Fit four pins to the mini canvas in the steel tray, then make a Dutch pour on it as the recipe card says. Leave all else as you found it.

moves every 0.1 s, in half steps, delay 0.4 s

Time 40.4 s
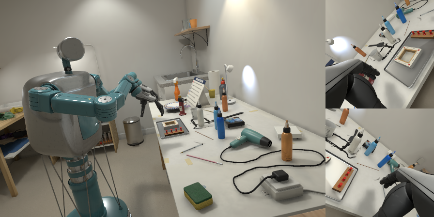C515 R472582538500600500599500484096t515488623i521606624m504606625e430549472 L462587637500600500401500516096t515512623i521394624m504394625e380576664

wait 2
R498502501502500501500
R497504503505500505500e500498494
R493506504508502508500e499494490
R489506505513502509500e498490486
R483508507516502512500e499490482
R479510508519504517500e498490480
R475510509525508522500e497488476
R472506510527510524500e496484470
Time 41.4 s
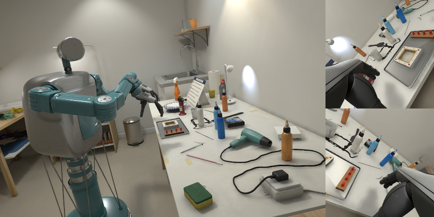C515 R471583539496600505598505483096t515488623i521606624m504606625e430548471 L462587637500600500401500516096t515512623i521394624m504394625e381576664

R466502512531512529500e495482468
R462498513534516534500e492482465
R458492514537520537500e491480461
R456484514540526541500e489478460
R454474515542532546500e486476458
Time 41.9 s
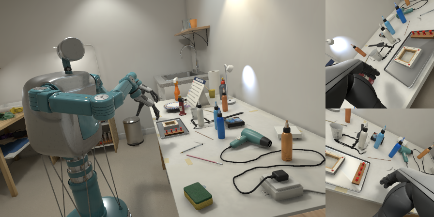C515 R463585542478593529594529480096t515488623i521606624m504606625e430544464 L461587637500600500401500516096t515512623i521394624m504394625e381576664

R456462514544536552500e484474457
R460452513545540558500e483474455
R468440511546546562500e478474452
R477428508545552566500e476474453
R488416503547556572500e472472452
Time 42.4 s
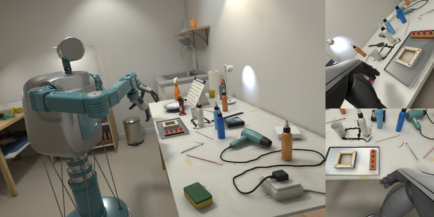C515 R451579548459563566569569477096t515488623i521606624m504606625e426538454 L462587637500600500401500516096t515512623i521394624m504394625e380576664

R501410498547560578500e470474452
R518404489547564580500e466474453
R533404478546566585500e465474456
R547406466549566588500e460476455
R559412452550566590500e459478457
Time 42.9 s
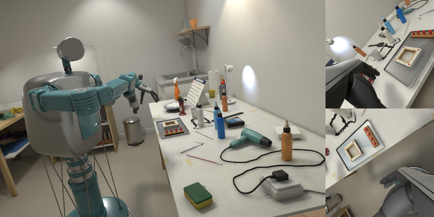C515 R446560551474512596514599491096t515488623i521606624m504606625e422533444 L462587637500600500401500516096t515512623i521394624m504394625e381576664

R566422440551566592500e458480460
R571434426553566593500e453482459
R573448413554566595500e451488460
R571462403555564593500e450486462
R565476397558562590500e451490466
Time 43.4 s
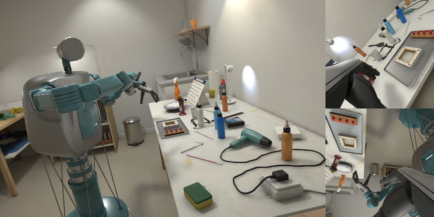C515 R460534542541475588451575544096t515488623i521606624m504606625e412526432 L462587637500600500401500516096t515512623i521394624m504394625e380576664

R555488391557562586500
R544502390556562580500
R532512391551560573500
R519524397546558568500e456498477
R504532403539556566500e462498482
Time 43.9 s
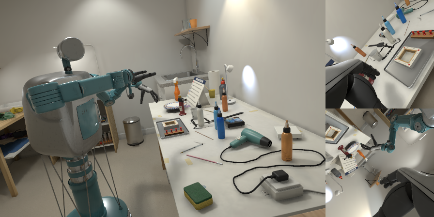C515 R480525516592503539461496592096t515488623i521606624m504606625e400521422 L462587637500600500401500516096t515512623i521394624m504394625e380576664

R486542413535552565500e465500485
R472548423532548562500
R459550435529542560500
R452548447526538557500
R447546459523532552500
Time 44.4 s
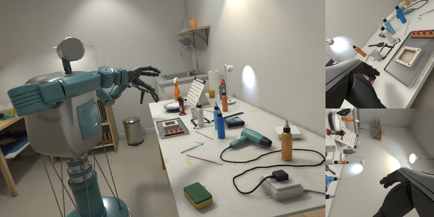C515 R484534486580560500536452580096t515488623i521606624m504606625e386520415 L462587637500600500401500516096t515512623i521394624m504394625e380576664

R443542468520528548500
R443536474516524543500
R447528482513520538500
R453524486512514534500
R458518491510512528500
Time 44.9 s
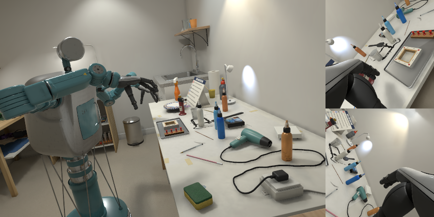C515 R472546473545589497576463553096t515488623i521606624m504606625e380520413 L462587637500600500401500516096t515512623i521394624m504394625e380576664

R465514493506510523500
R474510497504506515500
R485506498503504510500
hold
R498500499501500502500
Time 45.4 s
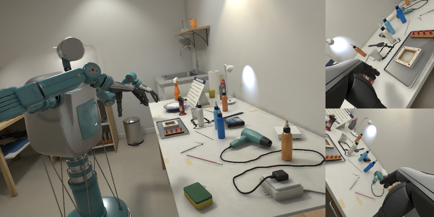C515 R457553469514599503592486537096t515488623i521606624m504606625e374520411 L462587637500600500401500516096t515512623i521394624m504394625e380576664

R500500500
hold
hold
hold
hold
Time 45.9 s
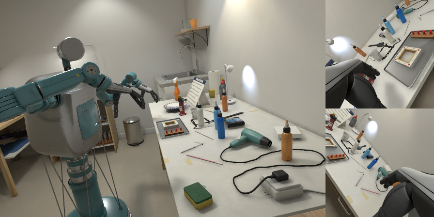C515 R455554469510599504593489535096t515488623i521606624m504606625e373520411 L462587637500600500401500516096t515512623i521394624m504394625e380576664

Li501500500m501500500
Li502500500m502500500
hold
Li502500500
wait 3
L508506475500508500500t500497501i500507501m500504500
L517514448500516500500t500491501i500512501m500509500
L528520422500524500500t500489501i500514501m500512500
L532524408500530500500t500488500i500512500m500512500
L534528399500532500500t500489500i500511500m500512500e565500488
L536528397498534499500t500488500i500511500m500512500e571512472
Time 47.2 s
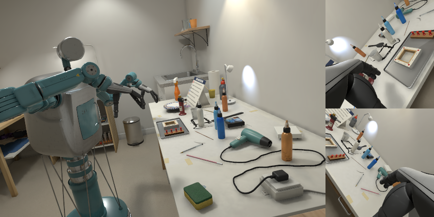C515 R455554469510599504593489535096t515488623i521606624m504606625e373520411 L462588633500600500402500520096t515511623i524399625m506396625e383575664

L537528394498534499500t500486500i500511500m500512500e574522459
L537528394498534499500t500488500i500511500m500512500e572528447
L536528392498534499500t500489500i500512500m500512500e570530437
L537528394499534498500t500490500i500512500m500512500e566528430
L535526395500534500500t500491500i500506500m501511500
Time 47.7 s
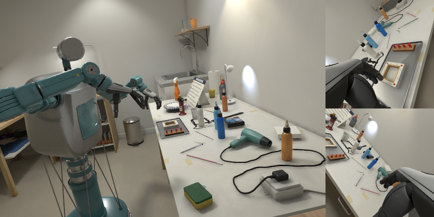C515 R455554469510599504593489535096t515488623i521606624m504606625e373521411 L470594612500600501410499543065t515495624i524416626m506413625e396575662

L535526395498534501500t500491500i500504500m501505500
L535528395498534499500t500497500m500504500
L534526399499532498500t500496500
L529522417499526498500t500496499i500504499m500504499
L520516438499520498500t500498500i500501500m500501500
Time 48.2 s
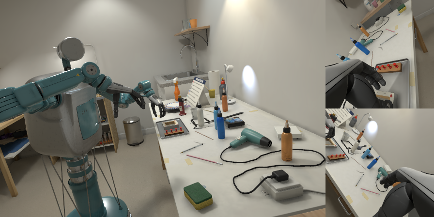C515 R455554469510599504593489535096t515488623i521606624m504606625e373520411 L480602582499600501429499570029t515477624i524433626m506432625e418582642

L511508466
L503502487498504501500
Lm500499500
hold
hold
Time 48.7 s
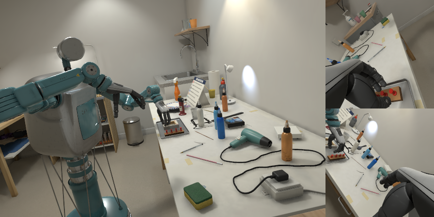C515 R455554469510599504593489535096t515488623i521606624m504606625e373520411 L487607562500600501446499584020t515471624i524436625m506436625e427582628

L501524502
L502548501
L501554502
L500542500
L500524500
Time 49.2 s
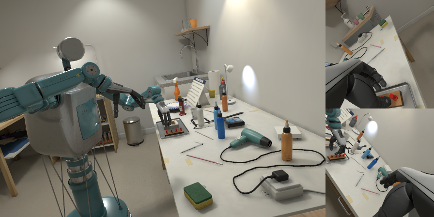C515 R455554469510599504593489535096t515488623i521606624m504606625e373520411 L488608560500600500448500585022t515472625i524435626m506435625e427583627

hold
L500502500
hold
hold
Lt500494500i500506500m500505500
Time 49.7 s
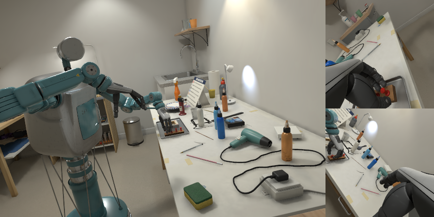C515 R455554469510599504593489535096t515488623i521606624m504606625e373521411 L488618560500600500448500585022t515472625i524435626m506435625e424585627

hold
Li500506500m500505500
Lt500495500i500507500m500505500
Lt500495500i500506500m500505500
Lt500495500i500507500m500505500
Lt500495500i500506499m500505500
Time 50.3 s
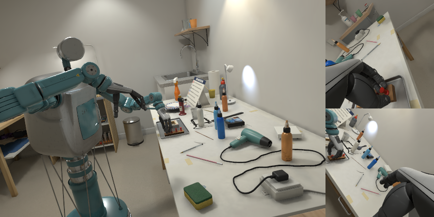C515 R455554469510599504593489535096t515488623i521606624m504606625e373521411 L488618560500600500448500585013t515467625i524440626m506439625e424585627

Lt500499500i500502499m500505500
Lt500497499i499504499m500501500
Lt501495498i499505499m500501499
L500492500
L500476500t501494499i498506498m500502499
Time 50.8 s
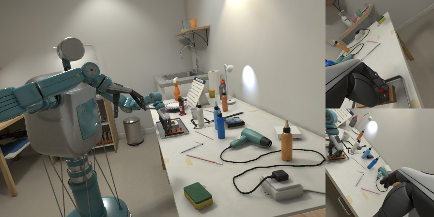C515 R455554469510599504593489535096t515488623i521606624m504606625e373521411 L488618560500600500448500585001t515463625i525448626m506446626e424585627

L499456502
L498440509i499504499
L497444534
L493466572
L491490600
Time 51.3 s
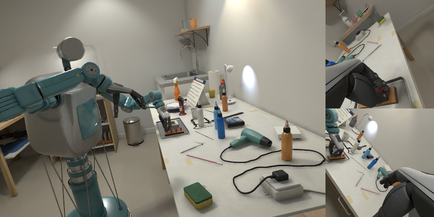C515 R455554469510599504593489535096t515488623i521606624m504606625e373521411 L488614560500600500448500585000t514462625i524449626m507446625e425584627

L489500611
L489500611t502493498m500503499
L489500609t502494498i499502499m500502499
L490502607
L491508602e458482549
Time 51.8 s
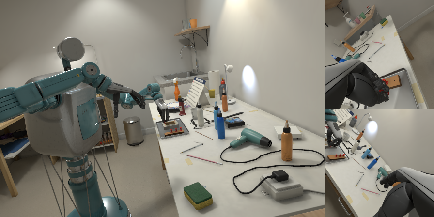C515 R455554469510599504593489535096t515488623i521606624m504606625e373521411 L486606576500600500448500585000t514462625i525450626m507446625e423581637

L493518581
L496536545
L499536517
L499522502
L500506500502500499500
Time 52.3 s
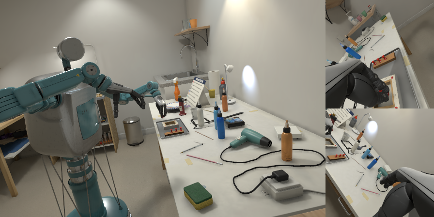C515 R455554469510599504593489535096t515488623i521606624m504606625e373521411 L483608605500600499448501585000t514462625i524452625m507447625e410575655

L500500500
hold
hold
L498500499504500491500
L495502497505500482500
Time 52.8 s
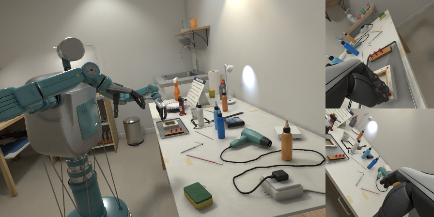C515 R455554469510599504593489535096t515488623i521606624m504606625e373521411 L483612607500600500448500585000t514462625i524452625m507447625e408576656

L495506497505500482500t504493498i500499500
L499508496504500484500
L503510495504500491500
L505510496501500498500
L504510499498500507500
L502510501494500514500
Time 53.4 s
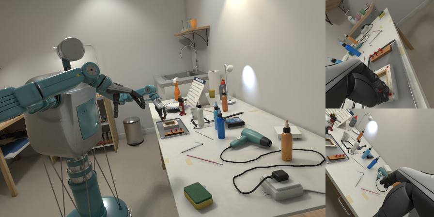C515 R455554469510599504593489535096t515488623i521606624m504606625e373521411 L483613607510599504448502585000t514462625i524452625m507446625e404577657

L501512502493500519500
L499512502495500518500t502493498m499503499
L498510501497500511500t502492498
Lt501492498i499502500m500502499
hold
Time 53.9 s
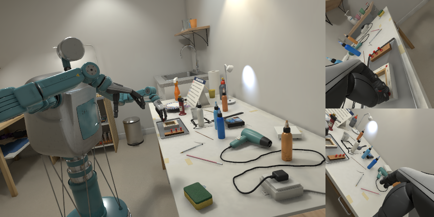C515 R455554469510599504593489535096t515488623i521606624m504606625e373520411 L484615606507600502448502585000t515462625i524452625m507446625e406577656

hold
L496518501
L495528504
L493536504
L491540507501500504500
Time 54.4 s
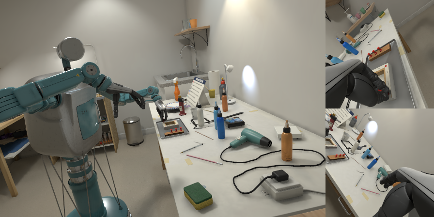C515 R455554469510599504593489535096t515488623i521606624m504606625e373521411 L484616607501600500447501585000t515461625i524452625m506447625e408577655

L493536506
hold
hold
L493532506
L495526504
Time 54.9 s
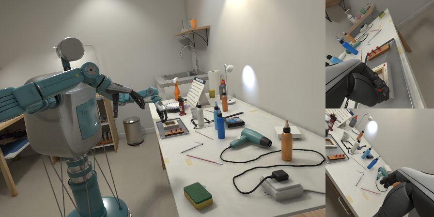C515 R455554468510599504593489535096t515488623i521606624m504606625e373520411 L483618607502600499447502585000t515461625i524451625m506447623e407578655

L495518504
hold
L497518503
hold
hold
Lt500494498
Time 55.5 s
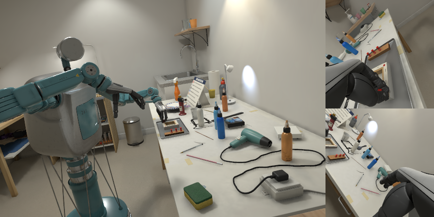C515 R455554468510599504593489535096t515488623i521606624m504606625e373521411 L483618607501600499447501585000t515461625i524451625m506447623e407578655

Lt500498498i500498500m500498501
Lt500505500i501490502m500492502
Lt500510500i501485501m500488502
Lt500511500i500485500m500487502
Lt500508500i500484500m500487503
Li501484501m501487504
Lt500501500i500485501m501486505
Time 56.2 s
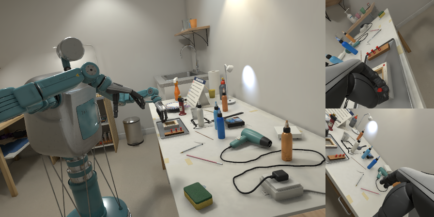C515 R455554469510599504593489535096t515488623i521606624m504606625e373521411 L483618607501600499447501585000t515462624i524449625m506446623e407578655

Li500488502m501486505
Lm500493503
hold
L499510498i501494502m500495503
L501506498i501495502
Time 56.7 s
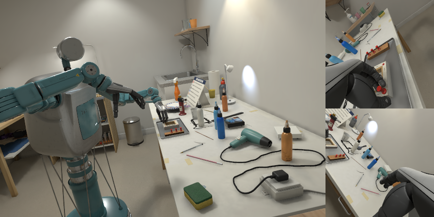C515 R455554469510599504593489535096t515488623i521606624m504606625e373521411 L483618607501600499447501585023t515472624i523433623m506435624e407578655

L501498498i501496502
L501490498i501499502m501496503
L501470498i501502501
L502450493i500506499m500502499
L509452466i500506499m499505498
L517466435i499505499
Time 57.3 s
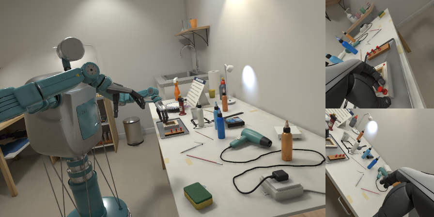C515 R455554469510599504593489535096t515488623i521606624m504606625e373521411 L483617607500600500447500585028t515472624i524427626m506431626e407577655

L523482411
L526494401
L527500397m500501499
L527502397
L526500399
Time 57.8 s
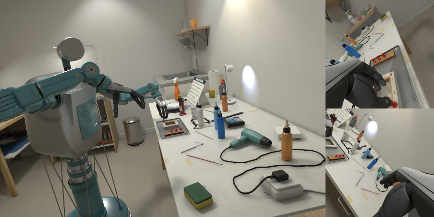C515 R455554469510599504593489535096t515488623i521606624m504606625e373520411 L486608598500600500447500585023t515472624i524434626m506433626e415577650

L525500404
L521500419
L514502440
L507502467
hold
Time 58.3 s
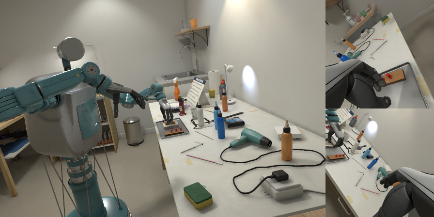C515 R455554469510599504593489535096t515488623i521606624m504606625e373520411 L493607571500600500447500585022t515472624i523435626m506435625e428580631

hold
hold
hold
L501524502
L499548502
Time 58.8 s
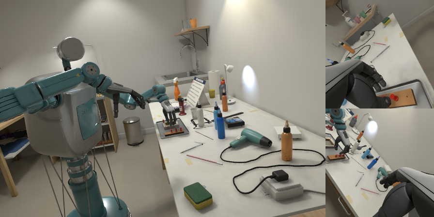C515 R455554469510599504593489535096t515488623i521606624m504606625e373520411 L495607561500600500447500585022t515472624i523435626m506435625e431580625

L498556501
L500544500
L500526500
hold
hold
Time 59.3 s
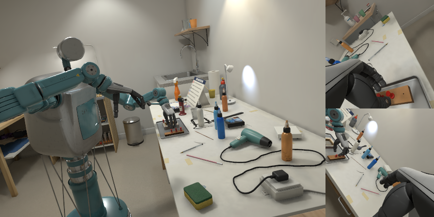C515 R455554469510599504593489535096t515488623i521606624m504606625e373521411 L495615561500600500447500585022t515472624i523435626m506435625e429582625

hold
Lt500496500i500506500m500504500
hold
Lt500496500i500506499m500504500
Lt500496500i500506499m500505500
Lt500496500i500506500
Lt500496500i500504500m500505500
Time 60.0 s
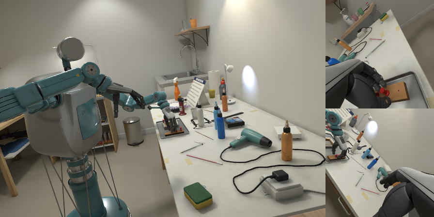C515 R455554469510599504593489535096t515488623i521606624m504606625e373521411 L495618561500600500447500585019t515470624i524437626m506436625e428583624

Lt500496500i500504500m500505500
Lt500496500i500505500m500505500
Lt500496500m500505500
Lt500499499i500501499m500500499
Lt500496499i499501499m500500499
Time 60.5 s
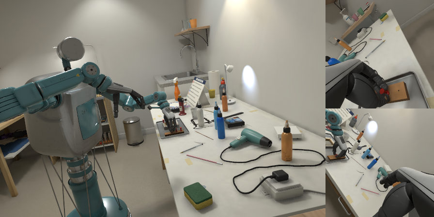C515 R455554469510599504593489535096t515488623i521606624m504606625e373521411 L495618561500600500447500585006t515465624i524445626m506442625e428583624

Lt501496498
L500492500t501495499i499503500m500503500
L500478500i499504499
L501456504m500503499
L501438512
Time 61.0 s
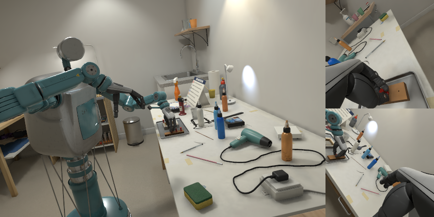C515 R455554469510599504593489535096t515488623i521606624m504606625e373521411 L495618561500600500447500585002t515463624i524447625m506446625e428583624

L506442538t500495499
L515468575i500502499
L520490602
L519500611
L520500611
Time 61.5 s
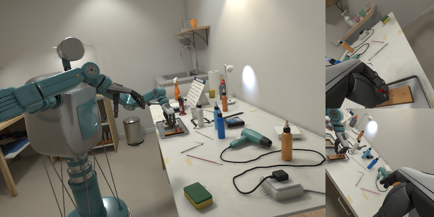C515 R455554469510599504593489535096t515488623i521606624m504606625e373521411 L495610562500600500447500585000t515462624i523448626m506447625e430580626

L520500611
L520504609
L519508605
L514518581t501496498i499503499
L509534545t501495498
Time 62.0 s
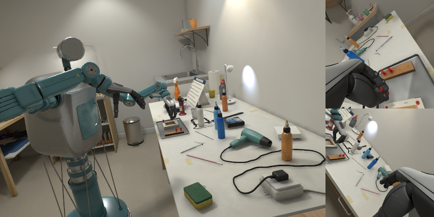C515 R455554469510599504593489535096t515488623i521606624m504606625e373521411 L500606586500600500447500585000t515462624i524448625m506447625e428576638

L503536518t501494498i499504499m500503499
L501520504t501496499i499503499m500502499
L500506500
hold
hold
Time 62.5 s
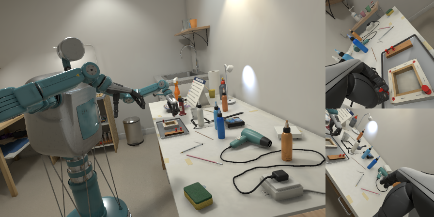C515 R455554469510599504593489535096t515488623i521606624m504606625e373521411 L504611609500600500447500585000t515462624i524448625m506447625e425573645

L498502499
L495504497
L499506496
L503508497
L505510496
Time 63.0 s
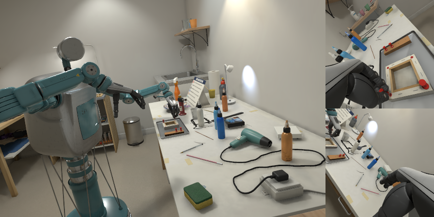C515 R455554469510599504593489535096t515488623i521606624m504606625e373521411 L504612609500600500447500585000t515462624i524448625m506447625e425573645

L505510496
L502510499
L498510501
L496512501
L497514503t501495499m500501500
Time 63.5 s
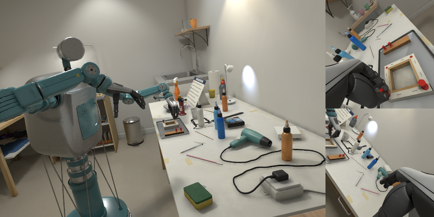C515 R455554469510599504593489535096t515488623i521606624m504606625e373521411 L504614608500600500447500585000t515462624i524448625m506447625e425574644

L497512503t501494498
hold
hold
L497520503
L493530504
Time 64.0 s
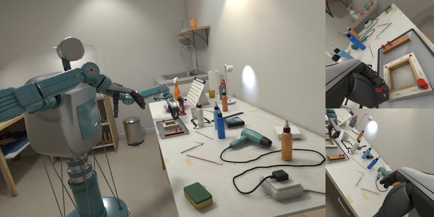C515 R455554469510599504593489535096t515488623i521606624m504606625e373520411 L504616608501600500447500585000t515462624i524449625m506447624e425574644

L491536505
L490542507
L491538505t500495499m500502500
hold
hold
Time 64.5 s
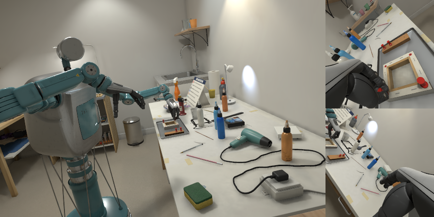C515 R455554468510599504593489535096t515488623i521606624m504606625e373520411 L504617609502600499447502585000t516461624i524449625m506448624e424575644

hold
L495526504
L495520504
hold
hold
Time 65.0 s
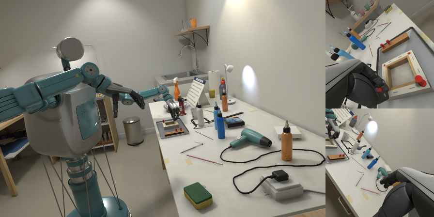C515 R455554468510599504593489535096t515488623i521606624m504606625e373521411 L504618609502600499447502585000t516461624i524449625m506448623e423575644

L497520503
hold
hold
Lt500496499i500501500m500500501
Lt499502499i500495500m500495501
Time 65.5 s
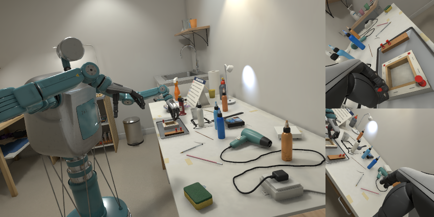C515 R455554468510599504593489535096t515488623i521606624m504606625e373521411 L504617609501600499447501585000t516461624i524449625m506448623e424575644

Lt499508500i502489500m500489502
Lt499511500i501486501m500487502
L496518501t499510501i500487501m501486503
Li500486501m501485504
L498516499t500502500i500487501m501486504
Li500489501m501486504
Li500492502m500487505
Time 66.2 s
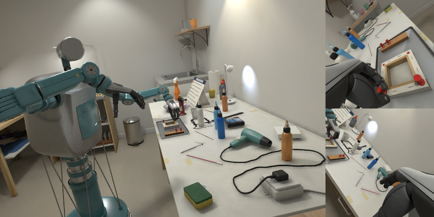C515 R455554469510599504593489535096t515488623i521606624m504606625e373521411 L503618609501600500447501585010t515469624i524444624m506444622e424575644

Lm500495503
L499514498
L501510498i501495502m500498502
L501504498m500498502
L501496498i501497501m500498502
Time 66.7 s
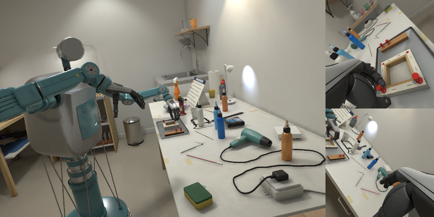C515 R455554469510599504593489535096t515488623i521606624m504606625e373521411 L503618609501600499447501585025t515472624i523433624m507432625e423575644

L501482498i501498501
L502460499i500503500m500500501
L501450483i500505499m500503498
L498456449i500505499m500504498
L498474418i500503499
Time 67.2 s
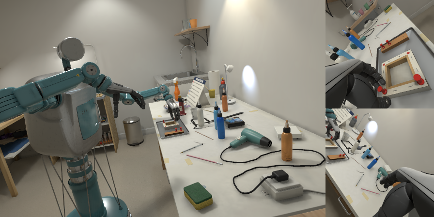C515 R455554469510599504593489535096t515488623i521606624m504606625e373521411 L504616609500600500447500585028t515472624i524429626m507431627e424574644

L498488403
L498500397
L497502393
L497502393
L496502397
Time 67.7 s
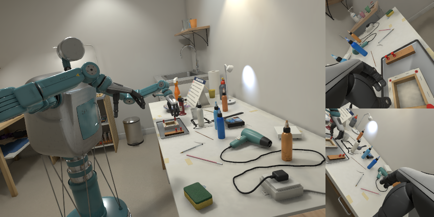C515 R455554469510599504593489535096t515488623i521606624m504606625e373520411 L503607594500600500447500585023t515472624i524434625m507434625e428574640

L498500409
L499500428
L499500452
L498502480
hold
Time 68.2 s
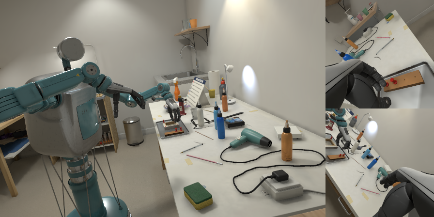C515 R455554469510599504593489535096t515488623i521606624m504606625e373520411 L503608570500600500447500585023t515472624i524434625m507434625e433576628

hold
L500500500
L500504500
L501524502
L501546502
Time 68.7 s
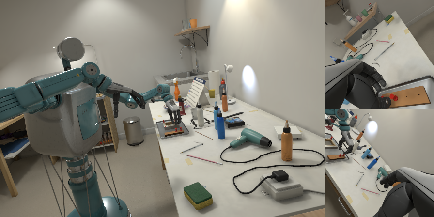C515 R455554469510599504593489535096t515488623i521606624m504606625e373520411 L503608562500600500447500585023t515472624i524434625m507434625e435577622

L501552502
L500544500
L500526500
hold
L500500500
hold
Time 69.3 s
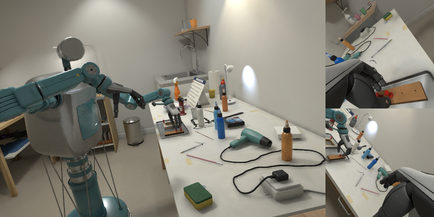C515 R455554469510599504593489535096t515488623i521606624m504606625e373521411 L503616562500600500447500585023t515472624i524434625m507434625e433580621

hold
Lt500497500i500505500m500505500
hold
Lt500497500m500505500
Lt500497500i500505500m500505500
Lt500497500i500505500m500505500
Lt500497500i500505500m500505500
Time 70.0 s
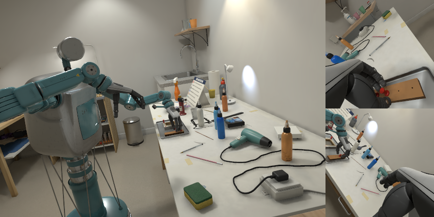C515 R455554469510599504593489535096t515488623i521606624m504606625e373521411 L503618562500600500447500585022t515472624i524435625m507435625e432580621

Lt500497500i500505500m500506500
Lt500496500i500505500m500506500
Li500505500
Lt500496501
Lt500498499i499502499m500502499
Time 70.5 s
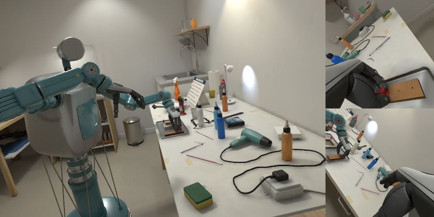C515 R455554469510599504593489535096t515488623i521606624m504606625e373521411 L503618562500600500447500585009t515467624i524443625m507443626e432580621

Lt500494498i498502498m500503498
L500494500
L500482500t501493498i499504499m499505498
L500462500m499504499
L498446501i500505499
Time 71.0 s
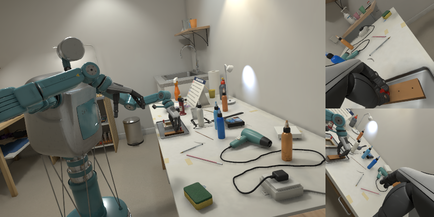C515 R455554469510599504593489535096t515488623i521606624m504606625e373521411 L503618562500600500447500585002t515465625i524448626m507449626e432580621

L488448518i499505499
L469462546
L455480569
L447492577
L447504577
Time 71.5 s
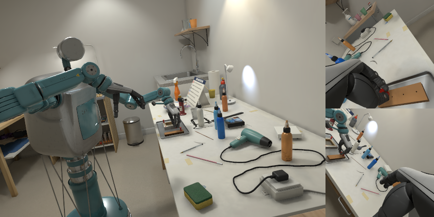C515 R455554469510599504593489535096t515488623i521606624m504606625e373521411 L502610562500600500447500585000t516463624i524448625m506451625e434577623

L450512572
L461522554
L479534529
L494534510
hold
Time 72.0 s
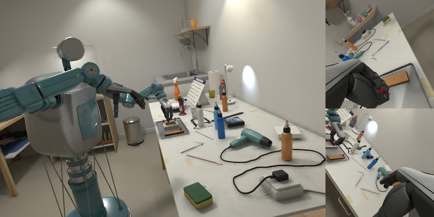C515 R455554469510599504593489535096t515488623i521606624m504606625e373521411 L490606580501600500447500585000t516463624i524449626m506451625e422579641

hold
L500500500
hold
hold
L498502499500502500500
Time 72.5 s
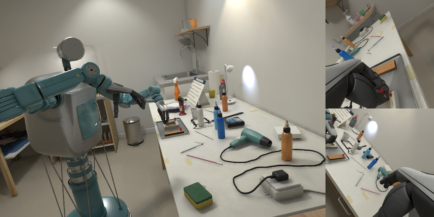C515 R455554469510599504593489535096t515488623i521606624m504606625e373521411 L486612585500600500447500585000t516463624i524449626m506451625e417580644

L495506497
L499508496
L503508497
L505508496
L505510496
L502510499
L498512501
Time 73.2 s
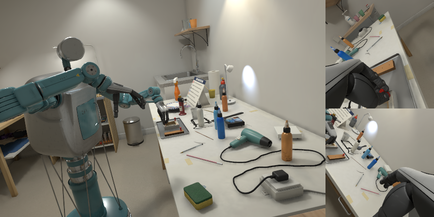C515 R455554469510599504593489535096t515488623i521606624m504606625e373521411 L486614585500600500448500585000t516463624i524449626m506451625e417581644

L496514501
L496514501
hold
hold
L497520503
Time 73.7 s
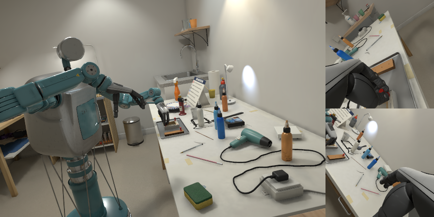C515 R455554469510599504593489535096t515488623i521606624m504606625e373520411 L487615585500600500448500585000t516463624i524449626m506452625e417581643

L495530504
L491538507
L491540507
L493534506
hold
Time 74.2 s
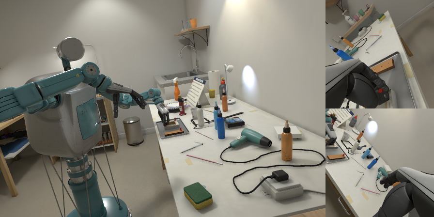C515 R455554469510599504593489535096t515488623i521606624m504606625e373520411 L487617585501600499448501585000t516463624i524450625m506453623e416582644

hold
hold
L497528503
L497522503
L497520503503500503500
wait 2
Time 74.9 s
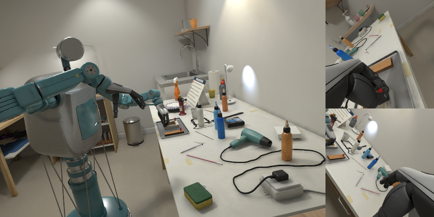C515 R455554468510599504593489535096t515488623i521606624m504606625e373521411 L486618585502600499448502585000t516463624i524450625m506454623e415582644

L497520503t500496499i500502499
Lt500499500i500501500m500500501
Lt500501500i500499500m500499500
Li500498500m500498500
Lt500502500i501494501m500497500
Lt500503500i500497500m500496501
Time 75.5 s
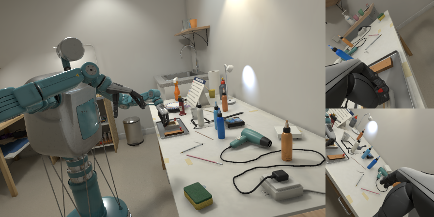C515 R455554469510599504593489535096t515488623i521606624m504606625e373521411 L486617585501600500448501585000t516463624i524450625m506454623e416582644

Lt500508500i500491500m500490501
Lt500514500i500484498m500481502
Lt499512501i500479497m501477503
Lt499505501i501479498m501478504
Lt498505502i500490501m501482504
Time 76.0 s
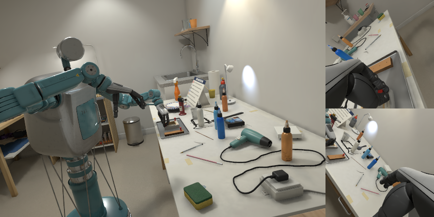C515 R455554469510599504593489535096t515488623i521606624m504606625e373521411 L486618585501600500448501585000t516464623i523450625m505453622e416582644

Lt498502502i500496502m501498502
L499516502t499501501i500506502m500504500
L501512502i500504501
L501508502m500505500
L502502499i500499500m500501500
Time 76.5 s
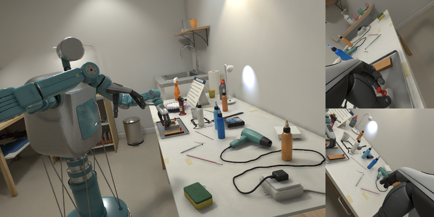C515 R455554468510599504593489535096t515488623i521606624m504606625e373521411 L486618585501600500448500585028t516471623i524428624m506426625e416582644

L502492499t499497500i500501500m500502500
L500472500t499495499i500502500m500502499
L503454497
L521452480i500502499m500502499
L543462461t500505501i500502500m500500501
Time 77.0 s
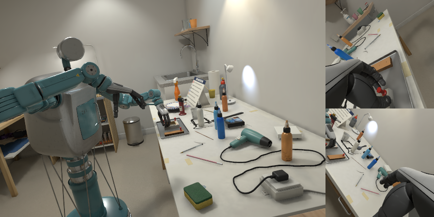C515 R455554469510599504593489535096t515488623i521606624m504606625e373521411 L486618585500600501448499585024t516471624i524431625m507433626e417582644

L559480444
L567494436m500500501
L570500433
L567502436
L556502447
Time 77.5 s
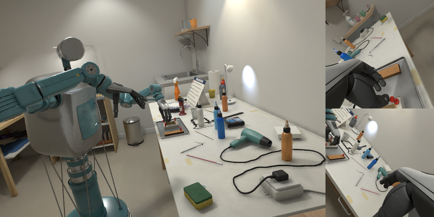C515 R455554469510599504593489535096t515488623i521606624m504606625e373520411 L490608581500600500448500585017t515467623i524434625m507435625e423579640

L541502462
L521500480
L508500492
hold
hold
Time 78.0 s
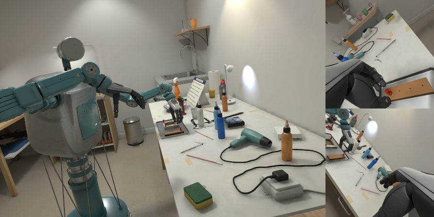C515 R455554469510599504593489535096t515488623i521606624m504606625e373520411 L508608564499600500448499586022t515472624i524435625m507435626e438573619

hold
L499526504
L498548507
L497554505
L500544500
L499526498
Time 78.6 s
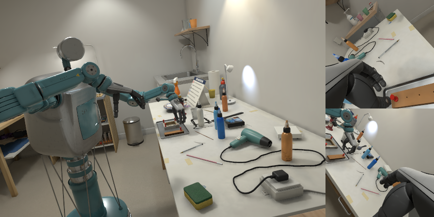C515 R455554469510599504593489535096t515488623i521606624m504606625e373520411 L510608562500600500448500585022t515472624i524435625m507435626e438573618

hold
hold
L501500502
hold
Lt500495500i500504500m500506499
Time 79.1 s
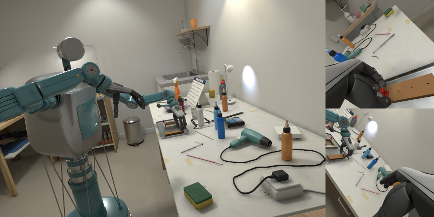C515 R455554469510599504593489535096t515488623i521606624m504606625e373521411 L510618563500600500448500585022t515472624i524435625m507435626e437576617

hold
Li500504500m500506500
Lt500496500i500505500m500504500
Lt500496500m500504500
Li500505500m500505500
Lt500496500i500505500m500505500
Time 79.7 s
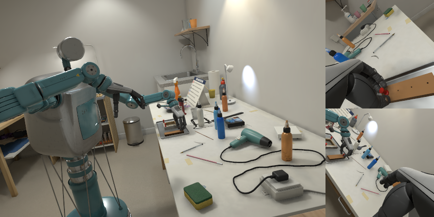C515 R455554469510599504593489535096t515488623i521606624m504606625e373521411 L510618563500600500448500585013t515467624i524439625m507440625e436576617

Lt500496500i500505500m500505500
Lt500496500i500505500m500504500
Lt500498499i500501499m500501499
Lt500494497i499502498m500502498
hold
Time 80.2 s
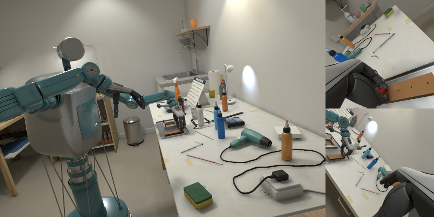C515 R455554469510599504593489535096t515488623i521606624m504606625e373521411 L510618563500600500448500585002t516463625i524445626m507447625e436576617

L500492500t500493498i499504499m499503499
L500476500
L501456504
L499438511t501495499m500503499
L495444535
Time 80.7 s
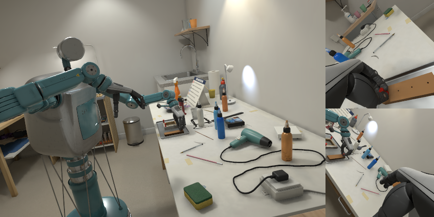C515 R455554469510599504593489535096t515488623i521606624m504606625e373521411 L510618563500600500448500585000t515461623i524445625m507448625e437576617

L491468573
L488492599
L486506606
L490518582
L494536545
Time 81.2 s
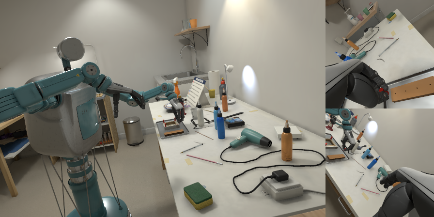C515 R455554468510599504593489535096t515488623i521606624m504606625e373521411 L509606568500600500448500585000t515461624i524446625m506449625e438573621

L499538517
hold
L500504500
hold
hold
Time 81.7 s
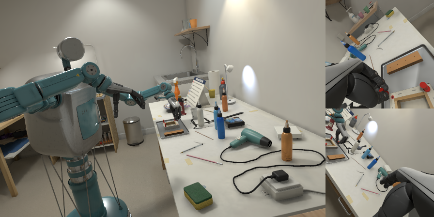C515 R455554469510599504593489535096t515488623i521606624m504606625e373521411 L507612588500600500448500585000t516461624i524446625m506449625e431575634

L498502499
L498504499
L499506498500498500500
L503508497
L505510496
L506510498
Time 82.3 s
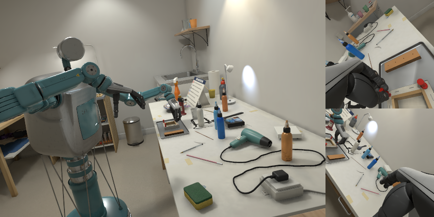C515 R455554469510599504593489535096t515488623i521606624m504606625e373521411 L506613588500600500448500585000t516461624i524446625m506449625e431575634

L502510499
L498512501
L497514503
L497514503
hold
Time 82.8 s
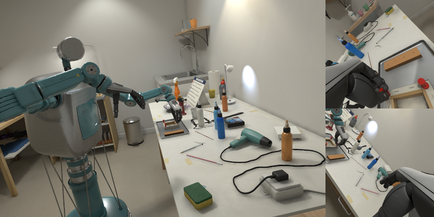C515 R455554469510599504593489535096t515488623i521606624m504606625e373520411 L507615587500600500447500585000t516461624i524447625m506449625e431576633

hold
L495520504
L493530504
L493538504
L493542504
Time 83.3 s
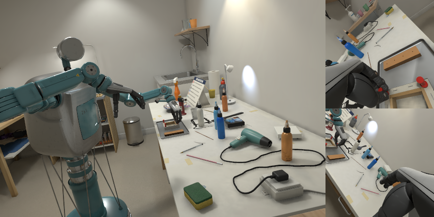C515 R455554469510599504593489535096t515488623i521606624m504606625e373521411 L507616587501600500447500585000t516461624i524447625m506450624e430576633

L493538506
hold
hold
L495534504
L497528503
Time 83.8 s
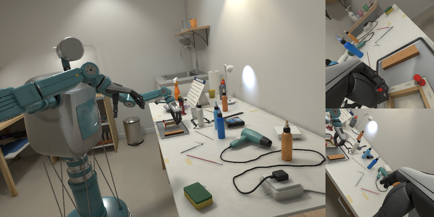C515 R454554469510599504593489535096t515488623i521606624m504606625e373520411 L506617588502600499447501585000t516461624i524448625m506452623e429577633

L496522501
L498520501
hold
L497520503
hold
hold
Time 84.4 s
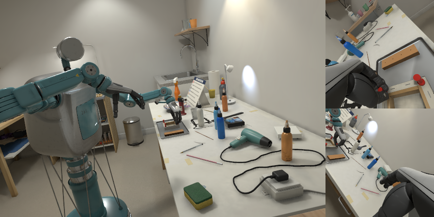C515 R455554469510599504593489535096t515488623i521606624m504606625e373521411 L506617588501600500447501585000t516461624i524447625m506452623e429577633

Lt500497499i500501500m500497502
Lt499503500i500494501m501490503
Lt499511500i502485501m500487501
Lt499514500i500485500m501482502
Lt499516501i500485500m500480503
Lt499514501i500486501m501479504
Lt499513501i500494500m500482504
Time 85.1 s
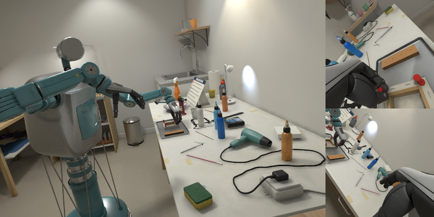C515 R455554469510599504593489535096t515488623i521606624m504606625e373521411 L506618588501600500447501585000t516461624i524446625m506451622e429577633

Lt500512502i500500501m500496502
Lt500512502m500504500
Lt500512503
L497514503t500512503
L499510502
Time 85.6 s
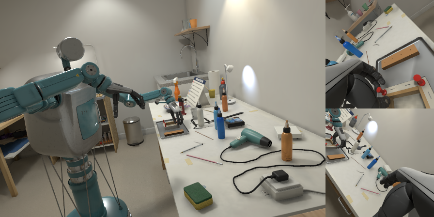C515 R455554468510599504593489535096t515488623i521606624m504606625e373521411 L506618588501600500447500585029t515471622i524429625m506425626e429577633

L499504502t500511502m500501500
L499498502
L501484502
L500466500t501500500
L500456500t500493499
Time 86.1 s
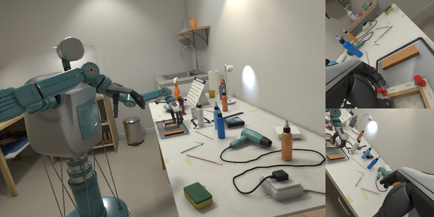C515 R455554469510599504593489535096t515488623i521606624m504606625e373521411 L507618587500600501447500585031t515477625i524431626m506431625e430577633

L500456500t500491499
L502466499
L500484500
L500496500t500498500
hold
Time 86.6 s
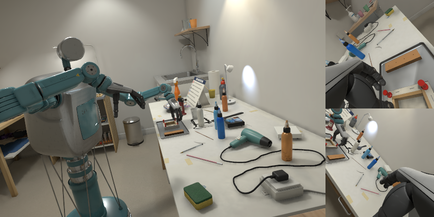C515 R455554469510599504593489535096t515488623i521606624m504606625e373521411 L507609588500600500447500585032t515479625i524431626m506432625e431574634

hold
L510506485
L519514472
L519524472
L512530482498502501500
L502530493
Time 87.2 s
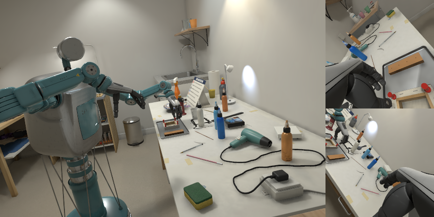C515 R455554469510599504593489535096t515488623i521606624m504606625e373521411 L507607588500600500447500585029t515475625i524431626m506432625e432574634

L498524499500500500500
L496526501
L498528501
Lt500497499
L498524501
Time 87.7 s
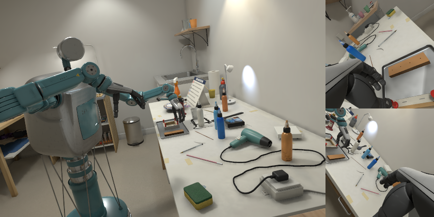C515 R455554469510599504593489535096t515488623i521606624m504606625e373520411 L510612583500600499448501585029t515476625i524431626m506432625e434574629

L500510500t500495499
L498494501t500494500
L477488498
L448486494
L423490490t500501500
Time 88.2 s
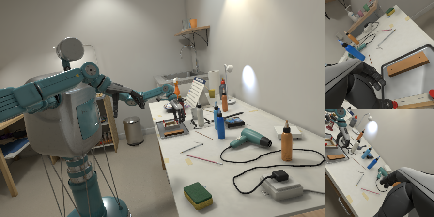C515 R455554469510599504593489535096t515488623i521606624m504606625e373521411 L510613583499600501448499585031t515478624i524431626m506432625e434574629

L412494489
L427506491
L453518494
L479524498t500501500
L492524500
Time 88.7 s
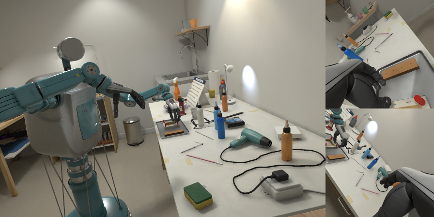C515 R455554469510599504593489535096t515488623i521606624m504606625e373521411 L501610581500600500448500585026t515472624i524431626m506432625e428577634

L496524501
L499526502
L499526502
L499522502t500502501
L501508502
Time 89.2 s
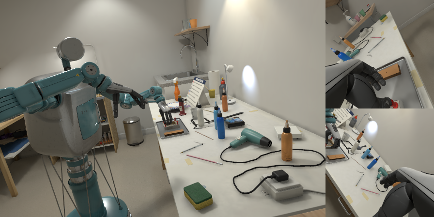C515 R455554469510599504593489535096t515488623i521606624m504606625e373520411 L489612580500600500448500585027t516474624i524431626m506432625e421581639

L505494505t500503502
L517490518
L531488537
L545492558t500499500
L557494571t500499499
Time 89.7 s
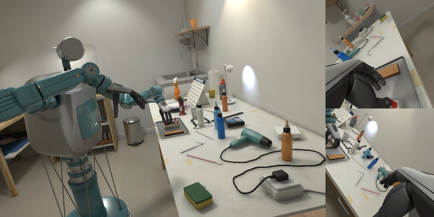C515 R455554469510599504593489535096t515488623i521606624m504606625e373521411 L489612580499600500448499585027t515473624i524431626m506432625e421581639

L561494576
L558496573
L542506553
L525518530
L510524514
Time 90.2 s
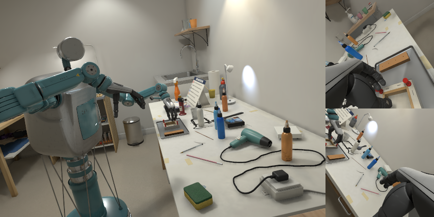C515 R455554469510599504593489535096t515488623i521606624m504606625e373521411 L501610595499600500448500585028t515475624i524431626m506432625e426575641

L501524504
L496524501
L496526499
hold
L496524499t498500501
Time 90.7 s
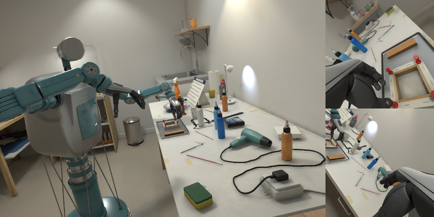C515 R455554469510599504593489535096t515488623i521606624m504606625e373520411 L508612603500600500448500585028t516475624i524431626m506432625e429573640

L500508500
L498494499
L476490496
L448488494
L421490491
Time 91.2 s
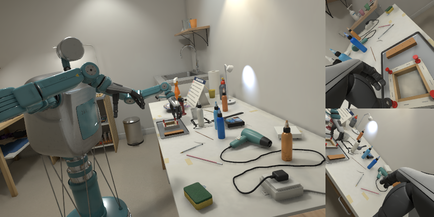C515 R455554469510599504593489535096t515488623i521606624m504606625e373521411 L507612603499600501448499585028t516475624i524431626m506432625e429573640

L412492489t501500500
L429504491
L455518494
L476526496
L489524499
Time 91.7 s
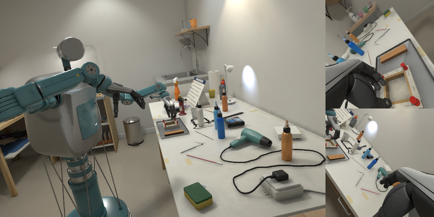C515 R455554469510599504593489535096t515488623i521606624m504606625e373521411 L496610602500600500448500585028t514475625i524431626m506432625e422575646

L494524500
L498526499
L498526499
L498524501
L500510500
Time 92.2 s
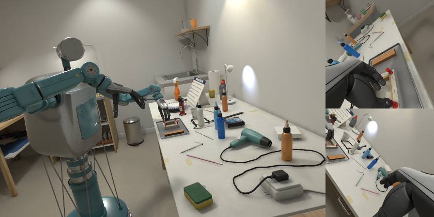C515 R455554469510599504593489535096t515488623i521606624m504606625e373520411 L487612601501600500448500585028t514474624i524431626m506432625e413577651

L502492499t502501500
L502476499
L502464499
L500474500t499500500
hold
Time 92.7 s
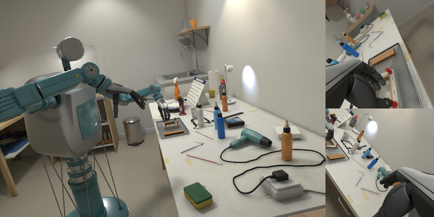C515 R455554469510599504593489535096t515488623i521606624m504606625e373521411 L487612601499600501448499585028t514474624i524431626m506432625e414577651

hold
hold
L494502477500506500500t500502500i500498499m500497500
L484502450500514500500t500504500i500497499m500496500
L477504423500524500500i500497500
L470504409500528500500
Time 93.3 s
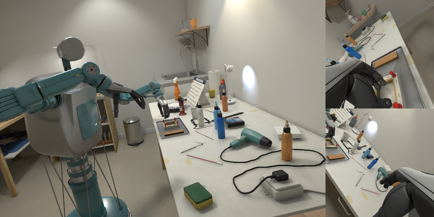C515 R455554469510599504593489535096t515488623i521606624m504606625e373521411 L487607600500600500448500585029t515475624i524431626m506432625e415575652

L468504399500530500500
L468502399500530500500
L468504401498530501500
L467504405498530501500
L474504420500524500500
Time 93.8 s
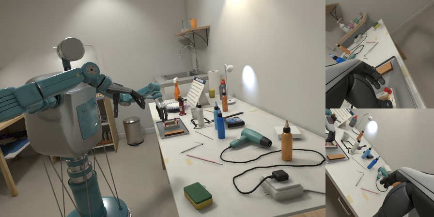C515 R455554469510599504593489535096t515488623i521606624m504606625e373520411 L482608584500600500463500593036t515479624i524428626m506428625e420579644

L481502441500518500500
L489500468
hold
hold
hold
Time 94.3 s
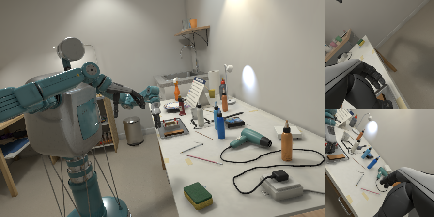C515 R455554469510599504593489535096t515488623i521606624m504606625e373520411 L474609560500600500487500599036t515479624i524428626m506428625e426582631

hold
B502507500
B505520501
L503502503 B509534501
B512545502
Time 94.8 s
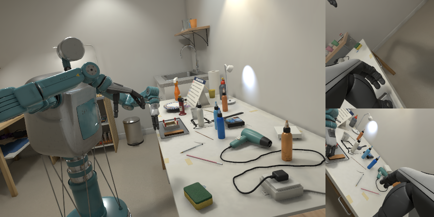C515 R455554469510599504593489535096t515488623i521606624m504606625e373521411 L473609558500600500489500599036t515479624i524428626m506428625e426582630

B514553502
B515558502
B516558502
B515555502
B513548502
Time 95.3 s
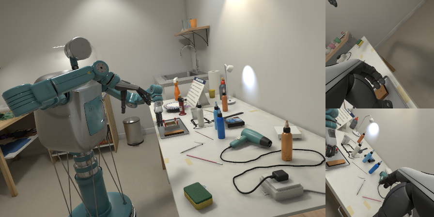C515 R462554484510599504593489535096t515488623i521606624m504606625e379521423 L480609573500600500489500599036t515479624i524428626m506428625e432582643

B510539502
B507527501
B503513501
hold
hold
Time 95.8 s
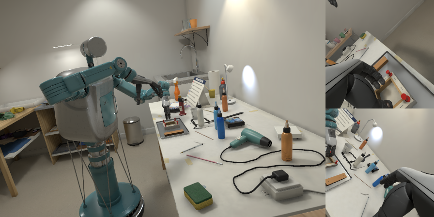C515 R475554513510599504593489536096t515488623i521606624m504606625e393521452 L493609602500600500488500599036t515479624i524428626m506428625e444582672

hold
hold
hold
hold
L499518498
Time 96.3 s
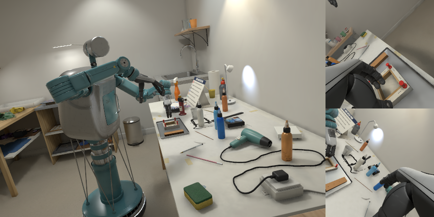C515 R477554518510599504593489536096t515488623i521606624m504606625e396521459 L494609607500600500488500599036t515479624i524428626m506428625e446582679

L499536496
L499546496
L499544498
L502538499
L500532500
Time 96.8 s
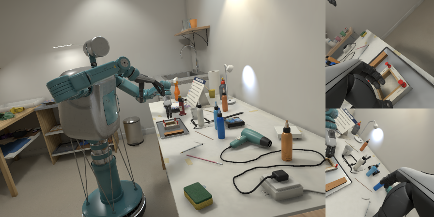C515 R477554518510599504593489536096t515488623i521606624m504606625e396521459 L494611607500600500488500599036t515479624i524428626m506428625e446582679

L500520500
hold
hold
hold
hold
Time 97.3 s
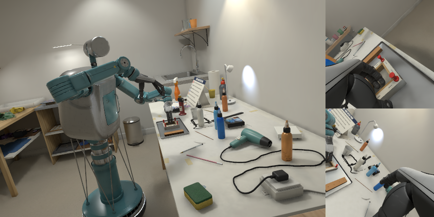C515 R477554518510599504593489536096t515488623i521606624m504606625e396521459 L494621607500600500488500599036t515479624i524428626m506428625e443585678

Lt500496500i500504500m500503500
Lt500494500i500506500m500505500
Li500506500
Lt500495500i500506500m500505500
Lt500496500i500506500m500505500
Lt500496500i500506500m500505500
Lt500496500i500507499m500505500
Lt500499500i500502499m500505500
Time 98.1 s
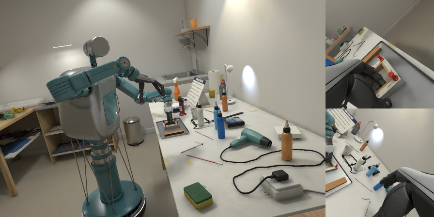C515 R477554518510599504593489536096t515488623i521606624m504606625e396521459 L494621607500600500488500599027t515474624i524433626m506432625e443585678

Lt500501500m500505500
Lt501496499i499503499m500501499
Lt501489497i499506499m500503498
Lt502482495i499508498m500505497
Lt502482495i499509497
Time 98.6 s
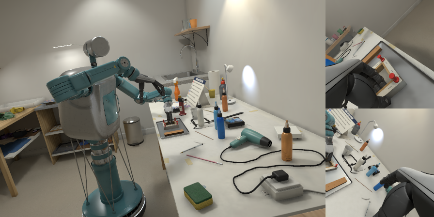C515 R477554518510599504593489536096t515488623i521606624m504606625e396521459 L494621607500600500488500599017t515471625i524439626m506438626e443585678

Lm499506497
Li498509497
hold
hold
R505496509500492500500t500505501i500495501m500494500 L500476500493502498500
R510490520500484500500t500511501i500489501m500489500 L499452498485502498500
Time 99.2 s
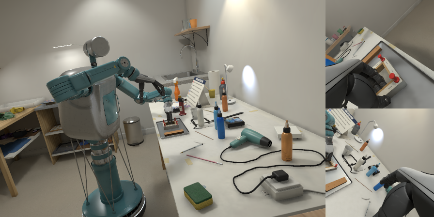C515 R477554518510599504593489536096t515488623i521606624m504606625e396521459 L494621607500600500488500599015t515470624i524440625m506439625e443585678

R515484531502474499500i500488501m500488500 L501440496470500496500
R519480538502468499500t500512500i500488500m500488500 L501436489457500495500
R523478544502462499500t500512500i500489500m500488500 L501436481451500495500
R524476547501460498500t500513500i500489500m500488500 L502438470448500494500
R524476549501458498500t500514500i500489500m500488500 L503440460446500494500
R524476547502458499500t500504500i500499500m500499500 L503440451446500494500
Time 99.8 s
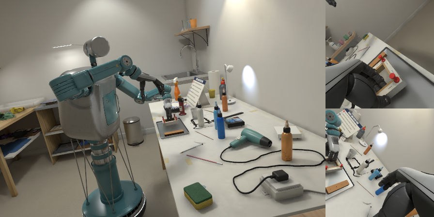C515 R479552522509599506587489549082t515498624i521594626m504595625e402519461 L495612605502599485489515598015t515470624i524440626m506439625e441586681

R526478547502458499500t501514499i500492499m500496499 L505440445448500494500
R526478547502458499500t500501500i500496500m500496500e557492534 L506442440448500494500
R524478547501456498500t500503500m500495500e559490540 L505444436448500494500
R524476547501456498500t500501500i500498500m500499500 L505446434448500494500
R524476547502458499500t501514498i500491499m500497499 L505450434446500494500e490518428
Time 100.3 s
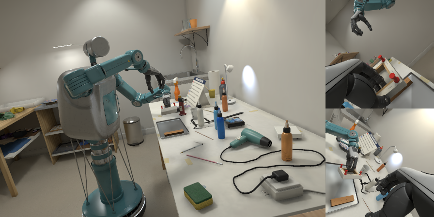C515 R485546535507599510563488576053t515514624i521581626m504582625e416517467 L495595594507581442491558581015t515470624i524440626m506439625e435592676

R526476547502458499500t500499500i500499500m500499500 L505454436447500496500e497512437
R524478549502458499500i500502500 L506458440449500496500e499506438
R524476549501458498500t499492501 L505462443448500494500e501502429
R523478544501462498500 L504470449448500494500e496500418
R521482538499468498500 L503478458451500495500e498496419
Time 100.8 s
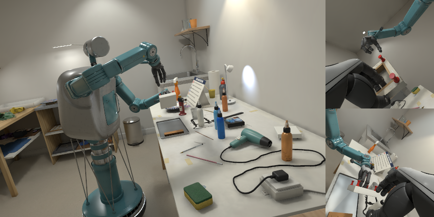C515 R491540546504599513533486593041t516521624i521574625m504578625e429515476 L497581578510550414495587550015t515470624i524440626m506439625e433597661

R517486531500474500500 L502484468459500495500e504490441
R513488525500482500500 L500488479470500496500e508488462
R506494515500490500500 L501494489483498499500e507492481
R501498504
hold
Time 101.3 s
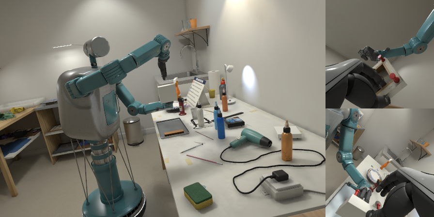C515 R497535558500599515498485599044t515517624i521576625m504577625e443514494 L498570564511506401499600506015t515470624i524440626m506439625e433597642

hold
hold
R499518498501496498500
R496538495501494496500
R496552493501494496500
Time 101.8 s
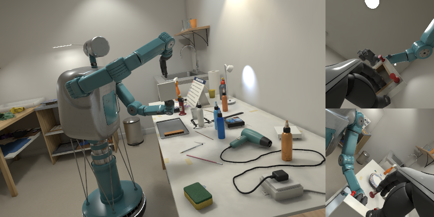C515 R498533561498599515489485598044t515517624i521576625m504577625e446513501 L498568561511491401501600491015t515470624i524440626m506439625e434596637

R498552492499494496500
R501544496
R501534498 Lt501484495i498510496m500505498
R499518498
hold
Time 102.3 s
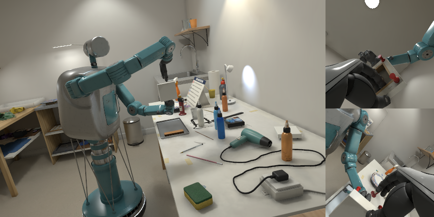C515 R498541560500599516485484598044t515517624i521576625m504577625e446518497 L498568561511491401501600491015t515470624i524440626m506439625e434596637

R500500500
hold
hold
Rt500506500i500495500m500495500
hold
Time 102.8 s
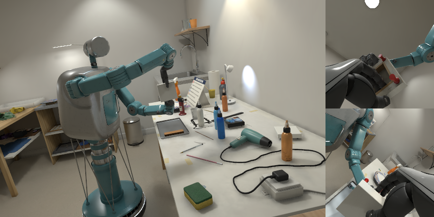C515 R498547560501599515484485598044t515517624i521576625m504577625e446521496 L498568561511491401501600491015t514470624i524441625m506439625e434596638

Rt500506500m500495500
Rt500505500i500496500m500495500
Rt500504500i500496500m500495500
Rt500504500i500496500m500495500
Rt500504500i500496500m500495500 Lt504484495
Rt500504500i500496500m500495500
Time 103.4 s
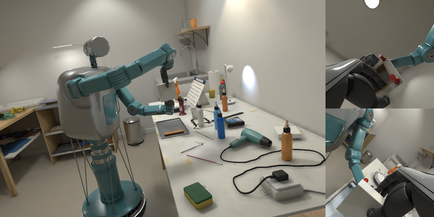C515 R498547560501599515484485598034t515523624i521572625m504572625e446521496 L498568561511491401501600491015t514470624i524441625m506439625e434596638

Rt500504500i500496500m500495500
Rt500504500i500496500m500499500
Rt500501500i501500500
Rt500506498i500497499m500498499
Rt501512496i500493498m500495498
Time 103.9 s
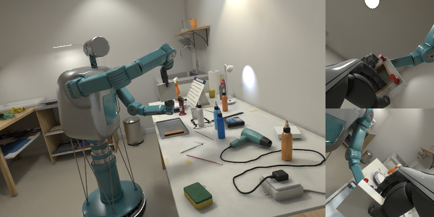C515 R498547560501599515484485598023t516528625i521566625m504565625e446521496 L498568561511491401501600491015t514470624i524441625m506439625e434596637

Rt501516495i499490497m500493498
hold
hold
Lt502492498i499505499m500503499
Lt499500500i500501500m500501500
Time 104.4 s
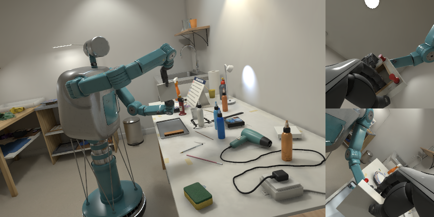C515 R498547560501599515484485598019t516531624i521564625m504564625e446521496 L498568561511491401501600491015t514470624i524441625m506439625e434596638

Lt500501500i500499500m500499500
Lt500501500i500498500m500498500
Lt500501500i500497500m500497500
Lt500502500i500497500m500497500
Lt501509500i500490500m500491500
Lt501508500
Lt501505500
Li500497500
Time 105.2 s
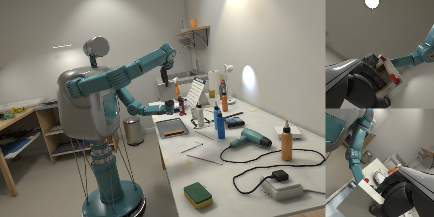C515 R498547560501599515484485598018t516530624i521564625m504563625e446521496 L498568561511491401501600491020t514472624i524438625m506436625e434596638

Lt500499500
Li500499500
L499502511
L497502528e499506527
L494504554e491512544
L492506575502500501500e483516557
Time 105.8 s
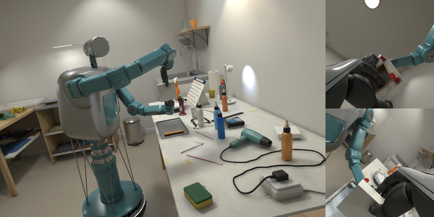C515 R498547560501599515484485598018t516530624i521564625m504563625e446521496 L498568561511491401501600491036t515479624i524428625m506428625e434596638

L492504590510496506500e472520576
L490496598524490512500
L490488596534486518500
L490482590541482522500
R499502504498496501500 L492480583544480525500
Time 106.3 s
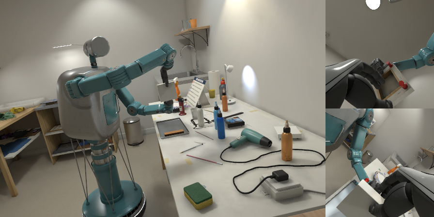C515 R498547560501599515484485598018t516530624i521564625m504563625e446521496 L497569576513495401499600494036t515479624i524428626m506428625e430599650

R498506509489486499500 L490480577547480526500e498418673
R499512517481476497500 L492480575546480524500e511380673
R497518526474468497500 L494480574546478524500e517344659
R494522531472466495500 L494482568542480524500e518322630
R492524531475468492500 L494484560537482521500e511326592
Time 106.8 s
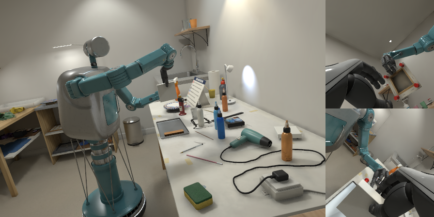C515 R498547560500599513480488597018t516530624i521564625m504563625e447520498 L495567599525535410477593530036t515479624i524428626m506428625e424591689

R492526531478470489500 L495486555534484519500e498362559
R489534536478468487500e510490545 L498484559537484521500e487406535
R485542544475464484500e509490545 L500484566542480526500
R483550550474462482500 L500484573545478527500
R481556551476460480500 L498484573547478526500
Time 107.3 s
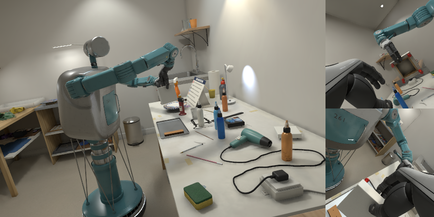C515 R497553567505599491454510588018t516530624i521564625m504563625e452517513 L493564616528569434454570555036t515479624i524428626m506428625e426551719

R481562551478460479500 L497486571546478524500
R481564551479460477500 L497486571544480525500
R480566549482460474500 L497488563537484521500
R480566547484460473500 L497490549528488517500
R478568541484460473500e505530526 L497496528517492510500
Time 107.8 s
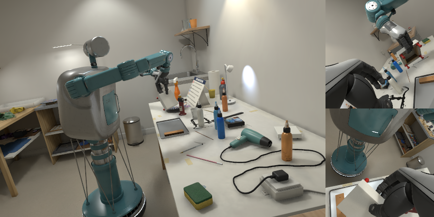C515 R493567578527593475431537563018t516530624i521564625m504563625e454517525 L493561636518594471431533564036t515479624i524428625m506428625e424538722

R479570537486460473500e505546519
R482570532490460472500e505560511
R485568527491462469500e501564504
R486568518493462469500e498568494
R487566512495460468500e494572487
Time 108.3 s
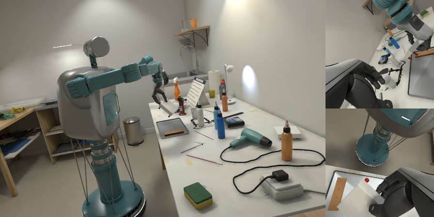C515 R489584590557579477427562529018t516530624i521564625m504563625e455524533 L492559647508599493422511562036t515479624i524428626m506428625e428538721

R491564505498460469500e493560475
R493558498500464471500m501494497
R495552495500474479500 L500500500
R495548497501486489500
R498540501501494496500
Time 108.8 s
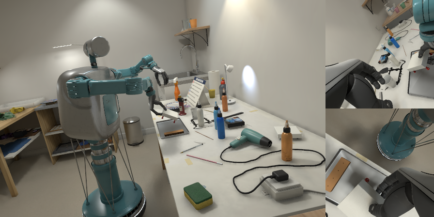C515 R487599595579561496439579503018t516530624i521564625m504563625e455539532 L492559647508599493422511562036t515479624i524428625m506428625e428538721

R500530500
R500516500
hold
hold
R504500499498500509500t501513496i500492498
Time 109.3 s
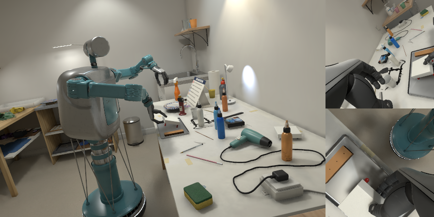C515 R486611595586550510451587494018t516530624i521563625m505563625e454547528 L492559647508599493422511562036t515479624i524428625m506428625e428538721

R506500498498500515500t501506498i500497499m500497499
R508500500497500519500t500499500i499500500m500501500
R508504500497500519500i500501500
R509506502499500519500t500498501i500501500m500501500
R507506502499500519500t500498500i500502500m500502500
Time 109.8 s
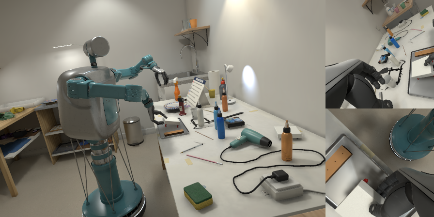C515 R487612595585552509448585494019t515530624i521563625m505564625e454548528 L491559647509599493422511562036t515479624i524428625m506428625e428538720

R507504502497500519500t500497500i500503500m500504500
R508504500497500519500t501490499i500510499m500510499e497512513
R509506502499500519500t501483499i500518499m500516499e495518512
R509506502499500519500t501480500i500523499m500517500e496518516
R511504501499500519500t500488500i500519499e497514519
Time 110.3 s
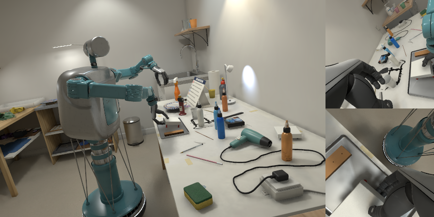C515 R488614595574567508433574492027t514526624i521567625m505568626e454547531 L492559647508599493422511562036t515479624i524428625m506428625e428538720

R511506501497500518500i500506500m499505500e496514522
R511506501497500518500i500497501m499502500e494514524
R504506501499500517500i500494501e496512522
R491502498m500500499
R476496496m500499500
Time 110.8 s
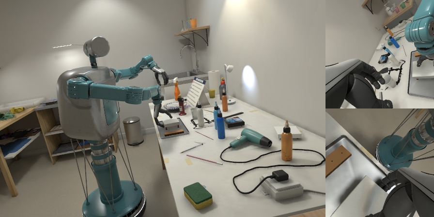C515 R490616596561579507421561491068t515507624i521592624m505587625e453552535 L492559647508599493422511562036t515479624i524428626m506428625e428538720

R465484495500502500500
R466468497
R474440497e510468483
R483416499e513450486
R491402498e512442492
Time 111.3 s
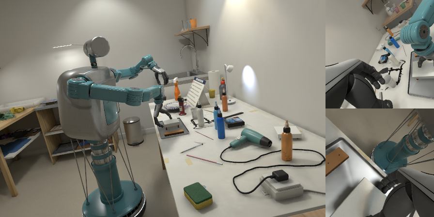C515 R487616595555584506417555490065t515507624i521586625m504587625e452553536 L492559647509599493422511562036t515479624i524428625m506428625e428538720

R498404501e512430497
R500422500e508438500
R500442500e504458501
R500468500
hold
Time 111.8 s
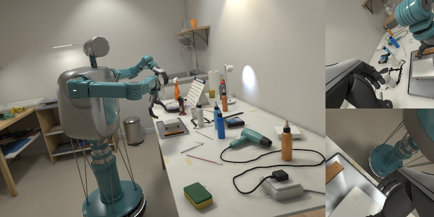C515 R482597595555583506417555491065t515507624i521586625m504586625e454545532 L492559647508599493422511562036t515479624i524428625m506428625e428538721

hold
hold
B499501497
B498507490
B496515479
B494524467
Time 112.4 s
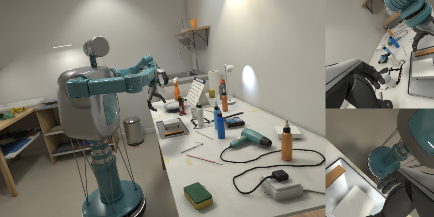C515 R482587595554584506417555491065t515507624i521586625m504586625e455535531 L492559647508599493422511562036t515479624i524428625m506428625e428538721

B492531456
B490538447
B489544439
B489549432
B489552427
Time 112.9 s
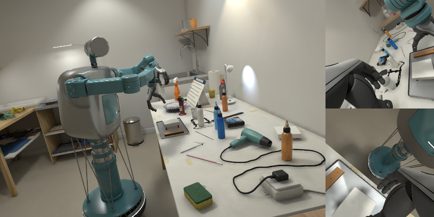C515 R481587594555584503416555496065t515507624i521586625m504586625e451535532 L494559646508599493426511566036t515479624i524428626m506428625e434538723

B488554424
B488555422
B488556422
B488555424
B488552427
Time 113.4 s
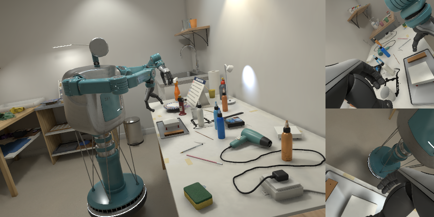C515 R477587592554584488418555518065t515507624i521586625m504586625e429535542 L503559639506599491446511584036t515479624i524428625m506428625e469538729

B489548432
B490543439
B491537448
B492530457
B494523467
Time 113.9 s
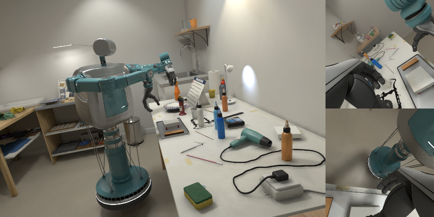C515 R472587592549584475426555539065t515507624i521586625m504586625e415535554 L509559630503599490470511595036t515479624i524428626m506428625e497538726

B496515478
B498507489
hold
hold
hold
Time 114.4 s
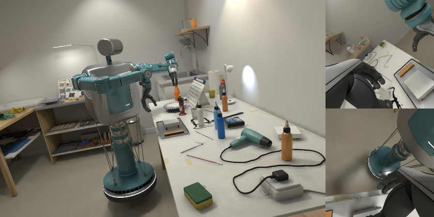C515 R469587592543584466434555552065t515507624i521586625m504586625e405535565 L512559622501599489488511599036t515479624i524428625m506428625e518538719

hold
hold
hold
hold
R497504503506506500500
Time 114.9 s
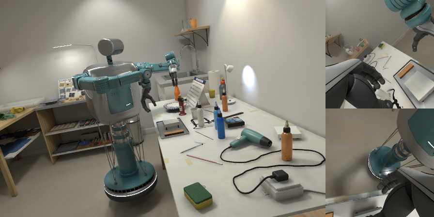C515 R468587591542584465435555553065t515507624i521586625m504586625e404535566 L512559621501599489490511599036t515479624i524428625m506428625e520538718

R493510510518518499500
R486518518534534497500e473526478
R481520528549550499500e458536470
R476516534565568503500e442550464
R475506536579582509500e425564463
R475492530592596518500e409570465
R478476517601604528500e396574469
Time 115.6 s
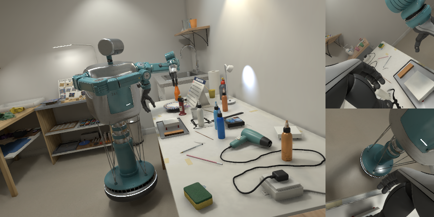C515 R466589594538588473447545572065t515507624i521586625m504586625e399540562 L512559621501599489490511599036t515479624i524428625m506428625e520538718

R482460495610608538500e383572476
R484448465617608546500e374568487
R484442434620606552500e368558497
R480446406622598551500e367548506
R476454384619590548500
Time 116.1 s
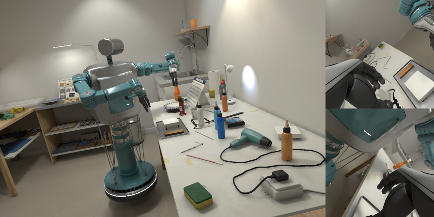C515 R460589603522596516512481597065t515507624i521586625m504586625e382554555 L512559621501599489490511599036t515479624i524428625m506428625e520538718

R468468372613580541500
R460480372603568536500
R459492383589558527500
R462498401570546522500
R467504426552534515500
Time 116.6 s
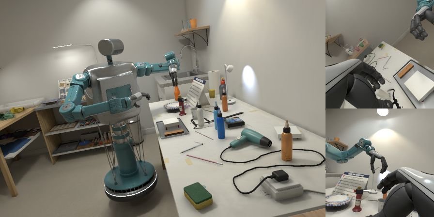C515 R455573584537545581586451487065t515507624i521586625m504586625e343568555 L512559621501599489490511599036t515479624i524428625m506428625e520538718

R477502455533522507500
R490504480516512504500
R498500494504504501500
R500500500
hold
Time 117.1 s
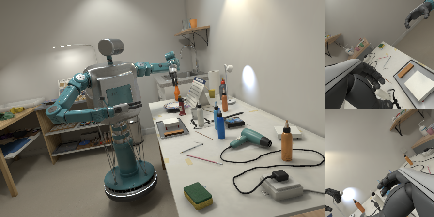C515 R447569560566504575575494435065t515507624i521586625m504586625e328567559 L512559621501599489490511599036t515479624i524428625m506428625e520538718

hold
Rt500497500i500503500m500504500 L521498517496490501500t500504500i500497500m500496500
Rt500491500i500509500m500509500 L547496535493478504500t500509500i500491500m500491500
Rt500486500i500514500m500514500 L569492555489468505500
Rt500484499i500516499m500517500 L582490564487460506500
L590490568488456508500
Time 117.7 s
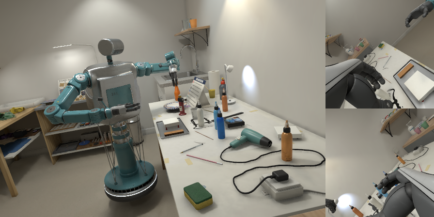C515 R446569557569500572572500431065t515507624i521586625m504586625e326567559 L512559621501599489490511599036t515479624i524428625m506428625e520538718

Rt500494499i500505499 L592492570486454508500
L592492570486452508500e448450546
L593490572485452506500
L592492570485452506500
L590492570486452508500
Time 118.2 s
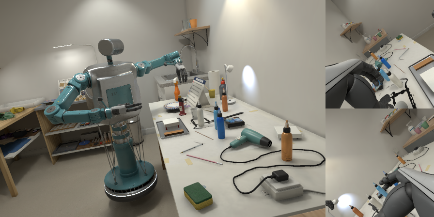C515 R446569557569500572572500431096t515489623i521605624m504605626e326567559 L532557636501598479457519588053t515487624i524419625m506419625e506516740

L590492568486452508500
L590492570485452506500
L590492570487452506500
L588494571487454506500
L586498576488454508500
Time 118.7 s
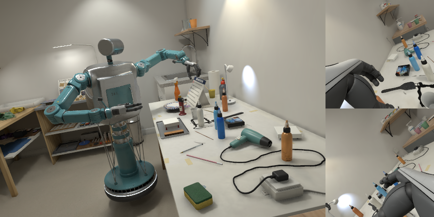C515 R446570557569500572572500431096t515488623i521606624m504606625e327567559 L556555654505594467423525559054t515487624i524419625m506419625e497509746

L583502581486454508500
L576508585485452506500
L568514589487452506500
L561520593488454508500
L555526595488454508500
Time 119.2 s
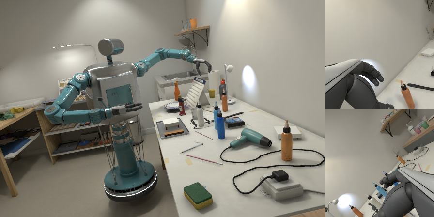C515 R446570557569500572572500431096t515488623i521606624m504606625e327567559 L577553671513591460406524524054t515487624i524419625m506419625e496509747

L550530598487452506500
L546532599485452506500
L544532598486452508500
L544532598488454508500
L544532598488454508500
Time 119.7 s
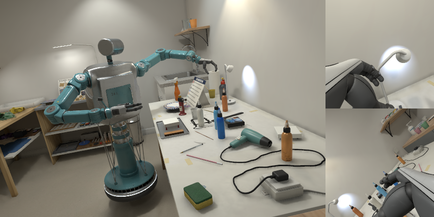C515 R446569557569500572572500431096t515488623i521606624m504606625e327567559 L595557694525586456404518480054t515487624i524419625m506419625e497510747

L543532594487456506500
L536526577489464505500
L526520557493472504500
L515510531
L505504511500494500500
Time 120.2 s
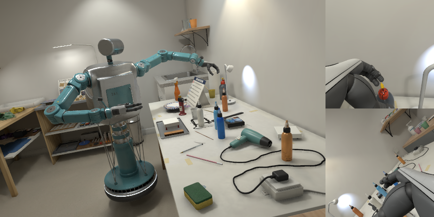C515 R446569557569500572572500431096t515488623i521606624m504606625e327567559 L608566722538583459422505437054t515487624i524419625m506419625e502515744

hold
L500500500
hold
L505508495
L513526486
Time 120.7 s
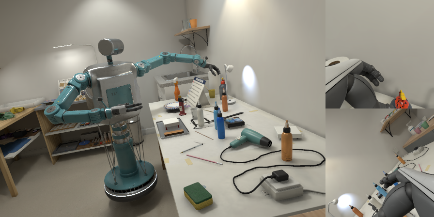C515 R446569557569500572572500431096t515488623i521606624m504606625e327567559 L613570733543582462434500425054t515487624i524419625m506419625e504518742

L519544478501498502500
L524554475
L526552474
L525548477
L522542481
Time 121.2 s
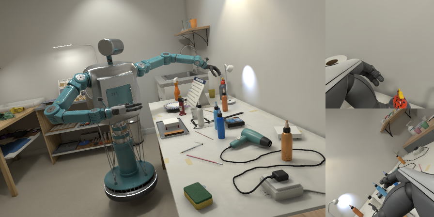C515 R446569557569500572572500431096t515488623i521606624m504606625e327567559 L615574730543582462434500425054t515487624i524419625m506419625e507521740

L520538484
L515528487
hold
L502502499
hold
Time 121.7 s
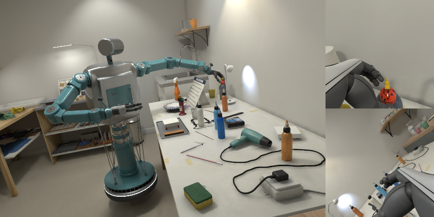C515 R446569557569500572572500431096t515488623i521606624m504606625e327567559 L621585725543582462434499425054t515487624i524419625m506419625e513529733

hold
Lt500495500i500503500m500503500
Lt500493500i500505500m500505500
Li500505500m500505500
Lt500495500i500505500m500505500
Lt500496500i500505500m500505500
Lt500496500i500505500m500505500
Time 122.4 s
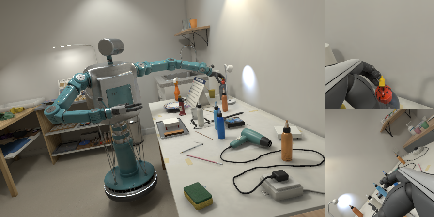C515 R446569557569500572572500431096t515488623i521606624m504606625e327567559 L622588724543582462434500425050t515486625i524420626m506420625e514533730

Lt500496500i500506500m500505500
Lt500496500i500505500m500505500
Lt500501500i500506500m500505500
Lt501494499i500503499m500502499
Lt502482495i499508498m500507497
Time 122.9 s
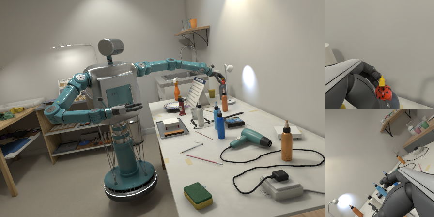C515 R446569557569500572572500431096t515488623i521606624m504606625e327567559 L622588724543582462434500425037t515479625i524427626m506427625e514533730

Lt503469490i498512496m499511495
Lt503468489i498515496m499513495
Li498516495m499515494
Lm500515495
hold
hold
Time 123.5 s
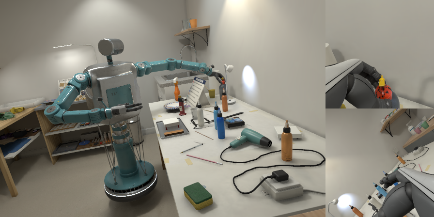C515 R446569557569500572572500431096t515488623i521606624m504606625e327567559 L622588724543582462434500425029t515476624i524431625m506431625e514533730

R500490500 L492478494500504500500
R498482501 L482456486500508500500
L466444476499514498500
R496500501502500499500e497508505 L453446465499520498500
R498510501e501518510 L450450456500524500500
R498516501e501518510 L453450451500524500500e467466532
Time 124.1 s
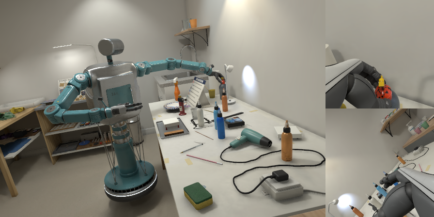C515 R446568557569500572572500431096t515488623i521606624m504606625e326566559 L621585722542582462432500426029t514475624i524432625m506431625e513530733

R500512500e500510506 L458450445500522500500
R500506500e501504504 L463452442500522500500
Re499500502 L470452438500522500500
L473454435501520502500
L479456433501518502500
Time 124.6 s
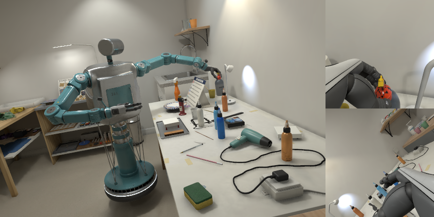C515 R446569557569500572572500431096t515488623i521606624m504606625e326568560 L610573712535582456421501439029t514475624i524432625m506431625e506520741

L483458430498518501500
L486458427498518501500
L485458425500516500500
L480462422500516500500
L475464420500516500500
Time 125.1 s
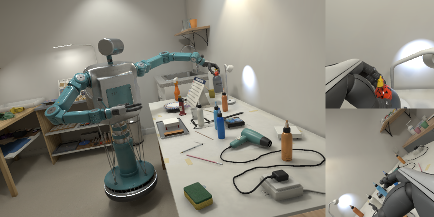C515 R446570557569500572572500431096t515488623i521606624m504606625e326568561 L603562695526583451411501453029t514475624i524432625m506431625e503517743

L469466417499514498500t505469489
L462470415499512498500
L452476412500510500500
L446482409500508500500
L439486409500508500500
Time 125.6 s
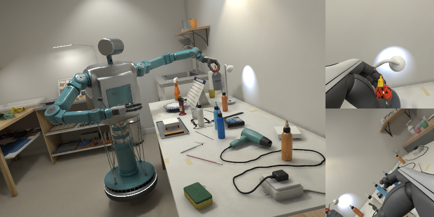C515 R446570557569500572572500431096t515488623i521606624m504606625e326568561 L597552673519583448405501468029t514475624i524432625m506431625e509521738

L435488410498506501500
L432490411498506501500
L430492412500508500500
L424494415500512500500
L422494420500514500500
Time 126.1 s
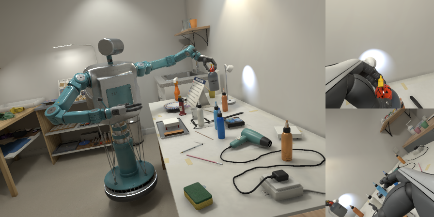C515 R446570557569500572572500431096t515488623i521606624m504606625e326568561 L582547650515583446403501474029t515476624i524432625m506431625e514528730

L416496428501518502500e517518456
L411498434501522502500
L406498439500526500500
L403500444500528500500
L403500448501528502500
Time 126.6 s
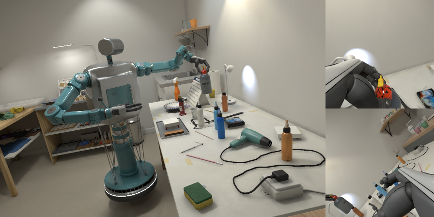C515 R446570557569500572572500431096t515488623i521606624m504606625e326568561 L562546628509583445401501485029t515476624i524432625m506431625e520536717

L403500448501528502500
L402500446500530500500
L402500446500530500500
L402500446501530502500e506510438
L404500446502530501500
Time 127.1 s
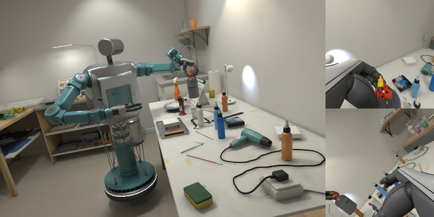C515 R446570557569500572572500431096t515488623i521606624m504606625e326568561 L537547613496583445400501508029t515476624i524432625m506431625e523540707

L404500448502530499500
L403500448500530500500
L402498446498530501500
L402500446501530502500
L402500446501528502500e484502419
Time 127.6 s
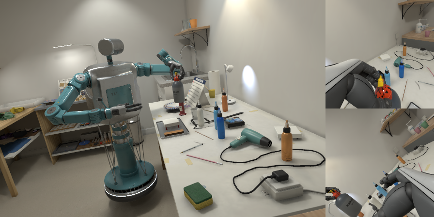C515 R446570557569500572572500431096t515488623i521606624m504606625e326568561 L514547601483584449405500532029t515476624i524432625m506431625e524543694

L402500446500528500500e480498420
L404498446500528500500e474500422
L404500446500528500500e468500422
L404500446500526500500e464500425
L408500447500524500500e461498428
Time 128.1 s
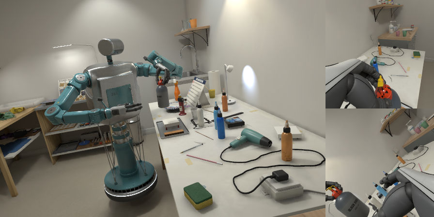C515 R446570557569500572572500431096t515488623i521606624m504606625e326569561 L485548586469584456418500557029t515476624i524432625m506431625e520546669

L419498448500518500500e461496434
L432498448499512502500e461494440
L442498450e462494446
L452498453498502501500e462492453
L457498458e463490458
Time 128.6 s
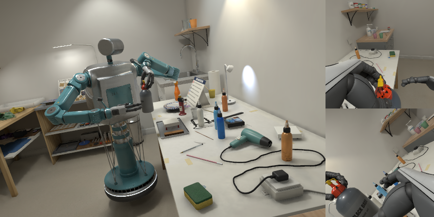C515 R446570557569500572572500431096t515488623i521606624m504606625e326568561 L461548572461585465433500574029t515476624i524432625m506431625e511545649

L463496465
L477498477
hold
hold
hold
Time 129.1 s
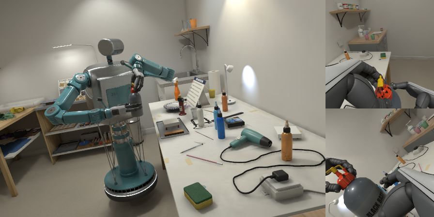C515 R446570557569500572572500431096t515488623i521606624m504606625e326569561 L448548560459584465435500576029t515476624i524432625m506431625e501543637

hold
Rt500501500i500499500m500499500
Rt500505501i500495501m500495500
Ri500495501
Rt500509501i500493501m500495500
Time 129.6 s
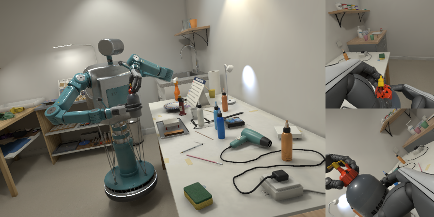C515 R446570557569500572572500431096t515488623i521606624m504606625e326569561 L447548559459584465435500576029t515476624i524432625m506431625e500543636

Ri500494500m500495500
Rt500506500i500495500m500495500
Rt500505500i500496500m500495500
Rt500505500i500495500m500495500
Rt500506500i500495500m500495500
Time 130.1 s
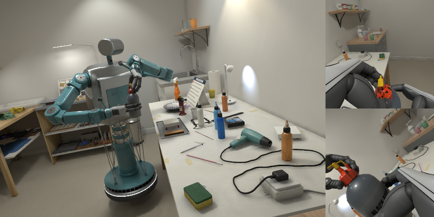C515 R446570557569500572572500431090t515495624i521598626m504601625e326569561 L447548559459584465435500576029t515475624i524432625m506431625e500543636

Rt500506500i500496500m500495500
Rt500505500i500495500m500495500
Rt500501500i500495500m500495500
Ri500501500m500495500
Ri500501500m500495500
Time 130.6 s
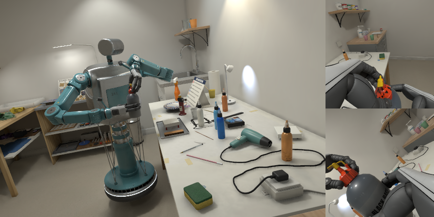C515 R446570557569500572572500431072t515504624i521590625m504592625e326569561 L447548559459584465435500576029t515475624i524432625m506431625e500543636

Rt500507500i500496500m500499500
Rt500518499i500488500m500496499
Rt501528497i499482499m500493499
Rt501528497i499482499m500491499
Rt502528497i499480499m500489499
hold
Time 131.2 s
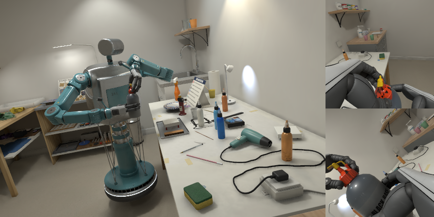C515 R446570557569500572572500431068t515506624i521588625m504588625e326569561 L447548559459584465435500576029t515475624i524432625m506431625e500543636

hold
Rt502529497 L500500500t503480494i498510497m500510496
Lt501495499i499502499m500502499
Lt500501500i500499500m500499500
Lt500501500i500499500m500499500
L499498502t500501500i500498500m500498500
Lt500502500i500498500m500498500
Lt500506500i500493500m500493500
Lt500510500i500489500m500490500
Lt500508500i500492500m500492500
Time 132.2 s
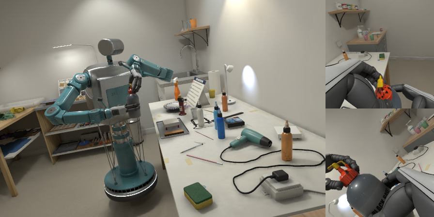C515 R446570557569500572572500431066t515507624i521587625m504587625e326569561 L447548559459584465435500576033t515478624i524430625m506430625e500543636

Lt500504500m500496500
hold
hold
hold
hold
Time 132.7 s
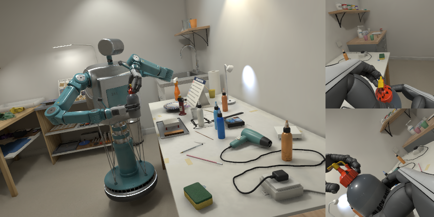C515 R446570557569500572572500431066t514507624i521587625m503587625e326569561 L447548559459584465435500576052t515487624i524420625m507420625e500543636

L500500500501502498500
L501498498507508490500
L501498496514514482500
L498496494519522472500
L498498494523528464500
Rt504529496 L496496495522532461500
L497498497520532459500
L495498497515528463500
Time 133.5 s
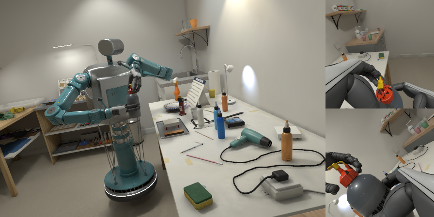C515 R446570557569500572572500431066t514507624i521587625m503587625e326569561 L447548559463588471439500579053t515487624i524420625m507420625e499540635

L495496497510522470500
L499484496505514482500
L502474491502506491500
L506468486
L507466481500500500500
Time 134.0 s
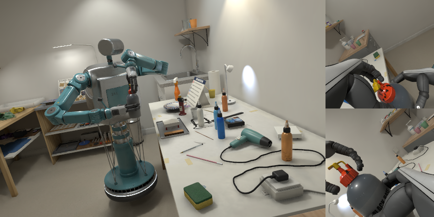C515 R446570557569500572572500431065t514507624i521587625m503587625e326569561 L448548558491599495462501592053t515487624i524420625m507420625e493529629

L507466479
L508468477
L509470475
L508476471e482470495
L509488466e485470498
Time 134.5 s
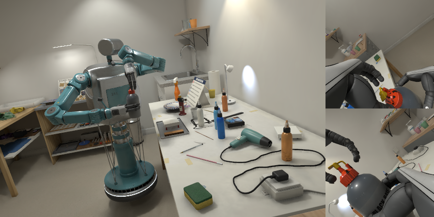C515 R446570557569500572572500431065t515507624i521587625m503588625e326569561 L449541555500600498468502595053t515487624i524420625m507420625e489521627

L511494466t501499500e484474496
L512494468e485474498
L509484475e483468499
L506466484e482458503
L502458493e485458504
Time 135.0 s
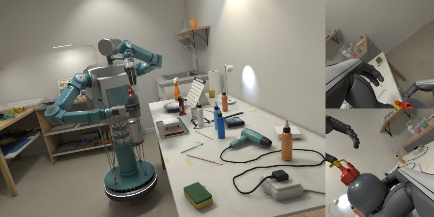C515 R446570557569499572572500431065t515508624i520588625m503588625e326569561 L451536548499600498468501595053t515487624i524420625m507420625e485516626

L502472499e491472505
L500490500
hold
hold
L492504523501500502500e518488514
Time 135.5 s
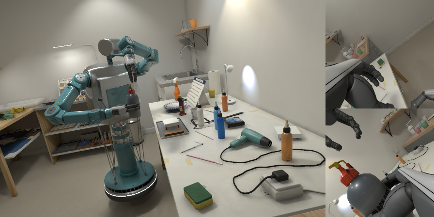C515 R446570557569500572572500431065t515508624i520588625m503588625e326569561 L453530543500600498468502595052t515486624i524420625m507420625e481507626

L484510548501498504500e539486527
L478516569501498504500
L474526572502498506500
L480540549
L491548521
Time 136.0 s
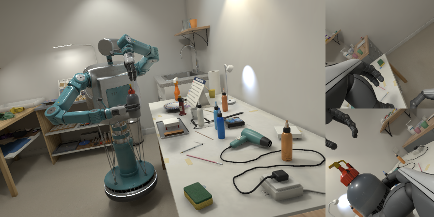C515 R446570557569500572572500431065t515508624i520588625m503588625e326568561 L451530547498600498468501595052t515486624i524420625m507420625e484504629

L498546499
L501538489
L500522492
hold
hold
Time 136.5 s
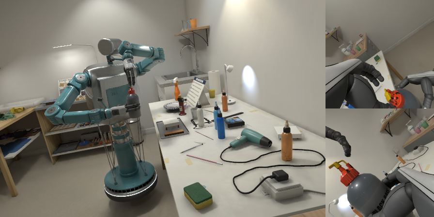C515 R446570557569500572572500431065t515508624i520588625m503588625e326568561 L448538557496600498467500594052t515486624i524420625m507420625e491508632

hold
L504496491
L507492481
L507486481
L505484488
Rt501528496 L504482491t499500500
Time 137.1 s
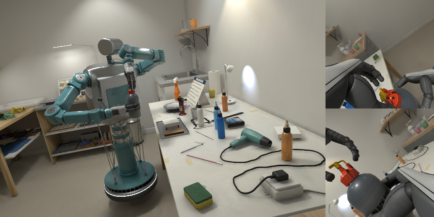C515 R446570557569500572572500431065t515508624i520588625m503588625e326568561 L448542556496600499467500594052t515486624i524420625m507420625e491510631

L505482488
L506484486
L507486481
L508490477
L511496472
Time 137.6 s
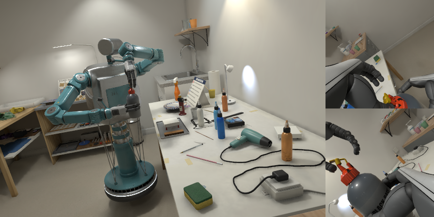C515 R446570557569500572572500431065t515508624i520588625m503588625e326568561 L449538552496600499467500594052t515487624i524420625m507420625e489509630

L512504470e483496490
L510506470e481488493
Re500498500 L507492479e481478499
L503474489e482470503
L503464497e485466506
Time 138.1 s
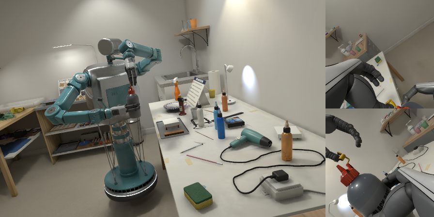C515 R446570557569500572572500431065t514508624i520588625m503588625e326568561 L452536546496600499467499594052t515487624i524420625m507420625e485508628

L504464499e487472506
L500474500
hold
hold
hold
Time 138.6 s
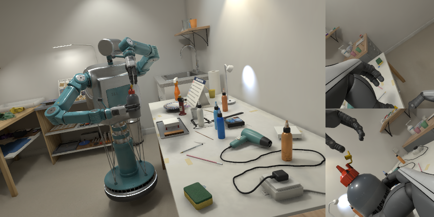C515 R446570557569499572572500431065t514508624i520588626m503588625e326568561 L453531542496600499467500594052t515487624i524420625m507420625e480501629

hold
L515498525
L532498549
L552496575
L558496590
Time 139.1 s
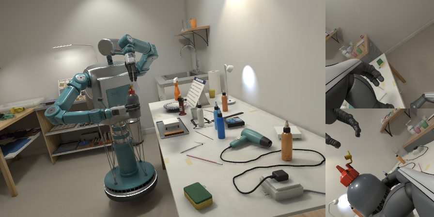C515 R446570557569500572572500431065t514508624i520588626m503588625e326569561 L453529542496600499467500594052t515487624i524420625m507420625e480501629

L562496595e584494578
R502500501498502501500 L563496599
R521506509490502501500e518514503 L565496598
R547512518481502499500e540528503 L565498598
R572522526470504496500e561534502 L564498596
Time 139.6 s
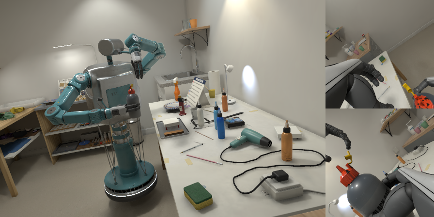C515 R446570557569500572572500431065t514508624i520588626m503588625e326569561 L462529555496600498467501594052t515487624i524420625m507420625e495501639

R585528530462504496500e574528498 L561496593
R593528534457504495500e582522498 L551496579
R595528534455504496500e585516499 L538496560
R595530534455506496500e588512502 L522500533
R595532534455506496500e588510509
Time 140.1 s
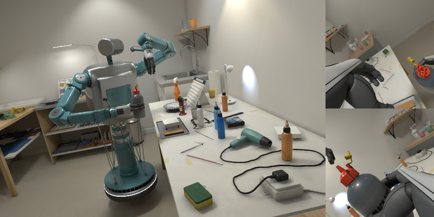C515 R454573560571508570571491430065t514507624i520588626m503588625e334573561 L479528580496600498467501594052t515487624i524420625m507420625e513502662

R593532534457506495500e590512516
R590530533459504495500e586514526
R574524527466504497500e572512528
R556518522475504499500e555508524
R528510511485504498500e528504513
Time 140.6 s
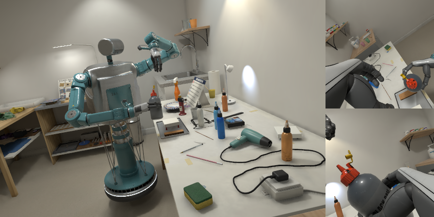C515 R481583570574533559567459438065t514507624i520587626m503588625e361579564 L487527593496600498467500594052t515487624i524420625m507420625e519505675

R509504502e509500504
R499500496498500501500e499498498
hold
hold
R500498500
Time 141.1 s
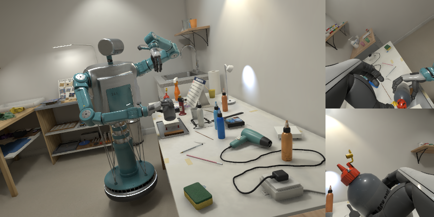C515 R496588575577542548564444448065t515507624i520587626m503587625e373582569 L487528593496600499467500594052t515487624i524420625m507420625e519505675

R501500498494500500500
R503504495483500499500
R506508492470500498500
R509512489458500497500
R513514486449500496500
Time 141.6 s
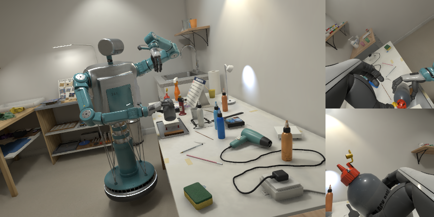C515 R496588575576543548564444448065t515507624i520587626m503587625e373582569 L487528593496600499467500594052t515487624i524420625m507420625e519505675

R512518484445500497500
R513518486445500495500
R511516487445500495500
R510510493445500495500
R511500501443500497500
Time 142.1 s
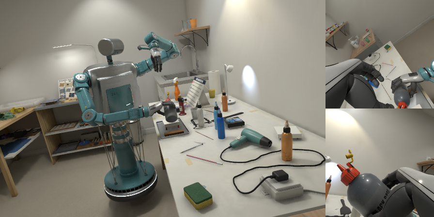C515 R498591572577553534563430467065t515507624i520587626m503587625e375585574 L487528593496600499467500594052t515487624i524420625m507420625e519505675

R508492508445500497500e501490487
R508486512447500496500e497488482
R505488511453500496500
R505490509464500498500
R505494511479500498500
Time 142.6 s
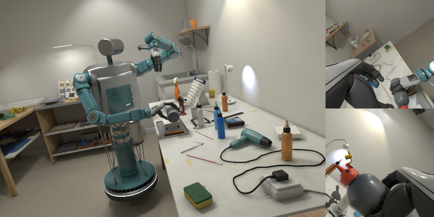C515 R501595568580560505560420505065t515507624i521587626m503587625e380588580 L487528593496600499467500594052t515487624i524420625m507420625e519505675

R506496523491500498500
R507498533
R508498537
R503498532
R492500523
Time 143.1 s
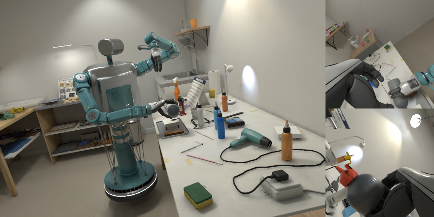C515 R503593571582555483558426534065t515507624i521587626m504587625e380586577 L487528593496600499467500594052t515487624i524420625m507420625e519505675

R481498507
R474498495
R467498486
R465498485
R466498489
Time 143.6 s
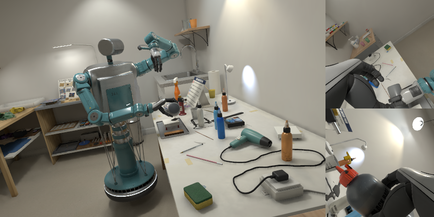C515 R503593579582555483558426534065t516507624i521587626m504587625e379590582 L487528593496600499467500594052t515487624i524420625m507420625e519505675

R464498498
R464498504
R463500508
R469498500
R481500491
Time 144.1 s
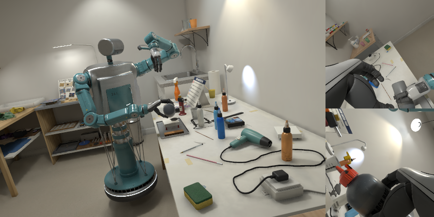C515 R495592576582555483557426534065t516507624i521587626m504587625e371592580 L487528593496600499467500594052t515487624i524420625m507420625e519505675

R496498478
R509498473
R514498469
R513500465
R508498462t500529496i500482498e509480479
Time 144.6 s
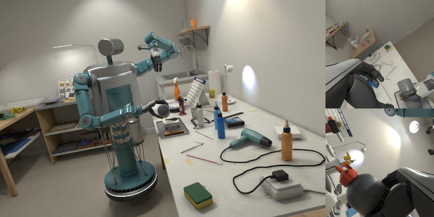C515 R488593575582555483558426534065t516507624i521587626m504587625e365592579 L487527593496600499467500594052t515487624i524420625m507420625e519505675

R500498463
R495498466
R492498465
R498500471
R513500486
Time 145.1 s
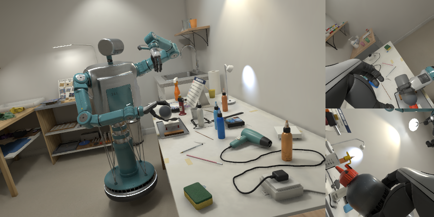C515 R491592566582555483558426534065t515507624i521587626m504587625e367587573 L487528593496600499467500594052t515487624i524420625m507420625e519505675

R525500499
R530498510
R531498514
R533498514
R535498507t503529496m500491499
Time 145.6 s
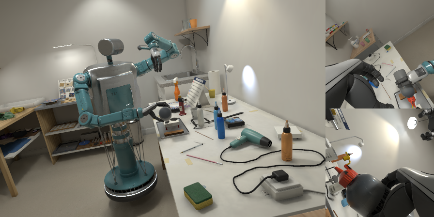C515 R491593560582555483557426534065t514506624i522586625m504587625e370587574 L487528593496600499467500594052t515487624i524420625m507420625e519505675

R535498500
R536498494
R535498492
R525498501
R508498514
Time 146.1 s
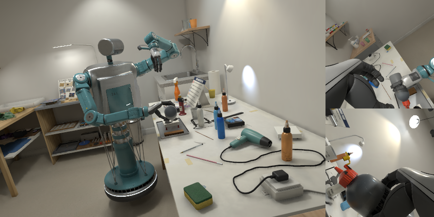C515 R499593563582555483557426534065t514506624i522586625m504587625e377587577 L487528593496600499467500594052t515487624i524420625m507420625e519505675

R492498525
R481498528e469500479
R477500529e463498473
R474498526e465500479
R470498519e467506486
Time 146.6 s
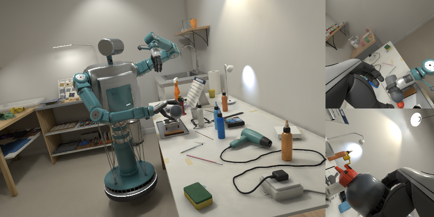C515 R506592564582555483558426534065t515506624i522586625m504587625e384585579 L487528593496600499467500594052t515487624i524420625m507420625e519505675

R468498505e466506489
R475500499506500500500e475504491
R487500497517500501500e488500493
R497500497528500503500e497498497
R501502496540500503500
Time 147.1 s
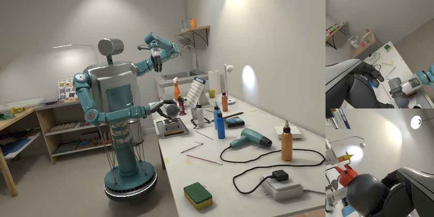C515 R500592569582555483558426534065t515506624i522586625m504587625e377585575 L487528593496600499467500594052t515487624i524420625m507420625e519505675

R501504496549500503500
R499506496553500504500
R498504494553500504500
R500506494551500503500
R501506496542500503500
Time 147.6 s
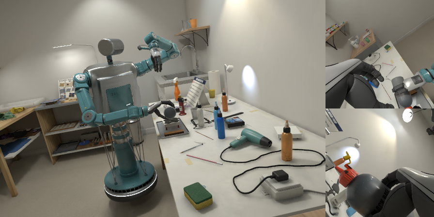C515 R497593569580559497559421516065t515506624i522586625m504587625e374587575 L487528593496600499467500594052t515487624i524420625m507420625e519505675

R499504498532500502500
R499500498521500500500
hold
hold
hold
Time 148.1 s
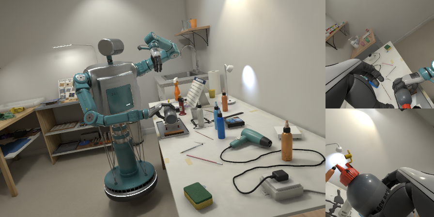C515 R497595569579558521561423484065t515506624i521586625m504587625e375588577 L487528593496600499467500594052t515487624i524420625m507420625e519505675

R480490495511500503500
R459480488526498503500e456484460
R439470482538498504500
R428464479549498505500
R419460479554496506500
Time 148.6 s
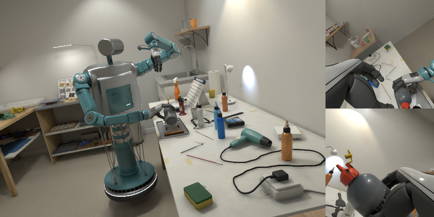C515 R497595569578556527562425476065t515506624i521586625m504587625e374588577 L487528593496600499467500594052t515487624i524420625m507420625e519505675

R417458478557496505500 L497500497
R417460478558496507500 L483500482
R419462477558496507500 L465500462502500501500
R417460479557496505500 L447502442
R417462479557496505500e425474492 L436504428
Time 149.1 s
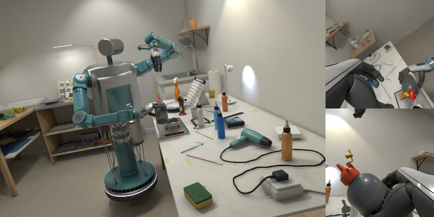C515 R482588565576547546565440454065t515506624i521586625m504587625e360583567 L487528593496600499467500594052t515487624i524420625m507420625e519505675

R420462481555496505500 L430504422500502500500
R424464482551496504500 L428502420
R436470487543496505500 L428502420501502502500e439486422
R454478490530498504500 L428502420501502502500e432486426
R476488494517498501500 L430504422500502500500
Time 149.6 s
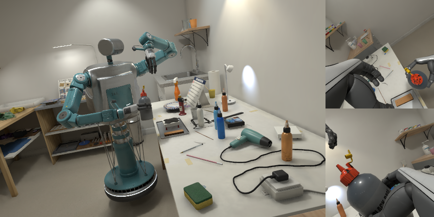C515 R458576560572518567570478432065t515507624i521587625m504587625e335575562 L475528580495600500467498594052t515487624i524420625m507420625e511501657

L433504425500502500500
L444502439
L459500456
R500498500 L477500475
hold
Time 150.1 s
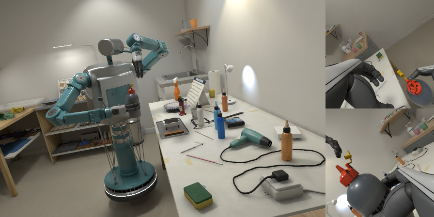C515 R445569557570500571571500430065t514507624i521587625m504587625e326572563 L457529560494600502469496595052t515487624i524420625m507420625e492499637

hold
L502500501500500500500
hold
hold
Rt504529497i499482499 L497514505498500501500
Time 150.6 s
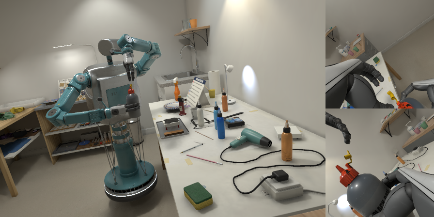C515 R446569557570500572572500430065t514507624i521587625m504587625e326572563 L449529551494600502469496595052t515487624i524420625m507420625e485499632

L497528511
L496534514
L494528516
L491514525e516496514
L489500536
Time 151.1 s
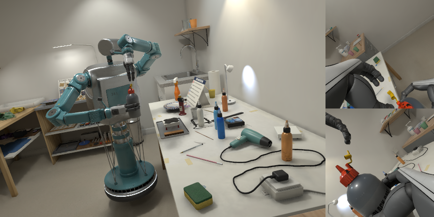C515 R445569557570500572572500430065t514507624i521587625m504587625e326572563 L449531552494600501469497595052t515487624i524420625m507420625e487501633

L488492541
L488492539
L487496537
L487502535
L492514523500500500500
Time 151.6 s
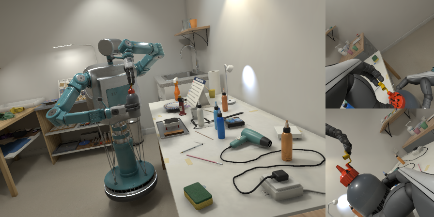C515 R445569557570500572572500430065t515507624i520587625m503587625e326572563 L447535559494600501469497595053t515487624i524419625m507419625e491500636

L496524509
L499520502
L500508500i499500500
L503490495
L506476486
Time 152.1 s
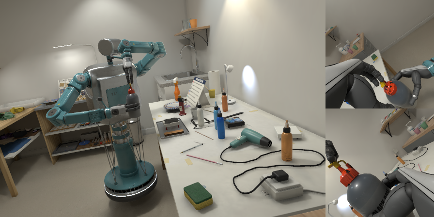C515 R445569557570500572572500430065t514507624i520587625m503587625e326572563 L444536566494600501469498595053t515487624i524419625m507419625e494500638

L509484473
L510500462
L511518464
L508528475e495510491
L503536489499498502500
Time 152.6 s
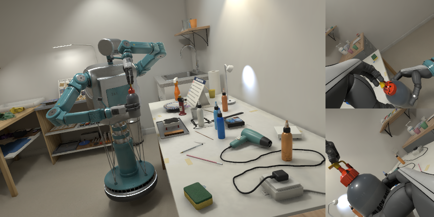C515 R446569557570500572572500430065t515507624i520587625m503587625e327572563 L445535565494600501469497595052t515487624i524420625m506420625e493500638

L499536498495496505500
L501528502492488515500
L503516503486480525500
L504512505481474534500
L504516507476470540500
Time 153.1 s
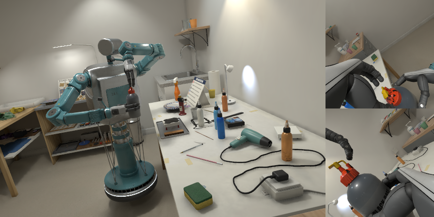C515 R445569557570500572572500430065t515507624i520587625m503587625e326572563 L447541558493600501468497595052t515487624i524420625m507420625e492503635

L506522507476470542500
L504524507477474537500
L502520506481480530500e529534521
L501514504485486521500
L501508502493492512500
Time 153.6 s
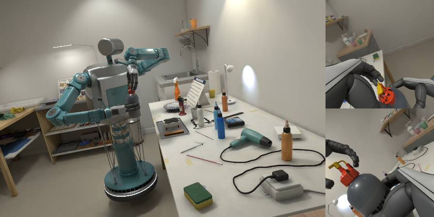C515 R445569557570500572572500430065t515507624i520587625m503587625e326572563 L447545558472595484452500588052t515487624i524420625m507420625e501510639

L500504500
hold
hold
hold
hold
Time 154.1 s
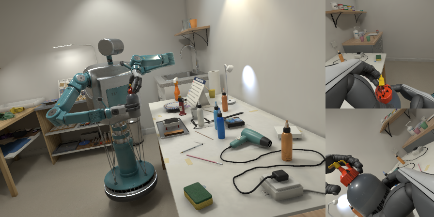C515 R446569557570500572572500430065t515507624i520587625m503587625e326572563 L447549559455582465438500579052t515487624i524420625m507420625e508518644

Lt500498500i500502500m500502500
Lt500495500i500505500m500505500
Lm500505500
Lt500495500i500505500m500505500
Lt500496500i500505500m500505500
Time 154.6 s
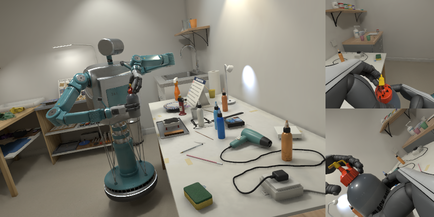C515 R446569557570500572572500430065t515507624i520587625m503587625e326572563 L447549558454582465438499579052t515487624i524420625m507420625e508518644

Lt500496500m500505500
Lt500496500i500504500m500505500
Lt500496500i500504500m500505500
Lt500496500i500504500m500505500
Lt500500499i500504500m500500499
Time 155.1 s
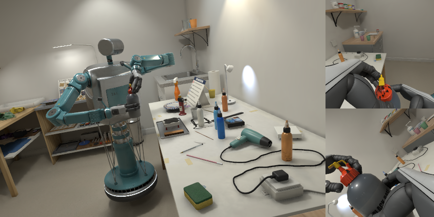C515 R446569557570500572572500430065t515507624i520587625m503587625e326572563 L447549558454582465438499579040t515481624i524426625m506426625e508518644

Lt501491498i500503499m500504498
Lt502479494i499508498m499510496
Lt502472492i499511497m499513496
Lt502479495i499509498m499511497
Lt502477493i499511497m500513496
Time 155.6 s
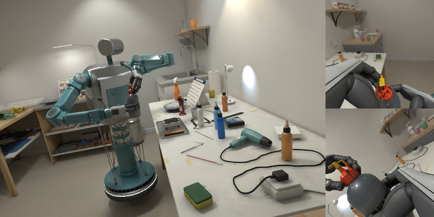C515 R445569557570500572572500430065t515507624i520587625m503587625e326572563 L447549558454582465438499579033t515479624i524431625m507430625e508518644

Lt503474492i498513497m500514495
Lt503471490i498514496m500516494
Lt503476493i498511497m499513495
Lt502480494i498509497m499511496
hold
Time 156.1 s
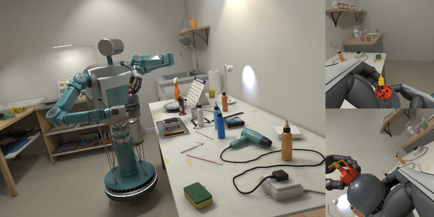C515 R446569557570500572572500430065t515507624i520587625m503587625e326572563 L447549558454582465438499579030t515476624i524431625m506431625e508518644

Lt503477493i499511497m500512496
Rt501518499i500489500m500494500 Lt503472491i499513496m500514495
Rt500503500i500498500m500499500 Lt503471490i499514496m500515494
Rt500499500i500501500m500501500 Lt503472491m500514495
Rt500499500i500501500m500501500 Lt502480495i498509498m500511497
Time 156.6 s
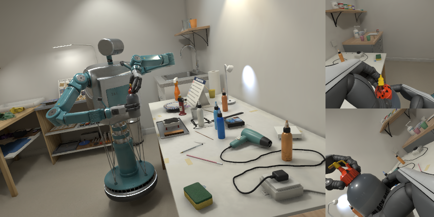C515 R445569557570500572572500430065t515507624i520587625m503587625e326572563 L447549558454582465438499579030t515476624i523431625m506431625e508518644

Rt501499500i500502500m500502500
Rt501498500i500502500m500503500
Rt501492500i500507500m500507500
Rt500487500i501512500m501512500
Rt500485499i501514499m501515500
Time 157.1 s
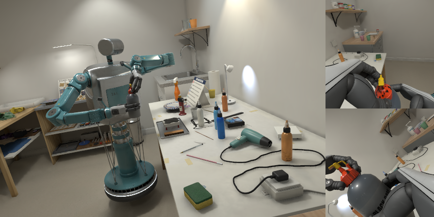C515 R446569557570500572572500430069t514505624i520589625m503589626e326572563 L447549559454582465438499579029t515476624i524432625m507431625e508518644

hold
hold
hold
hold
hold
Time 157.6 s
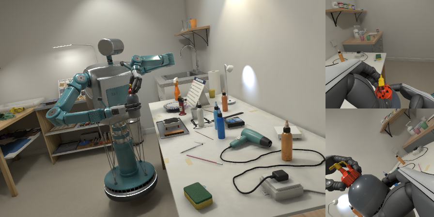C515 R446569557570500572572500430096t515490624i521604625m504603626e326572563 L447549558454582465438499579030t515476624i523431625m507431625e508519644

hold
hold
L507498509
L523498525
L540498541
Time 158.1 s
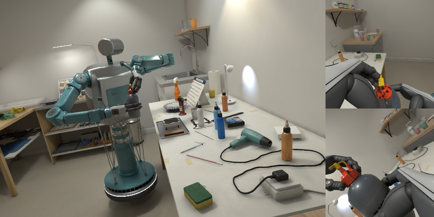C515 R446569557570500572572500430096t515488623i521606624m504606626e326572563 L447549558454582465438499579030t515476624i523431625m507431625e508519644

R501500502 L554498551
L561498556500496500500e543502571
L570498557500492500500t503478493i499510497e540500578
L579498559500488500500t503476493i499511497m499512495e538504585
L591500558500482500500t504473491i499513496m499514494e533506588
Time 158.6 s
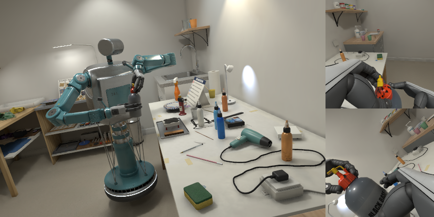C515 R446569557570500572572500430096t515488623i521606624m504606626e326572563 L452549564454582465438499579030t515476624i523431625m507431626e514520652

L597500556502476499500e527504588
L599500557502474499500m500513495e521506590
L599498557500474500500t503472490m500513495e515508591
L600500555500474500500e511512590
L600500555502474499500i498513496e505512584
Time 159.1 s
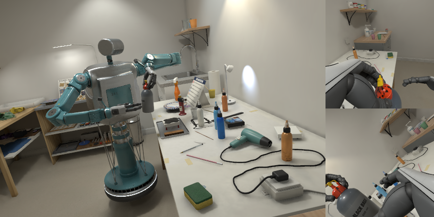C515 R446569557570500572572500430096t515488623i521606624m504606626e326572563 L470549577458582460432500573029t515476624i524431625m506432625e522521670

L600500555502474499500t502473491e500510581
L600498555500472500500e495510578
L600498555500472500500e491508571
L599500557500474500500e487508566
L599502556501474498500e487506564
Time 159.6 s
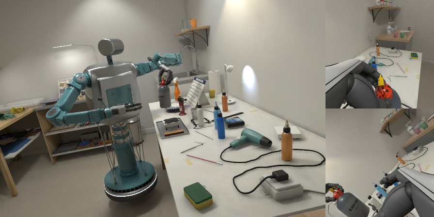C515 R446569557570500572572500430096t515488623i521606624m504606626e326572562 L499550593469582452415499553029t516475624i524431625m506432625e525524697

L600500555501472498500e486508554
L599498556500472500500
L599500556500474500500
L600500555500474500500
L600498555500472500500
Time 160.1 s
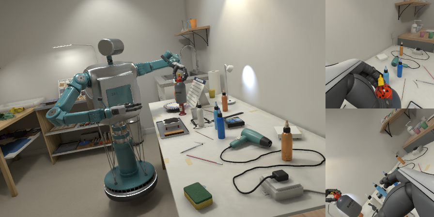C515 R446569557570500572572500430096t515488623i521606624m504606626e326572563 L526550607482582446405500531029t516475624i524432625m506432625e522526714

L599498556500472500500
L597500556499474498500
L591502558499476498500
L586502561499478498500t502471490i498514496m500514495
L578502565500480500500
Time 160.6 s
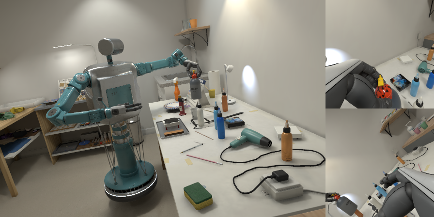C515 R446569557570500572572500430096t515488623i521606624m504606626e326572563 L550550620493582443400499510029t516475624i524432625m506432625e519528721

L569504570500482500500
L561506570500484500500
L555506572499484498500
L547508572499486498500
L541510574502488499500
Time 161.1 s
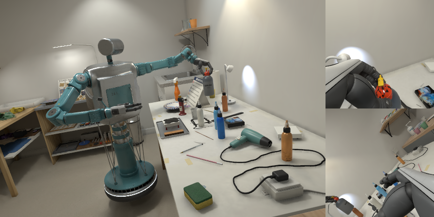C515 R446569557570500572572500430096t515488623i521606624m504606626e326572563 L576551638506582443401499488029t515475624i524432625m506431625e516529727

L539510574500488500500
L537512575499488498500e484506525
Re499502498 L534516576500488500500e484510523
L529518575500488500500
L527516575500488500500
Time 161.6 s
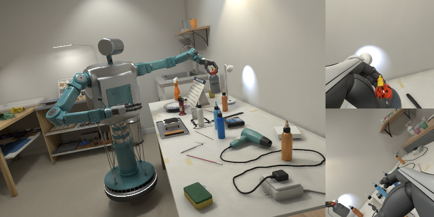C515 R446569557570500572572500430096t515488623i521606624m504606626e326572563 L589554656513582445403499476029t515475624i524432625m507431625e512529734

L526520578500488500500
L523524577500488500500
L520526578500486500500
L518526578501486498500
L520524578501486498500e483508519
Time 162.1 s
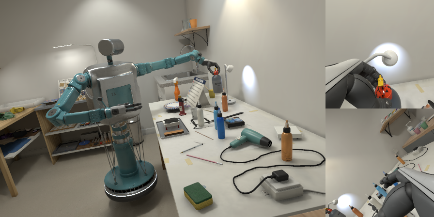C515 R446569557570500572572500430096t515488623i521606624m504606626e326572563 L597558674519582446406499466029t515475624i524432625m507431625e509530738

L521526575500486500500
L522526573498484501500
L526530570500482500500
L530528564502480499500
L535528559500478500500
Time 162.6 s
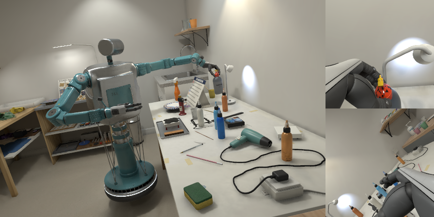C515 R446569557570500572572500430096t515488623i521606624m504606626e326572563 L603565694525582449410500456029t515475624i524432625m507431625e504531744

L540530555500476500500
L543530548499476498500
L543528544501476498500
L541526536502476499500
L535520528500480500500
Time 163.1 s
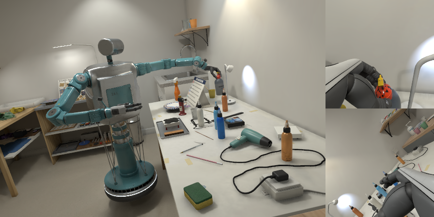C515 R446569557570500572572500430096t515488623i521606624m504606626e326572563 L611573712533582454419499441029t515475624i524432625m507431625e505531743

L518510514
hold
hold
hold
L500498500
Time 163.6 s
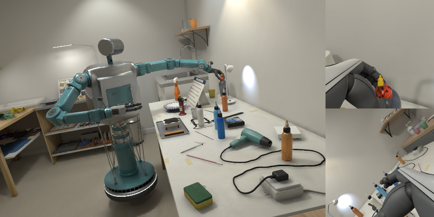C515 R446569557570500572572500430096t515488623i521606624m504606626e326572563 L622581723542582461433499426029t515475624i524432625m507431625e513532732

hold
hold
hold
L499506498507500504500
L499514498512500507500
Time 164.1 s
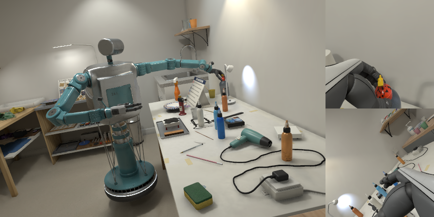C515 R446569557570500572572500430096t515488623i521606624m504606626e326572563 L623581723542582462433500426029t515475624i524432625m507431625e514532732

L501524498513500509500
L500526500508500508500
L500522500505500503500
L500516500
L500508500
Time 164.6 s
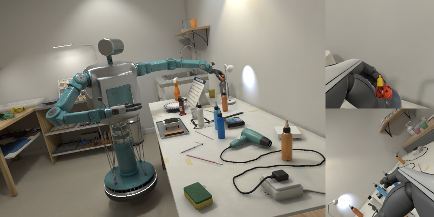C515 R446569557570500572572500430096t515488623i521606624m504606626e326572563 L623583723540585465433501426029t515475624i524432625m507431625e515532730

hold
hold
Lt504471490
hold
Lt502485496i499507498m500508497
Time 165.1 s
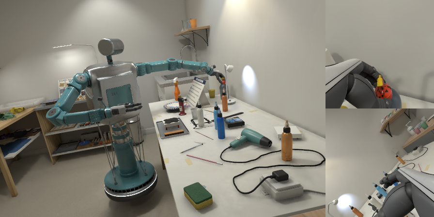C515 R445569557570500572572500430096t515488623i521606624m504606626e326572563 L623588723538587469433502426029t515475624i524432625m507431625e516533727

Lt499500500i500501500m500500501
Lt499501500i500499500m500499500
Lt499501500i500498500m500498500
Lt499501500i500498500m500498500
Lt499502500i500498500m500497500
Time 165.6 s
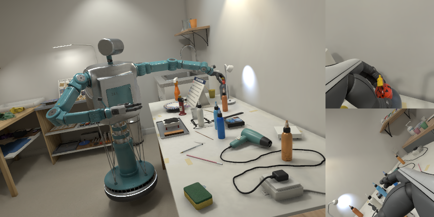C515 R446569557570500572572500430096t515488623i521606624m504606626e326572563 L623588723538587469433502426030t516476624i524431625m507431625e516533727

Lt500509500i499491500m500492500
Lt500510500i499487500m500488499
Li499486500m500492500
Li500495500
Li500502500
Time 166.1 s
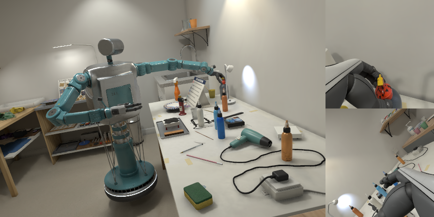C515 R446569557570500572572500430096t515488623i521606624m504606626e326572563 L623588723538587469433502426035t515478624i525428625m507428626e516533727

hold
hold
hold
L497496503
L493486506
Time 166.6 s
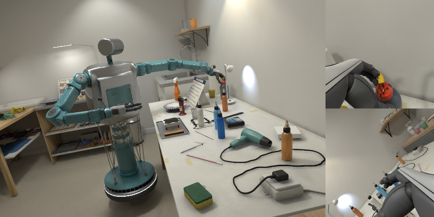C515 R445569557570500572572500430096t515488623i521606624m504606626e326572563 L623588723537587469433502426055t515488624i524417625m507418626e516533727

L488472510
L483456513
L475438522
L466422528
L466422528e467498547
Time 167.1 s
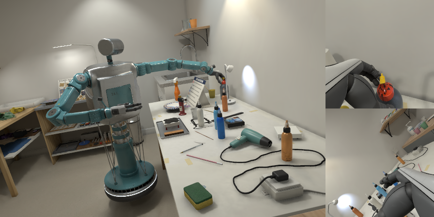C515 R446569557570500572572500430096t515488623i521606624m504606626e326572563 L622587724537587469433502426055t515488624i524418625m507418626e515532730

L471436523e476502532
L481458514e486502518
Le496500507
L499496502
hold
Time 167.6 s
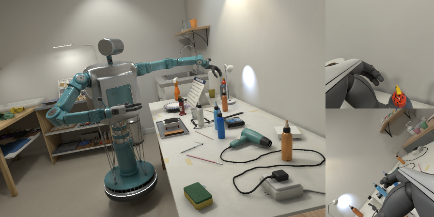C515 R445569557570500572572500430096t515488623i521606624m504606626e326572563 L615571730538587469433503426055t515488624i524418625m507418626e508531739

hold
hold
Rt500497499i500504498m500502499
Rt499489495i500513493m500508495
Rt499483490i500520487m500517489
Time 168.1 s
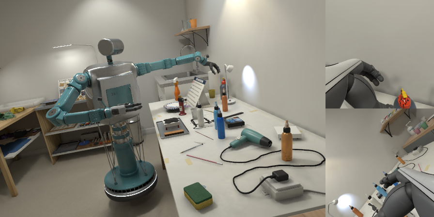C515 R445569557570500572572500430096t515488623i521606624m504606626e326572563 L613566732537587469433502426055t515488624i524418625m507418626e506531742

Rt502481486i500521485m500518487
Rt500486488i500514488
Rt500492492i500508492m500510492
Rt497497496
Rt500499498
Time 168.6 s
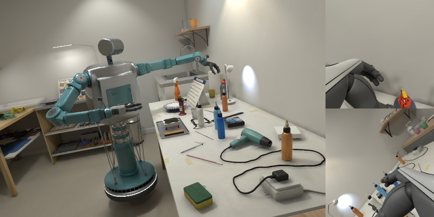C515 R445569557570500572572500430096t514478619i521615620m504614621e326572563 L613566732538587469433502426055t515488624i524418625m507418626e506531742

R500500500498500501500t501502502i500496503m500496503 L499498496
R501504504495498504500t501508507i500490508m500489508 L484494480502508499500
R504510505490498507500t501511510i500488510m500488510 L466488462506520498500
R505514509482496511500t500510508i500495504m500495504 L449482444510532497500
R507516510477494515500i500495504m500496503 L437478430509538495500e459510538
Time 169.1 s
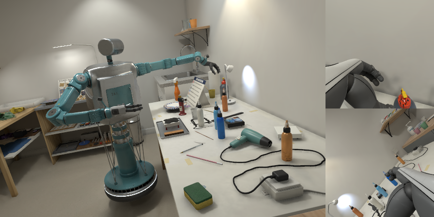C515 R445569557570500572572500430096t514464606i521630607m504630609e326572563 L613566732538587469433502426055t515488624i524418625m507418626e506531742

R508518514474492518500t500501500i500497501m500498500 L432474421509542495500e458510535
R509522516470492521500t500494496i500498502m500498502 L429474418509544495500e468508526
R511524516469492521500t500498499i500499501m500499501 L429476418512546497500
R510522514469492521500t500502501 L429474418511546495500
R509522516469490521500t500504502 L430474420511546495500
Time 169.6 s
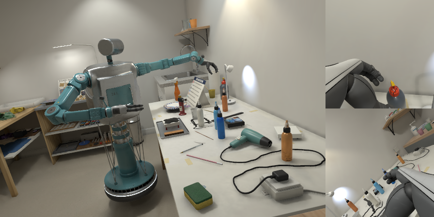C515 R447573560566516573574497433096t515476617i521619616m504619618e327565558 L601561718533588467418509443055t515488624i524418625m507418626e497532750

R509522518469490521500t500503502i500498501m500499501 L429474418509546495500
R511522518469492521500t500499500i500499500m500499500 L431476416512548497500e495502504
R511522516469492521500t500500501 L431476417512546497500e502504499
R511522518469490521500i500501499m500500499 L429478418509546495500e505504496
R511524518469490521500t500501500m500501500 L429480416509544495500
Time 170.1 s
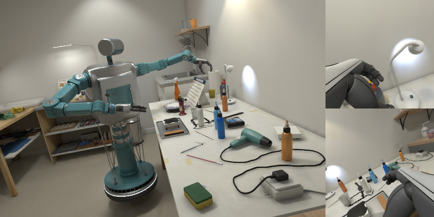C515 R449580563556544570580494440096t515476616i521617618m504618619e331554552 L585555700525590465404517477055t515488624i524418625m507418626e492533754

R511524518467492522500 L429486416511544495500
R511522518466492520500 L428490414511544495500
R512524520468492519500 L427496417510544497500
R512526520469492521500 L429500416510544497500e531500477
R512526520469492521500 L429504416511544495500
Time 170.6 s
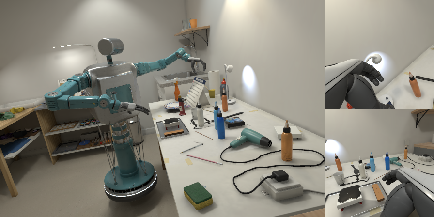C515 R451588568538574556586494449096t515477617i521617617m504617619e341544547 L564549676514593467405523522055t515488624i524418625m507418626e493532754

R512524520469492521500 L428506414511544495500
R509522518472492518500 L427508417511544495500
R509520516477492515500 L429510416509546495500
R508516512482494511500 L429510416511546495500
R507512509486496508500 L427510417511544495500
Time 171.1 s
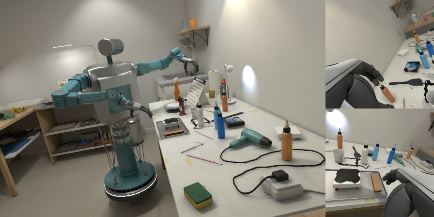C515 R453594572522591536590496456096t515477617i521617617m504618619e350543546 L547549656507596472420522556055t515488624i524418625m507418626e499531749

L426510415511544495500
L427510417509544495500
L429510416509544495500
L432510421509540495500e539490408
L444508435509534495500
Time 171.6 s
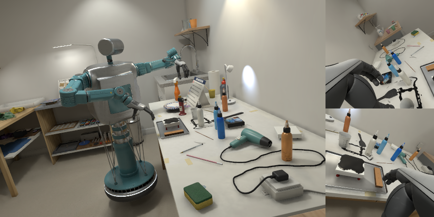C515 R455599575508598518592499462096t515477617i521617617m504618619e361543547 L528551635502598480450518584055t515488624i524418625m507418626e511528735

L457504452505524496500
L476502473502514499500
hold
L500500500
hold
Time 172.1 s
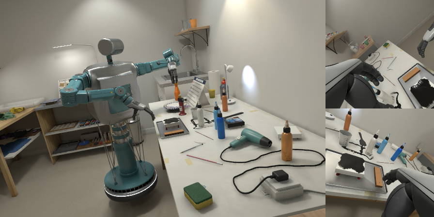C515 R455599575508598517593499462096t515477617i521617617m504618619e361543547 L509554613501599490486510599055t515488624i524418625m507418626e523526710

hold
B501499504
L500500500 B504496514
B507493528
B511490541
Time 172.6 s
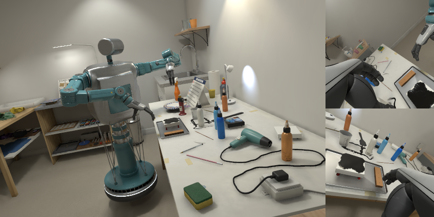C515 R455599575508598517593499462096t515477617i521617617m504618619e361543547 L507554611501599490491510599055t515488624i524418625m507418626e523526709

B514487553
B517485563
B518483569
B519483572
B519483572
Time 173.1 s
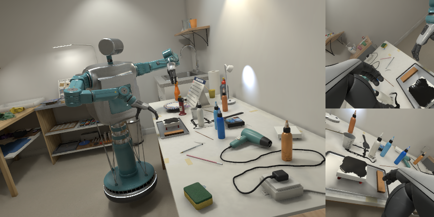C515 R463599577506598518596499471096t515477617i521617617m504618619e376543538 L512554618502599490481510598055t515488624i524418625m507418626e517526718

B518484569
B517485562
B514487553
B511490542
B507493529
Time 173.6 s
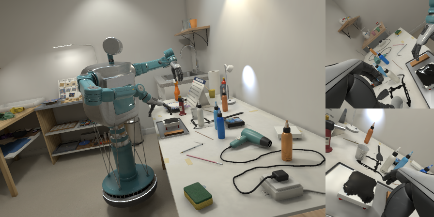C515 R483599585502598519600499495096t515477617i521617617m504618619e404543528 L521554637504599490458510590055t515488624i524418625m507418626e504526734

B503497514
hold
hold
hold
hold
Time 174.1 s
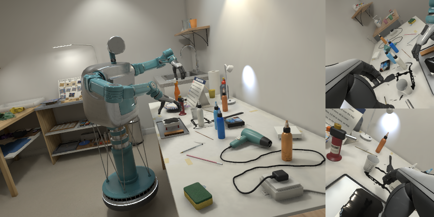C515 R498599595498598519599499514096t515477617i521617617m504618619e431543524 L525554653506599491442510581055t515488624i524418625m507418626e489526745

R501528502
R499556502501498502500
R499572502
R501572502500498500500
R499566502
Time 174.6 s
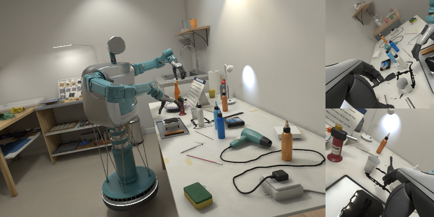C515 R498599595498598519599499514096t515477617i521617617m504618619e431544524 L525554653506599491442510581055t515488624i524418625m507418626e490526745

R498554501e498526509
R500530500
hold
hold
hold
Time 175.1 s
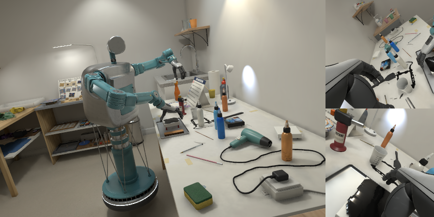C515 R498616596497598519599500515096t515477617i521617617m504618619e430553526 L525554653506599491442510581055t515488624i524418625m507418626e490526745

Rm500498501
Rt500505503i500496503m500494503
hold
Ri500495503m500495503
Ri500494503m500496503
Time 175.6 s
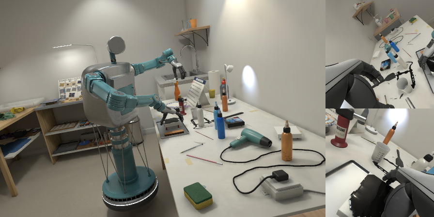C515 R498619596497598519599500515096t515477617i521617617m504618619e430554527 L525554653506599491442510581055t515488624i524418625m507418626e490526745

Rt500496498i500494503m500496503
Rm500495503
Ri500496502m500494501
Ri500497502m500494501
Ri500497502m500495500
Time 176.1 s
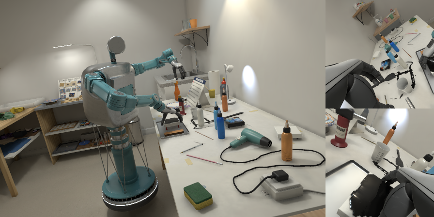C515 R497619596497598519599500515096t515481620i521611621m504610623e430554527 L525554653506599491442510581055t515488624i524418625m507418626e490526745

Ri500497501m500495500
Ri500501500m500495500
Rm500495500
Rm500495500
Rm500495500
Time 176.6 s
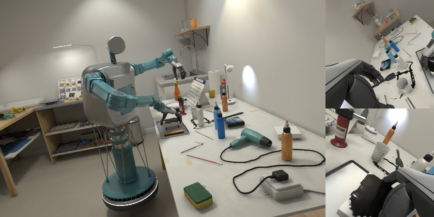C515 R498619596497598519599500515096t515477617i521606624m504602625e430554527 L525554653506599491442510581055t515488624i524418625m507418626e490526745

Rm500495500
Rt500501500i500499500m500499500
Rt500506502i500496501m500499500
Rt500510503i500494502m500498500
Rt500512504i500493502m500496500
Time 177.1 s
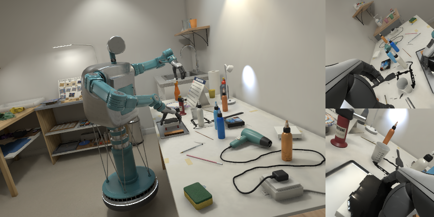C515 R498619596497598519599500515096t515477617i521607624m504596625e430554527 L525554653506599491442510581055t515488624i524418625m507418626e490526745

Rt500508503m500494500
Rt499507503i500494502m500490500
R500502500
hold
Rt498506501i500492502
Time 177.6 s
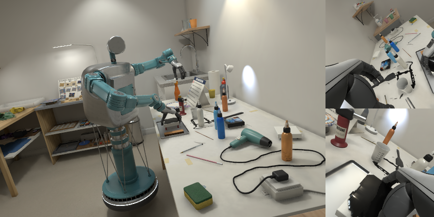C515 R498619596497598519599500515096t516483619i521602625m504597625e430554527 L525554653506599491442510581055t515488624i524418625m507418626e490526745

hold
hold
R500502500e494516502
Re483540505
Re474558509
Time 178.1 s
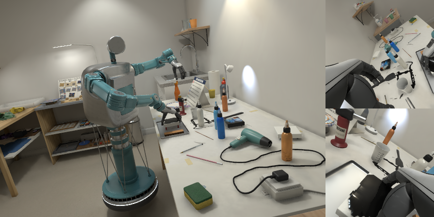C515 R498619596497598519599500515096t516484621i521604625m504597625e430554527 L525554653506599491442510581055t515488624i524418625m507418626e490526745

Re469566517
Re470568521
Re470566527
Rt497505501m501490500e472566533
Re473564539
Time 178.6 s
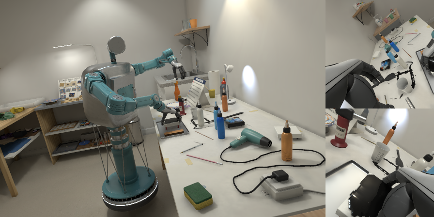C515 R498619596497598519599500515096t516484620i521602625m504597625e426564529 L525554653506599491442510581055t515488624i524418625m507418626e490526745

Re474562542
Re474560549
Re476558556
R500500500e479554560
R500492500e488536545
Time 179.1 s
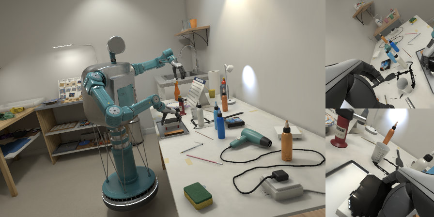C515 R498619596497598519599500515096t515484620i521602625m504596625e418581537 L525554653506599491442510581055t515488624i524418625m507418626e490526745

R500484500e499516525
R500476500t499505501i499494502e507502509
R501474502498500499500
R501476502491500496500
R501480502481500493500
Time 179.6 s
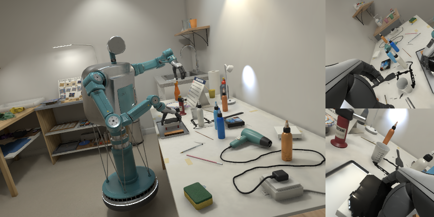C515 R497618595497598519599500515096t514484620i521601625m504596625e414591548 L525554653506599491442510581055t515488624i524418625m507418626e490526745

R499480502474500489500
R499482504474500489500t500505502i499492502
R499482504474500489500
R499484502476500488500
R499488502484500488500
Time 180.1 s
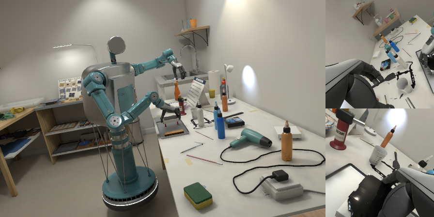C515 R498613595500599513599498515096t514483620i521602625m504596626e416591549 L525554653506599491442510581055t515488624i524418625m507418626e490526745

R498496501496498485500
R498500499502496485500
R498500499506496484500
R498500501508498485500
R498500501510498485500
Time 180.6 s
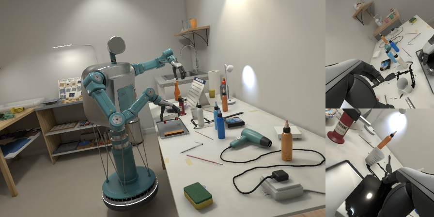C515 R498609595512599492598489516096t515482620i521601626m504595626e417591550 L525554653506599491442510581055t515488624i524418625m507418626e490526745

R498500499510496485500
R499498496513496486500
R499498496523496487500
R499502496533494491500
R499502496538492496500
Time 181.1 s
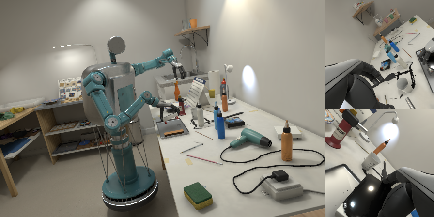C515 R498609596526597498595475518096t516482620i521601626m504595626e409593547 L525554653506599491442510581055t515488624i524418625m507418626e490526745

R501502496538492502500
R501502496538494510500
R503500495536494517500
R503500497525494516500
R501500498513496511500
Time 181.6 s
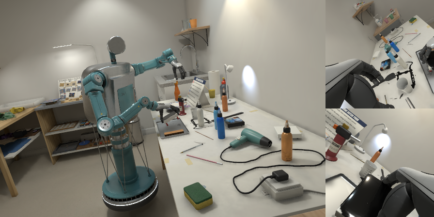C515 R498609596533592520592464515096t516482620i521601626m504595626e401593543 L525554653506599491442510581055t515488624i524418625m507418626e490526745

R500500500508498508500
R500500500508498508500
R502500499507498509500
R501500498505498509500e510488491
R500500500505498509500
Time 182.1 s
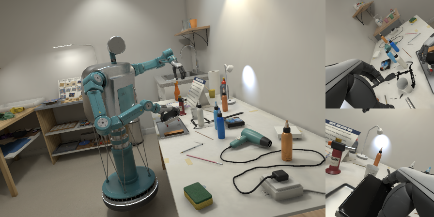C515 R498609596522587545595470511096t515482620i521601626m504595626e402589537 L525554653506599491442510581055t515488624i524418625m507418626e490526745

R500500500505498511500
R502502499508496521500
R504502499509494531500
R504500501504492536500
R504500501496492538500
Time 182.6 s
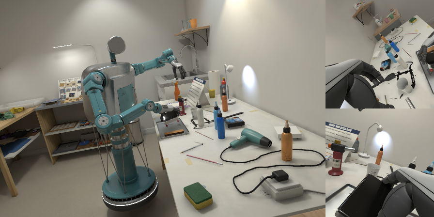C515 R498609596514585550597477511096t515482620i521601626m504596626e404586536 L525554653506599491442510581055t515488624i524418625m507418626e490526745

R504500501487494537500
R502500501482494534500
R502498501484494525500
R502500499490496515500
R502500499492498508500
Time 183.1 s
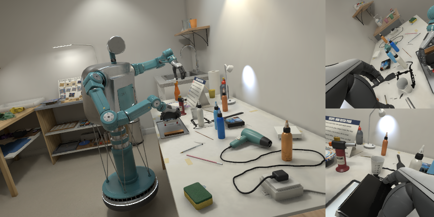C515 R497610596486584552598506517096t515482620i521601626m504596626e417580536 L525554653506599491442510581055t515488624i524418625m507418626e490526745

R500500500491498507500
R501498502491498507500
R501500502491498505500
R501500502489498505500
R502500499489498505500
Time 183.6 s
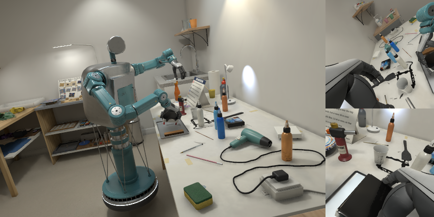C515 R497610596469586542595525518096t515482620i521601626m504596626e426576538 L525554653506599491442510581055t515488624i524418625m507418626e490526745

R502498501481496507500
R501498504469494507500
R501498504461492503500
R499498504460492497500
R499498504462492490500
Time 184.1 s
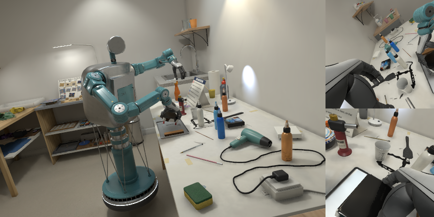C515 R497610596464587533593532517096t515482620i521601626m504596626e431573540 L525554653506599491442510581055t515488624i524418625m507418626e490526745

R499496504467492484500
R499498502475494486500
R498498501487496489500
R498500501492498492500
R500500500493498491500
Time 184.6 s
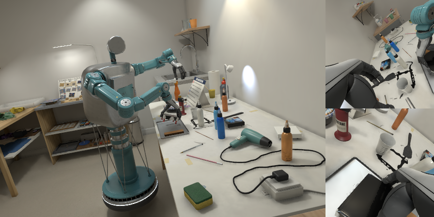C515 R497610596464593503593535512096t516482620i521601626m504596626e437569544 L525554653506599491442510581055t515488624i524418625m507418626e490526745

R501498502493498491500
R499498502495498491500
R498498501495498491500t498507502i501493502m500492500
R498500501495498491500e496498493
R499504498507498490500
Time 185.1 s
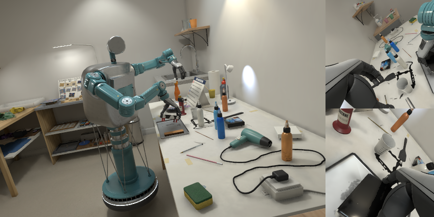C515 R497610595475596488596526511096t516482620i521601626m504596626e438568544 L525554653506599491442510581055t515488624i524418625m507418626e490526745

R499508498523500487500
R499512496531500485500
R497514497533500485500
R499512496533500485500
R499512496532500487500
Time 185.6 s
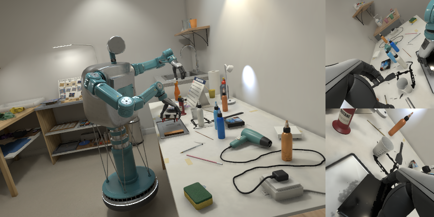C515 R498610595484598489598518513096t515482620i522602625m504596626e434570540 L525554653506599491442510581055t515488624i524418625m507418626e490526745

R499508496521500492500
Rt500506501i498492502
hold
hold
hold
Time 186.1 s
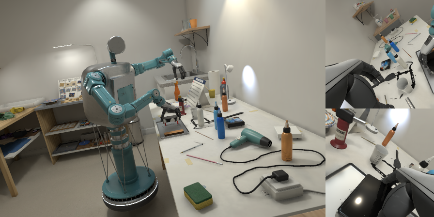C515 R498613596495599515599502515096t515482620i522602625m504596626e423575535 L525554653506599491442510581055t515488624i524418625m507418626e490526745

hold
hold
hold
hold
hold
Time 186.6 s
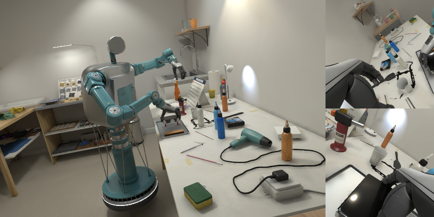C515 R498613596497598519599500515096t516483620i521602625m504595626e421576534 L525554653506599491442510581055t515488624i524418625m507418626e490526745

hold
hold
hold
hold
hold
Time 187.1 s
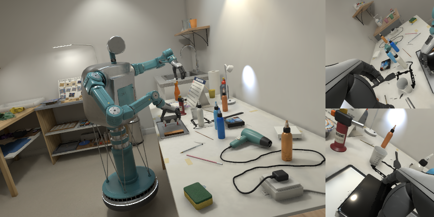C515 R498613596497598519599500515096t516483620i521602625m504595626e421576534 L525554653506599491442510581055t515488624i524418625m507418626e490526745

hold
R500512500t498506502m501492500
R500524500
R498526501
R498520501
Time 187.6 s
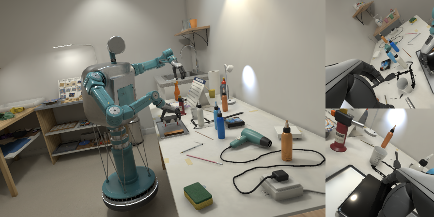C515 R498613596497598519599500516096t516483620i521602625m504595626e421576534 L525554653506599491442510581055t515488624i524418625m507418626e490526745

R500514500
R500508500
R500504500
hold
hold
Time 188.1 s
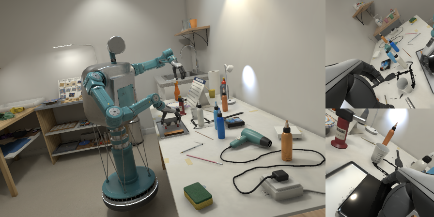C515 R497618596497598519599501516096t515482620i521602625m504596626e420578535 L525554653506599491442510581055t515488624i524418625m507418626e490526745

R500504500t499505502i500493502m500493500
R500504500500500500500t499502501i500497501m500497500
Rt500500499i500501500m500501500
Rt500500499
Rt500499499i500502499m500502500
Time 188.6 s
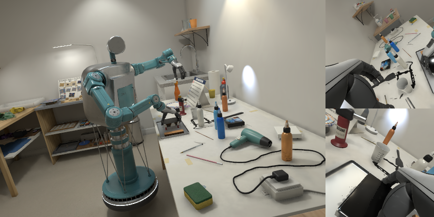C515 R498619596497598519599500516096t515482620i521602625m504596626e419578535 L525554653506599491442510581055t515488624i524418625m507418626e490526745

Rt500498499i500502499m500503500
Rt499497499i500505497m500505500
Rt505491494i500514492m500516495
Rt500492494i500517490m500516494
Ri500515490m500514493
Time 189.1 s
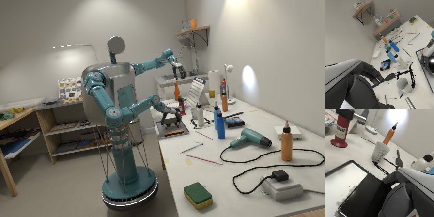C515 R498619596497598519599500516096t515479618i521604625m504597626e419578535 L525554653506599491442510581055t515488624i524418625m507418626e490526745

Rt497500499i500504497m500507496
Rt499504502i500498501
Rt500503503
Rt500504502
Rt502503502
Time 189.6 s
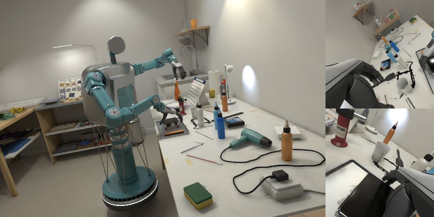C515 R497620596497598519599500516096t516471613i521619616m504614621e419578535 L525554653506599491442510581055t515488624i524418625m507418626e490526745

Rt500503501
Rt500501501
hold
hold
hold
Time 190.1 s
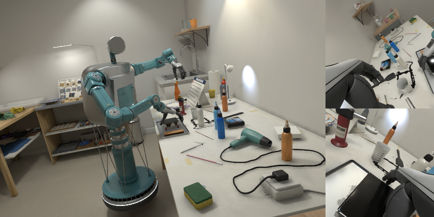C515 R498619596497598519599500516096t515475616i521617617m504617619e419578535 L525554653506599491442510581055t515488624i524418625m507418626e490526745

R500498500
R500486500e507490494
R500470500
R500442500
R500418500
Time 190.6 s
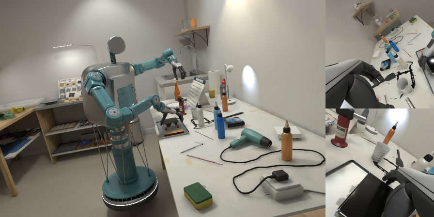C515 R498619596497598519599500516096t515476617i521617617m504617619e419578535 L525554653506599491442510581055t515488624i524418625m507418626e490526745

R500400500
R500394500
R501404502
R500424500
R500456500
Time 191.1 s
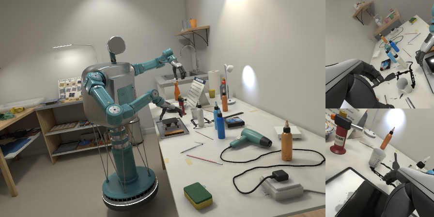C515 R497608596497598519599500515096t515476617i521617617m504617619e422574533 L525554653506599491442510581055t515488624i524418625m507418626e490526745

hold
R500498500
hold
hold
hold
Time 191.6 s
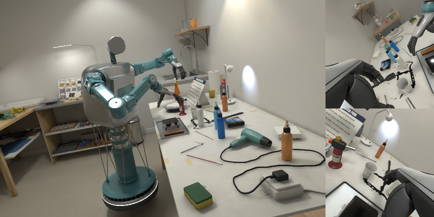C515 R497587596497598519599500515096t515476617i521617617m504617619e429565531 L525554653506599491442510581055t515488624i524418625m507418626e490526745

hold
hold
hold
hold
hold
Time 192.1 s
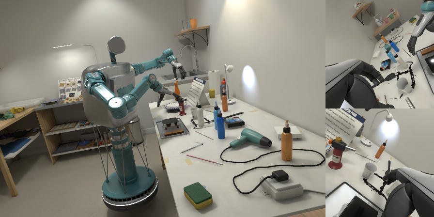C515 R497587596497598519599500516096t515476617i521617617m504617619e429565531 L525554653506599491442510581055t515488624i524418625m507418626e490526745

hold
hold
B497504495
B490514485
B481526473
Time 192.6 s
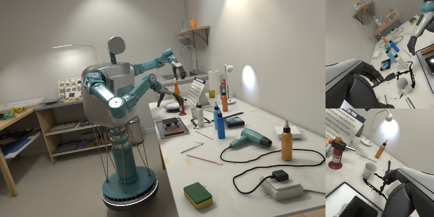C515 R497587596497598519599500516096t515476617i521617617m504617619e429565531 L525554653506599491442510581055t515488624i524418625m507418626e490526745

B473537463
B468544455
R501500502 B467547452
B468546453
B471541458
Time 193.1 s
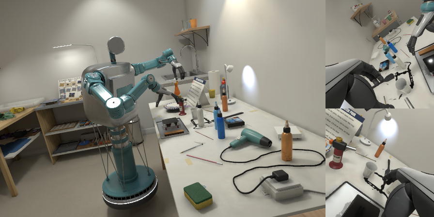C515 R492587599498598519600500510096t515476617i521617617m504617619e418565541 L523554654505599491447510584055t515488624i524418625m507418626e494526750

B477532466
B485521477
B493509490
hold
hold
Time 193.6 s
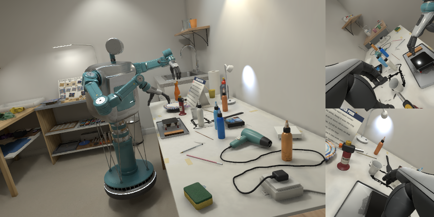C515 R478587612501598519600500493096t515476617i521617617m504617619e396565566 L518554662503599490462510592055t515488624i524418625m507418626e505526759

hold
hold
hold
hold
hold
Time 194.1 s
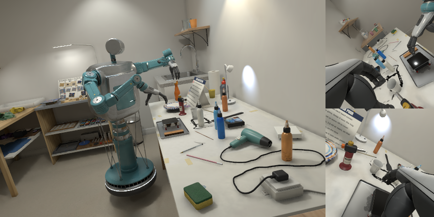C515 R476587613502598519600500490096t515476617i521617617m504617619e394565569 L517554662503599490464510593055t515488624i524418625m507418626e506526760

hold
hold
hold
hold
R502498499506502498500t500502501i500498501m500498502 L507498525500496500500t500497500i500503500m500503500
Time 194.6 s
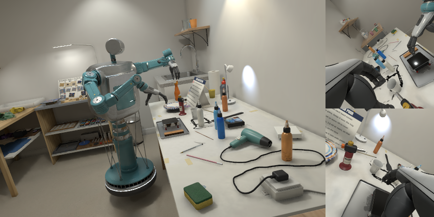C515 R476587613502598519600500490096t515476617i521617617m504617619e394565569 L517554662503599490464510593055t515488624i524418625m507418626e506526760

R503494497513504496500t500509505i500493505m500492505 L515496552501490502500t500495500i500505500m500506500
R503490497519506495500t500512507i500489507m500488507 L520494580501484502500t500495500i500505500
R503488497525506491500i500489506m500487504 L524492593502480501500t500496500i500505500m500506500
R506488498530506489500t500507503i500487504m500488502 L527492603502478501500t500496500i500504500
R507488496535508490500t500509502i500488502m500489500 L527492605502478501500t500499500i500501500m500501500
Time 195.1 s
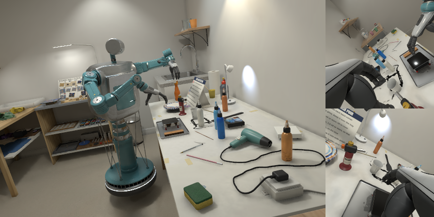C515 R476587613502598520599500490096t515476617i521616617m504617619e393565569 L518554664503599490463510592054t515488624i524419625m507419626e506526762

R507486496537510490500t500511502i500491501m500487501 L527492605502478501500t500492499i500504500m500504499
R507486496536510488500t500508501i500490500m500487500 L529490604502478501500t500499500i500501500m500501500
R507488496536510488500t500506500i500488500m500489500 L529492604503480503500t500495499i500503499m500503499
R507488496536510488500t500508500m500495500 L529492604503480503500t500501500i500499500m500499500e442514539
R506488498534508488500t500510500i500495500m500497500 L529492604502478501500i500499500
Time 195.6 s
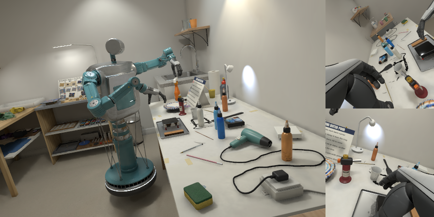C515 R478583614512588545598496482091t515492624i521598625m504598625e386570569 L525552690504600492446509584041t515482624i524425625m507426626e488528782

R506488498534508488500t500501500i500499500 L529492604502478501500
R506490498537510490500t500504500i500496500m500496500 L527492605502478501500
R508490498537510490500i500499500m500499500 L529492604502478501500
R508490498536510488500 L533496603502478501500e466508514
R508490500536508488500t500503500 L537502602502478501500e475508509
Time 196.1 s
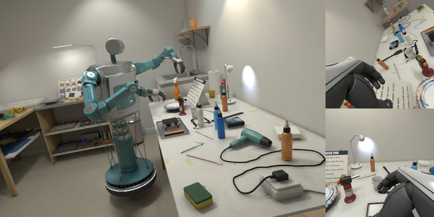C515 R481579614525568569596493473065t515505625i521585625m504586625e379577572 L532550718503600494431507572036t515479624i524427625m507427625e472531792

R506490500536508488500i500498500m500499500 L544510598502476501500e488502503
R506488500536510488500t500501500i500501500m500501500 L549518594503476503500e496500501
R506490500535510490500t500502500i500499500m500499500 L558526588502476501500e506500498
R508490500535508490500t500501500i500502500m500501500 L562534580502476501500
R509492502531508491500i500501500 L567544575504478501500
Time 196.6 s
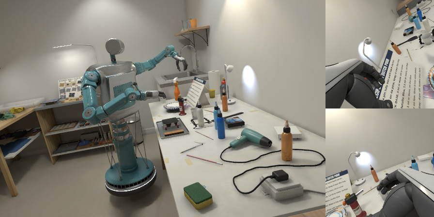C515 R483575614537539584593494463061t515508625i521584625m504584625e374584577 L540549745503600496418505557037t515479624i524427625m507427625e464532796

R506494500527508492500 L571550567504478501500
R504492501521506492500 L574552563502478499500
R504494501515504494500 L574552563502478499500
R502498501510502497500 L571552561502478499500
L570550557504480501500
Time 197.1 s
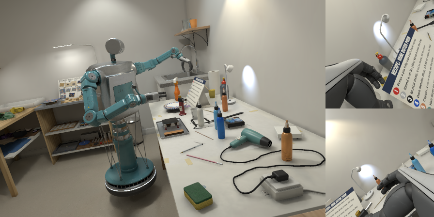C515 R485571614546510588589499454060t515509625i521584625m504584625e372590585 L556558766501600498408502539037t515479624i524427625m507427625e469531794

L557540547504482501500
L543530534502486499500
L524516518
L510506506501498498500
hold
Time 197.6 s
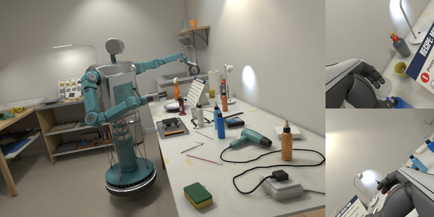C515 R486570614548500588588500452060t515509625i521584625m504584625e372592587 L574571783499600499402499521037t515479624i524427625m507427625e481530788

hold
L502500499
hold
hold
L495524491
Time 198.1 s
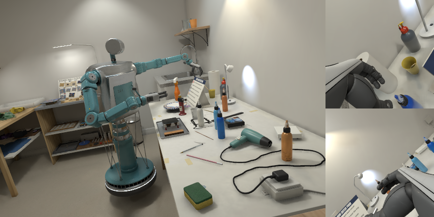C515 R486570614548500588588500452060t515509625i521584625m504584625e372592587 L578574786500600500401500516037t515479624i524427625m507427625e483530786

L492550486
L492562488
L496562495
L498560499
L500552500
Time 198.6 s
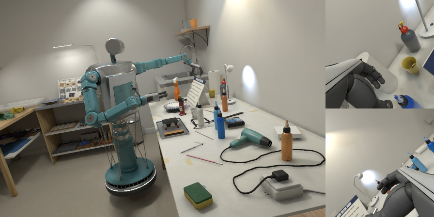C515 R486570614548500588588500452060t515509625i521584625m504584625e372592587 L578575785500600500401500517037t515479624i524427625m507427625e483530786

L500532500
hold
hold
hold
Lt500496500i500505500m500505500
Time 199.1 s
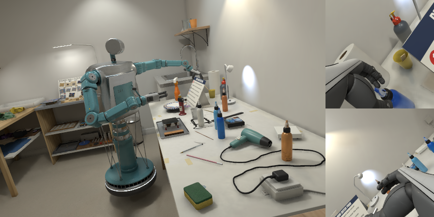C515 R486570614548500588588500452060t515509625i521584625m504584625e372592587 L577591784500600500401500517037t515479624i524427625m507427625e483531786

Lt500490500i500510500m500510500
Lt500497500i500501500m500502500
Lt501486497i499506499m499506498
Lt500499500i500503500m500503500
Lt500499500i500504500
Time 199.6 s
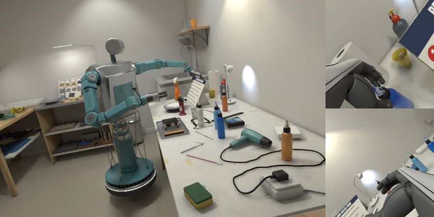C515 R486570614548500588588500452060t515509625i521584625m504584625e372592587 L577592784500600500401500517036t515478624i524427625m507428625e483531786

Li500499500m500500501
Lt501486496i499505498m500504497
Lt502474491i499510497m499509496
Lt501482494i499507498m500507497
Li499508498m499508497
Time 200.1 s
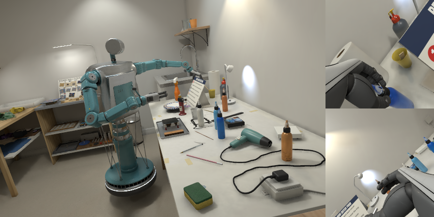C515 R486570614548500588588500452060t515509625i521584625m504584625e372592587 L577592784500600500401500516021t516472624i524435625m507435625e483531786

Lt501484494i499509497m500509496
Lt501481493i499512497m499512496
Lt501480493m500512496
Lt501479493i498512497
L498496501i498511497
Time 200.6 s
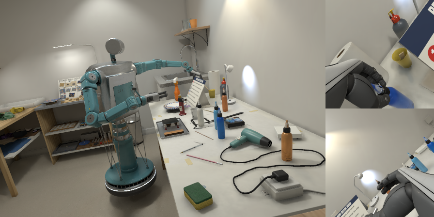C515 R486570614548500588588500452060t515509625i521584625m504584625e372592587 L577592784500600500401500516017t516467623i523435625m506435625e483531786

R500498500 L491476498501504502500t501480493i498510497m500510496e490506509
R501498502 L481450497501508502500t501482493i498509497m500509496
L459428495500518500500t501484495i498508498m499508497
L438414492500528500500m499508497
L427408491498534501500
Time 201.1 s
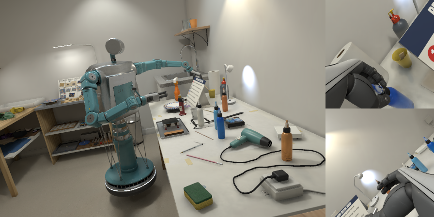C515 R486570614548500588588500452060t515509625i521584625m504584625e372592587 L577592784500600500401500517017t516468623i524437625m506436625e483531786

L426408487498534501500t501484495i499508497
L424414480498536501500t501485495m500507497
L423420470500536500500t501486495i499507497
L422432451501538502500i499507498
L423444434499538502500t501484495i499508498m500508497e473508508
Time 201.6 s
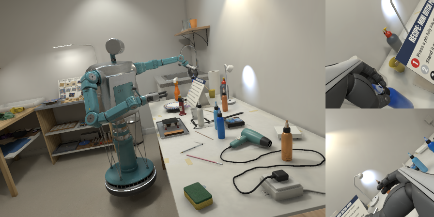C515 R486569615548500588588500452060t515509625i521584625m504584625e372592587 L565574782500600500406500534017t516468624i523436625m506436625e472531793

L427462419499538502500t501481493i499510497m500509496
L434478406499538502500t501479493m500510496
L439488399499536502500i499511497m500511496
L442496396499534502500
L443498393498534501500
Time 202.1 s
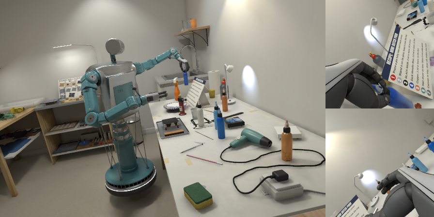C515 R486569615548500588588500452060t515509625i521584625m504584625e372593587 L545555773501600501421500562017t516468624i523436625m506436625e461531796

L443500393498534501500t501482494i498509497m500510496e517506495
L443500393497534503500t500484495i498508498m500509497
L443500393497536503500t500486495i498507498m500508497
L443500393499536502500t500487496m499507497
L443500393498536501500t500488496i499506498
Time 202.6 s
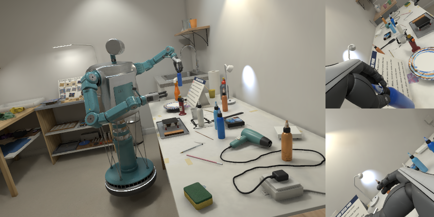C515 R486569614548500588588500452060t515509625i521584625m504584625e372593587 L529552748501600501444499583017t516468624i524437625m506436625e459532797

L444500395498536501500m499506497
L444500397498536501500t500489497m500506498
L444498395499536502500t501486496
L444498395499536502500t501484495i499507498m500508497
L444500397498536501500
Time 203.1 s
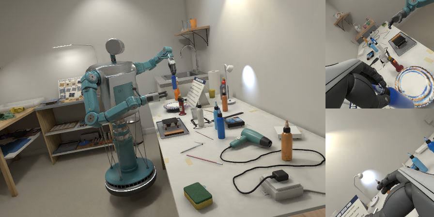C515 R486569614548500588588500452060t515509625i521584625m504584625e372593587 L515552720500600501473499596017t516468624i523436625m506436625e468531794

L444500397498536501500
L444500397498534501500t501485495
L444498397498534501500e581482403
L444498397500534500500e573478390
L444498397500534500500e565480382
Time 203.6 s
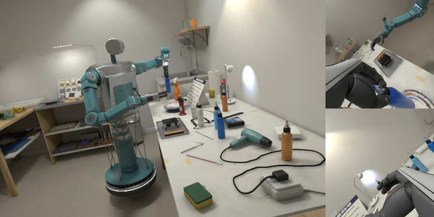C515 R486569615548500588588500452060t515509625i521584625m504584625e372592587 L499552691500600500508500600017t516468624i524436625m506436625e493527778

L446500397498534501500e553486377
L446500397498534501500e542490374
L444498397498532501500e529488372
L447500399498532501500
L463500398498538499500
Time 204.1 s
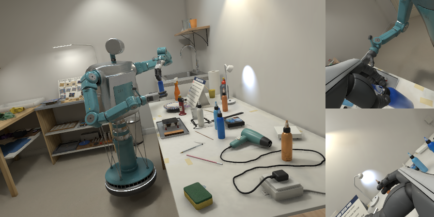C515 R486570614548500588588500452060t515509625i521584625m504584625e372592587 L484552664500600501538499592017t516468624i524436625m506436625e511523749

L490500403498542501500
L541500437498544501500
L584500472498542501500
L597498483498536499500
L582498473499530498500
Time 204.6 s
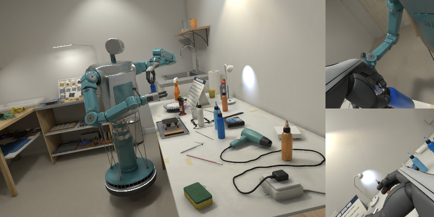C515 R486569615548500588588500452060t515509625i521584625m504584625e372592587 L473552637500600501566500575017t516468624i524436625m506436625e515522715

L538500456499520498500e486492442
L497500445e482486443
L474498445
L472496452
L483498469
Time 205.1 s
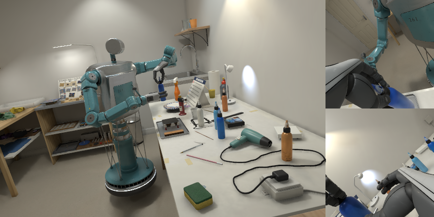C515 R486569615548500588588500452060t515509625i521584625m504584625e372592587 L490552629499600500585501552017t516468624i524436625m506436625e513525705

hold
L500500500500500500500
hold
hold
hold
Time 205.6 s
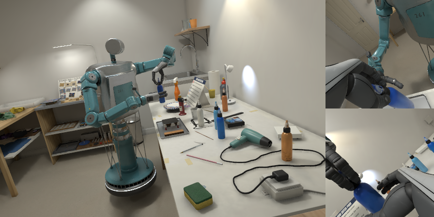C515 R486569614548500588588500452060t515509625i521584625m504584625e372592587 L486552616500600500587500549017t516468624i524436625m506436625e509523693

hold
hold
hold
hold
hold
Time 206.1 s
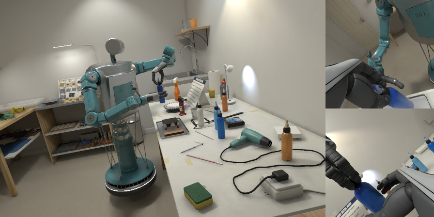C515 R486569614548500588588500452060t515509625i521584625m504584625e372592587 L486552616500600500587500549017t516468624i524436625m506436625e509523693

Rt500504500i500495500m500495500
hold
Ri500495500m500495500
Rt500504500i500495500m500495500
Ri500495500m500495500
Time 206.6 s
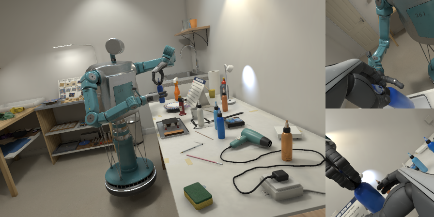C515 R486569614548500588588500452060t515509625i521584625m504584625e372592587 L486552616500600500587500549017t516468624i524436625m506436625e509523693

Rt500504500i500495500m500495500
Rt500504500i500495500m500495500
Rt500504500i500495500m500495500
Rt500505500i500495500m500495500
Rt500505500i500494500m500495500
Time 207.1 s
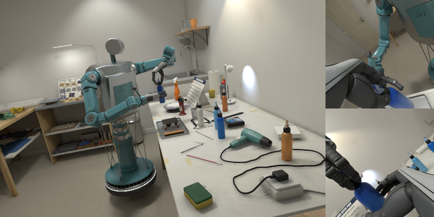C515 R486569614548500588588500452048t515515625i521577626m504577625e372592587 L486552616500600500587500549017t516468624i524436625m506436625e509523693

Rt500501500i500494500m500495500
Rt500507498i500496499m500499499
Rt501517496i500491497m500496498
Rt501528492i500486495m500494497
Rt502527492i499484495m500492497
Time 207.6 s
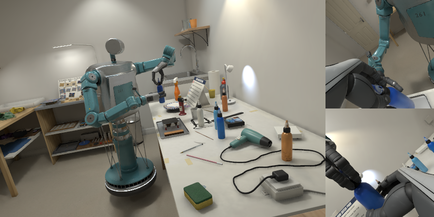C515 R486569614548500588588500452036t516519625i521570626m504570625e372592587 L486552616500600500587500549017t516468624i524436625m506436625e509523693

Rt502527493i499483495m500491497
Rt502526493
hold
hold
Lt500492498i499504499m500504499
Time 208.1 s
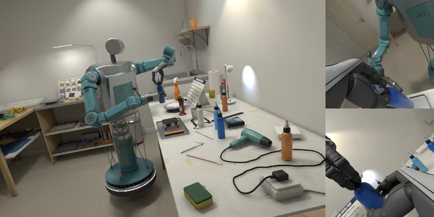C515 R486569614548500588588500452033t515522624i521569625m504570625e372592587 L486552616500600500587500549017t516468624i524436625m506436625e509523693

Lt499500500i500501500m500501500
Lt500501500i500499500m500499500
Lt500501500i500498500m500498500
Lt500501500i500498500m500498500
Lm500498500
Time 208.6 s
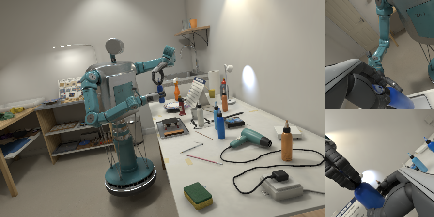C515 R486569614548500588588500452033t515521624i521569625m504570625e372592587 L486552616500600500587500549017t516468624i524436625m506436625e509523693

Li500499500
Lt500501500
L500498500t500502500
L500492500t499502500
L500484500t499502500
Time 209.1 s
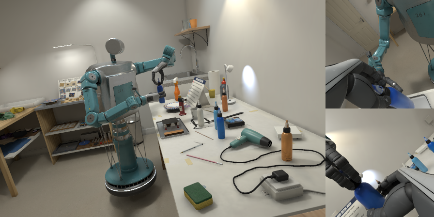C515 R486570614548500588588500452033t515521624i521569625m504570625e372592587 L486552616500600500587500549022t516471624i524434625m506433625e509523693

L500476500
L500478500
hold
hold
hold
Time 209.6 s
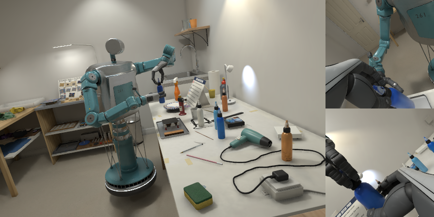C515 R486570614548500588588500452033t515521624i521569625m504570625e372592587 L486550616500600500587500549025t515473624i524433625m506433625e508522692

Lt500495500i500505500m500505500
hold
Li500505500m500505500
Lt500496500i500505500m500505500
Lt500496500i500505500m500505500
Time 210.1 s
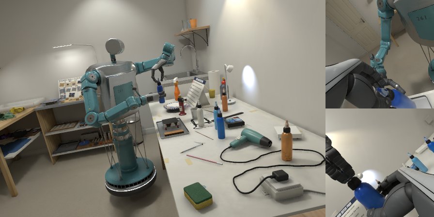C515 R486570614548500588588500452033t515521624i521569625m504570625e372592587 L486547616500600500587500549025t515473624i524433625m506433625e508521692

hold
Lm500502499
Lt501491497i499505498m500505498
Lt501484494i498508497m500507496
hold
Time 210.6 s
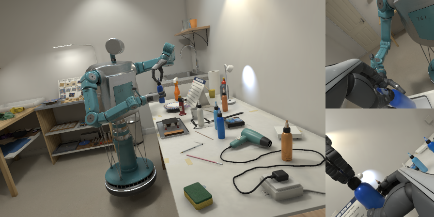C515 R486570614548500588588500452033t515521624i521569625m504570625e372592587 L486547616500600500587500549011t515466624i524441626m506441626e508521692

Rt504526493i500482495 Lt501485495i498508497m500508497
Li499509497
Lt502485495
Lm499508496
Lt501490497i498505498m499506497
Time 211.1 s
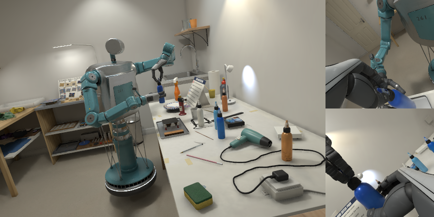C515 R486569615548500588588500452033t515521624i521569625m504570625e372592587 L486547616500600500587500549006t515464623i524442625m506442625e508521692

L500500500500498500500t500492498i498504499m499505498
L500500500500486500500t500493498m500504498
L500500500500470500500
L501500502500450500500t501494498e517486545
L501500502500436500500i500503498m500503498
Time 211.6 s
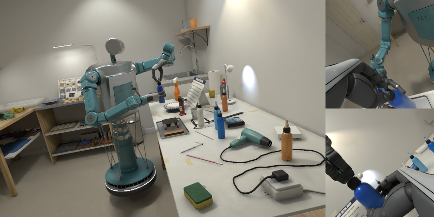C515 R486570615548500588588500452033t516521624i521569625m504570625e372592587 L486547616500600500587500549006t516464624i524443625m506443625e508521692

L500500500500428500500
L500500500500428500500t502493498m500504499
L500500500500428500500t502489497i499505499m499506498
L500500500498428501500t503483494i498508497m499509496
L498500501498426501500i498509497
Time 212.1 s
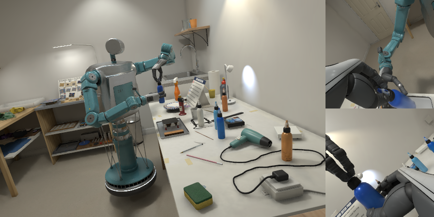C515 R486570614548500588588500452033t516521624i521569625m504569625e372592587 L487547616500600500567500574007t515465624i524443625m506442625e511519700

L498500501501426502500t502485495i498509497e491456505
L500500500501426502500t502487496i498508498m500508497
L499500498500428500500m500507497
L500502500500428500500t502489496i498507498e477462469
L500502500500428500500t502491497i499505498m500505497
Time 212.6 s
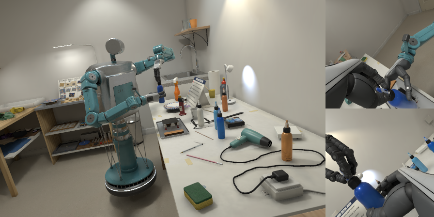C515 R486570614548500588588500452033t516521624i521569625m504569625e372592587 L487547616500600500501500600005t515463624i524443625m506443625e511509708

L500500500500440500500t501494498i499504498m500504498
L500500500500458500500t501495499i499503499m500503499
L500500500500478500500t501495499
L500500500500492500500t502493498m500503498
L500500500500498500500t502493498m500503498
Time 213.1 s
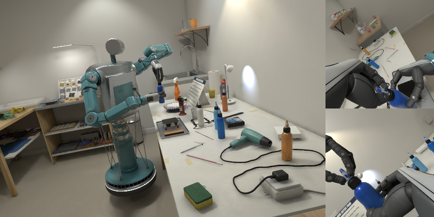C515 R486570614548500588588501452033t516521624i521569625m504569625e372592587 L487547616500600500441500581006t515464624i524443625m506443625e506500701

Rt501526492 Lt501495498
Li499503499m500503499
Lt501498499i500501499m500501499
L498498499t500499500i501500500m500499500
L498486501t500501500i500499500
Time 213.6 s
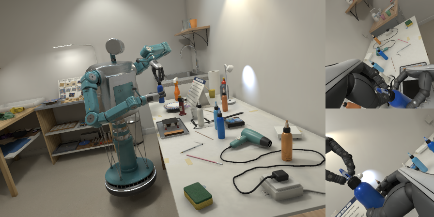C515 R486570614548500588588500452033t516521624i521569625m504569625e372592587 L487547616500600500430500571007t515465624i524443625m506443625e505499699

L500470500t500501500i500498500m500498500e493482506
L507452509t500502500i499497500m500497500e492474515
L515438523t500506500i500493500m500493500
L529440546t500507500i500492500m500492500
L547460570
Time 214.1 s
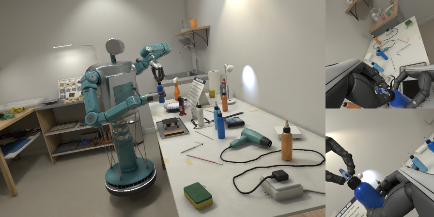C515 R486569614548500588588500452033t516522624i521569625m504569625e372592587 L486545616500600500430500572009t515466624i524442625m506442625e504497700

L557480586
L560486589e520514600
L560486589
L558486590
R504504491493500498500 L558486590
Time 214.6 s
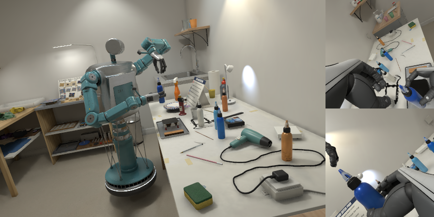C515 R486569614548500588588500452033t515521624i521569625m504569625e372592587 L492533625500600500430500572023t515472624i524434625m506434625e505494710

R513510472483502492500 L558486588
R522518446470504488500 L551488577
R530528427460504484500 L542490561
R535532416451506482500 L527494538e491508536
R535536411448506479500 L511498518
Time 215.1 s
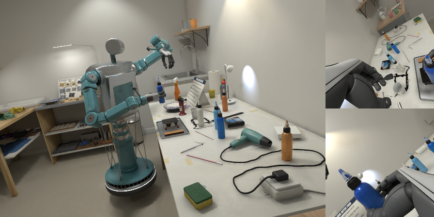C515 R486570614548501588588499452033t515521624i521569625m504569625e372592587 L508530648500600499430500572025t515473624i524433625m506433625e509500735

R535534411448506479500
R535534416448506479500t503526493i499482494 L500500500
R531530427454506484500
R524526444465504487500
R515516463477504492500
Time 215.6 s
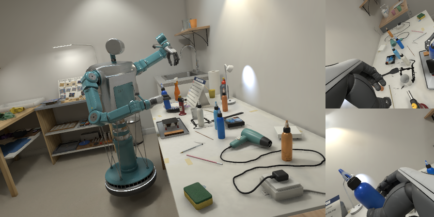C515 R494578595553524581583469454033t515521624i521569625m504569625e381590586 L517528662500600500430500572025t515473624i524433625m506433625e507505748

hold
R503500495496502499500
hold
hold
hold
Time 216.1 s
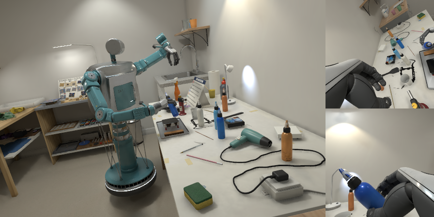C515 R501586577561542567576444467033t515521624i521568625m504569625e392586586 L517528662500600500430500572025t515473624i524433625m506433625e507505748

hold
R500506494489500497500
R503512489475500492500
R504516484463500485500
R506520484454500484500
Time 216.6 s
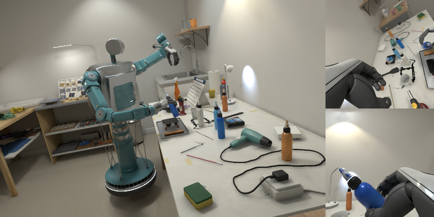C515 R502586577561543566575443467033t516521624i521568625m504569625e392586586 L517528662500600500430500572025t515473624i524433625m506433625e507505748

R504520486447500482500
R503520489445500482500
R502520491445500482500
R502516493447500482500
R501508502450500483500
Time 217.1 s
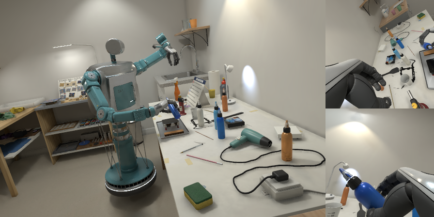C515 R503590573567554552569429485033t516521624i521568625m504569625e395585587 L517528662500600500430500572025t515473624i524433625m506433625e507505748

R498500509452500484500
R496494509454500484500
R496492509456500485500e484506500
R496494509463500487500
R496494507473498491500
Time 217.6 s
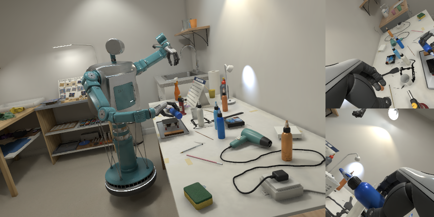C515 R504594571575560527557420519033t516521624i521568625m504569625e395586588 L517528662500600500430500572025t515473624i524433625m506433625e507505748

R497498505486498494500
R500500500495500497500
R500500500
hold
hold
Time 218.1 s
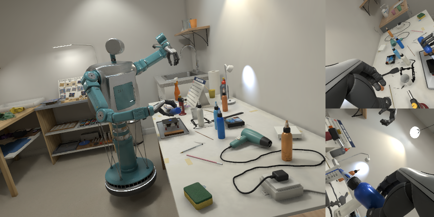C515 R503592573582557506548425546033t516521624i521568625m504569625e391589589 L517528662500600500430500572025t515473624i524433625m506433625e507505748

hold
hold
hold
hold
hold
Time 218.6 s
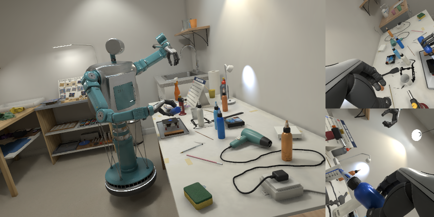C515 R503592573583556505547426548033t516521624i521568625m504569625e391589590 L517528662500600500430500572025t515473624i524433625m506433625e507505748

hold
hold
hold
hold
hold
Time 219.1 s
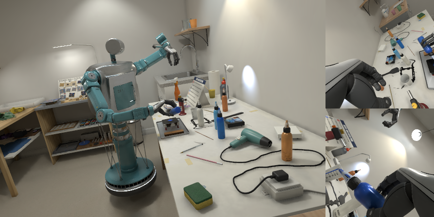C515 R503592573583556505547426548033t516521624i521568625m504569625e391589590 L517528662500600500430500572025t515473624i524433625m506433625e507505748

hold
hold
hold
hold
hold
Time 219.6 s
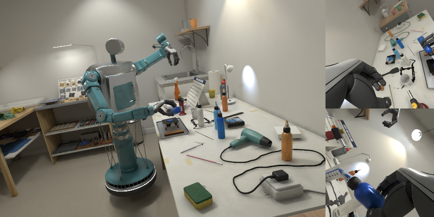C515 R503592573583556505547426548033t516521624i521568625m504569625e391589590 L517528662500600500430500572025t515473624i524433625m506433625e507505748

hold
hold
hold
hold
hold
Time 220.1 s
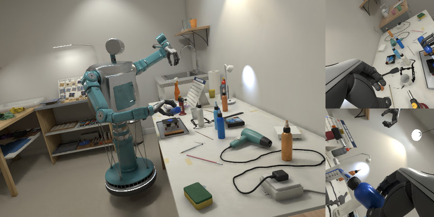C515 R503592573583556505547426548033t516521624i521568625m504569625e391589590 L517528662500600500430500572025t515473624i524433625m506433625e507505748

R500500500502500501500
R501500498512500505500
R502502493523500508500
R504504491534500511500
R503506489544500515500
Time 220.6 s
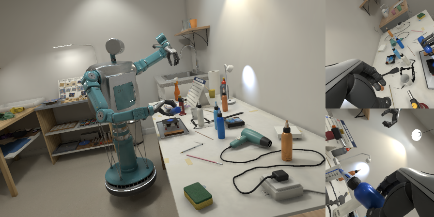C515 R503592573583556505547426548033t516521624i521568625m504569625e391589590 L517528662500600500430500572025t515473624i524433625m506433625e507505748

R503506489551500519500
R502504493555500520500
R502494499555500518500
R498488507553500518500
R496486509550500517500
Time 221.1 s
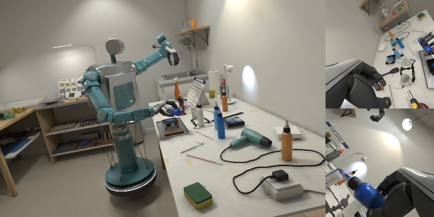C515 R503593571578560519553421530033t516521624i521568625m504569625e394587588 L517528662500600500430500572025t515473624i524433625m506433625e507505748

R496486509548500516500
R496490507539500514500
R497492505528500511500
R499496504514500506500
hold
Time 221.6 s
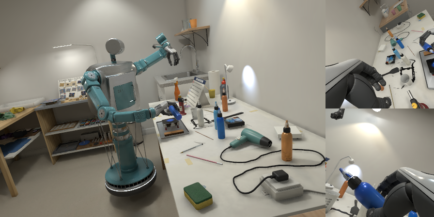C515 R503592573567555550568427489033t516521624i521568625m504569625e395585587 L517528662500600500430500572025t515473624i524433625m506433625e507505748

R500498500
hold
hold
hold
R492492517511500503500
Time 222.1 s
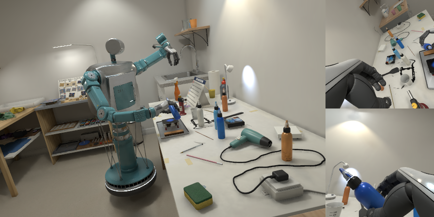C515 R502590575564550559572435477033t516521624i521568625m504569625e395585587 L517528662500600500430500572025t515473624i524433625m506433625e507505748

R484484533523498508500
R477474552535496513500e458518497
R475466565544496517500 L497500497
R470464573549496520500 L486502479
R469464575552496521500 L472504458
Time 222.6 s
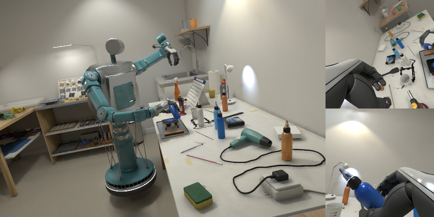C515 R502589576563549560573436475033t516521624i521568625m504569625e394586587 L517528662500600500430500572025t515473624i524433625m506433625e507505748

R467464576553494520500 L457508435
R467464576553494518500 L448512419
R469464575551496519500 L442512412
R472466570547496518500 L440512411e495470408
R477472558537496515500 L440512411e487468408
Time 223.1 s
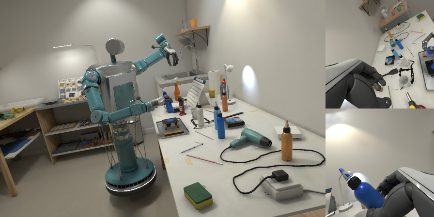C515 R494580595554529579583465456033t516521624i521568625m504569625e379591586 L513528656500600500430500572025t515473624i524433625m506433625e508502741

R483478542528496511500 L442512412
R491490521516498506500 L442512412
R498496507 L446512418
L454510432
L465508450
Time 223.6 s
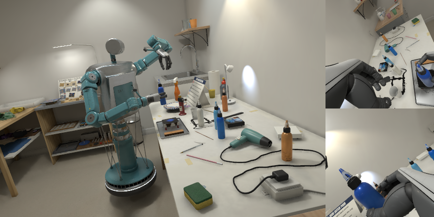C515 R487571612549505587587494451033t516521624i521568625m504569625e373592586 L499531636500600500430499571025t515473624i524433625m506433625e507496722

L482504472
hold
L500500500
hold
hold
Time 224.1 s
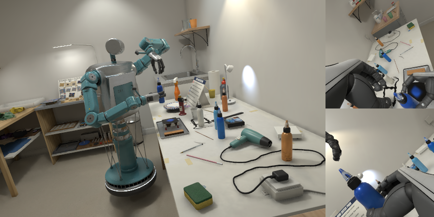C515 R486570614548500588588500452033t516521624i521568625m504569625e372592587 L487534617500600500430500571025t515473624i524433625m506433625e502493700

hold
hold
hold
L501518502e503502503
L501538504e505506505
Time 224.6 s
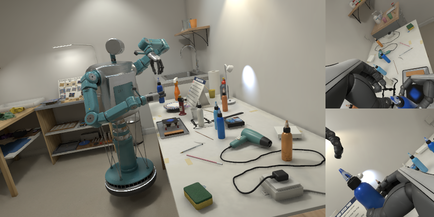C515 R486569614548500588588500452033t516521624i521568625m504569625e372592586 L486534615500600500430500572025t515473624i524433625m506433625e501493699

L503548503e509514502
Rt501526493 L502548501
L501544502
L501536502
L500522500
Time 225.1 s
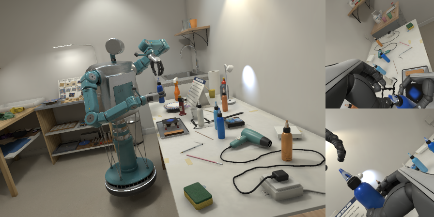C515 R486570614548500588588500452033t516521624i521568625m504569625e372592587 L486539616500600500430500572025t515473624i524433625m506433625e502495700

hold
hold
hold
Li500501500m500501500
Lt500494500i500505500m500507500
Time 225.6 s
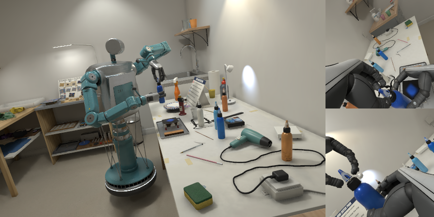C515 R486570614548500588588500452033t514521624i521568625m504569625e372592587 L486548616500600500430500572025t515473624i524433625m506433625e504498699

Lt500491500m500510500
Rt504527493m501491497 Li500505500m500505500
Lt500502500i500505500m500504500
Lt500501500i500501500m500501500
Lt501491497i499504498m500505498
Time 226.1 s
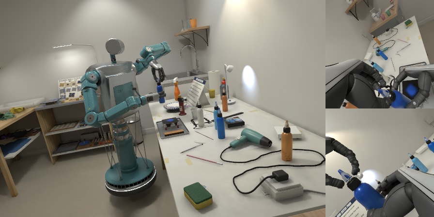C515 R486569614548500588588500452033t514521624i521568625m504569625e372592587 L486548616500600500430500572020t515471624i524436625m506436625e504498699

Lt502477492i498509496m499510495
Lt504468486i497514494m499514492
Li497515494m499511494
Li497517493m500508496
Lt504476489i496520492m500501501
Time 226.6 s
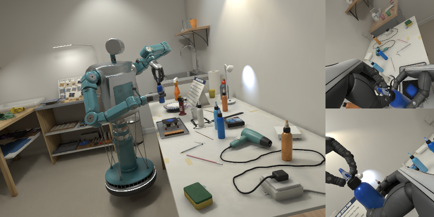C515 R486569614548500588588500452033t516521624i521568625m505569625e372592587 L486548616500600500430500572009t515466624i524441625m506443624e504498699

Rt500526493m500492498 Lt503479490i497519493m500503499
Lt503480492i497516495m500503499
Lt503484494i498514496m500502500
Lt502488496i496511496m500499501
Lt502492498i497509497m500497502
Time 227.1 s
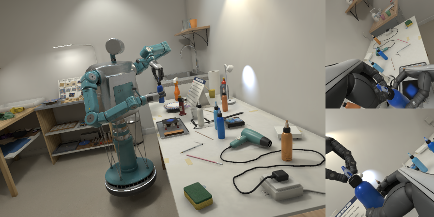C515 R486570614548500588588500452033t517521624i521569625m505569625e372592587 L486548616500600500430500572000t515460622i524439625m506452620e504498699

L500500500500506500500t502496499i497508498m500495503
L500500500500520500500t502497499i498506498m500494503
L500502500500538500500t502499499
L501502502500556500500t501499500i499505499m501495503
L501502502500568500500t501497499i499507498m501497502
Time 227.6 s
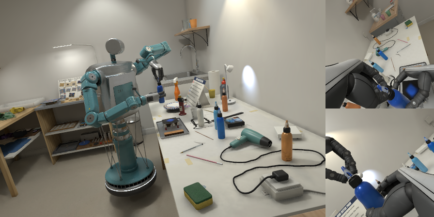C515 R486570614548500588588500452033t517521624i521569625m505569625e372592587 L486548616500600500430500572001t515462623i525439626m506453621e504498699

L500500500500572500500t500493498i499508497m500501499
L500500500500574500500t500491497m500503498e515532523
L500500500500574500500t500492498m500502499
L502500499500572500500t500490497i498508498m500502499
L502500499500572500500t501489497i498509498m500503499
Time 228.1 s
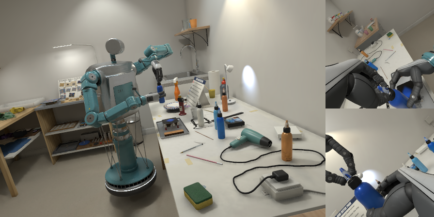C515 R486570614548500588588500452033t515521624i521568625m505569625e372592587 L486548616500600500462500592005t516465624i524440626m506448623e509504705

L500502500500574500500
L500502500500574500500t500491498i499508498
L500502500500574500500t500493498i499506498m499500500
L500500500500574500500t499496498i499505498m500499500
L499502498500574500500t499497499i499504498m500498501e481510445
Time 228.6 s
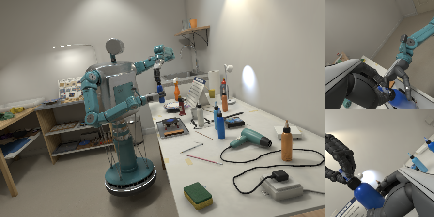C515 R486569614548500588588500452033t515521624i521568625m505569625e372592586 L486548616500600500525500597004t516464624i524440626m506450622e512513707

L499502498499572498500t500498500m500497502
L500500500499566498500t500497500m500498501
L500500500500552500500t500495499i499505499m500499500
L500500500500534500500t500496499i499504499m500499500
L500502500499516498500
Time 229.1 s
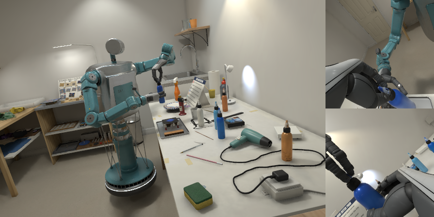C515 R486570615548500588588500452033t515521624i521568625m505569625e372592586 L486548616499600500583501555005t516465624i524440626m506450622e509520693

Lt499498499i499504499m500498501
Li499503499
Lm501498502
Rt504527493m500491497 L500500500m500500501
Lt500496499i500504499m500502500
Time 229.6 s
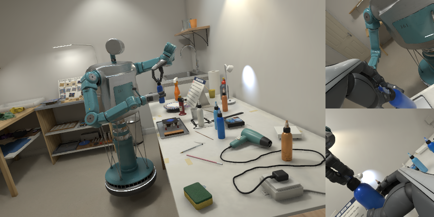C515 R486570614548500588588500452033t515521624i521568625m505569625e372592586 L486548616499600500597501525005t516465625i524440626m506449623e505521685

Lt500497499i500503499m500501499
Lt500499500i500501500m500499500
Lt500501500i500499500m500498500
Lt500502500i500498500m500497500
Lt500503500i500497500m500497500
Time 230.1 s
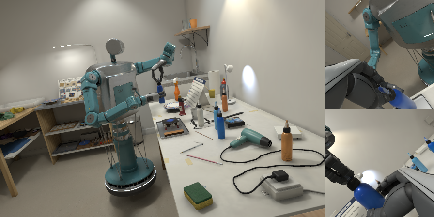C515 R486570614548500588588500452033t515521625i521568625m505569625e372592586 L486548616500600500597500525006t515465624i524440626m506448624e505520685

Lt500503500i499497500m500496501
Lt500507500i499493500m500488501
Lt500511500i500489500m500480501
Lt500510500m500479501
Lt500507500m500489501
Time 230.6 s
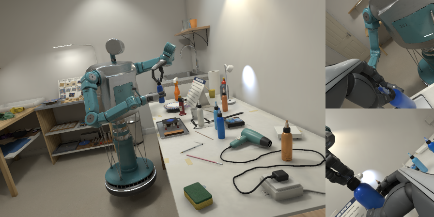C515 R486569614548500588588500452033t515521625i521568625m505569625e372592586 L486548616500600500597500525010t515467624i524438626m506446623e505520685

Lm500498501
hold
hold
hold
hold
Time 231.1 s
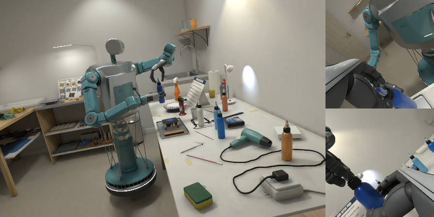C515 R486569614548500588588500452033t516521625i521568625m505569625e372592586 L486548616500600500597500525038t515478625i524427626m506424625e505520685

hold
L500502500500498500500
L500508500500490500500
L501514502500480500500
L501518502500474500500
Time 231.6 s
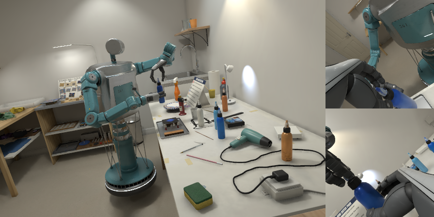C515 R486569614548500588588500452033t516521625i521568625m505569625e372592586 L486548616500600500597500525038t515480625i524426626m506426626e505520685

L499518502500472500500
L499516502500476500500e514502527
L501512502500482500500
hold
hold
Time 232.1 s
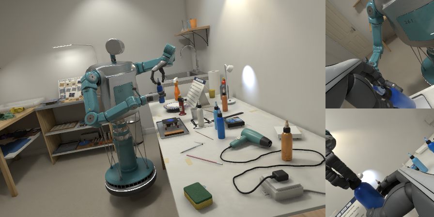C515 R486570614548500588588500452033t516521625i521568625m505569625e372592586 L486551616500600500592500539038t515480625i524426626m506426626e508523691

hold
hold
hold
hold
Lt500495500i500505500m500504500
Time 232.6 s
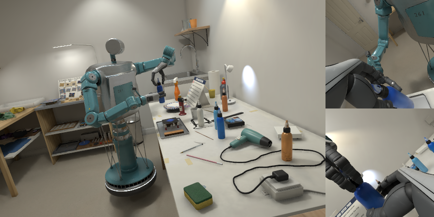C515 R486570614548500588588500452033t516521625i521568625m505569625e372592587 L486553616500600500588500548038t515480625i524426626m506426626e509523693

L500500500500498500500t500494500i500511500m500510500
Lt500494500i500506500m500511500
Lt500495500i500507500m500506500
Lt500495500m500504500
Lt500498500i500502500
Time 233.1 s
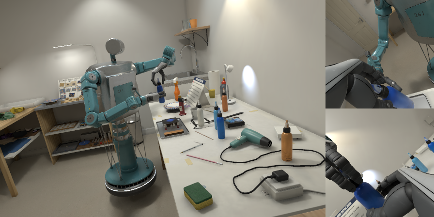C515 R486569614548500588588500452033t516521625i521568625m505569625e372592586 L486553616500600500588500548034t515478625i524428626m506428626e509523693

Lt500494498i499504498m500505498
Lt501489496i499506497m500507496
Li499505498m500506497
Lt501489497i499505499m500506498
Lt501483495i499508498m500509497
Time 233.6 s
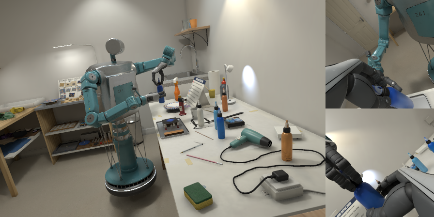C515 R486570615548500588588500452033t516521625i521568625m505569625e372592586 L486553616500600500587500549020t515472625i524436626m506436626e509523693

Lt502480494i498510497m500511496
Lt502481494i498509497
Rt502524494i499484496m500492497 Lt501483495
Rt501511498i499493499m500496499 Lt501485495m499510496
Rt500499500i500501500m500501500 Lt501486496i499507498m499509497
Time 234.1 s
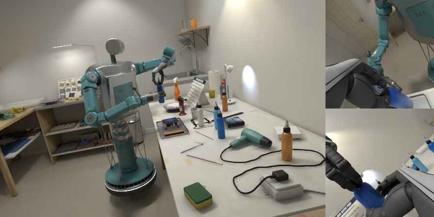C515 R486569615548500588588500452033t516521625i521568625m505569625e372592586 L486553616500600500587500549018t515470624i524438625m506437625e509523694

Rt500499500 Lt501487496m499508497
Rt500499500i501502500m500502500 Lt501488497i499506499
Rt500498500i500502500m500502500 Lt501489497m500507497
Rt500496500i500503500m500504500 Lt501490498i499505499
Rt500492500i500509500m500510500 Lt500491498m500506498
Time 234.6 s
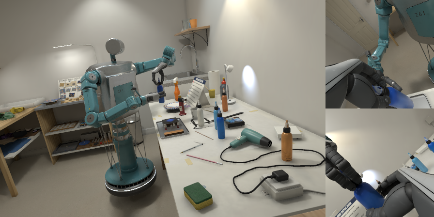C515 R486569614548500588588500452035t517520625i520569626m505569625e372592586 L486553616500600500587500549017t515470624i523438625m506438625e509523694

Rt499491500i500512500m500512500 Lt500492498i500504499m500505498
Lt500493498i500503499m500504499
Rt499497500m499505500 Lt500494498i500502499
Lt500495499m500503499
hold
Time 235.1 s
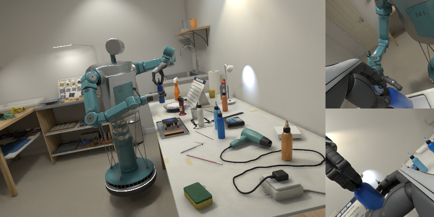C515 R486569614548500588588500452044t516515625i521574626m505575626e372592586 L486553617500600500587500549018t516471624i523438625m506438625e509523694

Lt500493498m500504498
Lt500491498i499503499m500505498
L509500516
L519500538t500490498i499505499m500506498
L527496559
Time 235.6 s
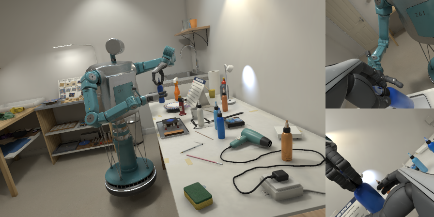C515 R486569614548500588588500452060t515509625i521584626m504584626e372592586 L486553616500600500587500549019t515471624i524438625m506438626e509523694

L528492569501496502500
L497474555501488502500t500492498i500503499
L453452534500478500500t500494498m500504498e507470542
L422436518500470500500t500495499i500501500m500504499e500452529
L413432514502462499500t500496499m500503499e496446522
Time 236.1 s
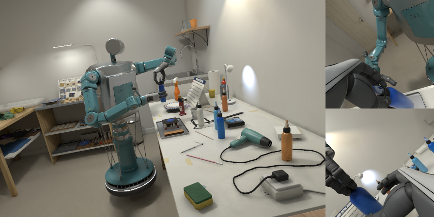C515 R486569614548500588588500452060t515509625i521584626m504584626e372592586 L490552625500600500587500549018t515471624i524438625m507438626e513524704

Re498496494 L434436537501456502500t500495499e496450547
L465448570501452502500t500496499e500460581
L504464596499456502500e498478613
L533482605501462502500t500497500
L552494604501468502500m500503499
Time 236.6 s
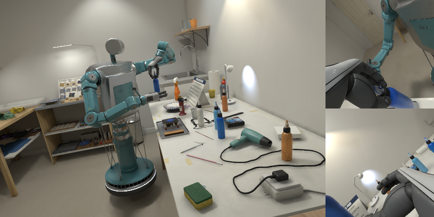C515 R486570615548500588588500452060t515509625i521584626m504584626e372592586 L476539633501600500572499569019t515472624i524438626m507438626e513514714

L555498601502470501500
L556500603502470499500t500497499m500502499
L556500603502470499500t500498499
L556500603502468499500i500500499
L556500603502468501500
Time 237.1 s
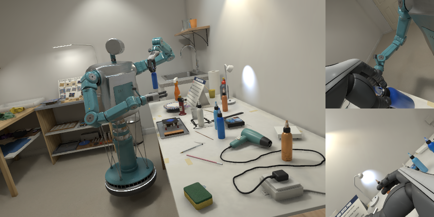C515 R486570614548500588588500452060t515509625i521584626m504584626e372592586 L481533658500600499543501590019t515472625i524438626m507438626e511514744

L556500603502468501500t500496499
L558498602500468500500t501492498i499502500m499503499
L557498600500468500500t501488497i499504499m499505498
L555500601502468499500t501486496i499506499m499507497
L555500601502468499500t501487497
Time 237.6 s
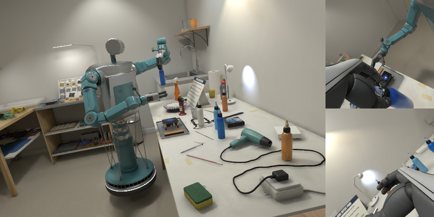C515 R486569614548500588588500452060t515509625i521584626m504584626e372592586 L494533682500600500519500598020t515473625i524438625m507438626e502521767

L556500603502468499500t501489497e453526540
L556498603502468499500t501490498
L555500601502468499500t500492498i499504499m500506498
L555500601502468499500t500493498m500505498
L555498601502468499500t500494498i499503499m500504498
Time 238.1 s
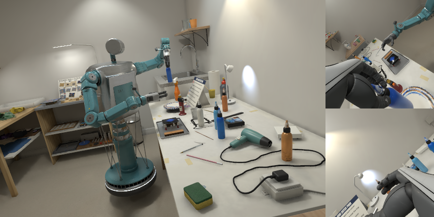C515 R486569614548500588588500452060t515509625i521584626m504584626e372592586 L510533711500600499487501599017t516470624i524438625m506438626e483529786

L557498600502468499500t500495499i500502499m500503499
L558500602502468499500e491508505
L558500602502470499500t500492498i500503499m500504499
L557500600502470499500t500491498
L558502598502470499500
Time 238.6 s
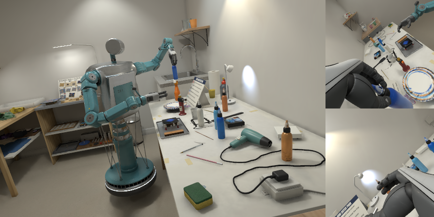C515 R486569614548500588588500452060t515509625i521584626m504584626e372592586 L524533738499600499459500591018t516471624i524438625m506438625e474533791

L560510597501468498500t500492498
L565526590503466497500t500493498
L570542578504464499500
L571562559502464499500t500494499
L570578543502464499500t500493499e502510499
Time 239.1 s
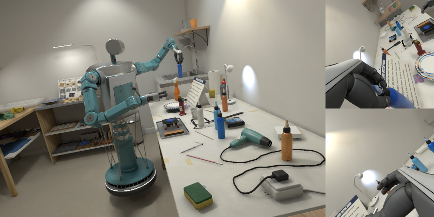C515 R486569614548500588588500452060t515509625i521584626m504584626e372592585 L538533764499600499436500577018t516471624i524438625m506438626e474532792

L568590527501466498500
L564596513501468498500
L560600506501468498500t500495499i499502500m500503499
L561600504501470498500t500496499i499501500
L561600504501470498500t499497499
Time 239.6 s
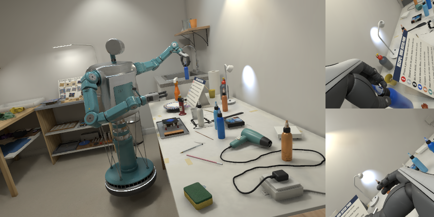C515 R486569614548500588588500452060t515509625i521584626m504584626e372592586 L553546780499600499417499556018t516471624i524438625m506438626e474533791

L561600504501470498500m500502499
L550594501501474498500t499498500
L535586499501482498500
L520566498501490498500t500497499
L510546497i500501500
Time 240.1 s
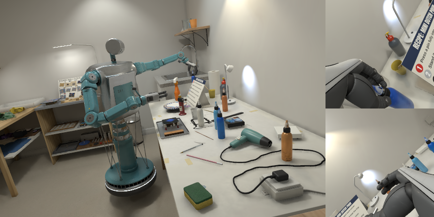C515 R486569615548500588588500452060t515509625i521584626m504584626e372592586 L569572783499600499405499530019t516472625i524438626m506438626e477534790

L503524497t500497499
L501510498500500500500
Lt501494499i500502499m500503499
hold
hold
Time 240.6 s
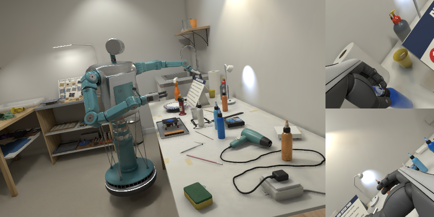C515 R486569614548500588588500452060t515509625i521584626m504584626e372592586 L577591784500600500401500516020t515472625i524438626m506438626e482533787

Lt500495499
Lt500497499i500501500m500502499
Lt500499500i500501500m500501500
Lt500501500i500499500m500499500
Lt500502500i500498500m500498500
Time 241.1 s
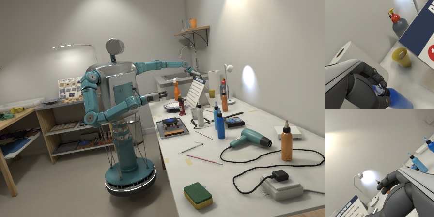C515 R486569614548500588588500452060t515509625i521584626m504584626e372592586 L577593784500600500401500516019t516472624i524438625m506438626e483533786

Lt500502500i500497500m500497500
Lt500503500i500497500m500497500
Lt500507500i500492500m500491500
Lt500507500i500492500m500491499
Lt500505500m500493499
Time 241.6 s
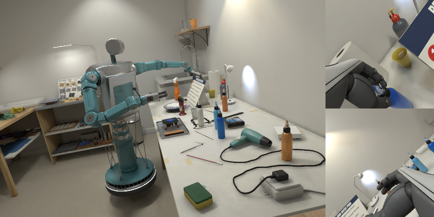C515 R486569614548500588588500452060t515509625i521584626m504584626e372592586 L577592784500600500401500516022t515473625i524436625m506436626e483533786

Lt500501500
hold
hold
hold
Lm500501500
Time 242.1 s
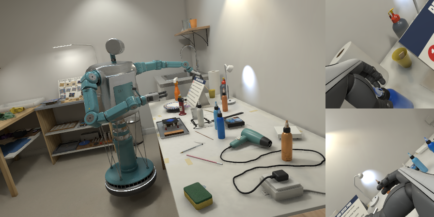C515 R486569614548500588588500452060t515509625i521584626m504584626e372592586 L577592784500600500401500516039t515481625i524427626m506426625e483533786

L500496500
L500488500
L500472500
L500454500
L500434500
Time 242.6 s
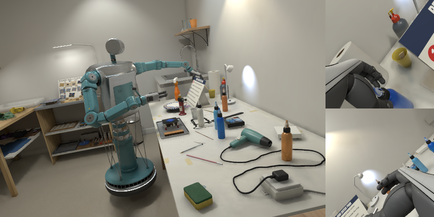C515 R486569614548500588588500452060t515509625i521584626m504584626e372592586 L577592784500600500401500516038t515480625i524427626m506426625e483533786

L500416500e501498502
L500414500e506498498
L500428500e509498495
L500450500
L500476500
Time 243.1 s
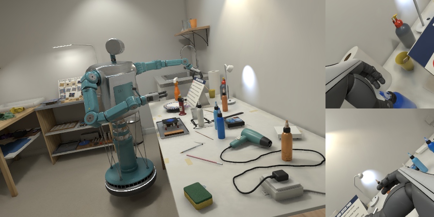C515 R486569614548500588588500452060t515509625i521584626m504584626e372592586 L577583784500600500401500516038t515480625i524427626m506427625e482533787

hold
hold
R500484500 L504478486500502500500
R500466500 L508452471
R500446500 L513428457500504500500
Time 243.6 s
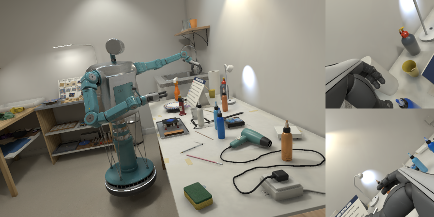C515 R486569614548500588588500452060t515509625i521584626m504584626e372592586 L577567784500600500401500516038t515480625i524427626m506427625e483532786

R500436500 L515414450500504500500
R500432500 L517408441500504500500
R499434498 L520410436500504500500
R499444498 L523422425500504500500
R500458500 L525440412500504500500
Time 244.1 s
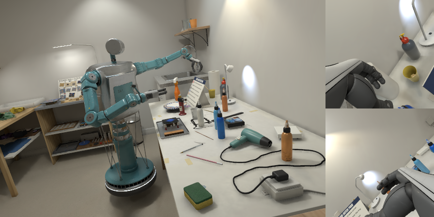C515 R486563614548500588588500452060t515509625i521584626m504584626e373590583 L578559779500600500402500518038t515480625i524427626m506427625e486530784

R500478500 L529468403500506500500
L528492401500506500500e529478457
L525510418
L518512439500502500500
R501500502 L510512468
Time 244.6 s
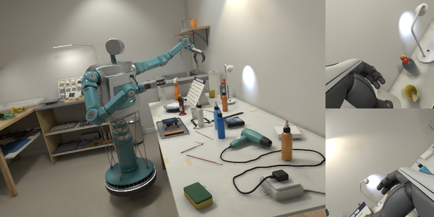C515 R486547614548500588588500452060t515509625i521584626m504584626e379585579 L584537758500600499402500522038t515480625i524427626m506427625e500522770

hold
hold
hold
hold
B500496498
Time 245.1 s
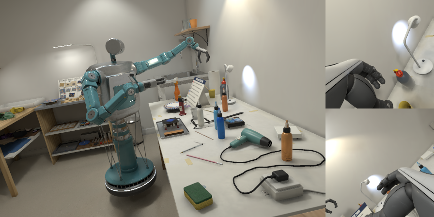C515 R486547614548500588588500452060t515509625i521584626m504584626e379585579 L589539742500600500403500524038t515480625i524427626m506427625e503520765

L500500500 B500485493
B499470486
R496500493502500499500 B497456479
B496447475
B496444473
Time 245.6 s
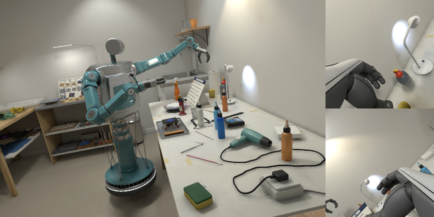C515 R486547614548500588588500452060t515509625i521584626m504584626e378585579 L589539742500600500403500525038t515480625i524427626m506427625e503520764

B496446474
B496453477
B497464483
B499479490
B502494495
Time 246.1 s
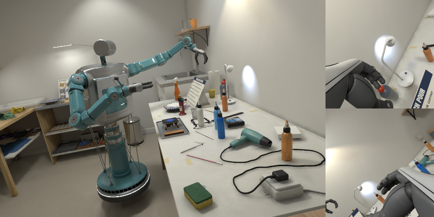C515 R460547586556500583583500444060t515509625i521584626m504584626e347585559 L574538704500600500406500533038t515480625i524427626m506427625e489520731

B512504494
B526510488
B539513482
B549514477
B554515474
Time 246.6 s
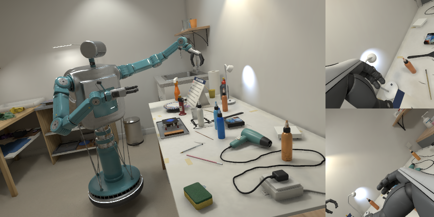C515 R445547572560500580580500440060t515509625i521584626m504584626e335585553 L565538685500600500407500537038t515480625i524427626m506427625e484520719

B553515474
B547513476
B538510481
B524507488
B510503495
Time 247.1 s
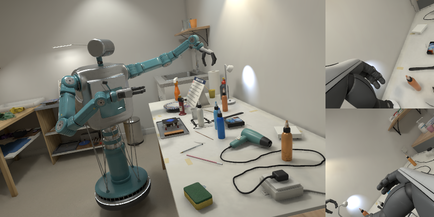C515 R459547556565500576576500435060t515509625i521584626m504584626e347585543 L586539660500600500410500544038t515480625i524427626m506427625e507520699

hold
hold
hold
hold
hold
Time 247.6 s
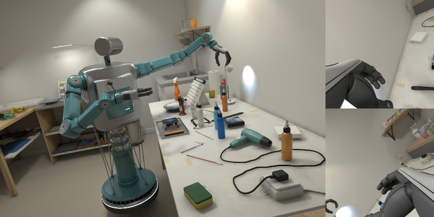C515 R469547540569500572572500431060t515509625i521584626m504584626e356585535 L602539636499600500413499549038t515480625i524427626m506427625e525520680

hold
R500526500 L500526500
R501556502 L501554502
R501584504 L499582504
R501598504 L500598506
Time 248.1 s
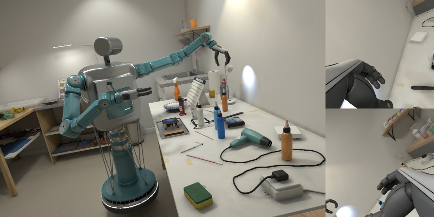C515 R468547541569500572572500431060t515509625i521584626m504584626e355585535 L601538637500600500413500549038t515480625i524427626m506427625e524520681

R501606504 L500606506
R501604504 L499604504
R501588504 L499586504
R501564502 L499564504
R501534502 L499534502
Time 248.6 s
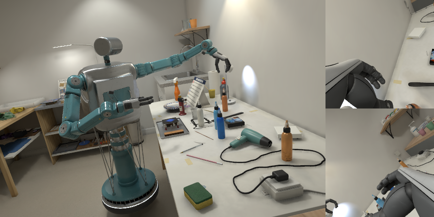C515 R468565541569500572572500431060t515509625i521584626m504584626e351591542 L601557638500600500413500549038t515480625i524427626m506427625e522527688

R500514500
L500502500
hold
hold
L500524500
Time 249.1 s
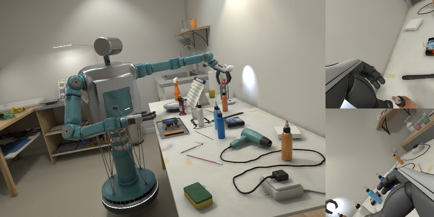C515 R468582542569499572572500431060t515509625i521584626m504584626e351595549 L601573638500600500413500549038t515480625i524427626m506427625e521530691

L500550500
L500566500
L500564500
L500558500
L500550500499498498500
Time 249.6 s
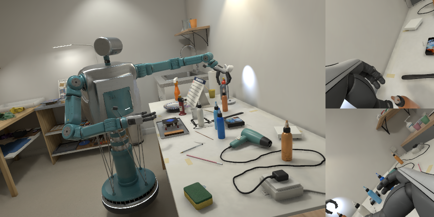C515 R468582542569500572572500431060t515509625i521584626m504584626e351596549 L601577638500600500413500549038t515480625i524427626m506427625e521531691

L500532500
hold
hold
hold
Lt500494500i499506500m500505500
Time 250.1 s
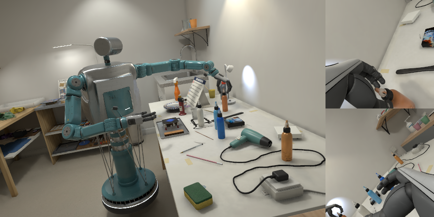C515 R468582542569500572572500431060t515509625i521584626m504584626e351596549 L601592638500600500413500549038t515480625i524427626m506427625e521533691

Lt500489500m500510500
Lt500494500m500507500
Lt500495500i500506500m500505500
Lt500497499i500503499
Lt501484495i499508498m500507497
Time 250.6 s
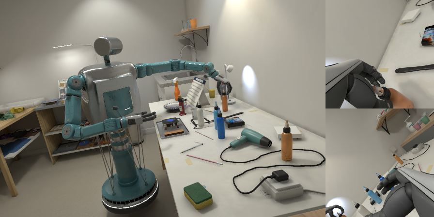C515 R468582542569500572572500431060t515509625i521584626m504584626e351596549 L601592638500600500413500549033t515477625i524430626m506429625e521533691

Lt503473490i498512496m500512495
Lt503471489i498514496m499514494
Lt503474490i498514495
Lt502476490
Lt502479492i498512496m500512495
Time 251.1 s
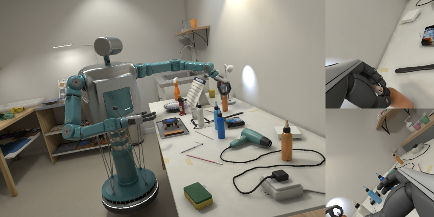C515 R468582542569500572572500431060t515509625i521584626m504584626e351596549 L601592638500600500413500549019t515470624i524436625m506436625e521533691

Lt501482493i499510497m501510496
Lt501483494i499509497m501509496
L498496501500502500500t500486496i499507498m501508497
R499498496 L489478497500506500500t500487496m500507497
R498498492 L475458492500512500500i499506498
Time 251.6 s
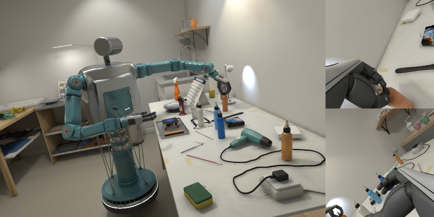C515 R468582542569500572572500431060t515509625i521584626m504584626e351596549 L601592638500600500413500549016t516468624i523437625m505437625e521533691

R498498492 L447446488500526500500t501487496m499506497
R499500496 L422442482500540500500m500506498
L409442480500548500500t501487496m500507497
L406442476501550502500t502484495i498507498m500508497
Re502500499 L404442477501550502500e479502531
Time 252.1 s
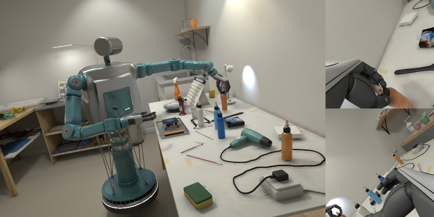C515 R468582541569500572572500431060t515509625i521584626m504584626e351595549 L598587637501600500416500554017t515469624i524437625m506437625e519531695

L404442475501550502500
L405444472501550502500i499508498
L404450469501550502500
L404456460501552502500
L404462452501552502500
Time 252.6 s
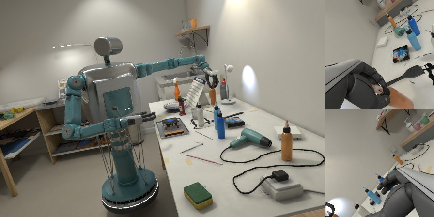C515 R468582541569500572572500431060t515509625i521584626m504584626e351595549 L577573632501600500442500581017t515469624i524437625m506436625e513530704

L407472443501552502500
L409482436499552502500t501485496i499507498
L413494427499550502500
L416502422501550502500t501486496
L419506419501550502500t501487496m500507497
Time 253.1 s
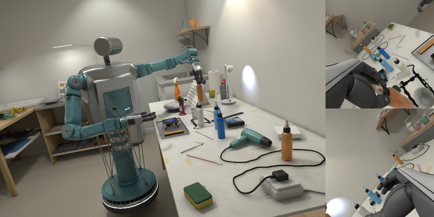C515 R468582541569500572572500431060t515509625i521584626m504584626e351595549 L550560622502600500487500599017t515469624i524437625m506436625e513529704

L422508420501550502500t501488496i498506498
L424508420501550502500t501489497m500506498e536492419
L424508420500550500500i499505499e532490412
L423508418498550501500e527494403
L422508420500550500500e521496397
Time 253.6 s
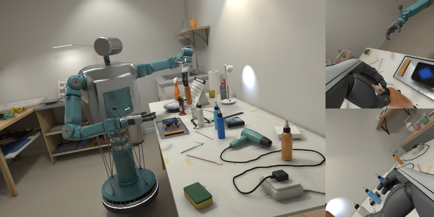C515 R468582541569500572572500431060t515509625i521584626m504584626e351595549 L528560602501600500532500595017t515469624i524437625m506436625e522528689

R500498500498500501500 L422508420500550500500e513494390
L422508420500550500500t501489497
L421510418499548502500t501490497i499505498
L424508420499546502500t501491497m500505498
L426506421500542500500
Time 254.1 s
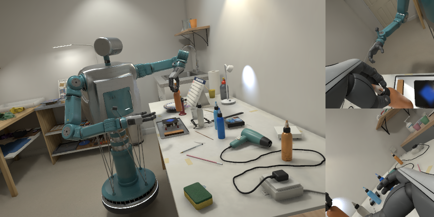C515 R468582541569500572572500431060t515509625i521584626m504584626e351595548 L508562582501600501571499571018t515469624i524436625m506436625e528526663

L427506425499538498500t501490497e467496389
L433504431498528501500t502486496i499507498m499507497e465496406
L442502439498518501500t502483495i498508498m499509497e464496423
R500500500 L448502446t502482494e466496437
L451500451i498509497m500509496
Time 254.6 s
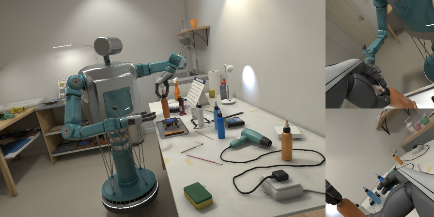C515 R468582541569500572572500431060t515509625i521584626m504584626e351595548 L488564561500600501593500536018t515469624i524437625m507436625e524527631

L457500456500500500500t502483495i499509497m500509496
L465498462t501485495
L479500477i499508498m500508497
Lt501485496i499507498m500507497
L500500500t501486496
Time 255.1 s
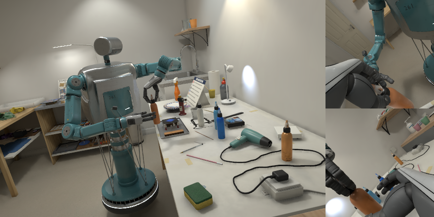C515 R468582541569500572572500431060t515509625i521584626m504584626e351595548 L473565546500600501597500525017t516469624i523437625m506437625e515526615

hold
Lt501487496i498506498
Rt500505500i500495500m500495500 Lt500489497m500506498
Li499505498
Rm500495500 Lm500505498
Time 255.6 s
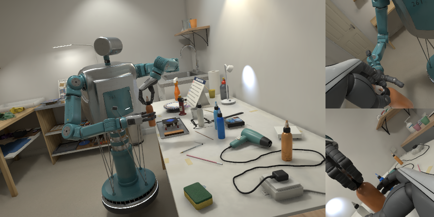C515 R468582541569500572572500431060t515509625i521584626m504584626e351595548 L469565542500600501597500525017t516469624i524437625m506437625e512526612

Rt500504500i500495500m500495500
Rt500504500i500495500m500494500
Ri500495500m500494500
Rt500504500i500494500m500494500 Lt501487496i499506498m500507497
Rt500505500i500494500m500494500
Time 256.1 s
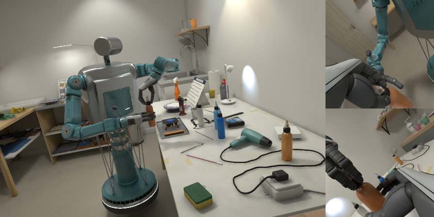C515 R468582541569500572572500431051t515513625i521579626m504579626e351595548 L469565542500600500597500525017t515469624i524437625m506437625e512526612

Ri500494500m500494500
Rt500501500i500497500m500494500 Lt501486496
Rt500506499i500496499m500498499 Li498507498
Rt501517496i500490497m500496498
Rt501527493i500485496m501494497
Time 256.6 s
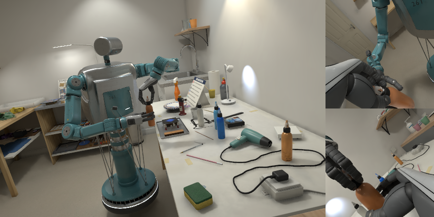C515 R468582541569500572572500431039t516518625i521572626m504571626e351595548 L469565542500600500597500525017t515469624i524437624m506437625e512526612

Rt502527492i499484495m501492497
Rt502527492i499482494m501489496
Ri499481495
hold
hold
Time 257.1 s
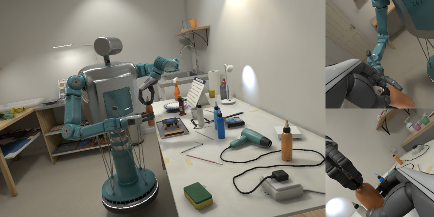C515 R468582541569500572572500431034t516521624i521570625m504569626e351595548 L469565542500600500597500525017t515469624i524437625m506437625e512526612

hold
Lt501489497i499505499m500506498
Lt500496499i500502499m500502499
Lt500501500i500499500m500499500
Lt500501500i500499500m500499500
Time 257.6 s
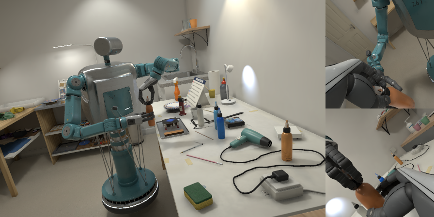C515 R468582541569500572572500431033t516521624i521569626m505569625e351595548 L469565542500600501597500525017t515469624i524437625m506437625e512526612

Lt500502500i500498500m500498500
hold
hold
Lm500499500
Li500501500
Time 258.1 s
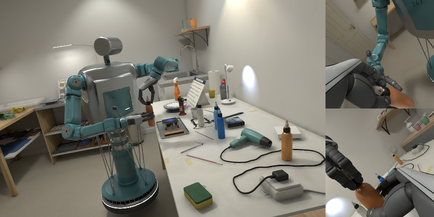C515 R468582541569500572572500431033t516521624i521569626m505569625e351595548 L469565542500600500597500525021t516471624i524435625m506435625e512526612

L500494500
L500488500
L500480500
L500476500
L500482500t500501500
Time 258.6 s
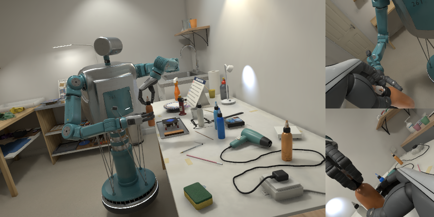C515 R468582541569500572572500431033t515521624i521569626m505569625e351595548 L469565542500600500597500525023t516472624i524434625m506434625e512526612

Li500499500
Li500498500m500499500
Li500498501
hold
Lt500495500i500504500m501506500
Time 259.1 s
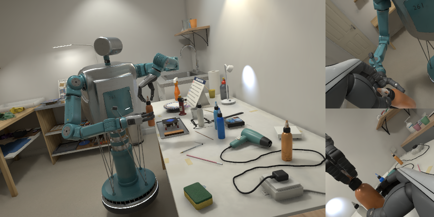C515 R468582541569500572572500431033t515521624i521569626m505569625e351595548 L469561542500600500597500525023t515473624i524435625m506434625e512524611

Rt504527492 Li500505500m501510500
Lt500495500i500505500m500505500
Lt500496500i500505500m500505500
Lt500496500i500505500
Lt500496500
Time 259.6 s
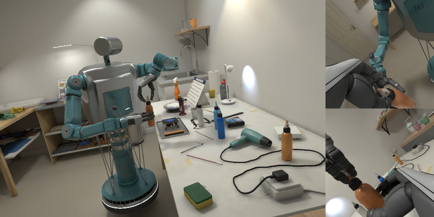C515 R468582541569500572572500431033t515521624i521569626m505569625e351595548 L469561542500600500597500525024t515473624i524434626m506434625e512524611

Lt500492498i499503499m500503498
Lt502481493i498508497m499508496
Lt502477490i498510495m499511494
Lt502481492i498509496m499509495
Lt502482493i498510497m499511496
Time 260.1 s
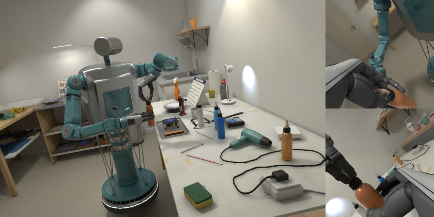C515 R468582541569501572572500431033t516521624i521569626m505569625e351595548 L469561542500600500597500525010t516467625i524441626m507441626e512524611

Lt502480492i498511496m499511495
Lt502478491i498512496m500512495
L500500500499498498500t502480492i498510496m500510495
L500500500500486500500t502482494i498509497m500508497
L500500500500470500500t501484494i498508497m499507497e517488524
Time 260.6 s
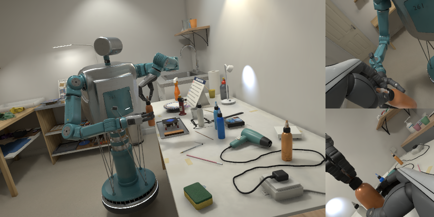C515 R468582541569500572572500431033t516521624i521569626m505569625e351595548 L469561542500600500597500525006t515464624i523443625m506443624e512524611

L500500500500450500500t501485495i499507498
L500500500500436500500t501487496i499506498m500506498
L500500500500430500500t501489497i499505498
L501500502500428500500t501490497m500505498
L500500500498426501500t501491497i499504498m500504498e509456533
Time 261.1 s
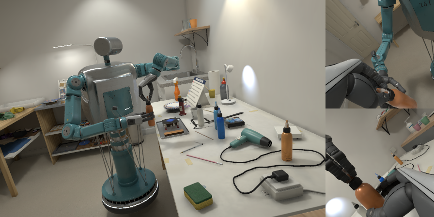C515 R468582541569500572572500431033t516521624i521569626m505569625e351595548 L469561542500600500594500535006t515464624i524443625m506443625e514523614

L498500501498426501500t501493497i499503499
L498500501500428500500t501493498
L500500500501428502500t501491497
L500500500501426502500t501487496i499506498m499506497e478456489
L500500500500426500500t501485495m499507497
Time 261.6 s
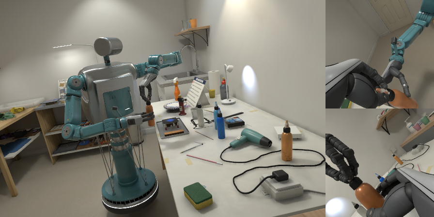C515 R468582541569500572572500431033t516521624i521569626m505569625e351595548 L469561542501600500551500586007t515465624i524443625m506443625e518513624

L498500501500426500500i499507498
L498500501498428501500
L500500500500440500500
L499500498500458500500t502487496i498506498
L499500498500478500500e484486488
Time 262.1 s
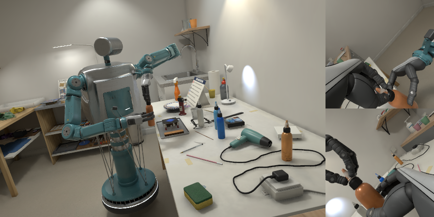C515 R468582541569500572572500431033t516521624i521569626m505569625e351595548 L469561542500600501495499600006t515464624i524443625m506443625e514504623

Lt502489497i498505498m500506498
L501500502500498500500i499505498
Lt502490497m500505498
Lt502491497i499504498m500504498
Lt501496499i499502499m500502499
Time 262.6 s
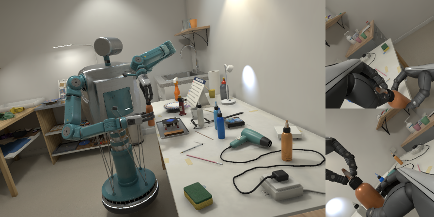C515 R468582540569500572572500431033t516521624i521569626m505569625e351595548 L469561542500600500452500588006t515464624i524443625m506443625e508499616

L500496500t499500500i499500500m500501500
L500486500t500501500i500499500m500499500
L500470500t500501500i500499500m500498500
L506450507t500502500i500498500m500498500
L519436517t500505500i500495500m500494500
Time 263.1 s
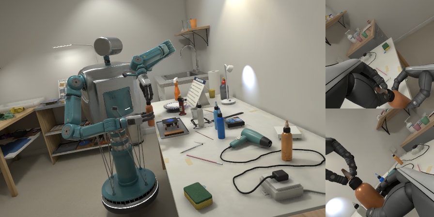C515 R468582541569500572572500431033t516521624i521569626m505569625e351595548 L469561542500600500451500587007t515465624i524443625m506443625e508499616

L541440536t500507500i500492500m500492500
L562462558i500493500e537492575
L576478570e547502595
L581484573
Ri499482494m499490497 L581486573t501501500
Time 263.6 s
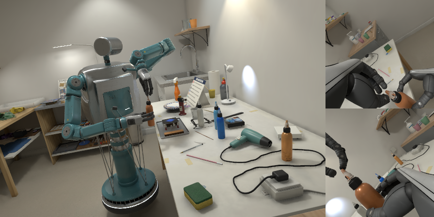C515 R468582541569500572572500431033t516521624i521569626m505569625e351595548 L472549544500600500451500587015t515469624i523439625m506439625e510495623

L580486571
R507500510494500500500 L580486571
R523502529483502499500 L578484572e516528595
R539502551470504496500 L570486564e509524583
R553502572457504493500 L556490551
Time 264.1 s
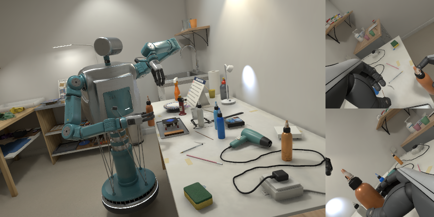C515 R468582541569500572572500431033t516521624i521569626m504569625e351595548 L492544562500600500451500587025t515473624i523433625m506433625e521499649

R561502585450504493500t501527492m501491497 L536494532
R565504590446506494500 L516498514
R565504590446506494500
R564504588446506494500
R557506578453506494500
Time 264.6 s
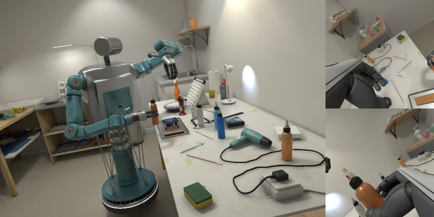C515 R475583550571513569570484431033t517521624i521569625m503568625e355596550 L508541577500600500451500587025t515473624i523433625m506433625e524505666

R544504560463504496500
R527502538476502496500
R511502516489502499500
hold
R500498500
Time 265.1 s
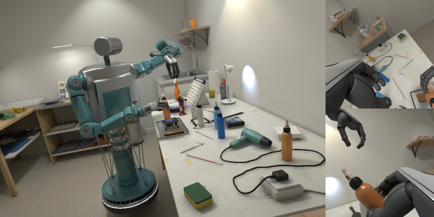C515 R492585572576538554565450443033t516521624i521569625m504568626e371601566 L510540579500600500451500587025t515473624i523433625m506433625e524506668

hold
R499500498498500501500
R500506494487500499500
R501512487475500499500
R500518484460498499500
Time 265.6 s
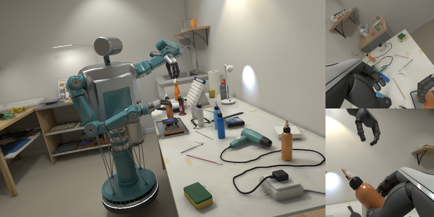C515 R495586577577542548564444448033t516521624i521569625m504568626e375602571 L510540579500600500451500587025t515473624i523433625m506433625e524506668

R499522482449498497500
R500524484445500495500
R501524487443500495500
R501522489443500495500
R502516493443500497500
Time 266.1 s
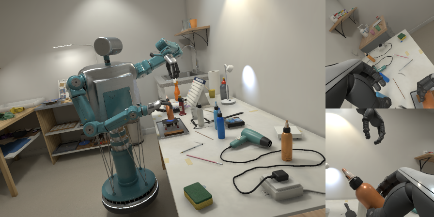C515 R496589574577551539564433462033t516521624i521569625m504568626e374600563 L510540579500600500451500587025t515473624i523433625m506433625e524506668

R500508500447500496500
R500498506451500497500
R498494509453500496500
R499492511453500496500
R498494509460500497500
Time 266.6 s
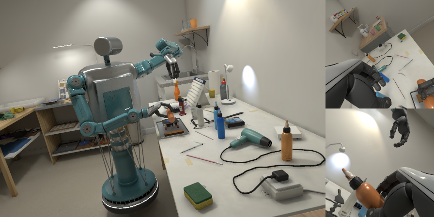C515 R496594570579560512561421496033t516521624i521569625m504568626e373598558 L510540579500600500451500587025t515473624i523433625m506433625e524506668

R500496506470500498500
R499498504484500500500
hold
hold
hold
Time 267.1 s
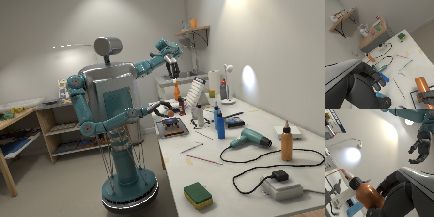C515 R496593571581557487558424529033t516521624i521569625m504568626e373598558 L510540579500600500451500587025t515473624i523433625m506433625e524506668

hold
hold
hold
hold
hold
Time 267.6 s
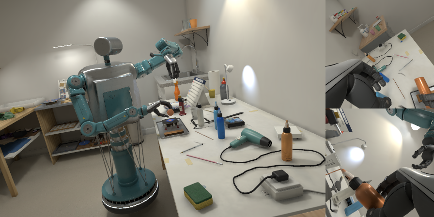C515 R496593572581556483558426535033t516521624i521569625m504568626e373598558 L510540579500600500451500587025t515473624i523433625m506433625e524506668

hold
hold
hold
hold
R499500498502500499500
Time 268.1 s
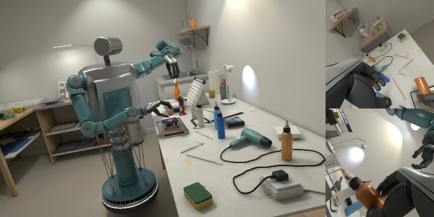C515 R496593571581556483558426534033t516521624i521569625m504568626e373598558 L510540579500600500451500587025t515473624i523433625m506433625e524506668

R501500496512500499500
R500502494525500501500
R500504494538500504500
R499506490547500504500
R501506489553500504500
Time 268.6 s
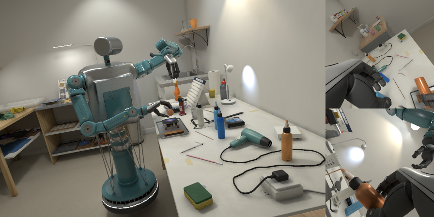C515 R496593571581556484558426533033t516521624i521569625m504568626e373598558 L510540579500600500451500587025t515473624i523433625m506433625e524506668

R502502491557500503500
R500494500557500503500
R498488509555500505500
R499484513555500503500
R499486513551500504500
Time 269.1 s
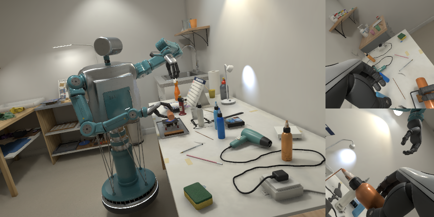C515 R496595570579560507560420503033t516521624i521569625m504568626e373598558 L510540579500600500451500587025t515473624i523433625m506433625e524506668

R498488509540500503500
R500490506530500502500t501527493
R501496504516500500500
R501498502
R500498500500500500500
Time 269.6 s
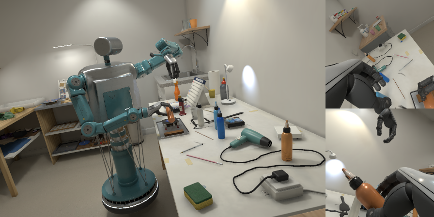C515 R496591573577553535563431466033t516521624i521569625m504568626e373600563 L510540579500600500451500587025t515473624i523433625m506433625e524506668

hold
R500500500
hold
hold
hold
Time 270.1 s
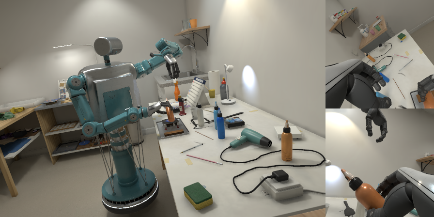C515 R496590574577549541564435459033t515520625i521568625m504568626e373600564 L510540579500600500451500587025t515473624i523433625m506433625e524506668

hold
R487496485511500501500
R474492468524498504500
R461488451537498504500
R454488440547496506500 L497500497
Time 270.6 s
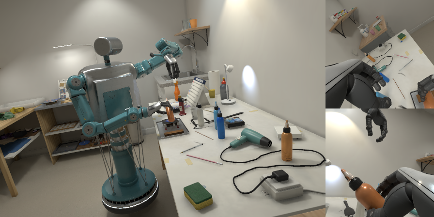C515 R496590574577549541564435459033t515520625i521568625m504568626e373600564 L510540579500600500451500587025t515473624i523433625m506433625e524506668

R448488433552496506500 L483502482
R448486432554496506500 L463504465
R448488432555496505500e445464430 L443508445
R448488432555496505500e445460436 L430512434e485464417
R448488432554496506500t504528492e451470460 L424514430e478462406
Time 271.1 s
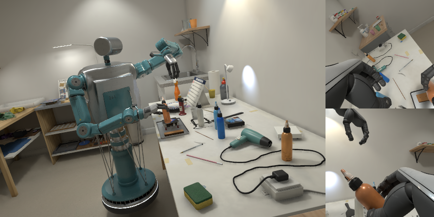C515 R487588564574538555567451444033t514520625i521568625m504568626e364597553 L510540578500600500451500587025t515473624i523433625m506433625e524506667

R451488437549496505500 L422512428e473470402
R459490451540496503500 L422512428e466476401
R471492464530496502500 L423512426e459478404
R484496481515498502500 L424512428
R495498495 L427512433
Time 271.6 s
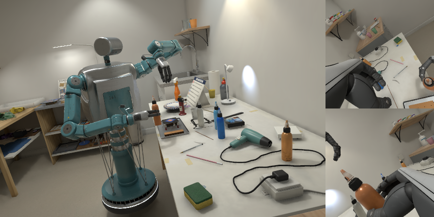C515 R473584547571512570571486431033t514520625i521568625m504568626e351590541 L494543563500600501451500587025t515473624i523433625m506433625e520497645

L439510444
L455508459
L475504478
hold
L500500500
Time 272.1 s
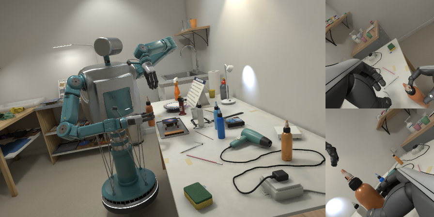C515 R468582540569500572572500431033t515520625i521568625m504568625e348590541 L474546545500600501451499587025t515473624i523433625m506433625e508494622

hold
R500500500502500499500
hold
hold
L501518504
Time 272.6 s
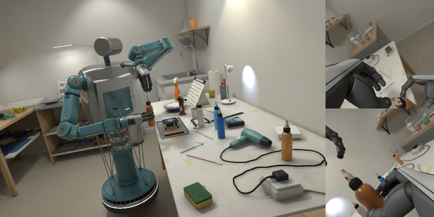C515 R468582541569501572572499431033t515520625i521568625m504568625e348590541 L470547541500600500451500587025t515473624i523433625m506433625e506494618

L500538506e506508500
L500548506
L501548504
L501544502
L500538500
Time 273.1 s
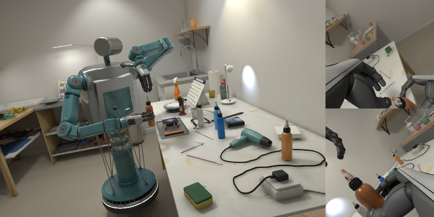C515 R468582541569500572572500431033t515520625i521568625m504568625e348590541 L470550541500600500451500587025t515473624i523433625m506433625e507495618

L500522500
L500508500
hold
hold
Lm501501500
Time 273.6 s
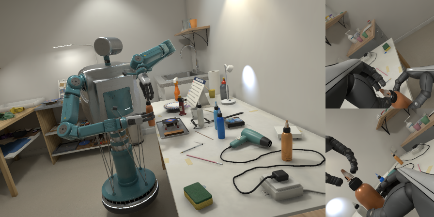C515 R468582541569500572572500431033t515520625i521568625m504568625e348590542 L470561542500600500451500587025t515473624i523433625m506433625e508500616

Lt500495500i500505500m501505500
Lt500492500i500509500
Lt500496500i500504500m500506500
Lt500496500i500505500m500506500
Lt500500499i501500500m500501500
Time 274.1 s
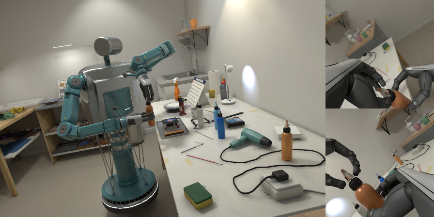C515 R468582541569500572572500431033t515520625i521568625m504568625e348590542 L470561542500600500451500587025t515473624i523433625m506433625e508500616

Lt501487496i499506498m499505497
Lt502476490i498511495m499510494
Lt503470487i497515494m499513493
Li497516494
Lt503481492i498513495m499507497
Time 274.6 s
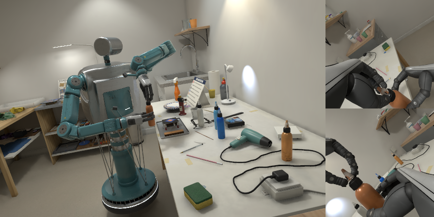C515 R468582541569500572572500431033t515520625i521568625m504568625e348590542 L470561542500600500451500587012t515468624i524440625m507441626e508500616

Lt502484493i498513495m499506497
Lt502484494
Lt502485495m500502499
Lt502486495i497512495m501500500
L500500500500504500500t502485495i497513496m501501501
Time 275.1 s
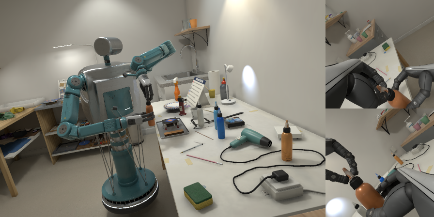C515 R468582541569500572572500431033t516520625i521568625m504568625e348590541 L470561542500600500451500587005t515462623i523440625m506444623e508500616

R500498500 L500500500500518500500t502486495
L500500500500534500500t501487496m500500501
L500502500500552500500t501488496i498511496m500499500e526516528
L500502500500566500500t500490497i498510497m500497501
L500502500500572500500t500491497
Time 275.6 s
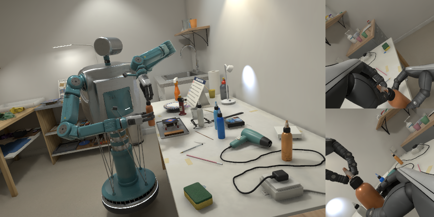C515 R468582540569500572572500431033t516520625i521569625m504568625e348590541 L470561542500600500453500589004t516462623i524440625m506447622e509500617

L500500500500572500500t501490497
L502502501500572500500i498511496
L502502499501574502500t501491497i498510497e517538508
L500502500500574500500
L500502500500574500500t501493497i498509497
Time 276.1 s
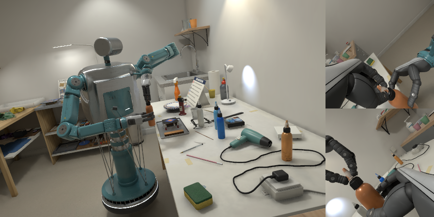C515 R468582541569500572572500431033t515520625i521568625m504568625e348590541 L470561542500600500498500600004t516462623i524440626m506447623e515505623

L500504500502574499500m501498501
L500502500502574499500t500494498
L498502501500574500500t501491497i498511496
Rm500490496 L499502502500574500500t501488496i497513495m500500501e471520450
L500502500499574498500
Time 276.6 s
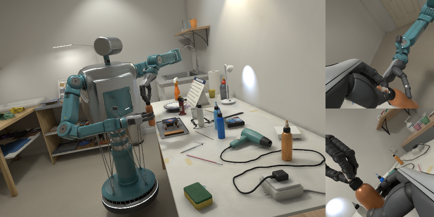C515 R468582541569500572572500431033t515520624i521568625m504568626e348590542 L470561542500600500564500577005t515463623i524440626m506446623e518517622

L500502500499568498500
L500502500501556498500i498511496m500499500
L500500500502540499500t500488496i499510497m500497501
L500502500500520500500t499489496
Li498512496
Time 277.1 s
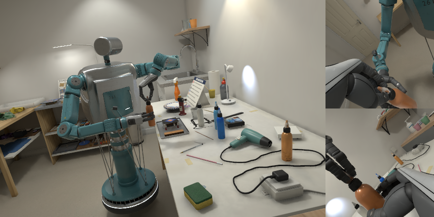C515 R468582541569500572572500431033t514520624i521568625m503568625e348590542 L470561542500600500598500522004t516463623i524441626m506447623e511523610

L501500502i497513496m500499501
Lt498490497
hold
Rt506528492i500484495 L500502500t499492498i499508498
Lt500497499i500502499m500499500
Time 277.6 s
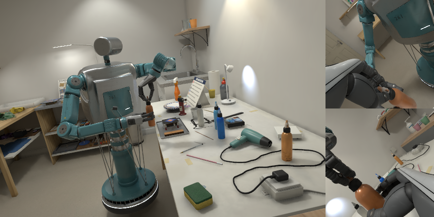C515 R468582541569500572572500431033t514520624i521568625m503568625e348590542 L470561542499600500600501499004t517463623i524440626m506447623e507524606

Lt500500499i500499500
Lt500501500i500498500m500498500
Lt500502500i499498500m500497500
Lt500502500i500498500m500496501
Lt500506500i500494499m500490501
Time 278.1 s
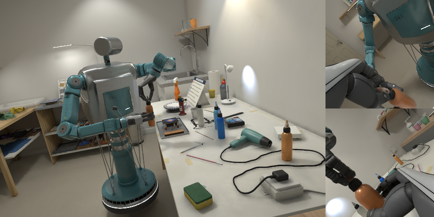C515 R468582541569500572572500431033t514520625i521568625m503568625e348590542 L470561542500600500600500499005t517464624i525440626m505447623e507524606

Lt499513500i500490499m500483501
Lt499517500i500489499m501480501
Lt499510500i500493500m501487501
Lt499503500m501496501
hold
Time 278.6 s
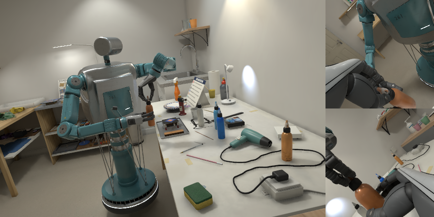C515 R468582541569500572572500431033t516520625i521568625m503568625e348590542 L470561542500600500600500499016t517469624i524435626m505441624e507524606

Rt502528492m501491497
hold
hold
hold
hold
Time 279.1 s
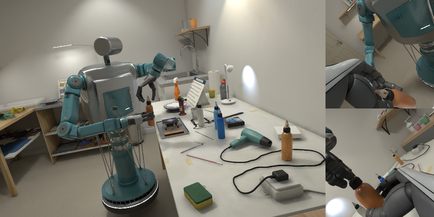C515 R468582541569500572572500431033t517520625i521568625m503568625e348590542 L470561542500600500600500499039t515480624i524426625m506426625e507524606

L500506500499492498500
L501512502499482498500
L501516502500476500500
R500500500 L501518502501474502500e522502525
L499518502500474500500
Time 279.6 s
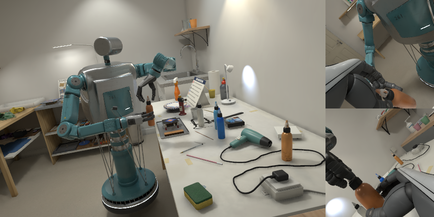C515 R468582541569500572572500431033t517520625i521568625m504568625e348590542 L470561542500600500600500499038t515480624i524426625m507426625e508524606

L499514502500478500500
Rt501528492 L501508502500488500500
hold
hold
hold
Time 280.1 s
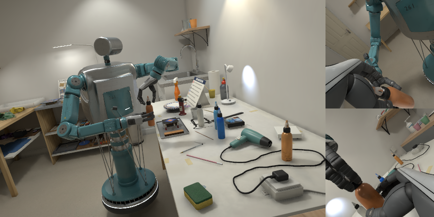C515 R468582540569500572572500431033t517520625i521568625m504568625e348590542 L470565542500600500598500519038t515480624i524426625m507426625e512525611

hold
hold
hold
Lt500494500i500506500m500505500
Lt500489500i500511500m500511500
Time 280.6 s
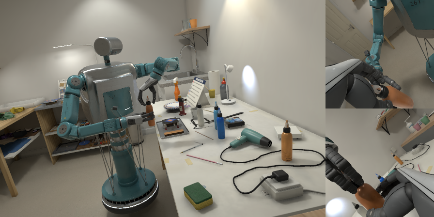C515 R468582540569500572572500431033t515520625i521568625m504568625e348590542 L470566542500600500597500524038t515480624i524426625m507426625e513525612

Lt500492499i499504499m500503499
Lt500500501i499502500m500501500
Lt500498500i500503500m500504500
Lm500504501
Lt500496500i500504500m500505500
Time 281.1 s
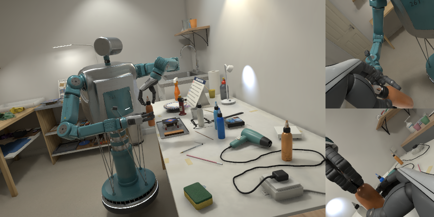C515 R468582540569500572572500431033t515520625i521568625m504568625e348590542 L470566542500600500597500524029t515475624i524431626m507431625e513525612

Lt501490497i499504498m500503498
Lt502479493i498509497m499508496
L500500500t502476491i498511496m499510495
Lt502480493
Lt502479492i498512496m500512495
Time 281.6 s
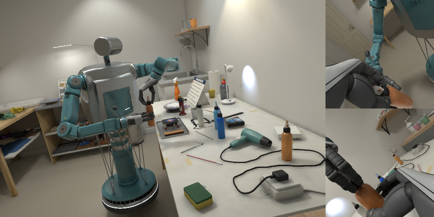C515 R468582541569500572572500431033t515520625i521568625m504568625e348590541 L470566542500600500597500524020t515471624i524436626m507435626e513525612

Lt502480493
Lm500511496
hold
Rt502521495i499487497m501493498 Lt501482494i498510497m500510496
Rt501507499i500496499m500498499 Lt501483494m500509496
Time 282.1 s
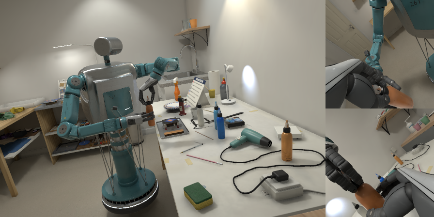C515 R468582540569500572572500431033t515520625i521568625m504568625e348590541 L470566542500600500597500524016t515468623i524437625m506436625e513525612

Rt500499500i500501500m500501500 Lt501484495i499509498m500509497
Rt500499500i500501500 Lm499508497
Rt500498500i500502500m500502500 Lt501485495
Rt500498500i500502500m500502500 Lt501486496i498508498
Rt500495500i500506500m500507500 Lt501488496i498507497m500507497
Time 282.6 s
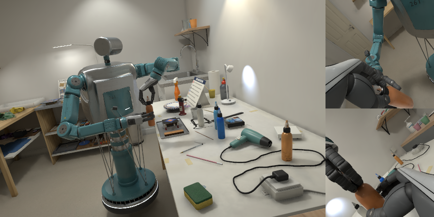C515 R468582540569500572572500431034t515520625i521569625m504569625e348590542 L470566542500600500597500524017t515468624i524437625m506436625e513525612

Rt500492500i500511500m500512500 Lt501491498i499505498m500505498
Rt500492500i500512500m500512500 Lt500493499i499504499m501504499
Ri500508500 Lt500492498i499504499
Rt500498500 Lt501490497
Lt501491497m500504498
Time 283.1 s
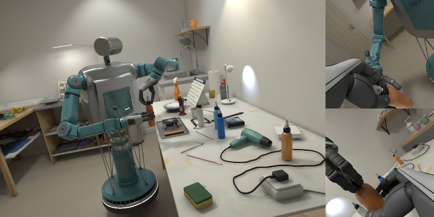C515 R468582540569500572572500431044t515515625i521574625m504574625e348590541 L470566542500600500597500524017t515469624i524437625m506436625e513525612

Lt501493498
hold
L503498503t501491497
L517498518t501489497i499506498m500505498
L535500536t501488496m500506498
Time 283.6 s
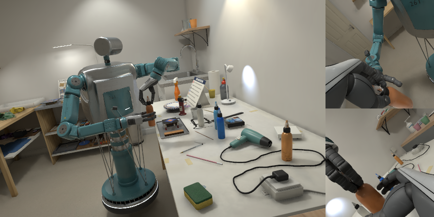C515 R468582540569500572572500431060t515509625i521584625m504584625e348590541 L470566542500600500597500524018t515469624i524436625m507435625e513525612

L547500549500498500500t501487496i499507498
L553498556500496500500t501486496m499507498
L559498562500488500500e540498576
L567496569500480500500t501485496i499508498m499507497e540496591
L573492575501468502500m500508497e536496608
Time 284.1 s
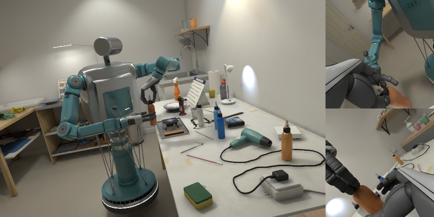C515 R468582540569500572572500431060t515509625i521584625m504584625e348590542 L475566547500600500597500524018t515469624i524437625m507436625e518526619

L576490578500458500500t502484495e529494621
L579490582500452500500t502486496
L579492582502450499500t501487496i498506498m500506497
L579490582502450501500t501489497m500506498
L579490582501450502500t501490497i499505498m500505498
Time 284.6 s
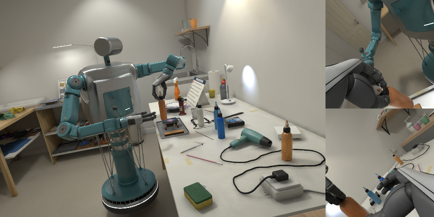C515 R468582540569500572572500431060t515509625i521584625m504584625e348590541 L489565563500600499593500538017t515468624i524437625m506436625e526526638

L579490582500448500500
L579490582500448500500
L579490582502448499500t501489497m500506498
L579490582502448499500t501487496i498506498
L579490582500448500500i498507498m500507497
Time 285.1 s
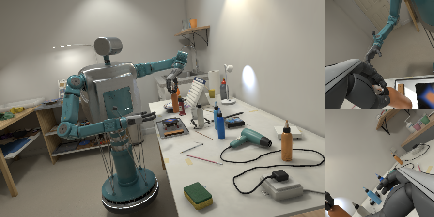C515 R468582540569500572572500431060t515509625i521584625m504584625e348590542 L510563584500600500567500574017t515469624i524437625m506436625e527527670

L581492581500450500500
L584496578502450499500
L585502574502450499500e469510546
L590510568500448500500t501486496e477510536
L594518561500448500500e482508526
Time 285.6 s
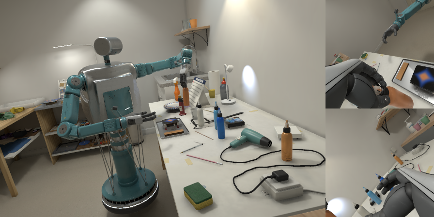C515 R468582540569500572572500431060t515509625i521584625m504584625e348590542 L530560605500600500526500597017t515469624i524437625m506436625e519528695

L597526552499448498500e493504512
L599536543501448498500
L600544532501448498500
L601548526502448499500
L600550522499450498500
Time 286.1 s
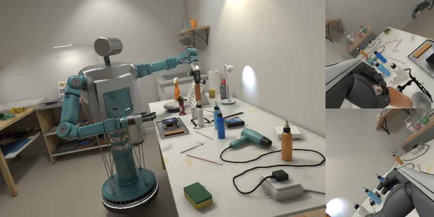C515 R468582540569500572572500431060t515509625i521584625m504584625e348590541 L556563625499600500475500597017t515469624i524437625m506436625e511530706

L600552522499450498500
L600552522499450498500
L595552521501452498500
L575554514501462498500
L550556507501474498500
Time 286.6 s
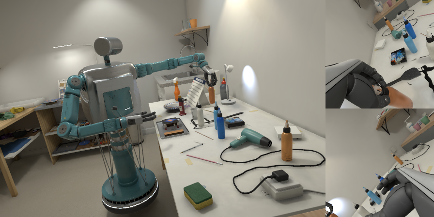C515 R468582541569500572572500431060t515509625i521584625m504584625e348590541 L582574634500600500435500576017t515469624i524437625m506436625e515530701

L525550501
L510536497499496498500
L501520498
hold
hold
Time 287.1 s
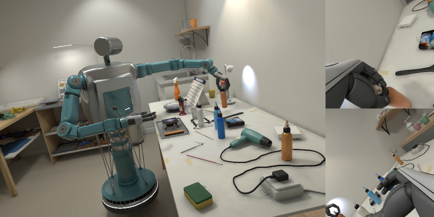C515 R468582540569500572572500431060t515509625i521584625m504584625e348590541 L601588638500600500413500550017t515469624i524437625m506436625e521532691

hold
hold
Lt501488496i499506498m500506498
Lt500494498i500503499m500503499
Lt500501500i500499500m500499500
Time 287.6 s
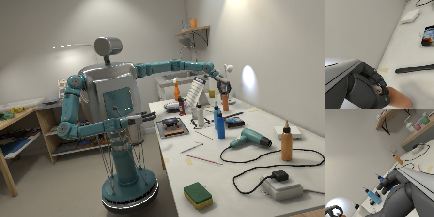C515 R468582540569500572572500431060t515509625i521584625m504584625e348590541 L601592638500600500413500549017t515469624i524437625m506436625e521533690

Lt500501500
Lt500501500i500498500m500498500
Lt500502500i500498500m500498500
Lt500504500i500496500m500496500
Lt500508500i500492500m500493500
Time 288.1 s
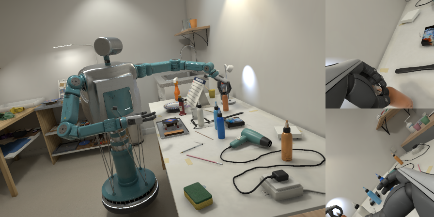C515 R468582540569500572572500431060t515509625i521584625m504584625e348590541 L601592638500600500413500549019t515470624i524436625m506435625e521533690

hold
hold
hold
hold
hold
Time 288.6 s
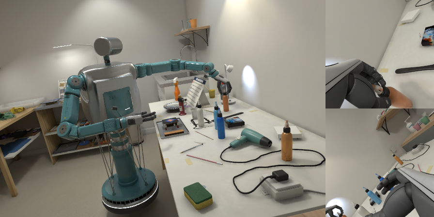C515 R468582540569500572572500431060t515509625i521584625m504584625e348590541 L601592638500600500413500549028t515474624i524431625m506430625e521533690

hold
hold
L500494500
L498484501
L498466501
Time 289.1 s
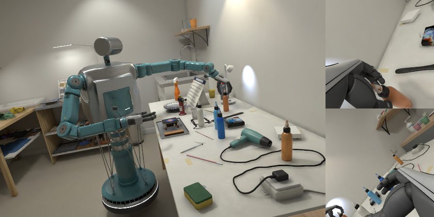C515 R468582540569500572572500431060t515509625i521584625m504584625e348590541 L601592638500600500413500549037t515479624i524427625m506427625e521533690

L500448500
L500428500
L500414500
L501416502
L500432500
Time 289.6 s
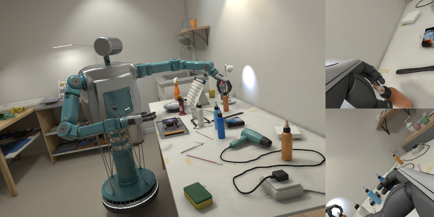C515 R468582540569500572572500431060t515509625i521584625m504584625e348590541 L601589638500600500413500549037t515479624i524427625m506427625e521532691

L500460500
L500484500
hold
hold
hold
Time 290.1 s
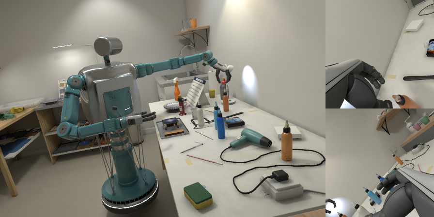C515 R468582540569500572572500431060t515509625i521584625m504584625e348590541 L601568638500600500413501549037t515479624i524427625m506426625e521529691

Rt500499500i500502500m500501500
Rt500494500i501508501m501505500
Rt500486500i501514501m502513501
Rt500481499i502515500m502518500
Rt500484498i502513498m502517500
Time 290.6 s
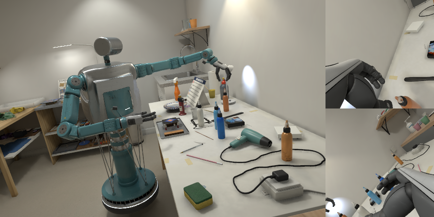C515 R468582540569500572572500431060t515509625i521584625m504584625e348590541 L601567638500600500413500549037t515479624i524427625m506426625e521529691

Ri501508498m501511499
hold
hold
R479498483498504507500t500501501i500499501m500499500 L487498491500504500500
R454494463498508515500t500506502i500492501m500493500 L472496481500508500500
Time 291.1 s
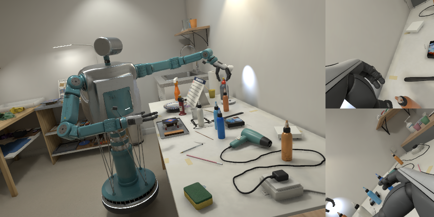C515 R468582540569500572572500431096t515491624i523601626m506601626e348590541 L601567638500600500413500549037t515479624i524427625m506426625e521529691

R429490445496512522500t500512502i500489501m500488500 L457492473499512498500
R418490436495516526500t500513501i500487500m500488500e408406445 L450492468498516499500
R412488429495518528500t500511500i500489500m500488500e409400457 L442492462498518501500
R409488428496518530500i500489500m500488500 L439492459498518501500
R410488430497518532500i500488500m500488500 L436492458498518499500
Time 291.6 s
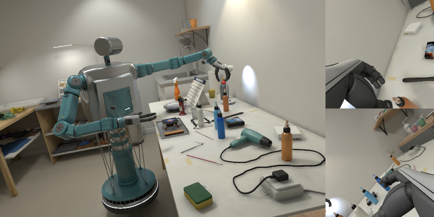C515 R464581537571504570570503429096t515489623i523602625m506604625e343586537 L599567636500600500414500551037t515479624i524427625m506426625e520529692

R412488429497518532500t500501498i500489500m500488500 L437492459498520499500
R412488429495520533500t500507499i500490500m500488500 L436490458498520501500
R412488429495520533500t500511500i500495500m500495500 L436490458498520501500
R412486429495520535500t500511500i500496500m500495500 L436492458498520501500
R412488429495520535500t500506500i500499500m500499500 L437492459498520501500
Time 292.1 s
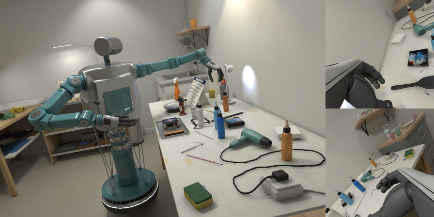C515 R441580518577526558555516418065t515504625i523583626m506585625e320563529 L584565627502600498423503564037t515479624i524427625m506426625e518529697

R414488429493520535500t500505499i500496499m500495499 L436490458498520501500
R414488429493520535500t500501500i501500500m500499500 L436490458498520499500
R414488429493520535500t500501500i501500500 L436492458498520499500
R412490429495520535500t500510499i500496499m500496499 L437492459498520501500
R414488429495522535500t500502500i500501500m500501500 L436490458498520501500
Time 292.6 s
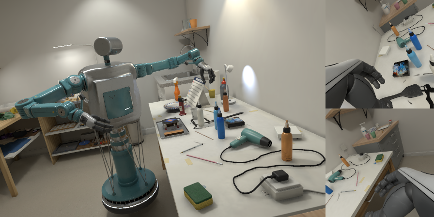C515 R416577497574554540531526408044t515515624i523574626m506574625e306542532 L566562615502600496437504578037t515479624i524427625m506426625e517529698

R416490428494522537500t500504500i500499500m500499500 L436490458498520501500
R416490428494522537500t500498501i500503501m500503501 L436492458498520501500
R416490428493520535500 L436492458498520499500
R416490428495520535500t500499500e508504492 L436492458498520499500e513492478
R416492428495520535500 L437490459498518499500e513492473
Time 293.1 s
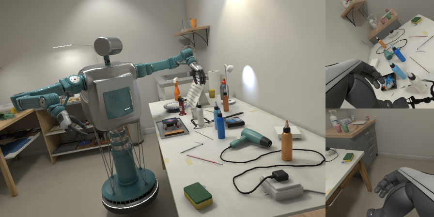C515 R395575480561575526507527404034t515522624i524570625m506570625e303537533 L551560605502600494450506587037t515479624i524427625m506426625e518529697

R417492428495520533500 L437488459498518501500e515492471
R417494428495520533500 L436492458500520500500e516492467
R417492428493518533500 L436492458498520499500e515488465
R417492428493518533500 L439492459498518499500
R419494427495518533500 L442492462498518501500
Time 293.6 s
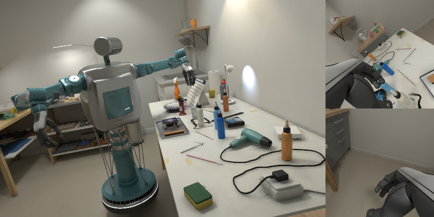C515 R369573459536592511479520404038t515520624i524573626m506573626e308538529 L532557593503600492468509594037t515479624i524427625m506426625e522527689

R422494428494516531500 L449492465498516501500
R435496439494512524500 L457494471498514501500
R450496456495510518500 L467496480498510501500
R474498474497506511500 L483498490
R493500490
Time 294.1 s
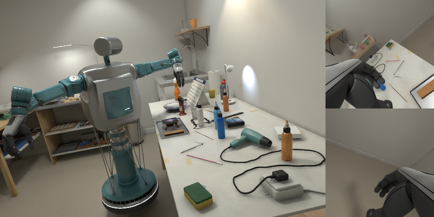C515 R347571440511599503460507409038t515520624i524573626m506573626e318540522 L516555582502600490484510598037t515479624i524427625m506426625e525525680

hold
hold
hold
B500499501
B500496506
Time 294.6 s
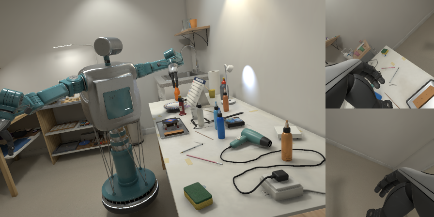C515 R337570432500600501454501411038t515520624i524573626m506573626e322539520 L511554578501599489490511599037t515479624i524427625m506426625e526524676

B501491512
L499498498 B502485519
B503481525
B504476531
B504472537
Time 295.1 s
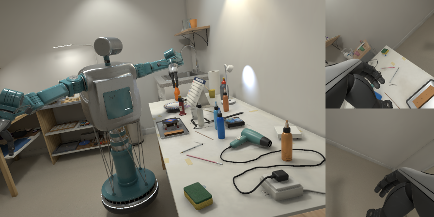C515 R339570431500600500455500411038t515520624i524573626m506573626e323539517 L511554579501599489488511599037t515479624i524427625m506426625e524524678

B505468542
B506464548
B507460553
B508457558
B509453562
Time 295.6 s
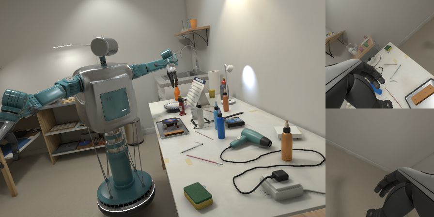C515 R354570417500600500465500406038t515520624i524573626m506573626e329539500 L508554584502599490477511597037t515479624i524427625m506426625e509524684

B510450567
B510447571
B511445574
B511443576
B512441579
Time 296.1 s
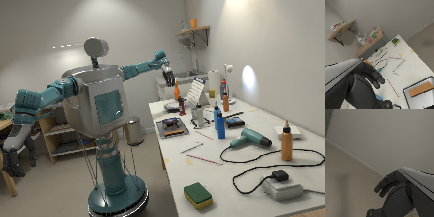C515 R388570396500600500486500401038t515520624i524573626m506573626e347539470 L502554592505599490457511590037t515479624i524427625m506426625e480524690

B512439581
B513438583
B513437584
B513437585
B513437584
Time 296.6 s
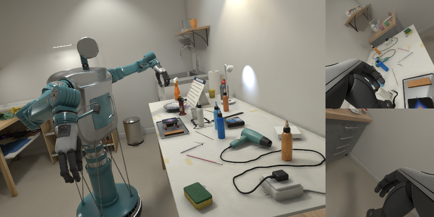C515 R438570380499600500515500401038t515520624i524573626m506573626e378539440 L491554601507599492433511573037t515479624i524427625m506426625e441524688

B513437584
B513437583
B513438582
B512440580
B512442578
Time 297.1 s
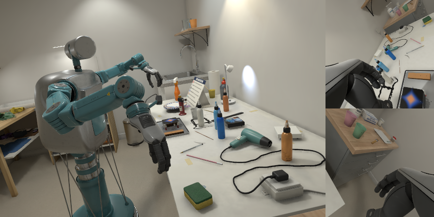C515 R491570380499600500543500410038t515520624i524573626m506573626e412539421 L479554607509599494415511551037t515479624i524427625m506426625e410524678

B511444576
B511446573
B510449569
B509452564
B508455560
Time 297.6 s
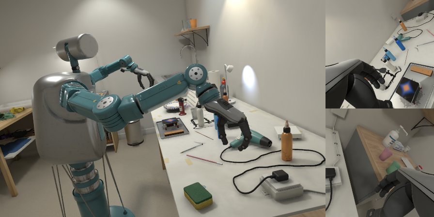C515 R545570396499600500568500427038t515520624i524573626m506573626e457539411 L464554608511599497403511523037t515479624i524427625m506426625e377524655

B507458555
B507462550
B506466545
B505470540
B504475534
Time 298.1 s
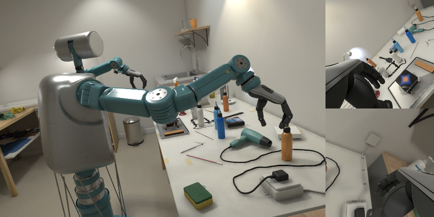C515 R587570424499600500586500449038t515520624i524573626m506573626e501539415 L451554606511599500401511495037t515479624i524427625m506426625e353524624

B503479528
B502484522
B501488515
B501493509
hold
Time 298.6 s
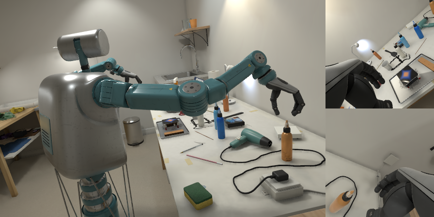C515 R606570443499600500592500461038t515520624i524573626m506573626e519539420 L445554603511599502402511481037t515479624i524427625m506426625e346524610

hold
hold
hold
hold
hold
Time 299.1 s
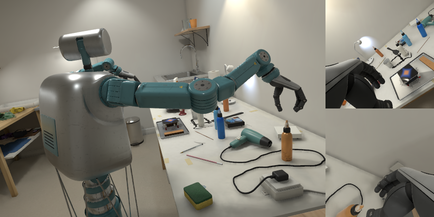C515 R612570450500600500594500466038t515520624i524573626m506573626e526539423 L443554602510599502403511476037t515479624i524427625m506426625e343524603

R501520504
R502542508
R503558510
R500562508500498500500
R499560504
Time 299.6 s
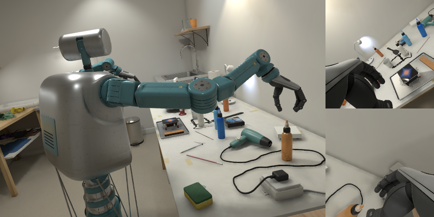C515 R611571450500600500594500466038t515520624i524573626m506573626e526540423 L443554602510599502403511476037t515479624i524427625m506426625e343524603

R501554502
R501548502
R500542500
R500524500
R500508500
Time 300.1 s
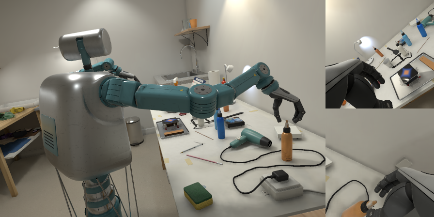C515 R612585452499600499594500467038t515520624i524573626m506573626e525545423 L443554602510599502403511476037t515479624i524427625m506426625e343524603

hold
hold
Rt500506500i500494500m500494500
Rt500511500m500489500
Ri500494500m500494500
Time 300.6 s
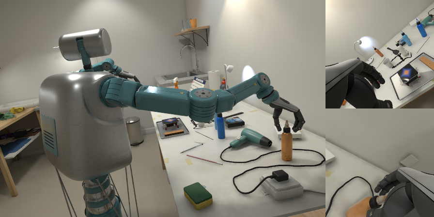C515 R612592452500600500594500467038t515520624i524573626m506573626e525547423 L443554602510599502403511476037t515479624i524427625m506426625e343524603

Rt500504500i500494500m500494500
Rt500499500i500498500m500499500
Rt501509497i499494498m500493497
Rt502517495i499493497m500491496
Rt501512497i499496498m500494497
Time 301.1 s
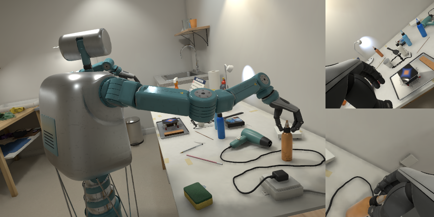C515 R612592452500600500594500467024t515528624i524568626m506565626e525547423 L443554602510599502403511476037t515479624i524427625m506426625e343524603

R500500500t500512496i499496498m500493497
Rt500515495i499494498m500491496
Rt501516495i499493498
Rm499490496
Rt500517494i499493498
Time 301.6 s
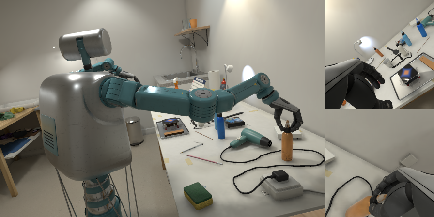C515 R612592452500600500594500467018t516531624i523563624m506564625e525547423 L443554602510599502403511476037t515479624i524427625m506426625e343524603

R500496500
R500476500t500516495m500491497
R501456496
R502444479
R503448458
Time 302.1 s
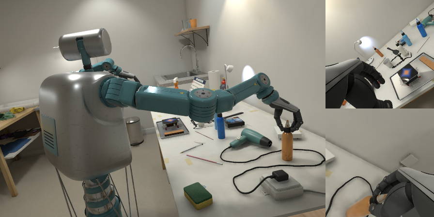C515 R612592452500600500594500467017t516531623i523563624m506563625e525547423 L443554602510599502403511476037t515479624i524427625m506426625e343524603

R504466439t500517494m500490495
R505488428t501519494i499492498m500489495
R508500423t501520493i499490498m499487495
R508500423m499488495
R506500424i499491497
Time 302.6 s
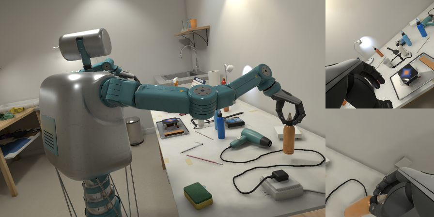C515 R612582448500600500594500467017t516531624i523563624m506563625e525543421 L443554602510599502403511476037t515479624i524427625m506426625e343524603

R506502426t500518494i499492497m500489495
R505510430t500516495i499493498m500490496
R504520441t500515496i499494499m500491497
R502536462t500514496
R502548485i499495498m500492497
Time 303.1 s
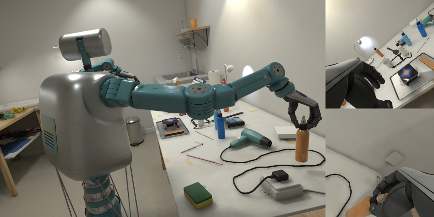C515 R614581426499600500594500467017t516531624i524562625m506563625e521540412 L443554602510599502403511476037t515479624i524427625m506426625e343524603

R501544498t500512496i499496498m500493497
R501530502t500510498i499497499m500494498
R498514501t500509498
R500504500t500510497i499496499m499493497
hold
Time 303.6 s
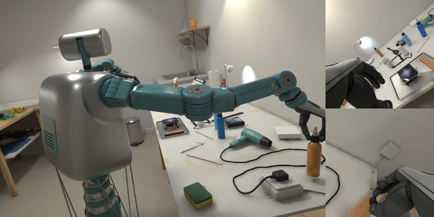C515 R615590416499600500594500467018t515530624i524562625m507563626e520542410 L443554602510599502403511476037t515479624i524427625m506426625e343524603

Rt500509497i499497499
hold
R500502500t500505499i500498500m500497499
Rt500501500i501500500m501500500
Rt500499500i500501500m500501500
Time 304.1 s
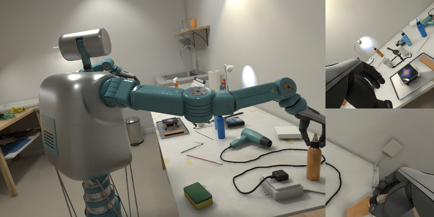C515 R615592416500600500594500467018t515530624i524563625m506563625e520542410 L443554602510599502403511476037t515479624i524427625m506426625e343524603

Rt500499500i500502500m500502500
Rt500498500i500503500m500502500
Rt500497500i500503500m500503500
Rt500492500i500508500m500509500
Rm500508500
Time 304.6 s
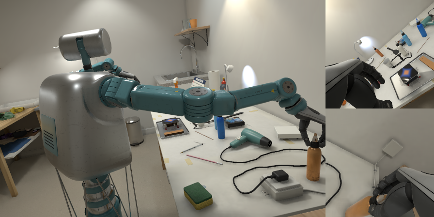C515 R615592416500600500594500467021t515528624i524563625m506564626e520542410 L443554602510599502403511476037t515479624i524427625m506426625e343524603

Rt500495500i500506500
hold
hold
hold
hold
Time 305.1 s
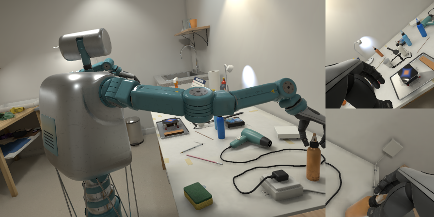C515 R615592416500600500594500467036t515521624i524572625m506573625e520543410 L443554602510599502403511476037t515479624i524427625m506426625e343524603

hold
R500494500
R500486500
R500470500
R500452500
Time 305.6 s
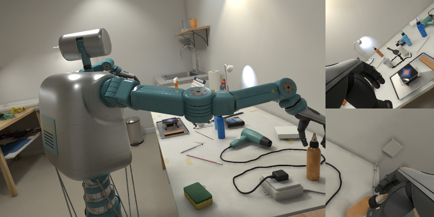C515 R615592416500600500594500467039t515520624i524573625m506574626e520543410 L443554602510599502403511476037t515479624i524427625m506426625e343524603

R500432500
R500416500e502470501
R498414501
R498428501
R500454500
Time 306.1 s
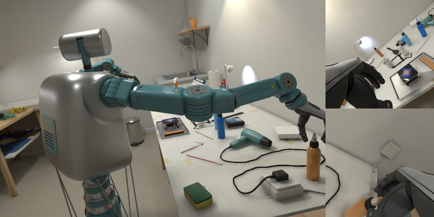C515 R615585416500600500594500467039t515520624i524573625m506574626e520540410 L443554602510599502403511476037t515479624i524427625m506426625e343524603

R502480499500500500500
hold
hold
Lt501501500
Lt515496501i501489501m500495501
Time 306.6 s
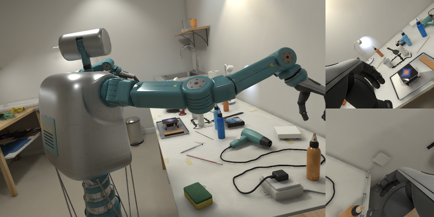C515 R615568416500600500594500467039t515520624i524573625m506574626e522535411 L443554602510599502403511476037t515479624i524427625m506426625e343524603

Lt541474493i502468497m500479503
Lt552453477i502445484m499445495
Lt538437461i501447477m498431480
Lt504436454i501461475m498444476
Lt486456467
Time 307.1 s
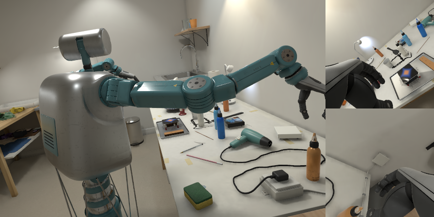C515 R615567416500600500594500467039t515520624i524573625m506574626e522535412 L443554602510599502403511476039t518479624i524425625m506426625e343524603

Lt489481486i500495496m500496496
Lt495499500i497507508m500507506
Lt498514510i491538526m499543519
Lt489528513i491570527m500588502
Lt477541509i494579516m502595467
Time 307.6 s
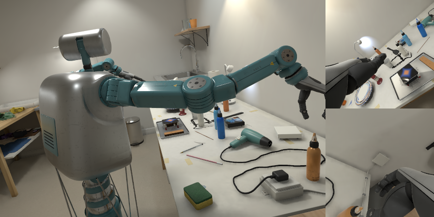C515 R615567416500600500594500467039t515520624i524573625m506574626e522535412 L443554602510599502403511476033t565402577i527360601m504350606e343524603

Lt468543497i499559502m502564454
Lt474532493i500530496m502522465
Lt485519495
Lt493508497i500505499m500501494
R499502504t500497500i500503500m500503500 Lt497504498m500500495
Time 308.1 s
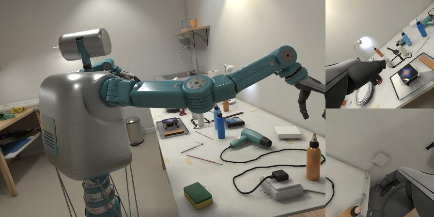C515 R615567416500600500594500467039t515520624i524573625m506574626e522535412 L443554602510599502403511476000t548422588i517421629m504435614e343524603

R492510525501492498500t500492500i500509500m500508500 Li500503499
R487520551501484498500t500486500i500514500m500513500 Li500501500
R480532576501478496500t500483500i500517500m500516500
R476540594503474495500t500483500i500516500m500516500
R473544603503470495500
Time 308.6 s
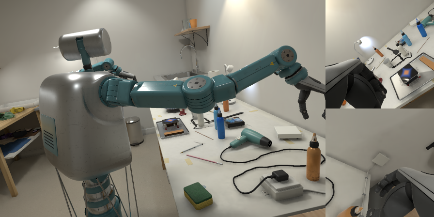C515 R615568417500600500595500467041t515519624i524575625m506575626e521535410 L443554602510599502403511476000t522455581i517451625m506457575e343524603

R471544606503468497500
R471546606503468497500
R473544605505468495500
R473544605505468495500
R473544603503468495500
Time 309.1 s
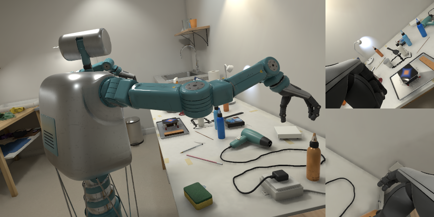C515 R609577439504600501599496489084t515498624i524596625m506596626e519538406 L443554602510599502403511476000t521456580i517452625m506456575e343524603

R473544603503468495500
R473544603503468495500e511526530
R475544603503470495500
R475540598503470495500
R479536583503476495500
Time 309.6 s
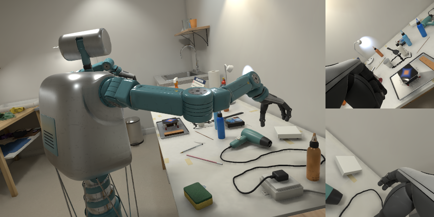C515 R602588466508600505598491518085t515496624i524597625m506597626e520544411 L443554602510599502403511476000t521456580i517452625m506456575e343524603

R484526563503482497500
R491514534502490499500
R497504511
hold
hold
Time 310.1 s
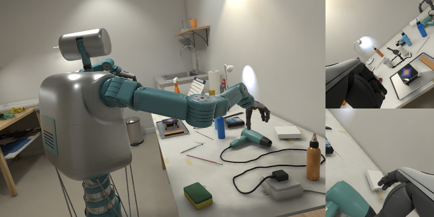C515 R596599491510599510590487541085t515496624i524597625m506597626e523552420 L443554602510599502403511476000t521456580i517452625m506456575e343524603

R503520503502498499500
R506540507501496498500
R507554509
R508556508500496500500
R506552507500498500500
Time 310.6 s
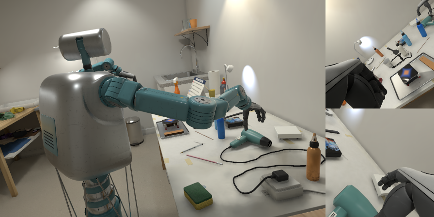C515 R595600494510599511589486544085t515496624i524597625m506597626e523553421 L443554602510599502403511476000t521456580i517452625m506456575e343524603

R505548505
R504542505
R504538505
R503524503
hold
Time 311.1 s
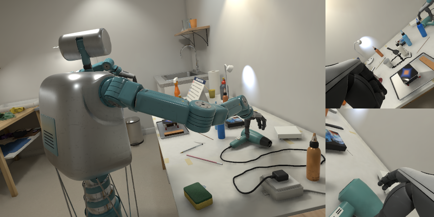C515 R597613495510599511587486546085t515496624i524597625m506597626e522559426 L443554602510599502403511476000t521456580i517452625m506456575e343524603

R500500500
hold
hold
Rt500506500i500495500m500496500
hold
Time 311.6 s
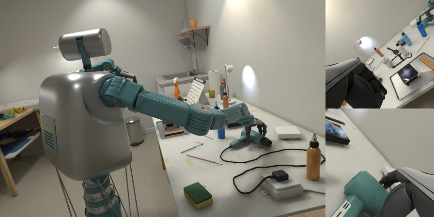C515 R598620496510599511588486546085t515496624i524597625m506597626e522561429 L443554602510599502403511476000t521456580i517452625m506456575e343524603

Ri500495500m500496500
Rt500505500i500495500m500496500
Rt500505500i500495500m500495500
Rt500505500i500495500
Rt500505500i500495500m500495500
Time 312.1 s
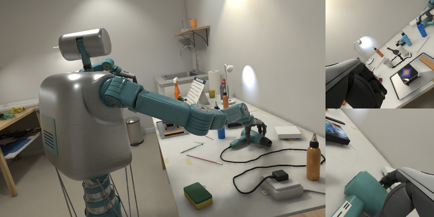C515 R598620496510599511587486546077t515502624i524592625m506593626e522561429 L443554602510599502403511476000t521456580i517452625m506456575e343524603

Rt500505500i500495500m500495500
Rt500505500i500495500m500495500
Rt500499500i500495500m500495500
Ri500499500m500495500
Rm500495500
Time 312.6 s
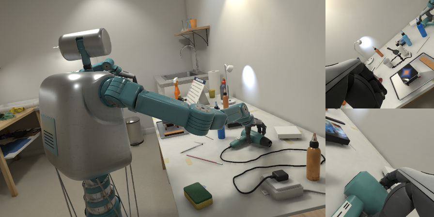C515 R598620496510599511588486546064t515508624i524585625m506587626e522561429 L443554602510599502403511476000t521456580i517452625m506456575e343524603

Ri500501500m500494500
Rm500498500
Rt501513500i499494500m500494499
Rt501527497i499487499m500489497
Rt502537493i499482498m500484495
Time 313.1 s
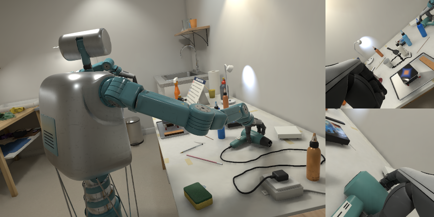C515 R598620496510599511588486546060t515507624i524583625m506581626e522561429 L443554602510599502403511476000t521456580i517452625m506456575e343524603

Rm500483495
Rt502536492i498481497m499481494
hold
hold
Rt503535492i499482497
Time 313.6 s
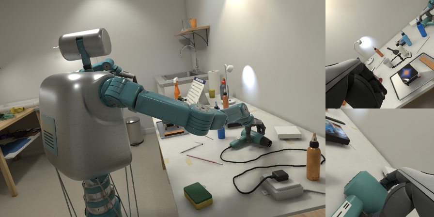C515 R598620496510599511588486546054t515511624i524581625m507579626e522561429 L443554602510599502403511476000t521456580i517452625m506456575e343524603

hold
R500494500 L499500498500502500500
R498474501 L503498489503510497500
R493450498 L509498479509520495500
R474428497502496501500 L513498465515534494500
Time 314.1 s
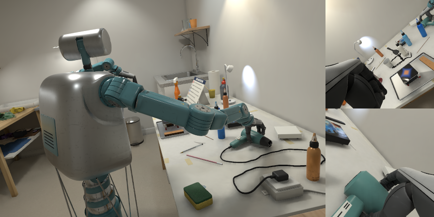C515 R598620496510599511587486546054t515511625i523580625m506578625e522561429 L443554602510599502403511476000t521456580i517452625m506456575e343524603

R455416494504494505500e500454446 L517496456518544491500
R438412492502492508500e496448441 L518496453520548488500
R431412490502492508500e493448444 L518496451520550488500
R427414491505492509500e490448449 L518496451520550490500
R427416491505492509500 L518496453520550490500
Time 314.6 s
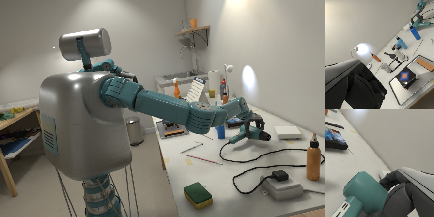C515 R594609496510599512587485548054t515511625i524580625m506578625e522555421 L445553597515599508401515495000t521456580i517452625m506456575e344525604

R426416494505492509500 L518496453520550488500
R425418498503492510500 L518498453520552488500
R420424510503490510500 L518496453520552490500
R415434522505490511500 L520496453520550490500
R411450537505490511500 L520498453520550488500
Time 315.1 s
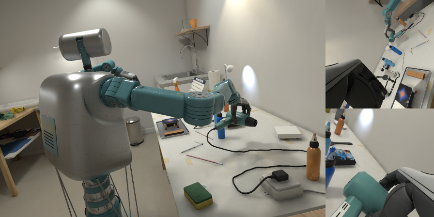C515 R578589494504599515584489552054t515511625i524580625m506578625e520544410 L450552586528595515409521537000t521456580i517452625m506456575e346525605

R410466550505490511500 L520496453520552488500e542500509
R414484563505490509500 L520496453522552490500e546498510
R418496571503492510500 L520496453522550490500e550496507
R419504574503492510500 L520496453520550488500
R420506576504490507500 L518498453520550488500
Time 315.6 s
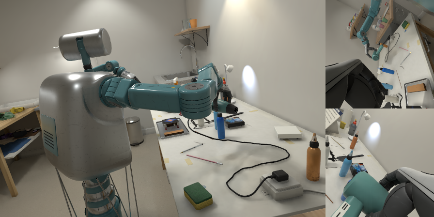C515 R554571499495598519580493559054t515511625i524580625m506578625e518538406 L456551572546588515442517579000t521456580i517452625m506456575e356526608

R422512576504490507500 L519498455520550488500
R423510575505492509500 L521496457522552490500
R422508576505492509500 L521496457522552490500
R422510576504492507500e510530589 L519496455520550490500e565496494
R423510575504492507500e506526590 L519496457520550488500e564492491
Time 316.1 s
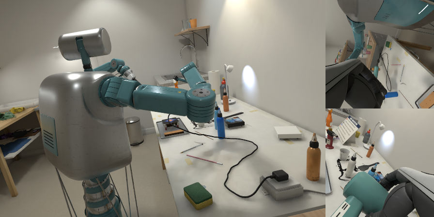C515 R533571518486597521575496566054t515511625i524580625m506578625e524548423 L462550560559580507484504599000t521456580i517452625m506456575e370527609

R427508572502492508500e499524587 L523498456520550488500
R439506558502494508500e493520572 L533512455518544491500
R454504544504496505500i498482497m500482496e494514552 L544526459516536491500
R475502523 L545536469511524495500
L539536483
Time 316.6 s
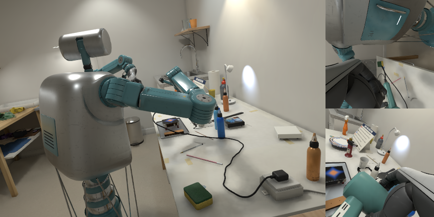C515 R512574538479595523571499571054t515511624i524580625m506578625e526556446 L467549548567574492529484594000t521456580i517452625m506456575e388526607

L521524494
hold
L500500500
hold
hold
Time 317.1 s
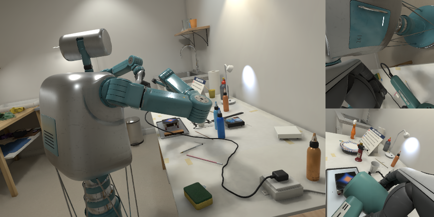C515 R504575545475594524569499572054t514511624i524580625m506578626e525558453 L478556540567572483549474583000t521456580i517452625m506456575e402529603

L500516485499500496500
L503532472498500492500
Rt505536492m499482495 L510542470498498492500
L518540474496498495500
L522534483
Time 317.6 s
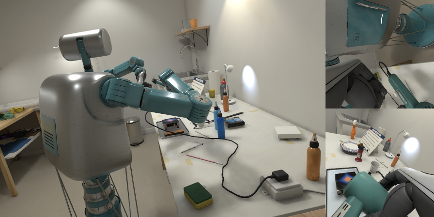C515 R504575545475594524569499572054t514511624i524580625m506578626e525558453 L478556539568572484548474583000t521456580i517452625m506456575e402529603

L525526493
L522514504
L515504510
L513500515e502494499
L513500515
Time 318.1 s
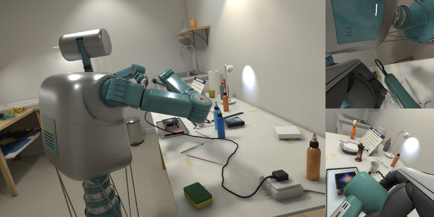C515 R504575545475594524569499572054t515511625i523580625m506578626e525558453 L482566533571568483547473584000t521456580i517452625m506456575e406535601

L509500510i500502499
L501498502
L492492500i500502499
Rt502536492 L482484503
L471472508i500503499
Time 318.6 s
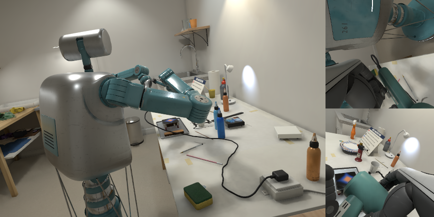C515 R504575545475594524569499572054t516511625i523580625m506578625e525558453 L486567536571568483547473584000t521456580i517451625m506456575e407535601

L464462514
L467462515i500501500
L474470511
L485482506i500498501
hold
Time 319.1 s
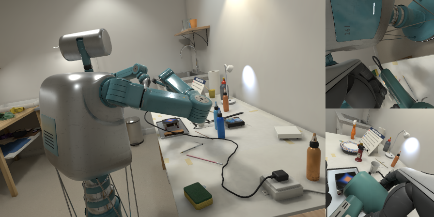C515 R504575545475594524569499572054t515511625i523580625m506578626e525558453 L483564537571568483546473584000t521456580i517453624m506456575e404534602

hold
hold
L483484505
L462468513
L444456528e445476518
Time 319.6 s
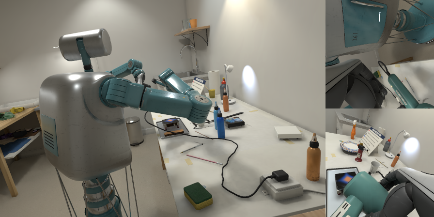C515 R504575545475594524569499572054t515511625i523580625m506578626e525558453 L477557539571568483546473584000t521456580i518453624m506456575e399531604

R499496502501500502500 L431456542e428476518
R498490515507500509500 L426458556
R497484532516500519500 L425464565
R494476552527500530500 L428468568
R493472564533500536500 L431470565
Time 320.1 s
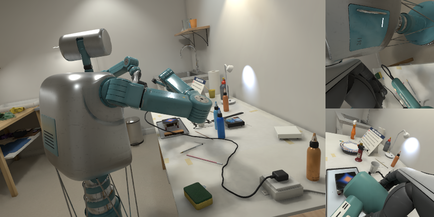C515 R504575545475594524569499572054t515511625i523580625m506578626e525558453 L469551544571568483546473585000t521456580i518452624m506456575e388527607

R491468571537500542500 L442476553e435496499
R491468573539500543500 L457482541e451492497
R491470573539502543500 L477490523
R491472573539502543500
R489472574541500544500
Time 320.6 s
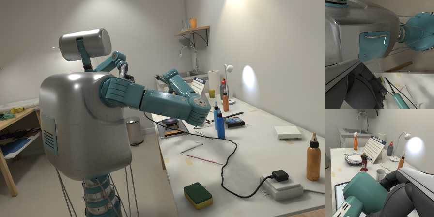C515 R502571556458582539569500573054t514511625i523580625m506578626e523562454 L452542558571568483546473585000t521456580i518452624m506456575e371527609

R488472576541500544500
R486474577539502543500
R486484577537502542500
R487516566533502536500
R490550553527502530500
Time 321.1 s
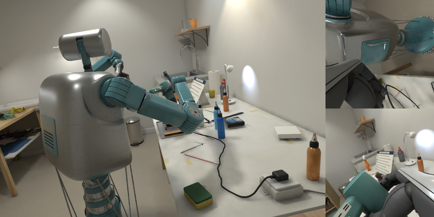C515 R499561578432538562568502574054t514511624i523580625m506578626e513575465 L446540564571568483546473584000t521456580i518452624m506456575e364527609

R494566531515502517500
R497558513506502507500
R499534502
R500512500
hold
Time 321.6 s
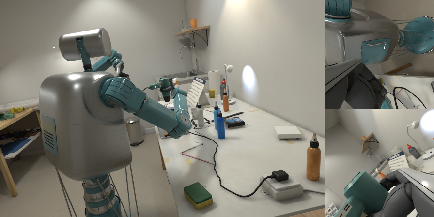C515 R495563595426497568568502574054t513511624i523580625m506578626e501583475 L446540564571568483546473584000t521456580i518452624m506456575e364527609

R500500500t506535492m500482495
hold
hold
hold
hold
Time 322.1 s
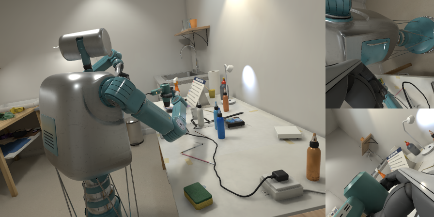C515 R495569595427495568568502573054t513511624i523580625m506578626e498585475 L446540564571568483547473584000t521456580i518452624m506456575e364527609

hold
hold
R500506500
R500514500
R500520500
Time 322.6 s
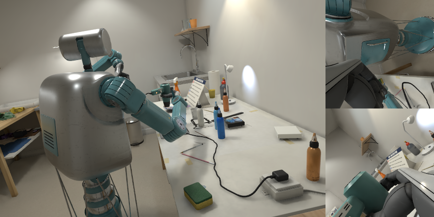C515 R495569595427495568568502573054t514511624i523580625m506578626e498585475 L446540564571568483546473584000t521456580i518452624m506456575e364527609

R500520500
R500518500
R500516500
R500518500
R500518500
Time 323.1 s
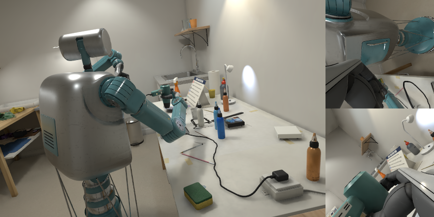C515 R495572595427495568568502573054t514511624i523580625m506578626e496587476 L446540564571568483546473584000t521456580i518452624m506456575e364527609

R500518500
R500518500
R498520499502500499500
R496518495503500497500t506536492
R490506486510500493500
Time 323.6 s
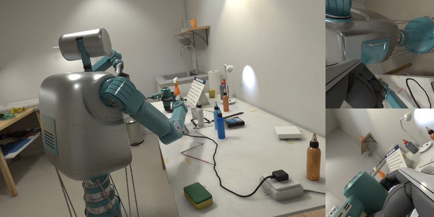C515 R495577595427495568568502573054t514511624i523580625m506578626e493589476 L446540564571568483546473584000t521456580i518452624m506456575e364527609

R486492481517500487500
R487494483516500489500
R493500491510500493500
R497502497509500493500
R498504499507500494500
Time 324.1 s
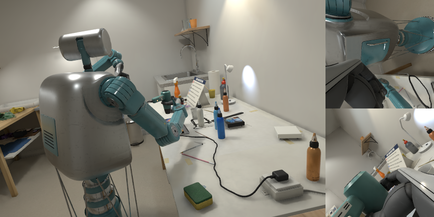C515 R494580593427494568568495573054t515511624i523580625m506578626e488592475 L446540564571568483547473584000t521456580i518452624m506456575e364527609

R498504499507500496500
R498504499507500496500
R497504497507500496500
R497504497507500496500
R498506499507500496500e499500502
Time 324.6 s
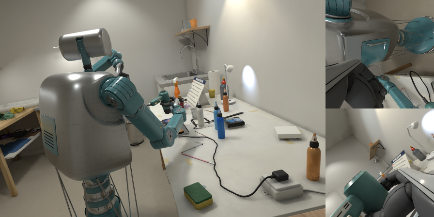C515 R493581591426494567567484572054t515511625i523580625m506578626e484594476 L446540564571568483546473584000t521456580i518452624m506456575e364527609

R499504498507500494500
R499504498505500495500
R499504496505500496500e501498502
R497504497507498496500e503498503
R498504499507500494500 L500500500
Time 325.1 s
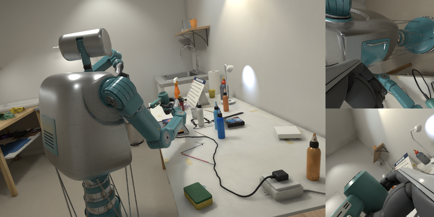C515 R492582591426492567566477571054t515511625i523580625m506578626e481595478 L446540564571568483546473584000t521456580i518452624m506456575e364527609

R499504498507500494500e501498504
R498504499507500496500
R498504499507500496500e503498503
R498506499505500496500e505498503
R499506496505500495500t503536492m500483496e505498503
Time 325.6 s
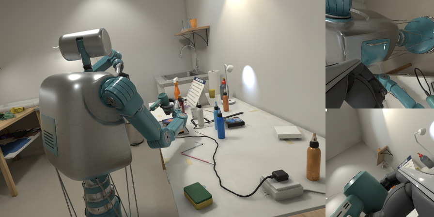C515 R492583590426492566565468569054t516510625i523580625m506578626e481594478 L446540564571568483546473584000t521456580i518452624m506456575e364527609

R499502498505500496500e503496503
R505498503497498505500
R514490506488498516500
R521484509478498527500
R525482509474498534500
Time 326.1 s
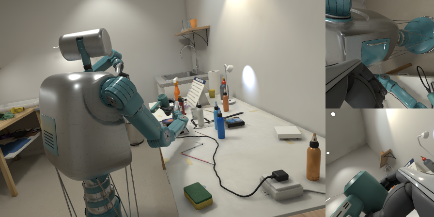C515 R491585590425491566563462567054t516510625i523580625m506578626e481594479 L446540564571568483546473584000t521456580i518452624m506456575e364527609

R525480509472498535500
R524482510474498532500
R516490506482498526500
R511498503492500517500
R504502501499500511500
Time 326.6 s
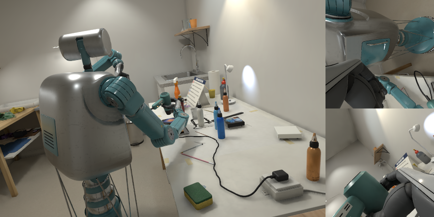C515 R495582591426487566567481572054t514511624i524580625m506578626e486592477 L446540564571568483546473584000t521456580i518452624m506456575e364527609

R502504499505500509500
R501506498506500507500t506535492m499482495
R501506498504500507500
R501506498504500507500
R502506499505500509500
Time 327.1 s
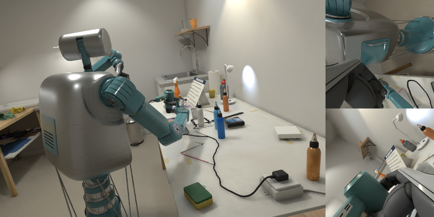C515 R499580593428480567567504574054t514511624i524580625m506579626e492590476 L446540564571568483546473584000t521456580i518452624m506456575e364527609

R502504499506500507500
R502504499506500507500
R502504499504500507500
R501506498504500507500
R501506498504500507500
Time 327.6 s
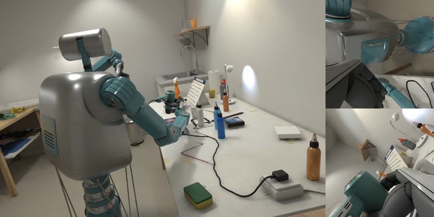C515 R500582592430473566567505574054t515511624i523580625m506578626e489591477 L446540564571568483546473584000t521456580i518452624m506456575e364527609

R500506500504500507500
R502504499504500507500
R502504499504500507500
R502506499505500509500e497500505
R501506498507500509500
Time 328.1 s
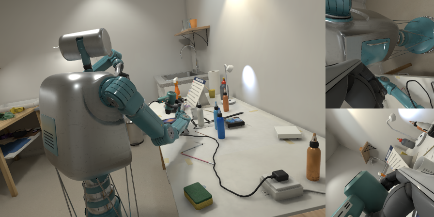C515 R500583592432465564567506574054t515511624i523580625m506578626e485592480 L446540564571568483546473584000t521456580i518452624m506456575e364527609

R501506498506500507500
R500504500504500505500e499496504
R499500504499500502500
R500496506496500499500
R499496504495500497500
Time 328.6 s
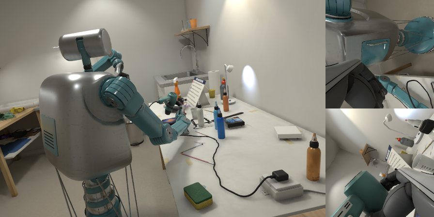C515 R501584591434457562566506575054t515511624i523580625m506578626e483592482 L446540564571568483546473584000t521456580i518452624m506456575e364527609

hold
hold
hold
R497490511485498490500
R493478521471498477500
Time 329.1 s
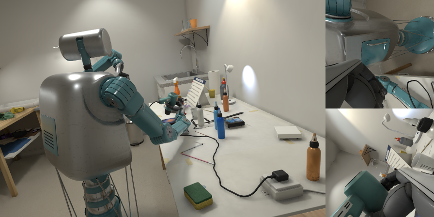C515 R501584592434458562566508575054t515511624i523580625m506578626e484591481 L446540564571568483547473584000t521456580i518452624m506456575e364527609

R491470525467498470500
R488474524465498472500
R491478519471498479500t503535492
R496486514477498486500
R498496509484498494500
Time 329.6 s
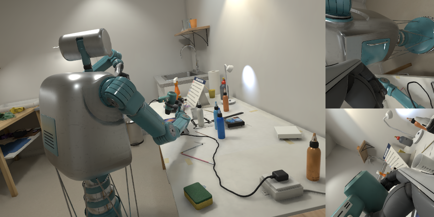C515 R500583594431469565566510574054t515511624i523580625m506578626e489590479 L446540564571568483546473584000t521456580i518452624m506456575e364527609

R502502506488500501500
R502506501491500505500
R502502501493500506500
R502502501493500506500
R503504503491500507500
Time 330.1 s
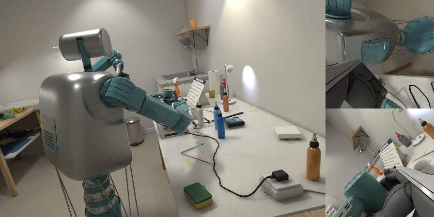C515 R498580599427497568567516573054t514511624i523580625m506578626e508575477 L446540564571568483546473584000t521456580i518452624m506456575e364527609

R503504503493500504500
R502504501493500504500
R501504502493500504500
R503502503493502506500
R501504504491500507500
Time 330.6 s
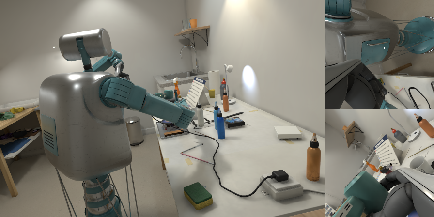C515 R498581599427498568566524571054t514511624i523580625m506578626e511571478 L446540564571568483546473584000t521456580i518452624m506456575e364527609

R502504501491500505500
R502504501493500504500
R502504501493500506500
R501504502493500506500
R501502504493500504500
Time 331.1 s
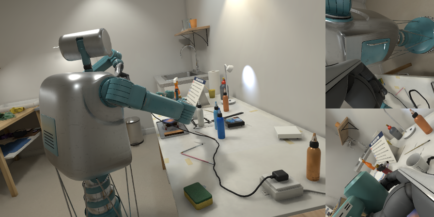C515 R499582600427499569565531569054t514511624i523580625m506578626e513567479 L446540564571568483546473584000t521456580i518452624m506456575e364527609

R501504504493500504500
R501504502491500505500t506535492
R501504502493500504500
R500500500
R491494496506500490500
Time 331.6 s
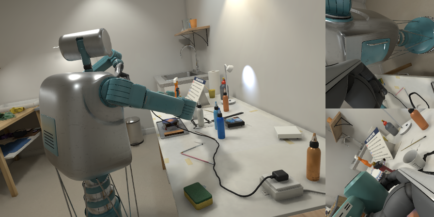C515 R499584601427500569563538567054t514511624i523580625m506578626e514564480 L446540564571568483546473584000t521456580i518452624m506456575e364527609

R481486493517498479500
R476482490525498470500
R474480489528498467500
R474480489528498467500
R478484489523498471500
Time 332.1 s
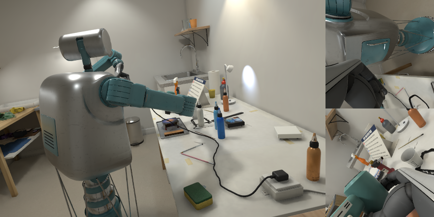C515 R499584601427502569563540566054t515511624i523580625m506578626e515561481 L446540564571568483546473584000t521456580i518452624m506456575e364527609

R486490496513498480500
R492496500503498487500
R494502502495500491500
R498502501494500493500
R500504500495500495500
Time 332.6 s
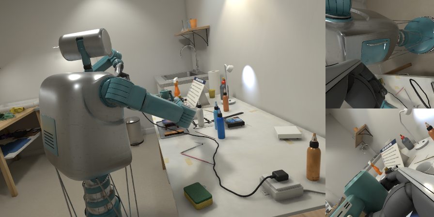C515 R492580598427508568568503573054t515511624i523580625m506578626e510573476 L446540564571568483547473584000t521456580i518452624m506456575e364527609

R498504501495500495500
R497502503494500493500
R499502502494500493500
R499504502494500493500t503535492
R498504501494500493500
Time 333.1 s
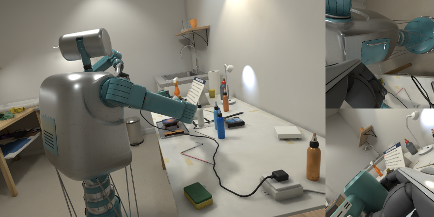C515 R491581598427514567568500573054t515511624i523580625m506578626e514567477 L446540564571568483546473584000t521456580i518452624m506456575e364527609

R496502501494500493500
R499502502494500493500
R499502502494500493500
R499504502494500493500
R496502501496498493500
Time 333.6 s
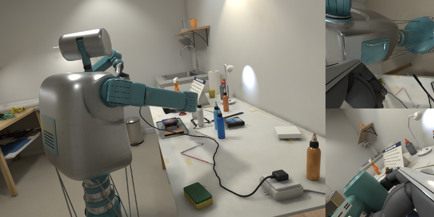C515 R490582599429523566568499573054t514511624i523580625m506578626e518554481 L446540564571568483546473584000t521456580i518452624m506456575e364527609

R496502501495500491500
R499502502494500493500
R499502502494500493500
R498504501494500493500
R498498501496500495500
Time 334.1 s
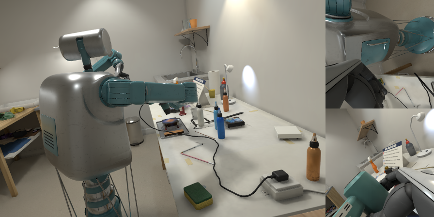C515 R490583599430529565568498574054t514511624i523580625m506578626e519549483 L446540564571568483546473584000t521456580i518452624m506456575e364527609

R502482499500500500500
R507462496505500509500t506535492
R514434490514500521500
R517418487521500530500
R519408486524500533500
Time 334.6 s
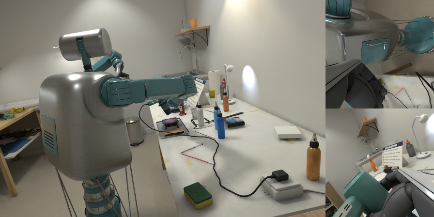C515 R490584599432536564568497574054t514511624i523580625m506578626e519541486 L446540564571568483546473584000t521456580i518452624m506456575e364527609

R519408486524500533500
R517420487520500528500
R514438490517500522500
R505462495
R501486498504500505500
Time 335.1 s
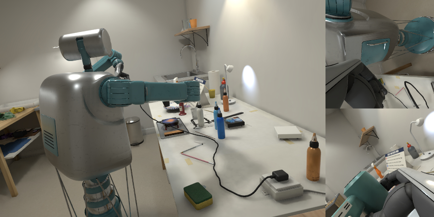C515 R493567597427515567568500573054t515511624i523580625m506578626e522548478 L446540564571568483547473584000t521456580i518452624m506456575e364527609

hold
hold
hold
hold
hold
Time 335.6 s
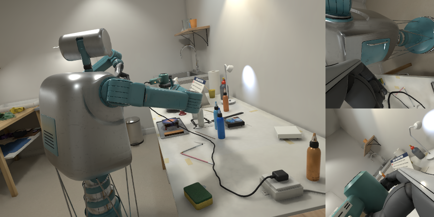C515 R495553595426496568568502574054t515511624i523580625m506578626e521556474 L446540564571568483546473584000t521456580i518452624m506456575e364527609

hold
hold
hold
hold
hold
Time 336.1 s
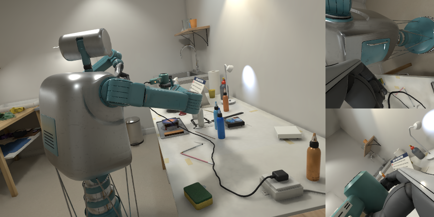C515 R495553595426495568568502574054t515511624i523580625m506578626e521556474 L446540564571568483546473584000t521456580i518452624m506456575e364527609

hold
hold
hold
hold
hold
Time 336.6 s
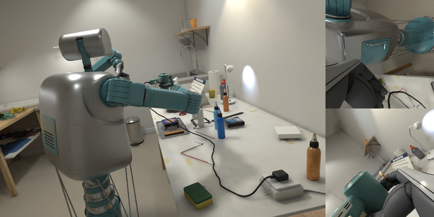C515 R495553595426495568568502574054t515511624i523580625m506578626e521556474 L446540564571568483546473584000t521456580i518452624m506456575e364527609

hold
hold
hold
hold
hold
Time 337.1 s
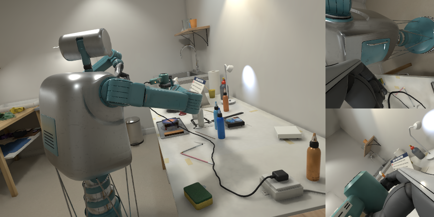C515 R495553595426495568568502574054t515511624i523580625m506578626e521556474 L446540564571568483546473584000t521456580i518452624m506456575e364527609

hold
hold
hold
hold
hold
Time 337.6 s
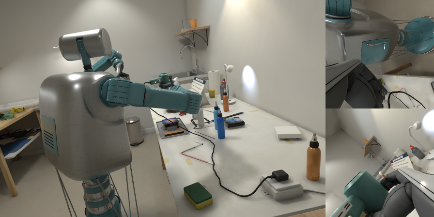C515 R495553595426495568568502574054t515511624i523580625m506578626e521556474 L446540564571568483546473584000t521456580i518452624m506456575e364527609

hold
hold
hold
hold
hold
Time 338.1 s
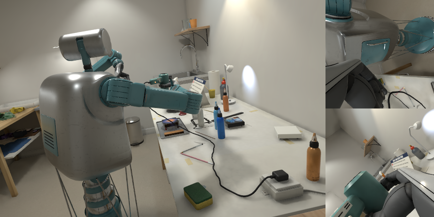C515 R495553595426495568568502574054t515511624i523580625m506578626e521556474 L446540564571568483546473584000t521456580i518452624m506456575e364527609

hold
hold
hold
hold
hold
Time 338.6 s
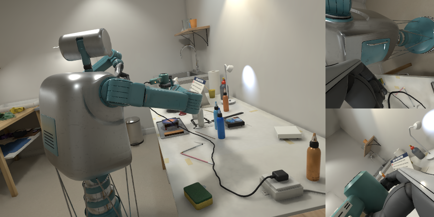C515 R495553595426495568568502574054t515511624i523580625m506578626e521556474 L446540564571568483546473584000t521456580i518452624m506456575e364527609

hold
hold
hold
hold
hold
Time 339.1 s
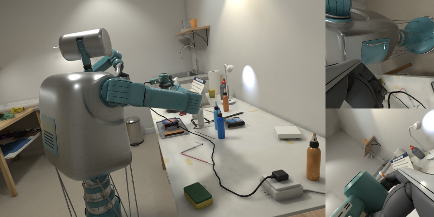C515 R495553595426495568568502574054t515511624i523580625m506578626e521556474 L446540564571568483546473584000t521456580i518452624m506456575e364527609

hold
hold
Re505486503
hold
R498498501e509470504
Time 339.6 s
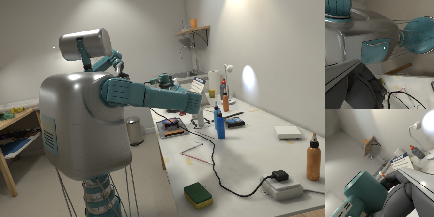C515 R495553595426495568568502574054t515511624i523580625m506578626e521556474 L446540564571568483546473584000t521456580i518452624m506456575e364527609

Re510458506
Re511450509
R508496498498500499500e512448505
R526490491490500493500e514450492
R547480483483500484500e518458474
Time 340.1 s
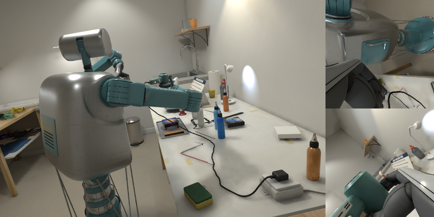C515 R495553595426495568568502574054t515511624i523580625m506578626e522551474 L446540564571568483546473584000t521456580i518452624m506456575e364527609

R560476471474500474500e518482460
R565480459468502467500e518482453
R556490447465500464500e518456451
R541498439465500462500t504535492e516438452
R522514431465498462500e513438449
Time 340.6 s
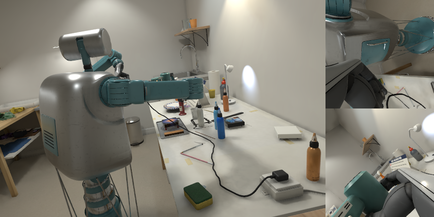C515 R501551593427507568568502573054t515511624i523580625m506578626e526541470 L446540564571568483546473584000t521456580i518452624m506456575e364527609

R506528426465498462500e509446450 L505502495
R491540422465500464500e506458453 L522506481
R478546421466500466500e503468458 L540512464502500501500
R472552423466500466500e501476466 L558518447503500503500
R470552423468498467500e499484475 L572522436501502504500
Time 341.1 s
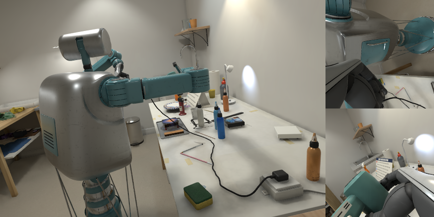C515 R513552580435546560569502573054t515511624i523580625m506578626e529531460 L446540564571568483546473584000t521456580i518452624m506456575e364527609

R469550426468498467500e499482482 L576526431501502504500
R470546431471498471500 L577530433501500504500
R476538444477498475500 L576538444
R482528459483500484500 L571546455501500502500e573510478
R490514480490500493500 L556544472
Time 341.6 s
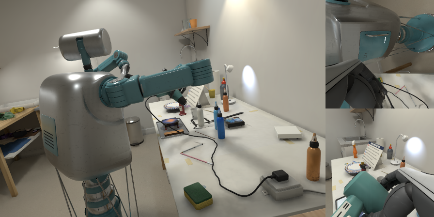C515 R509566559455579542570502572054t515511624i523580625m506578626e530523450 L457543553569570483548473584000t521456580i518452624m506456575e379526609

L537534485
L517520495
hold
L500500500
hold
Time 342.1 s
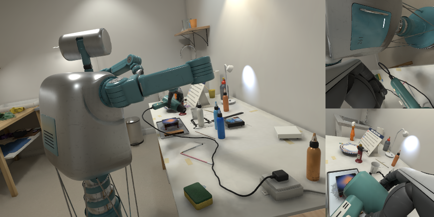C515 R504575545472592526570501571054t515511624i523580625m506578626e530521448 L476554540567572483549474583000t521456580i518452624m506456575e400527603

Rt502535492
L516508506
L537520515498502501500
L552530517
L556536514498502501500
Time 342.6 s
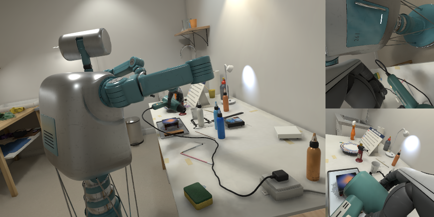C515 R504575545472592526570501572054t515511624i523580625m506578626e530521448 L478556540567572483549474583000t521456580i518452624m506456575e402529603

L545532504
L528528494
L509516487e507502496
L494508485e497496503
L485500483
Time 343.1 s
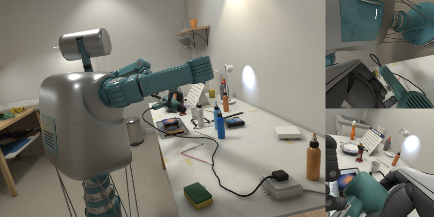C515 R504575545472592526570502572054t515511624i523580625m506578626e530521448 L489563542566572481550476583000t521456580i518452624m506456575e409534599

L483498482
L486500487i499497501
Li499496501
Rt507536492 L494496502i499496501
L489486505
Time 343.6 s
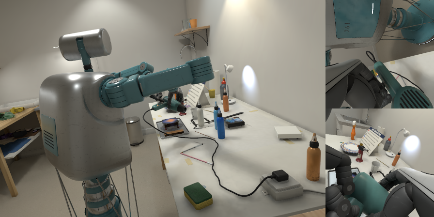C515 R504575545472592526569501572054t512510624i523579625m506578626e530521448 L490565540567572481550475583000t521456580i518455624m506456575e410534599

L475472507
L463460508
L460460507i500498501
L464466506
L478480502
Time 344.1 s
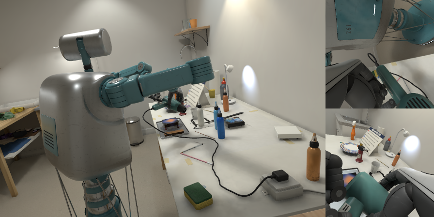C515 R504575545472592526570501572054t515510624i523580625m506578626e530521448 L486564539567572481550475583000t521456580i517454624m506456575e407533600

L490492501
hold
hold
L485482506e485486506
L466466514498496501500e470478511
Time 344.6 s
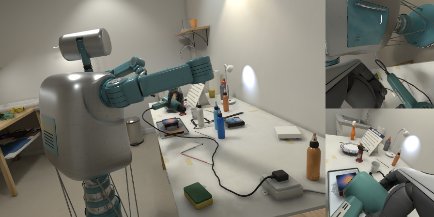C515 R504575545471592526570502572054t515510624i523580625m506578626e530521448 L478556540567572481550475583000t521456580i517452625m506456575e402530603

L458464526493480504500e445484519
R503498495 L456474537486466508500e431492521
R517494481499502498500 L464488543480456510500
R537486463499506496500 L475498544480452510500
R556478441496508495500 L479504543480450512500
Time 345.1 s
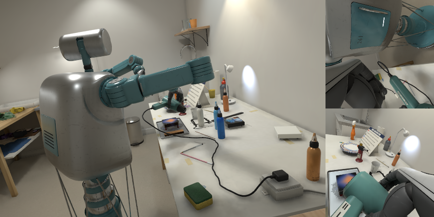C515 R504575545471592526570501572054t515510624i523580625m506578626e530521448 L474551542567572482548476585000t521456580i517452625m506456575e396527605

R569474429496508493500e489494416 L479504543478450512500
R574474421495510491500e484496411 L478504541478450512500
R575474421493510491500e480498412 L478504541480450512500
R575474421493510491500e476504422 L479502543480450512500
R577474420495510491500e473510425 L479502545480450512500
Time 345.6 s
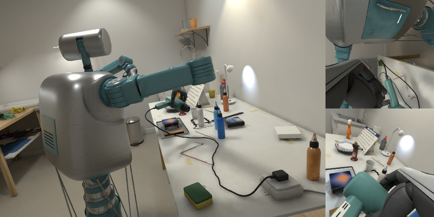C515 R513572536476594526573500569054t515510624i523580625m506578626e529521434 L466549554564576497510495599000t521456580i517452625m506456575e377528609

R575474421495512489500e472514429 L479504545480450510500
R575474421495512489500e472516437 L479504545480450512500
R576472423495510491500e470516444 L480504547478448512500
R577474420493510491500t502536492 L480504547478448512500
R577474420493510491500 L480504547480450510500
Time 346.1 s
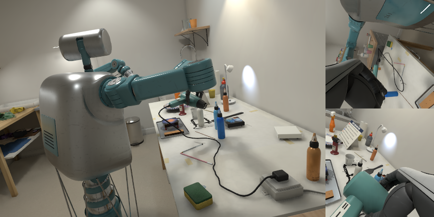C515 R533566516486596524578496562054t515510624i523580625m506578626e522522413 L460551566554583510465512593000t521456580i517452625m506456575e361527608

R576474423495512491500 L480504547480450512500
R579480426495512491500 L480502547480450512500
R584492429495510489500 L480502547480448512500
R588516442495510491500 L480504547480448512500
R587538463496508493500 L479504545480450512500
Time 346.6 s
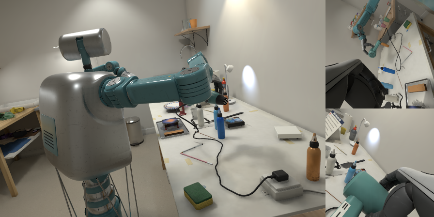C515 R554560495496598520583492555054t515510624i523580625m506578626e515527401 L454552578540590515427521565000t521456580i517452625m506456575e350526606

R578564491496506495500 L480504547480450512500
R568582514499504496500 L480504549480450510500e490492494
R554592531e531496545 L482504547480450510500e489490499
R547596541499502498500e536494554 L483504542482454511500
R541594544 L485502535486464508500
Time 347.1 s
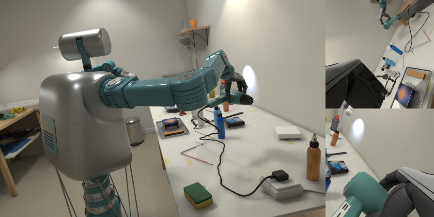C515 R574562481505598517587488548054t514510624i523580625m506578626e513528399 L449553589525596513406521526000t521456580i517452625m506456575e345525604

R540598545500500500500 L487502527490474507500
R540596545 L494500514495486504500
R537596544
R526590532
R516582520 L498502501500500500500
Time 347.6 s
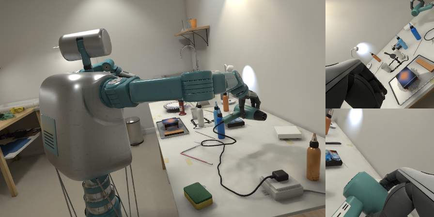C515 R589585487507599515587486547054t514510624i523580625m506578626e522528411 L444554600512599504402513483000t521456580i517452625m506456575e344524604

R507572510
R500564506e505526532
R497546503e504520522 L500500500
R499530502e502514514
R500516500e500508506
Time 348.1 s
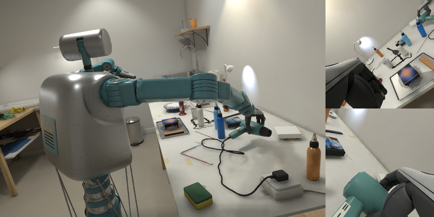C515 R598611496507599515587486547054t514510624i523580625m506578626e528537430 L443554602510599502403511476000t521456580i517452625m506456575e343524603

hold
hold
hold
R500502500t503528495i499487498m500487497
Rt501509499i500496499m500495499
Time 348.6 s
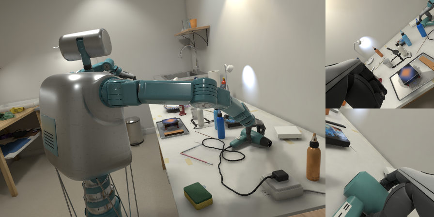C515 R597620497507599516587486547054t514510624i523580625m506578626e529540433 L443554602510599502403511477000t521456580i517452625m506456575e343524603

Rt500499500i500501500m500501500
Rt500499500i500501500m500501500
R500502500t500498500i500501500m500501500
Rt500498500i500502500m500502500
Rt500495500i500505500m500507500
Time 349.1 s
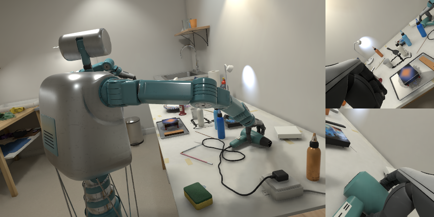C515 R597620497507599516587486547055t514510624i524581625m506579626e529540433 L443554602511599502403511477000t521456580i517452625m506456575e343524603

Rt501493500i500511500m500513499
Rt501489500i500514500m500515499
Rt501492500i500510500
hold
Rt500499500
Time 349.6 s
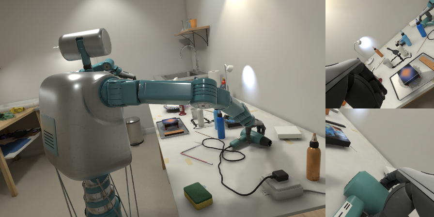C515 R597620497507599516587486547062t514506624i524584625m506582626e529540433 L443554602511599502403511477000t521456580i517452625m506456575e343524603

hold
Rt500501500
hold
hold
R500498500
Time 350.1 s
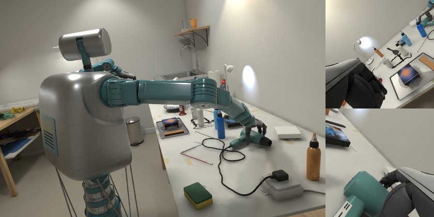C515 R597620497507599516587486547086t515496624i524597626m506597625e529540433 L443554602511599502403511477000t521456580i517452625m506456575e343524603

R499488498
R497476497
R496458495
R495440491
R495420489
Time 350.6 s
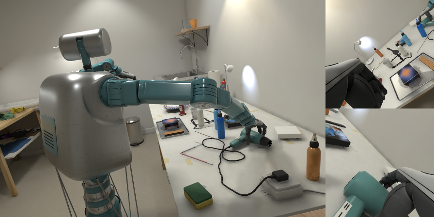C515 R597620497507599516587486547085t515497624i524597626m506597625e529540433 L443554602511599502403511477000t521456580i517452625m506456575e343524603

R495404489
R496396493e490462465
R499398496e491464474
R500416500e494470485
R501438502
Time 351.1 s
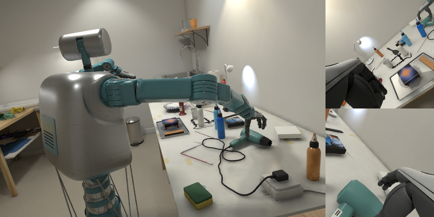C515 R597608495507598516587486547085t515497624i524597626m506597625e528534426 L443554602511599502403511477000t521456580i517452625m506456575e343524603

R500468500
R500488500
hold
hold
hold
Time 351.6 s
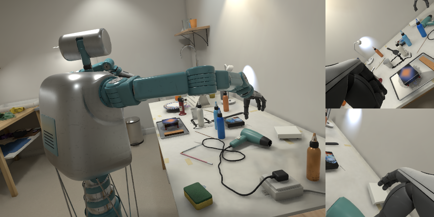C515 R596583494507598516587486547085t515497624i524597626m506597625e526526420 L443554602511599502403511477000t521456580i517452625m506456575e343524603

R506498476498508501500t500507500i500495500m500494500
R513492449499516502500t500512500i500489500m500488500
R520486422497524503500t500513500i500489500m500488500
R524486406495528505500t500512500i500489500m500488500
R526484399495532505500t500512500i500489500m500488500
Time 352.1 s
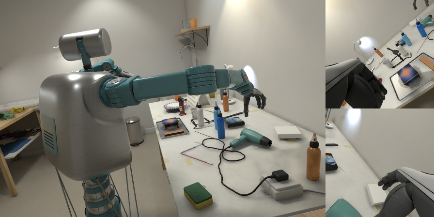C515 R596583494507599516587486547085t515497624i524597626m506597625e526526420 L443554602511599502403511477000t521456580i517452625m506456575e343524603

R527484397495532505500t500510500i500489500m500489500
R527484395495532505500t500503500i500499500m500499500
R527484395495534505500t501514498i500494499m500494499
R527484397495534505500t500501500i500497500m501498500
R527484397493534506500t501506499i500494499m500495499
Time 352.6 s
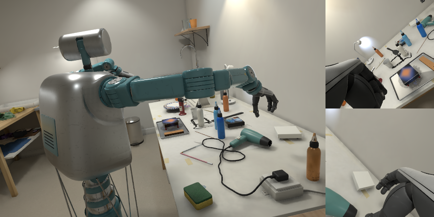C515 R601580474506599511596491527053t515513624i524582626m506581625e522527412 L443554602511599502403511477000t521456580i517452625m506456575e343524603

R527484395493532506500t501515497i499489499m500490498
R525484397493532504500t500498500i501500500m500500501
R525484397495532504500t499494501i500502500e505488503
R525484404495530504500t499489502
R521486419495526504500i500502500m500503500
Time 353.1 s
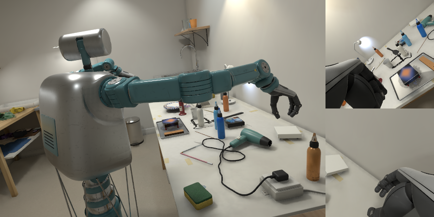C515 R609575444503600505600497495034t515523624i524573625m506572624e519527406 L443554602511599502403511477000t521456580i517452625m506456575e343524603

R514492440495520504500
R510494468
hold
R502500499500500500500
hold
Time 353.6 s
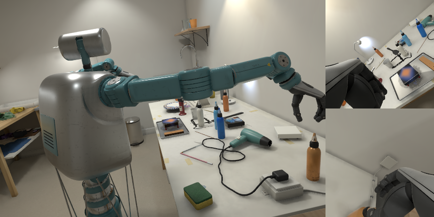C515 R614572421500600501596500471037t515521624i524573625m506573626e520525408 L443554602511599503403511477000t521456580i517452625m506456575e343524603

R500500500
R499510498
R499530498499502498500
R498550499
R498560499
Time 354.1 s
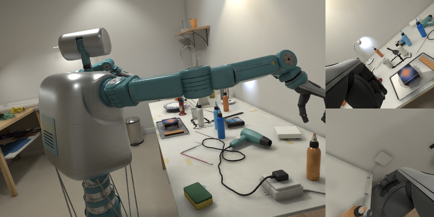C515 R615571417499600500595501467038t515520624i524573625m506574625e521525410 L443554602511599502403511477000t521456580i517452625m506456575e343524603

R499560498
R500554500
R500548500
R500544500
R500532500
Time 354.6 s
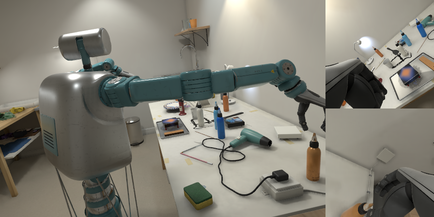C515 R615581417500600500594500467038t515520624i524573625m506574625e521528409 L443554602511599502403511477000t521456580i517452625m506456575e343524603

R500516500
hold
hold
hold
Rt500506500i500496500m500495500
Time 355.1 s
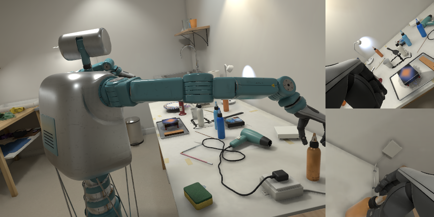C515 R615592417500600500594500467038t515520624i524573625m506574625e521531410 L443554602511599502403511477000t521456580i517452625m506456575e343524603

Ri500490500m500489500
hold
Rt500505500i500496500m500495500
Rt500504500i500497500m500498500
Rt500504500
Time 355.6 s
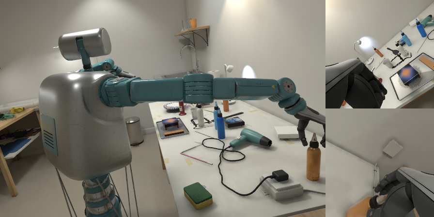C515 R615592417500600500594500467034t515523624i524571625m506571625e521531410 L443554602511599502403511477000t521456580i517452625m506456575e343524603

Rt501505499m500497499
Rt501514496i499494498m500492497
Rt502518494i498492497m499490496
Rt501515495i499493497m499491496
Ri499493498m499490497
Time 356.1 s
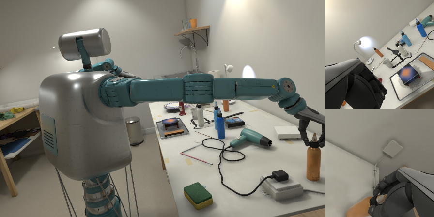C515 R615592417500600500594500467021t515528625i524563625m506564626e521531410 L443554602511599502403511477000t521456580i517452625m506456575e343524603

Rt501513496m500491497
hold
Ri499494499
Rt500512497i499495499m500493497
R500496500t500511498
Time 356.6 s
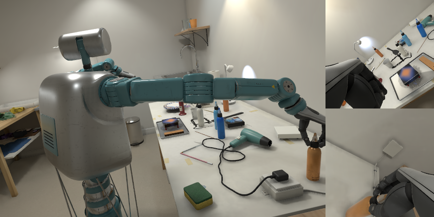C515 R615592417500600500594500467017t516530624i524562625m506562625e521531410 L443554602511599502403511477000t521456580i517452625m506456575e343524603

R500472500t499509498i499496499m500494498
R500448506t499509498i499497499m500495498
R496444530t499507498i500498499m500496498
R495454555t500506498
R494474576m500496499e509482516
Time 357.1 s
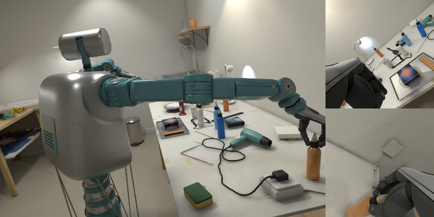C515 R615592417500600500594500467018t516529624i524562625m506562625e521531410 L443554602511599502403511477000t521456580i517452625m506456575e343524603

R493490585t500507498
R491498588t500511497i499496499m500494498
R493502585t501512497m500493497
R492506583i499495499m500492497
R493512579 L500500500
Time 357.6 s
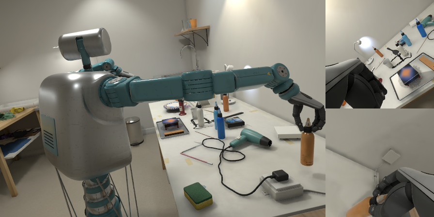C515 R614581426501600500594500467019t515529624i524562625m506563625e522527411 L443554602511599503403511477000t521456580i517452625m506456575e343524603

R494532554
R499550525t500510498i499496499
R500550506t500509498i499497499m499494498
R501536502t500508498
R500518500t500507498i500498499m500495498
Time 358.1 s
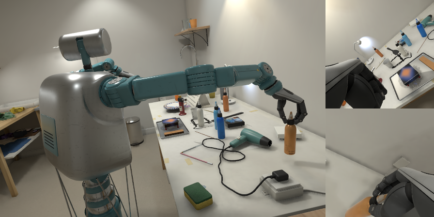C515 R612582448500600500594500467018t515529624i524561625m507562626e525526420 L443554602511599503403511477000t521456580i517452625m506456575e343524603

Rm500496498
Rt500506499i500499500
Rt500507498i500498500
Rt500510498i499497500m500494498
R500502500t500505499i500498499m500497499
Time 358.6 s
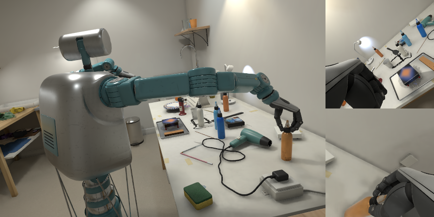C515 R612592452500600500594500467018t515529624i524561625m506562626e527529423 L443554602511599502403511477000t521456580i517452625m506456575e343524603

Rt500499500i500500499m500499500
Ri500501500m500501500
Rt500498500i500502500m500502500
Rt500498500i500503500m500503500
Rt500497500i500503500m500503500
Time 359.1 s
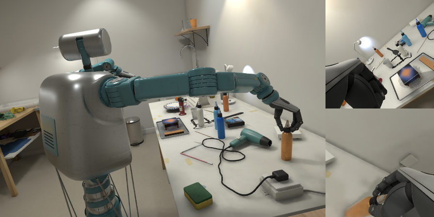C515 R612592452500600500594500467019t515529624i524561625m506562626e527529423 L443554602511599502403511477000t521456580i517452625m506456575e343524603

Rt500493500i500509500m500509500
hold
Ri500507500
Rt500499500
hold
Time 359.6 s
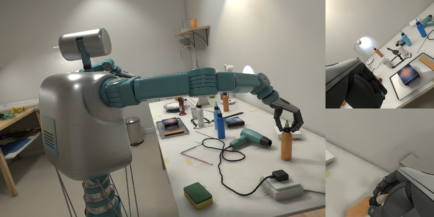C515 R612593452500600500594500467025t515525624i524564625m506565626e527529423 L443554602511599502403511477000t521456580i517452625m506456575e343524603

hold
hold
hold
R500496500
R500486500
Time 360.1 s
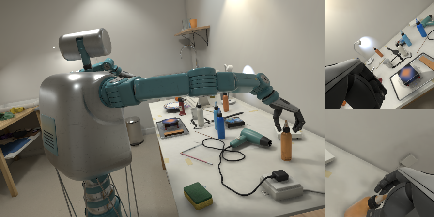C515 R612593452500600500594500467038t515520624i524573625m506573626e527529423 L443554602511599502403511477000t521456580i517452625m506456575e343524603

R500470500e499484498
R500452500
R500432500
R499416498
R500414500
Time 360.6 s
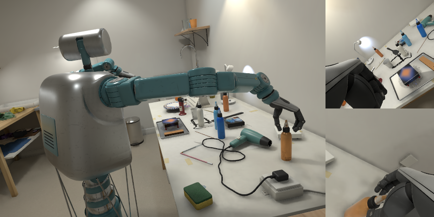C515 R612591452500600500594500467038t515520624i524573625m506573626e527527422 L443554602511599502403511477000t521456580i517452625m506456575e343524603

R498428501
R498454501
R500480500
hold
hold
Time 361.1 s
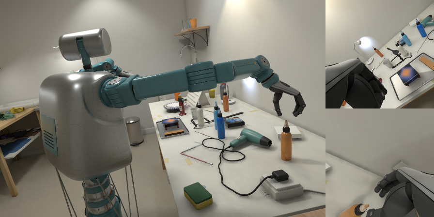C515 R612574452500600500594500467038t515520624i524573625m506573626e526523421 L443554602511599502403511477000t521456580i517452625m506456575e343524603

R500500500
R496498501t500498500i500503501m500503500
R476492503t500492500i500508501m500508500
R450486506t500487500i500513500m500513500
R424478509t500486500i500513500m500513500
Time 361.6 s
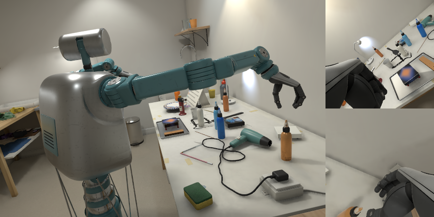C515 R612568452500600500594500467038t515520624i524573625m506573626e526521421 L443554602511599502403511477000t521456580i517452625m506456575e343524603

R405474510
R396472513
R393470511
R396470513
R399472511
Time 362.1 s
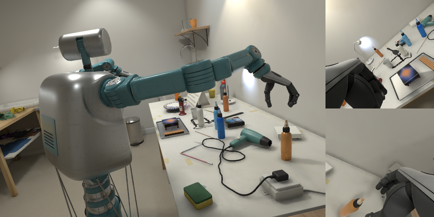C515 R600564453501600500594499467064t515508625i524587626m506586626e521522410 L443554602511599502403511477000t521456580i517452625m506456575e343524603

R415478509
R436484508
R464492504
hold
hold
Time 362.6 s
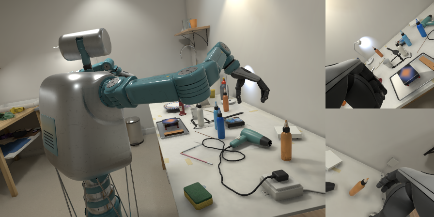C515 R576557456502600500594499467070t515504624i524589626m506589626e516525402 L443554602511599502403511477000t521456580i517452625m506456575e343524603

hold
Lt500500502i499497501
Lt499501515i499483503m500499511
Lt497517537i500463504m499491531
Lt495545541i502453500m498463547
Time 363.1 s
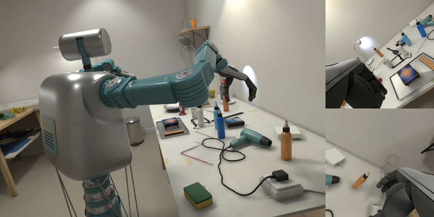C515 R567555457501600500594499467070t515504624i524589626m506589626e514526400 L443554602511599502403511477000t521456580i517452625m506456575e343524603

Lt495552528i504456496m498441539
Lt497540510i504473495m499446520
Lt499521499m500472503
Lm500488500
Lt500504499
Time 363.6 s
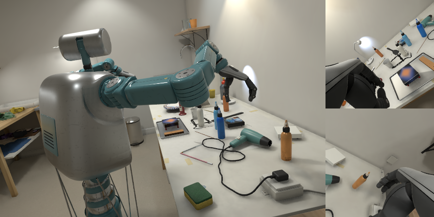C515 R567555457500600500594500467070t515504624i524589626m506589626e514526400 L443554602511599502403511477039t517480621i518414629m505439615e343524603

Lm500496500
hold
hold
hold
hold
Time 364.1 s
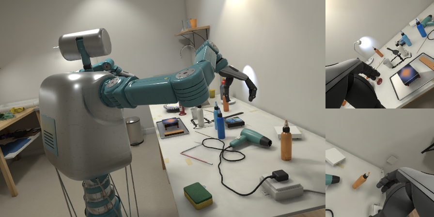C515 R567555457500600500594500467070t515504624i524589626m506589626e514526400 L443554602511599502403511477096t515512623i521397625m504394626e343524603

hold
hold
hold
hold
hold
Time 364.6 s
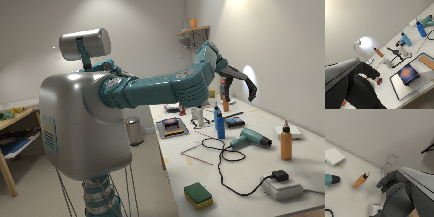C515 R567555457500600500594500467070t515504624i524589626m506589626e514526400 L443554602511599502403511477096t515512623i521397625m504393625e343524603

hold
hold
hold
hold
hold
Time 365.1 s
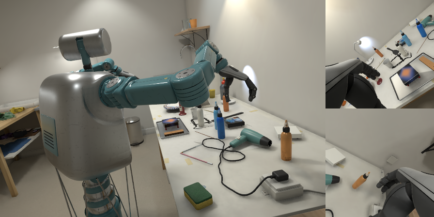C515 R567555457500600500594500467070t515504624i524589626m506589626e514526400 L443554602511599502403511477096t515512623i521397625m504393625e343524603

hold
hold
hold
hold
hold
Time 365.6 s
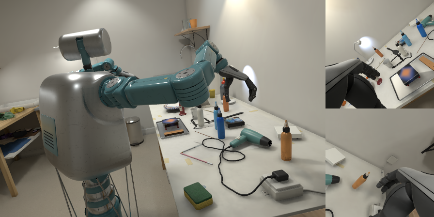C515 R567555457500600500594500467070t515504624i524589626m506589626e514526400 L443554602511599502403511477096t515512623i521397625m504393625e343524603

done
